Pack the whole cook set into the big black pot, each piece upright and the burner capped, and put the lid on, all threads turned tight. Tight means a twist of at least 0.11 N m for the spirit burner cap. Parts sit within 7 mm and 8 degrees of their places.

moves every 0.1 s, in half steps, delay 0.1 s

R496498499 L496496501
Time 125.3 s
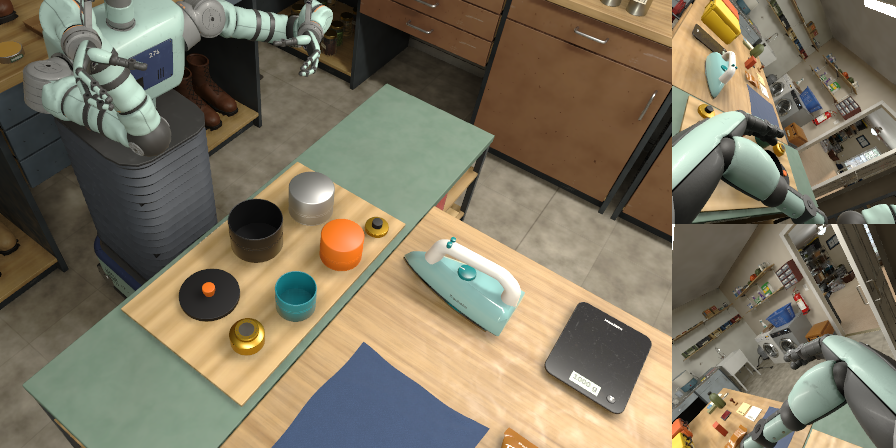C549 R420648454592516466465503407081t513490603i518589604m503590605e410711494 L483697553429489430434477571081t513510603i518411604m503411605e482743656

B502498500
B507492501
B515483503
B522475505
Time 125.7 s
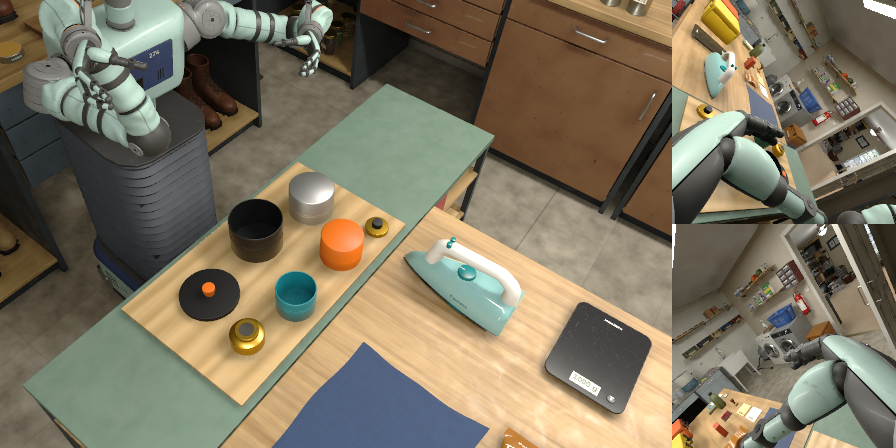C549 R420647452593516466465503406081t513490603i518589604m503590605e410711492 L484697552429488430433478571081t513510603i518411604m503411605e482743655

B528468506
B533462506
B538457507
B541453508
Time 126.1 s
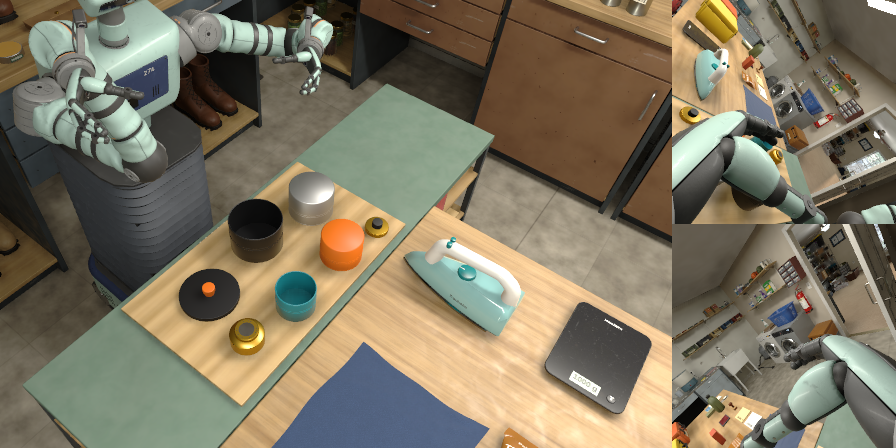C549 R423648431593517467466504406081t513490603i518589604m503590605e411711474 L485697532431489429432477570081t513510603i518411604m503411605e482743638

B543451509
B543451509
B543452508
B541454508
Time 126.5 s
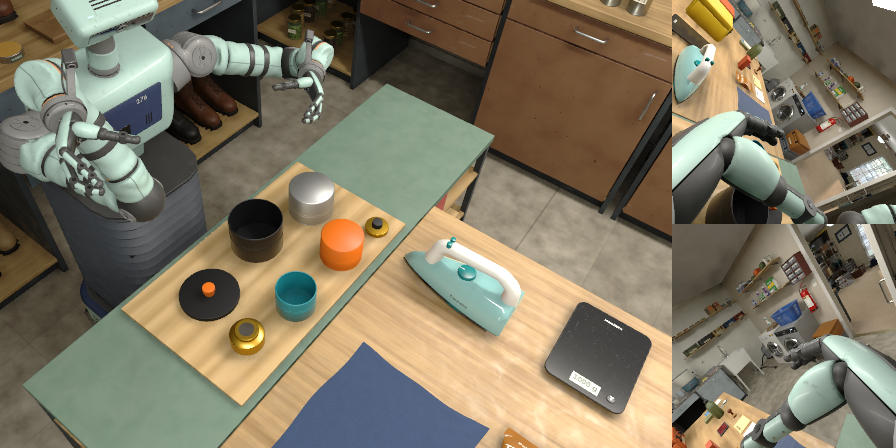C549 R428648404594517470469504405081t513490603i518589604m503590605e415711448 L487697507433489427430477568081t513510603i518411604m503411605e481743613

B537457507
B533462506
L495496505 B528468505
B522476505
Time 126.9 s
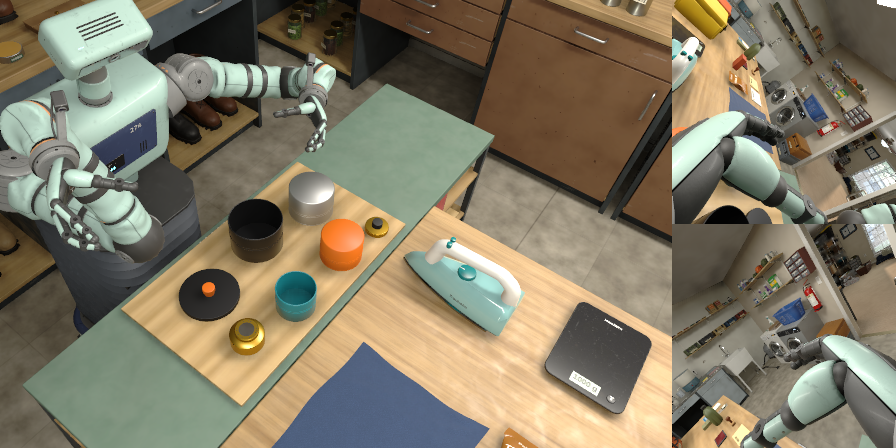C549 R432648381595516472471504404081t513490603i518589604m503590605e419711424 L489697485434489426429477566081t513510603i518411604m503411605e480743591

B515484503
B507492501
hold
hold
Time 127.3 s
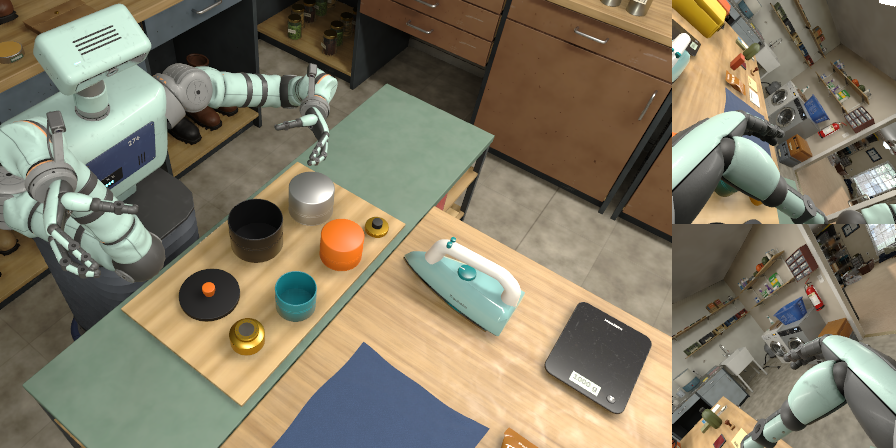C549 R434649373595517473472504404081t513490603i518589604m503590605e421710414 L490698477435489425428477566081t513510603i518411604m503411605e481743582

hold
hold
hold
hold
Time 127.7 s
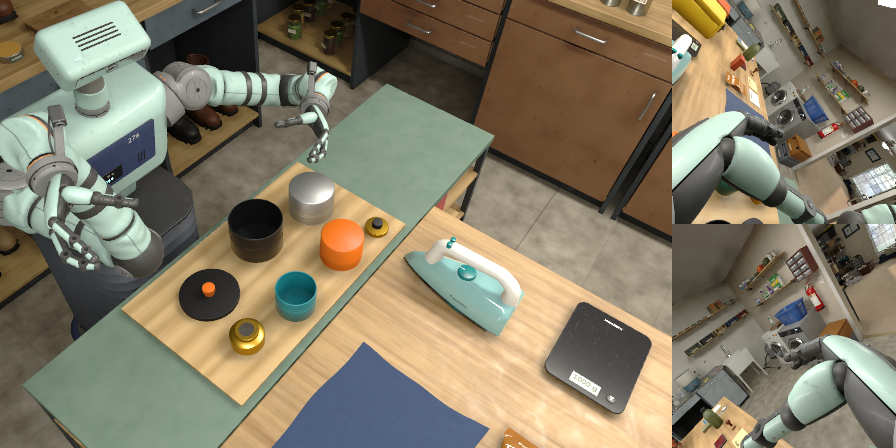C549 R434648375595516473472503404081t513490603i518589604m503590605e421711414 L490698479435489425428477566081t513510603i518411604m503411605e481743582

hold
hold
hold
L498494501
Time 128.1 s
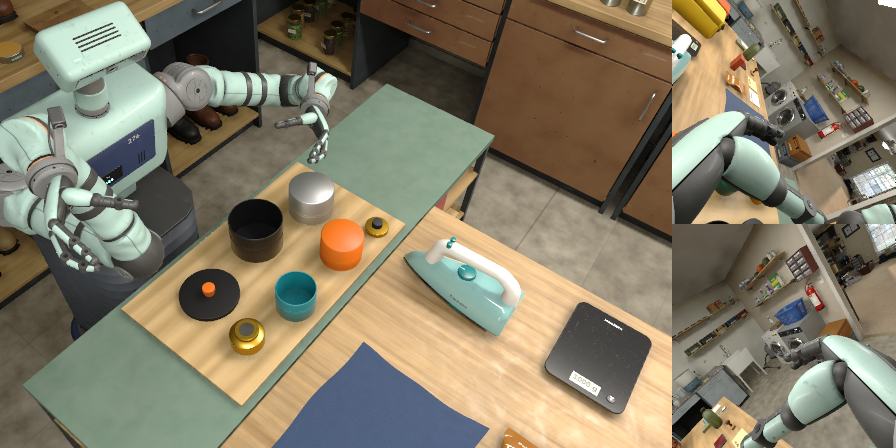C549 R434648375595516473472503404081t513490603i518589604m503590605e421711414 L490697479435489425428477566081t513510603i518411604m503411605e481743582

L506484498507500494500
L515474500515500486500
L522472505525500477500
L526474505535500470500
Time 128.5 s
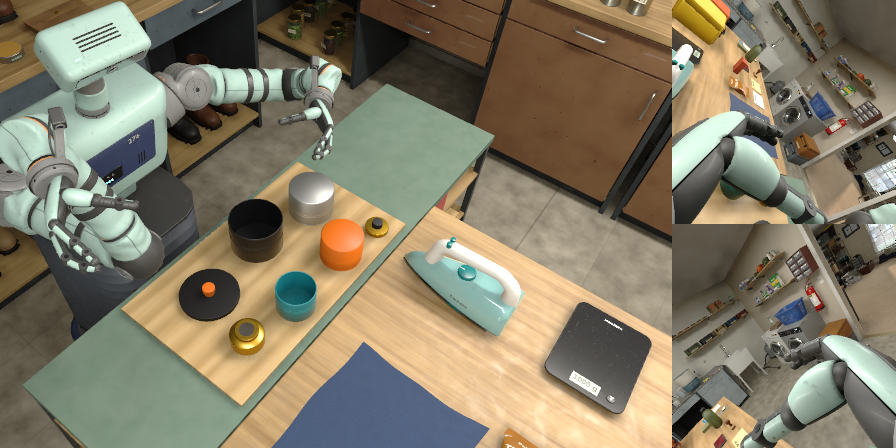C549 R434648375595516473472503404081t513490603i518589604m503590605e421711414 L493695479434499425427477564081t513510603i518411604m503411605e483738582

L533476506540500464500
L537480507544500462500
L539484506546498461500
L539488506544498462500e519432462
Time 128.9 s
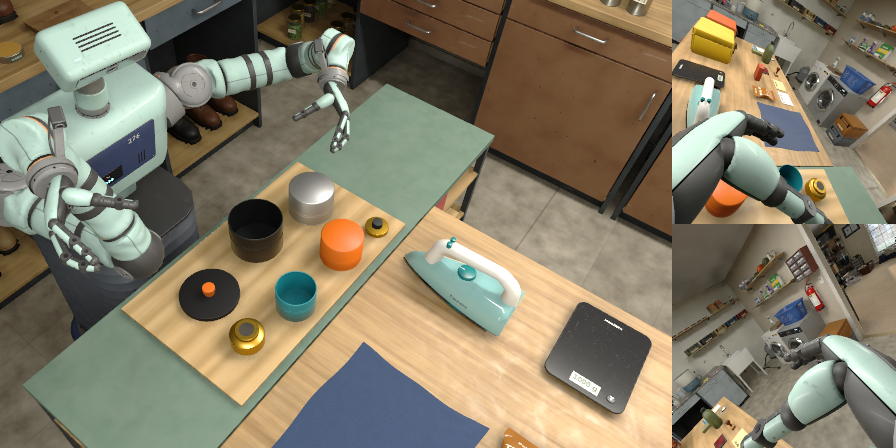C549 R434648375595516473472503404081t513490603i518589604m503590605e421711414 L501692480439540432421479558081t513510603i518411604m503411605e488717580

L536492505543500460500e518448458
L536494503545500459500e517452454
L534498503542498462500e515462455
L529502501538498465500
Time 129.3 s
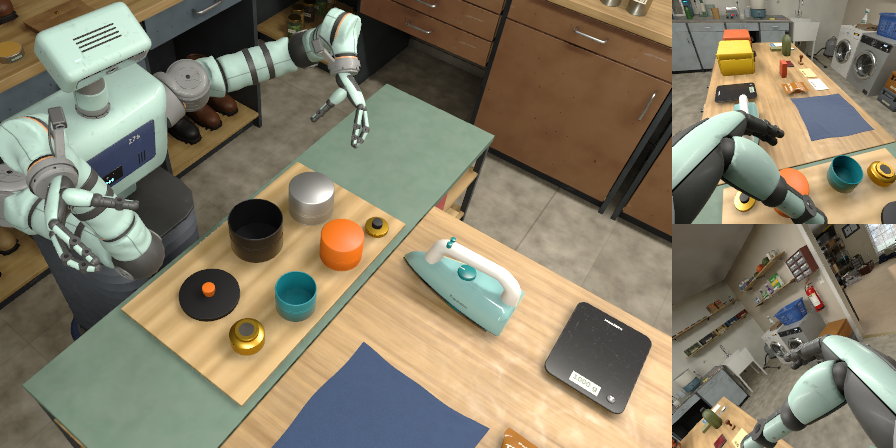C549 R434648375595516473472503404081t513490603i518589604m503590605e421711414 L511692482456575451416485552081t513510603i518411604m503411605e491704572

L523510500530500473500
L515514502520500482500
L507508502510500489500
hold
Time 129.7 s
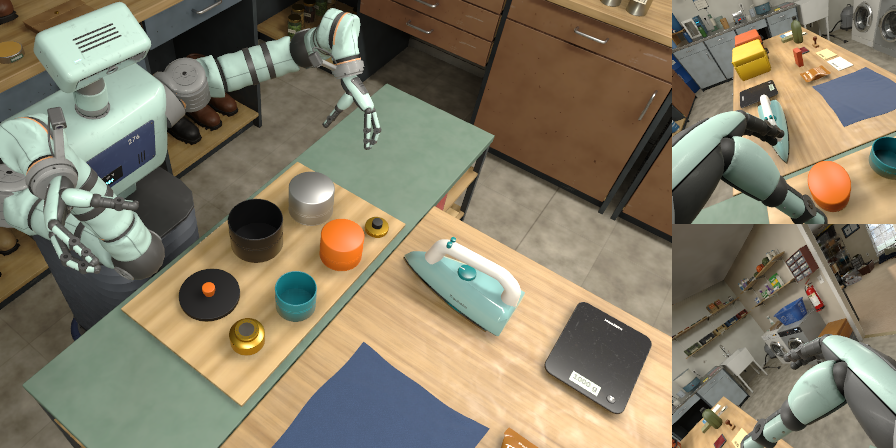C549 R434648374595516473472503404081t513490603i518589604m503590605e421711414 L516696483471590467413490549081t513510603i518411604m503411605e493699566

hold
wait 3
L496496499
L493494498
hold
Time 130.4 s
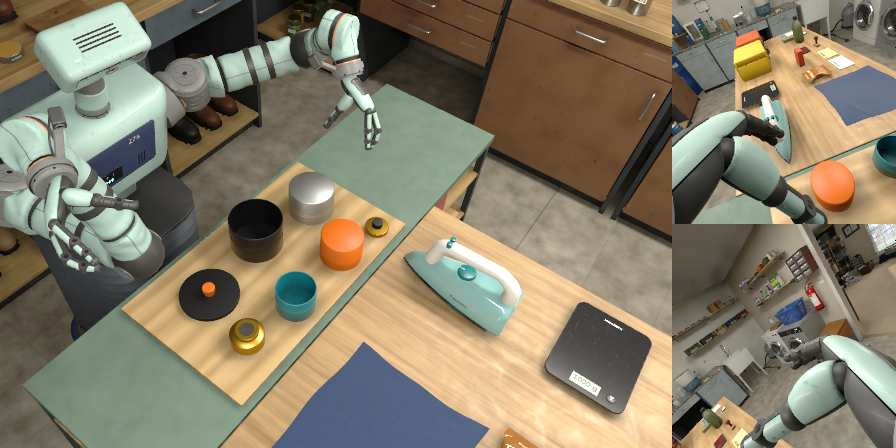C549 R434648375595516473472503404081t513490603i518589604m503590605e421711414 L516696483472590468413490549081t513510603i518411604m503411605e493699566

hold
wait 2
L501498496499498498500
L510502489498498492500e501504498
L519504485494498487500e500500500
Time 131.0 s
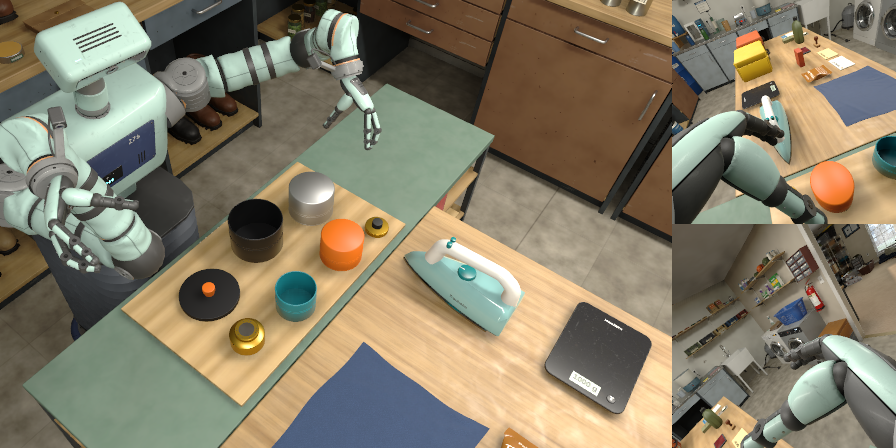C549 R434648375595516473472503404081t513490603i518589604m503590605e421711414 L517696482472590467413491548081t513510603i518411604m503411605e493699566

L526504481493496481500e500500500
L532502479491496475500e500500500
L539498477490498470500e498500507
L546494479488500464500e496500509
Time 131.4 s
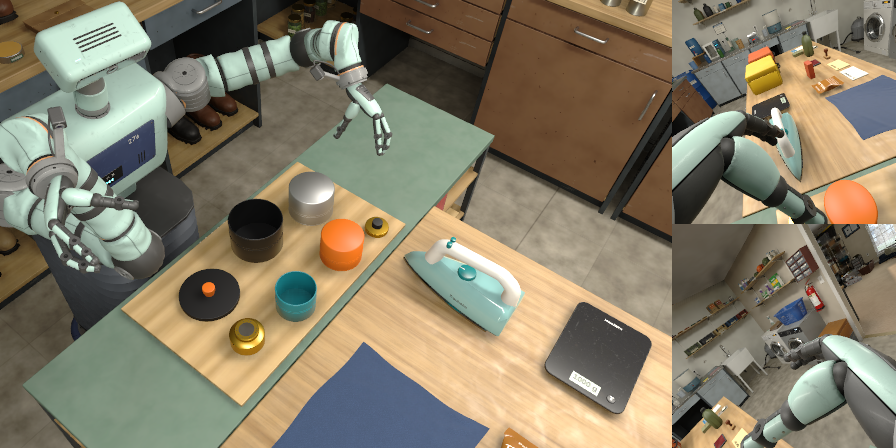C549 R434648375595516473472503404081t513490603i518589604m503590605e421711414 L523697478485591462412505547081t513510603i518411604m503410605e492699566

L551488482486504456500e496498509
L552482484486508448500e495496512
L550478485490512439500e494498516
L544474486494516429500e492496517
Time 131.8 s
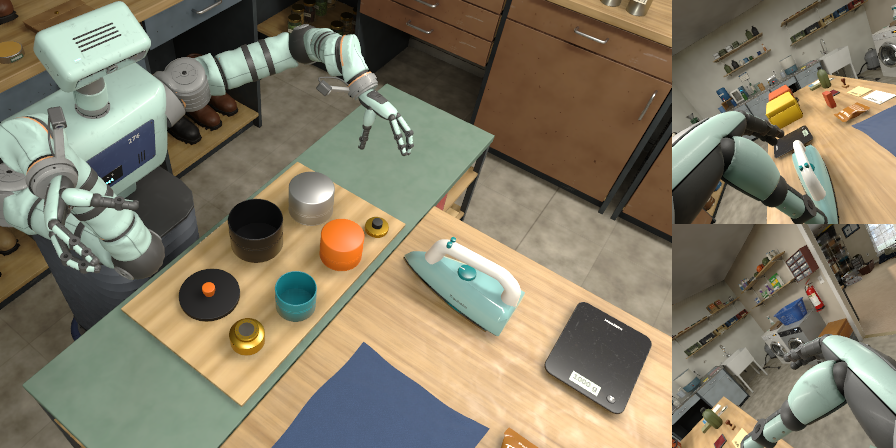C549 R434648375595516473472503404081t513490603i518589604m503590605e421711414 L536695474513588454420537547081t513510603i518411604m503410605e491698569

L534474487498522424500e493500519
L518478489503528418500e491498519
L499486490508534415500e489496522
L481496493513540416500e489500522
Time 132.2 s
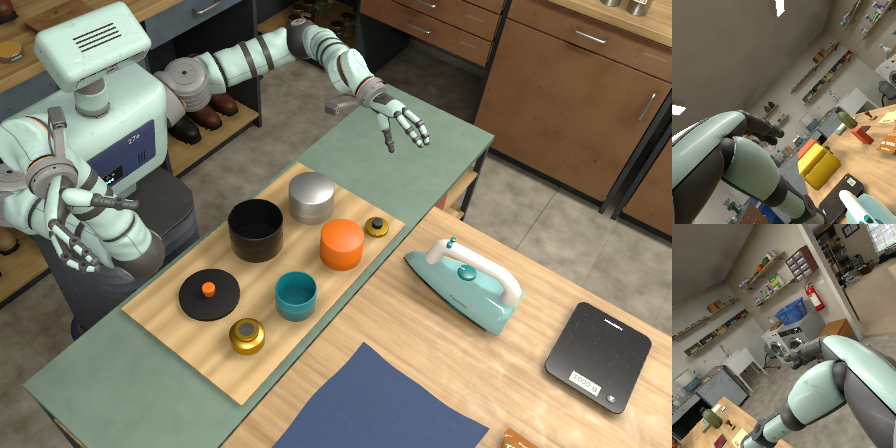C549 R434648375595516473472503404081t513490603i518589604m503590605e421711414 L545690471550569447461572557081t513510603i518411604m503410605e489697574

L467508499514546422500e487496522
L455520510515550432500e486498524
L446532523516552442500e484496525
L441548534518552452500e482494525
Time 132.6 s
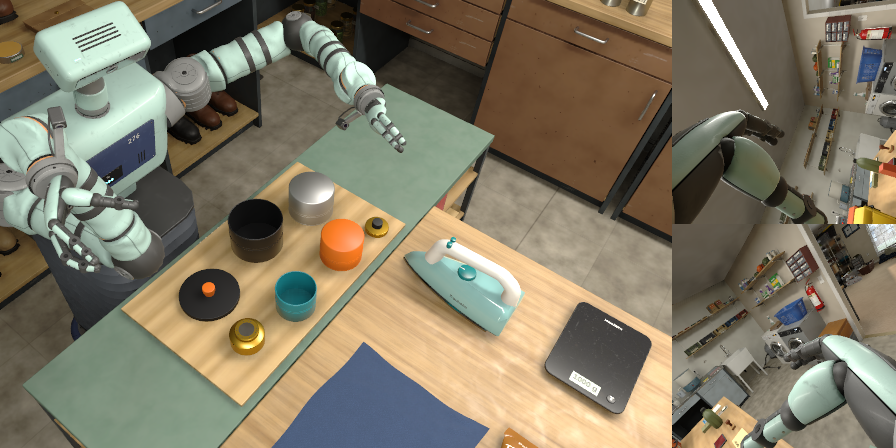C549 R434648375595516473472503404081t513490603i518589604m503590605e421711414 L540691470563540433526570567081t513510603i518411604m503410605e485696580

L436558546520554459500e480492526
L432566557523556469500e479490524
L431570568525554477500
L433570576527552485500
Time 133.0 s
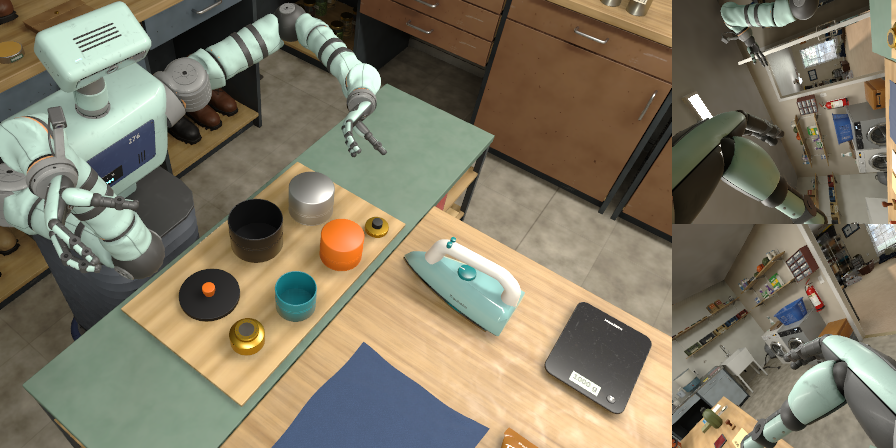C549 R434648375595516473472503404081t513490603i518589604m503590605e421711414 L526704480544533417570545555081t513510603i518411604m503410605e480694587

L437568581527548491500
L442562584524544498500
L445550583524540504500
L451540579523534508500
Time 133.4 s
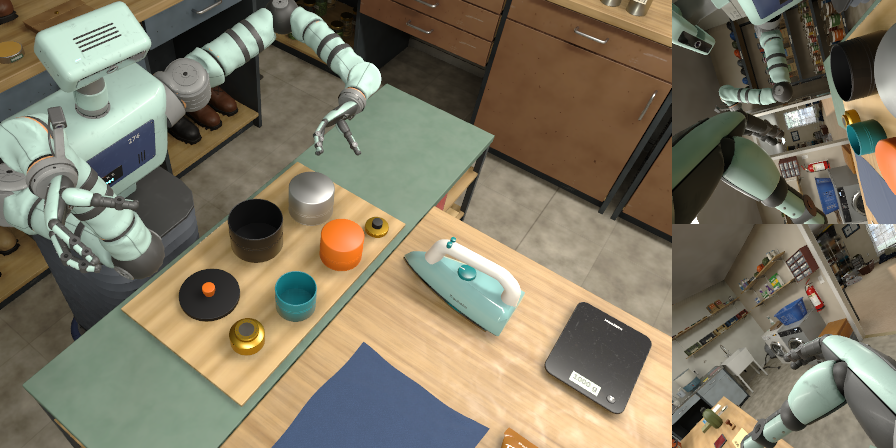C549 R434648375595516473472503404081t513490603i518589604m503590605e421711414 L511720498517546413590530533081t513510603i518411604m503410605e475693592

L457530571519528509500
L465522561515522510500
L472514551513518511500
L477508539511514510500
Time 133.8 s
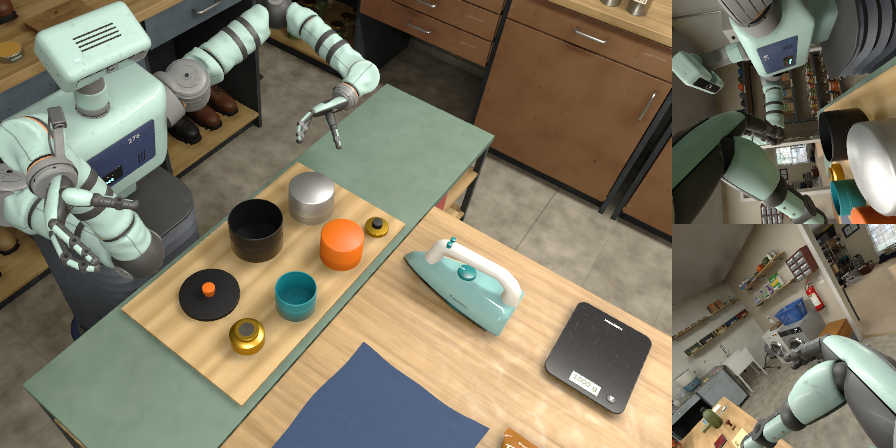C549 R434648375595516473472503404081t513490603i518589604m503590605e421711414 L502728513497557418593531518081t513510603i518411604m503410605e471692596

L484504525508510506500
L490500511
hold
hold
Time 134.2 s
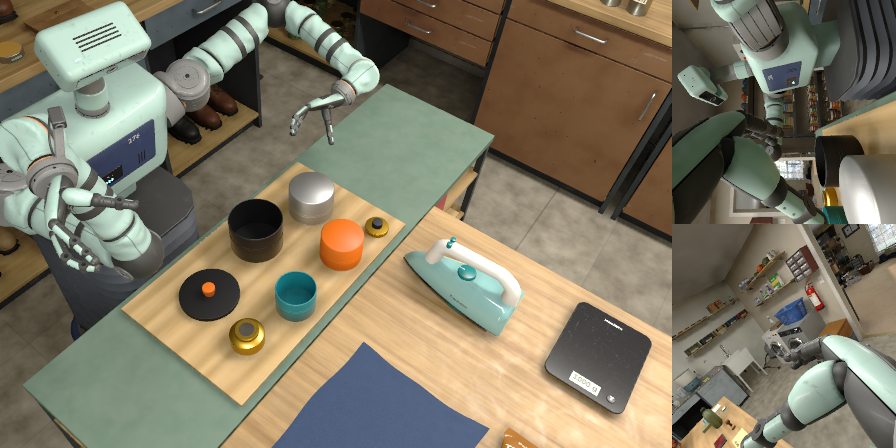C549 R434648375595516473472503404081t513490603i518589604m503590605e421711414 L498731521486562423593535512081t513510603i518411604m503410605e470692597

hold
R498496501
R503492505496500501500 L496496501
R514484513490498501500
R527474522484496502500e496508493
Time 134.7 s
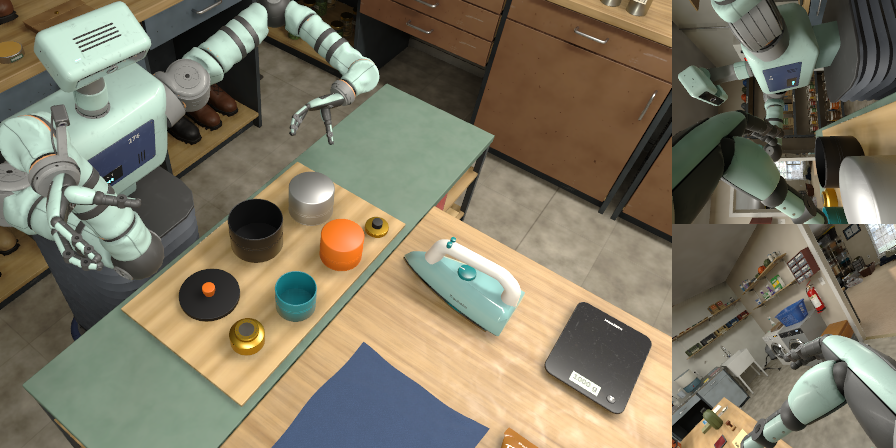C549 R436647376595516472472501404081t513490603i518589604m503590605e421711414 L498731521486562423593536512081t513510603i518411604m503410605e470692597

R541468530476496502500e496510493
R554464541468496504500e496514491
R570464552462494506500e494514487
R585466562455492508500e492516486 L498496499
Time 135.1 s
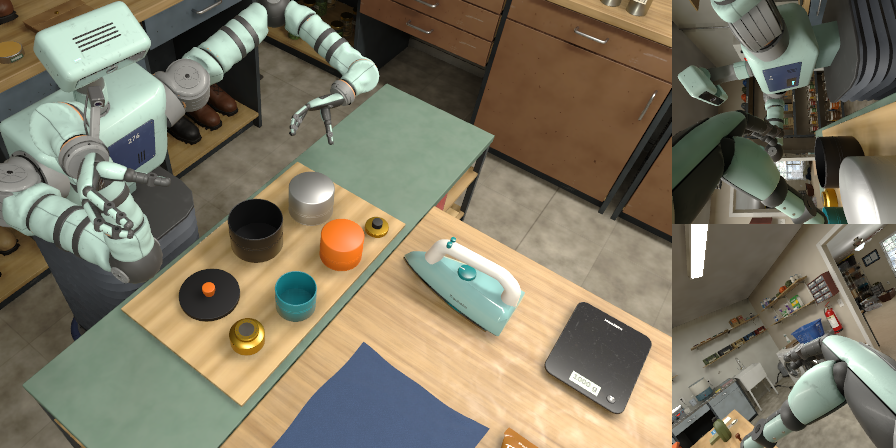C549 R447640383595514472475481405081t513490603i518589604m503590605e420712413 L498731521486562423593536512081t513510603i518411604m503410605e470692597

R598476573447492510500e490520484
R612490586439490512500e490522484
R626512599432486516500e489526482
R636540607425484520500e486528479
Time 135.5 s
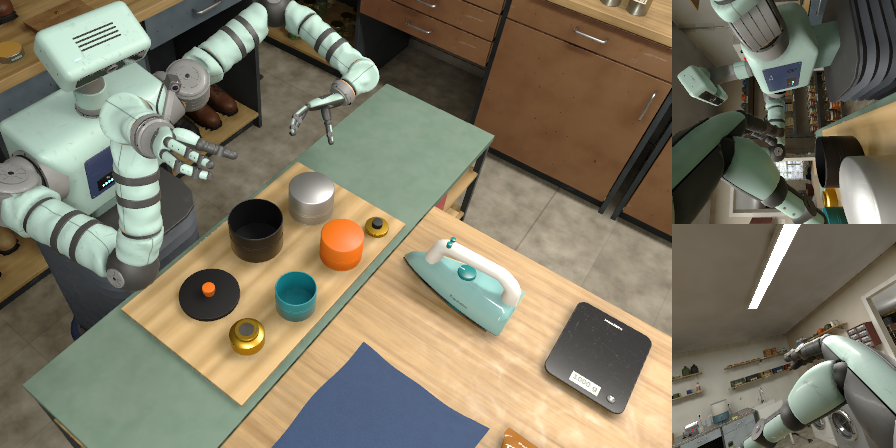C549 R470637401595511472484441421081t513490603i518589604m503590605e419715410 L498731521486562423593535512081t513510603i518411604m503410605e470691597

R642572613419480523500e484528477
R641610618415474525500e482530478
R629632619421466523500
R607626621438452516500
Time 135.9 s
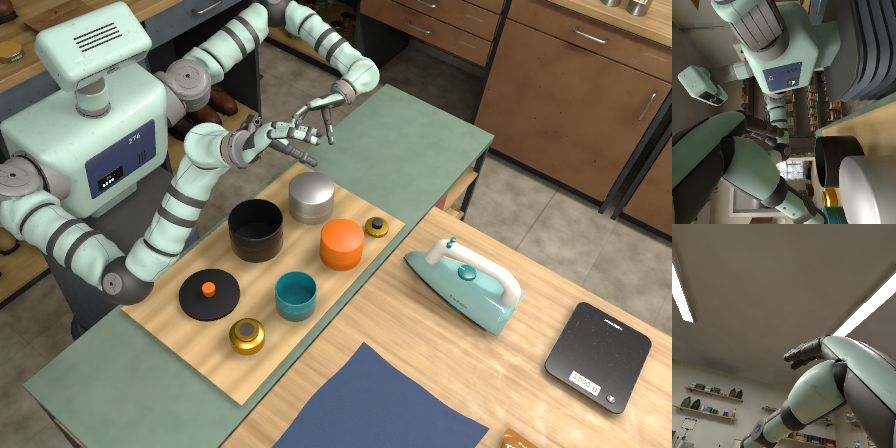C549 R502656426597513479506405468081t513490603i518589604m503590605e416721406 L498731521486562423593535512081t513510603i518411604m503410605e470692597

R583602625459438511500e500498500
R557582628474428511500e508484508
R535578625481426515500e512478513
R518580613482426519500e513476517
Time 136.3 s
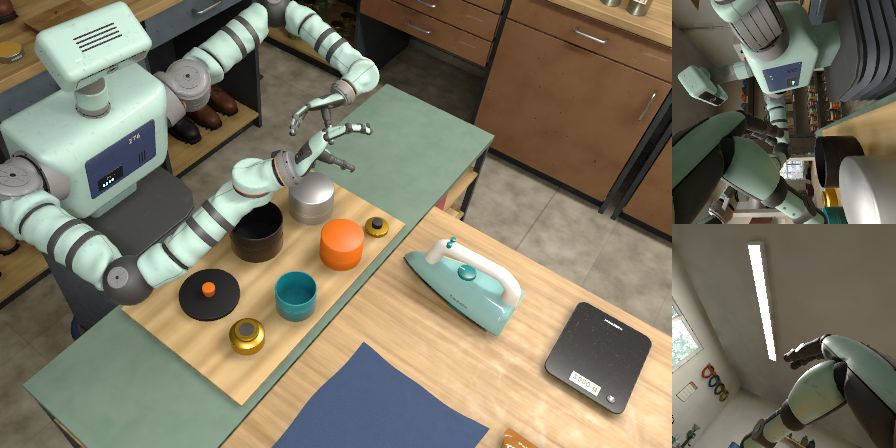C549 R520679455596521519520402504081t513490603i518589604m503590605e416722407 L498731521486562423593536512081t513510603i518411604m503410605e470691597

R503586596482430525500
R488590578482436532500
R477590560481440536500e513476519
R470588541480446541500e514478521
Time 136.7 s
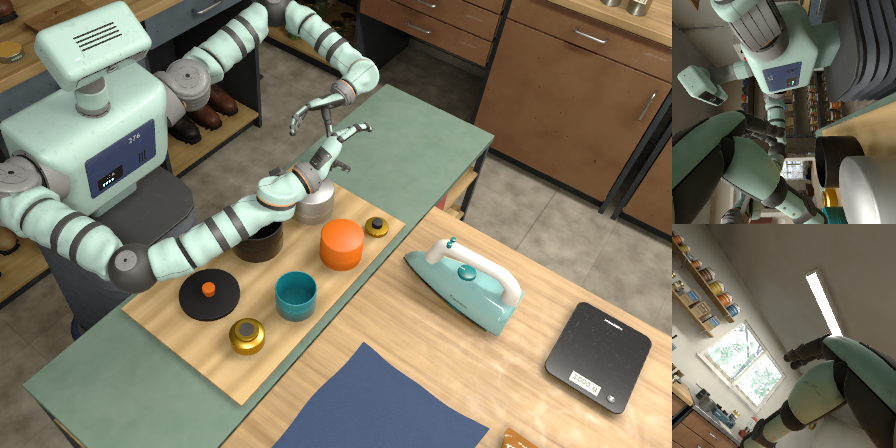C549 R520700476570543557531410530081t513490603i518589604m503590605e419717410 L498731521486562423593536512081t513510603i518411604m503410605e470691597

R463582524481454544500e511478520
R459574509481460544500e511478520
R456564499483466544500e510482520
R458552490484472541500e510484520
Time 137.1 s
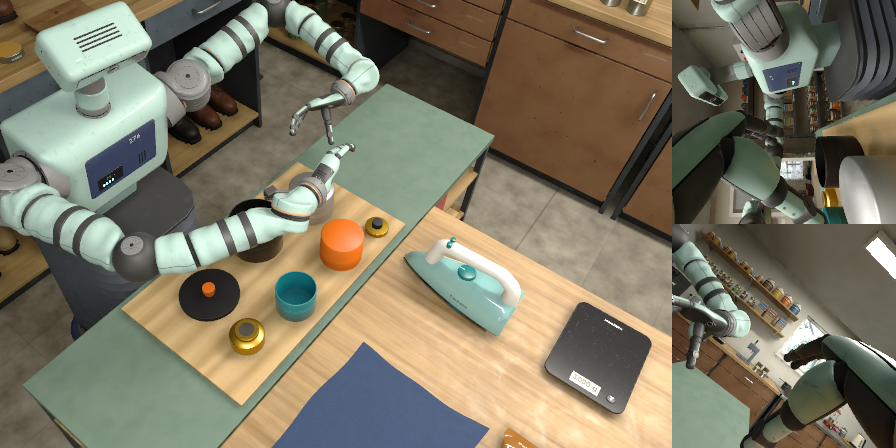C549 R511719481531568566544428554081t513490603i518589604m503590605e421713413 L498731521486562423593536512081t513510603i518411604m503410605e470691597

R461540486486478539500e509486518
R465530485488484534500e508488516
R469522483489488528500e506490513
R474514486491490521500
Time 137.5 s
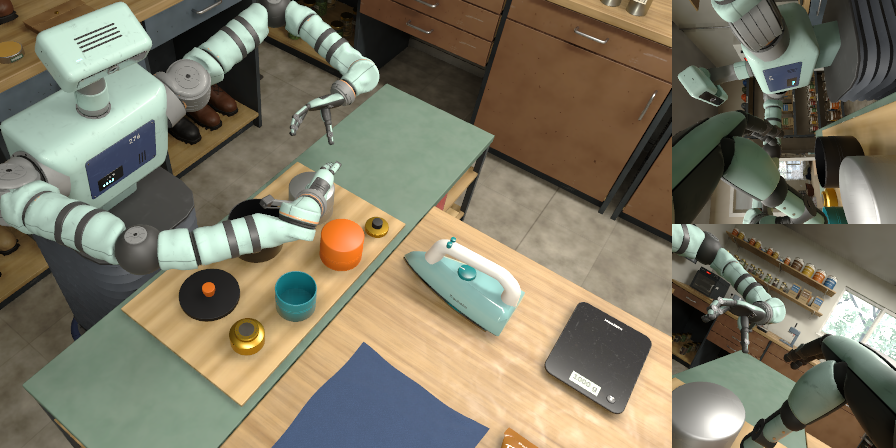C549 R503729477501579561552447567081t513490603i518589604m503590605e422710416 L498731521486562423593536512081t513510603i518411604m503410605e470692597

R481508491494494516500
R486504495496496509500
hold
hold
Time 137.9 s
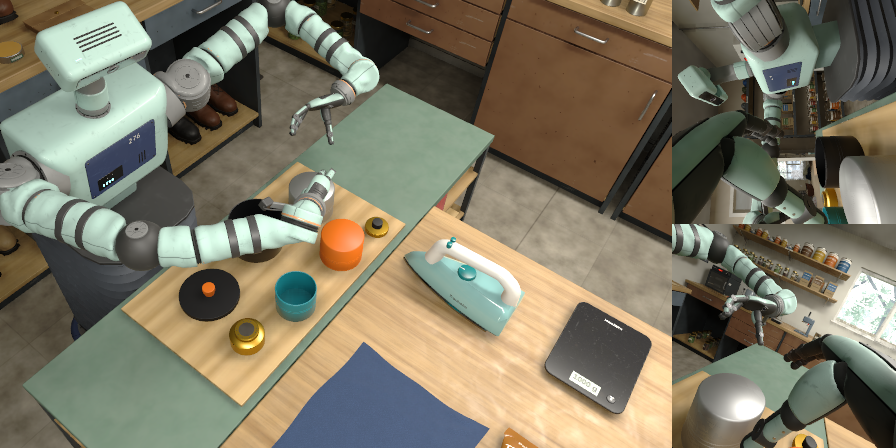C549 R500731475490581558554456571081t513490603i518589604m503590605e422709417 L498731521486562423593536512081t513510603i518411604m503410605e470691597

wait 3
R494494500
R492492500
hold
hold
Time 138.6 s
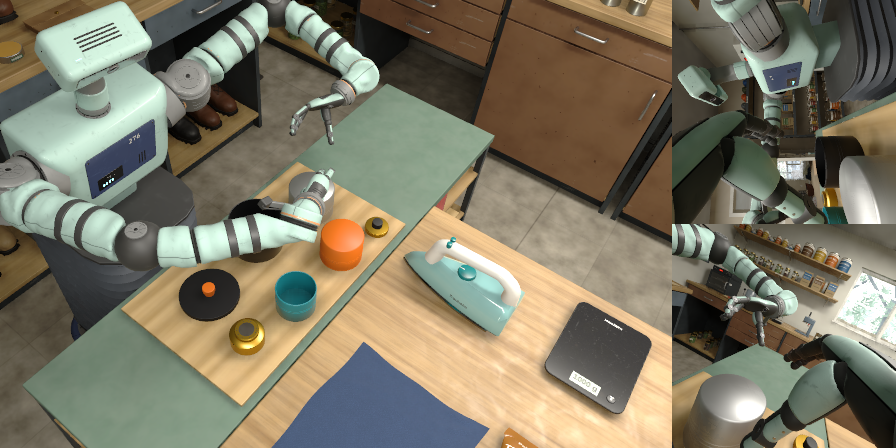C549 R499730476490581558554456572081t513490603i518589604m503590605e422708416 L498731521486562423593536512081t513510603i518411604m503410605e470691597

hold
Lm500501500
Li498500500m500513500
Li497500500m500540488
Li496500500m501547471
Li497500500m502538460
Li498500500m502518467
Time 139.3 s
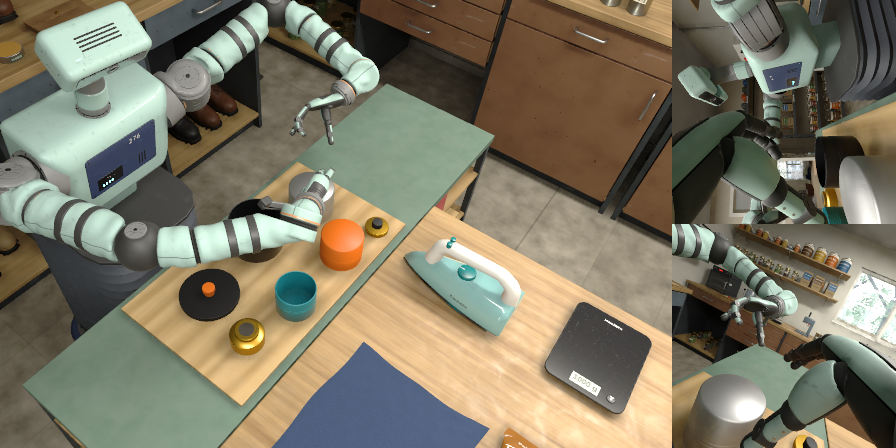C549 R499730476490581558554456572081t513490603i518589604m503590605e422708416 L498731521486562423593536512069t513510603i515411604m503446595e470691597

hold
Lm500501494
hold
Rm500499500
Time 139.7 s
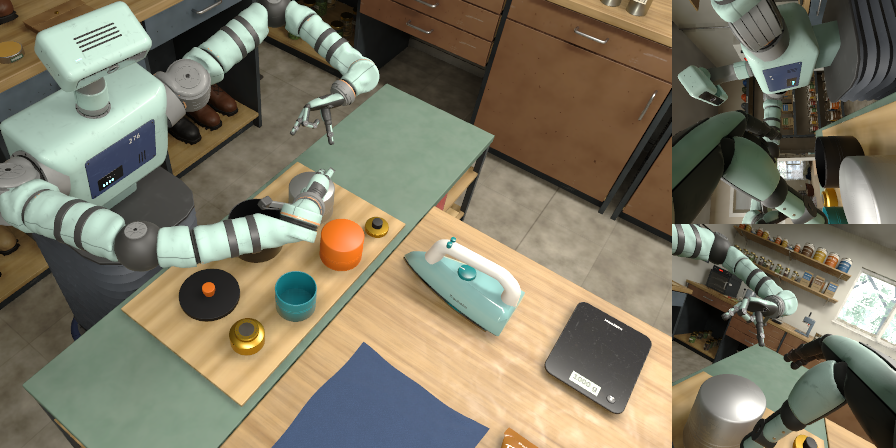C549 R499730476490581558554456572081t513490603i518589604m503590605e422708416 L498731521486562423593536512061t513511603i513411604m505463563e470691597

Ri498500500m500487500
Ri497500500m500460488
Ri496500500m501453471
Ri497500500m502462460
Ri498500500m502482467
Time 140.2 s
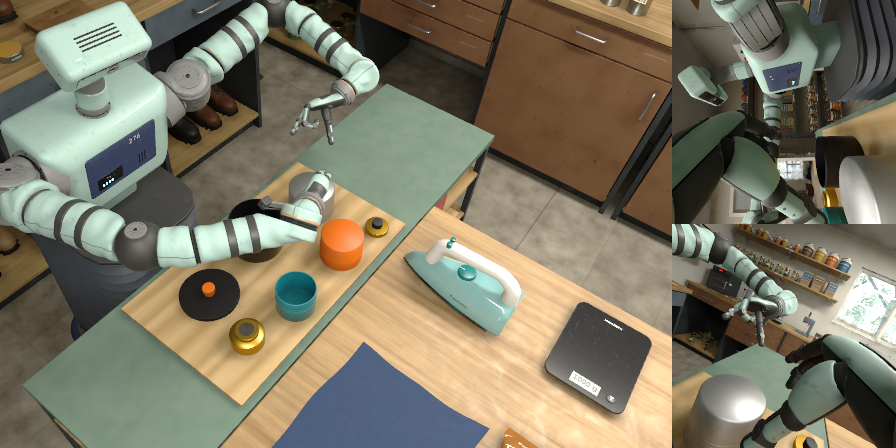C549 R499730476490581558554456572066t513490603i515589604m504547588e422708416 L498731521486562423593536512061t513511603i513411604m505463563e470691597

hold
Rm500499494
hold
R494518500t500505501i500495501 L496516499t500495501i500505501
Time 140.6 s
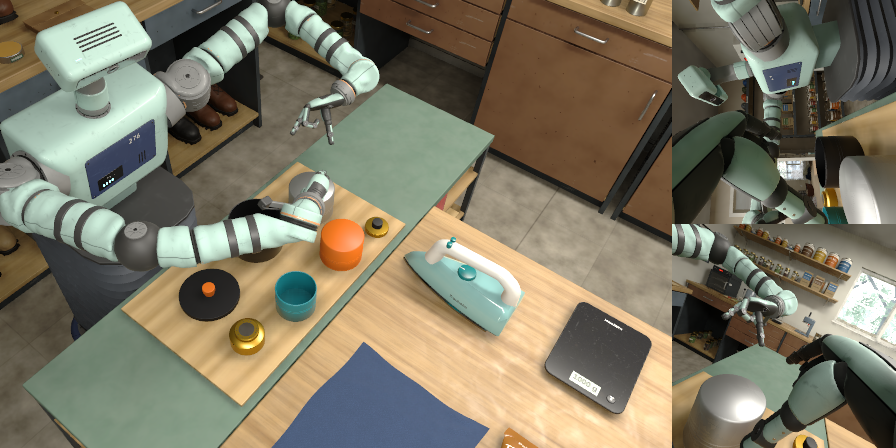C549 R499730476490581558554456572061t513489603i513589604m505537563e422708416 L498731521486562423593536512061t513511603i513411604m505463563e470691597

R494556500t500511501i500489501 L496550501501500502500t500489501i500511501
R496582499t500512501i500489501 L498576501t500488501i500511501
R498590499t500513500i500488500 L499584498t500487500i500512500
R496570501t500512500i500487500 L498562499t500488500i500513500
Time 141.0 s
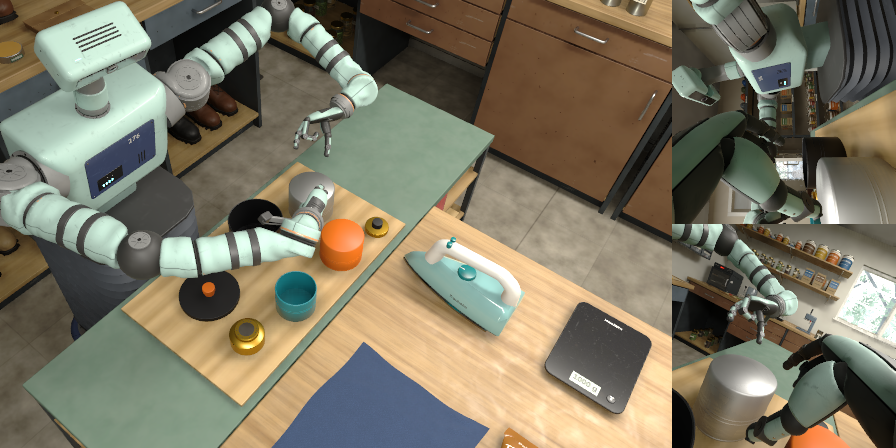C549 R499744475490581558554455571045t513500605i513578605m505537563e422715416 L498743521485562423592537512045t513500605i513422605m505463563e473694595

R494530500t500512500i500487500 L496526501i500507500
Rt500513500i500488500 L494502502t500491500i500509500m500500499
Rt500511500i500488500 Lt500499500i500502500
Rt500509500i500488500 Lt500497500i500503500
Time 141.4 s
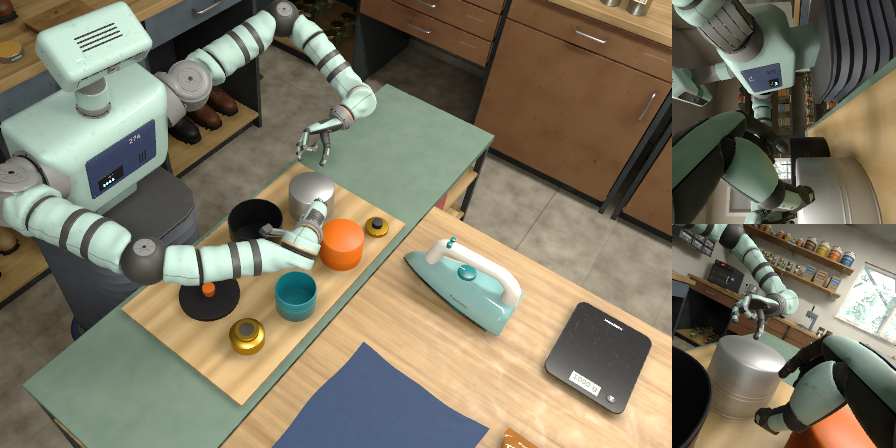C549 R499751475490581558554455572023t513514605i513563605m505537563e422720417 L498750521486562423592536512028t513489605i513433605m505463562e475696594

Rt500509500i500490500 Lt500491499i500510499m500500499
Rt500509500i500495500 Lt500499500i500501500m500500501
R496496501t500502499i500496499 Lt500495499i500505499m501500500
Rt501512496i502486495m500500498 Lt500503500i500495500m500500501
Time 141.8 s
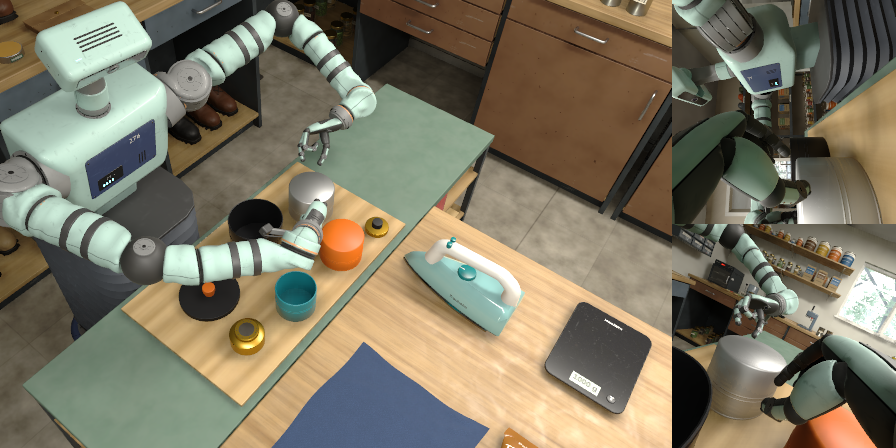C549 R499751475490581558554456572008t513524605i513553605m505537563e422720417 L498750521486562423592536512021t513484604i513438605m505463562e475696594

Rt500503500i500499500m500500499 Li504497500m499503494
Rt500507499i500495499 Lm499502493
Rt501512496i501491496m500500498 Lm499502493
Rt499498501i499502501m500500501 Lm500501496
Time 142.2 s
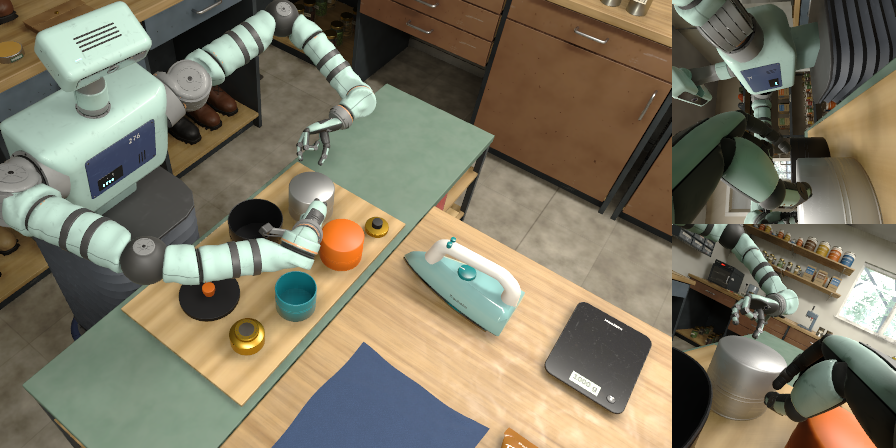C549 R499751475490581558554456572000t513530603i514547604m505537562e422720417 L498749521486562423592536512023t513486604i517435605m505465557e475696594

Ri499507502
Rt499494502
hold
hold
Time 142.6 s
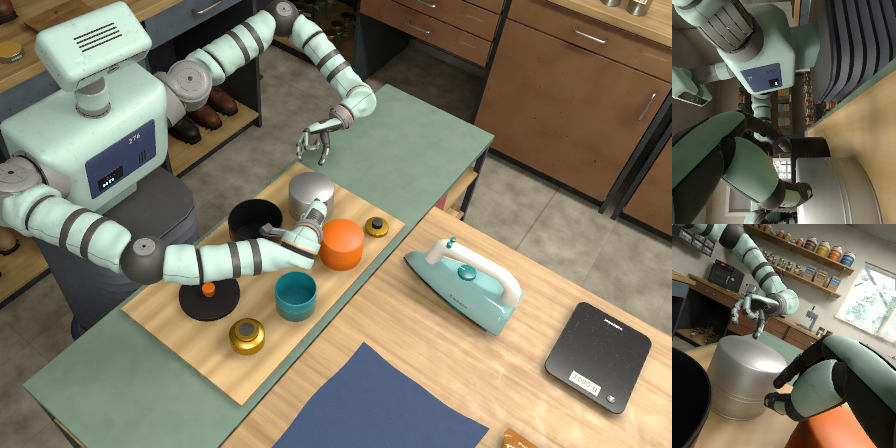C549 R499751475490581558554456572002t512528604i513550605m505537562e422720417 L498749521486562423592536512023t513487604i517435605m505466554e475696594

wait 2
R501516502502502499500 L499514490
R504534507 L501530481499500498500
R501546512 L500540477
R496546518 L496542476
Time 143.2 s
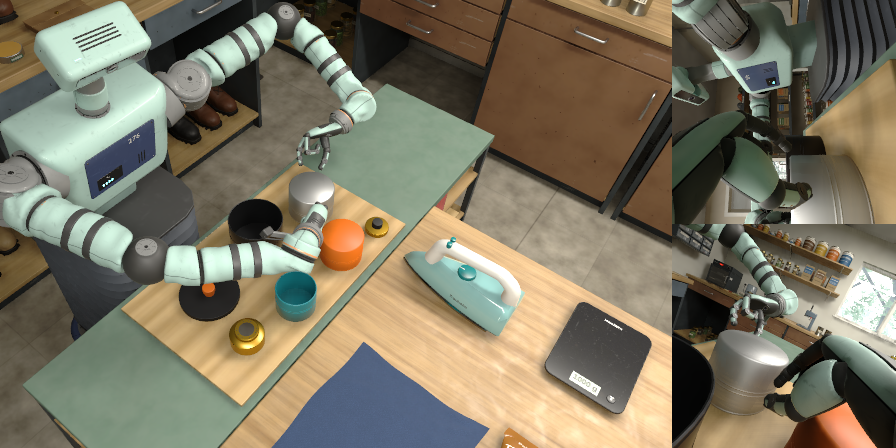C549 R500755476490580559554455571003t512528604i513551605m505537563e422723419 L498753519486562423593536512023t513487604i517435605m505466554e477698593

R493530519 L496528476
R493512519 L497510480
R493500519 L498500484
R492496517 L498498484
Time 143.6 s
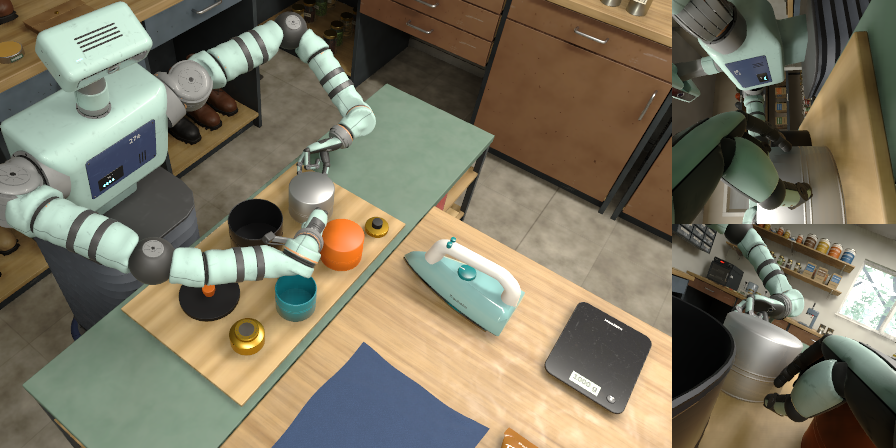C549 R500763480490580559554455571003t512528604i513551605m505537563e423727422 L499760514486562423593536512023t513487604i517435605m505466554e480702590

Li500500501
Ri499505502 Li499504501
Ri499507502 Li497508500
Ri499508502 Li496513499
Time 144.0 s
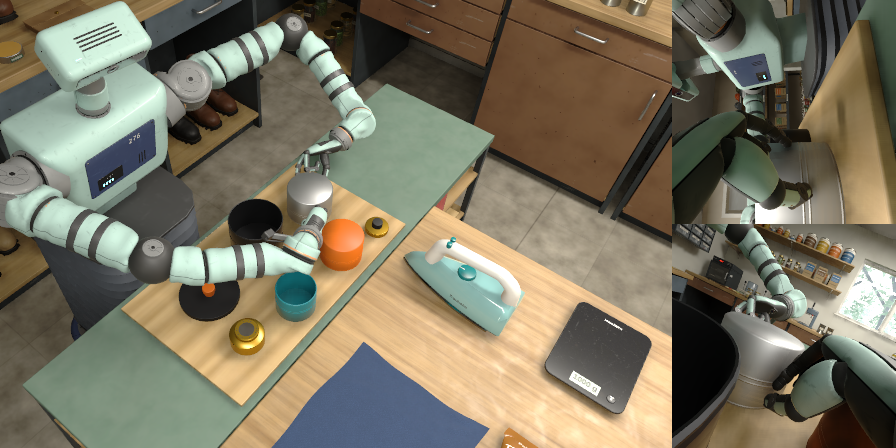C549 R500762481491580559555455570001t512528604i514546604m505537563e423727422 L498760513485562423593536512026t513487604i520429606m505466554e481703589

R494496508 L498494494499498498500
R494486508i498510502 L498484494498498492500
R492474508i498511503 L498474494494496485500
R490464509i498512503 L495468495489496476500
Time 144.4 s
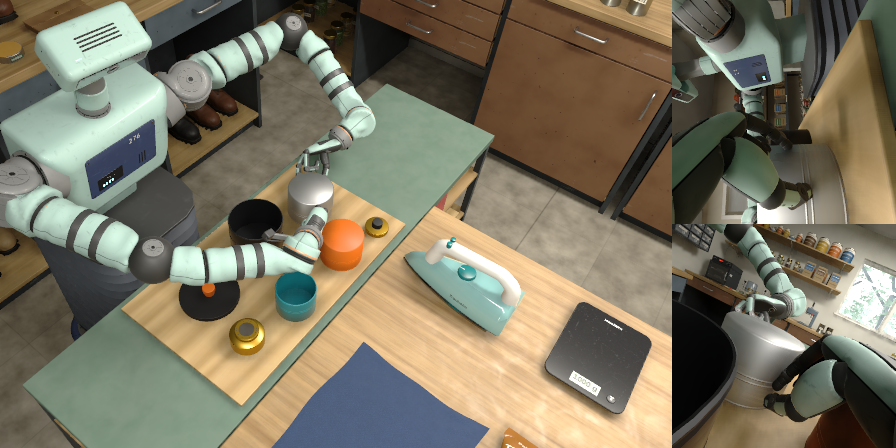C549 R500762481491581559555455570001t512528604i514546603m505537563e423726422 L498759513486562423593534511024t513487604i518434606m505466554e480702590

R490460509i498514503 L493464496487496466500
R492460508i498514503 L493462496483496459500
R492460508i498515503 L493462496479498452500t498499501
R492460508i498515503 L495466495478500450500t497498501
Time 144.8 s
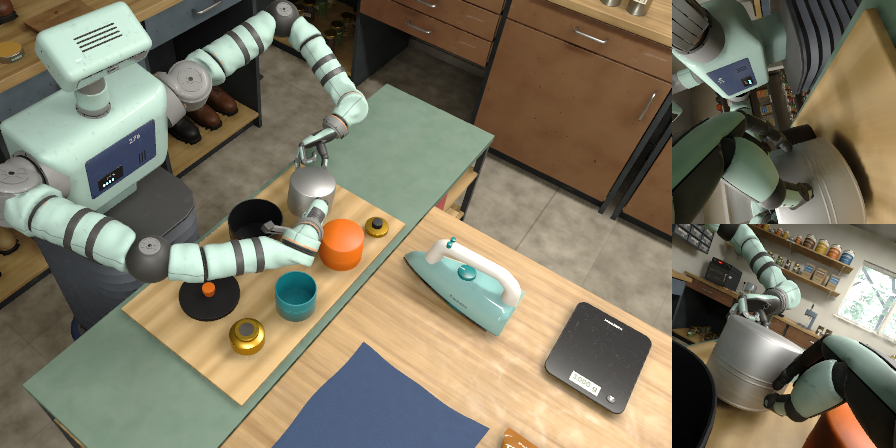C549 R500755481491581558555455570001t512528604i514547604m505537563e423722420 L498752513501556417599513510024t514488604i518436606m505466554e474696595

R492464510i498516503 L495470495480502449500t496497501
R492468510500500500500 L494472493480506449500t495495500
R490470509i497517503 L496476493480508447500t496494499
R490474509i497518503 L498480492480512449500
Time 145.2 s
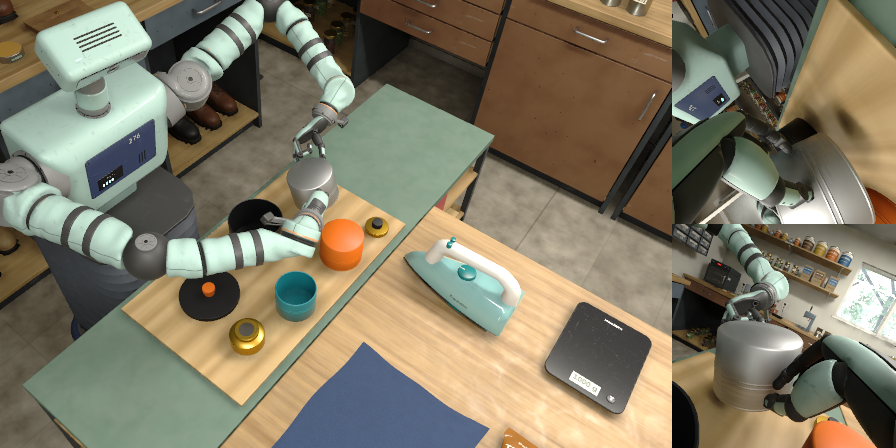C549 R500748481491581558555455570002t512528604i514548604m505537563e423718419 L497746513517539410597477508024t512488605i517437605m505466554e465689600

R492476510502500499500 L498482492480514449500
R492478510i497518502 L498484492482516449500
R490482511500500500500i497519502 L500484492482518449500e492504508
R490484511 L502488493484520448500
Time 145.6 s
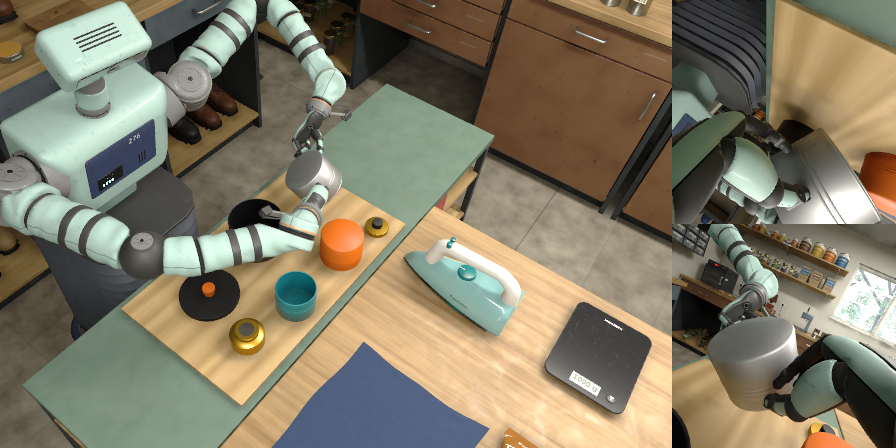C549 R500743481492580559556455569002t512528604i513549605m505537563e422716417 L497742514518519404582443504023t509487605i516436606m505466554e460686602

R490486511501500502500 L502490491487520450500t505501500
R490490511i498518502 L502492491489522449500t508501499
R492492510502500499500 L502492491489524449500t511502499
R492494510502502499500 L504494491491524451500t509500499
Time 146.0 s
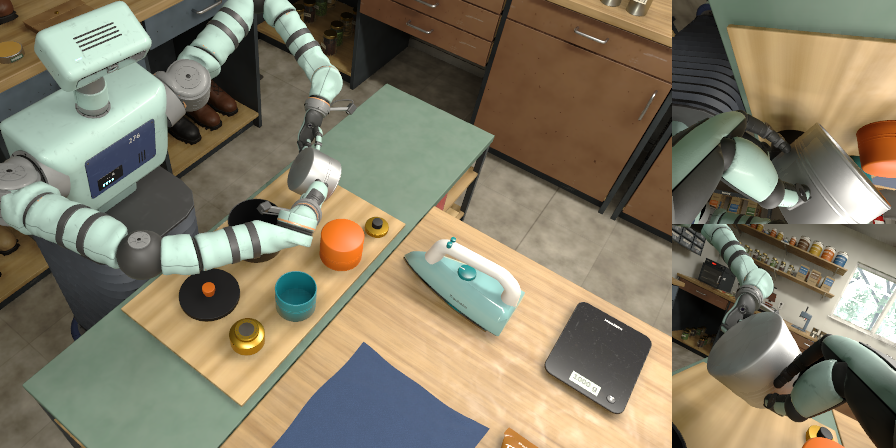C549 R499741481492581559557456569003t512528604i513550605m505537563e422714416 L498741514509506401560420501023t511487605i516435605m505466554e458686603

Ri498518502 L504494491493524450500
R490500509500500500500 L504496491495526450500t498497500
R490502509 L501498489497526451500
R492506510500500500500 L501500489499526451500
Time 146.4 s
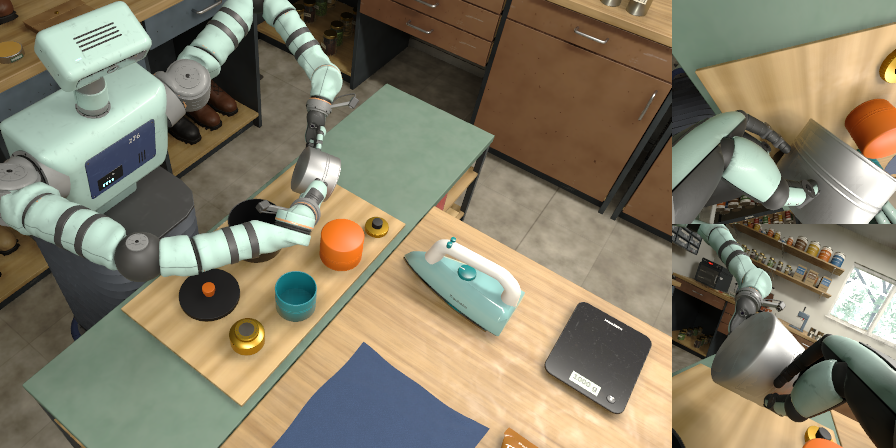C549 R499740481494580559558455568003t512528604i513551605m505537563e421714414 L499741514488501401522403496025t520489604i515436605m505466554e458686603

R492508510500502500500 L501500489499528451500
R492510510 L501502489501528450500
R492512510 L501504487506526451500
R492514510500500500500 L499506488508524450500
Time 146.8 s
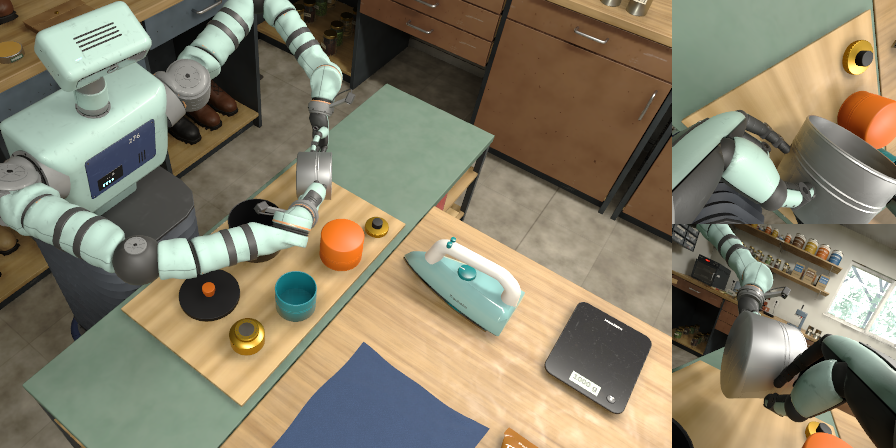C549 R499742481495581559560455567003t512528604i513551606m505537563e420715413 L499743514470510405484401494025t515488604i515435605m505466554e458686603

R492516510 L497508488508524450500
R492520510i498518501 L497510490512524451500
R492522510500500500500 L497514488514524451500
R492524510 L497516488514522451500
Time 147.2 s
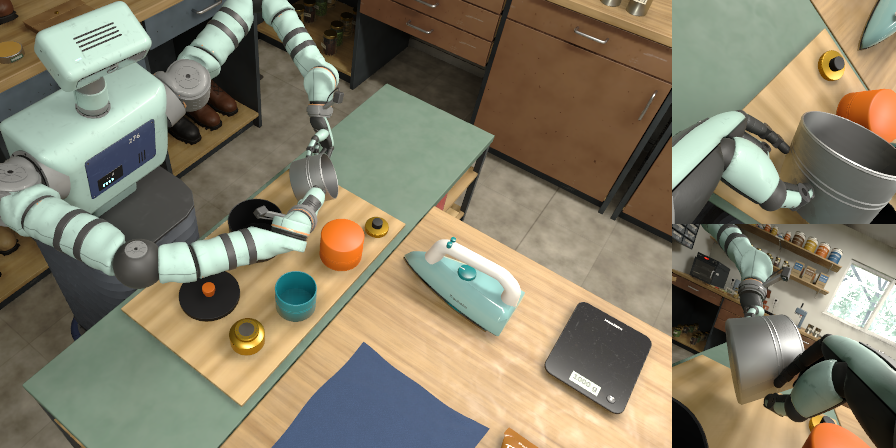C549 R498747481495581559560455566004t512528604i513551606m505537563e420717413 L500746514461531413449414492025t514488604i514435605m505466554e458686603

R492528510 L495518489516518450500
R492532510500500500500i498516502 L493522489518516450500
R494534510 L493524489518516452500e515506494
R494534510i498515502 L493524489518514458500
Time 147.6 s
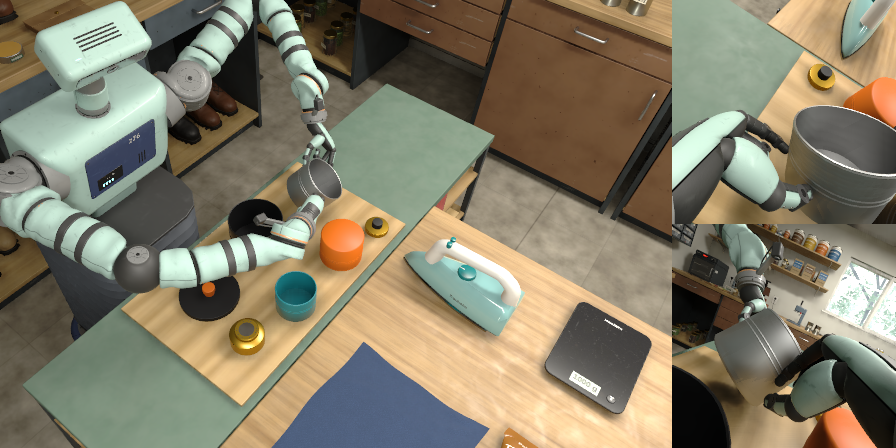C549 R498753481496581559561455565005t512528604i513553605m505537563e420721413 L500752514466555424421440492025t513488604i514435605m505466554e458684602

R494532510 L493524489514510465500
R494530510i498514501 L493524489509506473500
R496528509 L495524489507504480500t503494501
R499520511i498514501 L497516490t504488502
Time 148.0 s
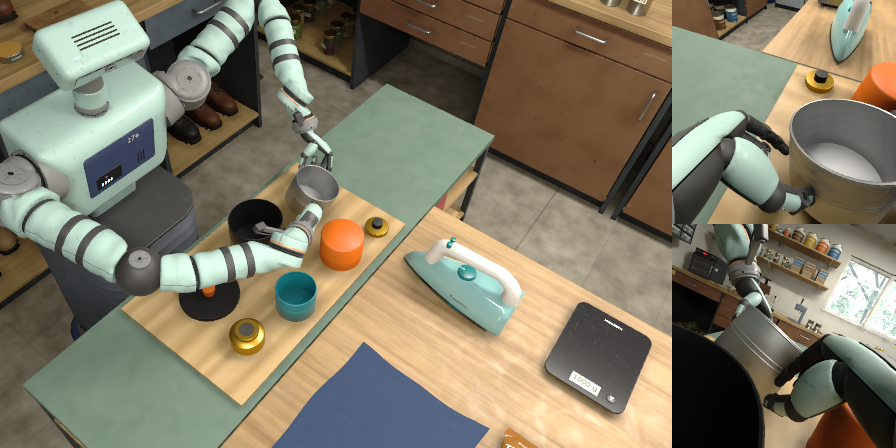C549 R498760481496580559561455565004t512528604i513553606m505537563e419726414 L500758514478571433407464492028t512492604i514438605m505466554e460685602

Lt506485501
Ri498514502 Lt508481500
Lt510479498
R494498508t500496500i498518501 Lt508487499i501506500
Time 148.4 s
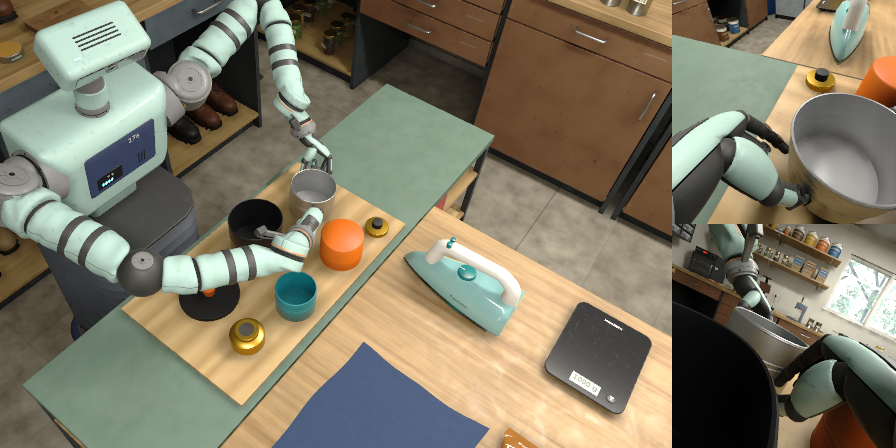C549 R498762481496580559561455565004t512528604i513552605m505537563e419727415 L500761514481573435406468492024t509487605i514435606m505466554e462686601

R494498502t500490500i499524500 L496498499t503498500i500504500
R494498493t500485500i500531498 L498496507t500505500i500502500
R494496487t500482500i501535495 L497494513t500507500i500501500
R496488485t500481500i503535492 L496488518t500507500i501500500
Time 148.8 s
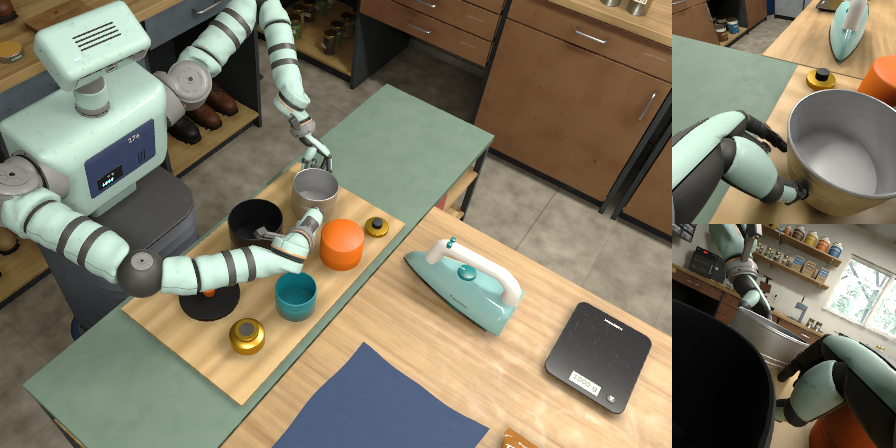C549 R498763480496580559561455565018t512520604i512565606m505537563e419727415 L500761515480573435406468492023t509484605i513432606m505466554e461685602

R495462481t500484500i504528491 L497464519t500506500i501499500
R496436478 L502440524t501508500i501495500m500500501
R498424476491496496500i500494503 L506428530502502499500t502505499i500495499m500499504
R500426484478490489500i498482507 L511426532504500499500t503502499i499497500m501498506
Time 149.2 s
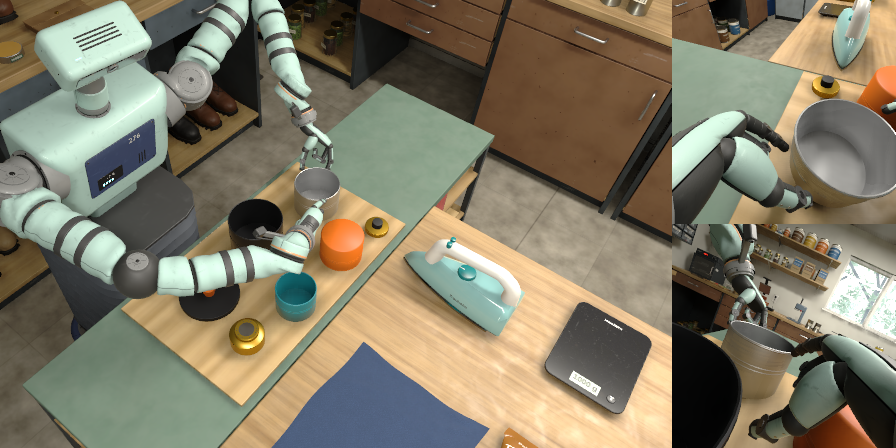C549 R498755476496581559561455566056t512501605i515601597m505537563e418723412 L501754519480573435406468492031t509492606i514431606m505466554e453680603

R499436513462484483500i497480508 L519418526505500497500m501498506
R498448546451480478500i498486504 L527412516509502496500i499500500
R495464568449478472500 L541418491517500495500t501499500m500499503
R496478578450476468500i500497500 L555434467523500494500
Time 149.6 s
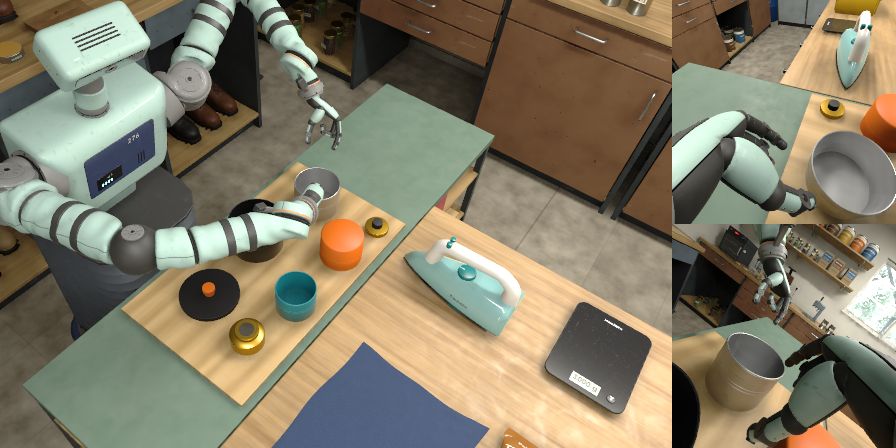C549 R498743478501593536548468582048t512499604i513583605m505537563e421706416 L505737525482577439405470491035t512494605i513428606m505464560e444675604

R496492580451476463500 L567458449525500491500
R496502578455478462500 L570482444525500491500
R493510560468484471500 L555502457517498493500
R492514539478490481500 L535514474511498495500
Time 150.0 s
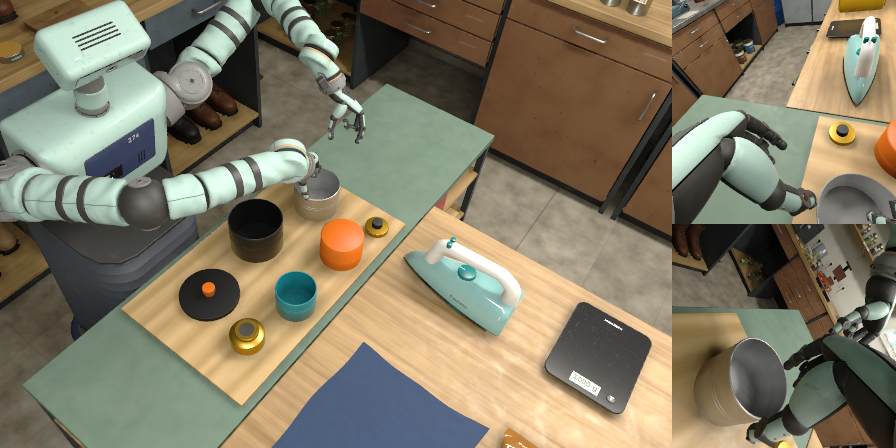C549 R499741494523597502527492596047t512499604i512579605m505537563e424692430 L520728516485588454404477487035t512493605i513428605m505464562e464684598

R493508520489494490500 L513512488
hold
hold
L498496501
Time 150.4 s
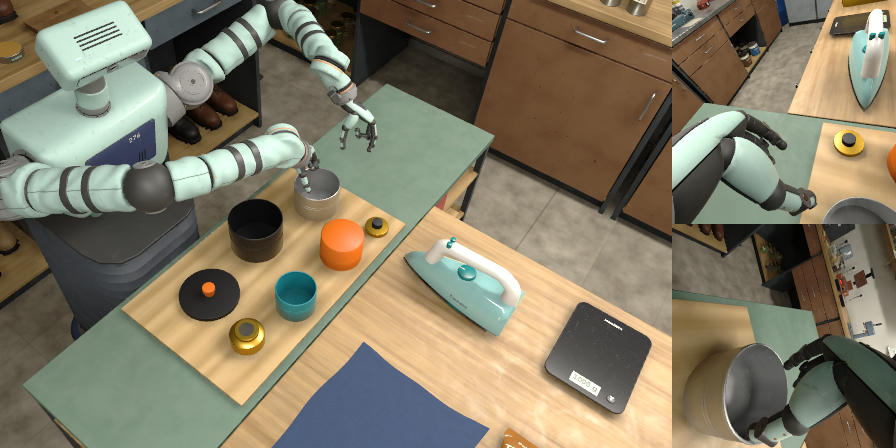C549 R499743500531595493521500598047t512499604i513579605m505537563e425690435 L525730513487590458403479485035t512493605i513428605m505464562e473691594

hold
hold
hold
R498498499 L498496501
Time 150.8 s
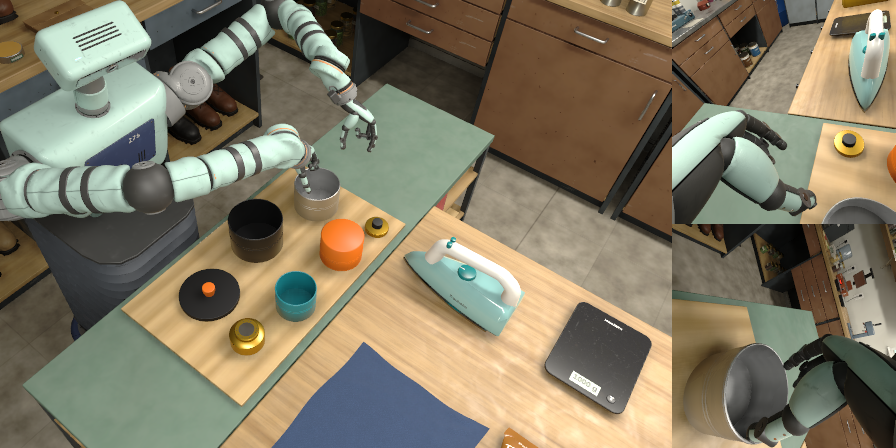C549 R499744499531595494521500598047t512499604i513579605m505537563e425690435 L525730513487590458403479485035t512493605i513428605m505464562e472691594

hold
hold
hold
R496478499
R497456497
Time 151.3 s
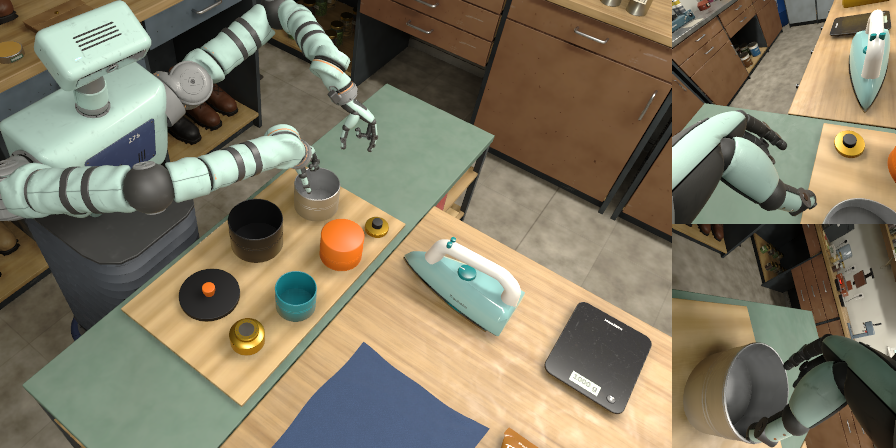C549 R499744499531595494521500598047t512499604i513579605m505537563e425690435 L525730513487590458403479485035t512493605i513428605m505464562e472691594

R498436484499500498500 L496496501
R500424467
R503436441
R506460420
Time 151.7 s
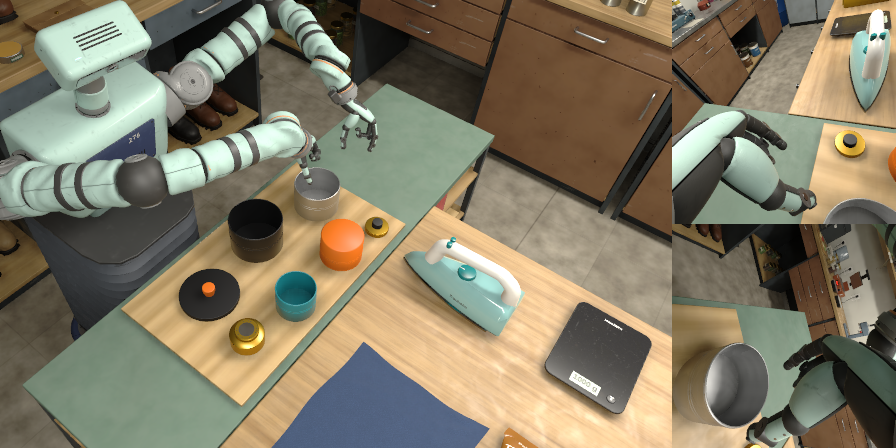C549 R500731496532595493521500598047t512499604i513579605m505537563e423684434 L525730513487590458403479485035t512493605i513428605m505464562e472691594

R509484411
R509500411
R505512432
R500520461
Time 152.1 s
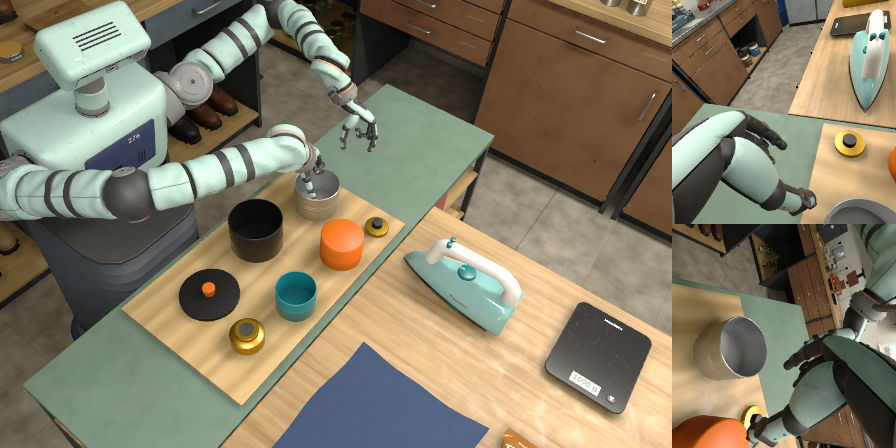C549 R502727477532595494521499598047t512499604i513579605m505537563e420685424 L525730513487590458403479485035t512493605i513428605m505464562e472691594

R497512482
hold
hold
hold
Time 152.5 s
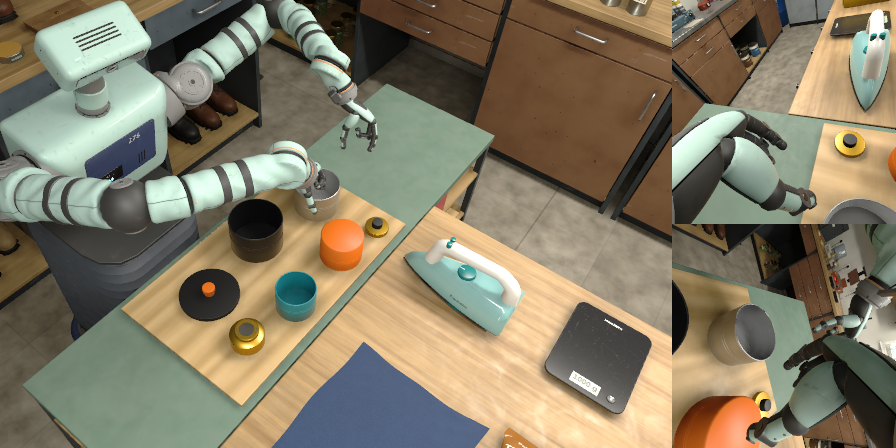C549 R503730472532595493521500598047t512499604i513579605m505537563e420687421 L525730513487590458403479485035t512493605i513428605m505464562e472691595

hold
L493498498
L486504493502496501500
L478510487505492505500e517510487
L468512480506488507500e522506480
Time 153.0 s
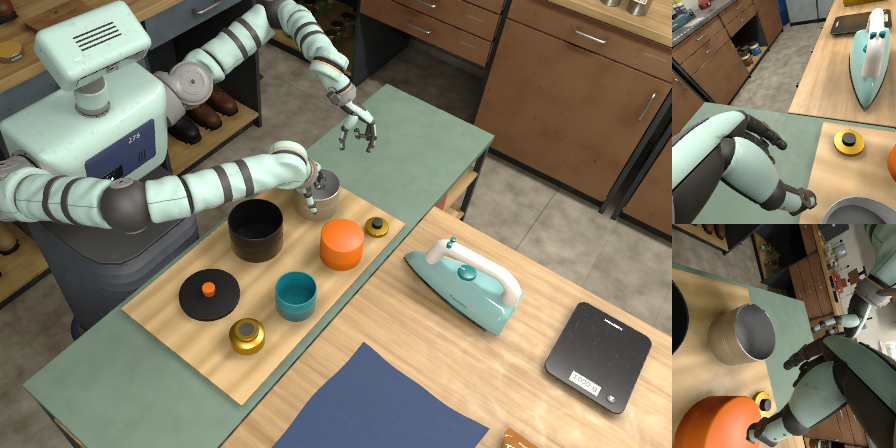C549 R503730472532595493521500598047t512499604i513579605m505537563e420687421 L524731513487590459404479484035t512493605i513428605m505464562e473692594

L457512472507486504500e526506474
L452510469511484501500e531502467
L449504470512480497500e531494461
L448496475513478493500e530488457
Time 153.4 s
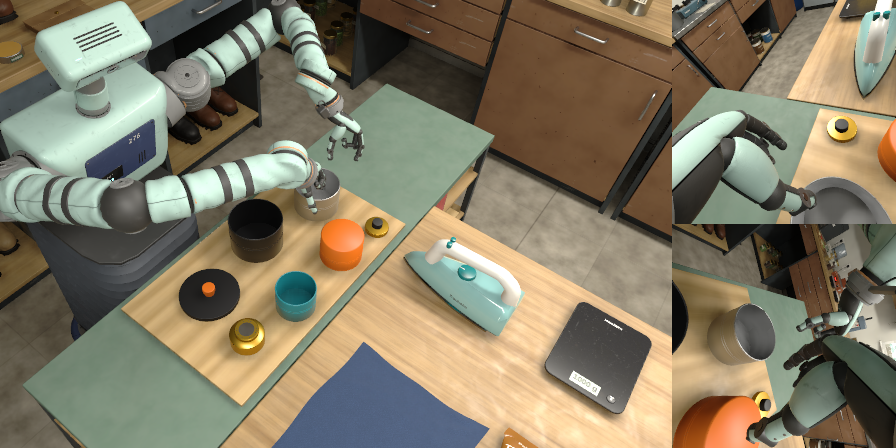C549 R503730472532595493521500598047t512499604i513579605m505537563e420687421 L516735507489592463407477472035t512493605i513428605m505464562e478692589

L451490478511480487500e525480454
L457484485507480481500e517472456
L464480491505482480500e512472460
L472478495504484482500e508472469
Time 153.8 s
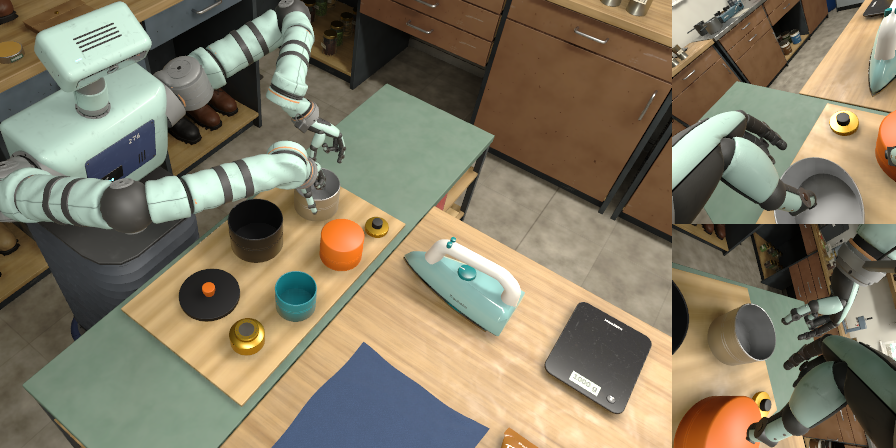C549 R503730472532595493521500598047t512499604i513579605m505537563e420687421 L507734503504595469411489456035t512493605i513428605m505464562e482688581

R496498501 L479482499503488487500e504476476
L488488501502494491500e502488485
Le502498491
L496496499
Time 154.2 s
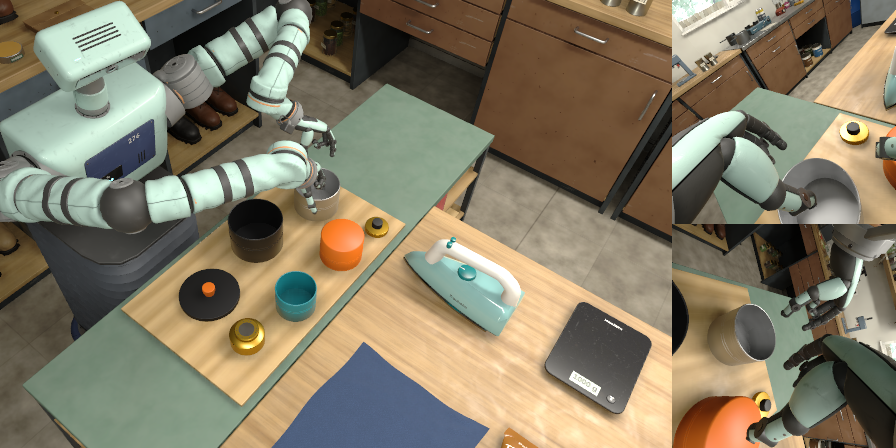C549 R503730472532595493521500598047t512499604i513579605m505537563e420687421 L503730503517594472415500448035t512493605i513428605m505464562e483683576

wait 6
L496496499
hold
hold
L498522499500498500500t500503500i500497500
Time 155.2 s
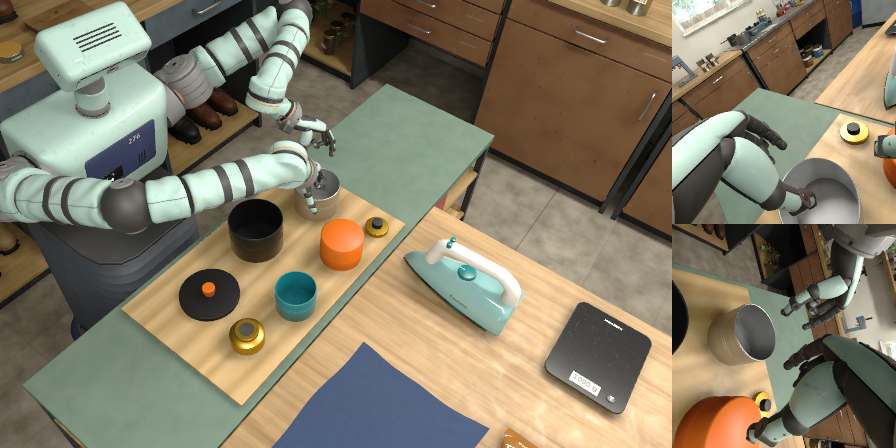C549 R503730472532595493521500598047t512499604i513579605m505537563e420687421 L502730503517594472415500448035t512493605i513428605m505464562e483683576

L498548499t500508500i500493500
L498558501i500493500
L496552501
L496530501
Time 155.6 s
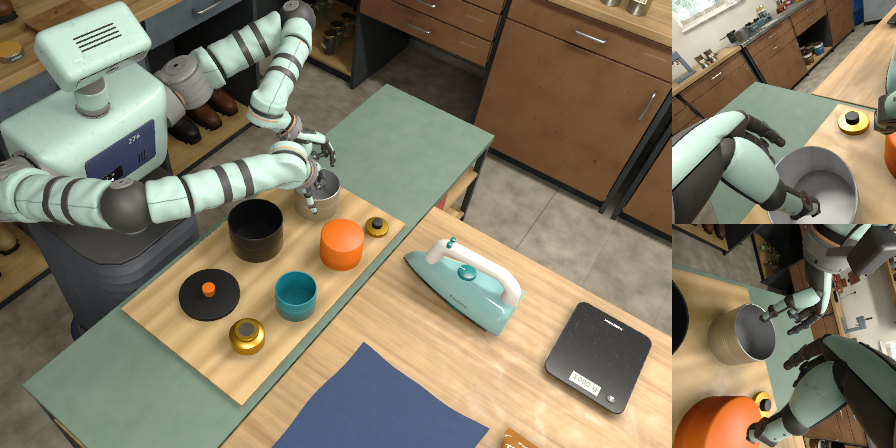C549 R503730472532595493521500598047t512499604i513579605m505537563e420687421 L503741503517595472415500447045t512500605i513421605m505464562e485685574

R496496499
L496498499
hold
L498498499
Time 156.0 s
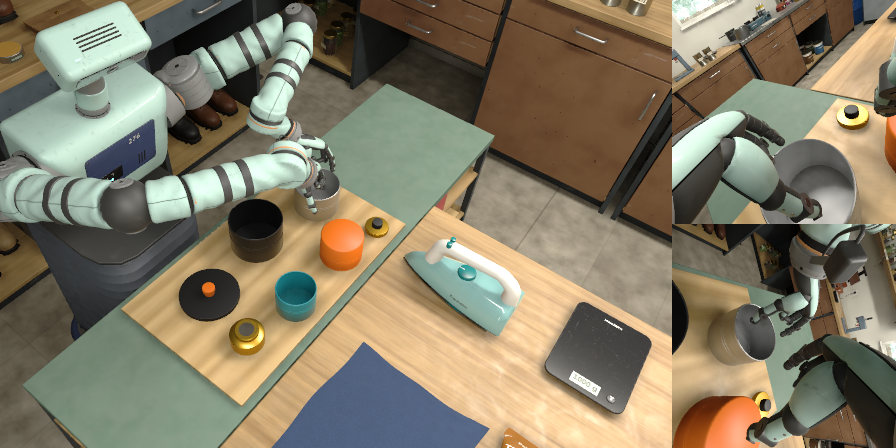C549 R503730472532595493521500598047t512499604i513579605m505537563e420687421 L502744503517594472415500447047t512502605i513421605m505464562e486687574

L498508501501500498500
L498520501
L498532501
L498540501
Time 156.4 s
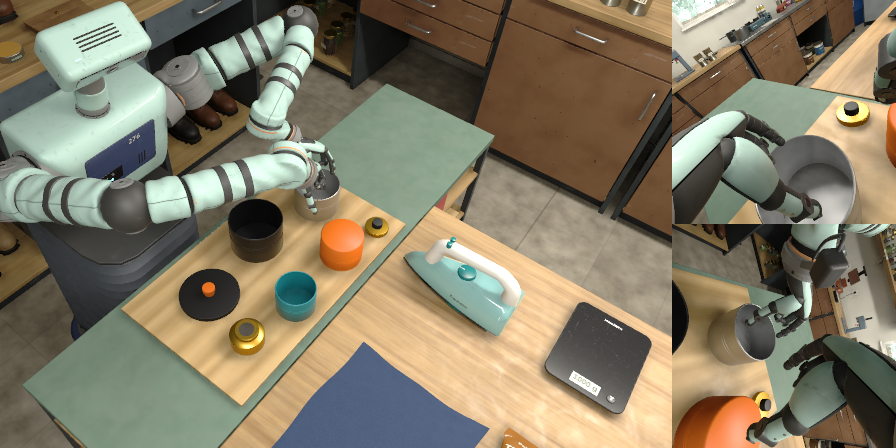C549 R503730472532595493521500598047t512499604i513579605m505537563e420687421 L503747503518594473415501447047t512502605i513421605m505464562e487688573

L498536501
L498528501
L498518499
L496510499
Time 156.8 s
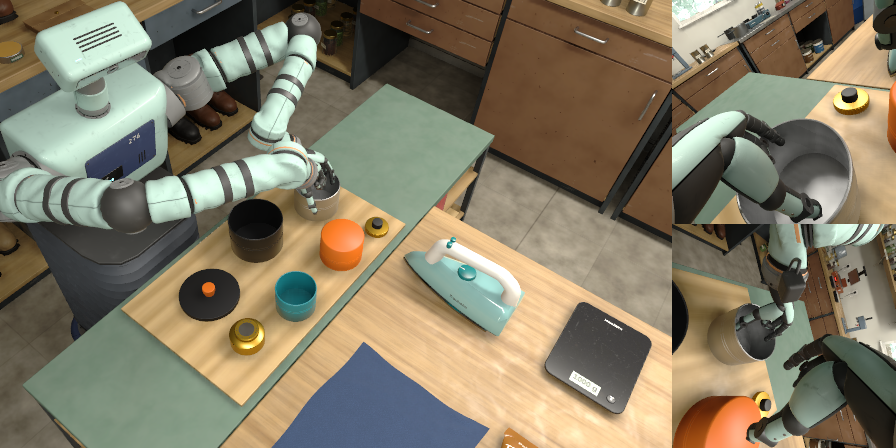C549 R503730472532595493521500598047t512499604i513579605m505537563e420687421 L503755503518595473415501447047t512502605i513421605m505464562e489692571

hold
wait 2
Lt498512497i505492499
Lt498513497i505489498
Li505489497
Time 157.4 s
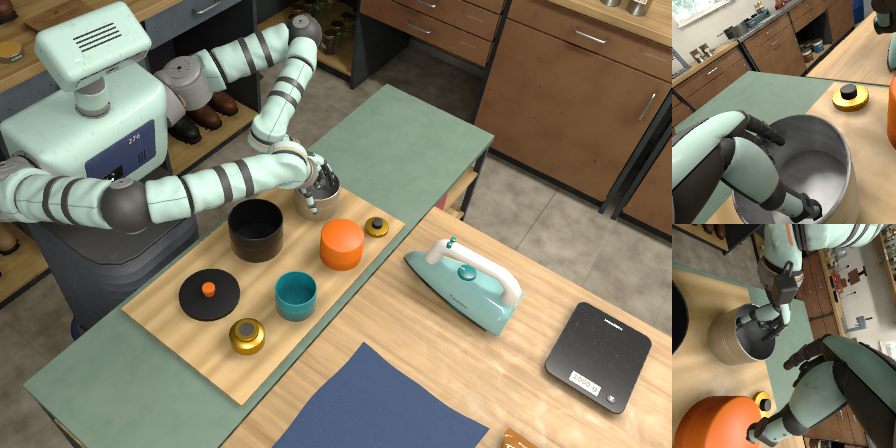C549 R503730472532595493521500598047t512499604i513579605m505537563e420687421 L503756503518594473415501447049t512503604i513419605m505464562e489692570

Lt499508497i504488496
Lt497513494i504485494
Lt496514493i504485494
Lt494515493i503485494
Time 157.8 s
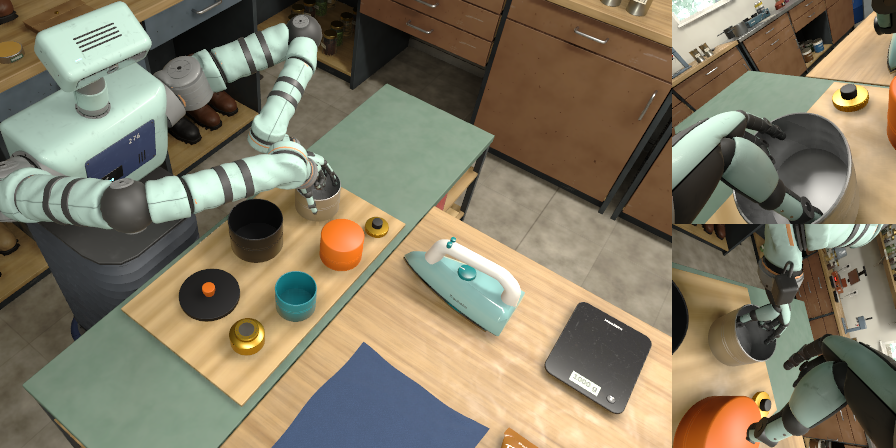C549 R503730472532595493521500598047t512499604i513579605m505537563e420687421 L503756503518595473415501447055t511507604i519415605m505464562e489692571

Lt495518491i501485494
Lt497519491i499485494
Lt495519490i497485494
hold
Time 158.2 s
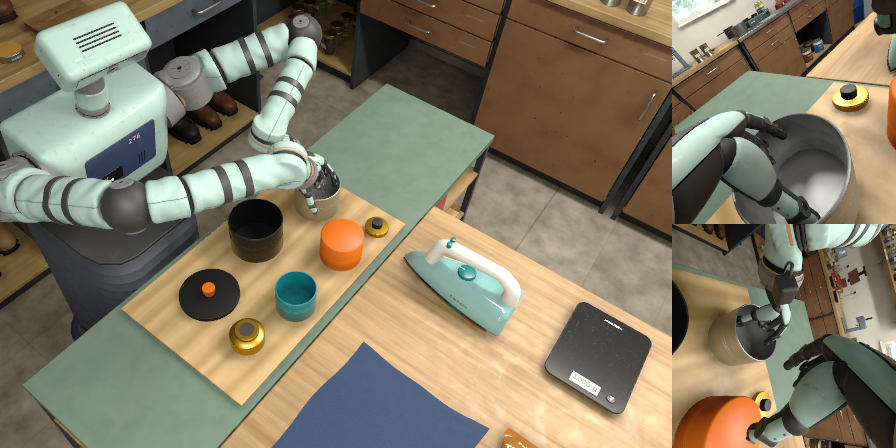C549 R503730472532595493521500598047t512499604i513579605m505537563e420687421 L503756503518595473415501447055t508508603i519417605m505464562e489692570

hold
L498478499
L498458499
L495438497500502500500
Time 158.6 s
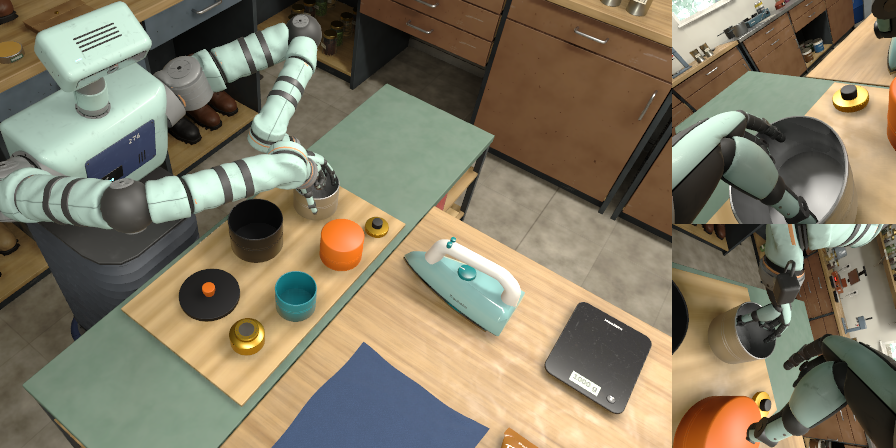C549 R503730472532595493521500598047t512499604i513579605m505537563e420687421 L503755503518595473415501447055t505509603i516418605m505464562e489692571

L490424494500504500500
L479416483500506500500
L468418471500508500500
L454432458500512500500
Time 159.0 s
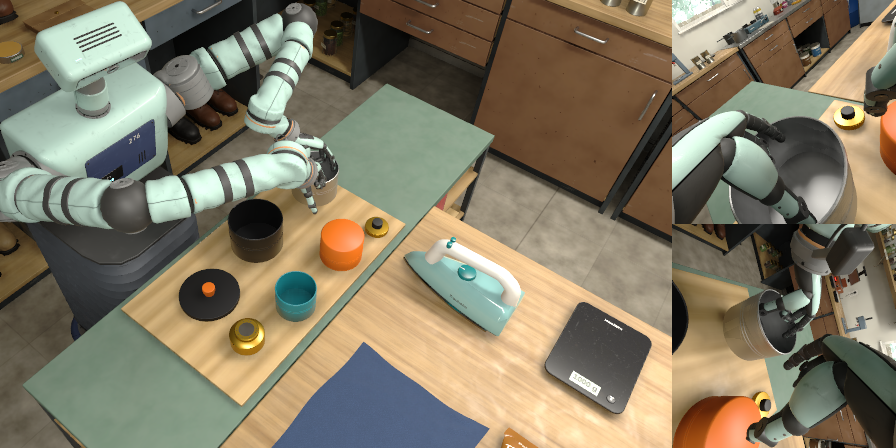C549 R503730472532595493521500598047t512499604i513579605m505537563e420687421 L501740501517594472414500450055t505509603i516418605m505464562e486686572

L442448447500514500500e506464445
L435464441500514500500
L432476439500512500500
L432486437500512500500
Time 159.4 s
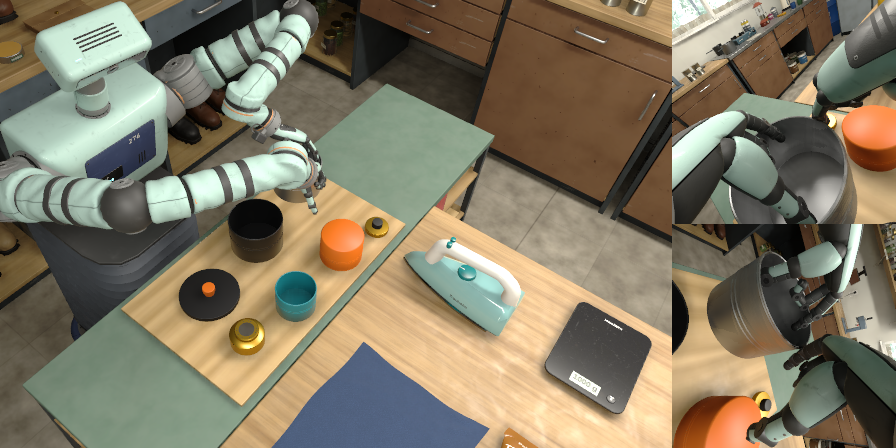C549 R503730472532595493521500598047t512499604i513579605m505537563e420687421 L489729490514594470409500458055t505509603i516418605m505464562e487678561

L432492437500514500500
L435500441498514501500
L441508447498512501500
L454516460500508500500
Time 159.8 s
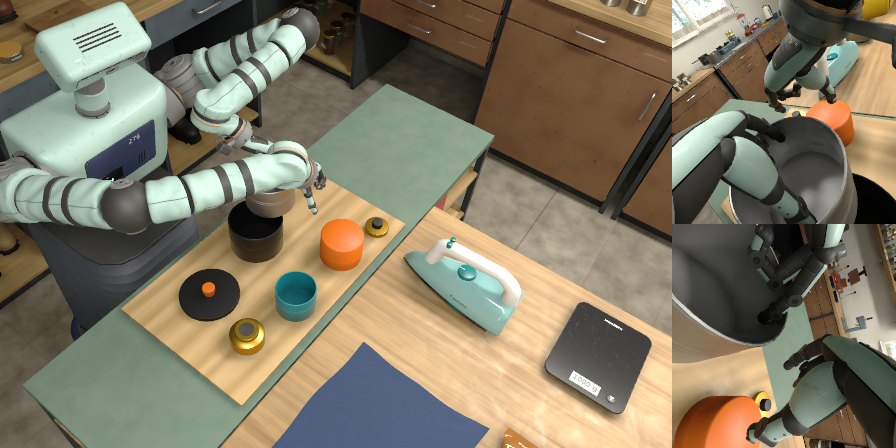C549 R503730472532595493521500598047t512499604i513579605m505537563e420687421 L477727478512594470406501466055t505509603i516418605m505464562e488673542

L468518473
L482510486499502502500
hold
hold
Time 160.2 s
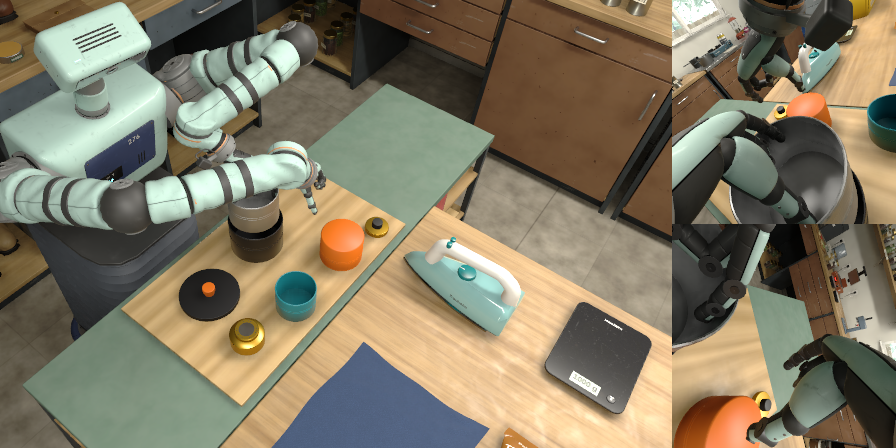C549 R503730472532595493521500598047t512499604i513579605m505537563e420687421 L468731470510594469404500470055t505509603i516418605m505464562e487674531

hold
L499504498505500497500
L503514495509500496500
L500522494508500498500
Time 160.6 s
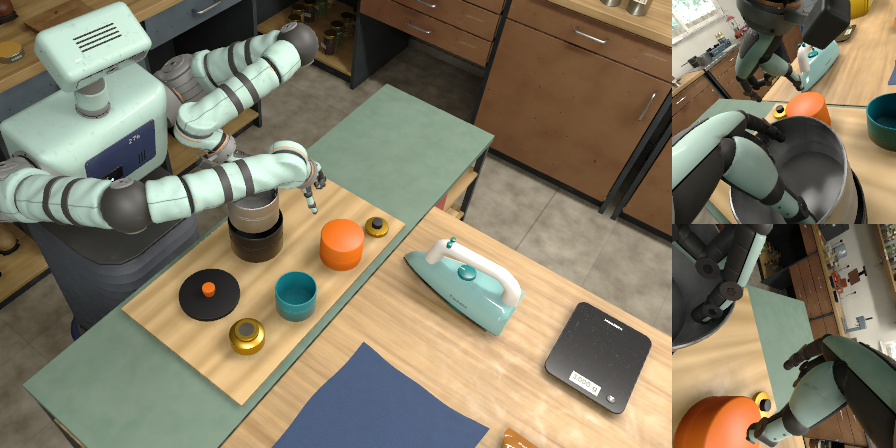C549 R503730472532595493521500598047t512499604i513579605m505537563e420687421 L468732470510595470404501471055t505509603i516418605m505464562e487674530

L498530499
L498544501
L498556501e506526478
L496560501e506524478
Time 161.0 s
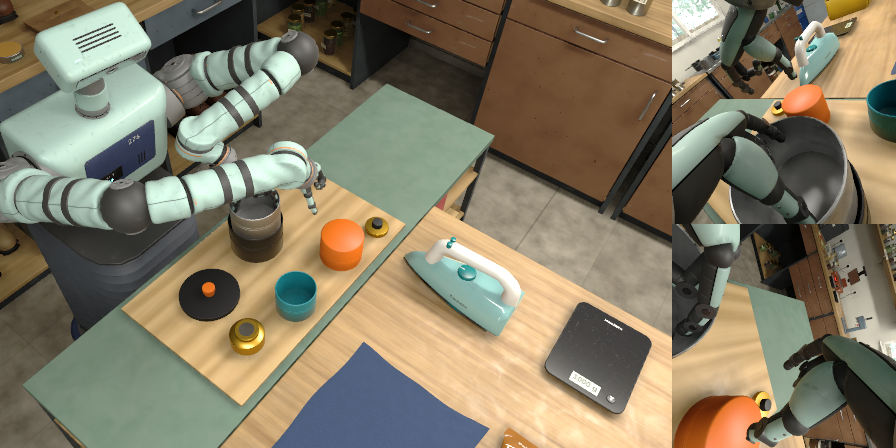C549 R503730472532595493521500598047t512499604i513579605m505537563e420687421 L469740470511596473404503471055t505509603i516418605m505464562e488678526

L496556501e502520477
L496542501e502512483
L496524501e499506488
L496512501e498502492
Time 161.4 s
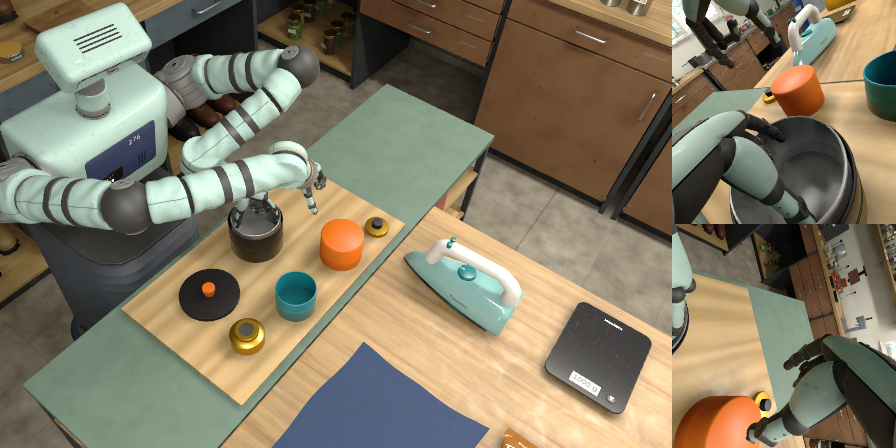C549 R503730472532595493521500598047t512499604i513579605m505537563e420687421 L469753470511596473404503471055t505509603i516418605m505464562e488682520

L498506501e499498498
hold
hold
hold
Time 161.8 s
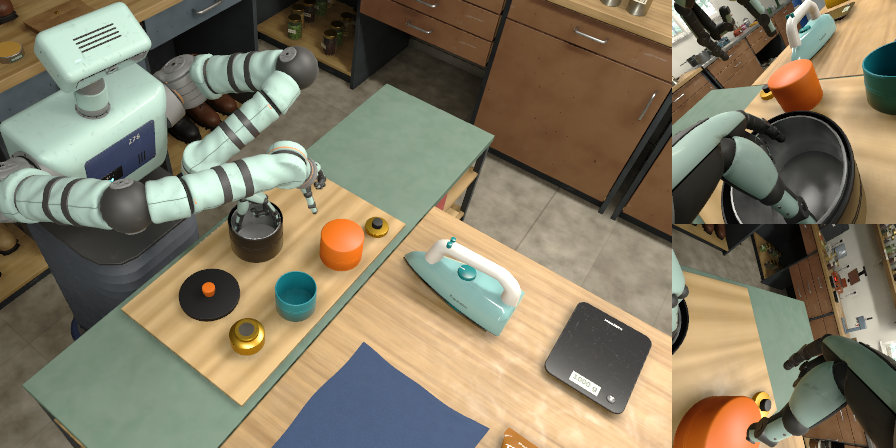C549 R503730472532595493521500598047t512499604i513579605m505537563e420687421 L469755470511596473404503471056t505509603i516417605m505464562e488681519

hold
Lt508495502i497509501
Lt508489502
Lt507488502
Lt503489500i499506500
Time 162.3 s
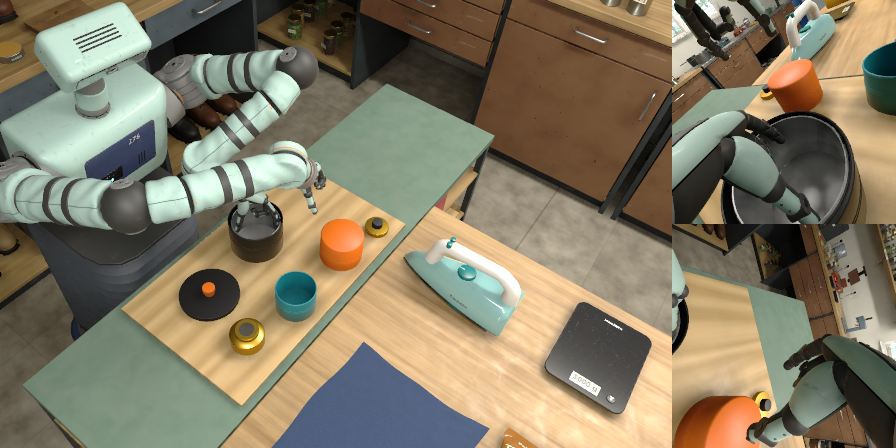C549 R503730472532595493521500598047t512499604i513579605m505537563e420687421 L469755470511596473404503471051t510507604i514422605m505464562e488681519

Lt501493499
Lt500493500i500512499m500500499
Lt499500500i500501500m500500501
Lt500495500i500504500m500499500
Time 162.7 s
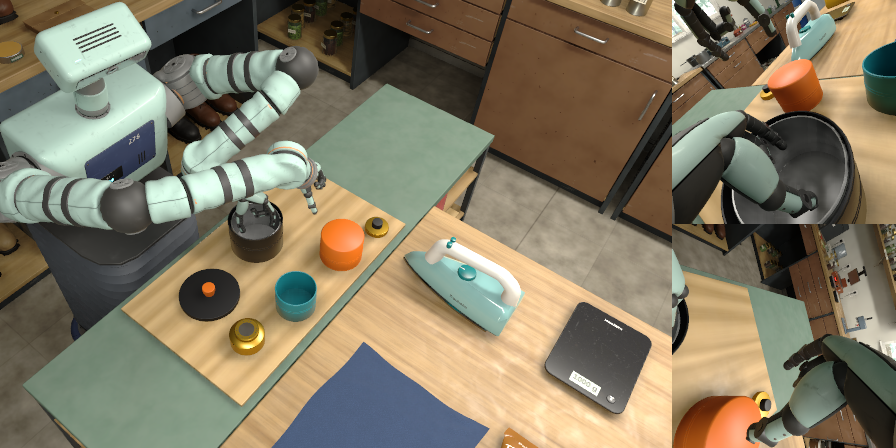C549 R503730472532595493521500598047t512499604i513579605m505537563e420687421 L469755470511596473404503471035t513494605i513429605m505464562e488681519

Lt500501499i500495500m500500501
hold
L498494499t500502500
L498490499
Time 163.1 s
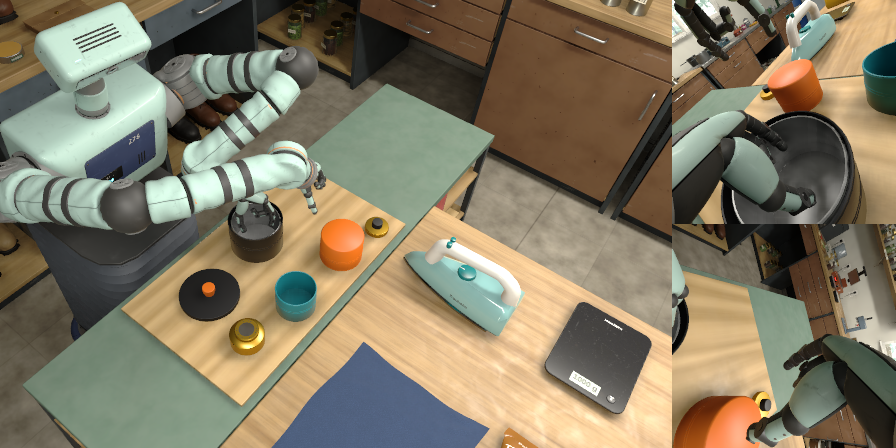C549 R503730472532595493521500598047t512499604i513579605m505537563e420687421 L469755470511596473404503471034t513493604i513429605m505464563e488681519

L496482501
L496470501
L498460501
L498454501
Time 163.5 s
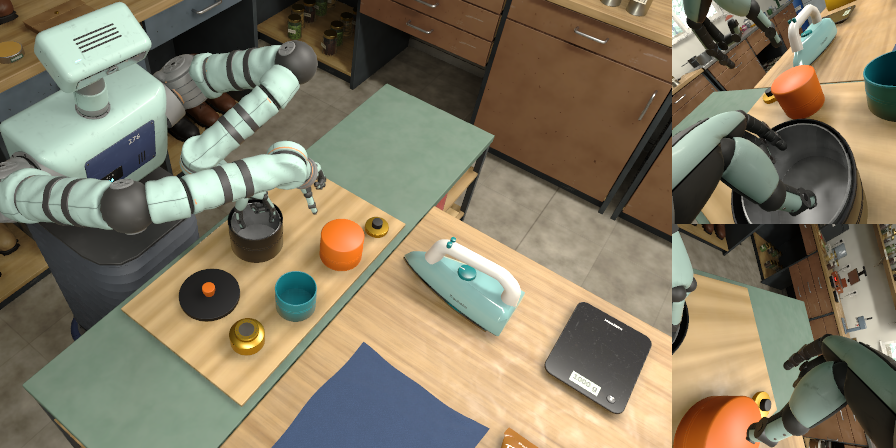C549 R503730472532595493521500598047t512499604i513579605m505537563e420687421 L469751470511596473404503471035t513494605i513429605m505464563e487679521

L498444507500498500500
L498430515500494500500
L512426530498486499500
L537432544498476499500
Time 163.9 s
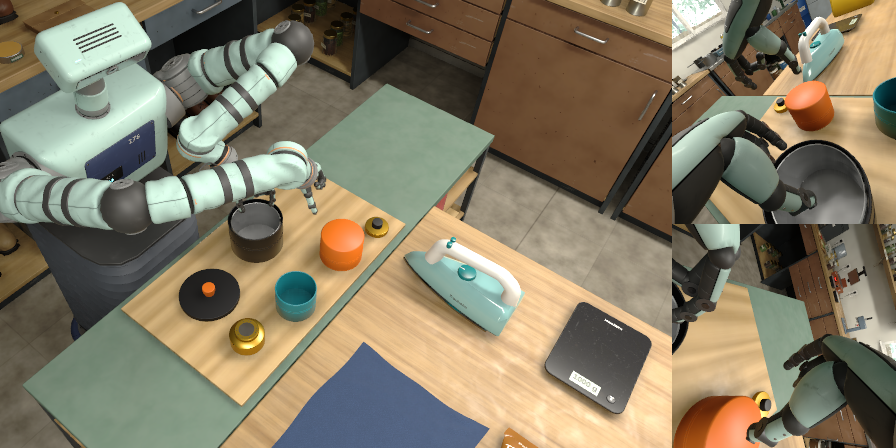C549 R503730472532595493521500598047t512499604i513579605m505537563e420687421 L469737472512596473405503467035t513494605i513429605m505464563e485671527

L558446555498470501500
L573462557498470499500
L579474558498472499500
L581482557498472499500
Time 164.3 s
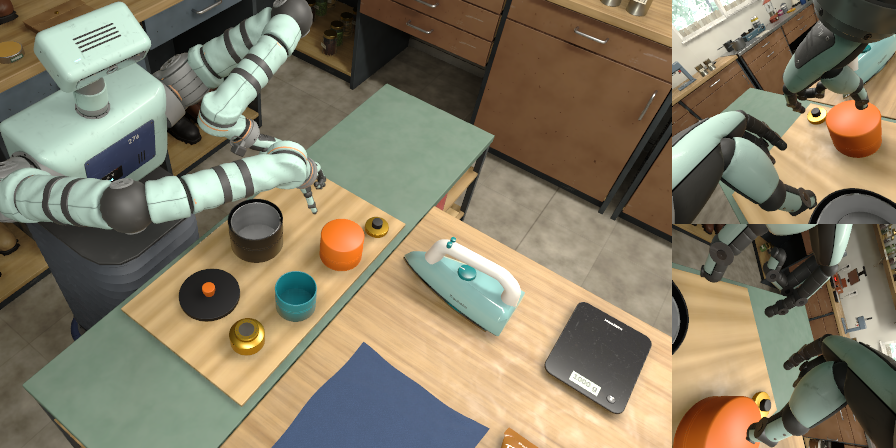C549 R503730472532595493521500598047t512499604i513579605m505537563e420687421 L481728482517595473413501450035t513494605i513428605m505464563e484667546

L581488557499472496500
L582492559499472496500
L582496559499474496500
L584500558499474496500
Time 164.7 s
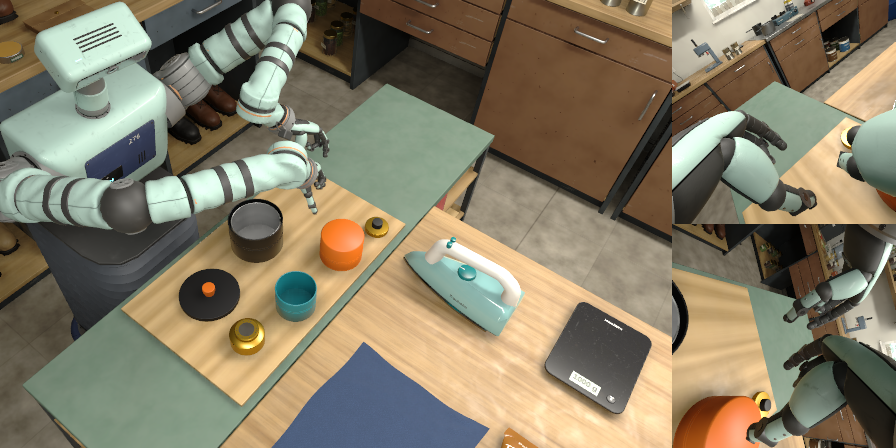C549 R503730472532595493521500598047t512499604i513579605m505537563e420687421 L502725497523594476427500432035t513494605i513428605m505464563e483670562

L581504555499474496500
L574508551499474496500
L561514544499478496500
L546516533499486496500
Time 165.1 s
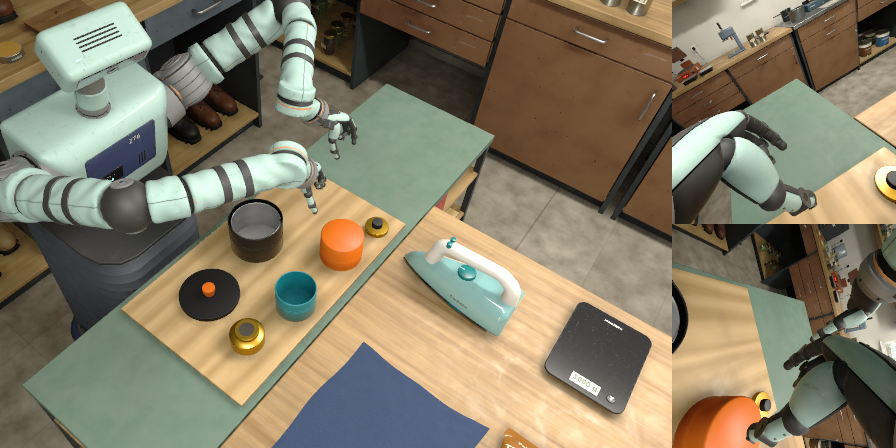C549 R503730472532595493521500598047t512499604i513579605m505537563e420687421 L518727508528594479440500420035t513494605i513428605m505464563e482675570

L527514522499492498500
hold
hold
L498496499
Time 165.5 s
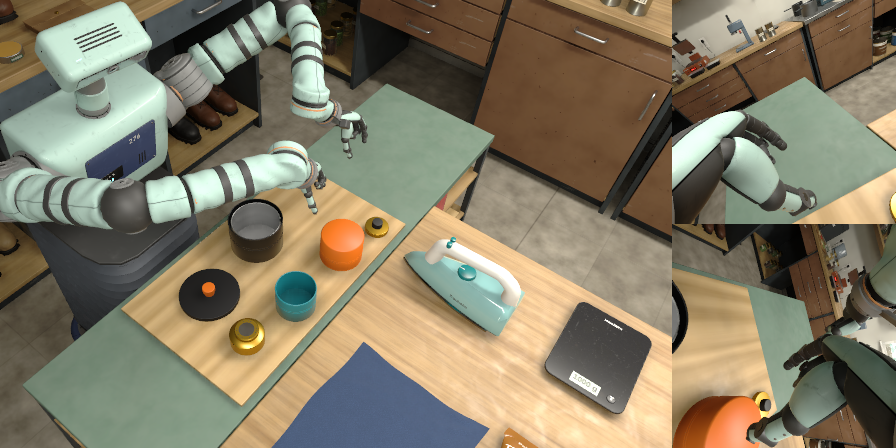C549 R503730472532595493521500598047t512499604i513579605m505537563e420687421 L525730513530593480446500416035t513494605i513428605m505464563e482677573

hold
R496496501502500499500
R499492504505500497500
R503486510511498495500
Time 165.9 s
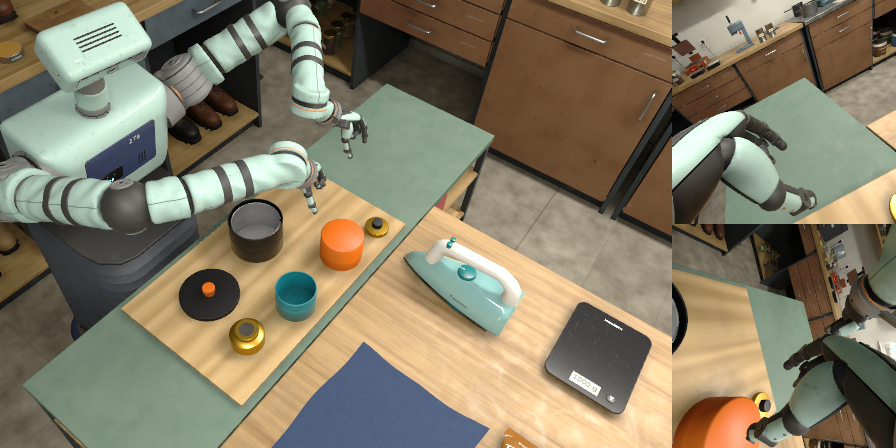C549 R503730472532595494521499598047t512499604i513579605m505537563e420687421 L525730513530593480445500416035t513494605i513428605m505464563e482677573

R505476517518498491500e500514494
R510464522527500487500e500508494
R516454523535502484500e496508491
R522442519542506480500e499512488
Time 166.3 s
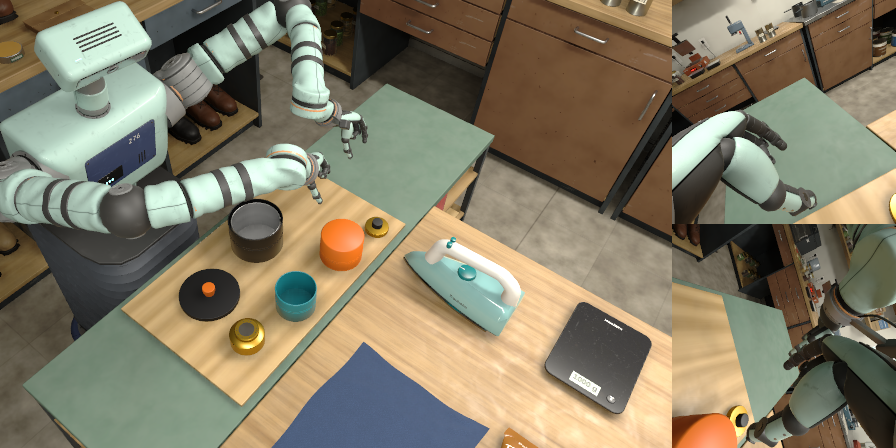C549 R506724477539591510520481596047t512499604i513580605m505537563e420688419 L525730513530593480445500416035t513494605i513428605m505464563e482677573

R528430511548512477500e498514484
R533418501552518476500e495516483
R540414485554526477500e495518483
R541416475557532481500e497524482
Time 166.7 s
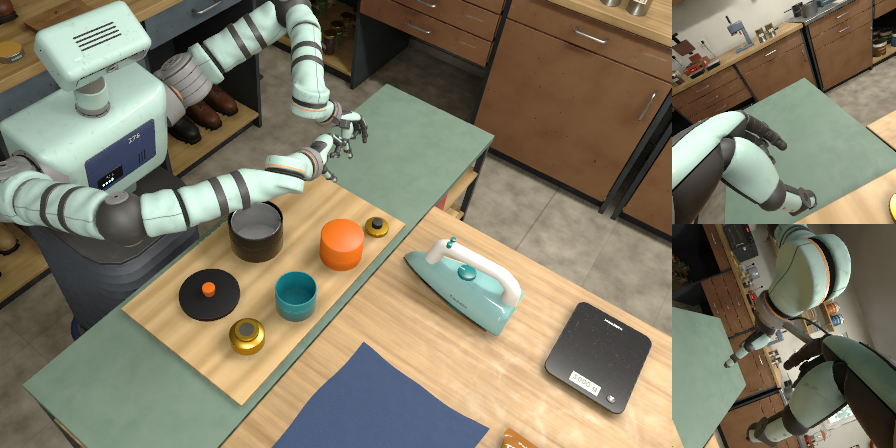C549 R514708479556575535524445580047t512499604i513580605m505537563e418690416 L525730513530593480445500416035t513494605i513428605m505464563e482677573

R536428472559534487500e499534482
R531446469559536497500e502538485
R531468461556538508500e503542489
R525490454551538520500
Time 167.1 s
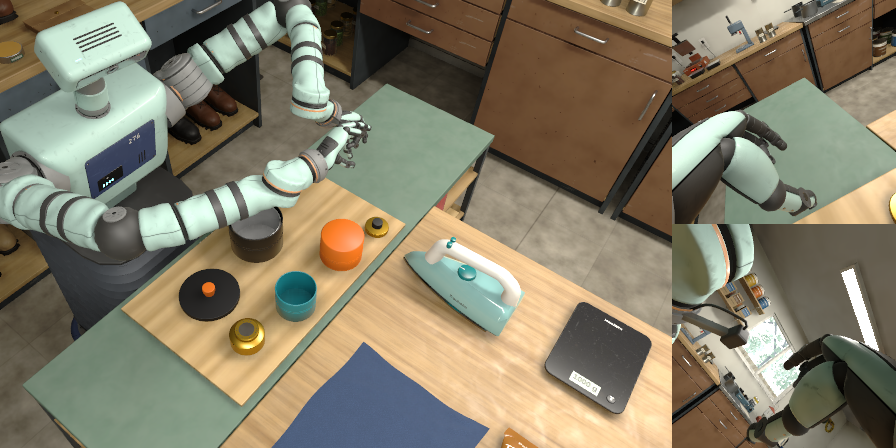C549 R523694473570554546537417541047t512499604i513580605m505537563e418694412 L525730512530593480445500416035t513494605i513428605m505464563e482677573

R519516454543536530500e503546489
R510538458537530540500e501544489
R496556470532520550500e500540492
R482562486526508553500e498536492
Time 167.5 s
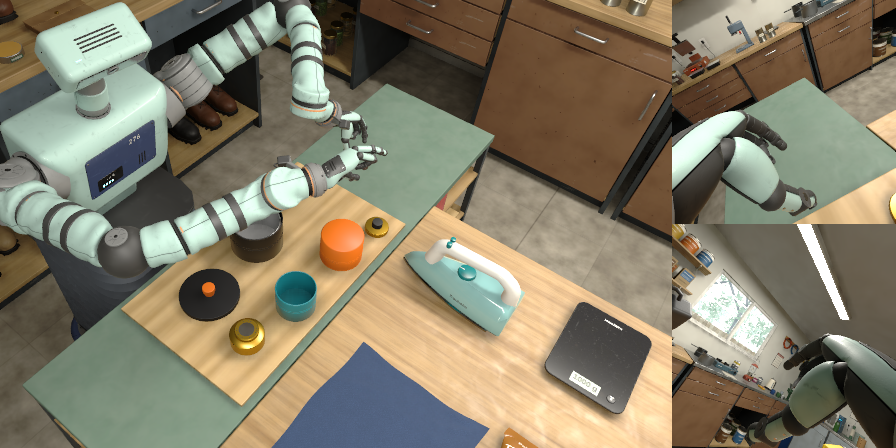C549 R527700463567558546564423503047t512499604i513580605m505537563e418703409 L525730512530593480445500416035t513494605i513428605m505464563e482678573

R466566503523498554500e498532492
R457566503516490552500e496524491
R462564481505490548500
R465564455494494547500e493490489
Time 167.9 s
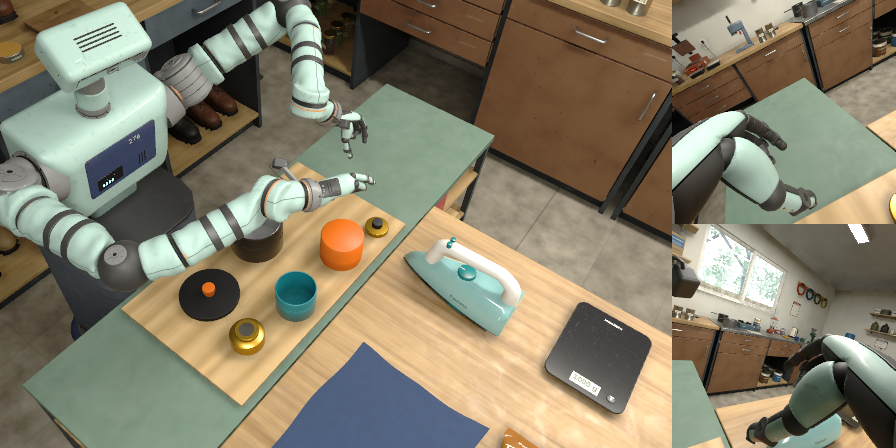C549 R520716462540572556589454496047t512499604i513580605m505537563e417710407 L525730513530593480445500416035t513494605i513428605m505464563e482677573

R468554442488496542500e493480489
R469540444491494536500e494478491
R469528452494494531500e494482493
R471516462496494524500e497486497
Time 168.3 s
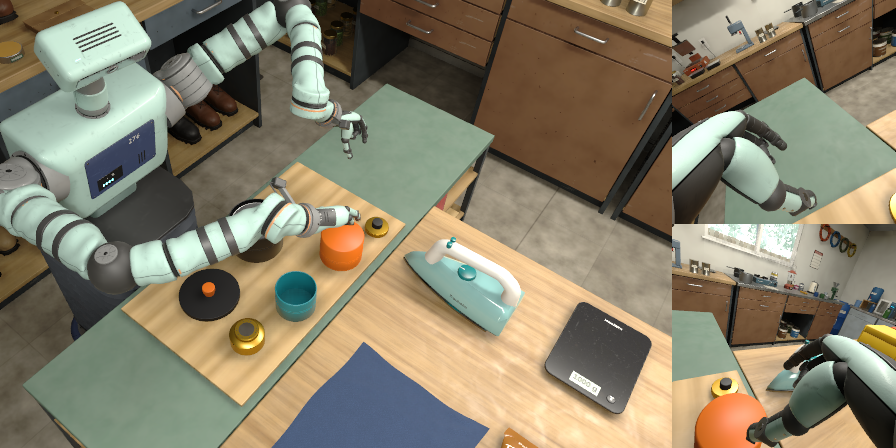C549 R513728450514584552598482502047t512499604i513580605m505537563e414707403 L525730512530593480445500416035t513494605i513428605m505464563e482677573

R476510473498494517500e498490499
R483502482499496511500
R489498490
hold
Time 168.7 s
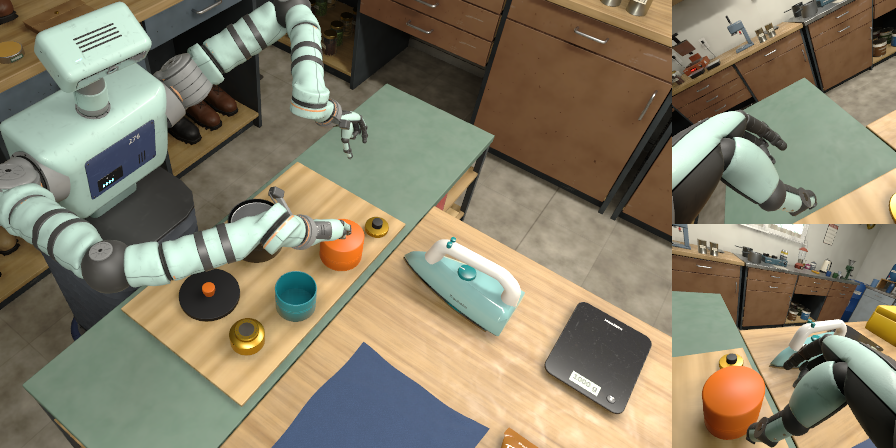C549 R508730445503586552600493506047t512499604i513580605m505537563e413704402 L525730513530593480445500416035t513494605i513428605m505464563e482678573

hold
R497536503t500501500i500497500 L497486490498508499500t500499500i500502500
R497574503t500507500i500492500 L497476480495520497500t500495500i500506500
R496588501t500512500i500487500 L498476469491534496500
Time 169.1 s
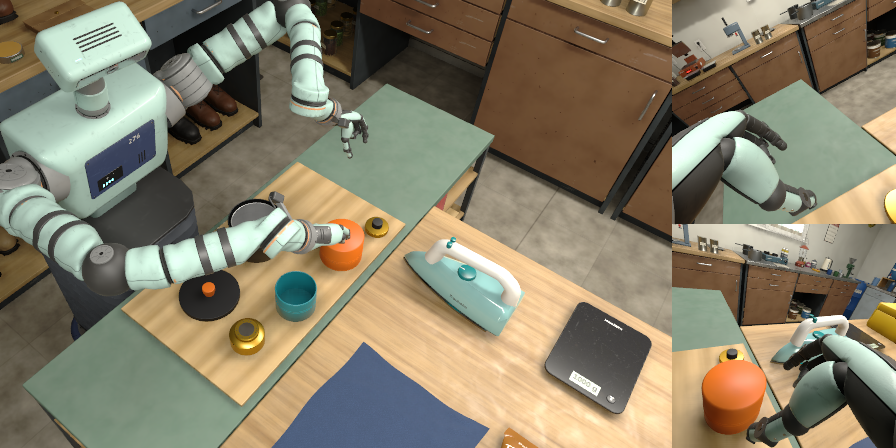C549 R508736445502586551600494506046t512499604i513578605m505537563e413706402 L525728511530593478442499419034t513493605i513429605m505464563e482677573

R496580499t500512500i500487500 L500482461485544498500
R496548499t500510500i500487500 L500490454483552498500t500499500i500501500
R496514501t500509500i500488500 L501496450481558499500t500494500i500506500m500500499
Rt500509500i500488500 L501500448480560501500t500499500i500501500
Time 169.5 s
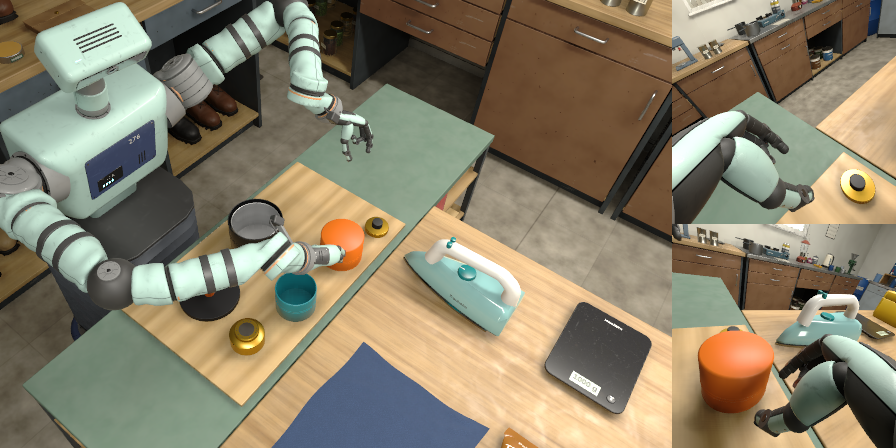C549 R508750445503586551600494506025t512512605i513563605m505537563e412715401 L525726501520589459417493444028t513489605i513434605m505464563e481680578

Rt500508500i500490500 L503506448480560503500t500497500i500504500
Rt500510500i500495500 L503514450481558505500t500501500i500498500
Rt500502499i500497499 L504524451482558509500i500498500
Rt501511497i502488496m500500498 L504540453482560511500
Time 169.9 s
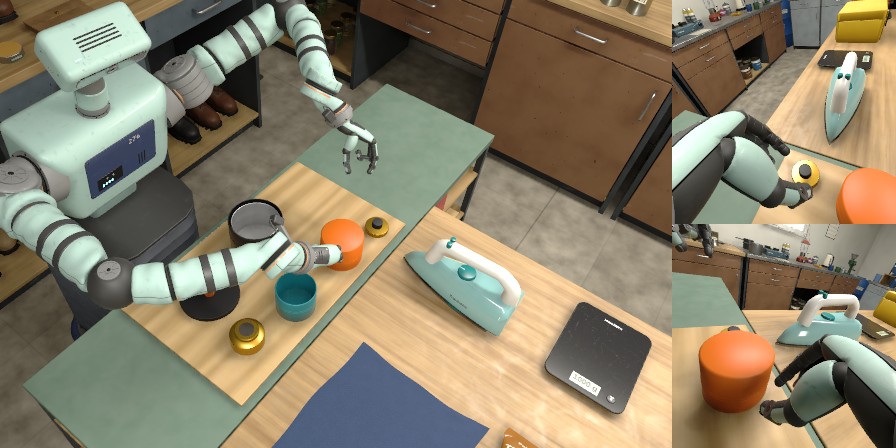C549 R508750445503586551600494506010t512522605i513553605m505537562e412716401 L526729490495583444402485487024t513487605i513437605m505464562e480684582

Rt500503500i500499500m500499500 L504552460484558510500
Rm500499500 L504564474486544508500
Rt500500501m500500501 L503570487489530507500t500499500
Rt501506498i501494498m500500499 L500562494495518503500
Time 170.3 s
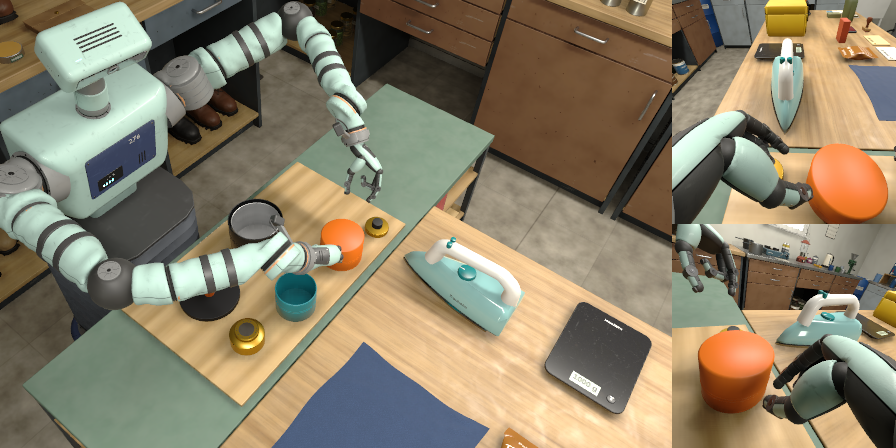C549 R508750445503586551600494506004t513526604i513550605m505536562e412716401 L526741482467575443406478525025t513487605i513435605m505464562e484689579

Rt502516494i503484494m500500498 L497544497498508501500e514512482
Rt500502500i500499500m500501500 L496522501
Rt500504500i500499500m500500499
Rt500497502i499505502m500500497
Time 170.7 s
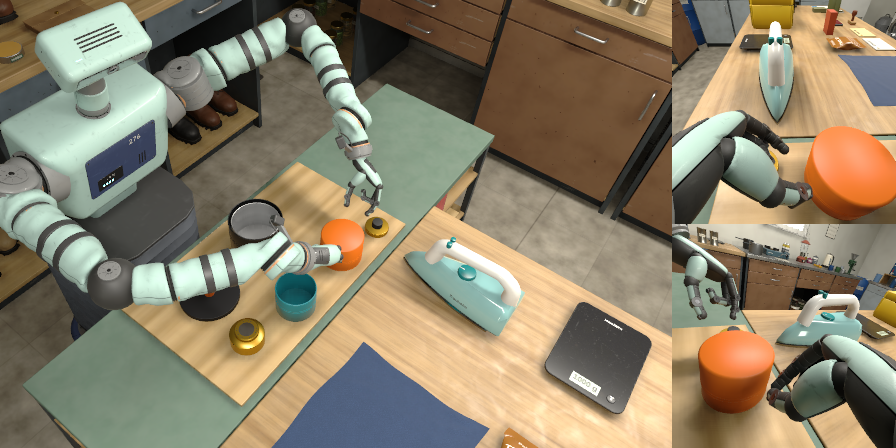C549 R508750445503586551600494506000t513532603i514544603m505537561e412716401 L526750482463574444408478531025t513487605i513435605m505464562e486692577

Rt500496502i499506502m500500501
Li505500500m499503494
Rt499496501m500500502 Lm499502493
Rm500500501 Lm499502493
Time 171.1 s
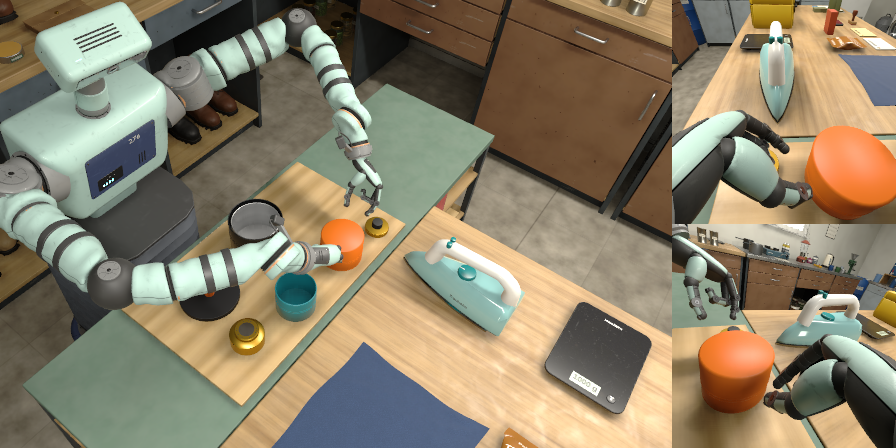C549 R508750445503586551600494506002t513529605i513550605m505537562e412716401 L526750482463574444408477531024t513487605i515435605m505465559e486692577

hold
hold
hold
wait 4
R494514502e505506505 L494514493501500504500
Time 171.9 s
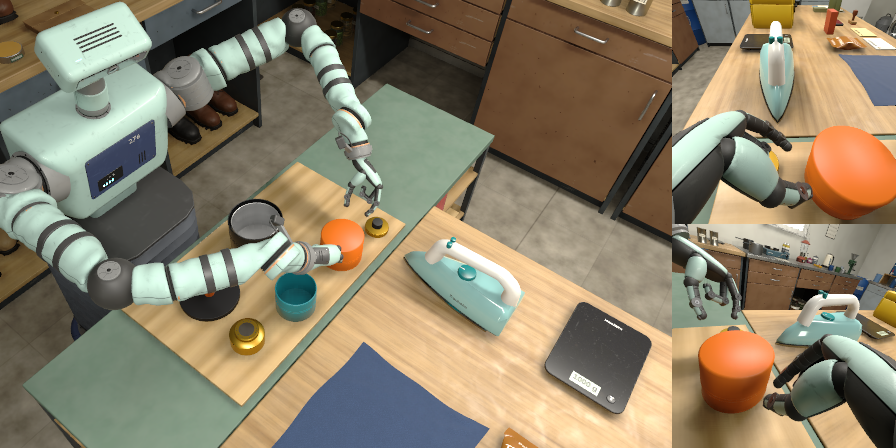C549 R508750445503586551600494506003t513527605i513550605m505537562e412716401 L526750482463574444408477531023t513487605i518435605m504466554e486692577

R495532505 L493534487502500508500
R499544511 L489544482
R500548515 L487544481
R500532516 L487530483
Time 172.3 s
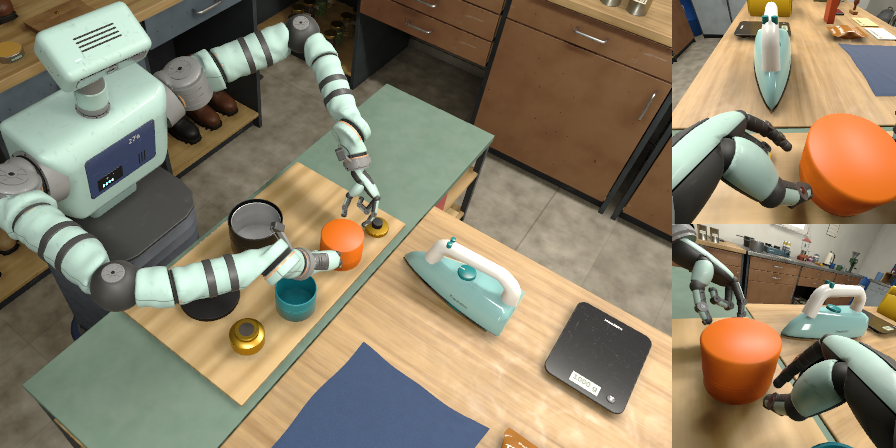C549 R508758447503586551600494506003t513527605i513550605m505537562e413718402 L525758479460573445409474531023t513487605i518435605m504466554e488694574

R501512518 L488512485
R502500516 L488500485
R502496514 L490496486
Ri500501500 L493496489t501500500
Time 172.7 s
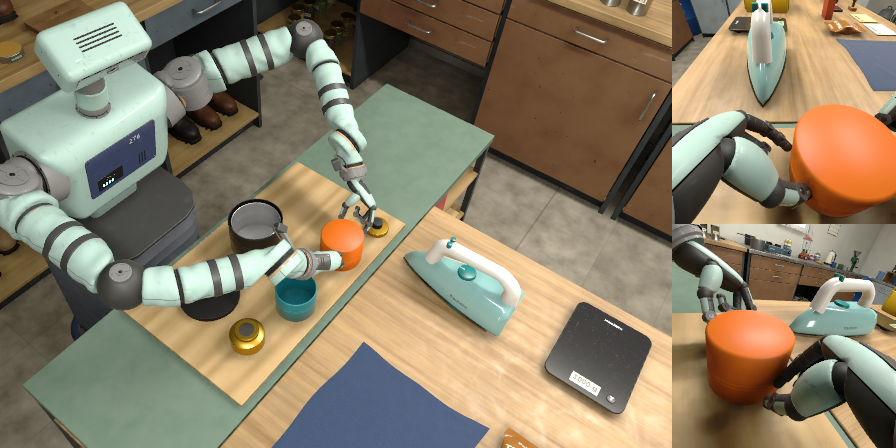C549 R509762450503586551600494506003t513527605i513550605m505537562e414721404 L523761476460573445409474531023t512487605i518435605m504466554e490695571

R498496507 Lt504500500
Ri499505501 Lt508500500
Ri499506502 Lt511499500i501500501
R496492507i499508502 L495496495499500502500t514498500
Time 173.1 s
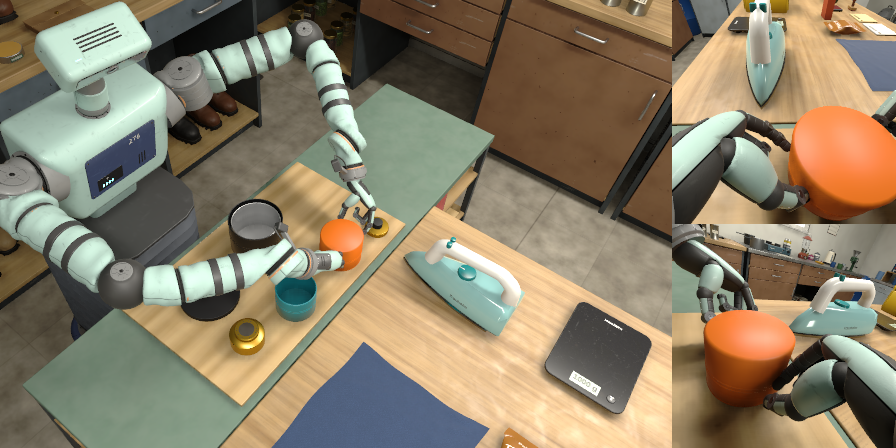C549 R510762450503586551600494505002t513527605i514547604m505537562e415721405 L523761475461573445408474531025t509488604i517435605m504466554e490695570

R496486507i499508502 L495490495500500508500t516496500i502500501
R498480507i499508502 L497484495500498515500t517494499
R498474509502498499500i499508501 L498478494498496523500
R496470509 L498474494499494533500
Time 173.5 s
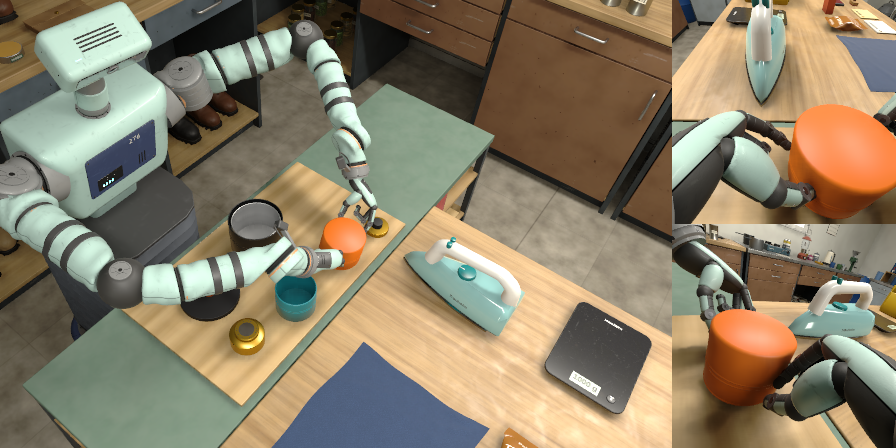C549 R510760450503586551600494505003t513527605i513549605m505537562e415720404 L523759476455570444411466530026t517489604i518433606m504466554e490696570

R496472509 L496476493499492542500t491497500i499503499
R496476509502496499500 L496482491498490548500t485496500i498502499
R498478509i499507502 L494486493499486552500t484496500
R499482504500496500500i499508502 L495486495502484553500t490497500i500506499
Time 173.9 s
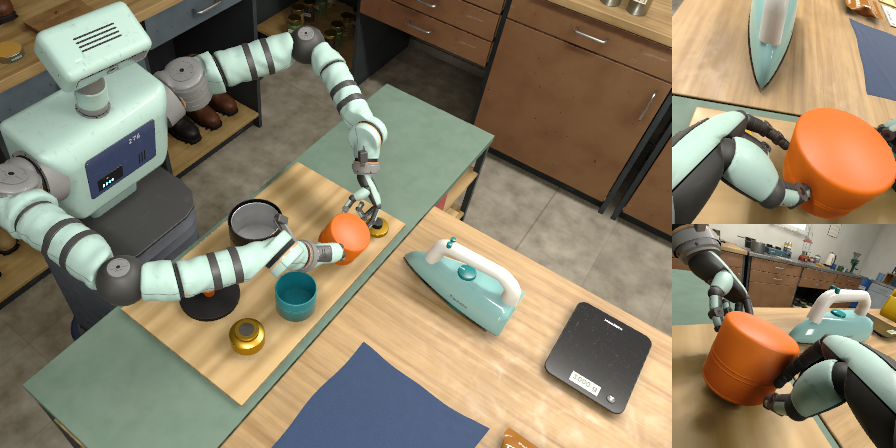C549 R510755451502586552600494506003t513527605i513550604m505537562e415718404 L523755475439552440424439525025t509486604i516430605m504466554e492698568

R497482505500496500500 L493488498502484553500t497500500i503510499e511510472
R497482505i499508502 L491486498501482551500t501501500i503511499
R497486503500496500500i499509502 L491486496503484541500t502501499
Li502508499
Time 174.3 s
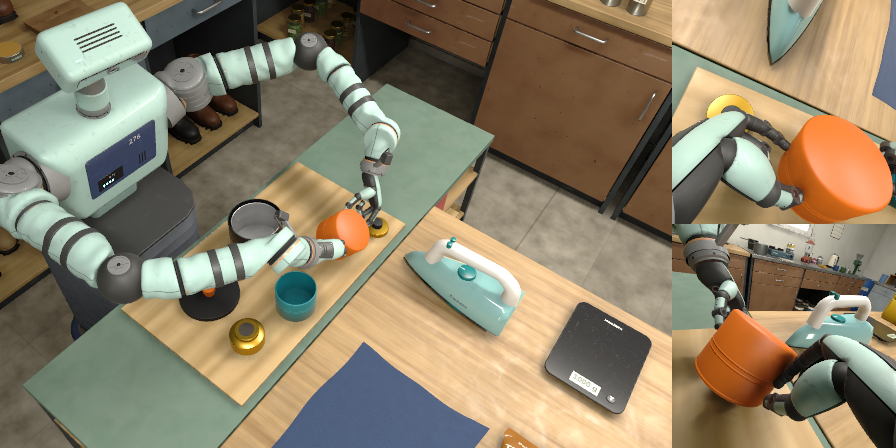C549 R510752450501586551599494508003t513527605i513550605m505537562e415716405 L523753476433529432450415514022t504485604i517434605m504466554e493700565

L490494494498500507500t502501499
Ri499509502 L490494494t504500499
R497496505 L492494494498502501500t506498500
Ri499510502 Lt507496500
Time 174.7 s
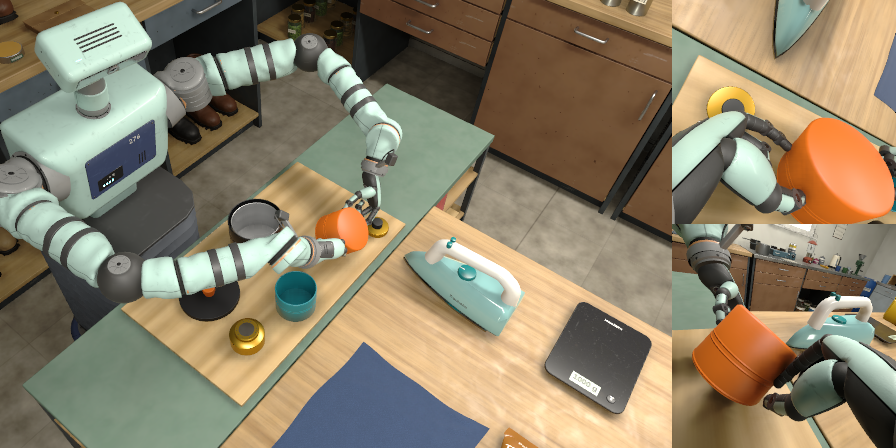C549 R510751450500586551599494509004t513527605i513551605m505537562e415716405 L523753476432525431454412512024t506488603i518436604m504466554e494700564

R496496499500500500500i499509501 L496496499500500500500t507494501
Lt508491501
hold
Ri500503501
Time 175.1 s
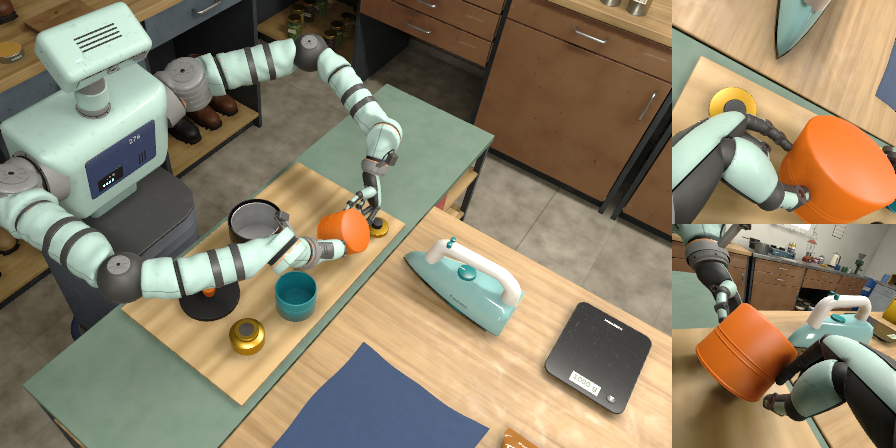C549 R510751450500586551599494509006t513527605i512555606m505537562e415716405 L523753476433526431454412512024t510487604i519436604m504466554e494700564

Lt504500500
Ri500501500 Lt504501500
R495494505501498498500i500501500 L495494495502500506500t504502500
R497492505i500501500 L495492495502500514500
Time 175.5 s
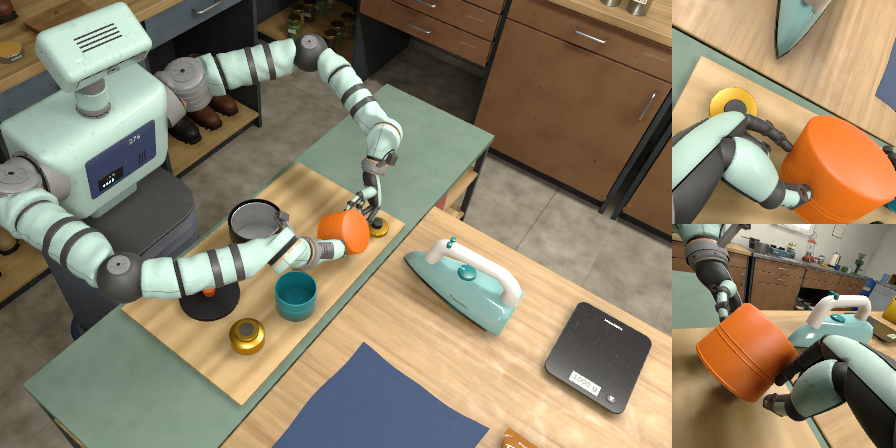C549 R510751450500586551599494509005t512527605i513554606m505537562e415716405 L523753476432525431455411512024t512488604i519438604m504466554e493701564

R497490505501498498500 L493492496502496522500t503498500
R497490505i500502500 L491492496503490528500t501496500
R499488504502496499500 L491492498505484536500
R499486502502494499500 L489490499507478544500
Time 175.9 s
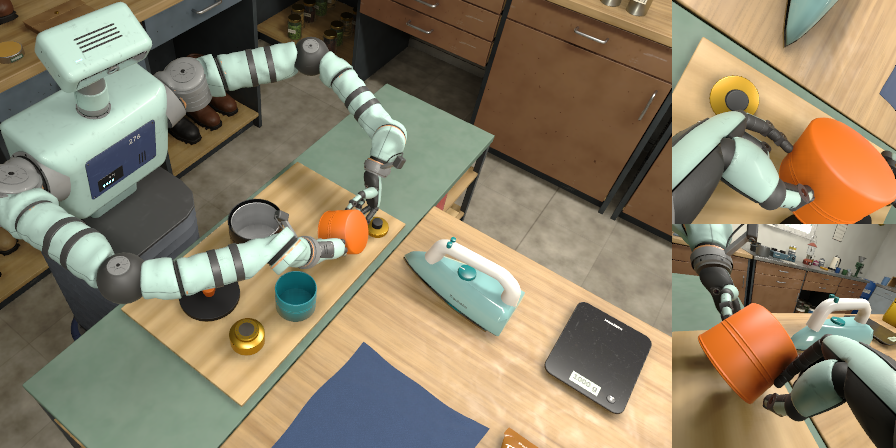C549 R510750450501586552599493510004t512527605i513551605m505537562e415716405 L523752476433515427471404507024t513489604i519438604m504466554e494702562

R497488503 L487490499510474547500
R497488503500496500500 L487490499510474547500
R499490502500494500500 L487492499512474546500
R499492502499494498500 L487492499514472546500
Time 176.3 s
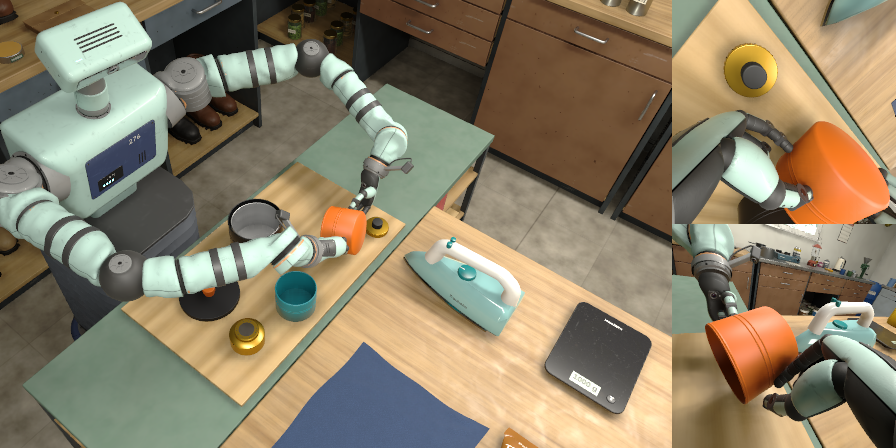C549 R511749450499586552599494513004t512527605i513551605m505537562e416716406 L522751476446499416505400497024t512488604i519438604m504466554e494703562

R499494502499494498500 L487492499517472547500e501498496
R499494502502494499500 L487494499517474547500e499496496
Ri499504502 L487494497518474545500
R499498502500496500500 L489494497520474544500
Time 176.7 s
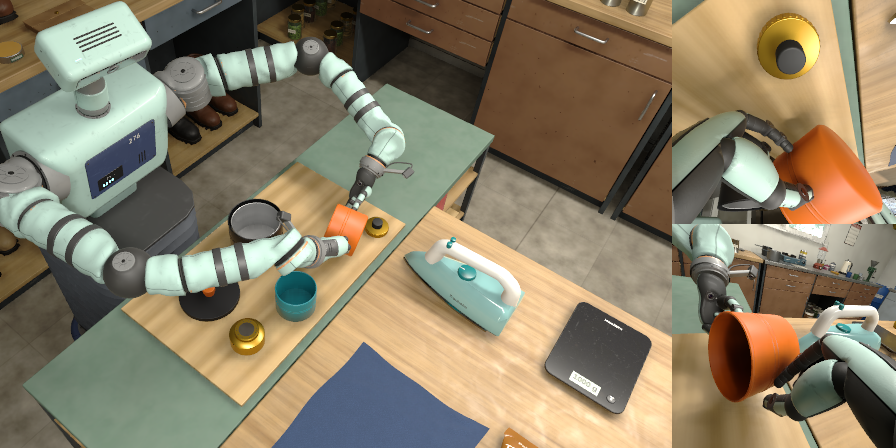C549 R511748449497585552598493517004t512527605i513551605m505537562e417717408 L521750477465495406541409489024t513488605i519438604m504466554e494703563

R499498502500494500500 L489494499522474544500
R497502503500494500500 L489496497522476544500
R497502503499494498500 L489496497524478543500
R499504502i500503500 L490496494526478543500t499499500
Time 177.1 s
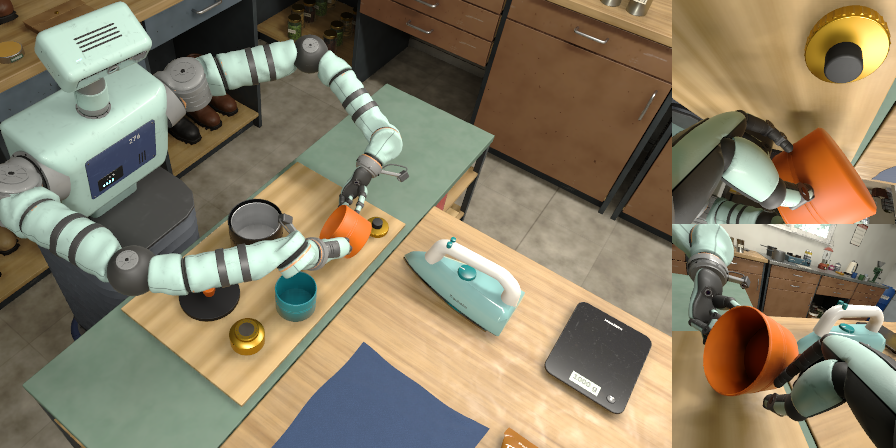C549 R512749449495586551598493520004t512527605i513552606m505537562e418717410 L520751477484504401570430486023t514488605i519438604m504466554e494702564

R499506502502496499500 L492496494526480543500t496497500e506494478
R497506503502496499500 L493498496528482544500t494496499
R497508503500496500500i500503500 L495500495530484544500t493494499
R497508503500496500500i500503500 L494502493530486542500t495493499
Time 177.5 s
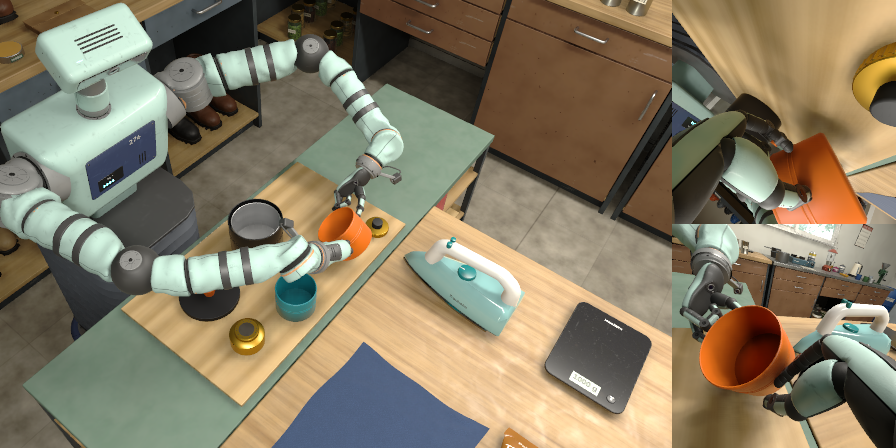C549 R512751449494586551597493523004t512527605i513551606m505537562e419719411 L520752477495522403590460486023t510488604i519438604m504466554e494700562

R497510503500496500500 L494502493530488542500t498493499
R497510503 L497502495530490544500t501493499
R497510503502498499500 L498504494532492543500
R497510503502498499500 L498506492532496541500
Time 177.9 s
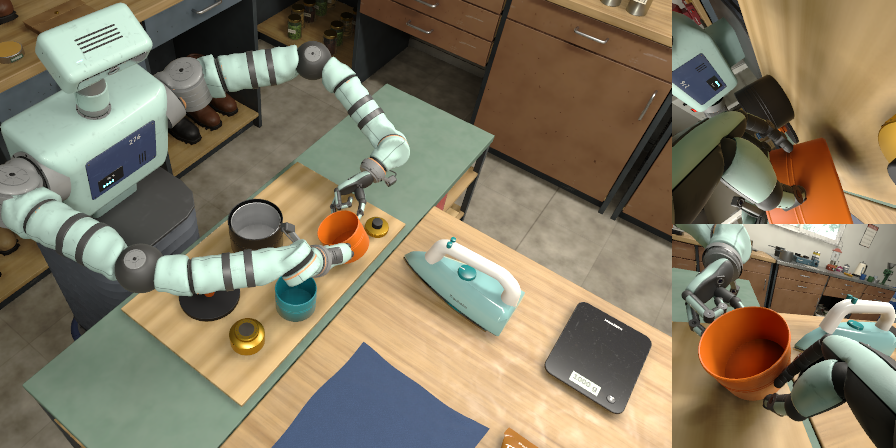C549 R512754449493586551597493525004t512527605i513550605m505537562e420721413 L520755477492543410599494488020t507485604i519438604m504466554e496701556

R495516503 L498510492529498538500e510524437
R495520503499498498500i499505502 L498518492523498533500
R495520503 L498518494517500524500
R495516505 L498514494513502517500
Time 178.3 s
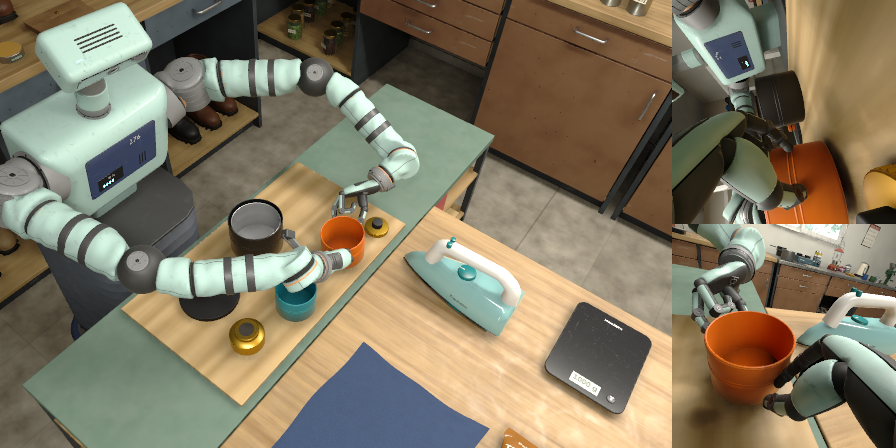C549 R513759449493586551596493526004t512527605i513550605m505537562e420723414 L520759476480557420597522492020t509485604i519437604m504466554e497705546

R495508505i499505501 L497508495507502511500
Lt499502500
L495496495501500502500t500503501
L495496495t501505501
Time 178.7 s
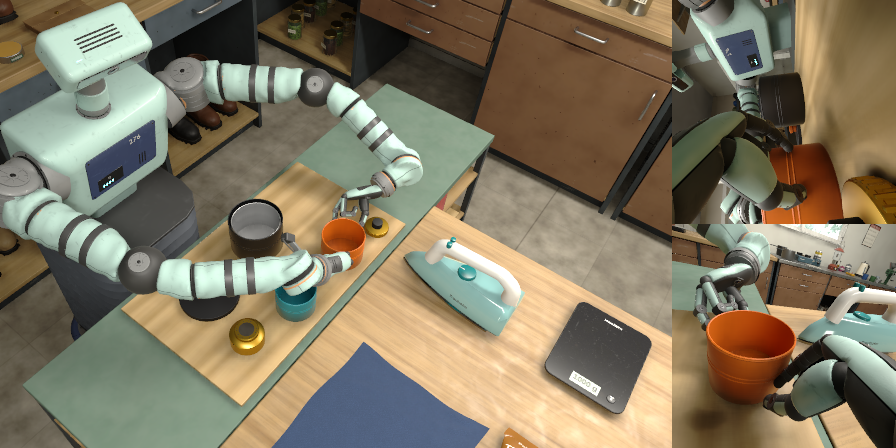C549 R513761449493586551596493526004t512527605i513551606m505537562e420724415 L520761477476559423595529492021t508485604i519438604m504466554e498709541

Lt503504502
Ri499505501 Lt501502501
R494498500t500494500i499511500 L496496499t501499500i500501500
R492496494t500489500i500518499 L497496505t498497499i500499500
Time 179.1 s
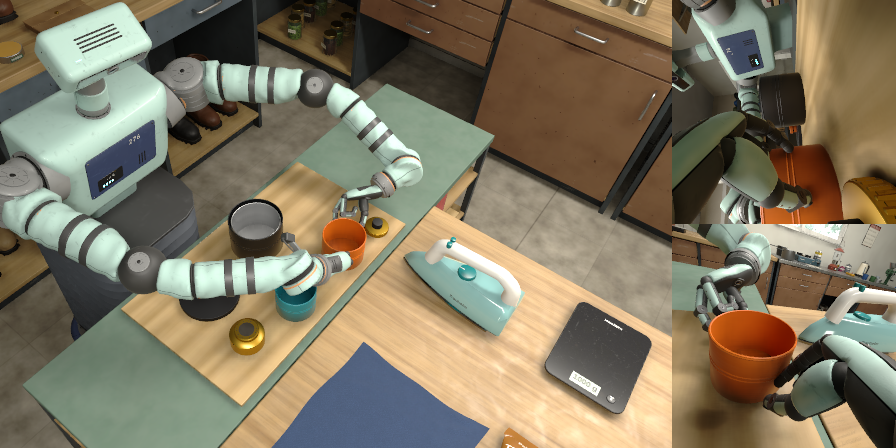C549 R513761449493586551596493526004t512527605i513552606m505537562e420724415 L520761476475559423595530492025t509490605i519439604m504466554e498710541

R493494487t500484500i501525498 L499494511t498499499
R492492484t500484500i501523497 L498490517t499501499i501497500
R490470480i500507500 L500472523t501506500i498492501m500499503
R494442479i499497501 L503448528t503505500i496492501m501498506
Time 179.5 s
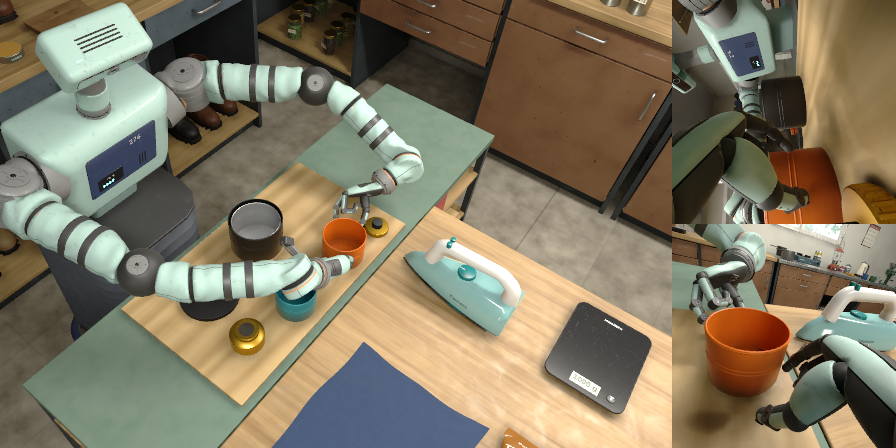C549 R512760446493586551596493526033t512511605i513578604m505537562e420725414 L521760479475559423595530492025t508489604i520437604m504466554e498709543

R498432484498506501500 L505434534t504504500i495493501
R500438492496514501500 L506434540501500498500t503501500i496496500m501499505
R501450504494522502500i500498500e493462483 L507428542507500496500i497498500m500499503
R502464516494528502500e492460484 L504418540515500496500t501500500e491452513
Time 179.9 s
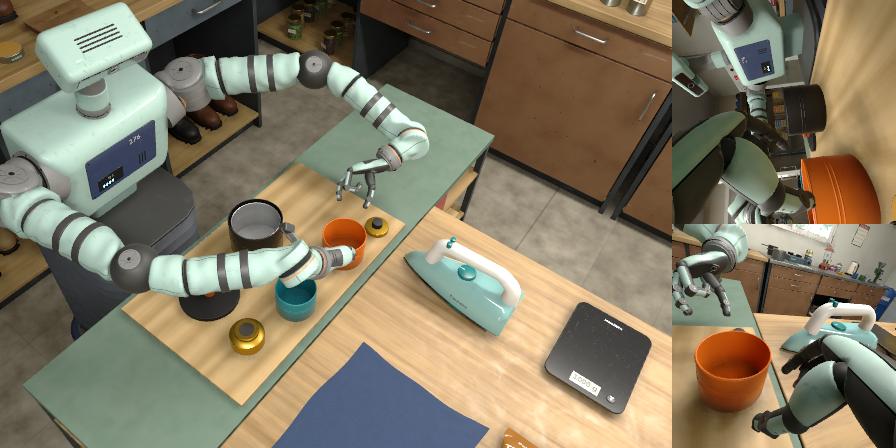C549 R513748443496587550598494519035t512507605i512572605m505537562e419718411 L524747487476560424596528493034t512494604i515429605m505464561e497702549

R501476527492532502500 L501418535521500494500m500499501e488450509
R502482532492532502500e501478502 L495426528527500493500e488452503
R504488538492530502500e507460517 L492444525531500492500i499500500
R504490540492532502500 L491460519530500490500
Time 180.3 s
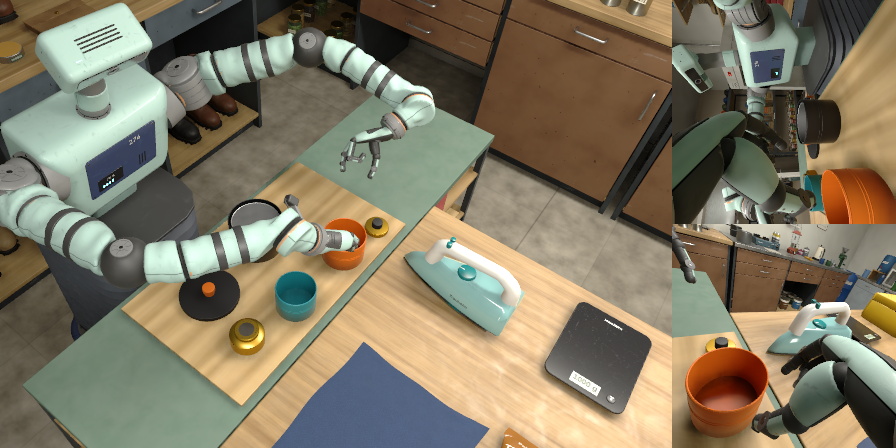C549 R514744448504589545600496499034t512507605i512571605m505537562e418709408 L525733495479572433597525497035t512494604i513428605m505464562e494690554

R504492538493532504500 L491476519530502490500
R504496540495532503500 L490490517529502492500
R506500538495530503500 L493502514523500494500
R505504534495528505500 L496510516515500494500e501506504
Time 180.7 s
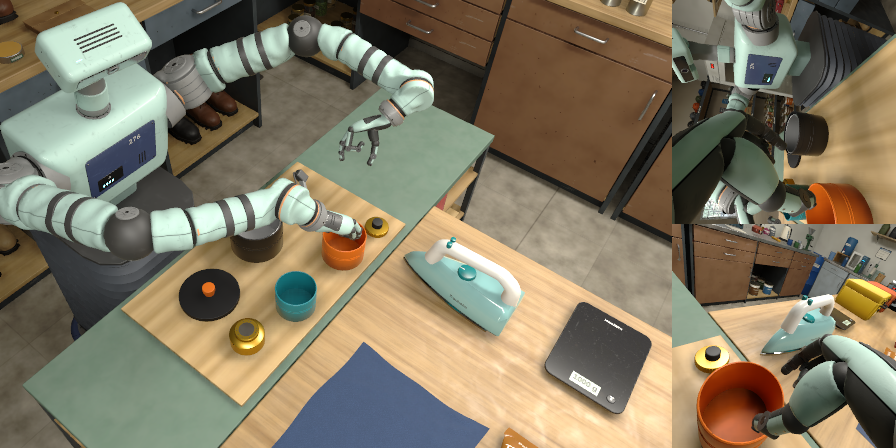C549 R517743458513592538596498473034t512507605i512571605m505537562e420698415 L524728500485587453598518502035t512494604i512428605m505463562e491683554

R503506528495524503500 L497508511509500496500e505512503
R502510524496516501500 L495502505
R500508515498510501500
hold
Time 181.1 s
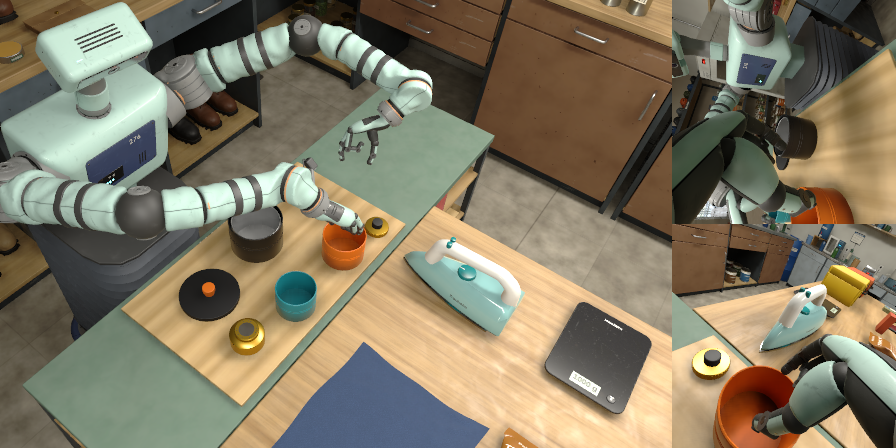C549 R519746464515593533591499458034t512507605i512571605m505537562e423695424 L524730502487590458599515503035t512494604i512428605m505463562e491684555

hold
hold
hold
hold
hold
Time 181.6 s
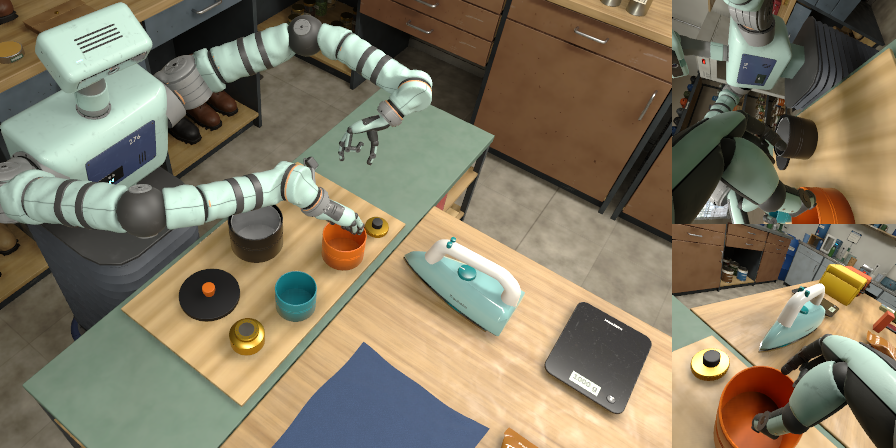C549 R519746464516593532590499457034t512507605i512571605m505537562e424694425 L524730502487590458599515503035t512494604i512428605m505463562e491684555

R494498502
hold
hold
R498508499501500502500
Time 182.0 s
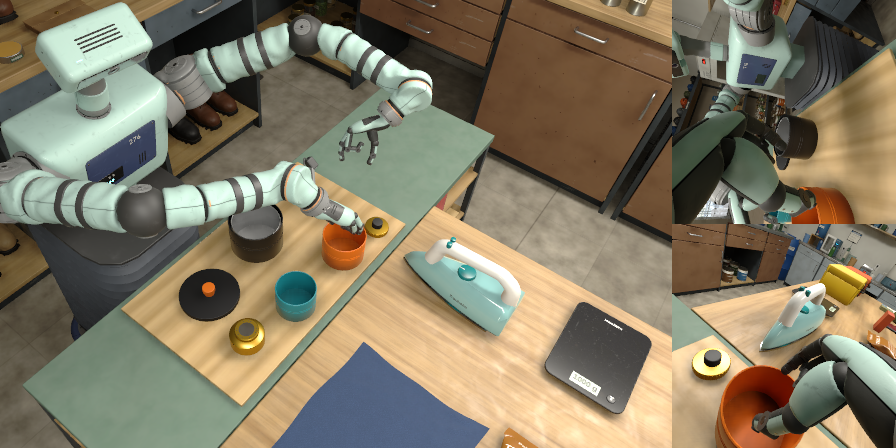C549 R518746464516593532590499457034t512507605i512571605m505537562e424694425 L524730502487590458599515503035t512494604i512428605m505463562e491684555

R499522496
R499536496
R497542497
R498536499
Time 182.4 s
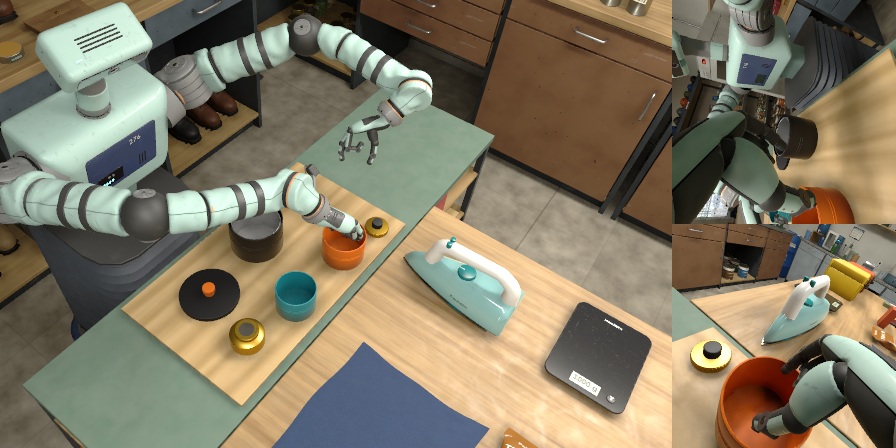C549 R519752463515593533591500458034t512507605i512571605m505537562e424698426 L524730502487590458599515503035t512494604i512428605m505463562e491684555

R496528499
R496518499
R496510501
R496504501
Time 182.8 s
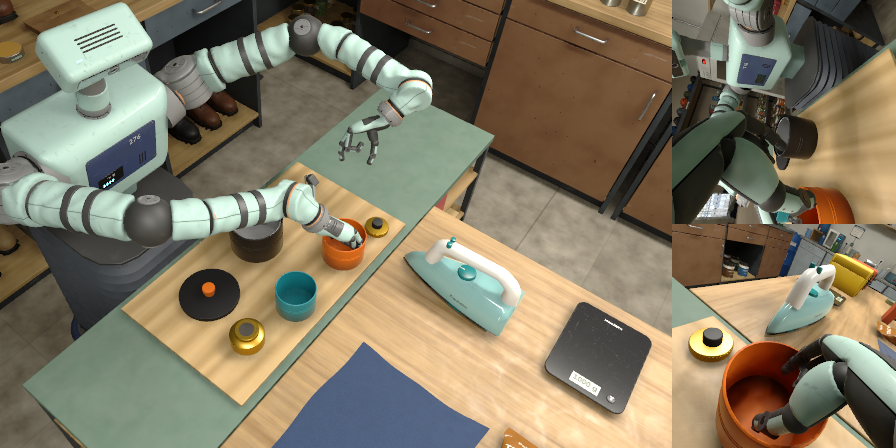C549 R519758463515593533591500457034t512507605i512571605m505537562e425702426 L524730502487590458599515503035t512494604i512428605m505463562e491684555

hold
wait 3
R496496499
R495494497
hold
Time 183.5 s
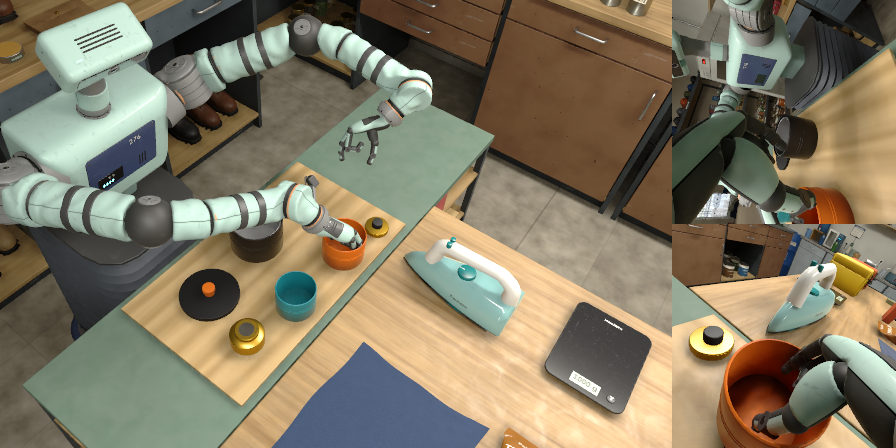C549 R519759463515593533591500457034t512507605i512571605m505537562e425702426 L524730502487590458599515503035t512494604i512428605m505463562e491684555

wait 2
Rt498489500i505506501
Rt498488500i505504501
Rt498487499i504504501
Rt498489497i502504500
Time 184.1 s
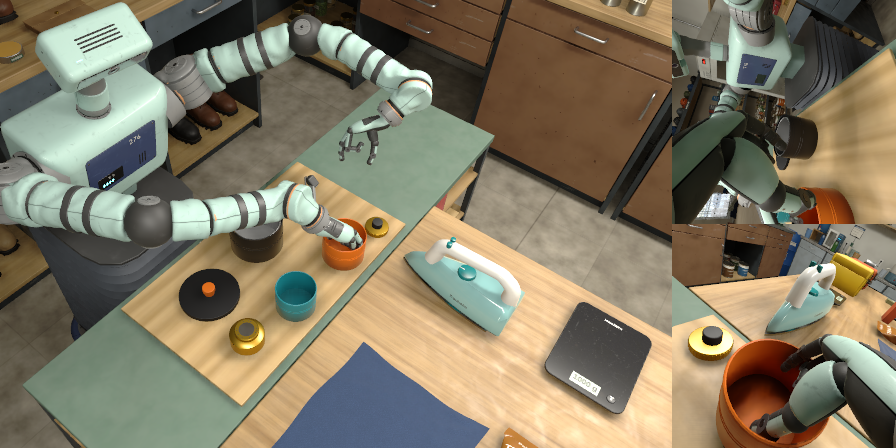C549 R519759463515593533590500457044t511499605i516575606m505537562e425702426 L524730502487590458599515503035t512494604i512428605m505463562e491684555

Rt498484494i502506500
Rt498479491i503508499
Rt498479491i503511498
Rt497480491i502516497
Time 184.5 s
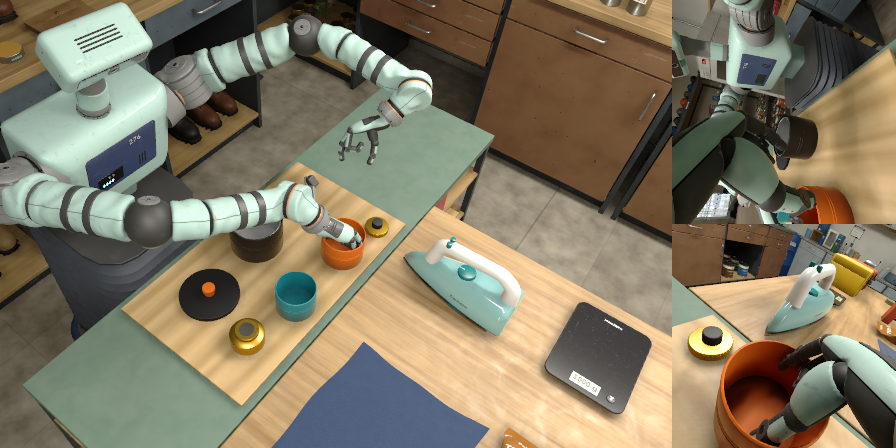C549 R519759463515593532590500457048t509494604i518573607m505537562e425702426 L524730502487590458599515503035t512494604i512428605m505463562e491684555

Rt494482491i500516497
Rt495483492i499516497
Rt491497498
Rt490496496i499516496
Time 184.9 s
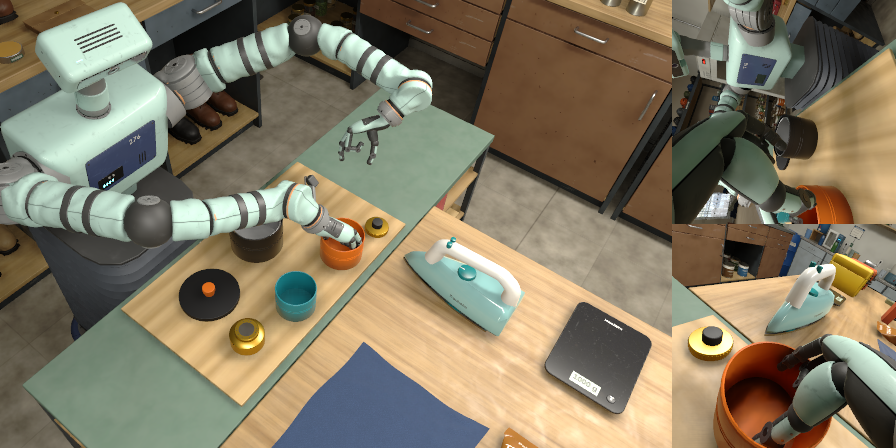C549 R519759463515593532591500457048t505494603i518573608m505537562e425702426 L524730502487590458599515503035t512494604i512428605m505463562e491684555

R496498499t490495496i499516496
Rt489494495i500516496
R496488499t493492495i502516496
R496470499t499492497i504516495
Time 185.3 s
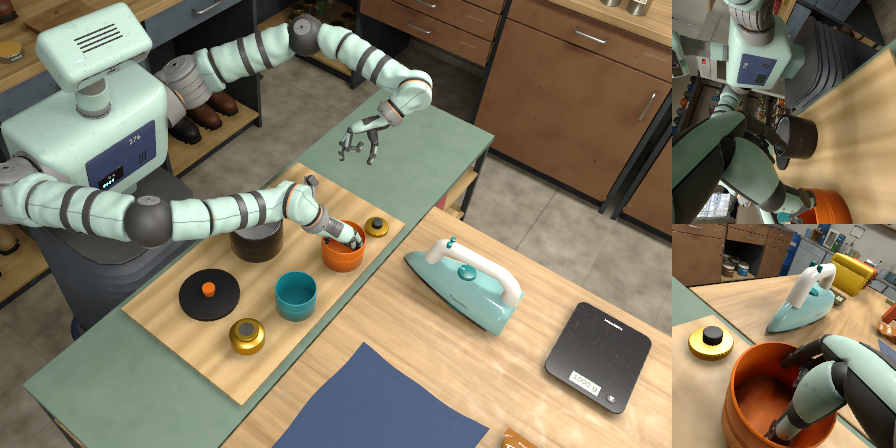C549 R519759463515593533590500457045t497500603i516579607m505537562e425702426 L524730502487590458599515503035t512494604i512428605m505463562e491684555

R494446500e497472503
R490426501
R476416504500498500500
R458416505
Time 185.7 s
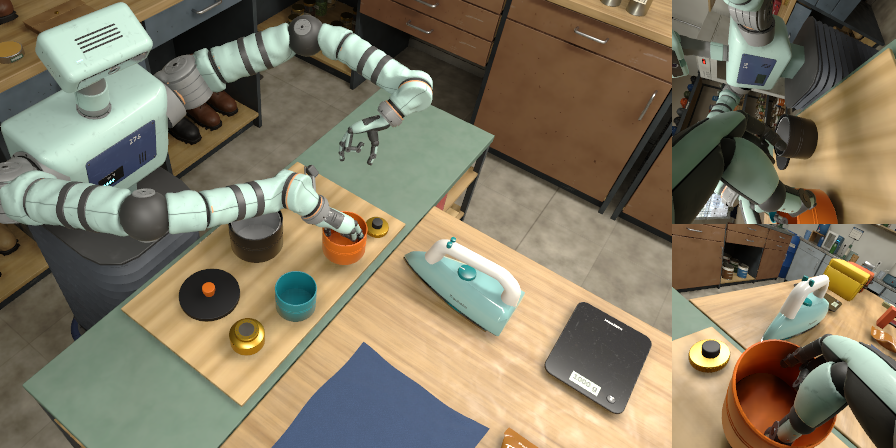C549 R519751463515593532590500457041t498505603i517580607m505537562e424696425 L524730502487590458599516503035t512494604i512428605m505463562e491684555

R439424506500496500500
R422440508
R407458510501496502500t499486498i500507498e457442462
R402472512499494502500t500481496
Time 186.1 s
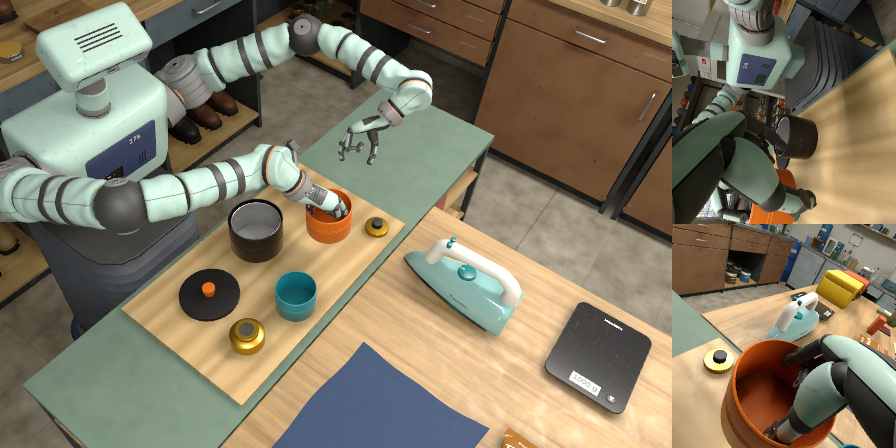C549 R507733465515593533591500459041t498504604i517580607m505537562e417682418 L524730502487590458599516503035t512494604i512428605m505463562e491684555

R402482512t501479494i501507498
R400490512501496502500t500476490i502507498
R402498512501494502500t499477490i502507498
R409506510t499480491i503507498
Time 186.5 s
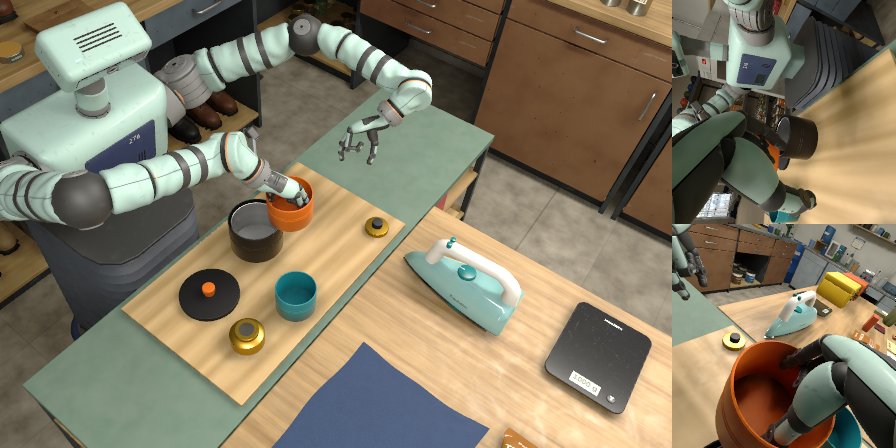C549 R486729468514593533593500462047t501496603i517575608m505537562e406671410 L524730502487590458599516503035t512494604i512428605m505463562e491684555

R426512509501496502500
R444518507
R464516503t512500502i500507499
R484508502t511502503i498507499
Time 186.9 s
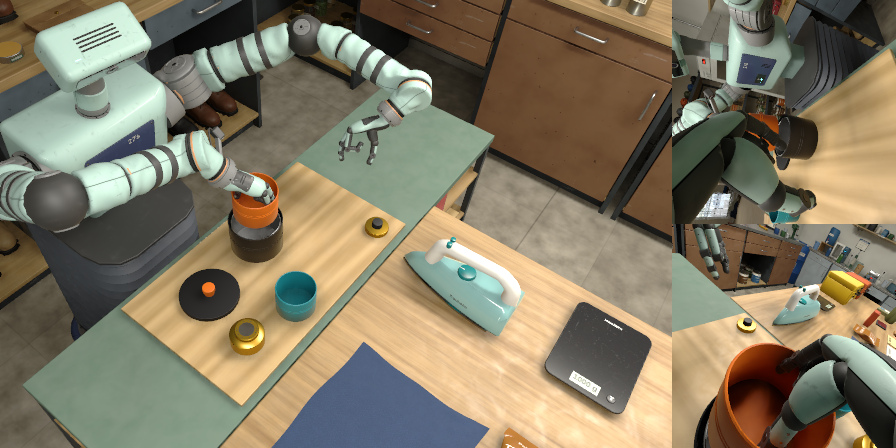C549 R470732469513593533594500465050t501490601i518569609m505536562e400668406 L524730502487590458599516503035t512494604i512428605m505463562e491684555

Rt511500502
Rt509500500i497507499
Rt509497499i499507499
Rt504494498i500505499
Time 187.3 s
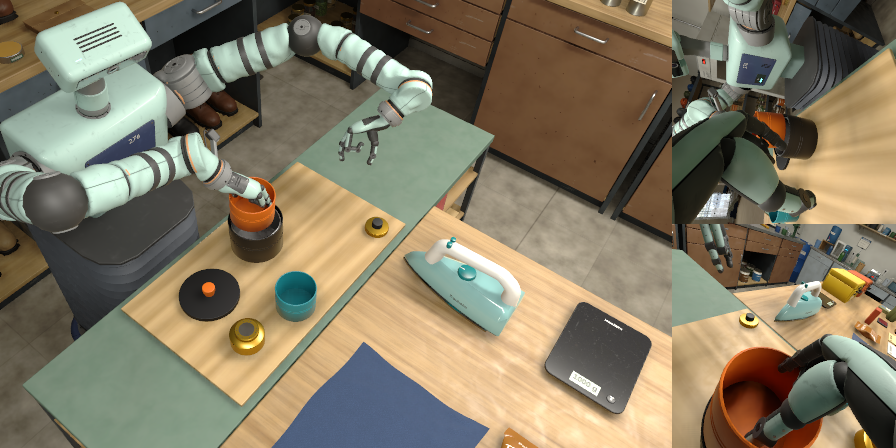C549 R468734470512594533594500465050t513492604i516573608m505537562e400668406 L524730502487590458599516503035t512494604i512428605m505463562e491684555

Rt499493498i502513497
Rt494491497i504515496
Rt493490496i505515497
Rt493489495i504510498
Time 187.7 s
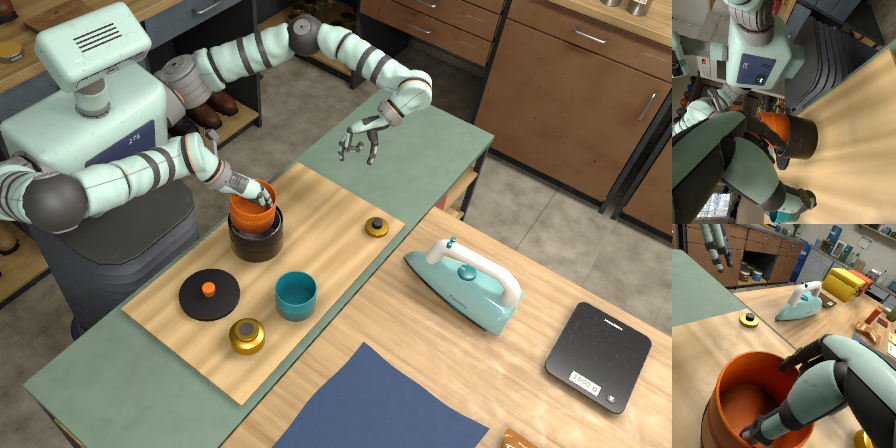C549 R468734470512594533594501465049t515494605i517575607m505537562e400668406 L524730502487590458599515503035t512494604i512428605m505463562e491684555

Rt495489495i502503500
hold
hold
hold
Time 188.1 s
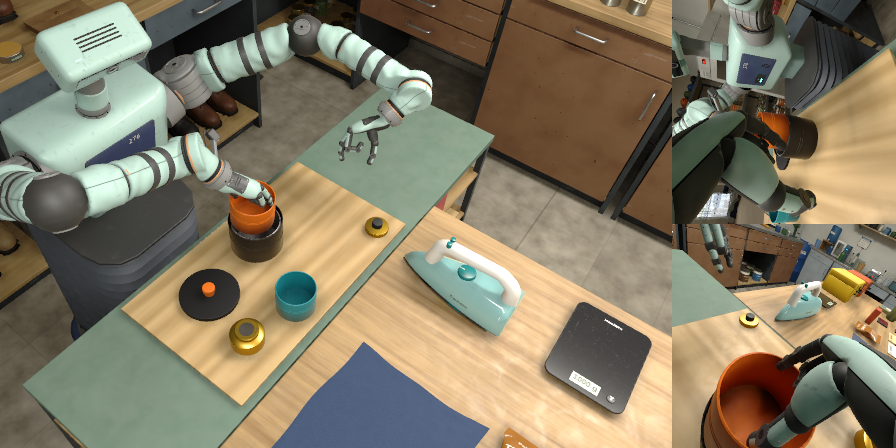C549 R468733470512594533594501465049t509493603i519572608m505537562e400668406 L524730502487590458599515503035t512494604i512428605m505463562e491684555

Rt493504500i496505499
Rt490508501i493506499
Rt491511501i493506499
Rt493509501i494504499
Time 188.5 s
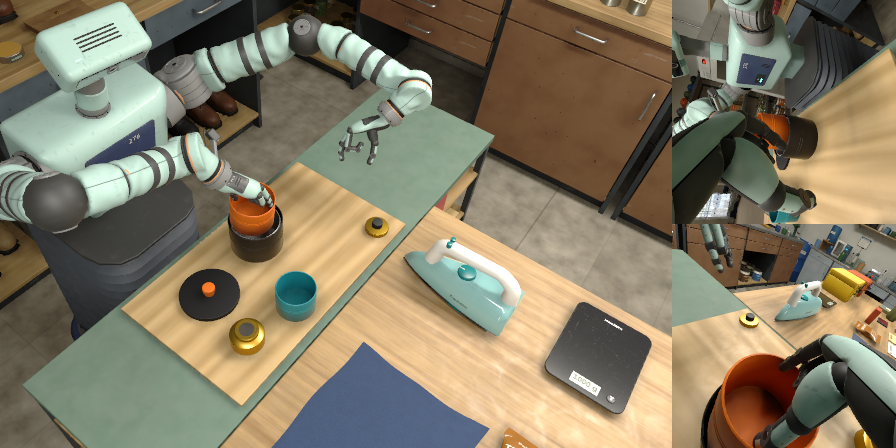C549 R468733470512594533594501465046t503498604i514576607m505537562e400668406 L524730502487590458599515503035t512494604i512428605m505463562e491684555

Rt494502499i500503499
Rt495493497i504502500
R498498499t495484494i505502500
Rt497483494
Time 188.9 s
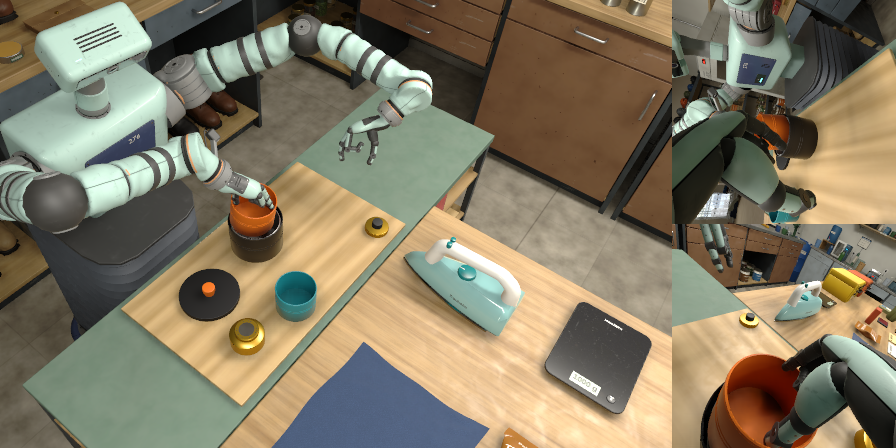C549 R468734470512594533594501465043t496501603i514577607m505537562e400668406 L524730502487590458599516503035t512494604i512428605m505463562e491684555

Rt498486495i505506499
Rt499488495i507512497
R496498501t500491497i507513498
Rt500491497
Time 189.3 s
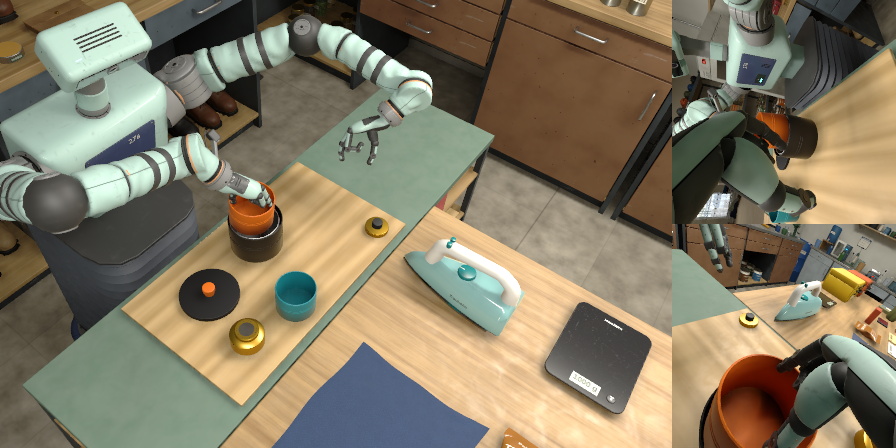C549 R468734470512594533594501465045t496496601i518571608m505537562e400668405 L524730502487590458599516503035t512494604i512428605m505463562e491684555

R500496500499500498500i502514497
R503494497497500497500i498516497
R503492497495500495500
R502494499494500493500
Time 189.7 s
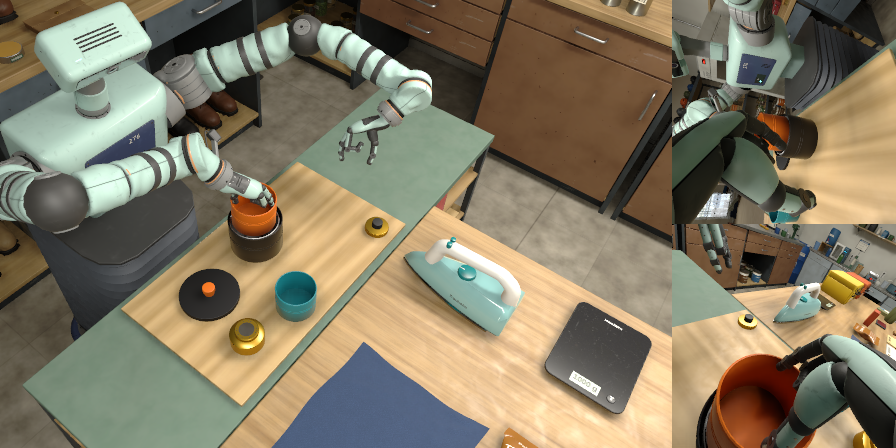C549 R469733469513594532594499465046t498497602i518573608m505537562e400668406 L524730502487590458599515503035t512494604i512428605m505463562e491684555

R501500502491500490500
R497502503489500490500
R497500503494500493500
R498500501
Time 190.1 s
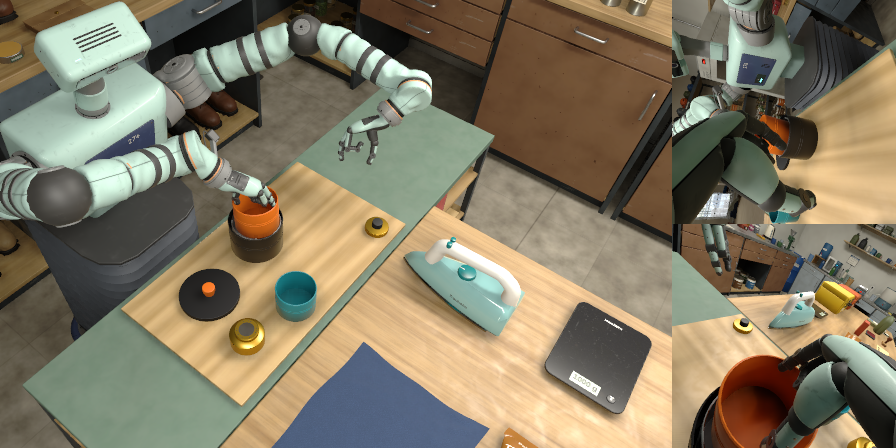C549 R470734470519595526593491465046t498496602i517574608m505537562e401667408 L524730502487590458599515503035t512494604i512428605m505463562e491684555

hold
hold
R498504499505500503500
R499512498510500508500
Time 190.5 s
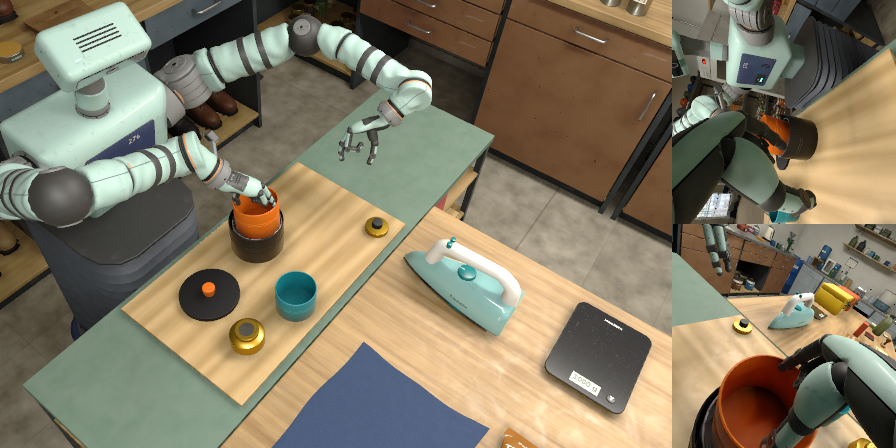C549 R470734470519595526593491465046t498496602i517574608m505537562e401668408 L524730502487590458599515503035t512494604i512428605m505463562e491684555

R499522496512500507500e506518490
R497530497510500506500e510524489
R497536497
R496538499
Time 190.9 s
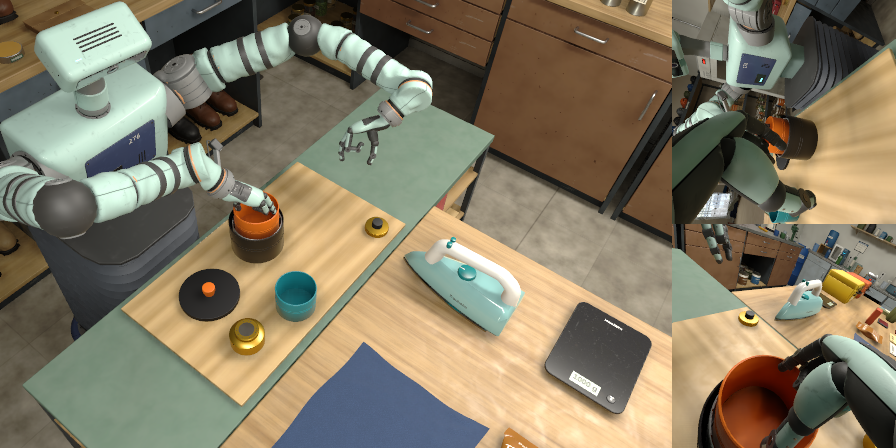C549 R470740469514593533594498465046t498496602i517574608m505537562e402671406 L524730502487590458599515503035t512494604i512428605m505463562e491684555

R496536501
R498532501
R498526499
R496518499
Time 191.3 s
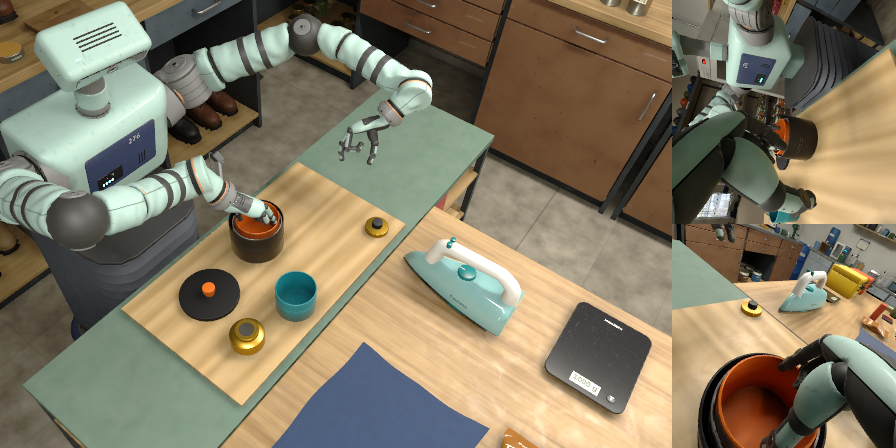C549 R470748469514593533594498465046t498496602i517574608m505537562e406678405 L524730502487590458599515503035t512494604i512428605m505463562e491684555

R496512499
R496508499
hold
hold
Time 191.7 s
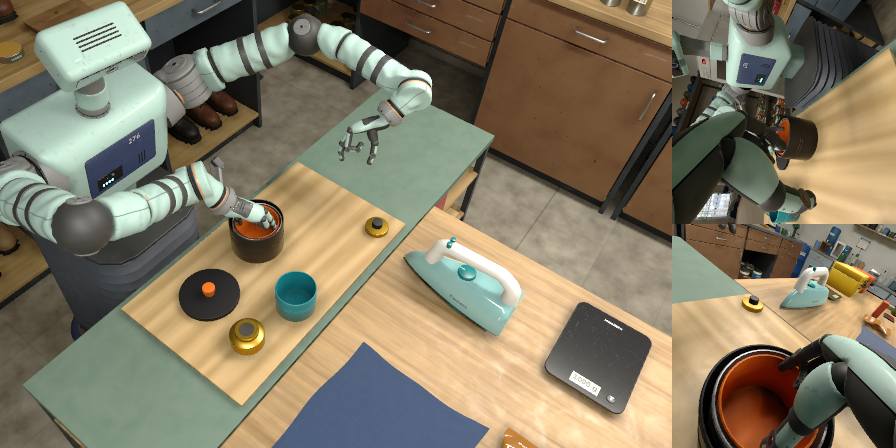C549 R470751469514593533594498465046t498496602i517574608m505537562e407680404 L524730502487590458599515503035t512494604i512428605m505463562e491684555

hold
Rt515506502i496506497
Rt515512502i496501497
Rt513512502i497499497
Rt505511501i499497498
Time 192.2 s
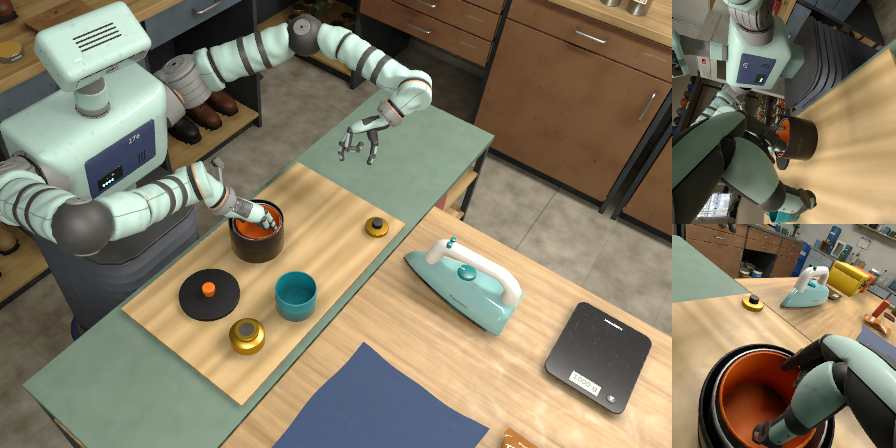C549 R470752469514593533594498465040t510504604i513575607m505537562e407680404 L524730502487590458599515503035t512494604i512428605m505463562e491684555

Rt501509500i500494499
Rt500502500
Rt500502500i500495500
Rt500502500i500495500
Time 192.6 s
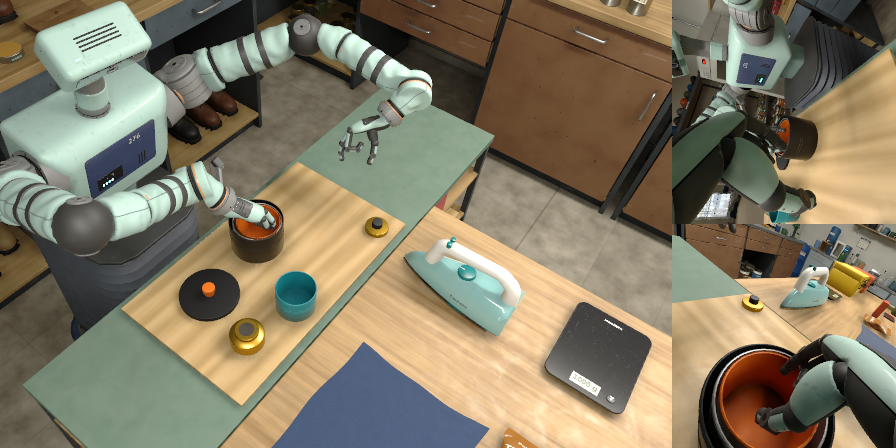C549 R470752469514593533594498465028t513512604i513569605m505537562e407680404 L524730502487590458599515503035t512494604i512428605m505463562e491684555

Rt500504500i500495500
Rt501516497i501483497m500500498
Rt500501500i500498500m500500501
Rm500500501
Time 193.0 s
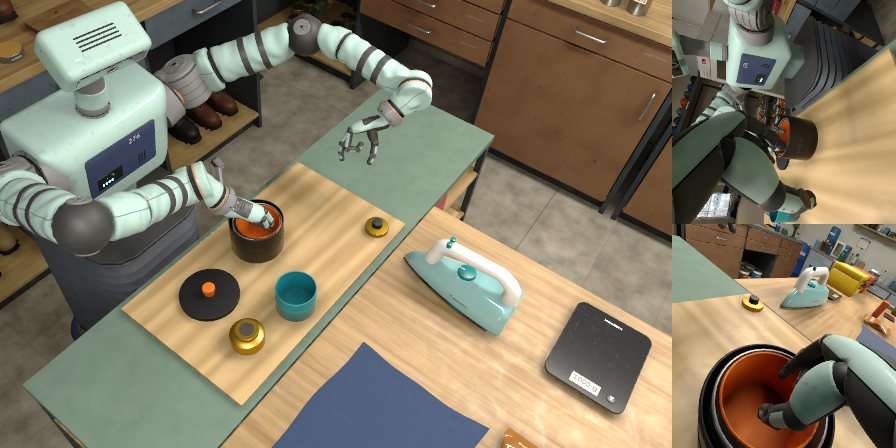C549 R470752469514593533594498465015t513520604i513559604m505537561e407680404 L524730502487590458599515503035t512494604i512428605m505463562e491684555

Rm500500501
hold
R498494501
R498490501
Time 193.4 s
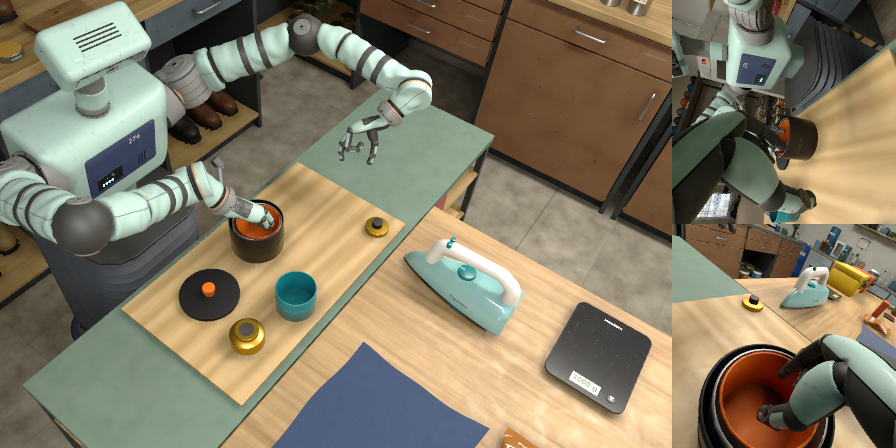C549 R470751469514593533594498465022t512515604i513564605m505537563e407680404 L524730502487590458599515503035t512494604i512428605m505463562e491684555

R496482501
R496470499
R496460499
R496454501
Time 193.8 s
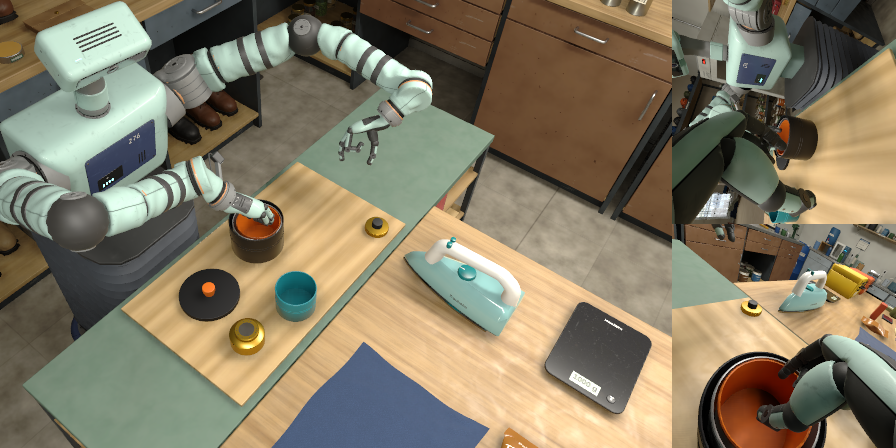C549 R470747469514593533594498465023t512515604i513564605m505537562e406678404 L524730502487590458599516503035t512494604i512428605m505463562e491684555

R505454486500502500500
R514460461500506500500e474480486
R525468439500510500500
R536478426500514500500
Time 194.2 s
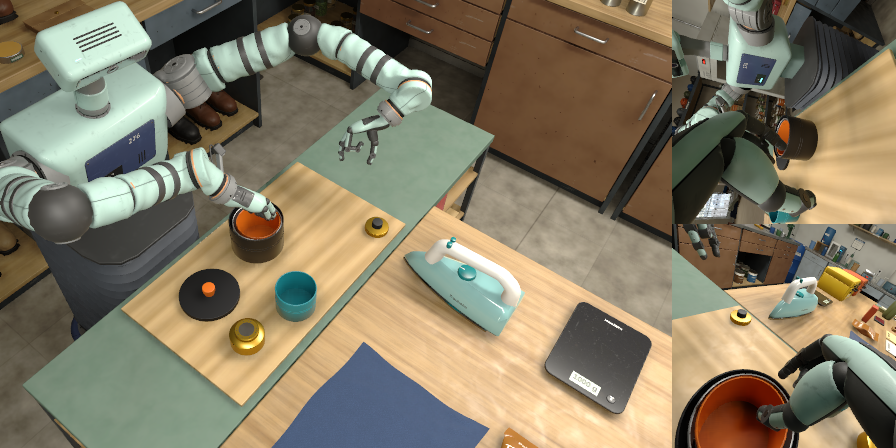C549 R473738464515593533592498462023t512515604i513564605m505537562e401672403 L524730502487590458599515503035t512494604i512428605m505463562e491684555

R542486423501518502500
R545494422499518502500
R545500422498518501500
R545504422498518501500
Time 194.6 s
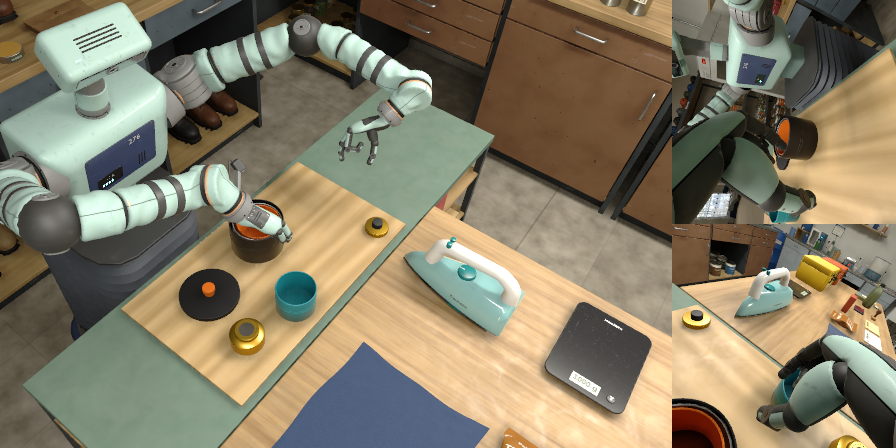C549 R483736446518594531587500451023t512515604i513564605m505537562e398674400 L524730502487590458599515503035t512494604i512428605m505463562e491684555

R541514427498518501500
R536526434498518501500
R526532452499514498500
R513534472499508498500e517524502
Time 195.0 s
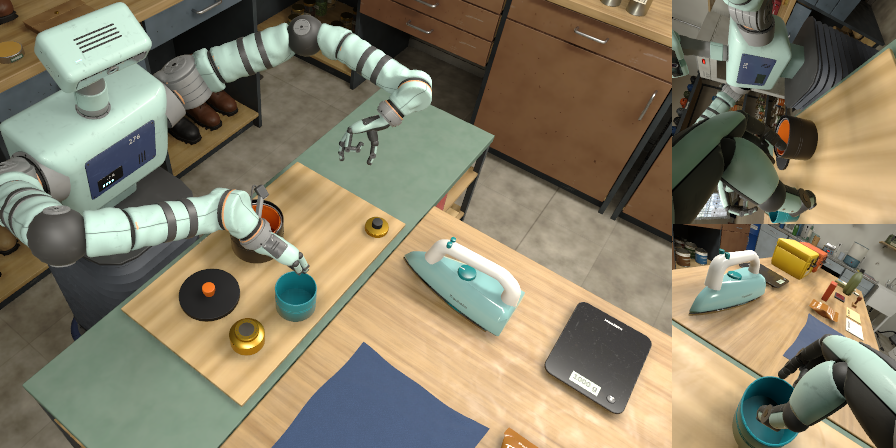C549 R492741431520594528580500440023t512515604i513564605m505537562e400679398 L524730502487590458599515503035t512494604i512428605m505463562e491684555

R503526489
R499510496
hold
hold
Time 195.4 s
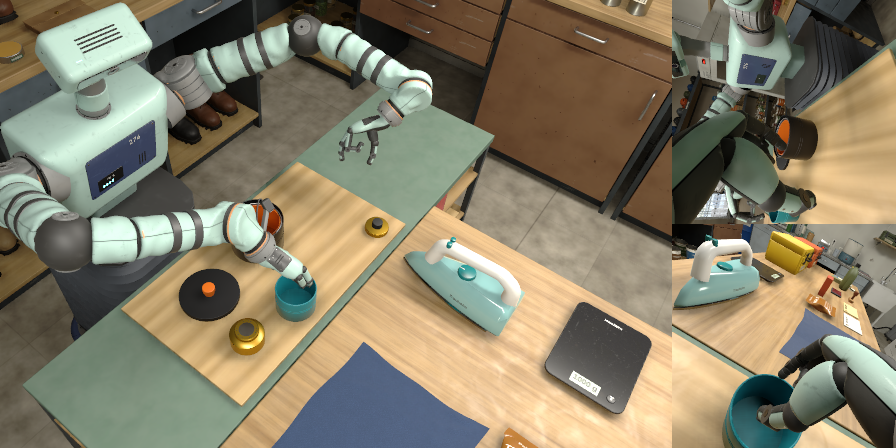C549 R494746428522594527578500438023t512515604i513564605m505537562e402682398 L524730502487590458599515503035t512494604i512428605m505463562e491684555

R496508501500502500500
R496522501
R496534499
R496542499
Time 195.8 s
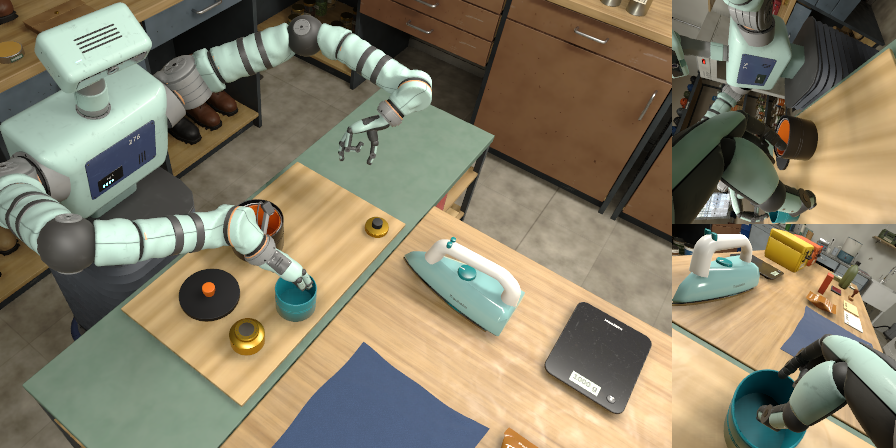C549 R493750428522594527578500437023t512515604i513564605m505537562e403684398 L524730502487590458599515503035t512494604i512428605m505463562e491684555

R498538501
R498528501
R496518499
R496510499
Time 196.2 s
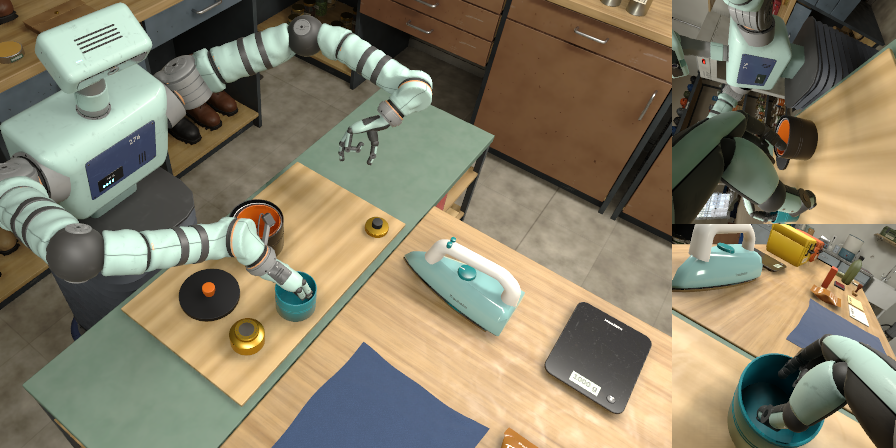C549 R494758428522594527578500437023t512515604i513564605m505537562e405689397 L524730502487590458599515503035t512494604i512428605m505463562e491684555

hold
hold
hold
Rt499488500i505514500
Rt498487500
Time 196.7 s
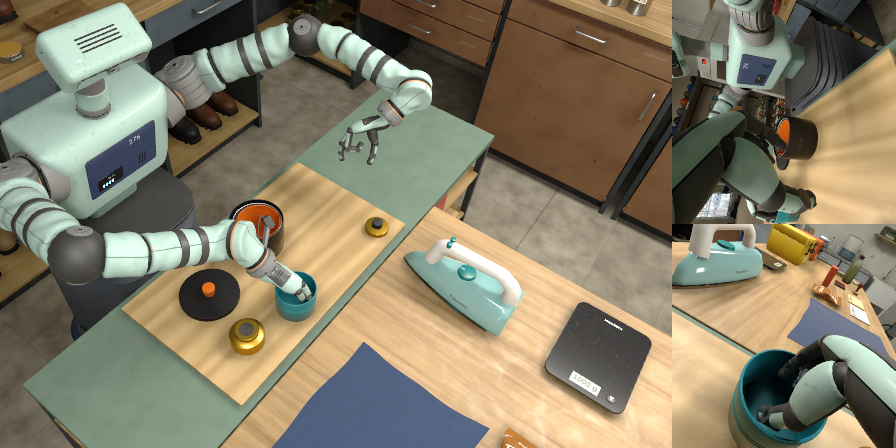C549 R493759428522594527578500437023t512515604i513564605m505537562e405690397 L524730502487590458599515503035t512494604i512428605m505463562e491684555

hold
Rt498483499i505514499
Rt498483498i505515498
Ri504516498
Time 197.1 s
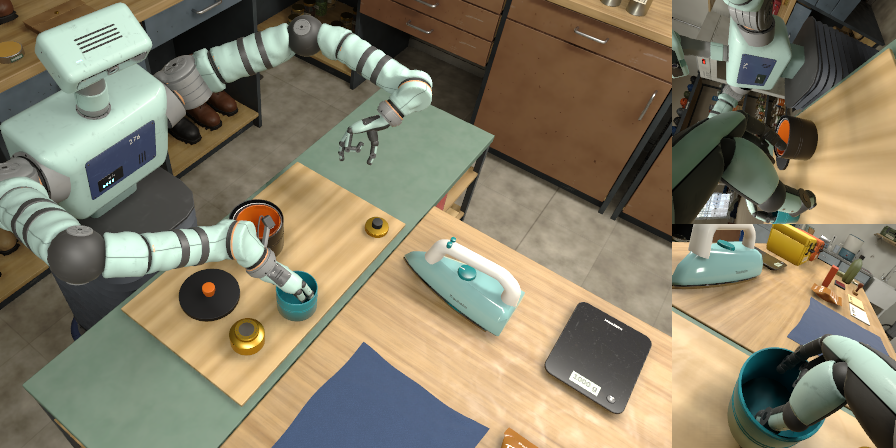C549 R493759428522594527578500437030t512510605i518569606m505537562e405690397 L524730502487590458599515503035t512494604i512428605m505463562e491684555

Rt498483497i502516498
Rt498481497i499516498
Rt497479497i496516498
hold
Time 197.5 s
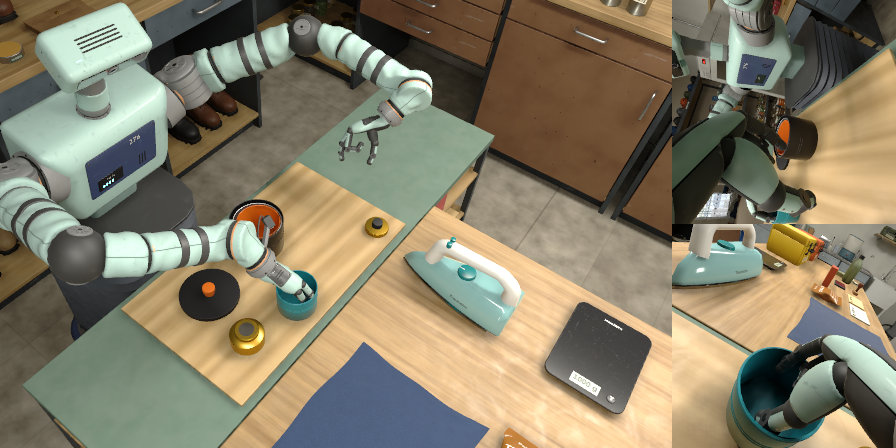C549 R493759428522594527578500437029t512511605i518568607m505537562e405690397 L524730502487590458599515503035t512494604i512428605m505463562e491684555

hold
hold
R496480501
R496458501
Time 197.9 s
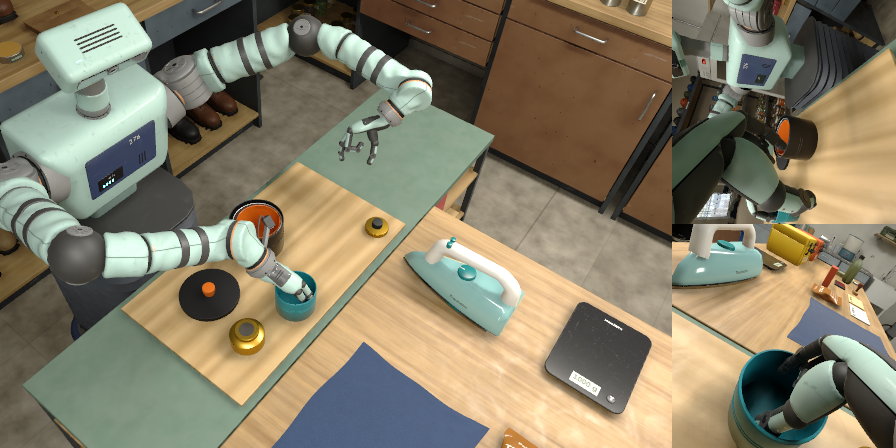C549 R493758428522594527578500437032t511508606i515569607m505537562e405690397 L524730502487590458599515503035t512494604i512428605m505463562e491684555

R495438503500498500500e489462507
R492424508500496500500
R483416523500492500500
R475420538500488500500
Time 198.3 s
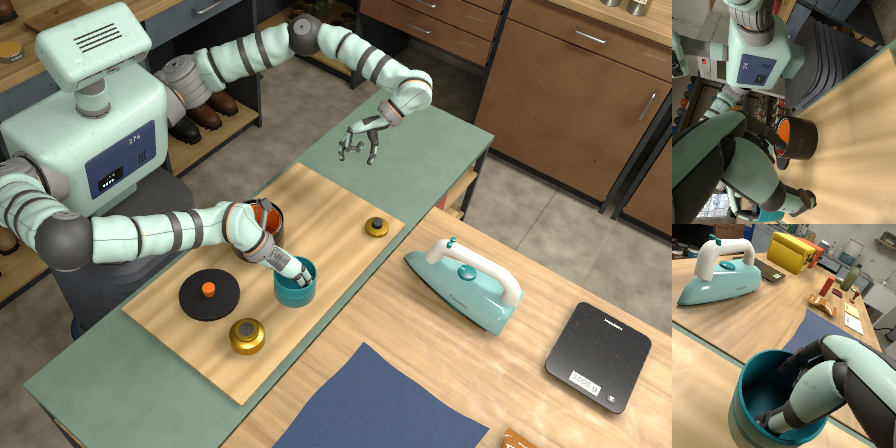C549 R493744430521594527579500439032t511508606i515569607m505537562e402682398 L524730502487590458599516503035t512494604i512428605m505463562e491684555

R467434554500486500500
R457450565500484500500
R454464574500484500500
R451476579501484502500
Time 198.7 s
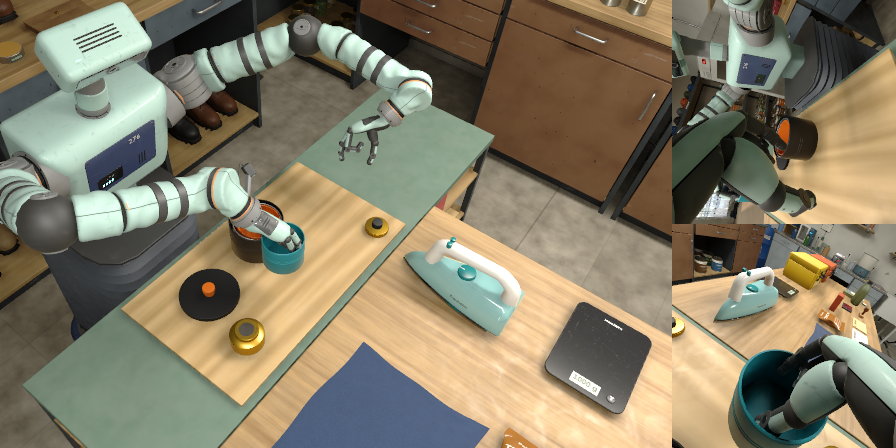C549 R485732443518594529585499448032t511508606i515569607m505537562e398673399 L524730502487590458599516503035t512494604i512428605m505463562e491684555

R449486582501484502500
R451494579500484500500
R454502574502486499500e508484523
R458508567502486499500
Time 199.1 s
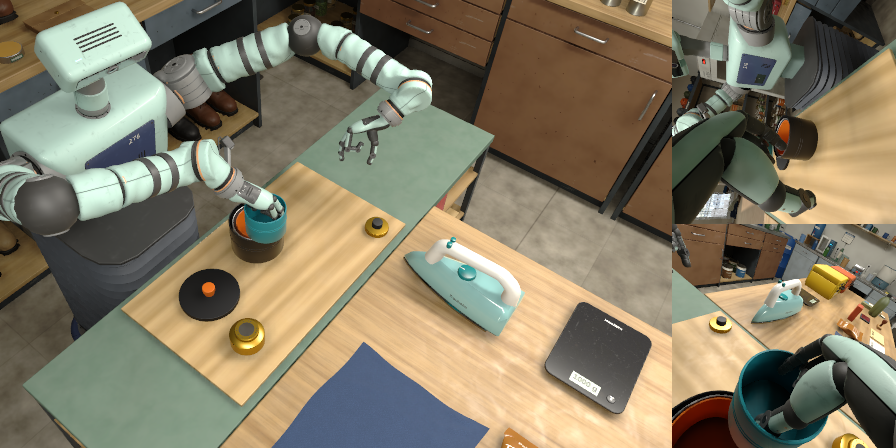C549 R475730461515594531591499458032t511508606i515569607m505537562e397668404 L524730502487590458599516503035t512494604i512428605m505463562e491684555

R466516552501490502500
R476518533501494502500
R488512516
R495502503
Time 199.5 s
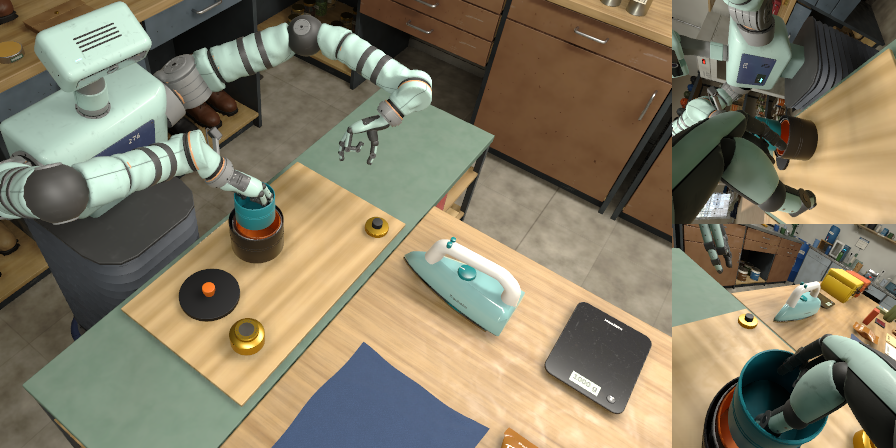C549 R469734471512594532593500464032t511508606i515569607m505537562e400666408 L524730502487590458599515503035t512494604i512428605m505463562e491684555

hold
hold
R500504500502498501500
R502512499505498503500
R499522498504500501500
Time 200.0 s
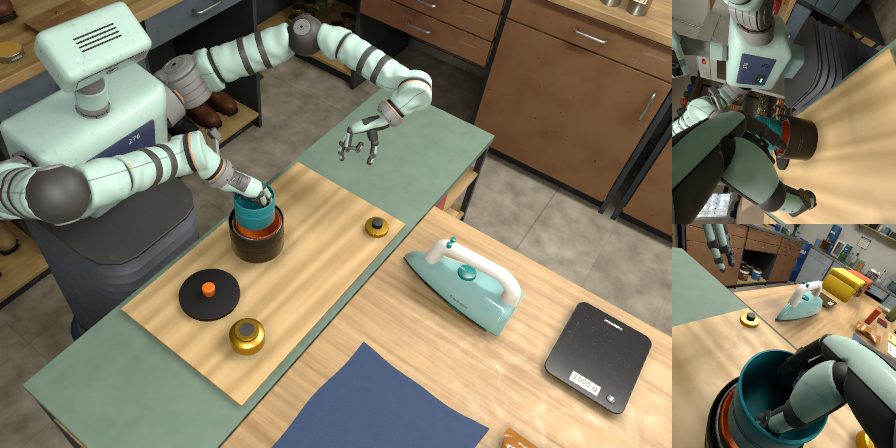C549 R469734471511594533594501465032t511508606i515569607m505537562e401667408 L524730502487590458599515503035t512494604i512428605m505463562e491684555

R498532499
R496546499
R496556501
R498552501
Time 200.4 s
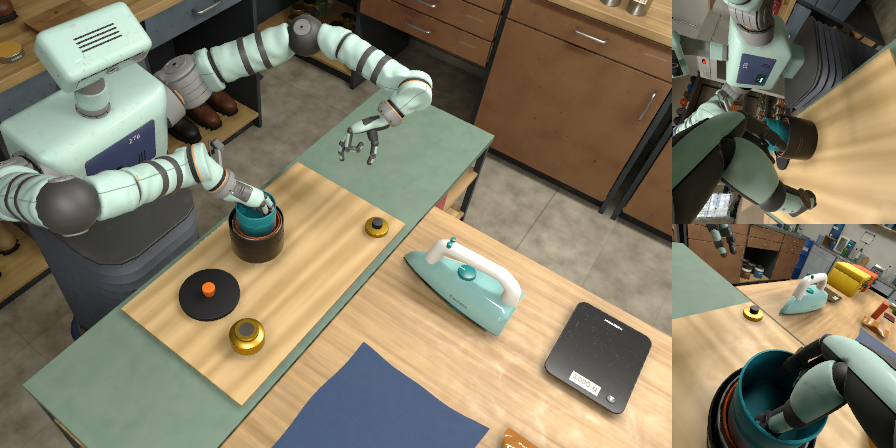C549 R469742471511593534594502465032t511508606i515569607m505537562e404672407 L524730502487590458599515503035t512494604i512428605m505463562e491684555

R498544499
R496534499
R496524501
R496514501
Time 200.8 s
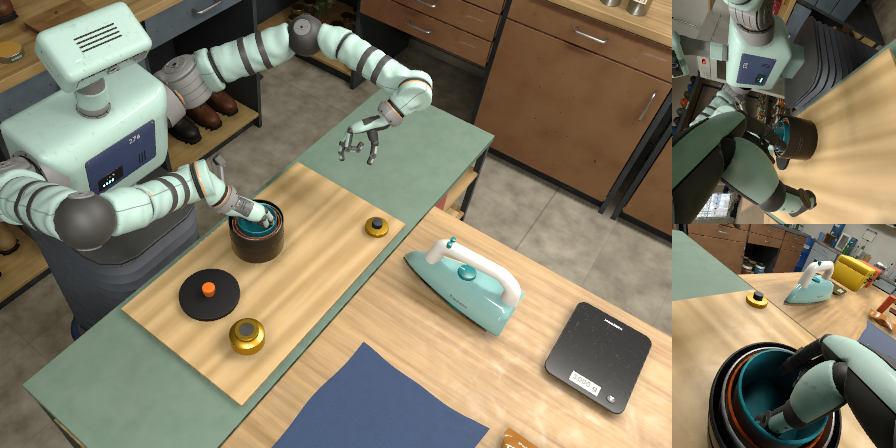C549 R469753471511593535594502465032t511508606i515569607m505537562e408680406 L524730502487590458599515503035t512494604i512428605m505463562e491684555

R498506499
R498500499
hold
hold
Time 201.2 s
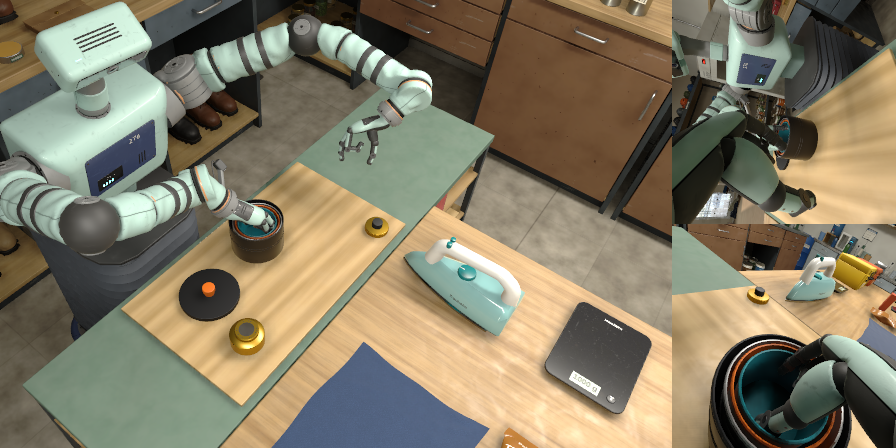C549 R469755471511593535594502465032t511508606i515569607m505537562e409682406 L524730502487590458599515503035t512494604i512428605m505463562e491684555

Rt502496499i497504498
Rt502502499i497499498
Rt502502499i498497499
Rt501504499i499497499
R498492499t501506499i501487498m500500499
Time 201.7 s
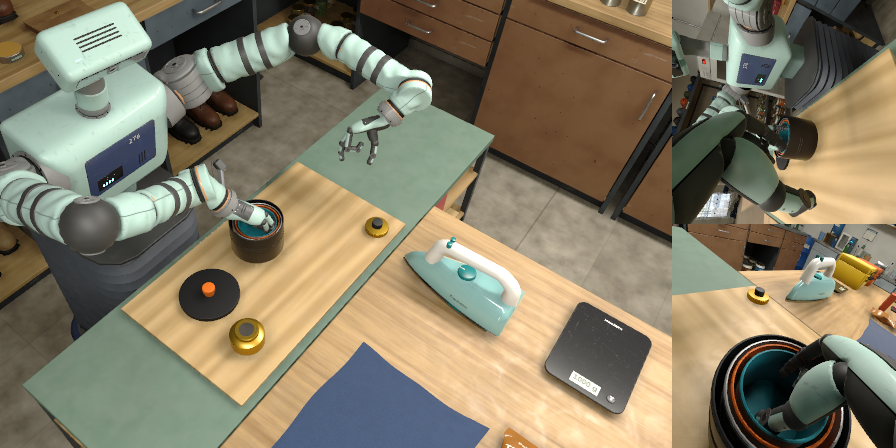C549 R469755471511593535594502465027t512511605i513566605m505537562e409682406 L524730502487590458599515503035t512494604i512428605m505463562e491684555

R498486499t502519496i503477494m500500497
R496474501t502522495i503476493
R496464501t500497501i499509502m500500501
R496456501e485466506
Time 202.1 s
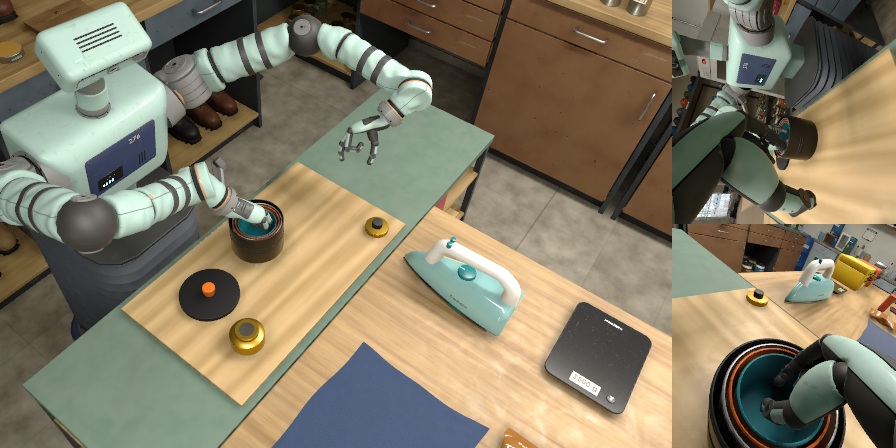C549 R469753471511593535594502465003t514526602i515546601m505537560e408680406 L524730502487590458599516503035t512494604i512428605m505463562e491684555

R495450497e481464505
R490438484496500501500
R483430465492500502500
R472434441487502506500
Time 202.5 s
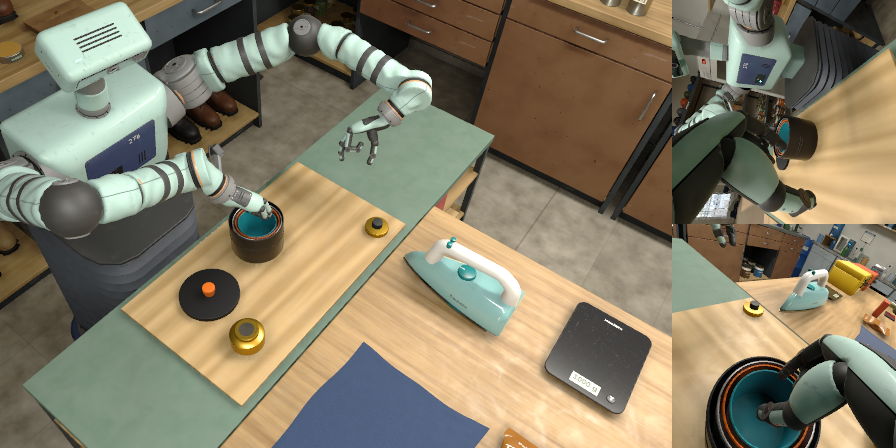C549 R469742469511594533594502465022t513516605i513563606m505537562e403671406 L524730502487590458599516503035t512494604i512428605m505463562e491684555

R461446423481502507500
R454460413479502508500
R451470410479502508500
R451478408481502507500
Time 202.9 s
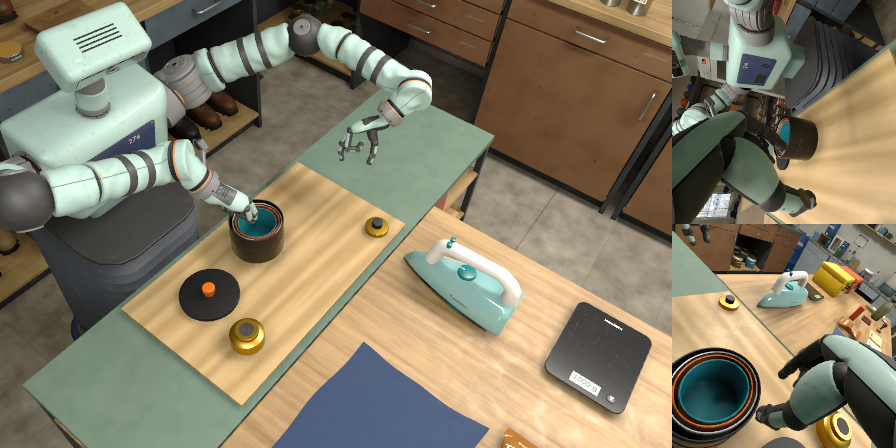C549 R461730454507597522593501463023t513514605i513564606m505537562e388663400 L524730502487590458599516503035t512494604i512428605m505463562e491684555

R450484406481502507500
R450488406481500507500
R450490404482500509500
R450492404482502509500
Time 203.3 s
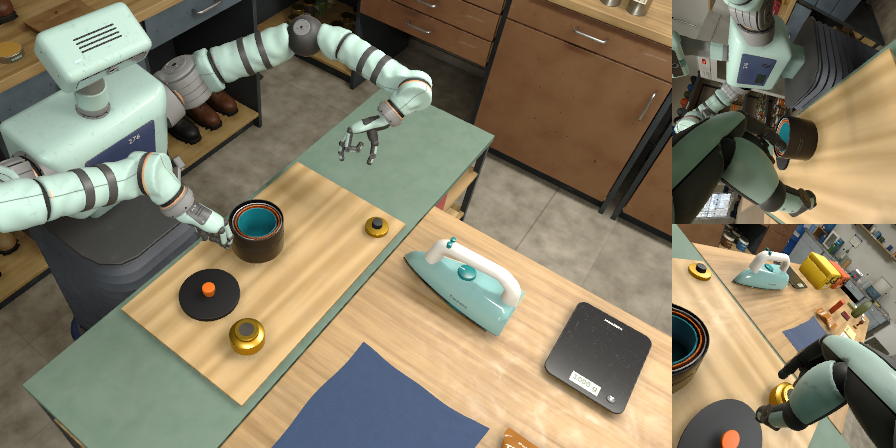C549 R451727433503600508593500463023t513514605i513564606m505537562e371663392 L524730502487590458599516503035t512494604i512428605m505463562e491684555

R448494404483502507500
R448496404483502507500
R450496404483502507500e433524483
R450498404483502507500e434526486
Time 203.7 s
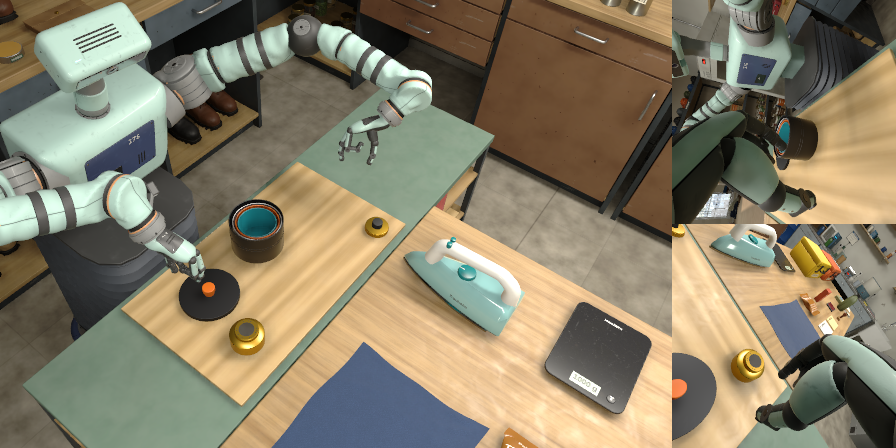C549 R440726412498600496592500462023t513514605i513564606m505537562e354668385 L524730502487590458599516503035t512494604i512428605m505463562e491684555

R450500404481502507500e439530489
R450502406481502507500e442532491
R450502406483502507500
R450504406484502508500
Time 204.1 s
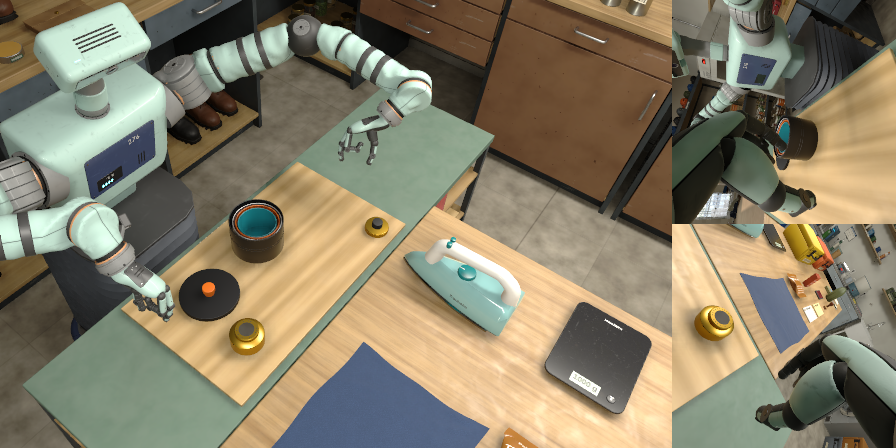C549 R429726390494599484592500461023t513514605i513564606m505537562e339675383 L524730502487590458599515503035t512494604i512428605m505463562e491684555

R450506406482502509500
R454508413483502507500
R459510422485502504500
R467512438489500505500
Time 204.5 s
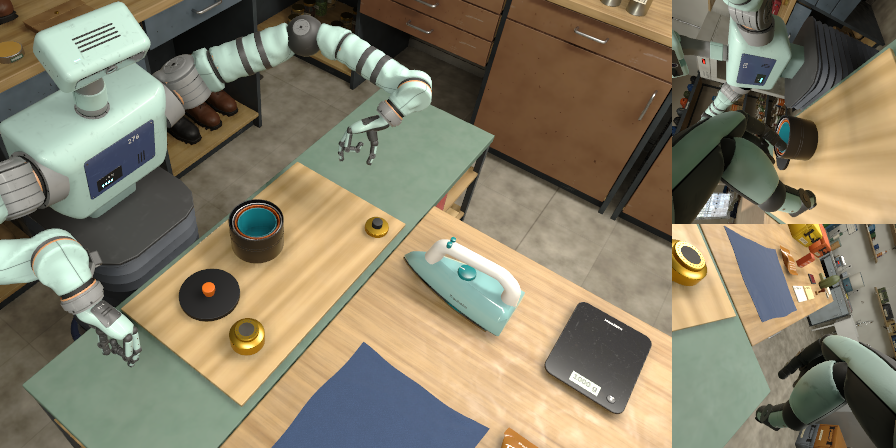C549 R418728369488596473592500460023t513514605i513564606m505537562e328682383 L524730502487590458599515503035t512494604i512428605m505463562e491684555

R476512457493500504500
R486506477
hold
hold
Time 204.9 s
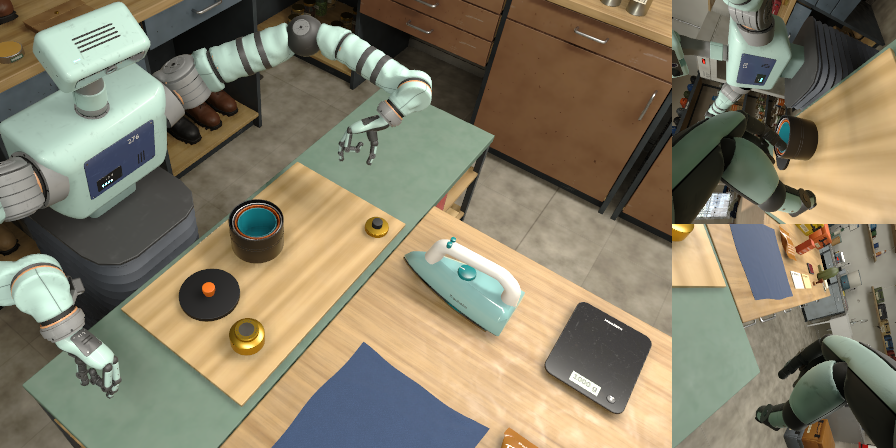C549 R413730359486593468591500460023t513514605i513564606m505537562e323685383 L524730502487590458599515503035t512494604i512428605m505463562e491684555

hold
hold
hold
R501498504
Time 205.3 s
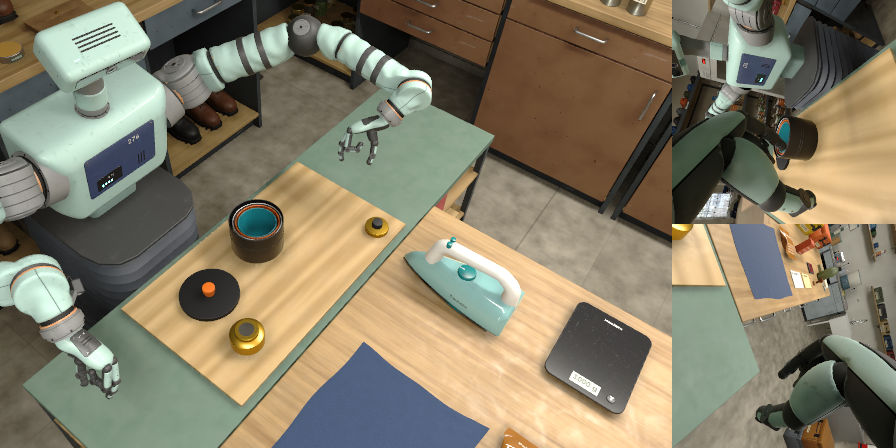C549 R413730359486593467591500460023t513514605i513564606m505537562e323685383 L524730502487590458599515503035t512494604i512428605m505463562e491684555

hold
R499496504
hold
hold
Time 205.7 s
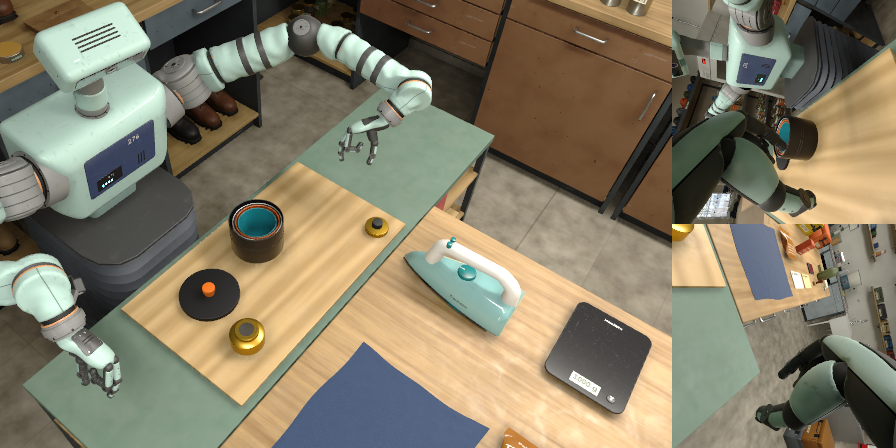C549 R413730359486593467591500460023t513514605i513564606m505537562e324685383 L524730502487590458599515503035t512494604i512428605m505463562e491684555

hold
L498498499
L498498494498500499500
L500500485493498496500
L504500476490494492500
L506498467485492490500
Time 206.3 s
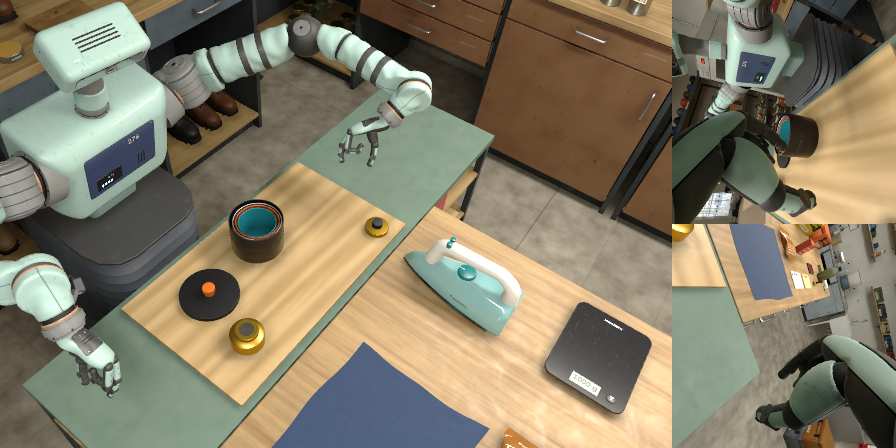C549 R413730359486593467591500460023t513514605i513564606m505537562e324685383 L524730500489589456599514503035t512494604i512428605m505463562e491684555

L510498458482488488500
L511494449478484489500e499500496
L515488438474478488500e500496494
L520480428470470489500
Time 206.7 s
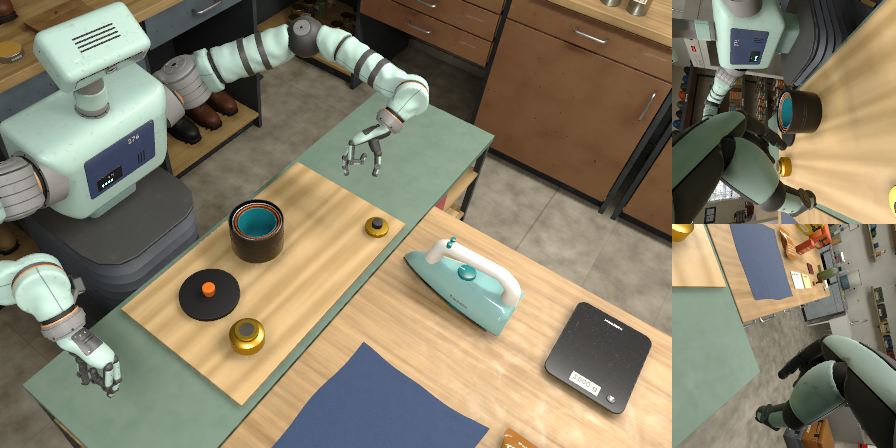C549 R413730359486593467591500460023t513514605i513564606m505537562e324685383 L527730490500583444599507511035t512494604i512428605m505463562e491684555

L525470421467462492500
L528460420466456497500
L535450420464448503500
L542442425462442512500e501502498
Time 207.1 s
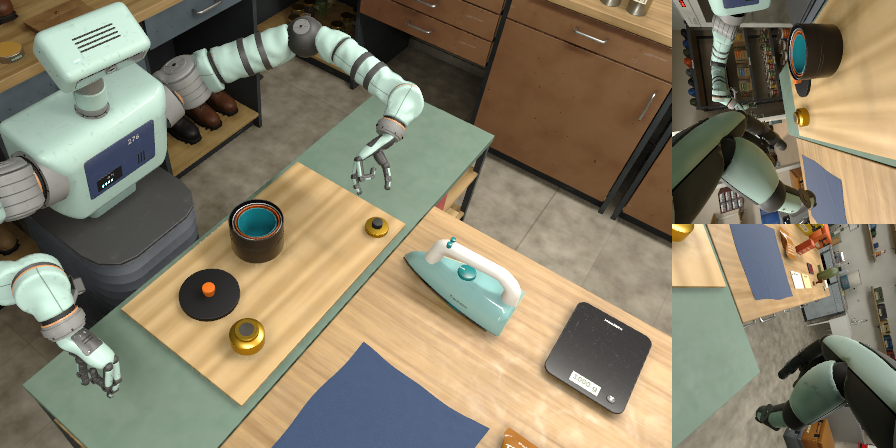C549 R413730359486593467591500459023t513514605i513564606m505537562e324685383 L533724473521568430593507535035t512494604i512428605m505463562e491685556

L549436435462436520500
L553436449462430529500
L557442464464426536500
L559454482466426544500
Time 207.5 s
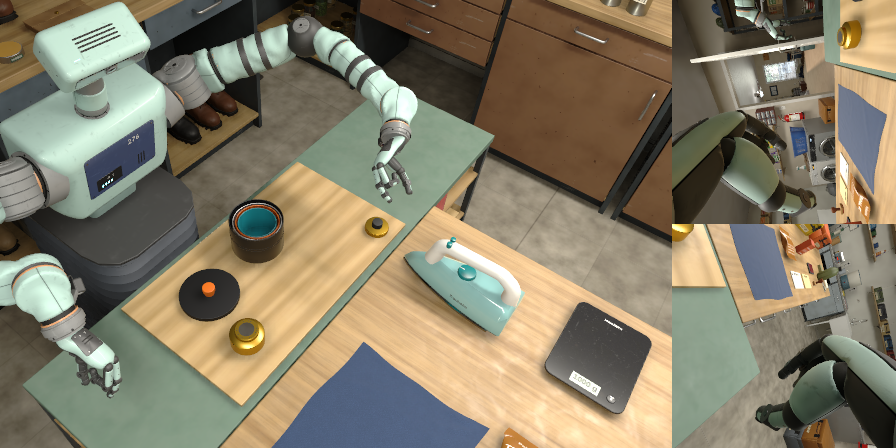C549 R413730359486593467591500460023t513514605i513564606m505537562e324685383 L545711457546555430565533568035t512494604i512428605m505463562e491685556

L555468498470426549500
L549484512473428555500
L540502525479430559500
L526520535483432562500e502504499
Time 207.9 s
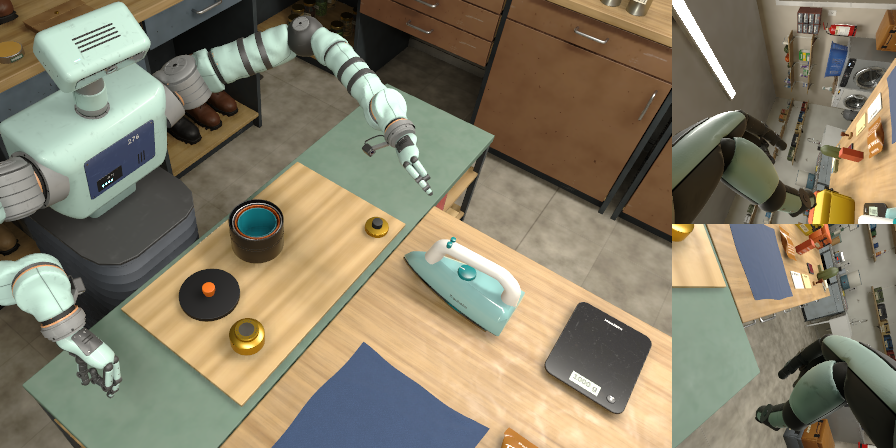C549 R413730359486593467591500460023t513514605i513564606m505537562e324685383 L558705456559561447504563577035t512494604i512428605m505463562e491685557

L510532539489436561500e502508501
L495544543495440559500e502504499
L481546544500446556500e502504499
L469546546505452550500e503506497
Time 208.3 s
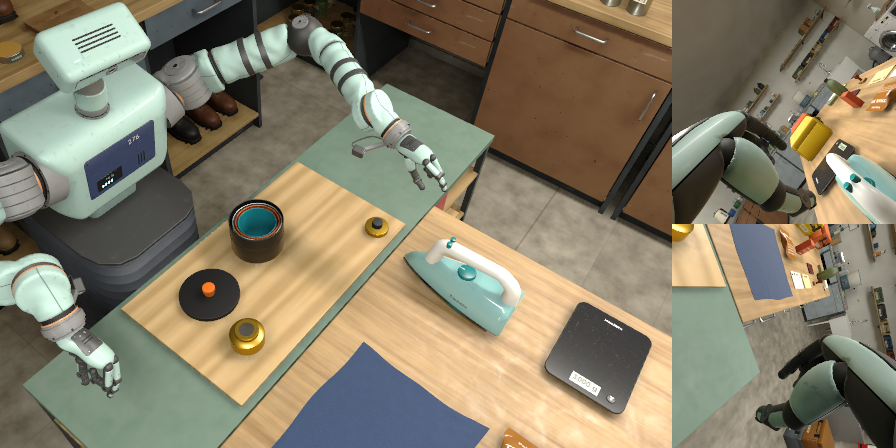C549 R413730359486593467591500460023t513514605i513564606m505537562e324685383 L560713465546583467441556558035t512494604i512428605m505463562e491686558

L460544544510458547500e501500496
L456540543513464542500e501500496
L453532539516470535500e503504495
L454526537516474531500e501500496
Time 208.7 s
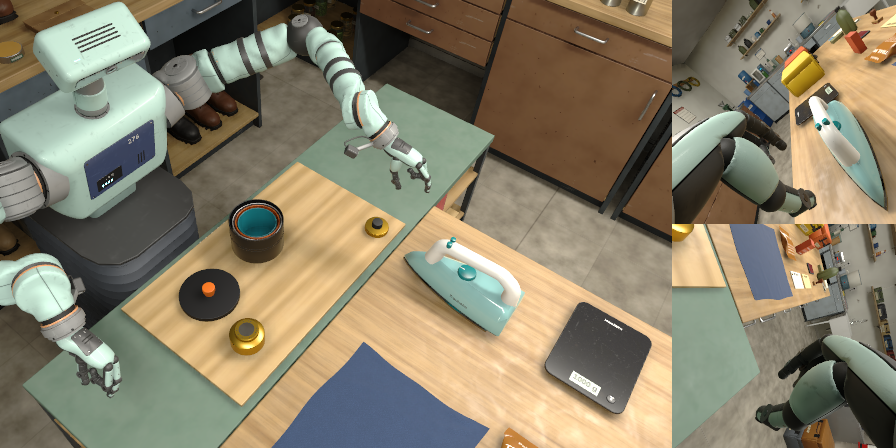C549 R413730359486593467591500460023t513514605i513564606m505537562e324685383 L552724475522596484411526536035t512494604i512428605m505463562e491686559

L459518534515480525500e501498496
L466512528511484520500e503504495
L472508520510488514500
L481504513509492510500
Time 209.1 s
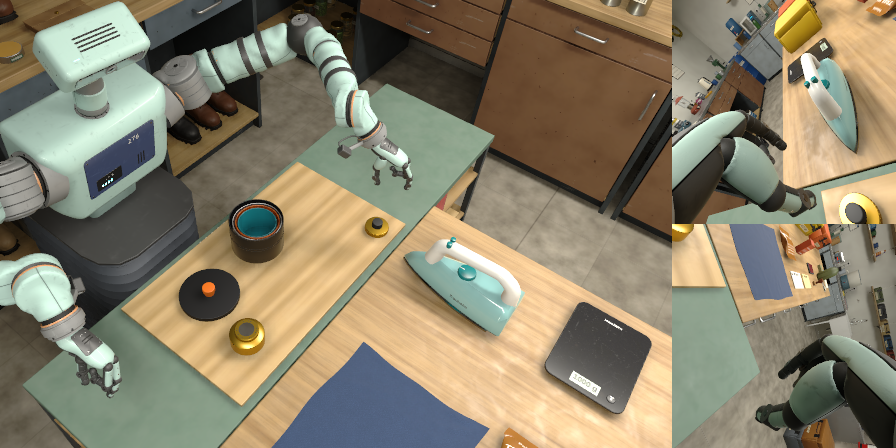C549 R413730359486593467591500459023t513514605i513564606m505537562e324685383 L543729482505600496403506523035t512494604i512428605m505463562e491686560

L490500509
hold
hold
hold
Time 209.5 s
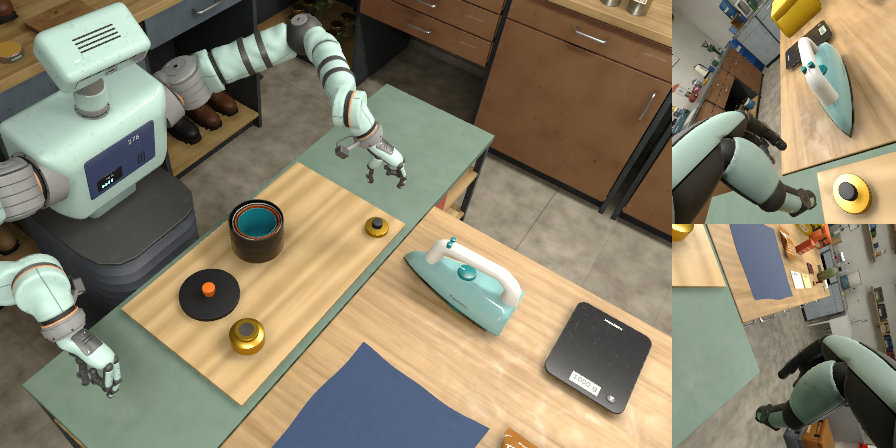C549 R413730359486593467591500460023t513514605i513564606m505537562e324685383 L540730484500600500402500520035t512494604i512428605m505463562e491686560

hold
hold
L499498502
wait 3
Li501498500m500500501
Lt500504501i502494501m499499512
L499496502t500511501i504490501m499488530
Lt500515499i505486499m499463540
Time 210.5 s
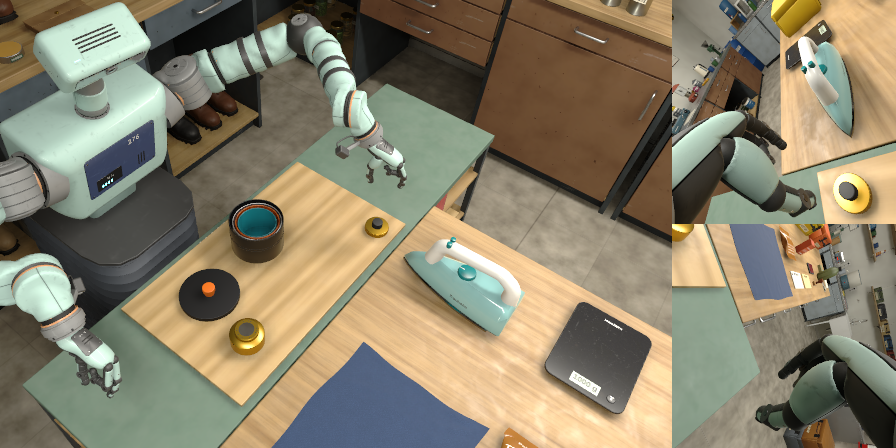C549 R413730359486593467591500460023t513514605i513564606m505537562e324685383 L540730484500600500402500520037t512494604i513426605m505464564e491686560

Lt501513498i505491499m501454531
Li504493499m501458515
Li502496499m501478502
Lm501488500
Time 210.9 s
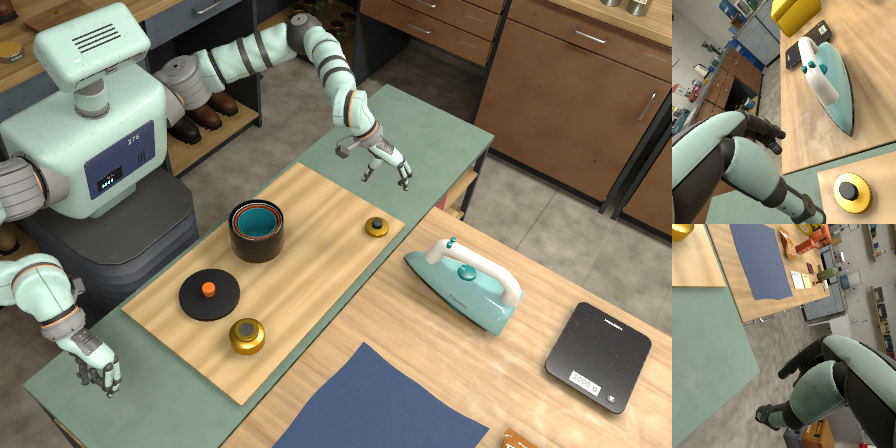C549 R413730359486593467591500460023t513514605i513564606m505537562e324685383 L540730484500600500402500520079t513509604i519413605m505422605e491686560

hold
Rt500499500i500502500m500500501 Lm500497500
Rt500493501i501509501m499501512
Rt500484501i503515501m499511529
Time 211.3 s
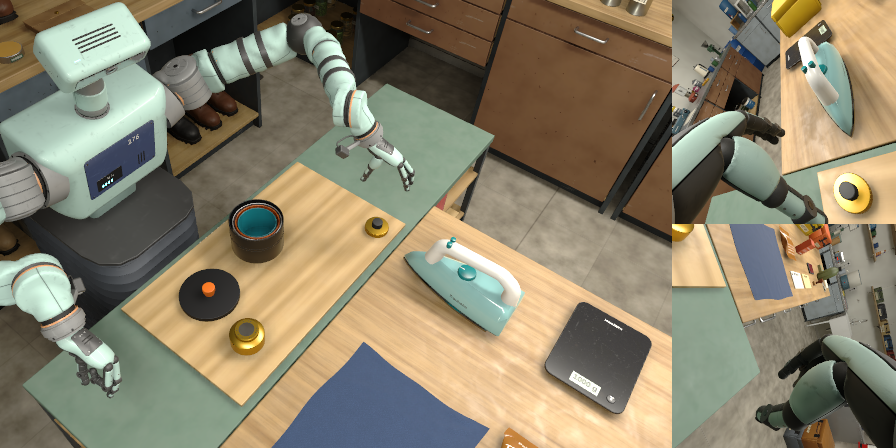C549 R413730359486593467591500460023t513514605i513564606m505537562e324685383 L540730484500600500402500520081t513511603i520411604m506410605e491686560

Rt500478499i504521499m498536540
Rt500481497i503514498m499546531
Ri503510497m499540515
Rm500525503
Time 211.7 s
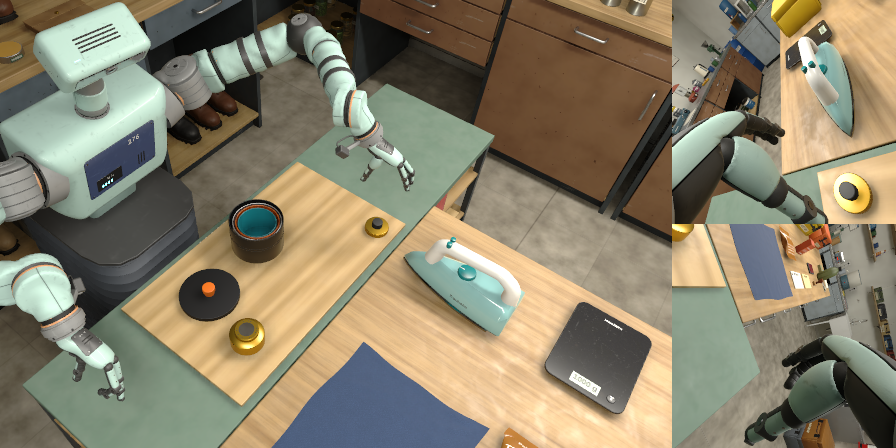C549 R413730359486593467591500460067t513495605i516585606m504564603e324685383 L540730484500600500402500520081t513511603i520411604m505411605e491686560

Rm500513500
Rm500506500
hold
hold
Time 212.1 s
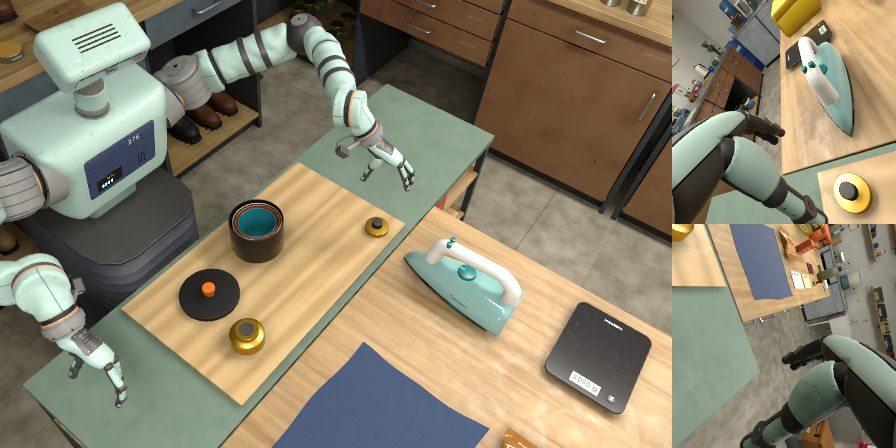C549 R413730359486593467591500460081t513490603i518585606m503588606e324685383 L540730484500600500402500520081t513511603i520411604m505411605e491686560

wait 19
Ri500503499
hold
hold
hold
hold
hold
hold
hold
hold
hold
hold
R509486510507504496500 L499512502501500502500t500498500i500504501m500502500
R522476519518506491500 L499530502t500493501i500511501m500507500
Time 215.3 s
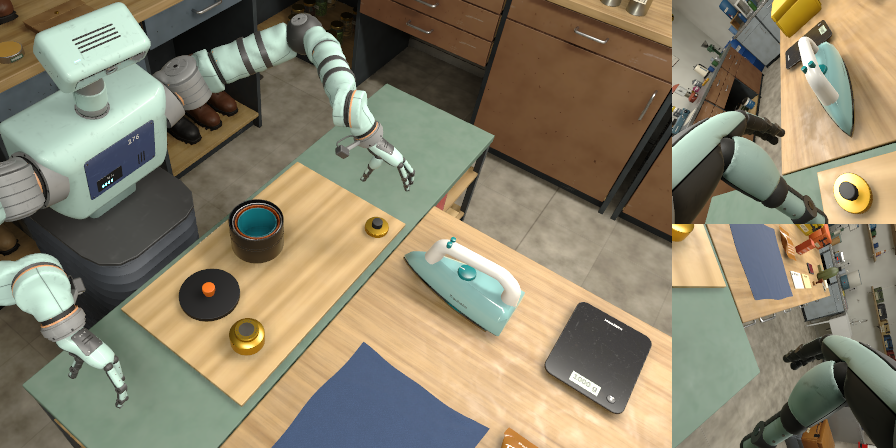C549 R413730359486593467591500460081t513489603i518588605m503589606e324685383 L540730484500600500402500520081t513511603i520411604m505411605e491686560

R534478528529510484500 L501550502t500488501i500515501m500512500
R542482532540514479500 L499566502t499485501i500513500m500512500
R547490537549516473500e524486498 L499572502t499494500i500505500m500511500
R550498541552518470500 L498568501t500495500i500503500m500505500
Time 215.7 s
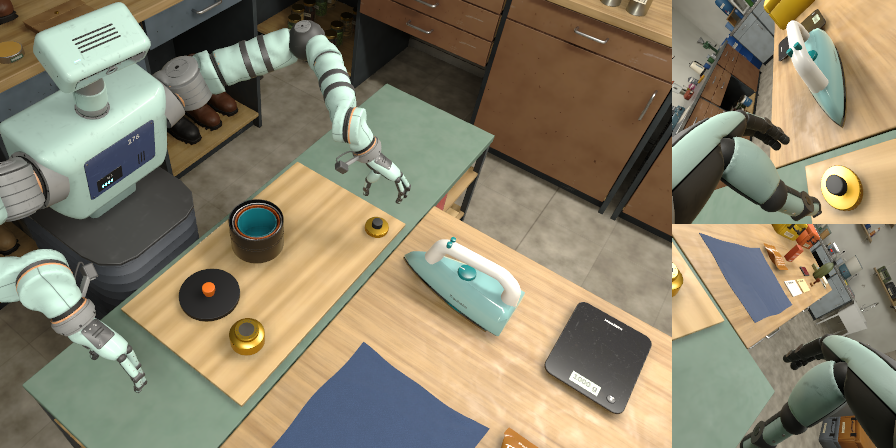C549 R422727366497600494587500451081t513489603i518588605m503589606e328683383 L540743484500600500402499520061t513498605i519426605m505423605e492690560

R549504543551518468500 L496554501t500498500m500501500
R549512543550518464500 L496536501t500493500i500505500m500501500
R549522543548520462500 L498516501t500498500i501501500m500502500
R549530543547520461500 L499502502t500495500i500502500m500503500
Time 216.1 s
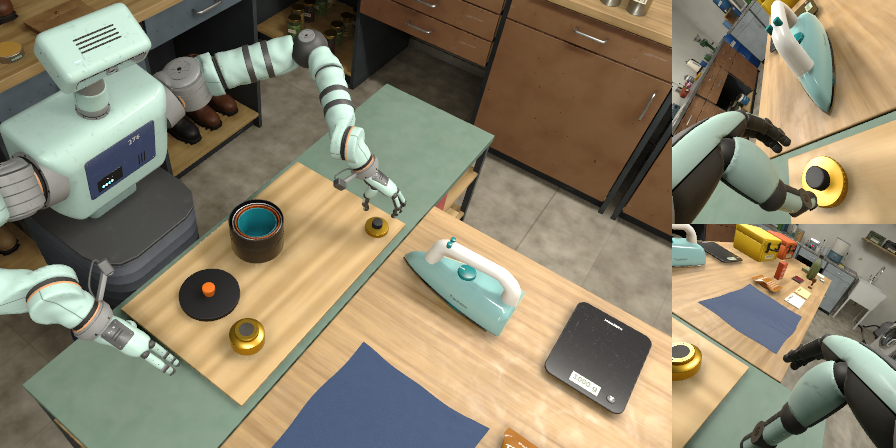C549 R435729377524592530579500439081t513489603i518588605m503589606e331683382 L540754484499600500402499520053t513493605i519429605m505426605e494695559

R546540540544518462500 Lt500501500i500498500m500501500
R543548538539518461500
R539552537534514464500
R531554537528510472500
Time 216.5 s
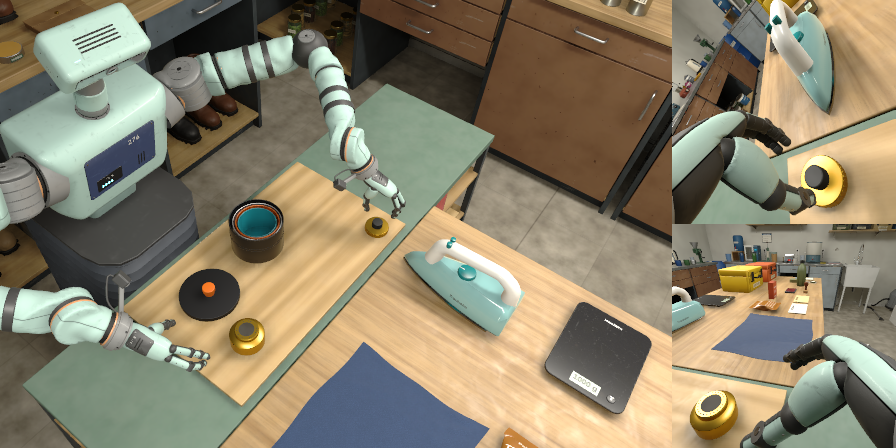C549 R446737385553568550570499428081t513489603i518588605m503589606e335686379 L540754484500600500402500520052t513493605i520428605m505428605e494695559

R528558536524508475500 L498496501
R532560533521508476500
R531562531517508479500
R528552526511506487500e521610494
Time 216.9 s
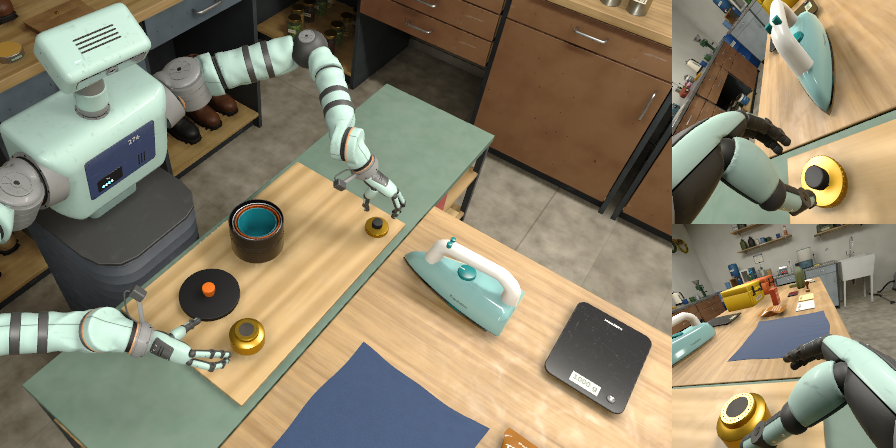C549 R453748392565551557566500425081t513489603i518588605m503589606e340705373 L540754484500600500402499520053t513493605i520428605m505428605e494695559

R520538522504504493500e519582501
R510520514e513546503
hold
hold
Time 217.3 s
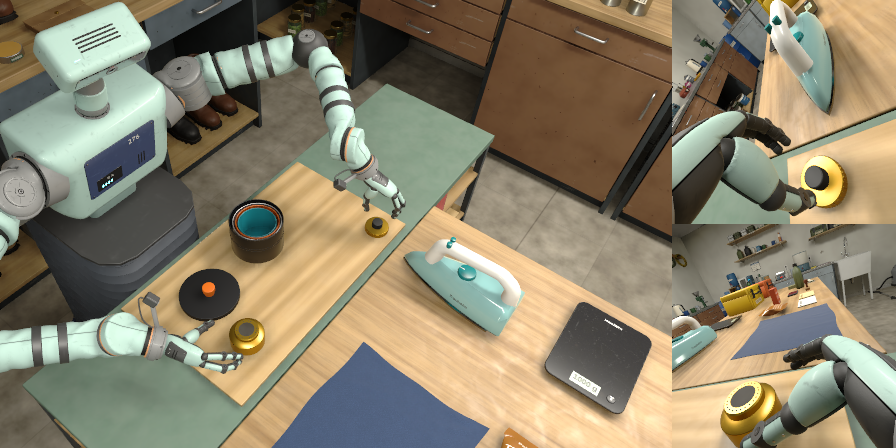C549 R458757396570544557564500423081t513489603i518588605m503589606e343723373 L540754484500600500402500520053t513493605i520428605m505428605e494695559

hold
hold
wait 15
R514518515e521534503 L498512501t500499500i500501500m500501500
R532536529501498502500e539558506 L498528501t500495500i500505500m500505500
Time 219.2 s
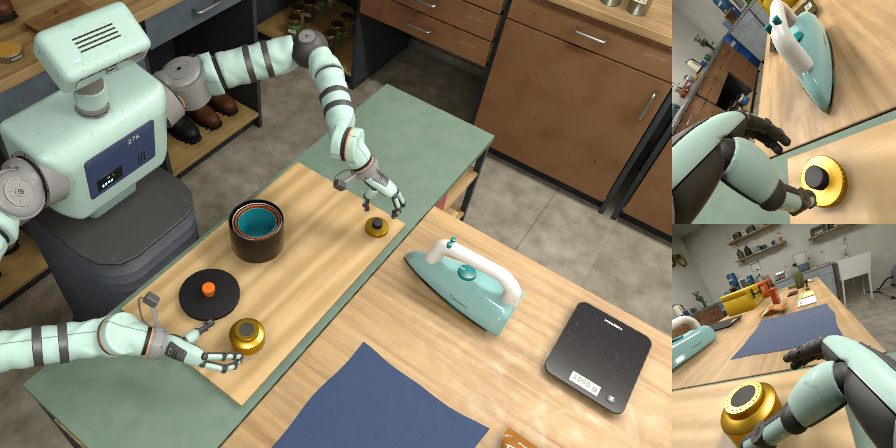C549 R458757396570544557564500423081t513489603i518588605m503589606e343723373 L540754484500600500402499520053t513493605i520428605m505428605e494695559

R540538533e546556509 L498538501
R535530532e544546509 L498536501498500499500t500495500i500505500m500505500
R526520526e533534508 L498526501t500496500i500505500m500505500
R515510519e524520506 L498512501t500496500i500505500m500505500
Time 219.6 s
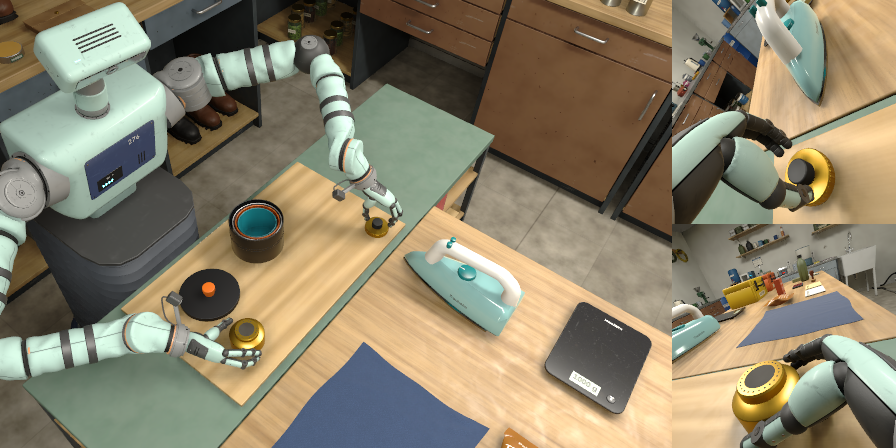C549 R467766403569544558564501423081t513489603i518588605m503589606e351734375 L540763484500600500402500520043t513488605i520433605m505433605e495698558

R506502509e514508505 L496504501t500496500i500505500m500505500
Re507504502 L496502501t500496500i500505500m500505500
R498496501 Lt500496500i500505500m500505500
Lt500496500i500505500m500505500
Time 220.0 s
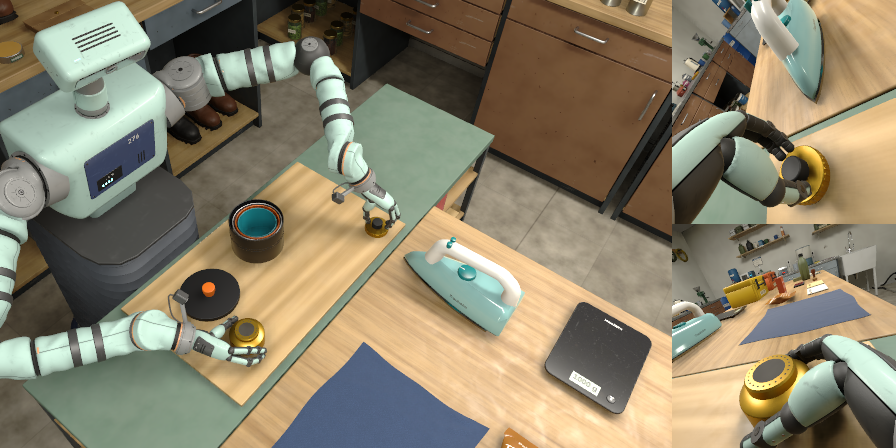C549 R469767405569544558564500423081t513489603i518588605m503589606e354737375 L540765484500600500402500520033t513484605i520439605m505439605e495699558

Lt500496500i500505500m500505500
Lt500496500i500505500m500505500
Lt500495500i500505500m500505500
Lt500495500i500505500m500505500
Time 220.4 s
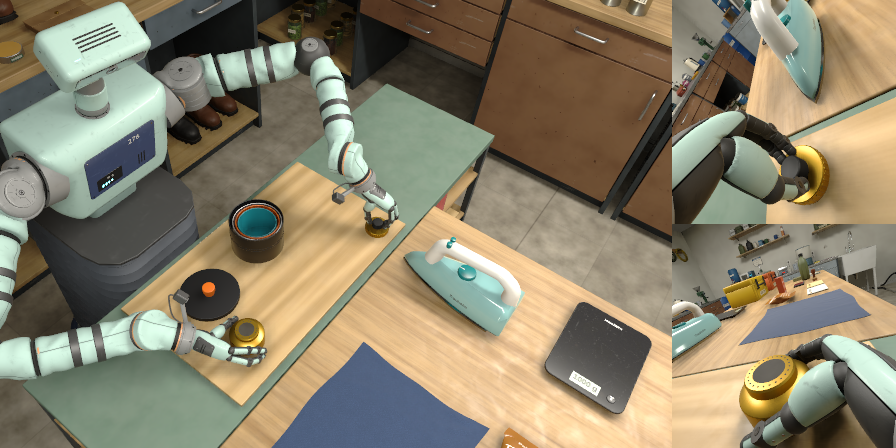C549 R469767405569544558564500423081t513489603i518588605m503589606e354737375 L540765484500600500402500520023t513480605i520445605m505445605e495699558

L499498502t499500500i500505500m501500500
Lt500493498i500503499m500503498
L498498501t501485496i499505498m500506497
Lt502482495i499506498m499508497
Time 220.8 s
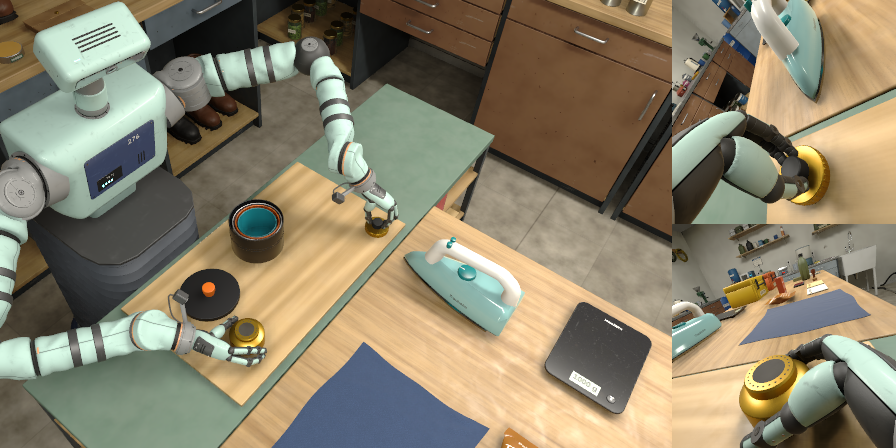C549 R469767405569544558564500423081t513489603i518588605m503589606e354737375 L540765484500600499402500520020t513479605i520447606m505446605e495699558

Lt501486496i499505498m500506498
Lt501486496i499506498m500507498
Li499507498
hold
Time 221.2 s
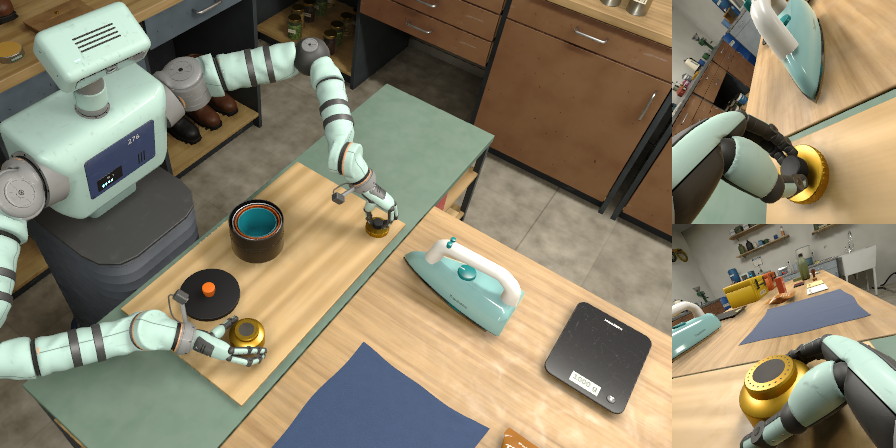C549 R469767405569544558564500423081t513489603i518588605m503589606e354737375 L540765484500600499402500520019t513478604i520447605m506446605e495699558

hold
L498498501t501485496m499508497
hold
Lt501484496i499507498
Rt500508502i500496501m500497500 L498492501t502482494i498508497m500509496
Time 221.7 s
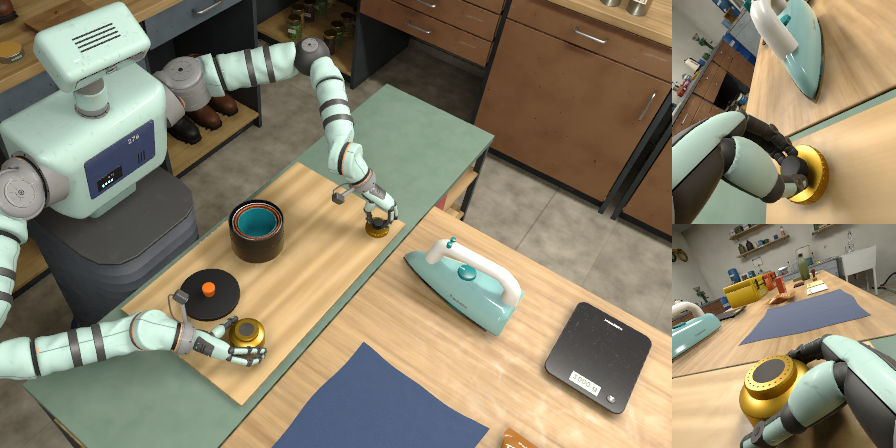C549 R469767405569544558564500423081t513489603i518588605m503589606e354737375 L540765484500600499402500520018t513478604i520447605m505446605e495699558

Rt500510502i500495501m500495500 L498476501t502481494i498509497m500510496
Rt500509501i500496500 L495456497t502480494i498510497
Rt500501500i500503499m500496500 L485436490500496500500
Ri500504499m500496500 L473426476500494500500t502479493
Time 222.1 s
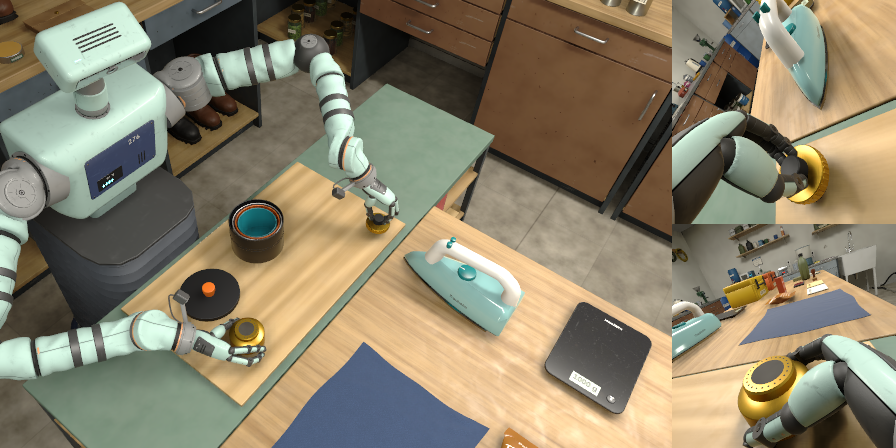C549 R469767405569544558564500423076t513495604i518583606m503585605e354737375 L540759483500600499402500519018t513478604i520447605m505447605e494697558

Rm500496500 L457432456500492500500t502477492i499511496m499511495
Rm500496500 L444446438500492500500
Rm500495500 L436458430502492499500
Rm500495500 L433470427502492501500e496472422
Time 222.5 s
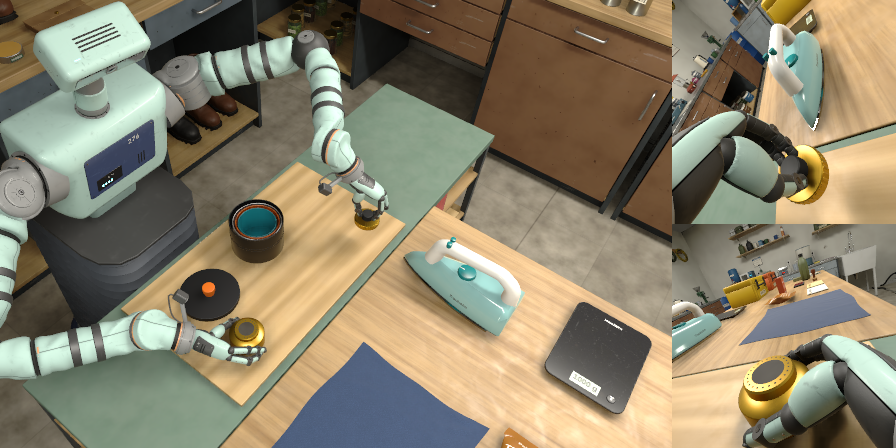C549 R469767405569544558564500423076t513494604i518587605m503580605e354737375 L530746472500600499401500513017t513477604i520448605m504447605e494691552

Rm500495500 L431478425501492502500
Rt500507501i500497501m500499500 L431480425500492500500
Rt500517502i500491502m500497500 L431484427500492500500
Rt500526501i499486503m500494499 L431488427498492501500
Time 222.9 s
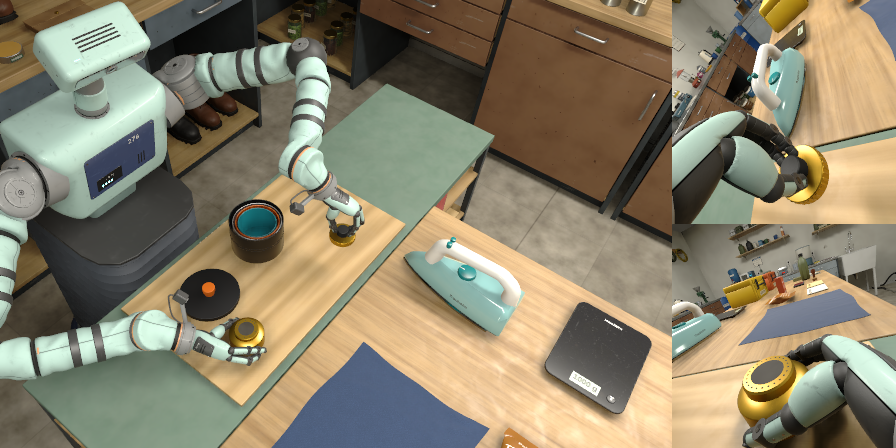C549 R469767405569544558564500423074t513496604i518586605m503578605e354737375 L515742456500600500400500507017t513477604i521448605m504447605e493685534

Rt500525500i499487502m500490499 L431492425498494501500
Ri500488502m500488499 L431492425500494500500
L431494427500494500500
L431496427500494500500
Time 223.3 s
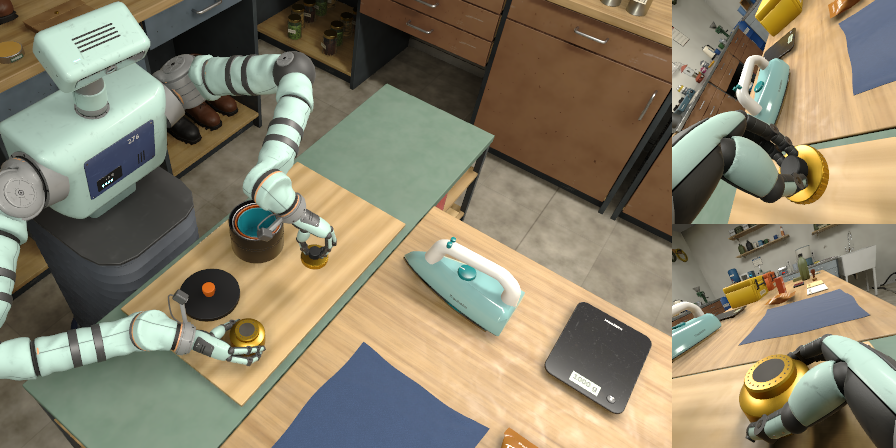C549 R469767405569544558564500423068t513500605i517581607m503579605e354737375 L500740439500600501400500502017t513477604i521448605m504447605e486682515

L431496427498494501500
L431498427498492501500
L431502427500492500500
L432504429498494499500
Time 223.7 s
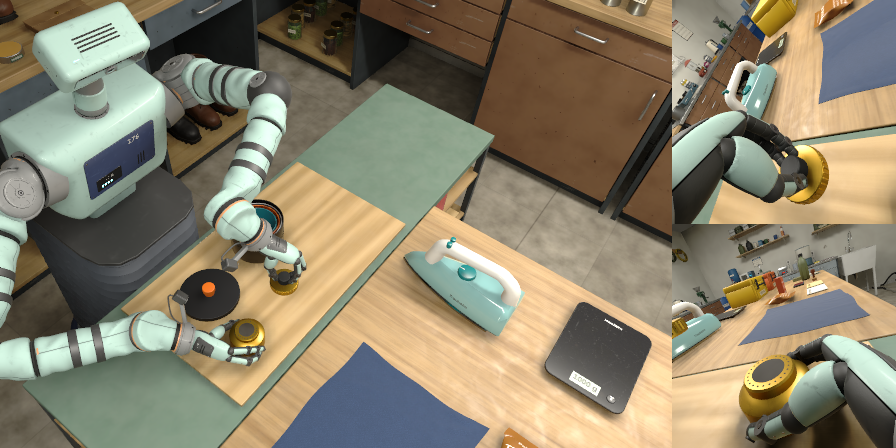C549 R469767405569544558564500423068t513499605i518581607m503579605e354737375 L485741422500600501400500496017t513477604i521448605m504447605e475681497

L437506434498494499500
R499498504 L445508442498494501500
L457512456
L469512471498498501500
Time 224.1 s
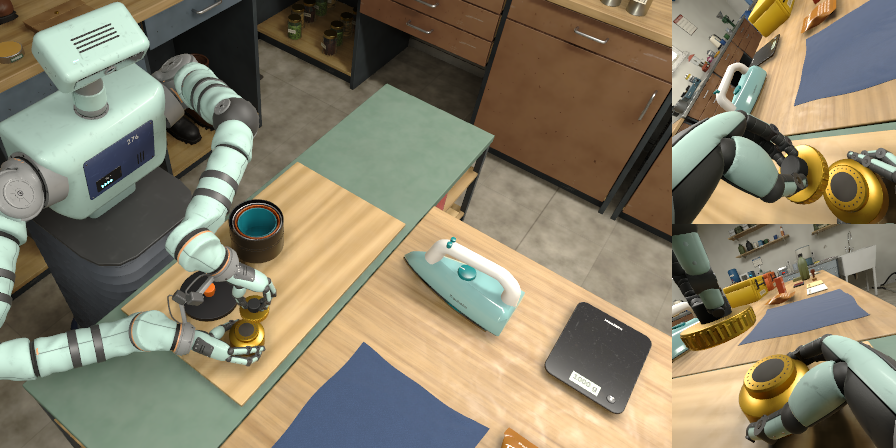C549 R468767405569544558564500423068t513500605i518581607m503579605e354737375 L472743408500600501400500491017t513477604i521448605m504447605e460687481

L484506488
hold
hold
hold
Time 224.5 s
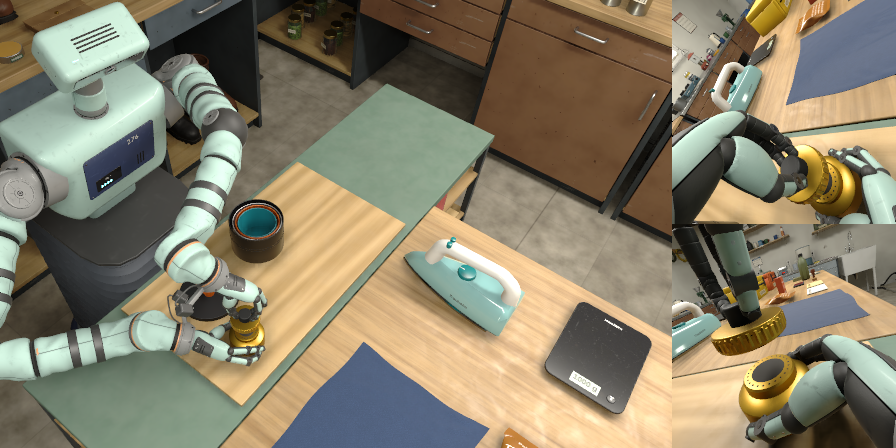C549 R468767405569544558564500423068t513500605i518581607m503579605e354737376 L469745404499600500400499490017t513477604i521448605m504447605e454690477

hold
hold
L502496506
L502496508
Lt501478492i497511496m501511496
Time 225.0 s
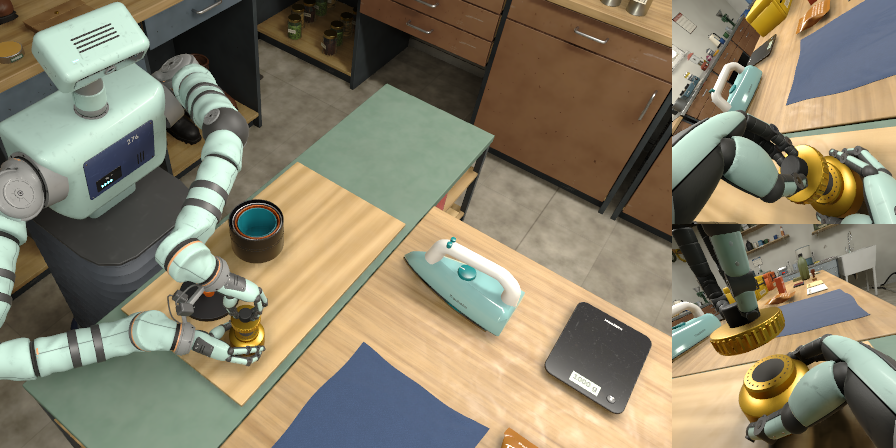C549 R468767405569544558564500423068t513500605i518581607m504579605e354737376 L469745405499600500400499491017t513477604i521448605m504447605e455690477

hold
hold
L499512502499500498500t501479493i499511496m500510496
L497528503t501481494i499510497m499509496
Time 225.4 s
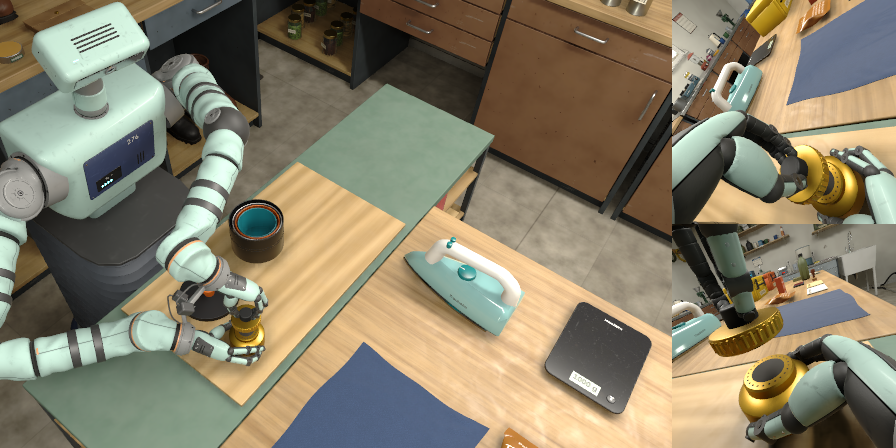C549 R468767405569544558564500423068t513500605i518581607m504579605e354737376 L469745405500600500400500491018t513477604i519448605m506446605e455690477

L497532503t501482495i499509497
L499528504t502483495m499508497
L499520504t502484495i498508497
L499512504500500500500
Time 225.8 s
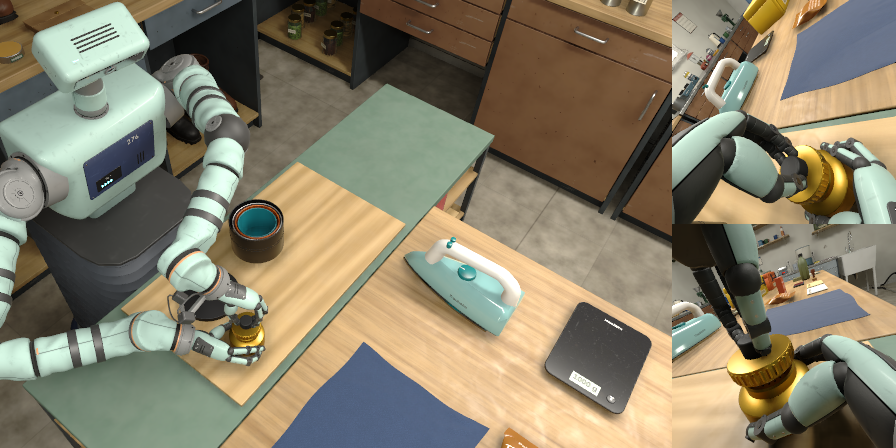C549 R468767405569544558564500423068t513499605i518581607m504579605e354737375 L469752405500600500400500491018t513478604i520448605m505446605e455693476

L499508504t501485495
L499506504500504500500t501483495
L501502502500528500500t501481494i499509497m500509496
L501498502500556500500
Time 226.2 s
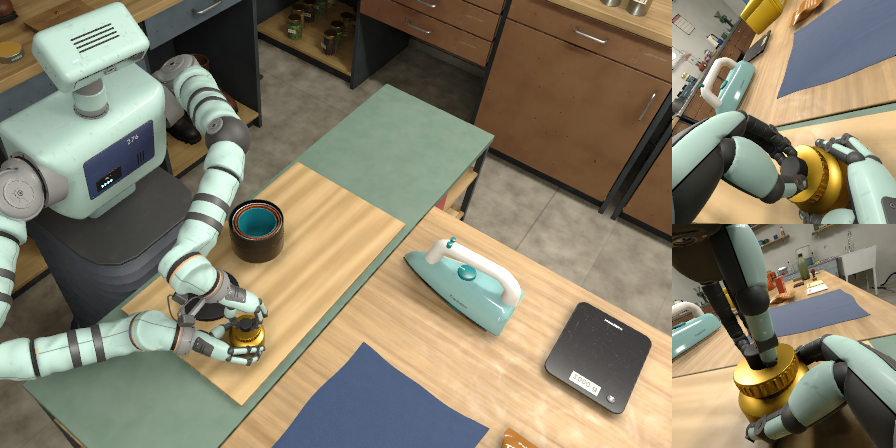C549 R468767405569544558564500423068t513500605i518581607m504579605e354737376 L469754405500600500400500495018t513478604i519448605m505447605e456695476

R501498502 L501500504500584500500i499509497
L501500504501604502500
L501500502501612502500
Ri499490502 L501500502500614500500
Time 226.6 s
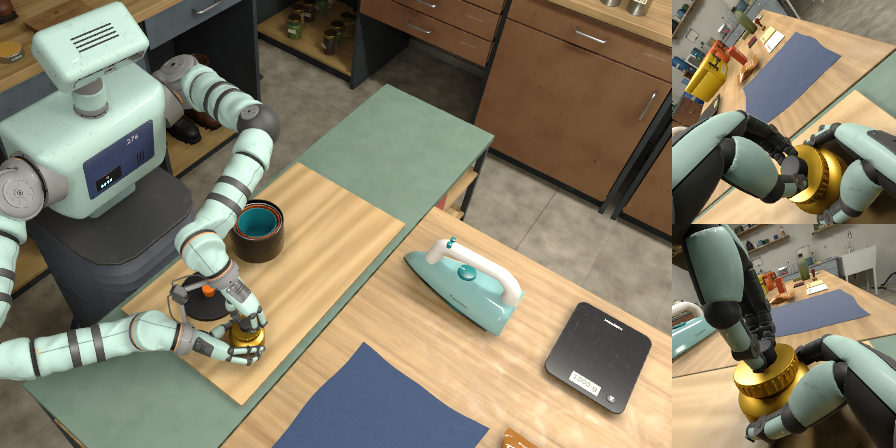C549 R468767405569544558564500423068t513499605i518581607m504579605e354737376 L468755405500600501418500557018t513478604i520448605m505447605e470694486

L499500504500614500500
L499500504501614502500
L501500502499614502500
L501498502499614502500
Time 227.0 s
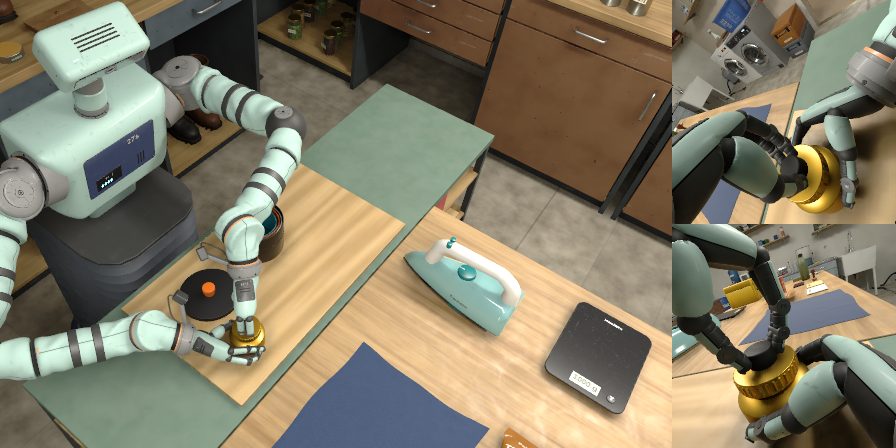C549 R469767405569544558564500423068t513499605i518582606m504578605e354737376 L468755405501600502490498599018t513478604i520448605m505447605e483705498

L503498503498614501500
L501500502499612502500
L501500502499596502500
L499500502498574501500
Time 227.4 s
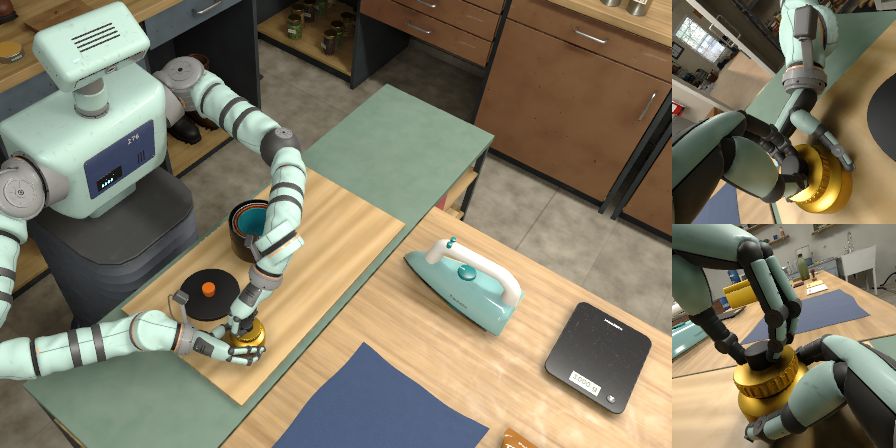C549 R469767405569544558564500423068t514499605i517582606m504578605e354737376 L468755405500600501566499575018t514478604i520448605m505447605e480716494

L499500504500542500500
Rt498523500
hold
hold
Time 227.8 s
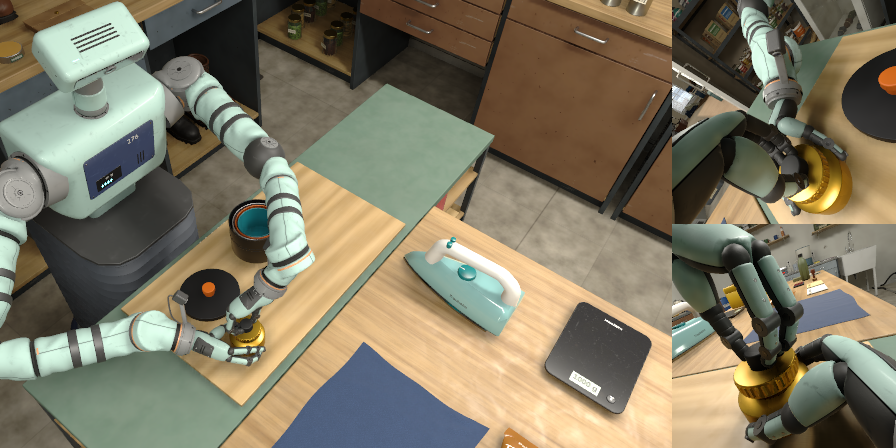C549 R469767405569544558564500423068t513499605i517582606m504578605e354737376 L468755405500600500583500555018t514478604i520447605m505447605e472716486

L501496502500504500500t499490498i499505499m500504499
L501492502500500500500t500501500i500501500m500501500
L501492502499474498500i500499500m500499500
L501492504499444498500t500501500i500499500m500498500
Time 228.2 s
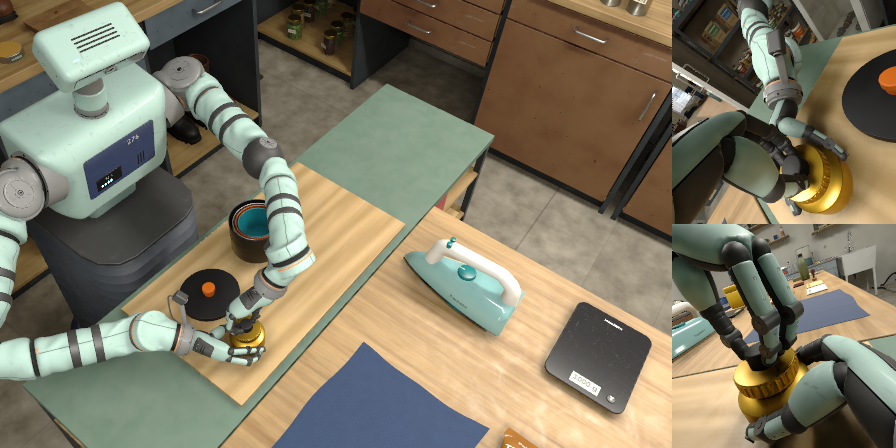C549 R469767404569544558564500423068t513499605i517582606m504578605e354737375 L468754404500600501582499557020t515479605i520447605m505446605e472716485

L502492506500416500500t500501500i500498500m500497500e558488563
L501494504498394501500t500502500i500498500m500497500
L499496504498388501500t499505500i499493500m500494500
L497496503498386501500t499503500i499493499m500494500
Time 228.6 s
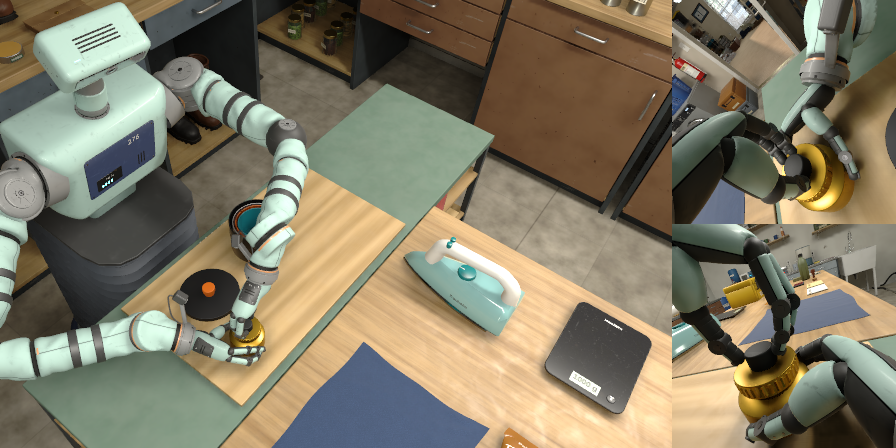C549 R469767405569544558564500423068t513499605i517582606m504578605e354737375 L469754405501600502528498596025t515481605i520444606m505443605e483713497

L499496502498386501500t499502500i500495500
L499496502498386501500t499500500
L501496502498386499500t499500500
L501494502499386498500
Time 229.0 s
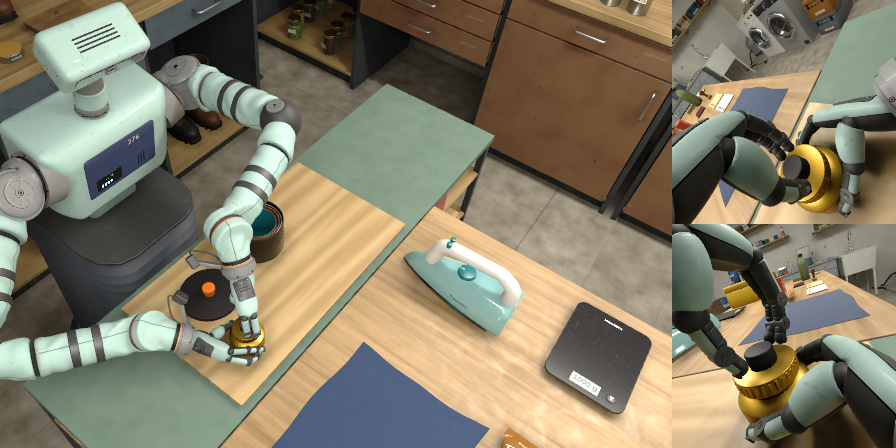C549 R469767405569544558564500423068t513499605i517582606m504578605e354737375 L468754405500600501446499584033t514483605i520437606m505438605e481698496

L499494504499384498500
L499496504499388498500
L499496504499406498500
L497496505500426500500
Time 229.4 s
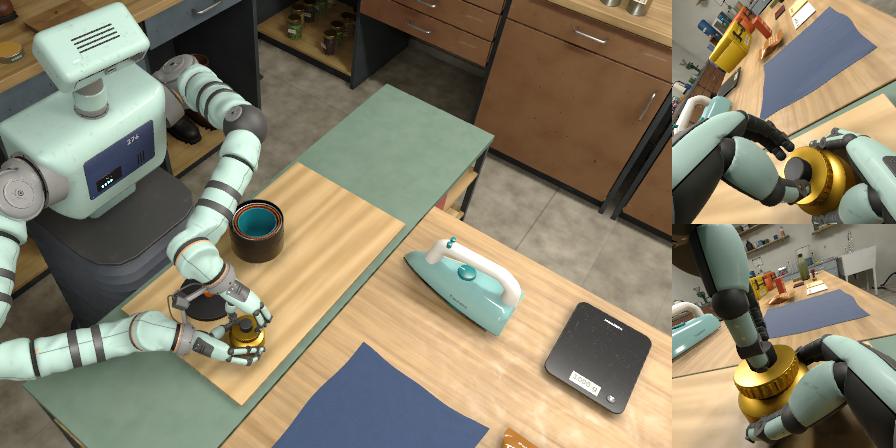C549 R468767405569544558564500423068t513499605i517582606m504578605e354737375 L469754405501600500401501517033t513484605i520438606m505438605e464692482

L497496505500458500500
hold
L499498504500498500500
hold
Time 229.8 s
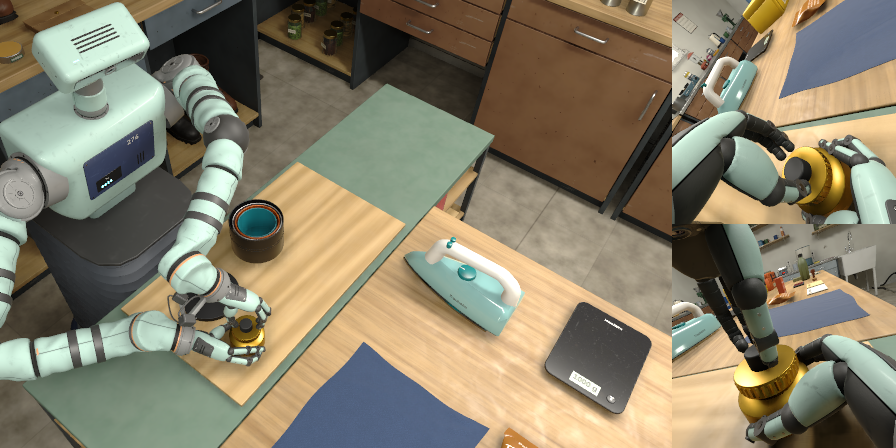C549 R469767405569544558564500423068t513499605i517582606m504578605e354737375 L469754405501600500400501490033t513484605i520438606m505438605e455693476

Lt500497500i500504500m500503500
L499500502500504500500t500494500i500506500m500509500
Rt498523500i501490502m500490500 L499502502500506500500i500506500m500505500
L499500504500506500500t500495500i500506500m500505500
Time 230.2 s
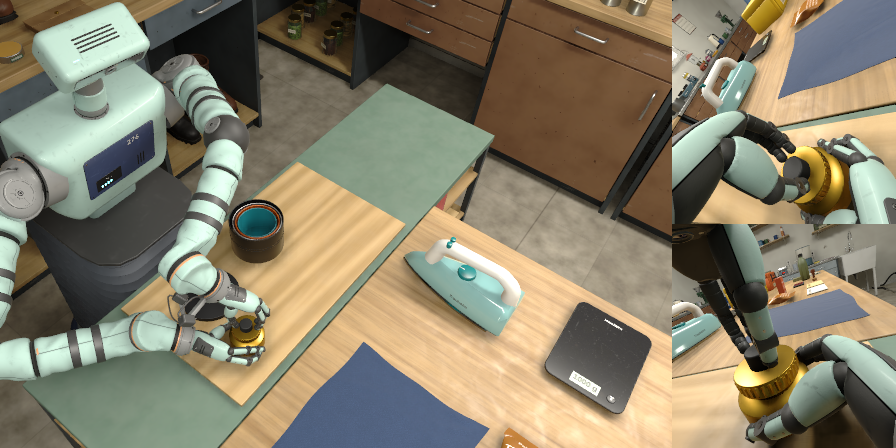C549 R468767405569544558564500423068t513499605i517582606m504578605e354737375 L469754405501600500400501492026t513481605i520442606m505443606e455694476

L499498504500506500500t500499500i500502500m500501500
L501498504500508500500t500494499i499503499m500503499
L501498504500508500500t500487496i499505498m500505497
L499498504500506500500t501481494i499508497m499508496
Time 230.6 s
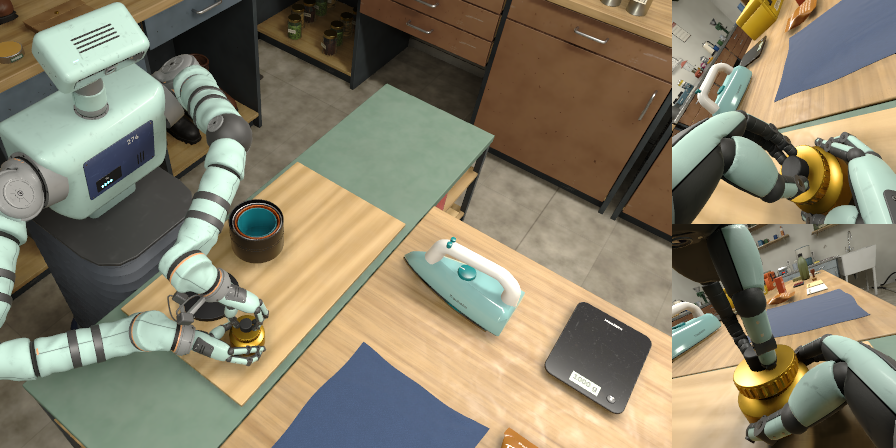C549 R468767405569544558564501423069t513499605i519582606m504578606e354737375 L469754405501600500400501497021t513479605i520446605m505445605e456693477

L501496504500510500500
L501496502500532500500t501481494i499508497m499509497
L501496502500556500500i499508498
L503496503500580500500e567498549
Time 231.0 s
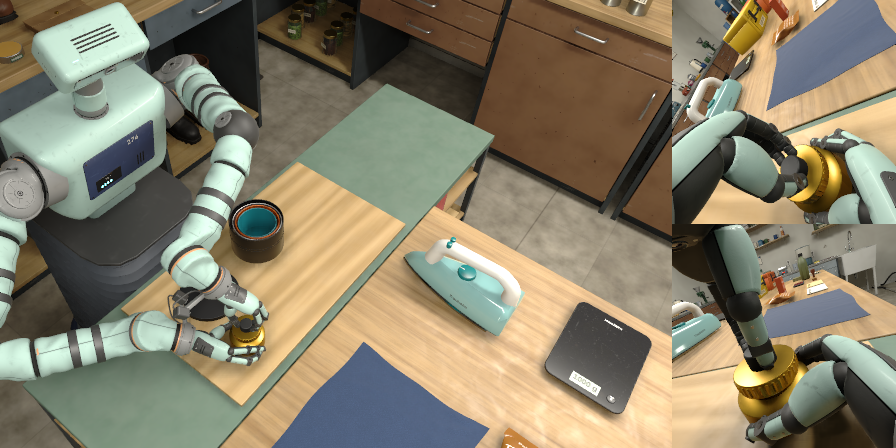C549 R469767405569544558564501423069t513499605i519582606m504578606e354737375 L468755405501600501401501515018t514477604i520447604m504446604e460693479

L501498504501598502500i499507498
L501498502501606502500
L501498502499608502500
L501498502498610501500
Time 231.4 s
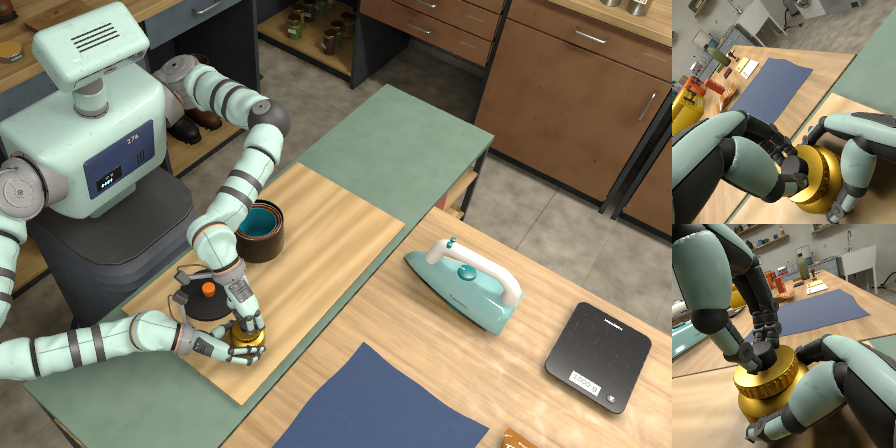C549 R469767405569544558564501423069t513499605i519582606m504578606e354737376 L468755405500600501437499577018t514478604i520447605m504447604e475695491

L501498502498608501500
L501498502501608502500
L501496502501608502500t498481494m501507497
L501496502498608501500
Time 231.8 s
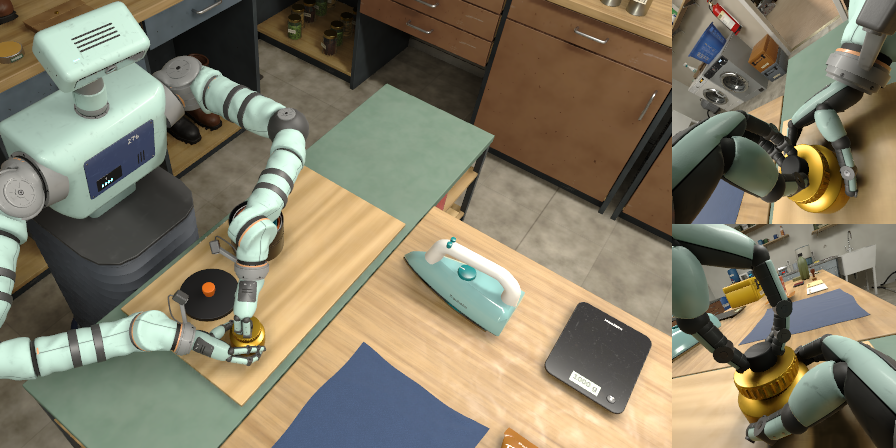C549 R469767405569544558564501423069t513499605i519582606m504578606e354737375 L468755405501600502513498599018t515477604i520447605m504447604e484707499

L501498502499606502500
L499498502499590502500
L497498503498570501500
L499496502500540500500
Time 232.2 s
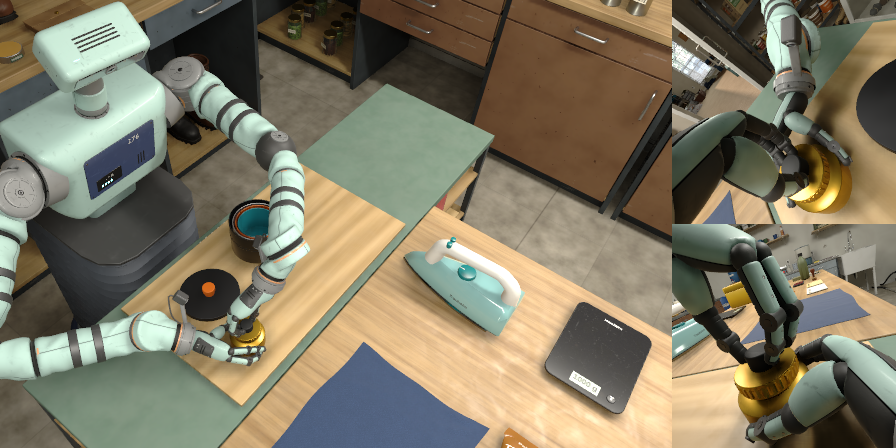C549 R469767405569544558564501423069t513499605i519582606m504578606e354737375 L468755405500600500575499566018t515477604i520447605m506446605e478716491

hold
L499496504500502500500
hold
hold
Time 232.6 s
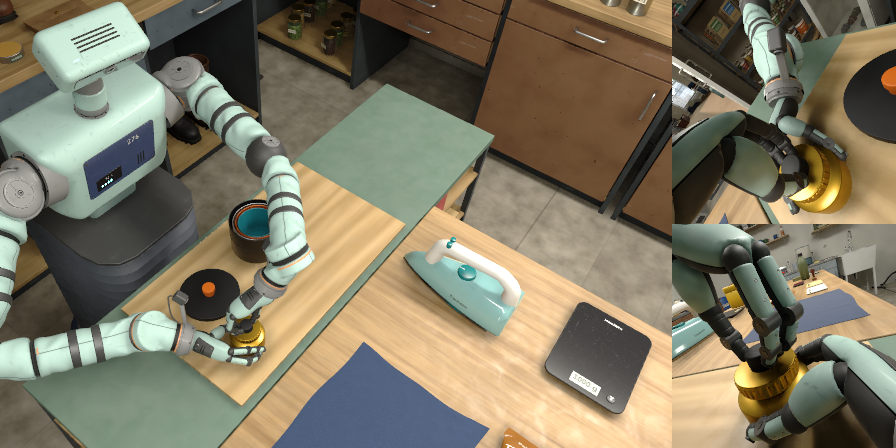C549 R469767404569544558564501423069t513499605i519582606m504578606e354737375 L468755405500600500582500557018t514477604i520447605m506446605e473716487

Rt499523500i499490501m500489499 L499496502
Le492510492
Lt498487496i499506498m499506498
L499496502500504500500t499496499i500502499m500502499
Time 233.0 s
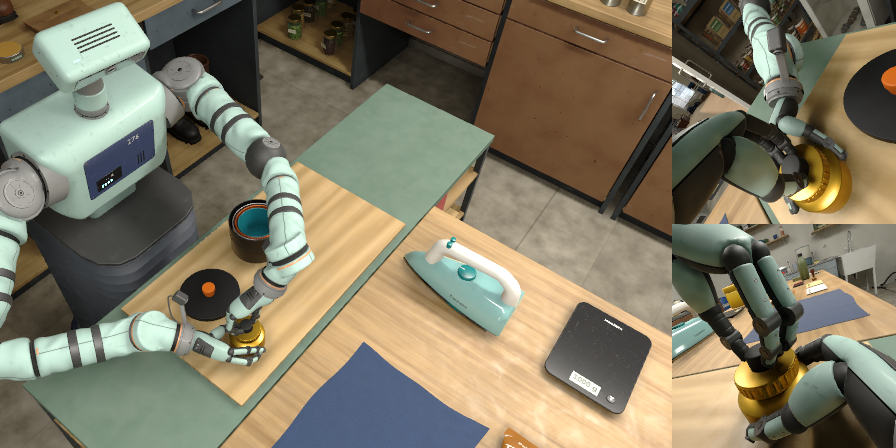C549 R469767404569544558564501423069t513499605i518583606m504578606e354737375 L468755405500600500582500557018t514477604i520447605m506446605e473717486

L499494502500500500500t500501500i500499500m500499500
L499492502500472500500t500501500i500499500m500498500
L501492504500440500500t499502500i500498500m500498500
L502494506499412498500t500502500i500498500m500497500e551508561
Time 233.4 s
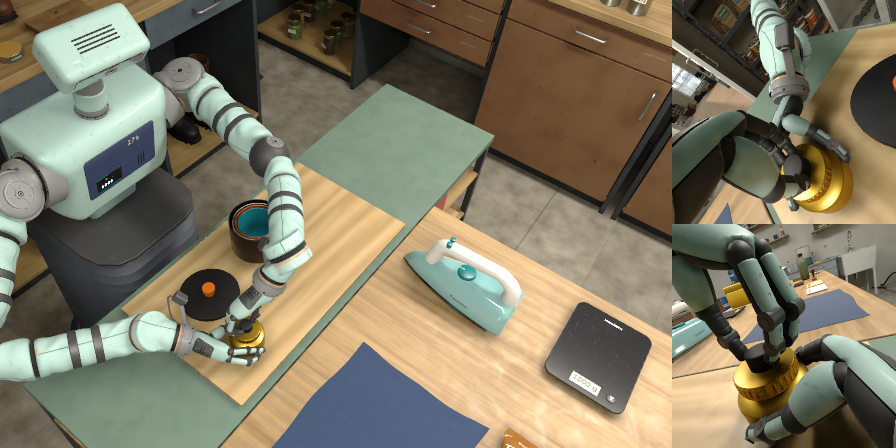C549 R468767404569544558564501423069t513499605i518583606m504578606e354737375 L468754404501600501573499568022t515479605i521445605m506445605e475718488

L499496504498396499500t499505500i499494500m500494500
L499496502498390501500t499504500i499493500
L499496502499388502500i499495500
L499496502498388501500t499501500
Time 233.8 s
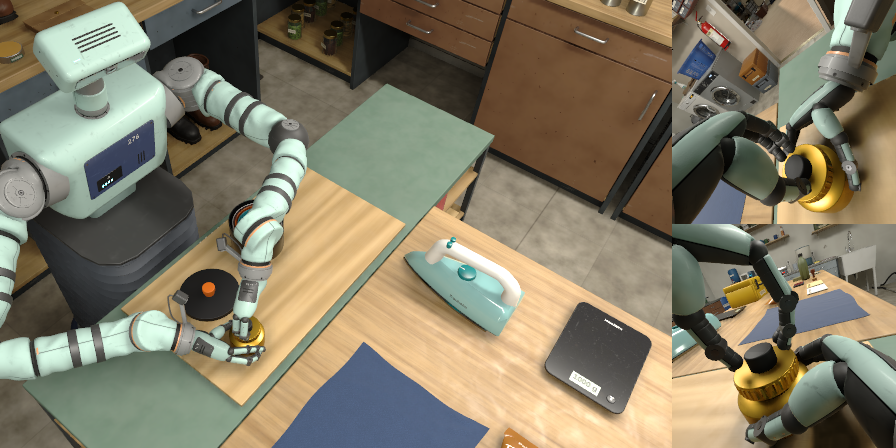C549 R468767405569544558564501423069t513498605i518583606m504578606e354737375 L469754405501600502504498600032t514483605i520439605m506439605e484714499

L499496502498388501500
L501496502498386501500
L503496503499386498500
L501496504499386498500
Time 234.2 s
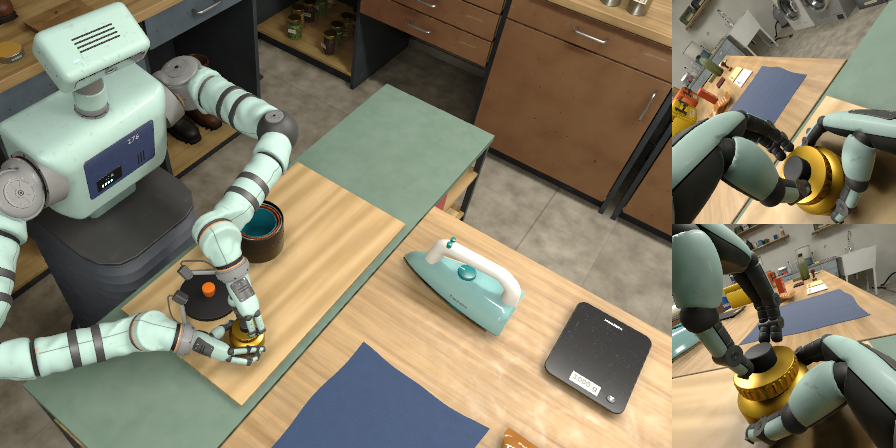C549 R468767405569544558564501423069t513498605i518582606m504578606e354737375 L469754405499600500427499569033t513484605i520438605m506438605e479703493

L499496504499390498500e408470425
L497496505502408499500
L497494503502430499500
L497494503500462500500
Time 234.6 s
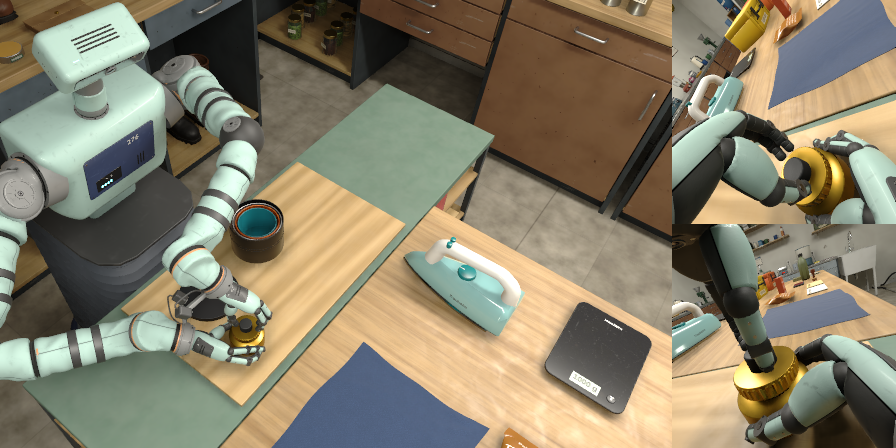C549 R468767405569544558564500423069t513498605i518582606m504578606e354737375 L469754405500600500400500501033t513484605i520438605m506438605e462697479

hold
L500498506500498500500
L499498504
hold
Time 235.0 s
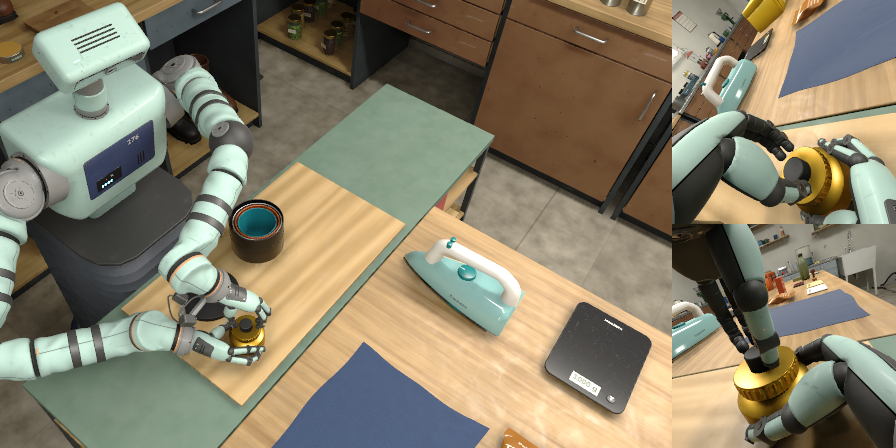C549 R468767405569544558564500423069t513498605i518582606m504578606e354737375 L469754405500600500400500490033t513484605i520438605m506438605e457697476

Rt500524500m499491500
Lt500496500i500502500m500503500
L501500504500504500500t500494500i500508500m500508500
L501502504500506500500i500510500m500509500
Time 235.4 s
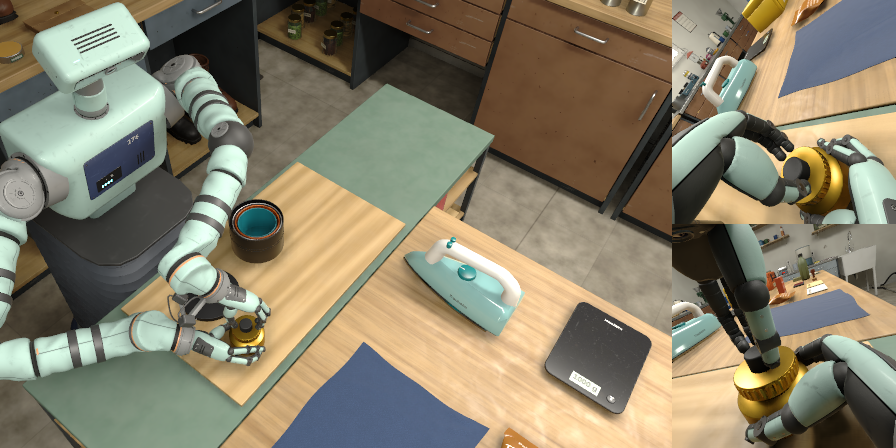C549 R468767405569544558564500423069t513498605i518582606m503578606e354737375 L469754405500600500400500491031t513482605i520438605m506440605e457698476

L499502504500506500500t499495500i500504500m500504500
L499498504500508500500t499500500i500504500m500504500
L501498504500508500500t500495499i500501500m500501500
L501498504500506500500t501488497i499504499m500505498
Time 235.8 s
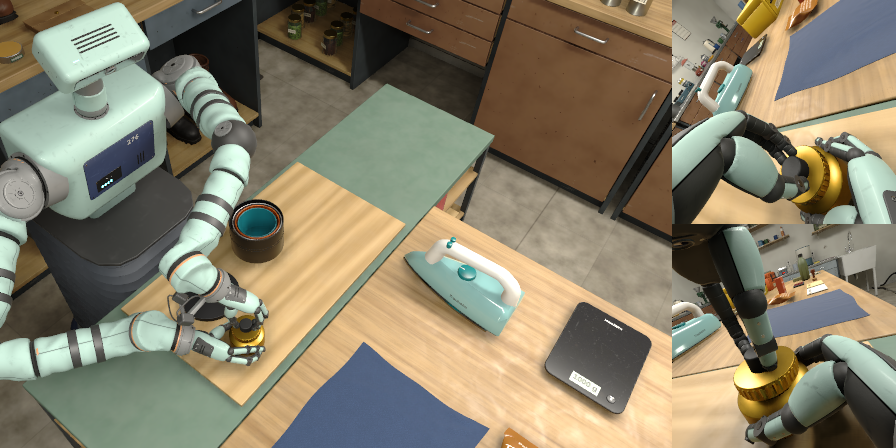C549 R468767405569544558564500423069t513498605i518582606m503578606e354737375 L469755405500600501400500496022t513480605i520446605m506446605e458698477

L499496502498506501500t501480494i499507498m499507497
L499496502498512501500
L501496504500534500500t501480494i499508498m499509497
L501498502500558500500t501481494
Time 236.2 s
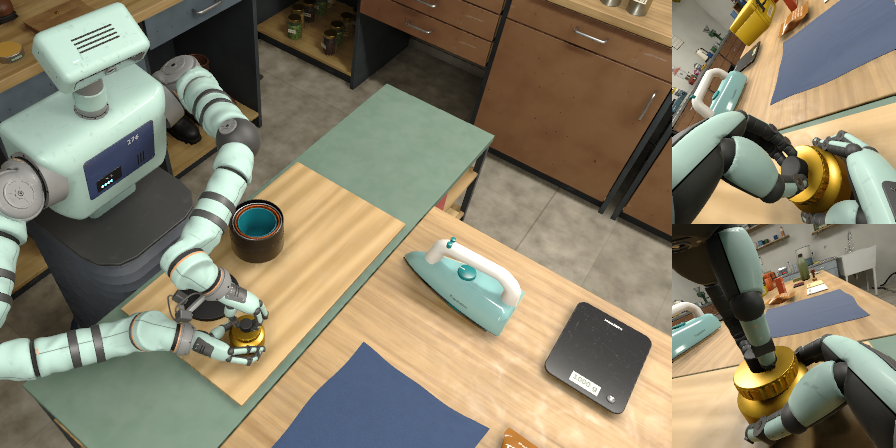C549 R468767405569544558564500423069t513498605i518582606m503578606e354737375 L468755405500600500400500506018t514478604i520447605m505446605e460697478

L501498502500582500500
L501498504500600500500
L501498504501606502500e571534564
L501498502501608502500
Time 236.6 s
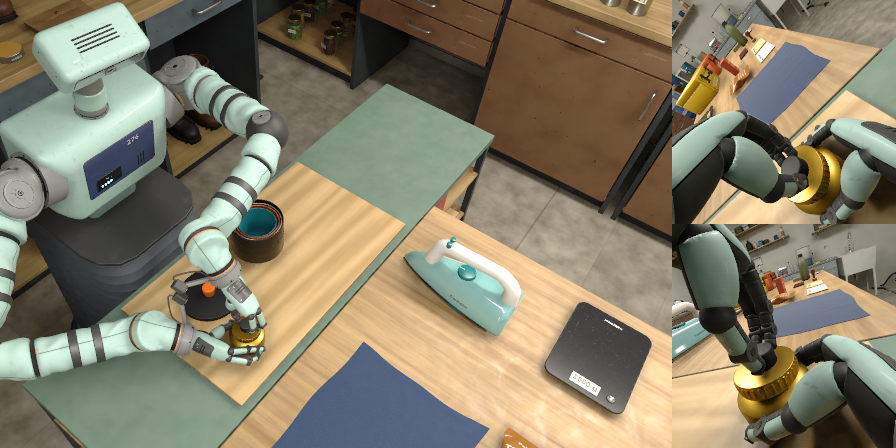C549 R469767405569544558564500423069t514498605i518582606m503578606e354737375 L468755405500600501424500565018t514478604i520447605m504447605e474700488

L501498502500608500500
L501498502498608501500
L501498502499608502500t499481494i499508497
L501498502501606502500
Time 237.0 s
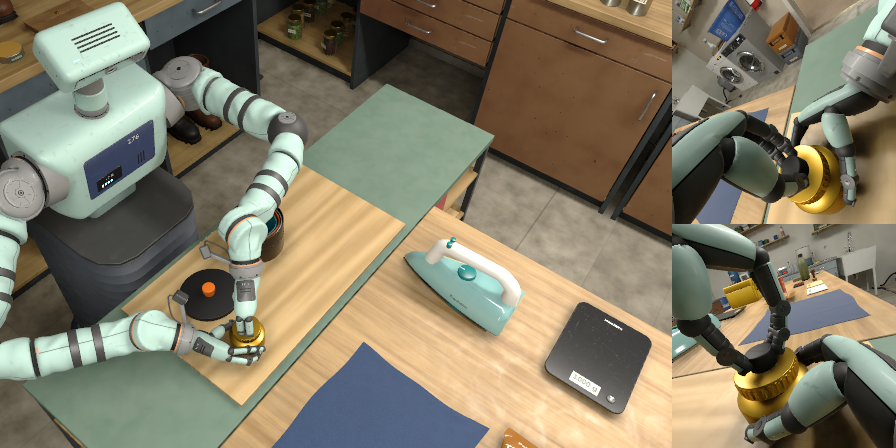C549 R469767405569544558564500423069t514498605i518582606m503578606e354737375 L468755405501600501495499600018t515478604i520447605m504447605e484709499

L501498502501608502500
L501498502499604502500
L499498502499590502500
L499498502500568500500t497481494
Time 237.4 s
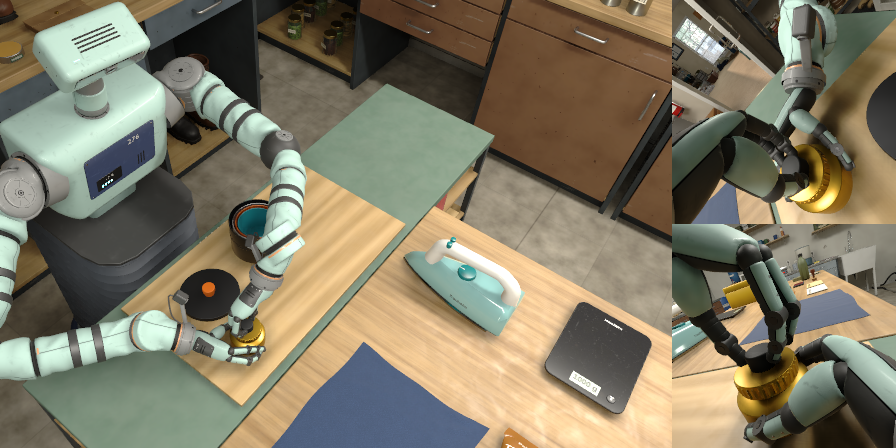C549 R469767405569544558564501423069t514498605i518582606m503578606e354737375 L468755405500600500566499575018t515478604i520447605m505447605e480718494

Rt497524500m500490499 L499498502500536500500
L499498502500512500500
hold
hold
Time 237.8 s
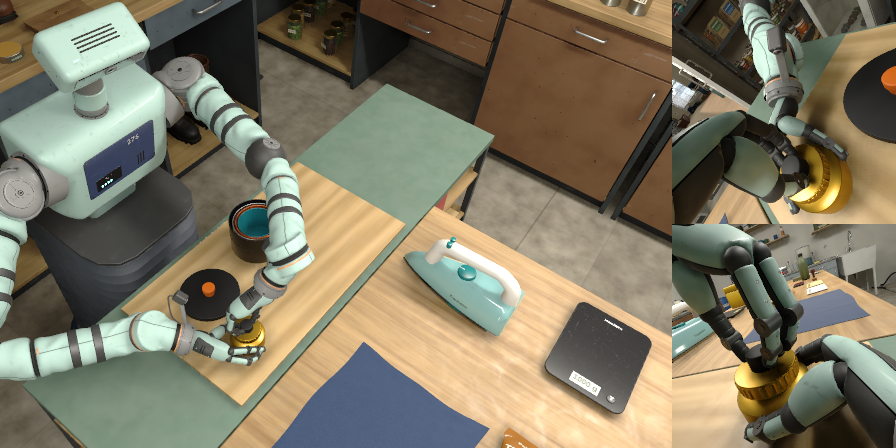C549 R469767405569544558564501423069t514499605i518582606m503578606e354737375 L468755405500600500582500557018t515478604i520447605m505447605e473717486

L499498502500502500500t497487496i499506498m500506497
L499496502500500500500t499496499i500502499m500502499
L501494502500476500500t500501500i500499500m500499500
L501492502500444500500t500501500i500499500m500499500
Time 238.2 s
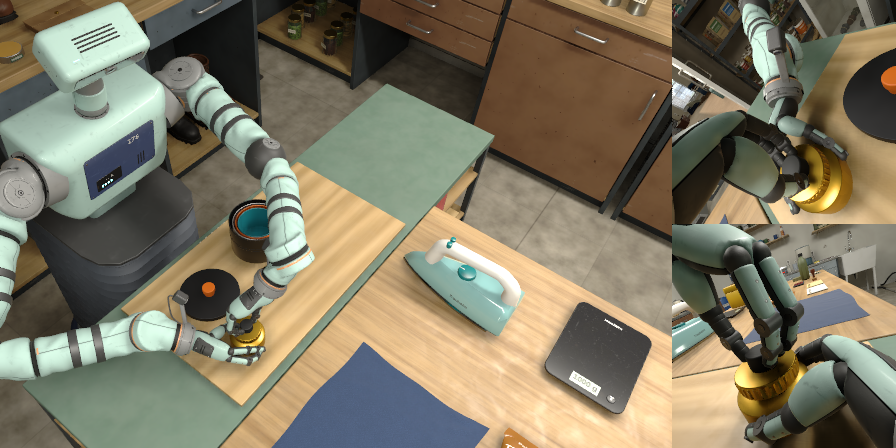C549 R469767405569544558564501423069t514499605i518582606m503578606e354737375 L468755405501600500581499559019t515479604i520447605m505447605e473717486

L501492504500416500500t500502500i500498500m500498500
L499496504500396500500t500502500i500498500m500497500e548472556
L499498504498390501500t500505500i500494500m500492500
L499498504498388501500t499504500i500494500
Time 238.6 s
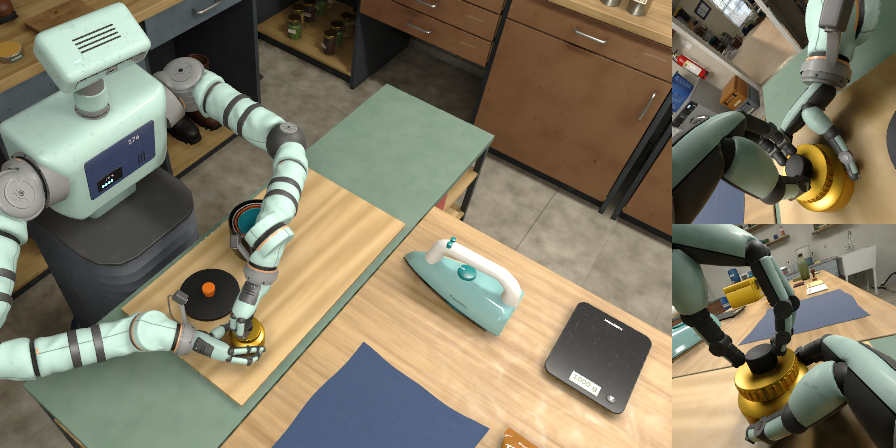C549 R469767405569544558564500423069t513499605i518582606m504578606e354737375 L469755405501600501527498596024t515481605i520444605m505444605e483715498

L499496502498388501500t499502500
L498496501498386501500t498500500m501498500
L499496502498386501500
L501496502499386498500
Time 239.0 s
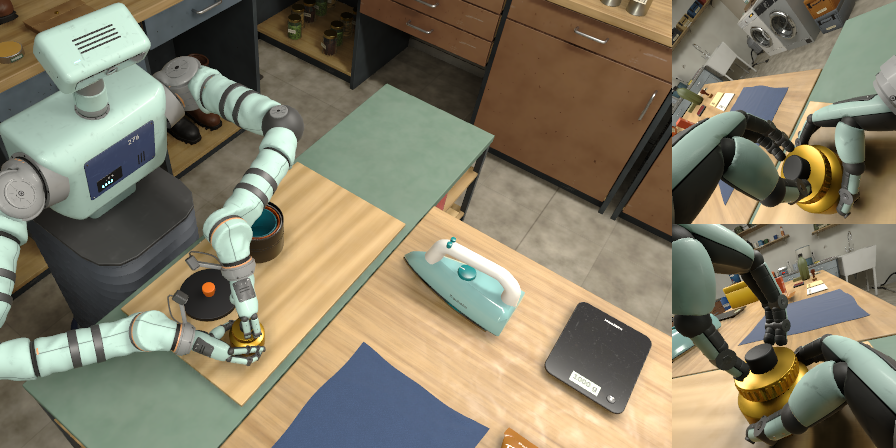C549 R468767405569544558564500423069t513499605i518582606m504578606e354737375 L468755405500600501445499584033t513484605i520438605m505438605e482702496

L501494502499386498500
L499494504499390498500
L499496504500406500500
L497496505500426500500
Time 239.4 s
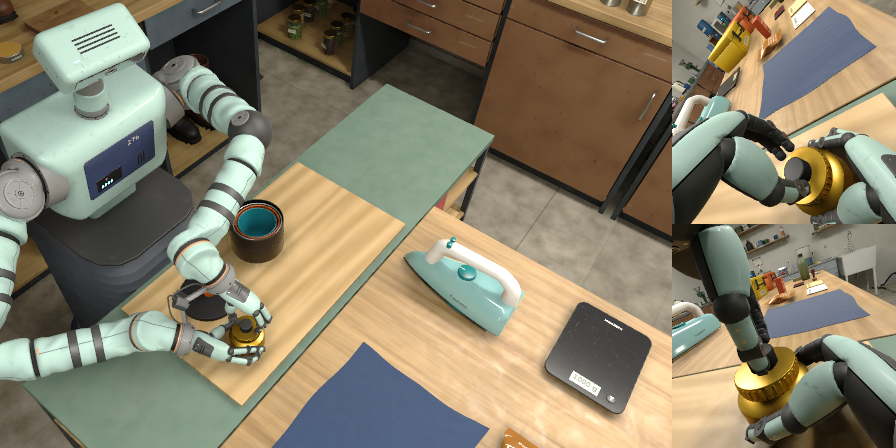C549 R468767405569544558564500423069t513499605i518582606m504578606e354737375 L469754405500600500401500517033t513483605i520438605m506438605e466695482

L497496505502458499500
hold
hold
hold
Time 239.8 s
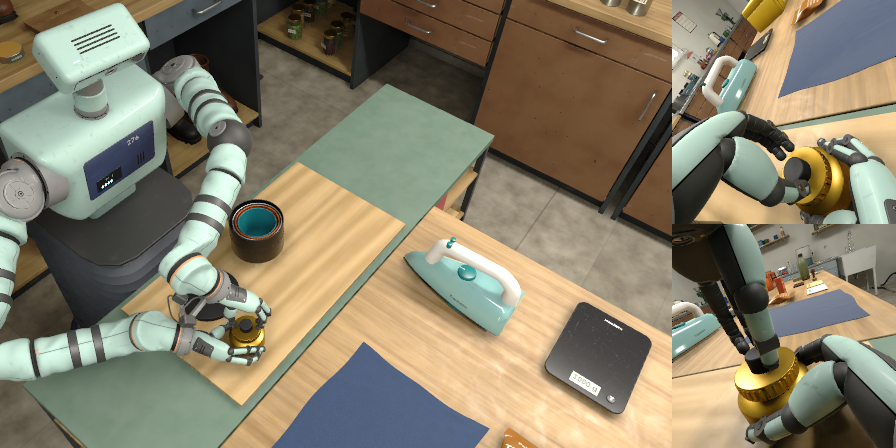C549 R469767405569544558564500423069t513499605i518582606m504578606e354737375 L469754405500600501400500490033t513483605i520438605m506438605e456696476

L499500502500504500500t500494500i500505500m500505500
L499502502500506500500i500510500m500510500
L499502504498506501500i500507500m500505500
L501498504500506500500t500500499i500505500m500505500
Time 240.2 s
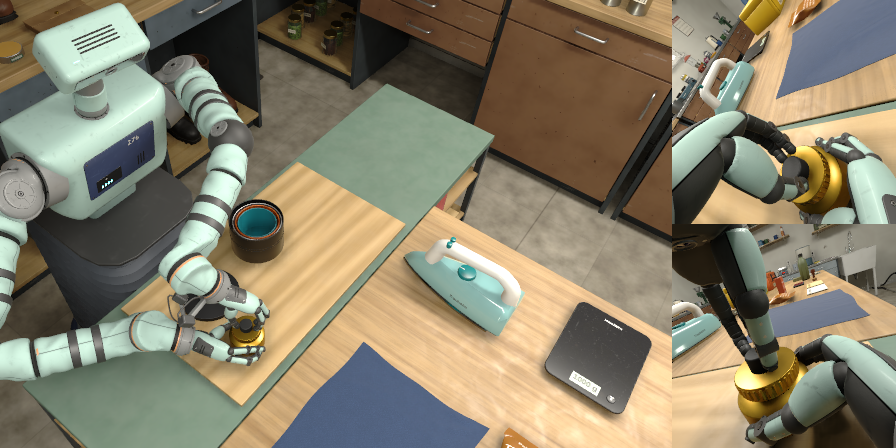C549 R468767405569544558564500423069t513499605i518582606m504578606e354737375 L469755405500600500400500493023t513480605i520444605m506444605e457697476

L501498504500506500500t500496499i499500500m500501500
L499498504500508500500t501488497i499503499m500504498
L499498504500508500500t501481495i499506498m499507497
L501498504500510500500t501481494i499507497m499508496
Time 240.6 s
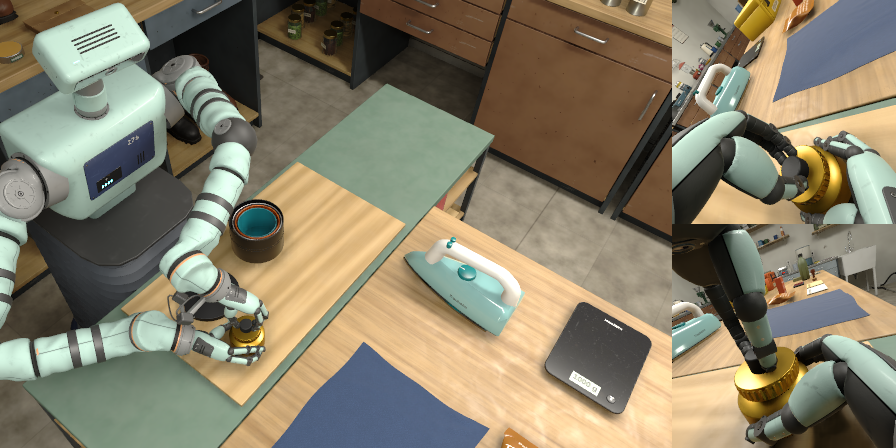C549 R468767405569544558564500423069t513499605i518582606m504578606e354737375 L469755405500600501400500499020t513479604i520446605m506446605e458696477

L501496502500530500500t501481495i499508498m499509497
L501496502500556500500m500508497
L503498503498580501500e567502549
L501498502498598501500
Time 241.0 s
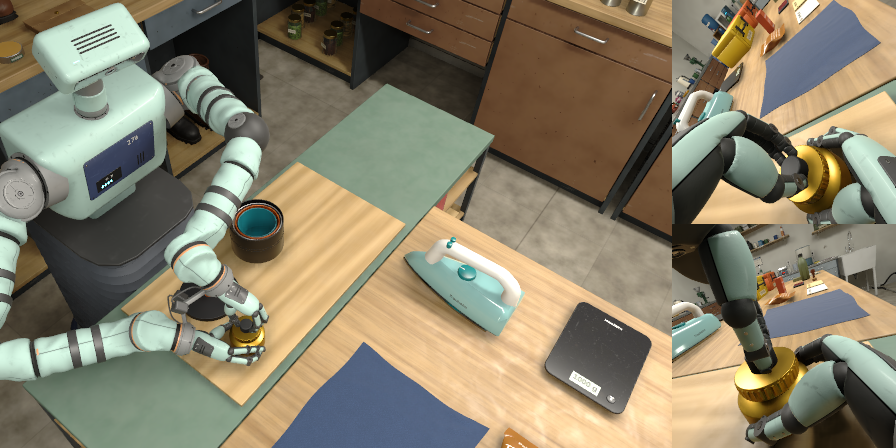C549 R469767405569544558564500423069t513499605i518582606m504578606e354737375 L468755405500600501404500529018t513478604i520447605m505447605e465696481

L501498502500606500500
L501498502501608502500
L501498502501610502500
L501498502500610500500
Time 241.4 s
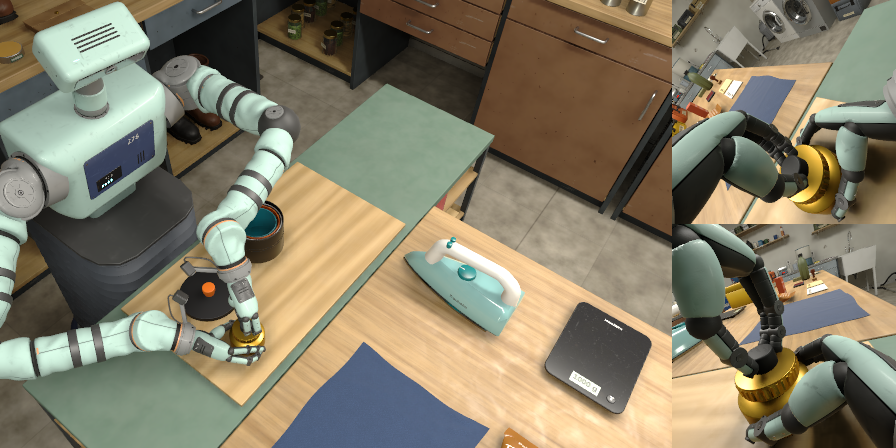C549 R469767405569544558564500423069t513499605i518582606m504578606e354737375 L468755405500600501454499589018t514478604i520447605m505447605e480701494

L501498502498608501500
L501498502499608502500t499482494
L502498501499606502500
L501498502498604501500
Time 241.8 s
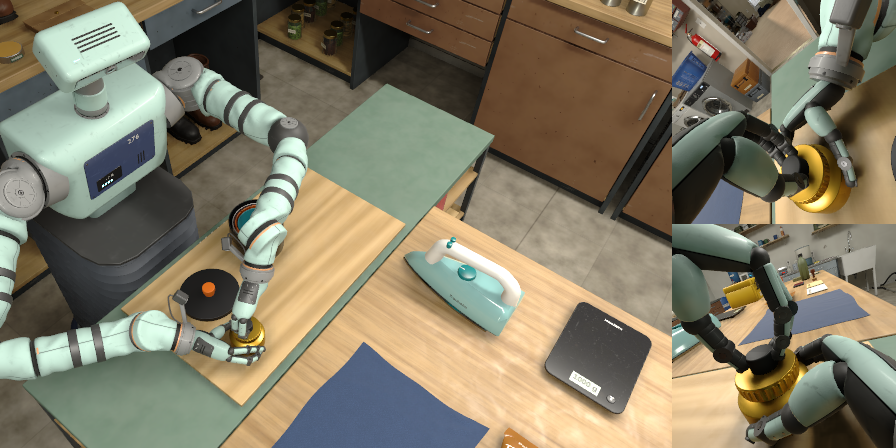C549 R469767405569544558564500423069t513499605i518582606m504578606e354737375 L468755405501600502532498595018t514478604i520447605m505447605e484713499

L499498502498592501500
L498498501499570502500
L499498502500540500500
hold
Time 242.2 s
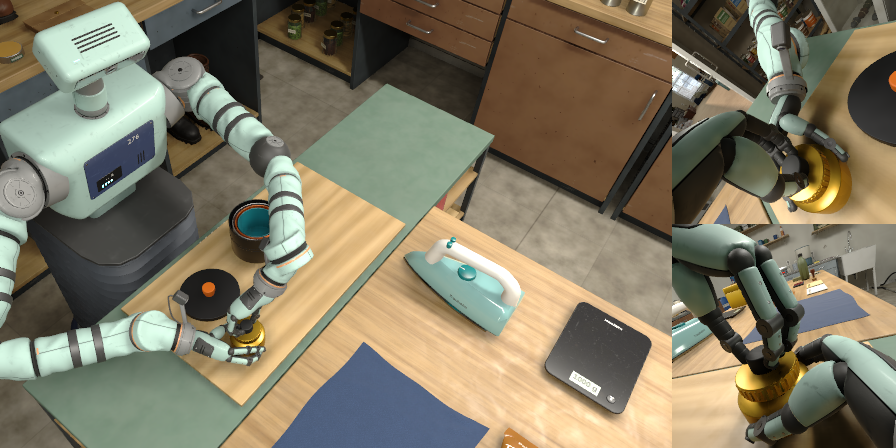C549 R469767404569544558564501423069t513499605i518582606m504578606e354737375 L468755405500600500580500560018t514477604i520447605m505447605e475718488

L501498502500502500500
Lt497482494
hold
L499498502t498487496i499506498m500506498
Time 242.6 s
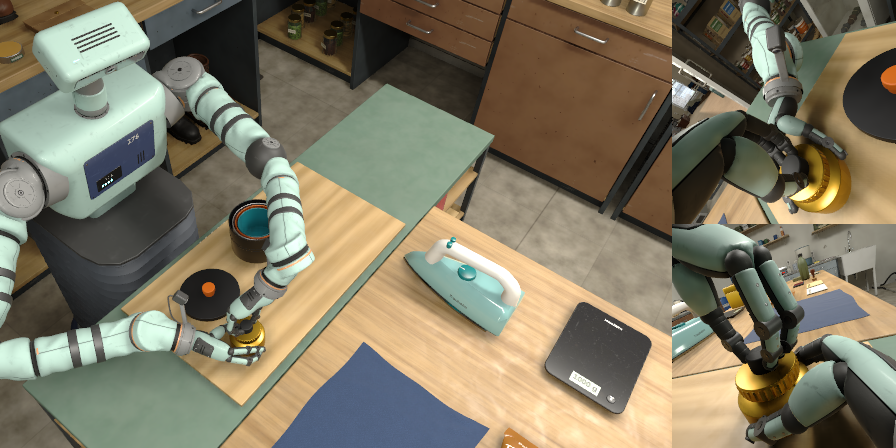C549 R469767404569544558564501423069t513499605i518582606m503578606e354737375 L468755405500600500582500558018t514477604i520447605m505446605e473717486

L499496502500504500500t499495499i500502499m500502499
L499494502500502500500t500501500i500499500m500499500
L499494502500476500500t500501500i500499500m500499500
L501492502500444500500t500502500i500498500m500498500
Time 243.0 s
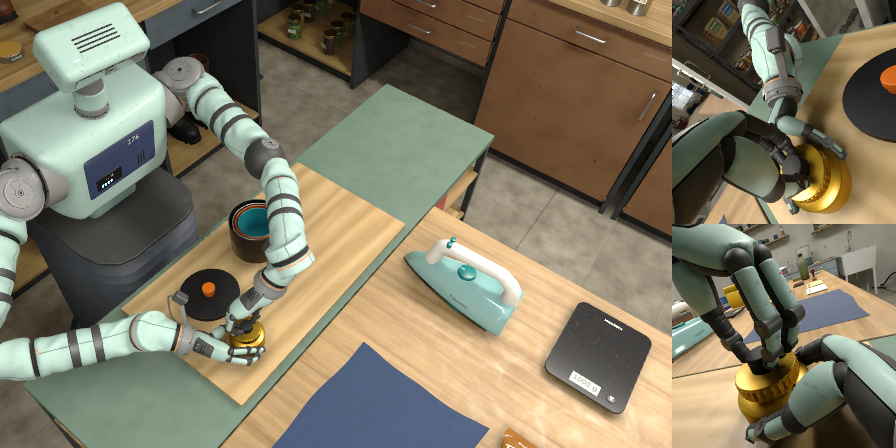C549 R469767404569544558564501423069t513499605i518582606m504578606e354737375 L468755404500600501581499559021t515479605i521446605m505445605e472717486

L501492504498414499500t500502500i500497500m500497500e556490562
L501496504498396499500t500505500i500493500m500494500e548466558
L499496504498390501500t499504500i499493500m500494500
L497496503499388502500t498502500i499495500
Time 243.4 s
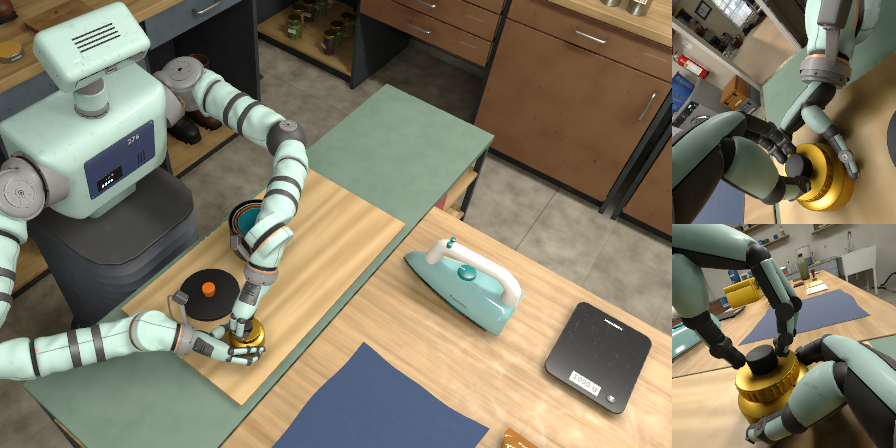C549 R468767405569544558564500423069t513499605i518582606m504578606e354737375 L469755405501600501526498596029t515482605i521441605m505441605e483714498

L499496502498388501500
L501496502498388501500
L501496502498386501500i500501500
L501496502499386498500
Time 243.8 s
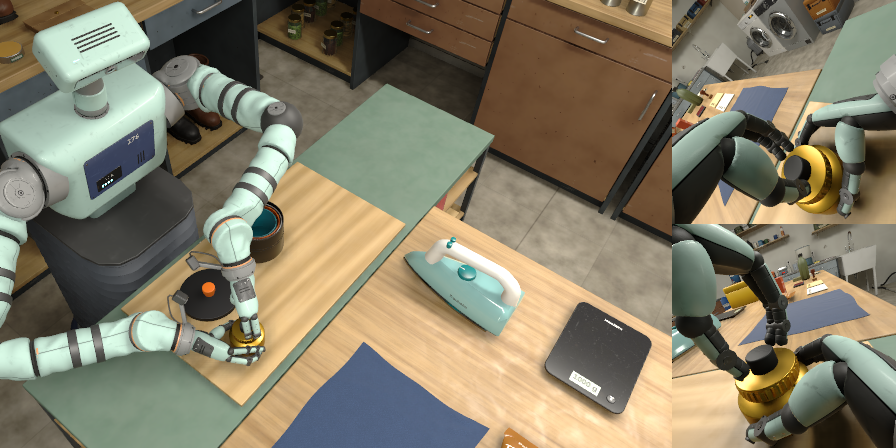C549 R468767405569544558564501423069t513499605i518582606m504578606e354737375 L468755405500600501445499584033t513484605i520437605m505438605e481700496

L501496504499386498500
L499496504499388498500
L497494505500406500500
L497494503500428500500
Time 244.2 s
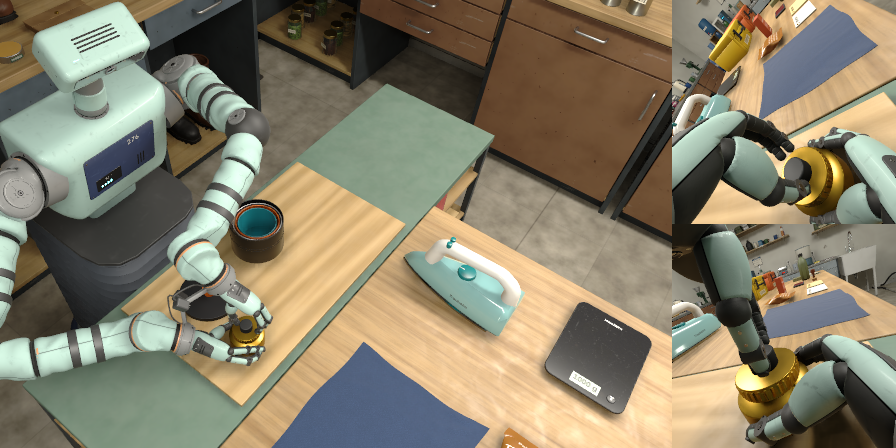C549 R468767405569544558564501423069t513499605i518582606m504578606e354737375 L469755405500600500401500516033t513484605i520438605m505438605e465694482

L497496503502458499500
hold
hold
hold
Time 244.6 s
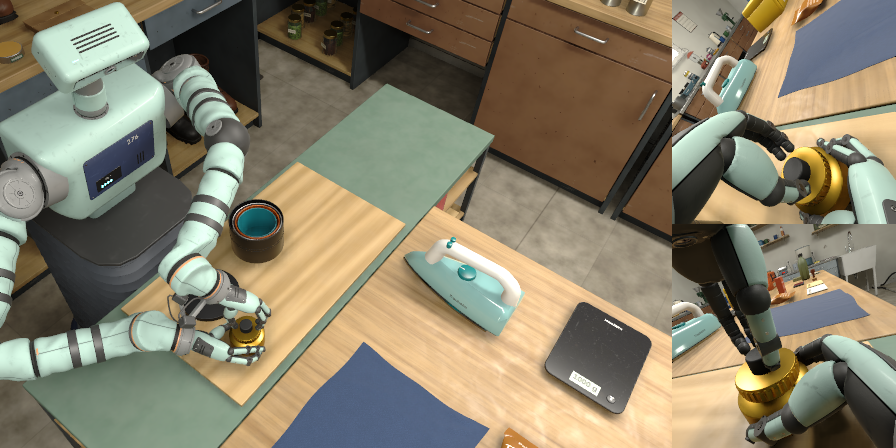C549 R468767405569544558564501423069t513499605i518582606m504578606e354737375 L469754405500600501400500490033t513483605i520438605m505438605e455695476

L499500504500504500500t500495500i500506500m500505500
L499504504500506500500i500510500m500510500
L501502504498506501500t500495500i500505500m500507500
L501498504498506501500t500498500i500505500m500505500
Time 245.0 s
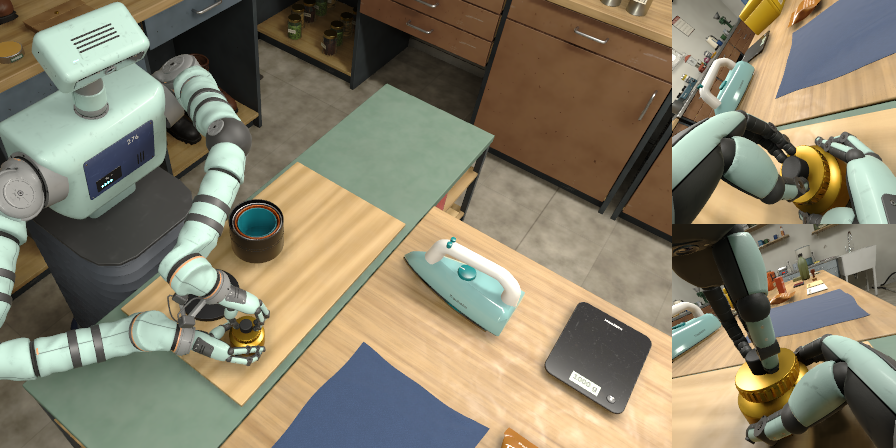C549 R468767405569544558564501423069t513499605i518582606m504578606e354737375 L469755405500600501400500493023t513480605i520445605m506444605e456696476

L499496504500508500500t500496499i500501499m500500499
L499496502500508500500t501488497i499505498m500503498
L501498502500506500500t501482495i499507498m499507497
L501496504500510500500t501481495i499508498m499508497
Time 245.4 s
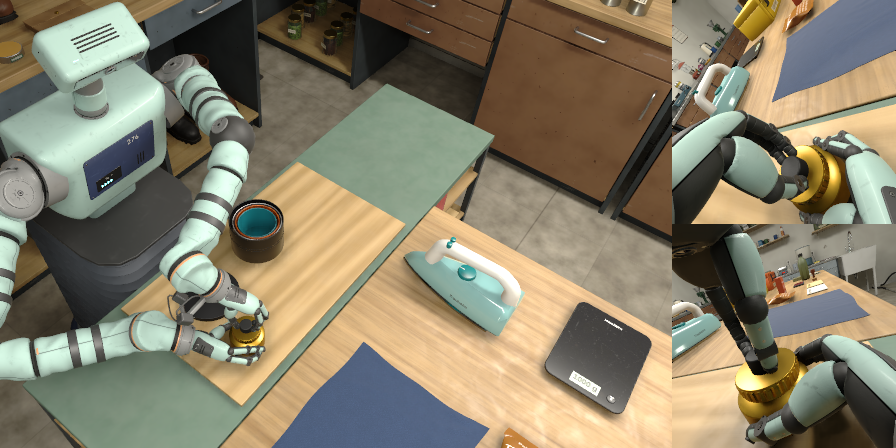C549 R468767405569544558564501423069t513499605i518582606m504578606e354737375 L469755405500600500400500499020t513479604i520447605m505446604e458695477

L501496504500532500500t501482495i499508498
L501496504500556500500i499508497m500508497
L501496504500580500500e566502547
Rt500524500i500491501 L501498502500598500500t500482494
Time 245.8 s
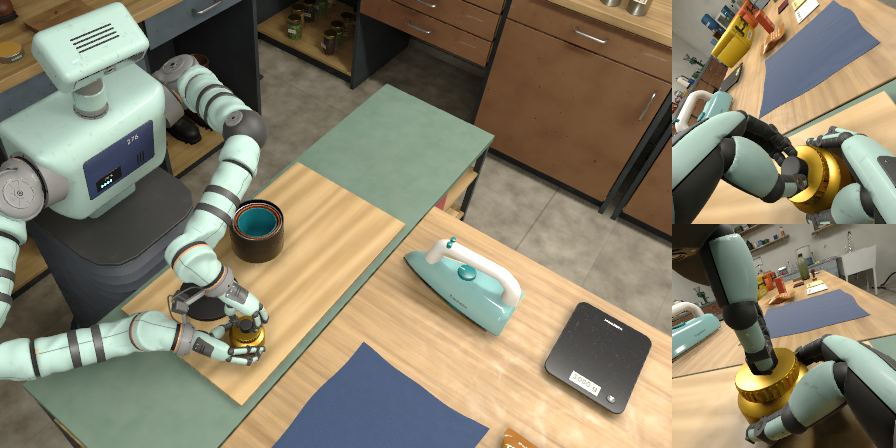C549 R468767405569544558564501423069t513499605i518582606m504578606e354737375 L468756405500600501404500529018t514478604i520448605m505447604e464694481

L501498502501606502500
L501498502501608502500e566542563
L501496502498608501500
L501496502498608501500
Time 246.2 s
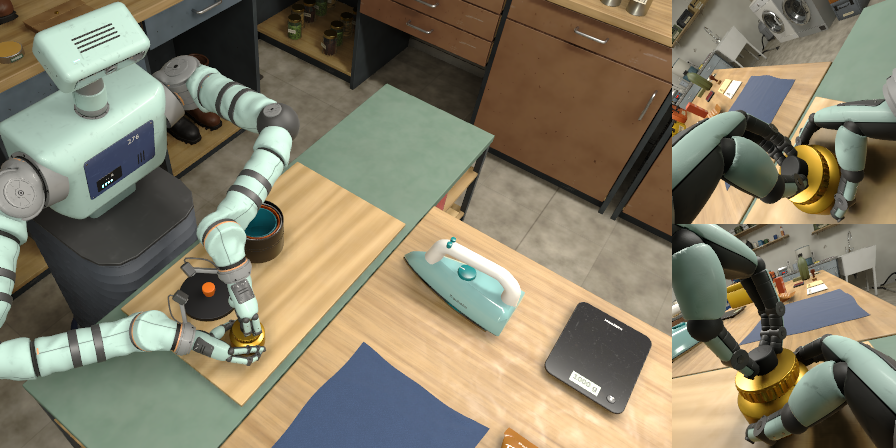C549 R469767405569544558564500423069t513499605i518583606m504578606e354737375 L468756405500600501453499588018t514478604i520448604m505447604e479699494

L501498502498608501500
L501498502499608502500
L501496502501608502500
L501496502499606502500
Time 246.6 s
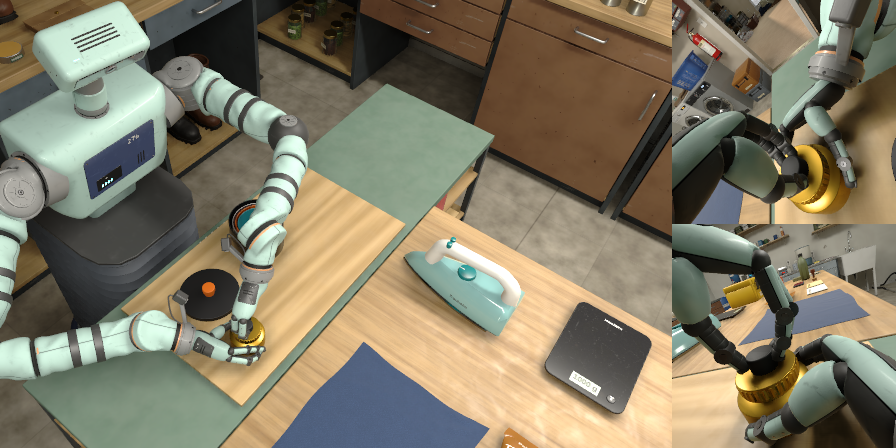C549 R469767405569544558564501423069t514499605i518583606m504578606e354737376 L468756405501600501532498595018t514478604i520448605m505447604e484711499

L499498502499590502500
L499498502498570501500
L499498502500540500500t495482495i499509498
L497498503500516500500
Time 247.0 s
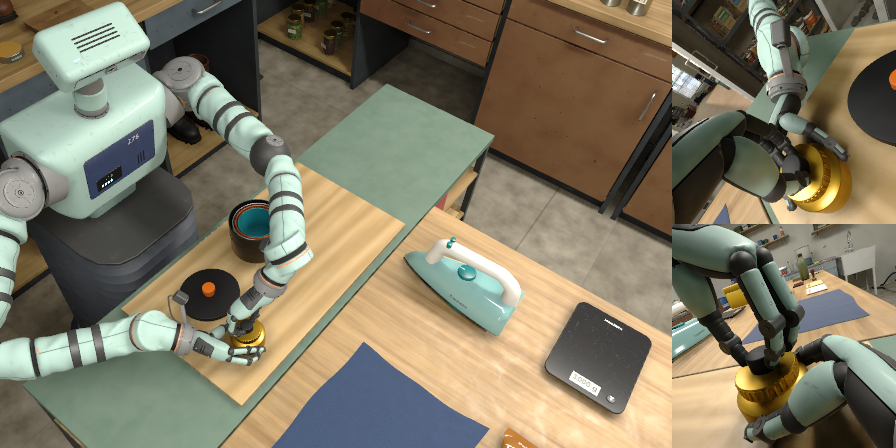C549 R469767405569544558564501423069t514499605i518583606m504578606e354737376 L468756405500600500578500563018t517477604i520447605m505447604e475717489

Rt497524500 L499496504
Lt492482494m500506498
Lt496487496i499507498m500505498
L499496502500500500500t498496499i499503499m500502499
L499496502500498500500t500501500i500499500m500500499
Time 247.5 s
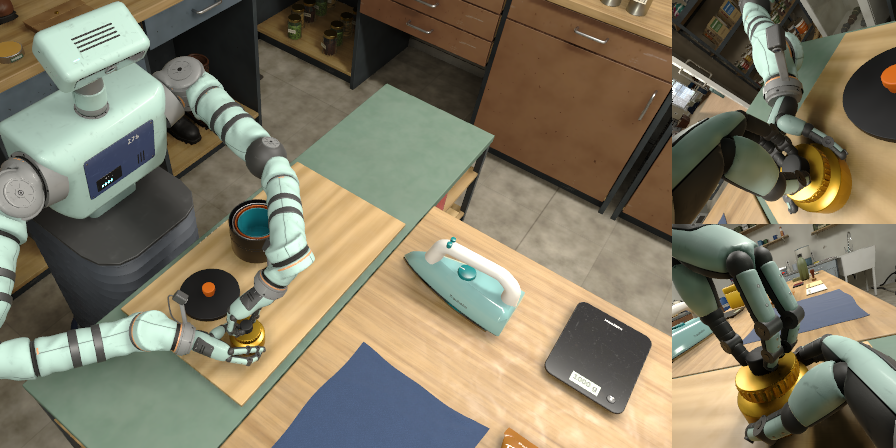C549 R469767405569544558564500423069t514499605i518583606m504578606e354737376 L468756405500600500582500558018t518477604i521447605m505447605e473717486

Lt500501500i500499500m500499500
L499494504500494500500t500502500i500498500m500498500
L499490504500470500500t499502500i500498500m500497500
L499486504499444498500t499505500i500493500m500494500
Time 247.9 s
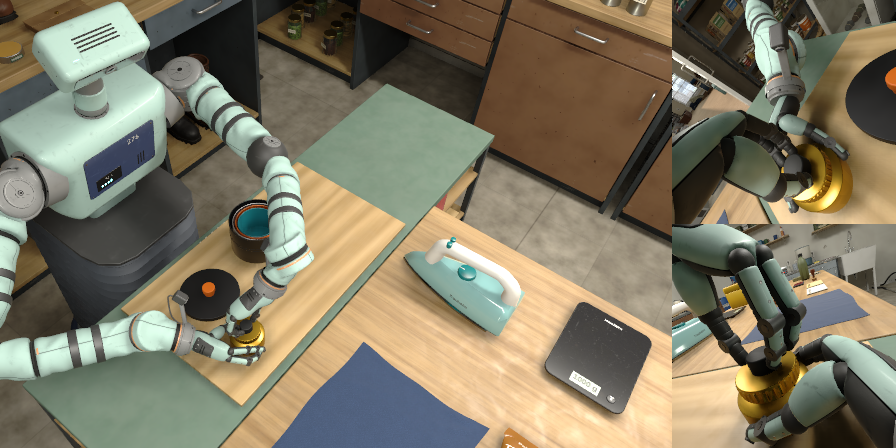C549 R468767405569544558564501423069t513498605i518583606m504578606e354737376 L468755404500600501578499562022t518480605i521444606m505446604e474717487

L501490504499418498500t497510500i500488500m500488501e550480557
L501494504498400501500t496514500i499484500m500484501
L499496504498392501500t496517500i499483500m500482501
L497496503498390501500t497511500
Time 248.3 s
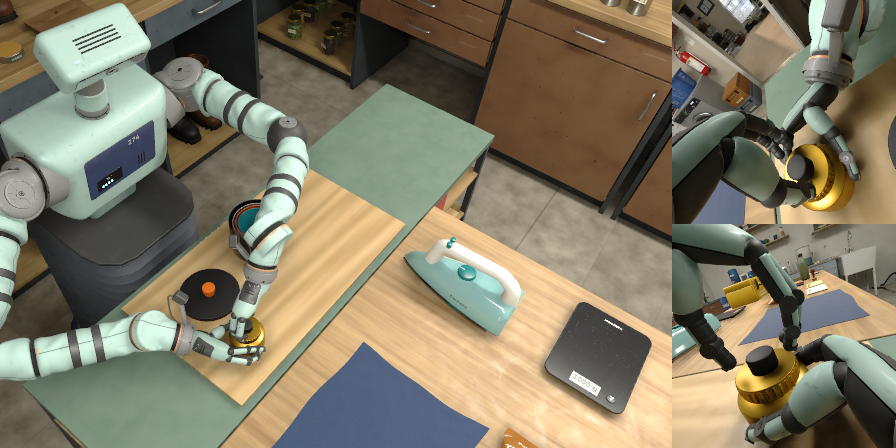C549 R469767405569544558564500423069t513498605i518583606m504578606e354737375 L469754405501600501524498597046t515491605i520431606m505432605e484712498

L499496502498390501500m501492500
L501496502498390501500
L501496502498390501500
L501494502498392499500
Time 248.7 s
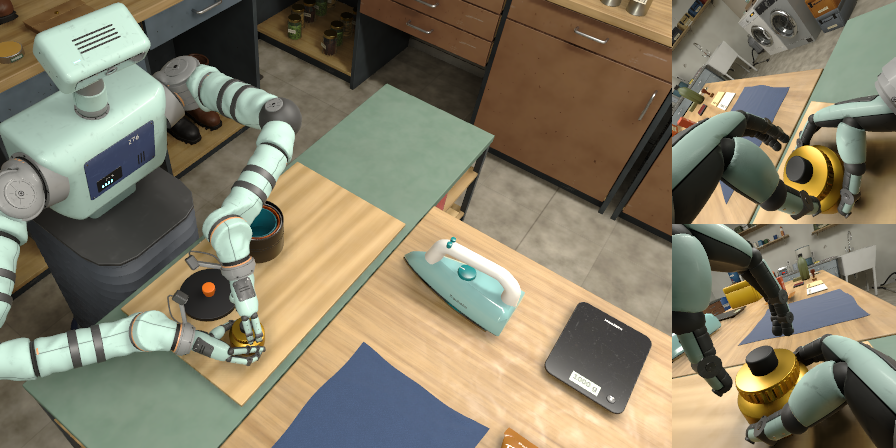C549 R468767405569544558564501423069t513498605i518582606m504578606e354737375 L469754405500600501445499583064t513499605i520422606m506422606e480697496

L499494502499408498500
L499496502500430500500
L499504502500460500500
L499510504
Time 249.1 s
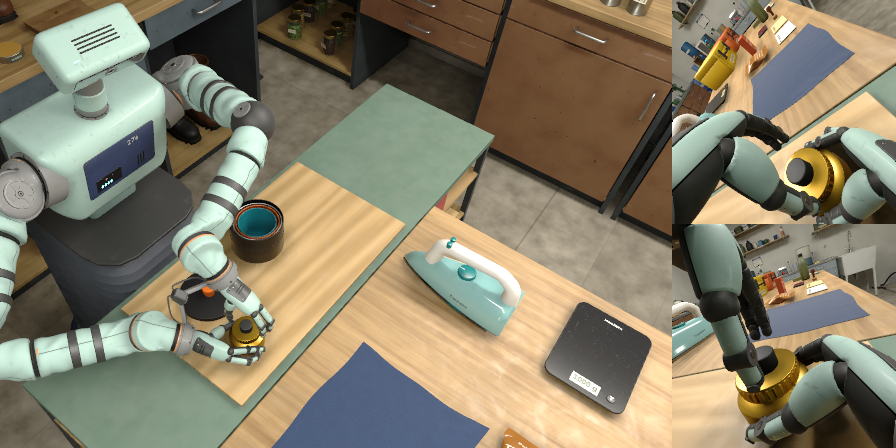C549 R468767405569544558564500423069t513498605i518582606m504578606e354737375 L469754405500600500407500536065t513499605i520422606m506422606e468691485

L499510504
L499510502500502500500
L499510502
L499510502500502500500
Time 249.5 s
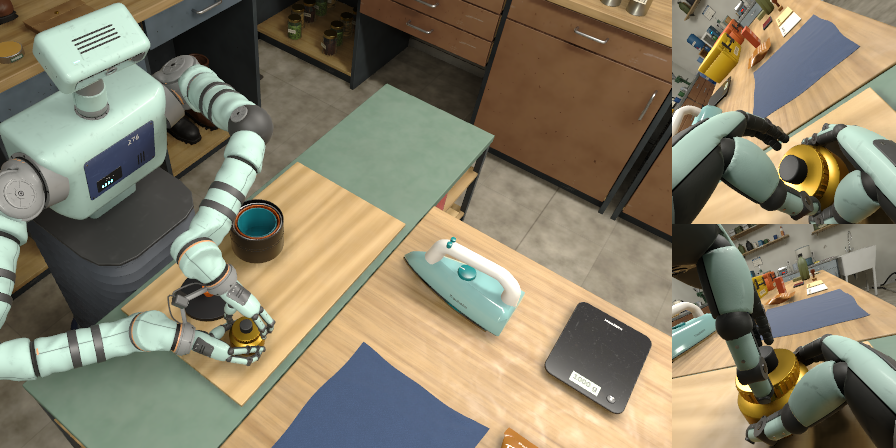C549 R468767405569544558564500423069t513498605i518582606m504578606e354737375 L469757405500600500406500535065t513499605i520422606m506422606e466693483

L499506502
L499502504500502500500
hold
hold
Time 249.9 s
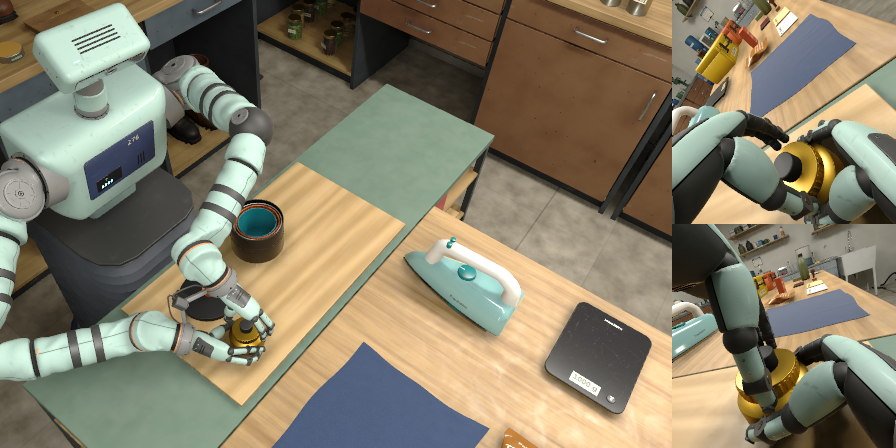C549 R468767405569544558564500423069t513498605i518582606m504578606e354737375 L469759405500600500407500536065t513499605i520422606m506422606e466694483

hold
L501498502500502500500t500496500i500504500m500505500
Lt500490500i500509500m500510500
L499496502500502500500t500498500i500499500m500501500
L499496502500502500500t500495500i500499500m500500499
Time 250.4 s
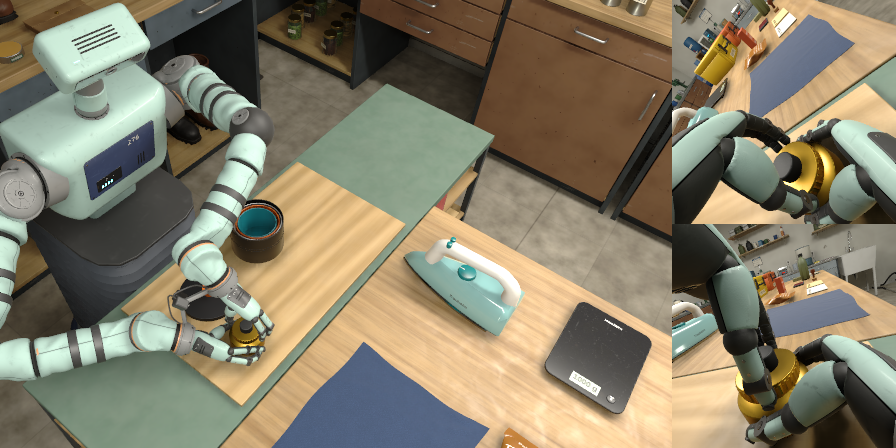C549 R468767405569544558564500423069t513499605i518582606m504578606e354737375 L469759405500600500407500537056t513496605i520427606m506428606e467694483

L501496504500502500500t500490500i500501500m500501499
Rt500524500 L501496504500502500500t500487500i500505500m499504499
L501496502500502500500t500485500i500507500m499506500
L502496501500506500500t500485499i500506500m500506500
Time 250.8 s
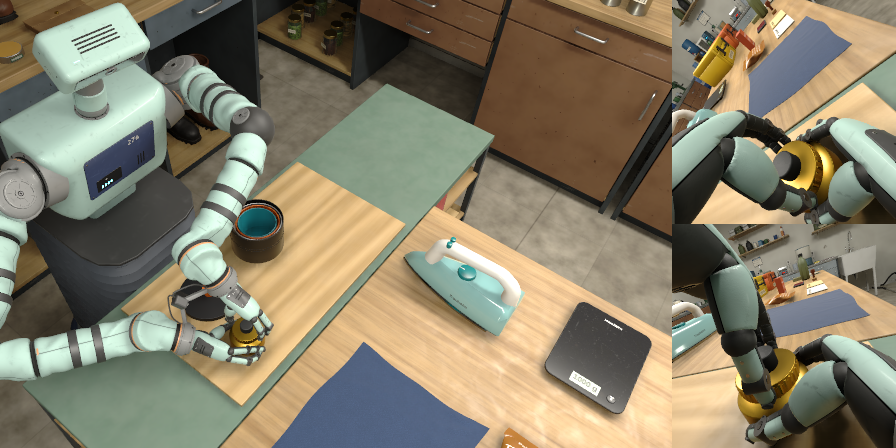C549 R469767405569544558564500423069t513499605i518582606m504578606e354737375 L468759405500600501408500538054t513494605i520428606m505428605e467694484

L502498501500520500500t501485499
L503498503498536501500e527502522
L501496504498544501500
L501496502500546500500t497485498
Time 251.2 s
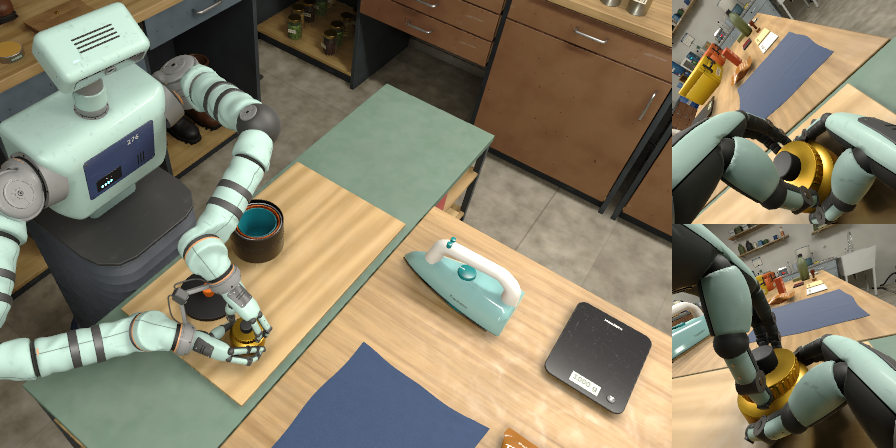C549 R469767405569544558564500423069t513499605i518582606m504578606e354737375 L469759405500600500416500555052t516494605i520429606m505429605e470694486

R499498504500500500500 L501498502500546500500
L501498502500542500500t495485499
L501496502500526500500
L502496501498510501500
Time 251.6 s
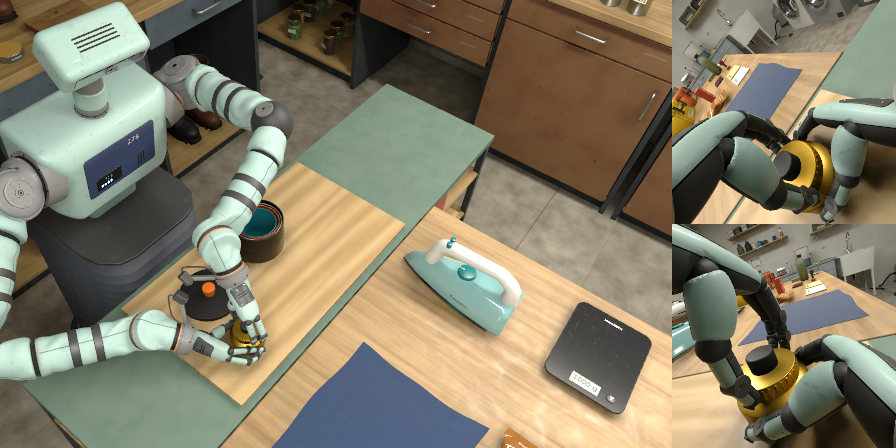C549 R469767405569544557563500423069t514499605i518582606m504578606e354737376 L468759405500600501437500577052t516493605i520429606m505429605e477696492

L502498501
Lt494486499
Rt497524500 L502498501500504500500
L502498501500512500500t493486499
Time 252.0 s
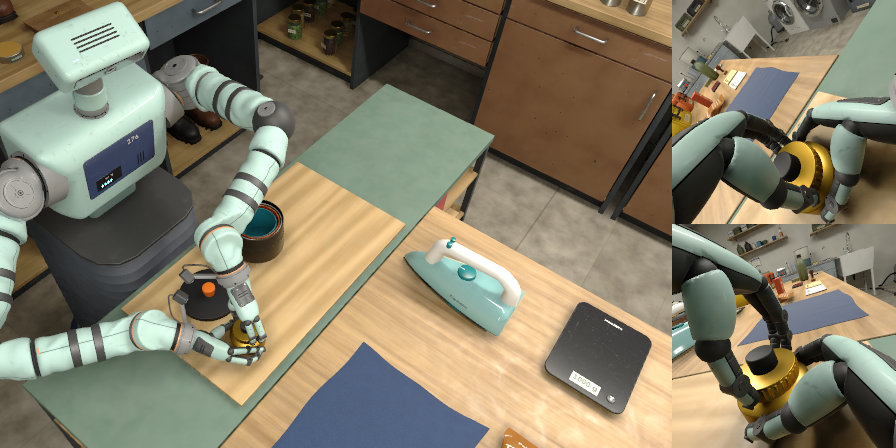C549 R469767405569544557563500423069t514499605i518582606m504578606e354737376 L468759405500600500438500579052t516494605i520429606m505429605e477697493

L503498503500518500500
L503498503
hold
Lt493485498m501505499
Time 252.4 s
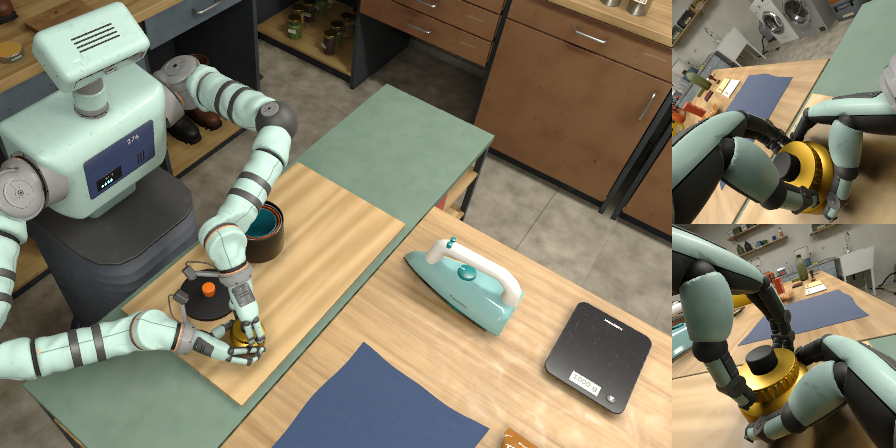C549 R469767405569544557563500423069t514499605i518582606m504578606e354737376 L468759405500600500445500583052t515494605i520429606m505429605e479698494

L502496501499502498500
hold
L501498502500500500500
hold
L501496504
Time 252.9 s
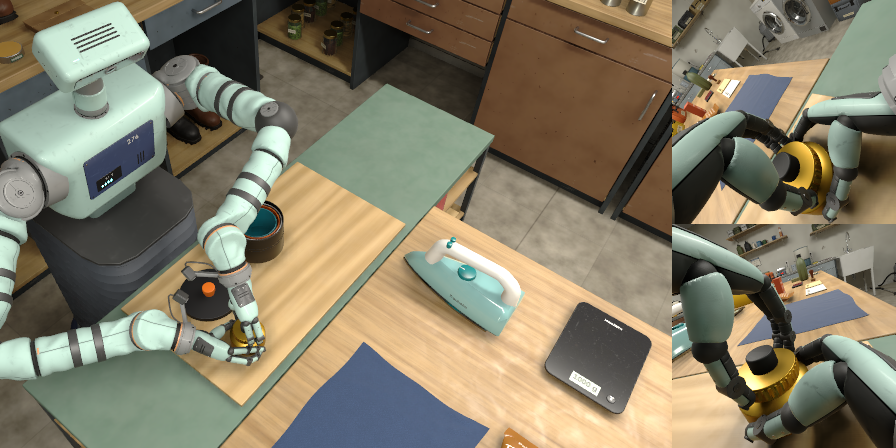C549 R469767405569544557563500423069t514499605i518582606m504578606e354737376 L468759405500600501445500583052t514494605i520430606m505429605e479698494

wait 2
Rt496523500
Lt495489499i500503499m501505499
Lt498496500i500501500m500502500
L503496503500500500500t500501500i500499500m500499500
L503496503500498500500t500501500m500498500
L502494501500496500500t499501500i500498500m500498500
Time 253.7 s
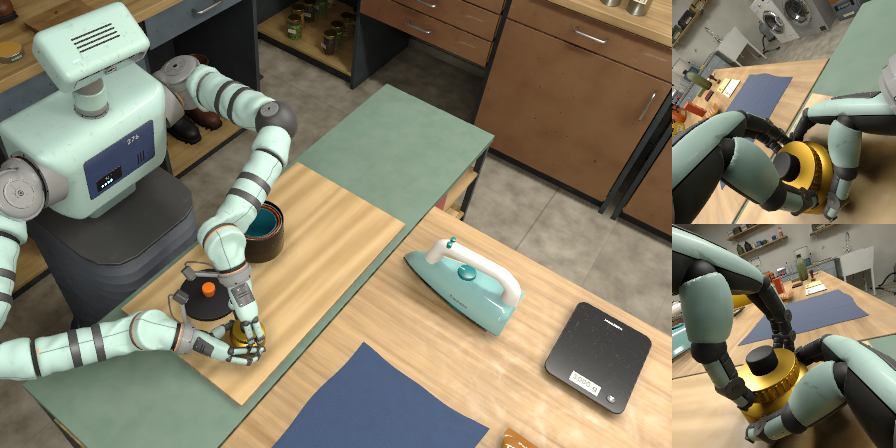C549 R469767405569544557563500423069t513499605i518582606m504578606e354737376 L468759405500600501444500583054t515495605i520429606m505428605e479698494

L501490502498490501500t499502500i500497500m500497500
L501484502498484501500t499502500m500497500
L499482504500482500500t499502500m500497500
L499482502500484500500t499501500i500499500
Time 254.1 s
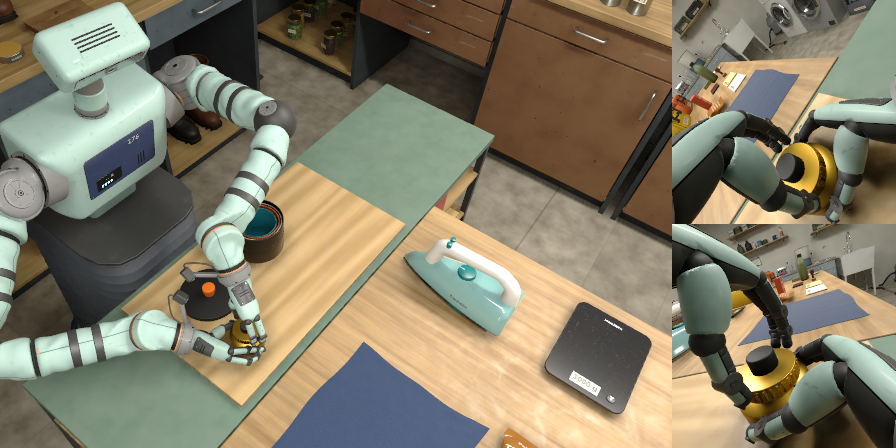C549 R469767405569544557564501423069t513499605i518582606m504578606e354737376 L469757405500600500438500579059t514498605i520426606m505426605e478696493

R499498502 L499488502499490498500i500498500
Lm500499500
hold
hold
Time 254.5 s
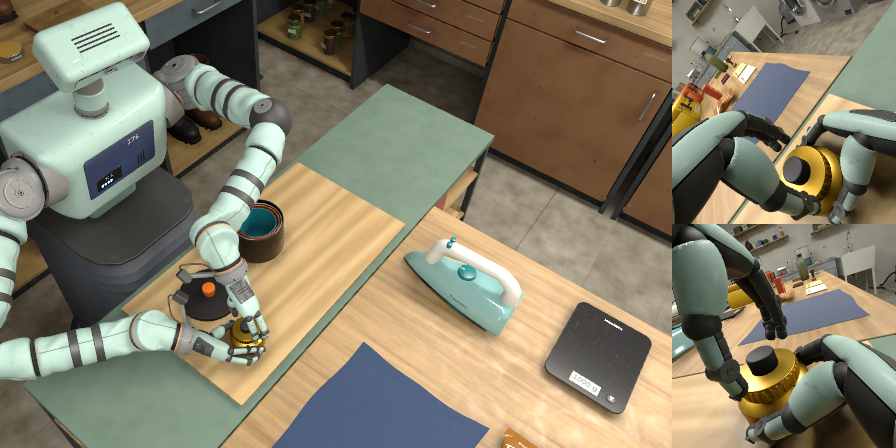C549 R469767405569544558564501423069t513499605i518582606m504578606e354737376 L469755405501600500432501573063t513499605i520424606m505423605e476694492

hold
hold
L499498502501500502500
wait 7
Rt498514501i500495501m500494500 L499498502t499495500i500503500m500505500
Rt500502500i500499500m500499500 L499500502500502500500t499490500i500508500m500510500
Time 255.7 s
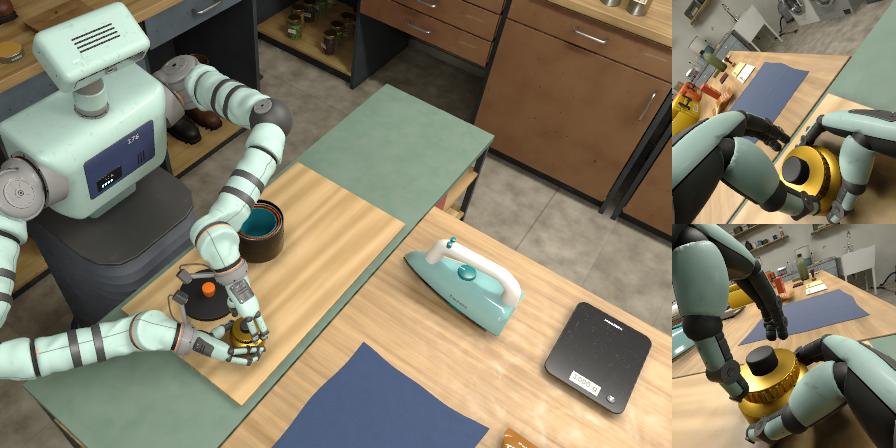C549 R469767405569544558564501423069t513499605i518582606m504578606e354737376 L469756405500600500432500573063t513499605i520424606m505423605e476694492

Rt500499500i500501500m500501500 Lt499488500i500510500m500512500
Rt500499500i500501500m500502500 L499500502500502500500t500489500i500510500m500512500
Rt499499501m500503500 Lt500489500i500511500m500512500
R499494502t499499500i500501500m500503500 L499498504500502500500t500490500i500513500m500512500
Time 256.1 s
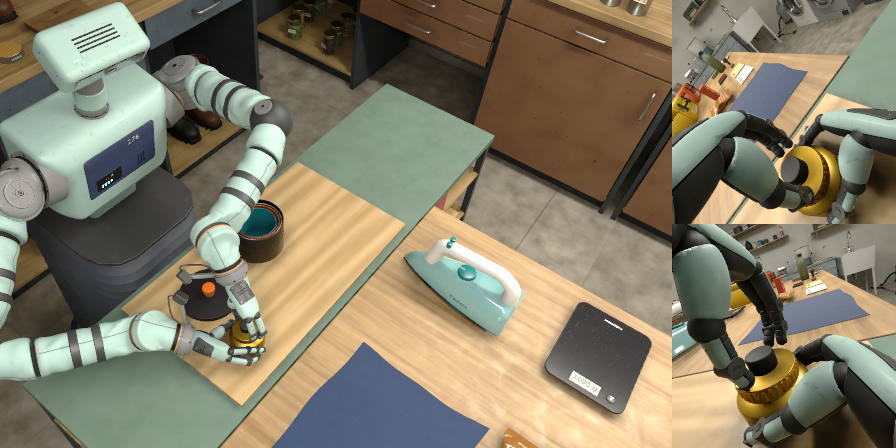C549 R469767405569544558564501423073t513496604i518583606m504579606e354737376 L468756404500600501433500574041t512488605i520433606m505435605e476695492

R494492500t500495499i500502500m500510500 Lt500490500i500512500m500508500
R488490493t500495499i500504499 L501496504500502500500t500491500i500507500m500505500
R477484485t500495498i500505498m500507499 Lt500499499i499503499m500501499
R469478477t500497499i500503499 L499498502499502498500t501492498i499504498m500505498
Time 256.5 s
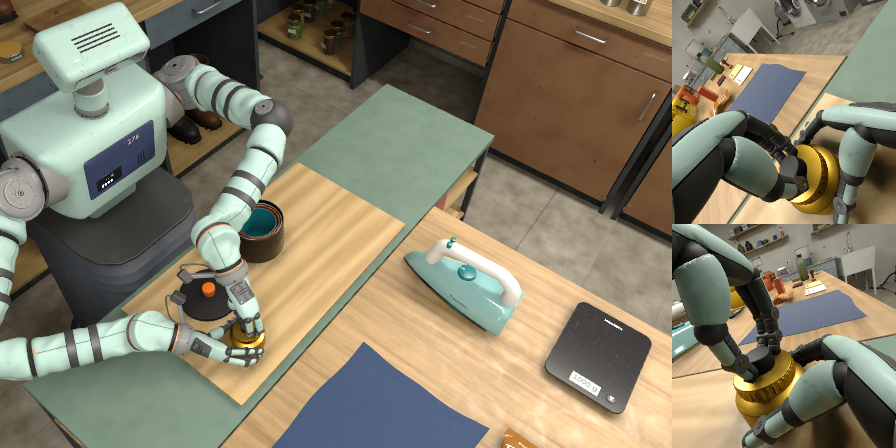C549 R467767404569544558564500423081t513492604i518585605m504587606e352736375 L468756405500600501434500575021t513479605i520446606m505445606e476695492

R464474472t500499500 L499498502499504498500t501486495i498508497m499508496
R461470471 Lt502483494i499508497m499509496
R464454472498500501500 L499496504498502501500t501482494i499509497m499510496
R468438473497502503500
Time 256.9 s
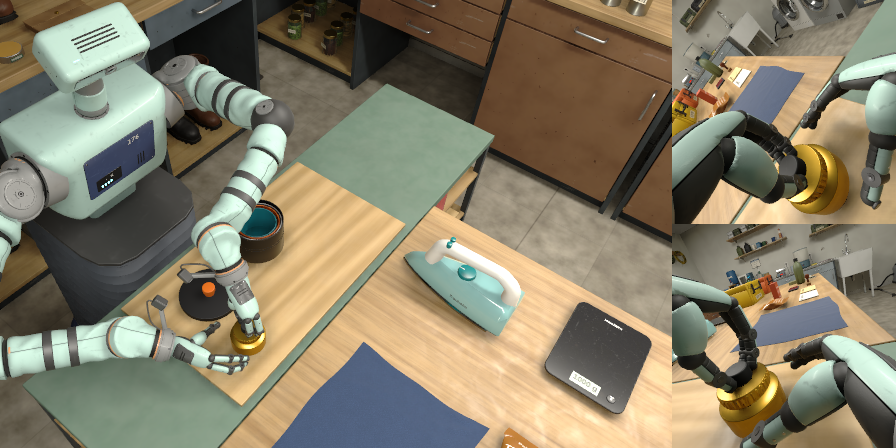C549 R460762397569544557564500423081t513489603i518589604m504590605e344729374 L468756404501600501436500576019t513478604i520447605m505446605e477695492

R472422474494506508500i500501500 L501496502500502500500t501483495
R476412473491510513500 L501496502
R487414473488516516500 L499496504500502500500
R497420474485518521500e508424506 Le500502500
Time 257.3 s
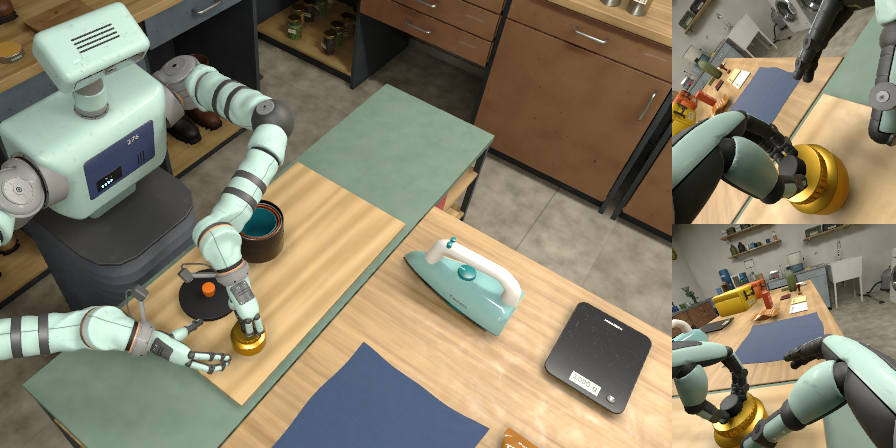C549 R453746391569550552560500420081t513489603i518589604m504590605e338710373 L469756404501600500437500577018t513478604i520448605m504446605e477696492

R506434476485518523500e522442505 L499496502500502500500e499504498
R512446476486518524500 L499490502
R517458477486518524500 L499460504498504501500
R519464478488520524500 L500424508498506501500
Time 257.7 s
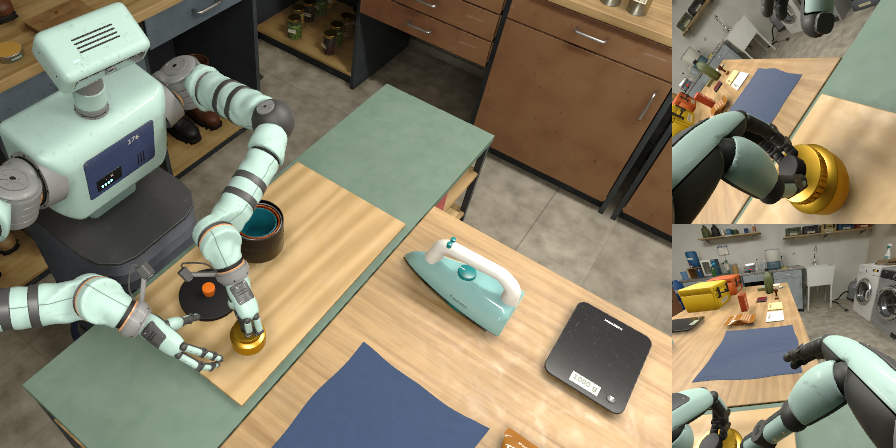C549 R454733384566566537548500412081t513489603i518589604m504590605e341697375 L468756404501600501438500578018t513478604i520448605m504446605e477695492

R522472480488520526500 L498406525500512500500
R523478479488518526500 L498404546500520500500
R523486479490518525500 L500418568500526500500
R523492477490520525500 L500438587502530501500
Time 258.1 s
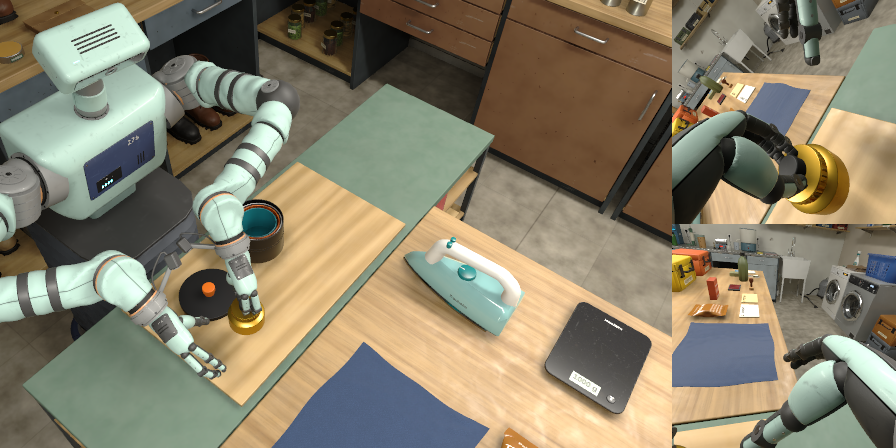C549 R458728378557579523537501407081t513489603i518589604m504590605e352693375 L468741408501600500444501583018t513478604i520448605m504446605e480686500

R521496478490520525500 L500456599502532501500
R515504479492516523500 L497468606500532500500t500482495
R510510483494512516500 L498478608500530500500
R506514484497510511500 L496486611502530501500
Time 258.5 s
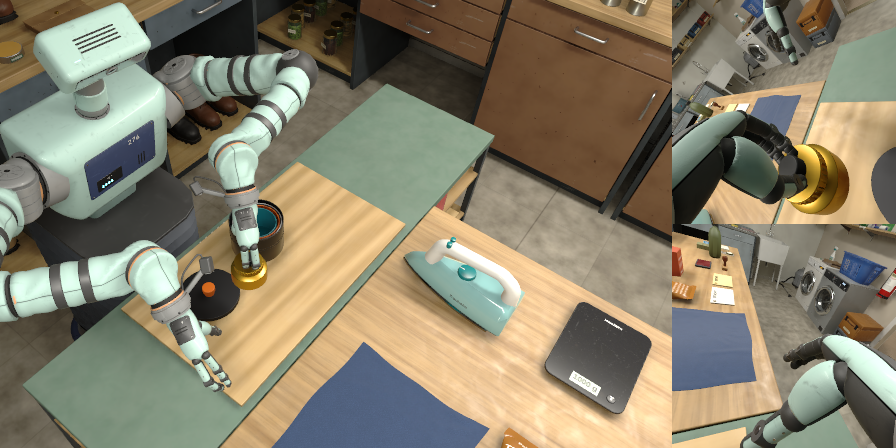C549 R463728372541590510522501403081t513489603i518589604m504590605e365690376 L468728429501600499466501594018t513478604i520448605m504446605e489683521

R502508491 L496492611502530501500
L498498610502530501500
R499498502498500501500 L499504604502528501500
L497510592502526501500
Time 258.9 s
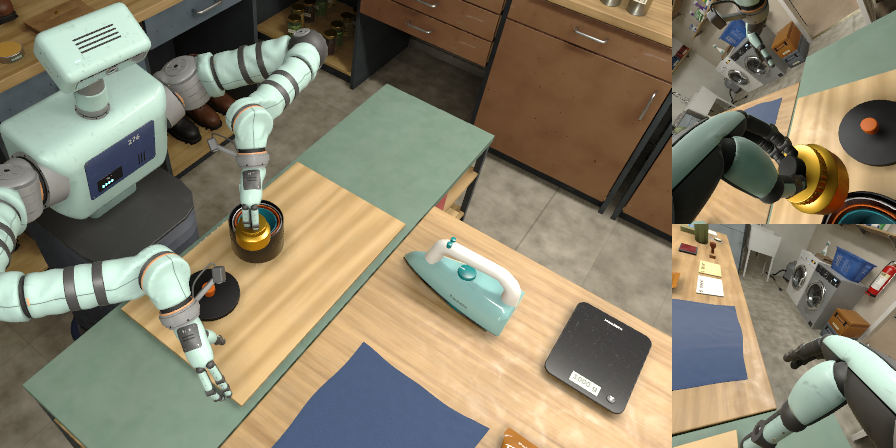C549 R463730369537593507518501402081t513489603i518589604m504590605e368690377 L468727453501600499488501599018t512478604i520448605m504446605e493685546

L498516571502520501500
L499518550502512501500
L496510526502506499500
L498502509502502499500
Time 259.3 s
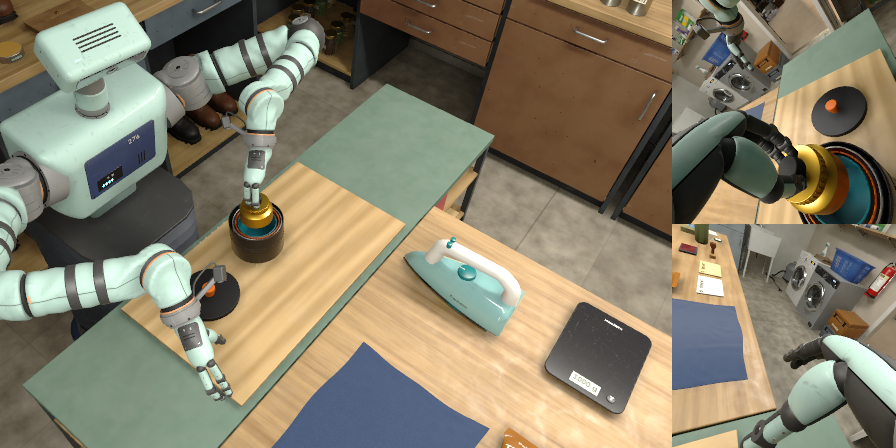C549 R464730369537593507518500402081t513489603i518589604m504590605e369690377 L468730469500600499503501600018t512478604i520448605m504446605e491689563

L498498501
hold
hold
hold
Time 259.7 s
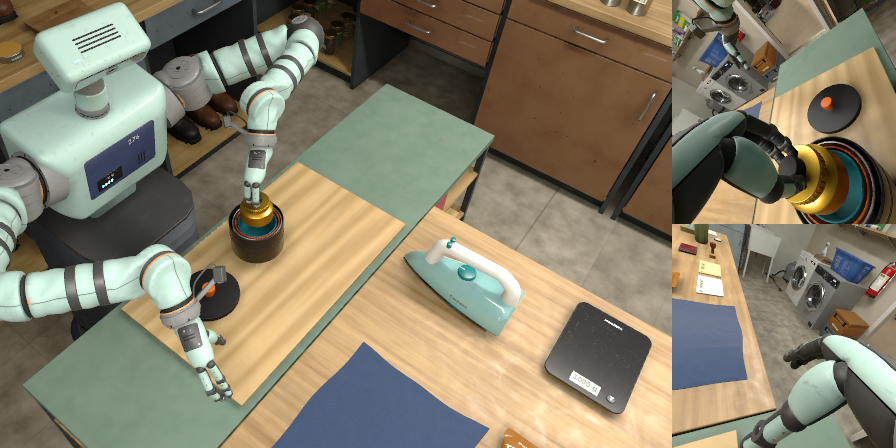C549 R464730369537593507518500402081t513489603i518589604m504590605e369690377 L468731470501600500504500600018t512478604i520448605m504446605e491689563

L497510503
L495524503
L494532502
L498534501e505512497
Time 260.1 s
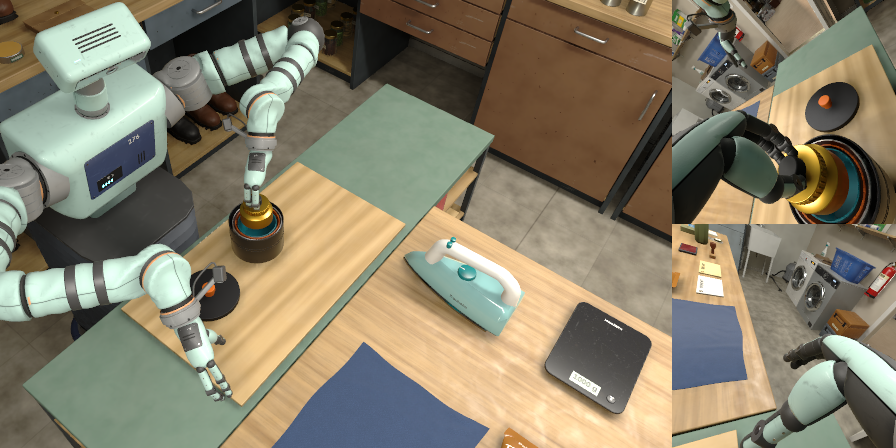C549 R464730369537593507518500402081t513489603i518589604m504590605e369690377 L468734470500600500504500600018t512478604i520448605m504446605e491691563

L499542502
L499548502
L498546501
L496538501
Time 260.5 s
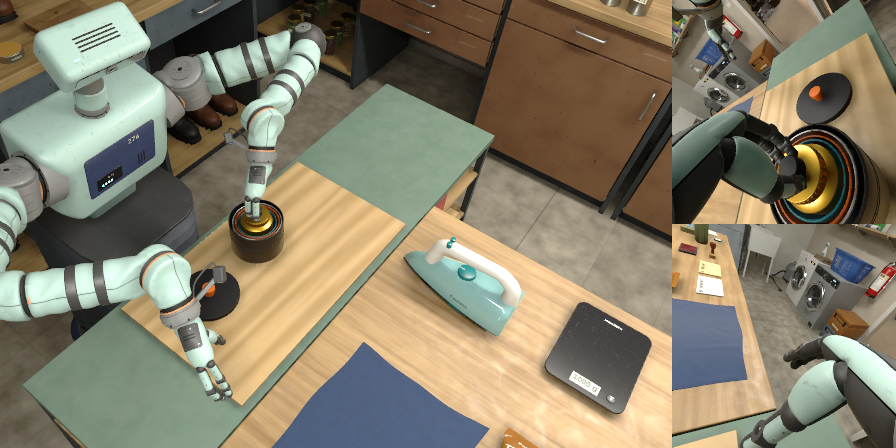C549 R464730369537593507518500402081t513489603i518589604m504590605e369690377 L468744470500600500504500600018t512478604i520448605m504446605e493694563

L496528501
L499520502
L499510502
L498504501
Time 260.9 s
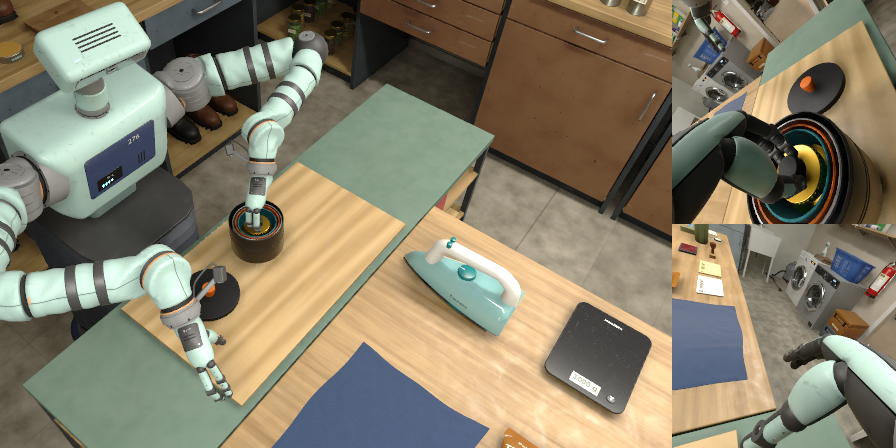C549 R464730369537593507518500402081t513489603i518589604m504590605e369690377 L468752470500600500504500600018t512478604i520448605m504446605e494698562

L498500501
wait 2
Lt500491498i499504499m500505498
Lt500499500i500500501m500501500
Lt500501500i500499500m500499500
Lt500501500i500498500m500498500
Lt500502500m500498500
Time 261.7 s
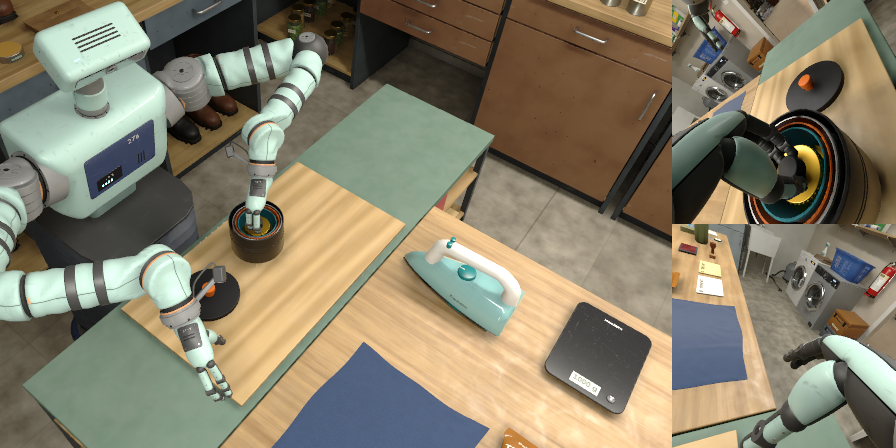C549 R464730369537593507518500402081t513489603i518589604m504590605e369690377 L468752470500600500504500600021t512480605i520447605m504445605e494699562

Lt500502500i500497500m500497500
Lt500509500i500490500m500491500
Lt501513499i500488500m500489500
Lt501513499i500489500m501491500
Lt501508500i500492500
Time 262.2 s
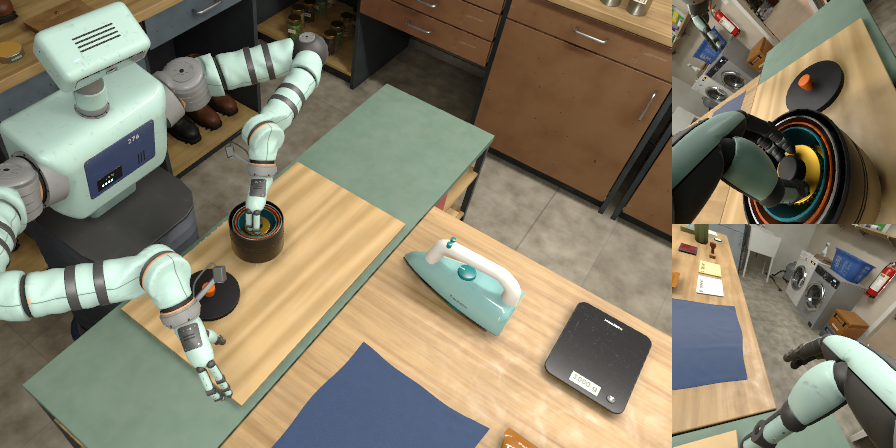C549 R464730369537593507518500402081t513489603i518589604m504590605e369690377 L468752470500600500504500600035t512486604i520439605m505437605e494699562

Lt501502500i500495500m501497500
Li500499500m501496501
Lm500495500
Lt500501501m500495501
L498494501m500495500
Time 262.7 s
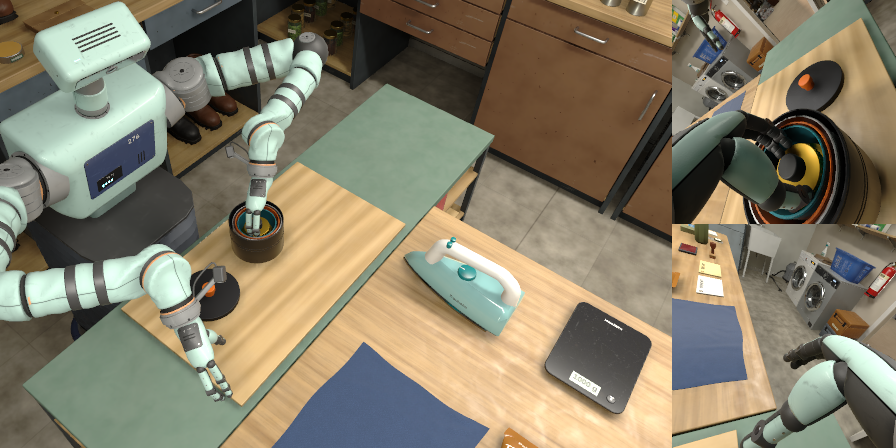C549 R464730369537593507518500402081t513489603i518589604m504590605e369690377 L468752470500600500504500600043t513489604i520432605m506435605e494699562

L498490501m500495501
L498484501
L498476501
L498466501t500499500m500502500
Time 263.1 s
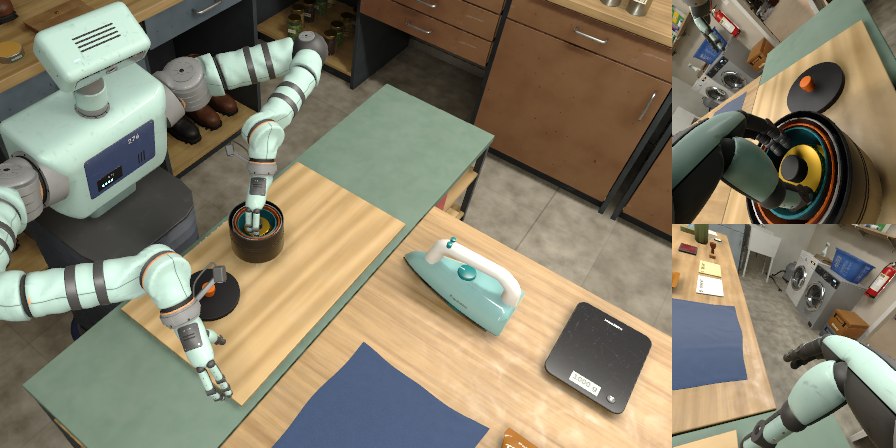C549 R464730369537593507518500402081t513489603i518589604m504590605e369690377 L468751470500600500504500600047t513490605i520432605m506430606e494698562

L499462502
L492462492499506498500
L478464473499514496500
L470472458500520492500
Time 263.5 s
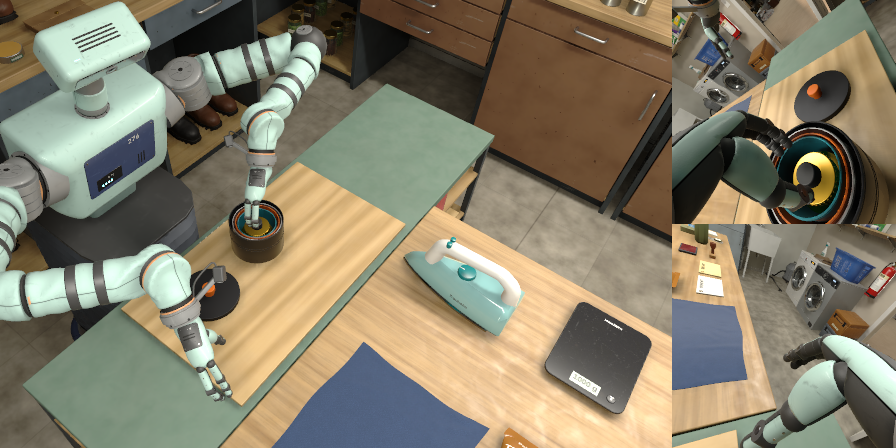C549 R464730369537593507518500402081t513489603i518589604m504590605e369690377 L467744469501600500506500600045t513490605i520432605m505431606e493695562

L466480449499526490500
L463486446497530488500
L462492444495532489500
L462496444495530489500
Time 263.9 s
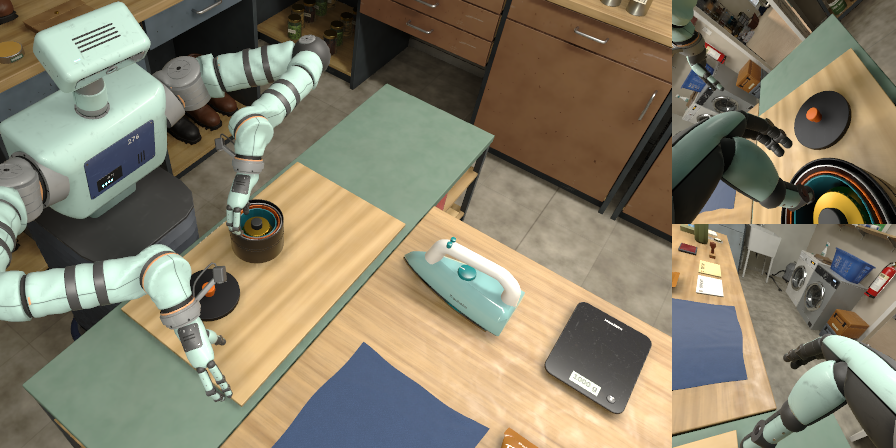C549 R464730369537593507518500402081t513489603i518589604m504590605e369690377 L462740460507600499521499598045t513489605i520432605m505432606e495693548

L461500446495530489500
L461504448493530489500
L464506450494530491500
L466512451494530491500
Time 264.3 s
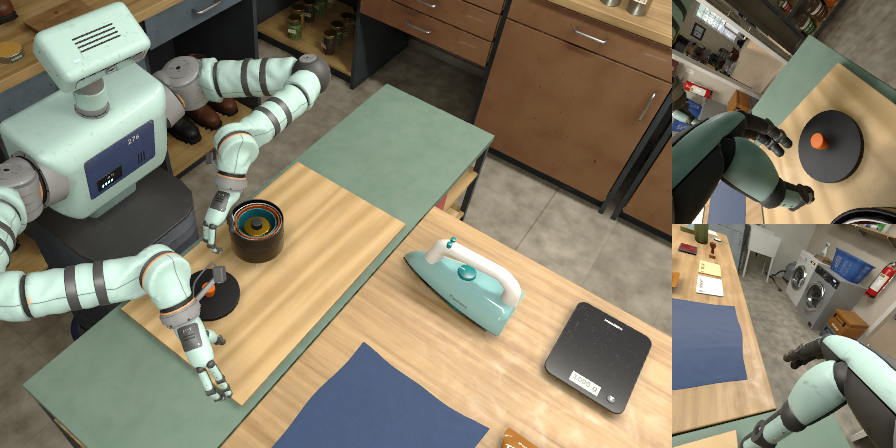C549 R463730369537593507518500402081t513489603i518589604m504590605e369690377 L453740446515599493546500589045t513489605i520432605m505432606e495696532

L469518454494530491500
L474526464492528492500
L478536473492526492500e496536470
L485542483492522494500
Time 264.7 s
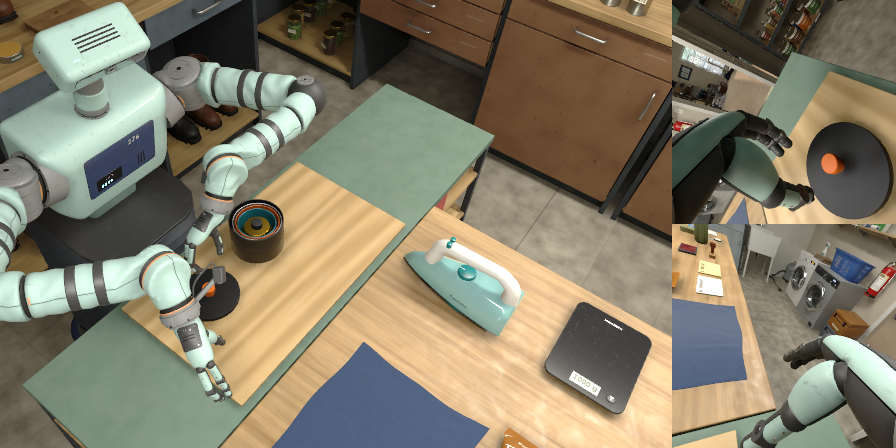C549 R463730369537593507518500402081t513489603i518589604m504590605e369690377 L446744435519597484565500576045t513489605i520432605m505432606e494702520

L492540494495512497500
L498530501498504499500
L499512502
hold
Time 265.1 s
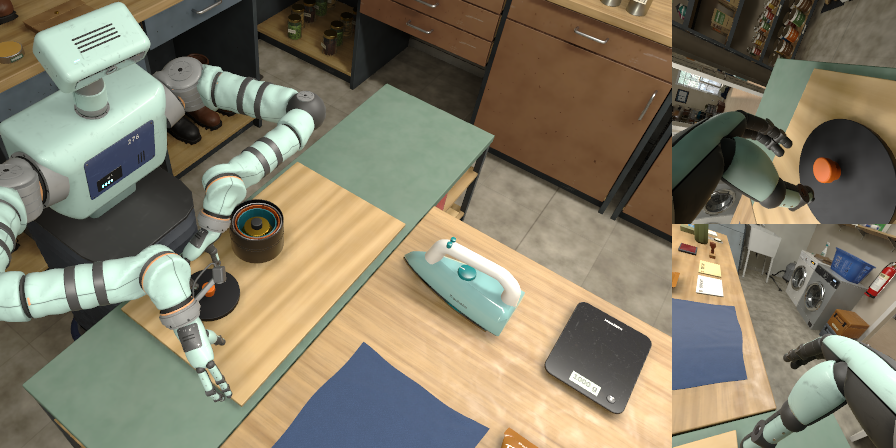C549 R463730369537593507518500402081t513489603i518589604m504590605e368690377 L444753432520596479573500569045t513489605i520432605m505432606e493709517

hold
Lt500504499i500496500m500496499
R499496502
Lt500504500m500497500
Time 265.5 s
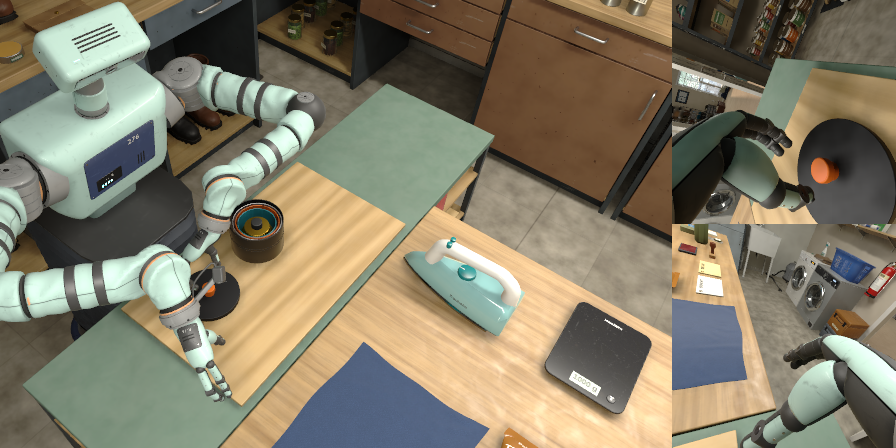C549 R463730369537593507518500402081t513489603i518589604m504590605e368690377 L444753432520596479573500569048t513491605i520430605m505430605e493709517

Lt500502500
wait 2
L501514502500502500500t500497500i500503500m500503500
L501532504t500495500i500505500m500505500
L501540504t500495500i500505500m500505500
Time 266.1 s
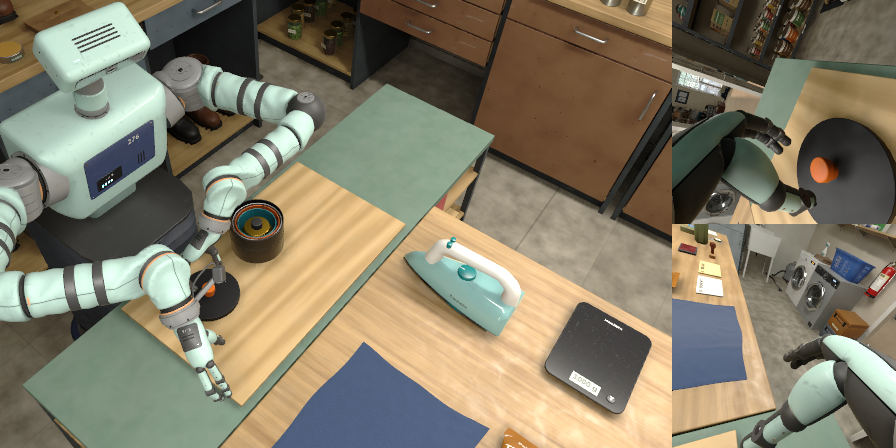C549 R463730369537593507518500402081t513489603i518589604m504590605e368690377 L444755432520596479573500568052t512493604i520429605m506429606e493710517

L501540502t500495500i500505500m500505500
L499530502t500496500i500505500m500506500
L497516503t500496500i500505500m500506500
L499506502t500496500i500505500m500506500
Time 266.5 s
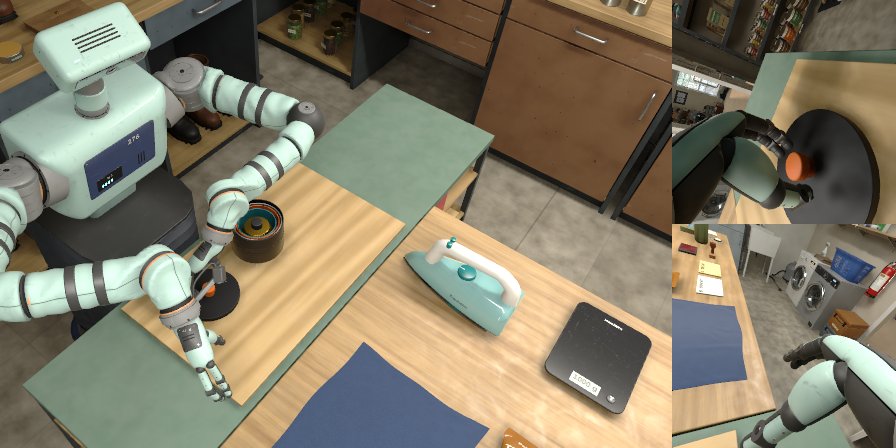C549 R463730369537593507518500402081t513489603i518589604m504590605e368690377 L445763432520596479573500568040t513488604i520435605m505435606e493716517

L499500502t500496500i500505500m500506500
L499498502t500496500i500505500m500506500
L499498502t500496500i500505500m500506500
Lt500496500i500505500m500506500
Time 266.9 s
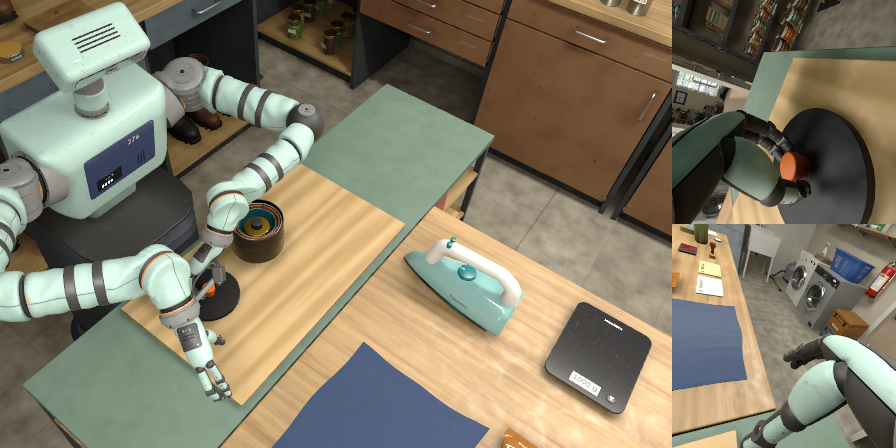C549 R463730369537593507518500402081t513489603i518589604m504590605e368690377 L445765432520596479573500568029t513483604i520441605m505442606e493717517

L499498502t500495500i500505500m500504500
Lt499500500i500505500m500500499
Lt500496499i499501499m500503498
Lt501489497i499504498m500507497
Lt502482495i499506498m499509497
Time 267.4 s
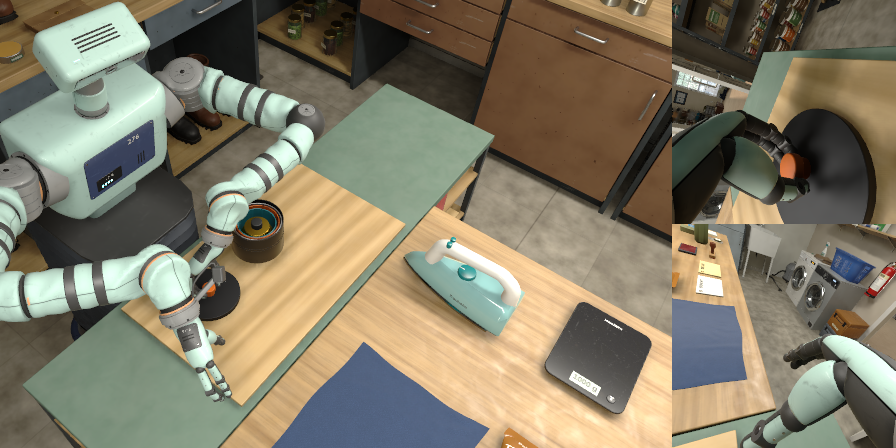C549 R463730369537593507518500402081t513489603i518589604m504590605e368690377 L445765432520596479573500568023t512481605i520445605m506446605e493717517

L499494502t501486497i499506499m499507498
L499476502
L499454502i499506498m500507497
L502430506t501487497m500508497
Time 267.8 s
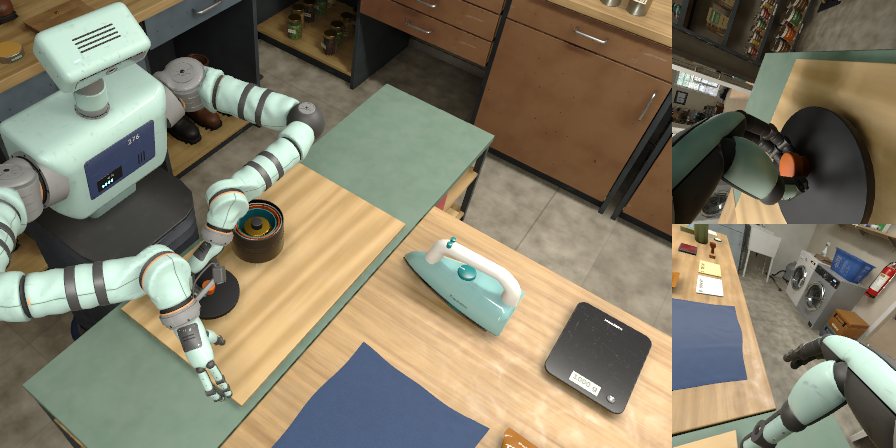C549 R463730369537593507518500402081t513489603i518589604m504590605e368690377 L445762432520596479573500568021t513479604i520446605m505446605e493716517

L504412514t501486496i499506498
L514406529t501483495i499507498m500509497
L525410547t501481495
L538426566t501482495m500510496
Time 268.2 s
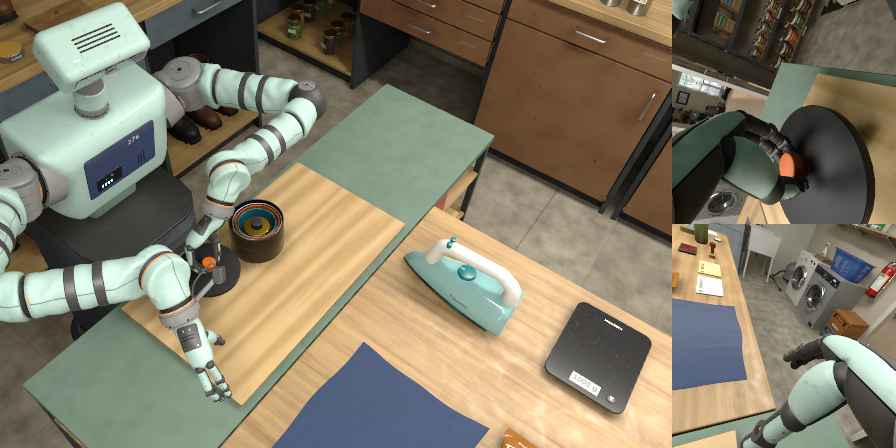C549 R463730369537593507518500402081t513489603i518589604m504590605e368690377 L447744436520596479573500568020t513479604i520446605m505447605e494704521

L546446581i499508498
L553466589
L555482591
L552496588
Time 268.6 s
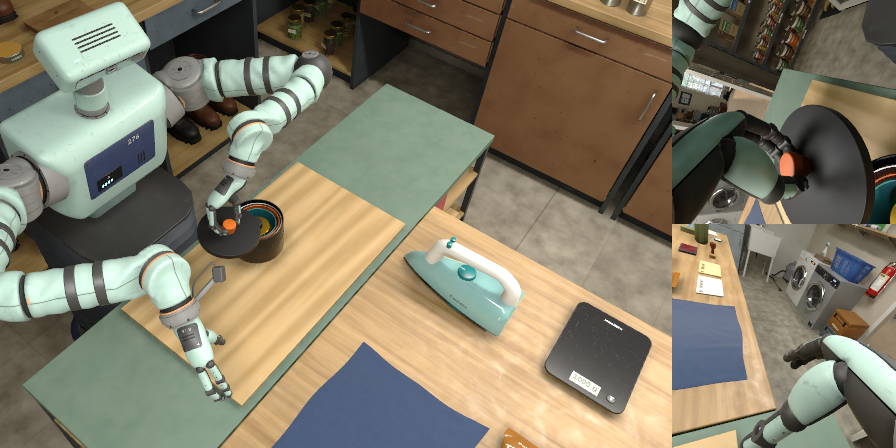C549 R463730369537593507518500402081t513489603i518589604m504590605e368690377 L458734454520596478573501568020t513479604i520446605m505447605e496698541

L546508581
L535518563
L523522541
L512514522
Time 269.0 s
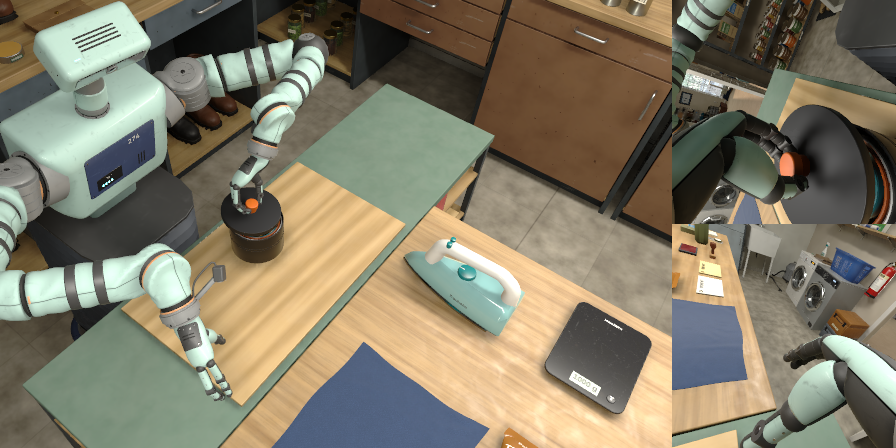C549 R463730369537593507518500402081t513489603i518589604m504590605e368690377 L467736469520596478573501568020t513479604i521446605m505447605e494700561

hold
L498498501
hold
hold
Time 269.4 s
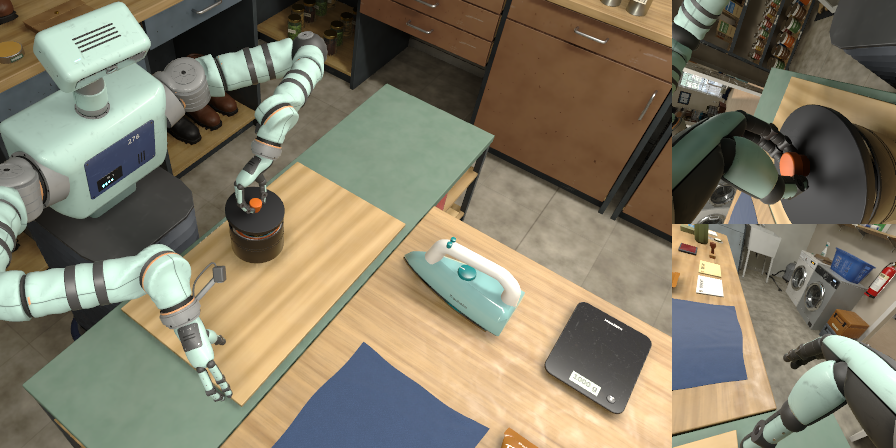C549 R464730369537593507518500402081t513489603i518589604m504590605e368690377 L468738470520596479573500568020t513479604i521446605m505447605e493700565

hold
L498498501496498493500
L496498499494498487500
L494500500494500485500
L496502501494500487500
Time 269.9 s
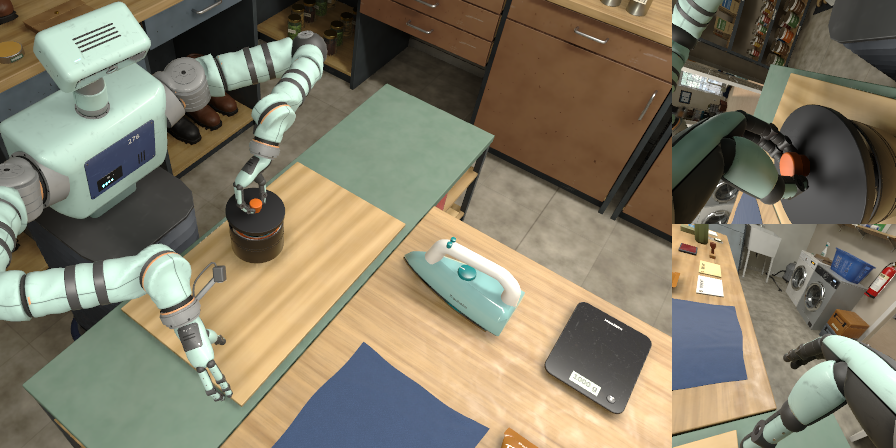C549 R464730369537593507518500402081t513489603i518589604m504590605e368690377 L468738470524594477572498569020t513479604i521446605m505447605e493700565

L496514501
L498524501
L499520502499502498500
L499510502
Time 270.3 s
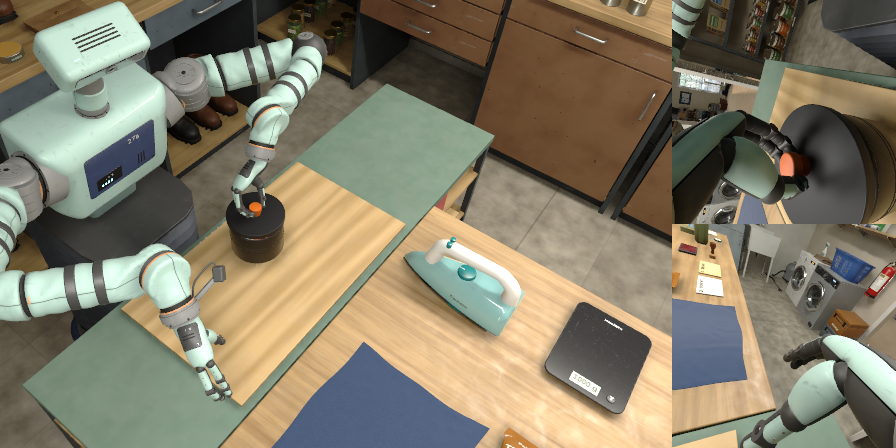C549 R463730369537593507518500402081t513489603i518589604m504590605e369690377 L468741470530592475572496569020t513479604i520446605m505447605e493701565

L498506501500500500500
L496506501
L498506501
L498506501t500482494
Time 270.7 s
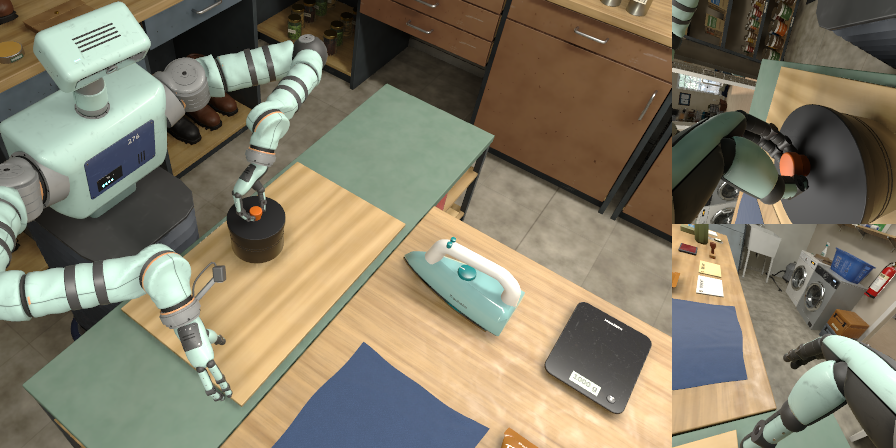C549 R463730369537593507518500402081t513489603i518589604m504590605e368690377 L468744470530592474573496569020t513479604i520446605m505447605e494703565

L499504502
hold
hold
L498498501
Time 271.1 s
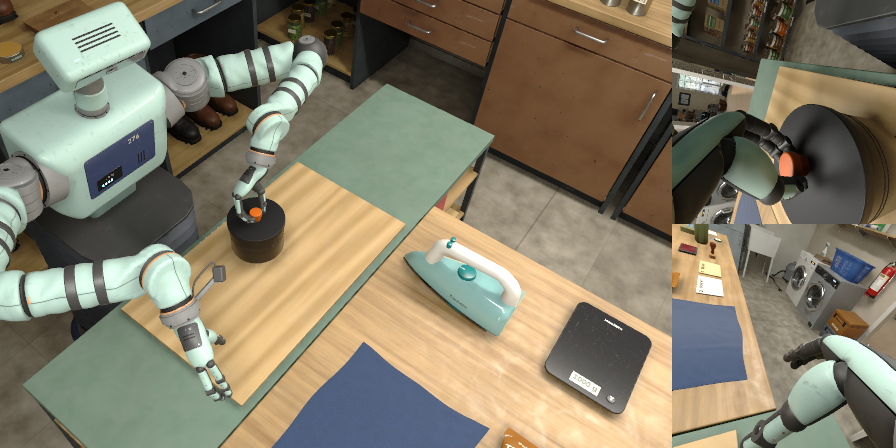C549 R463730369537593507518500402081t513489603i518589604m504590605e369690377 L468745470530592474573496569019t513479604i520447605m505447605e494704565

Lt500487496i499505498m500507497
Lt500496499i500502499m500503499
Lt500501500i500499500m500499500
Lt500501500i500498500
Lt500501500i500498500m500498500
Lt500502500i500497500m500498500
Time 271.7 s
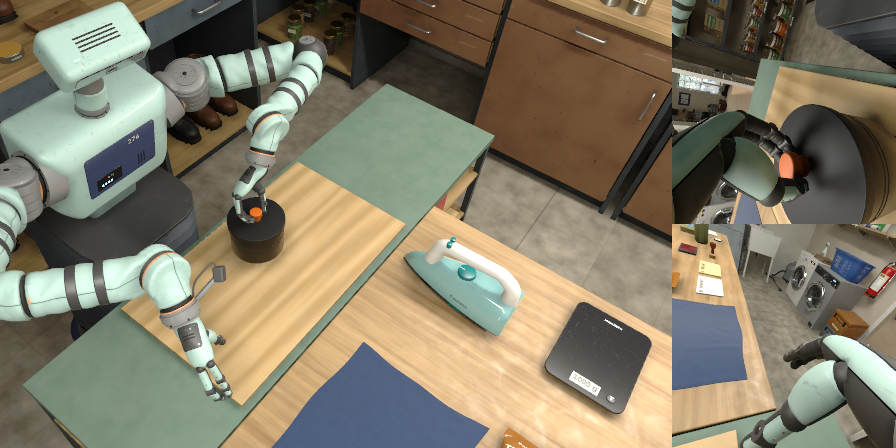C549 R463730369537593507518500402081t513489603i518589604m504590605e369690377 L468745470530592474573495569023t512481604i521445605m505445605e494704565

Lt500505500i500492500m500492500
Lt500510500i500485500m500486499
Lt500514501i500478500m500483500
Lt500516501i500474499m500483500
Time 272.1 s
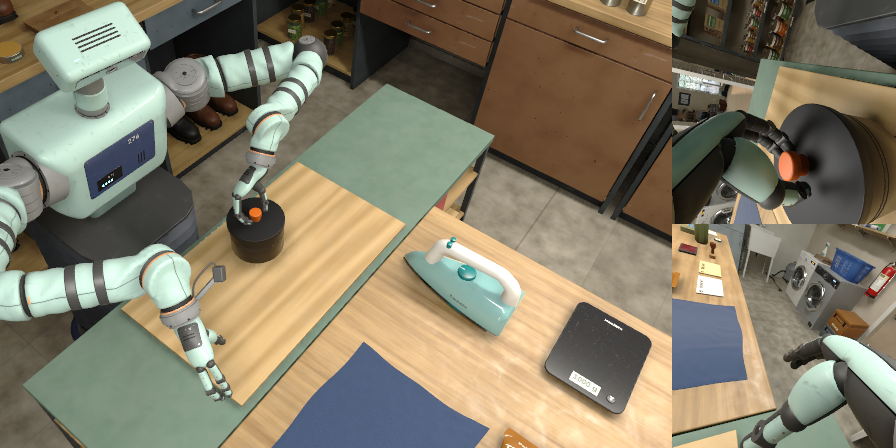C549 R464730369537593507518500402081t513489603i518589604m504590605e369690377 L468745470530592474573496569039t512487604i520436605m505435605e494704565

Lt500511500i499477497
Li499483497
Li499499500
Li500508502
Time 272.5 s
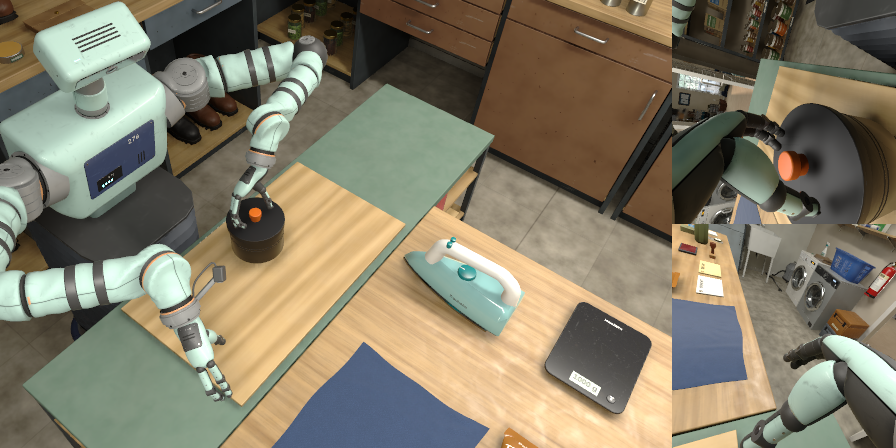C549 R464730369537593507518500402081t513489603i518589604m504590605e369690377 L468745470530592474573496569071t512500605i520410603m505422605e494704565

Li501511503
L499492502
L498488501
L498480501
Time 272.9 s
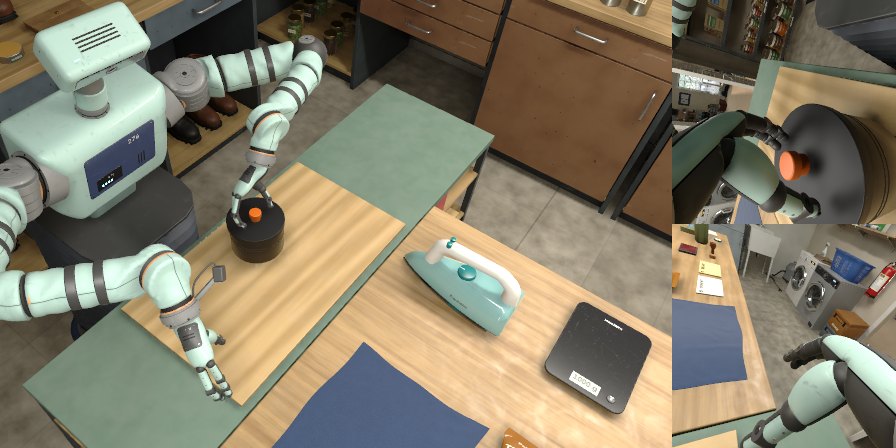C549 R463730369537593507518500402081t513489603i518589604m504590605e368690377 L468745470530592474573495569067t512500604i520420605m505421605e494703565

L498474501
L498470501
L497464503e496476501
L490444511e493470506
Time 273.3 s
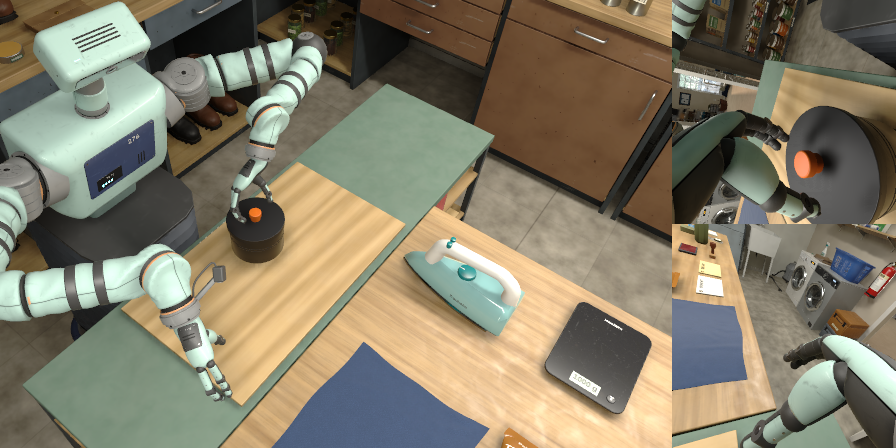C549 R464730369537593507518500402081t513489603i518589604m504590605e369690377 L468739470530592474573495569066t512500604i520421606m505421605e493701565

L484424519e487464514
L490414532
L500412546
L516426566
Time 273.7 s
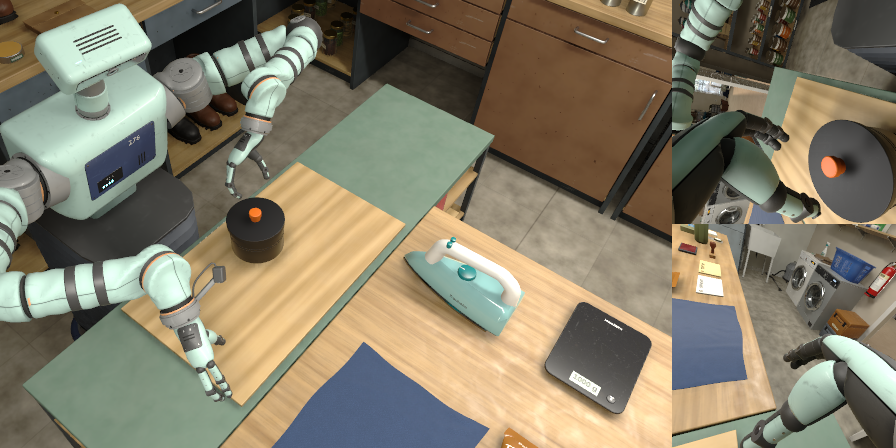C549 R463730369537593507518500402081t513489603i518589604m504590605e369691377 L466723475530592474573495569066t512500604i520421606m505421605e490693569

L530448583
L541474593
L543496592
L531514570
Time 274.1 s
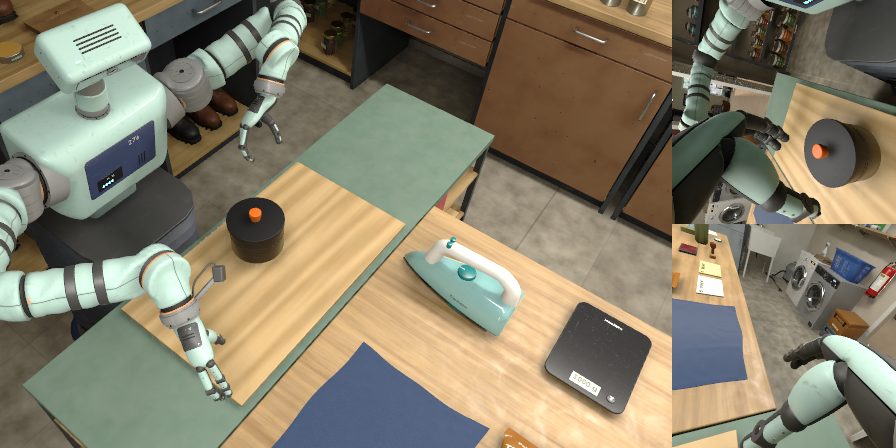C549 R463730369537593507518500402081t513489603i518589604m504590605e369691377 L473714493530592474573496568066t512500604i520421606m505421605e478689587

L518524543
L508516521
L502504506
hold
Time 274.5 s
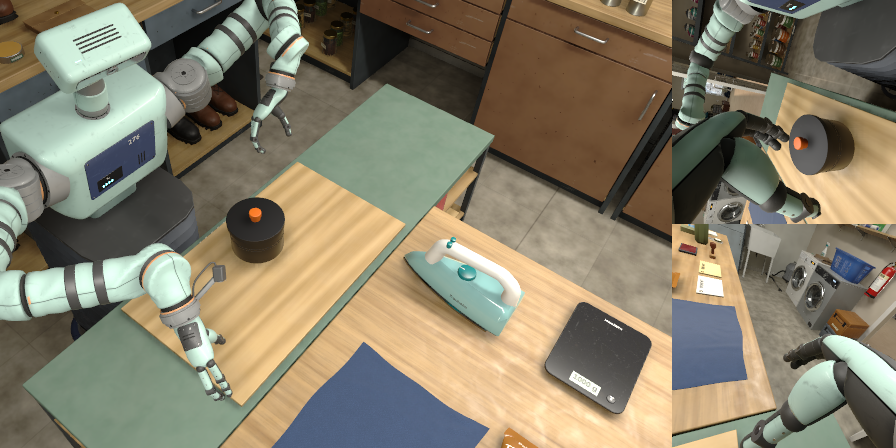C549 R464730369537593507518500402081t513489603i518589604m504590605e369691377 L477718501530592474573496569066t512500604i520421606m505421605e468687597

hold
hold
hold
hold
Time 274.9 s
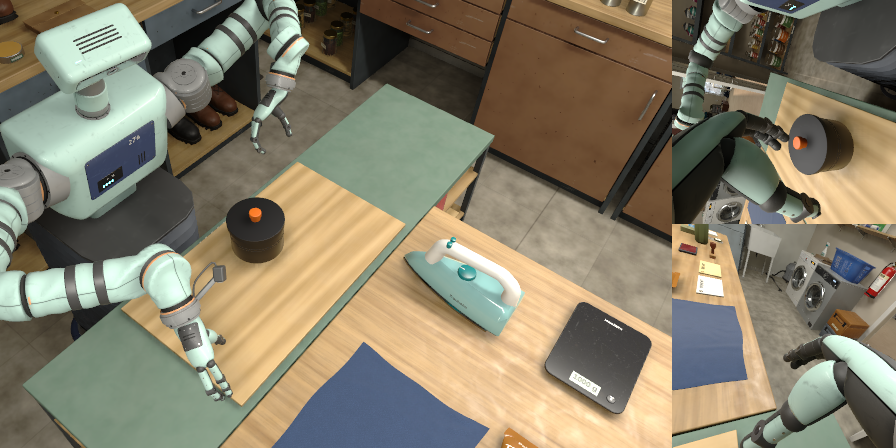C549 R464730369537593507518500402081t513489603i518589604m504590605e369691377 L477718501530592474573496569066t512500604i520421606m505421605e468687597

hold
hold
hold
hold
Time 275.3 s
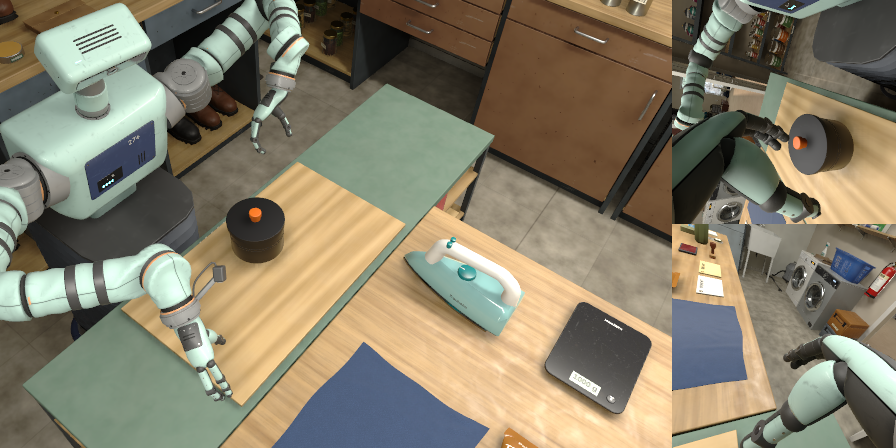C549 R464730369537593507518500402081t513489603i518589604m504590605e369691377 L477718501530592474573496569066t512500604i520421606m505421605e468687596

done
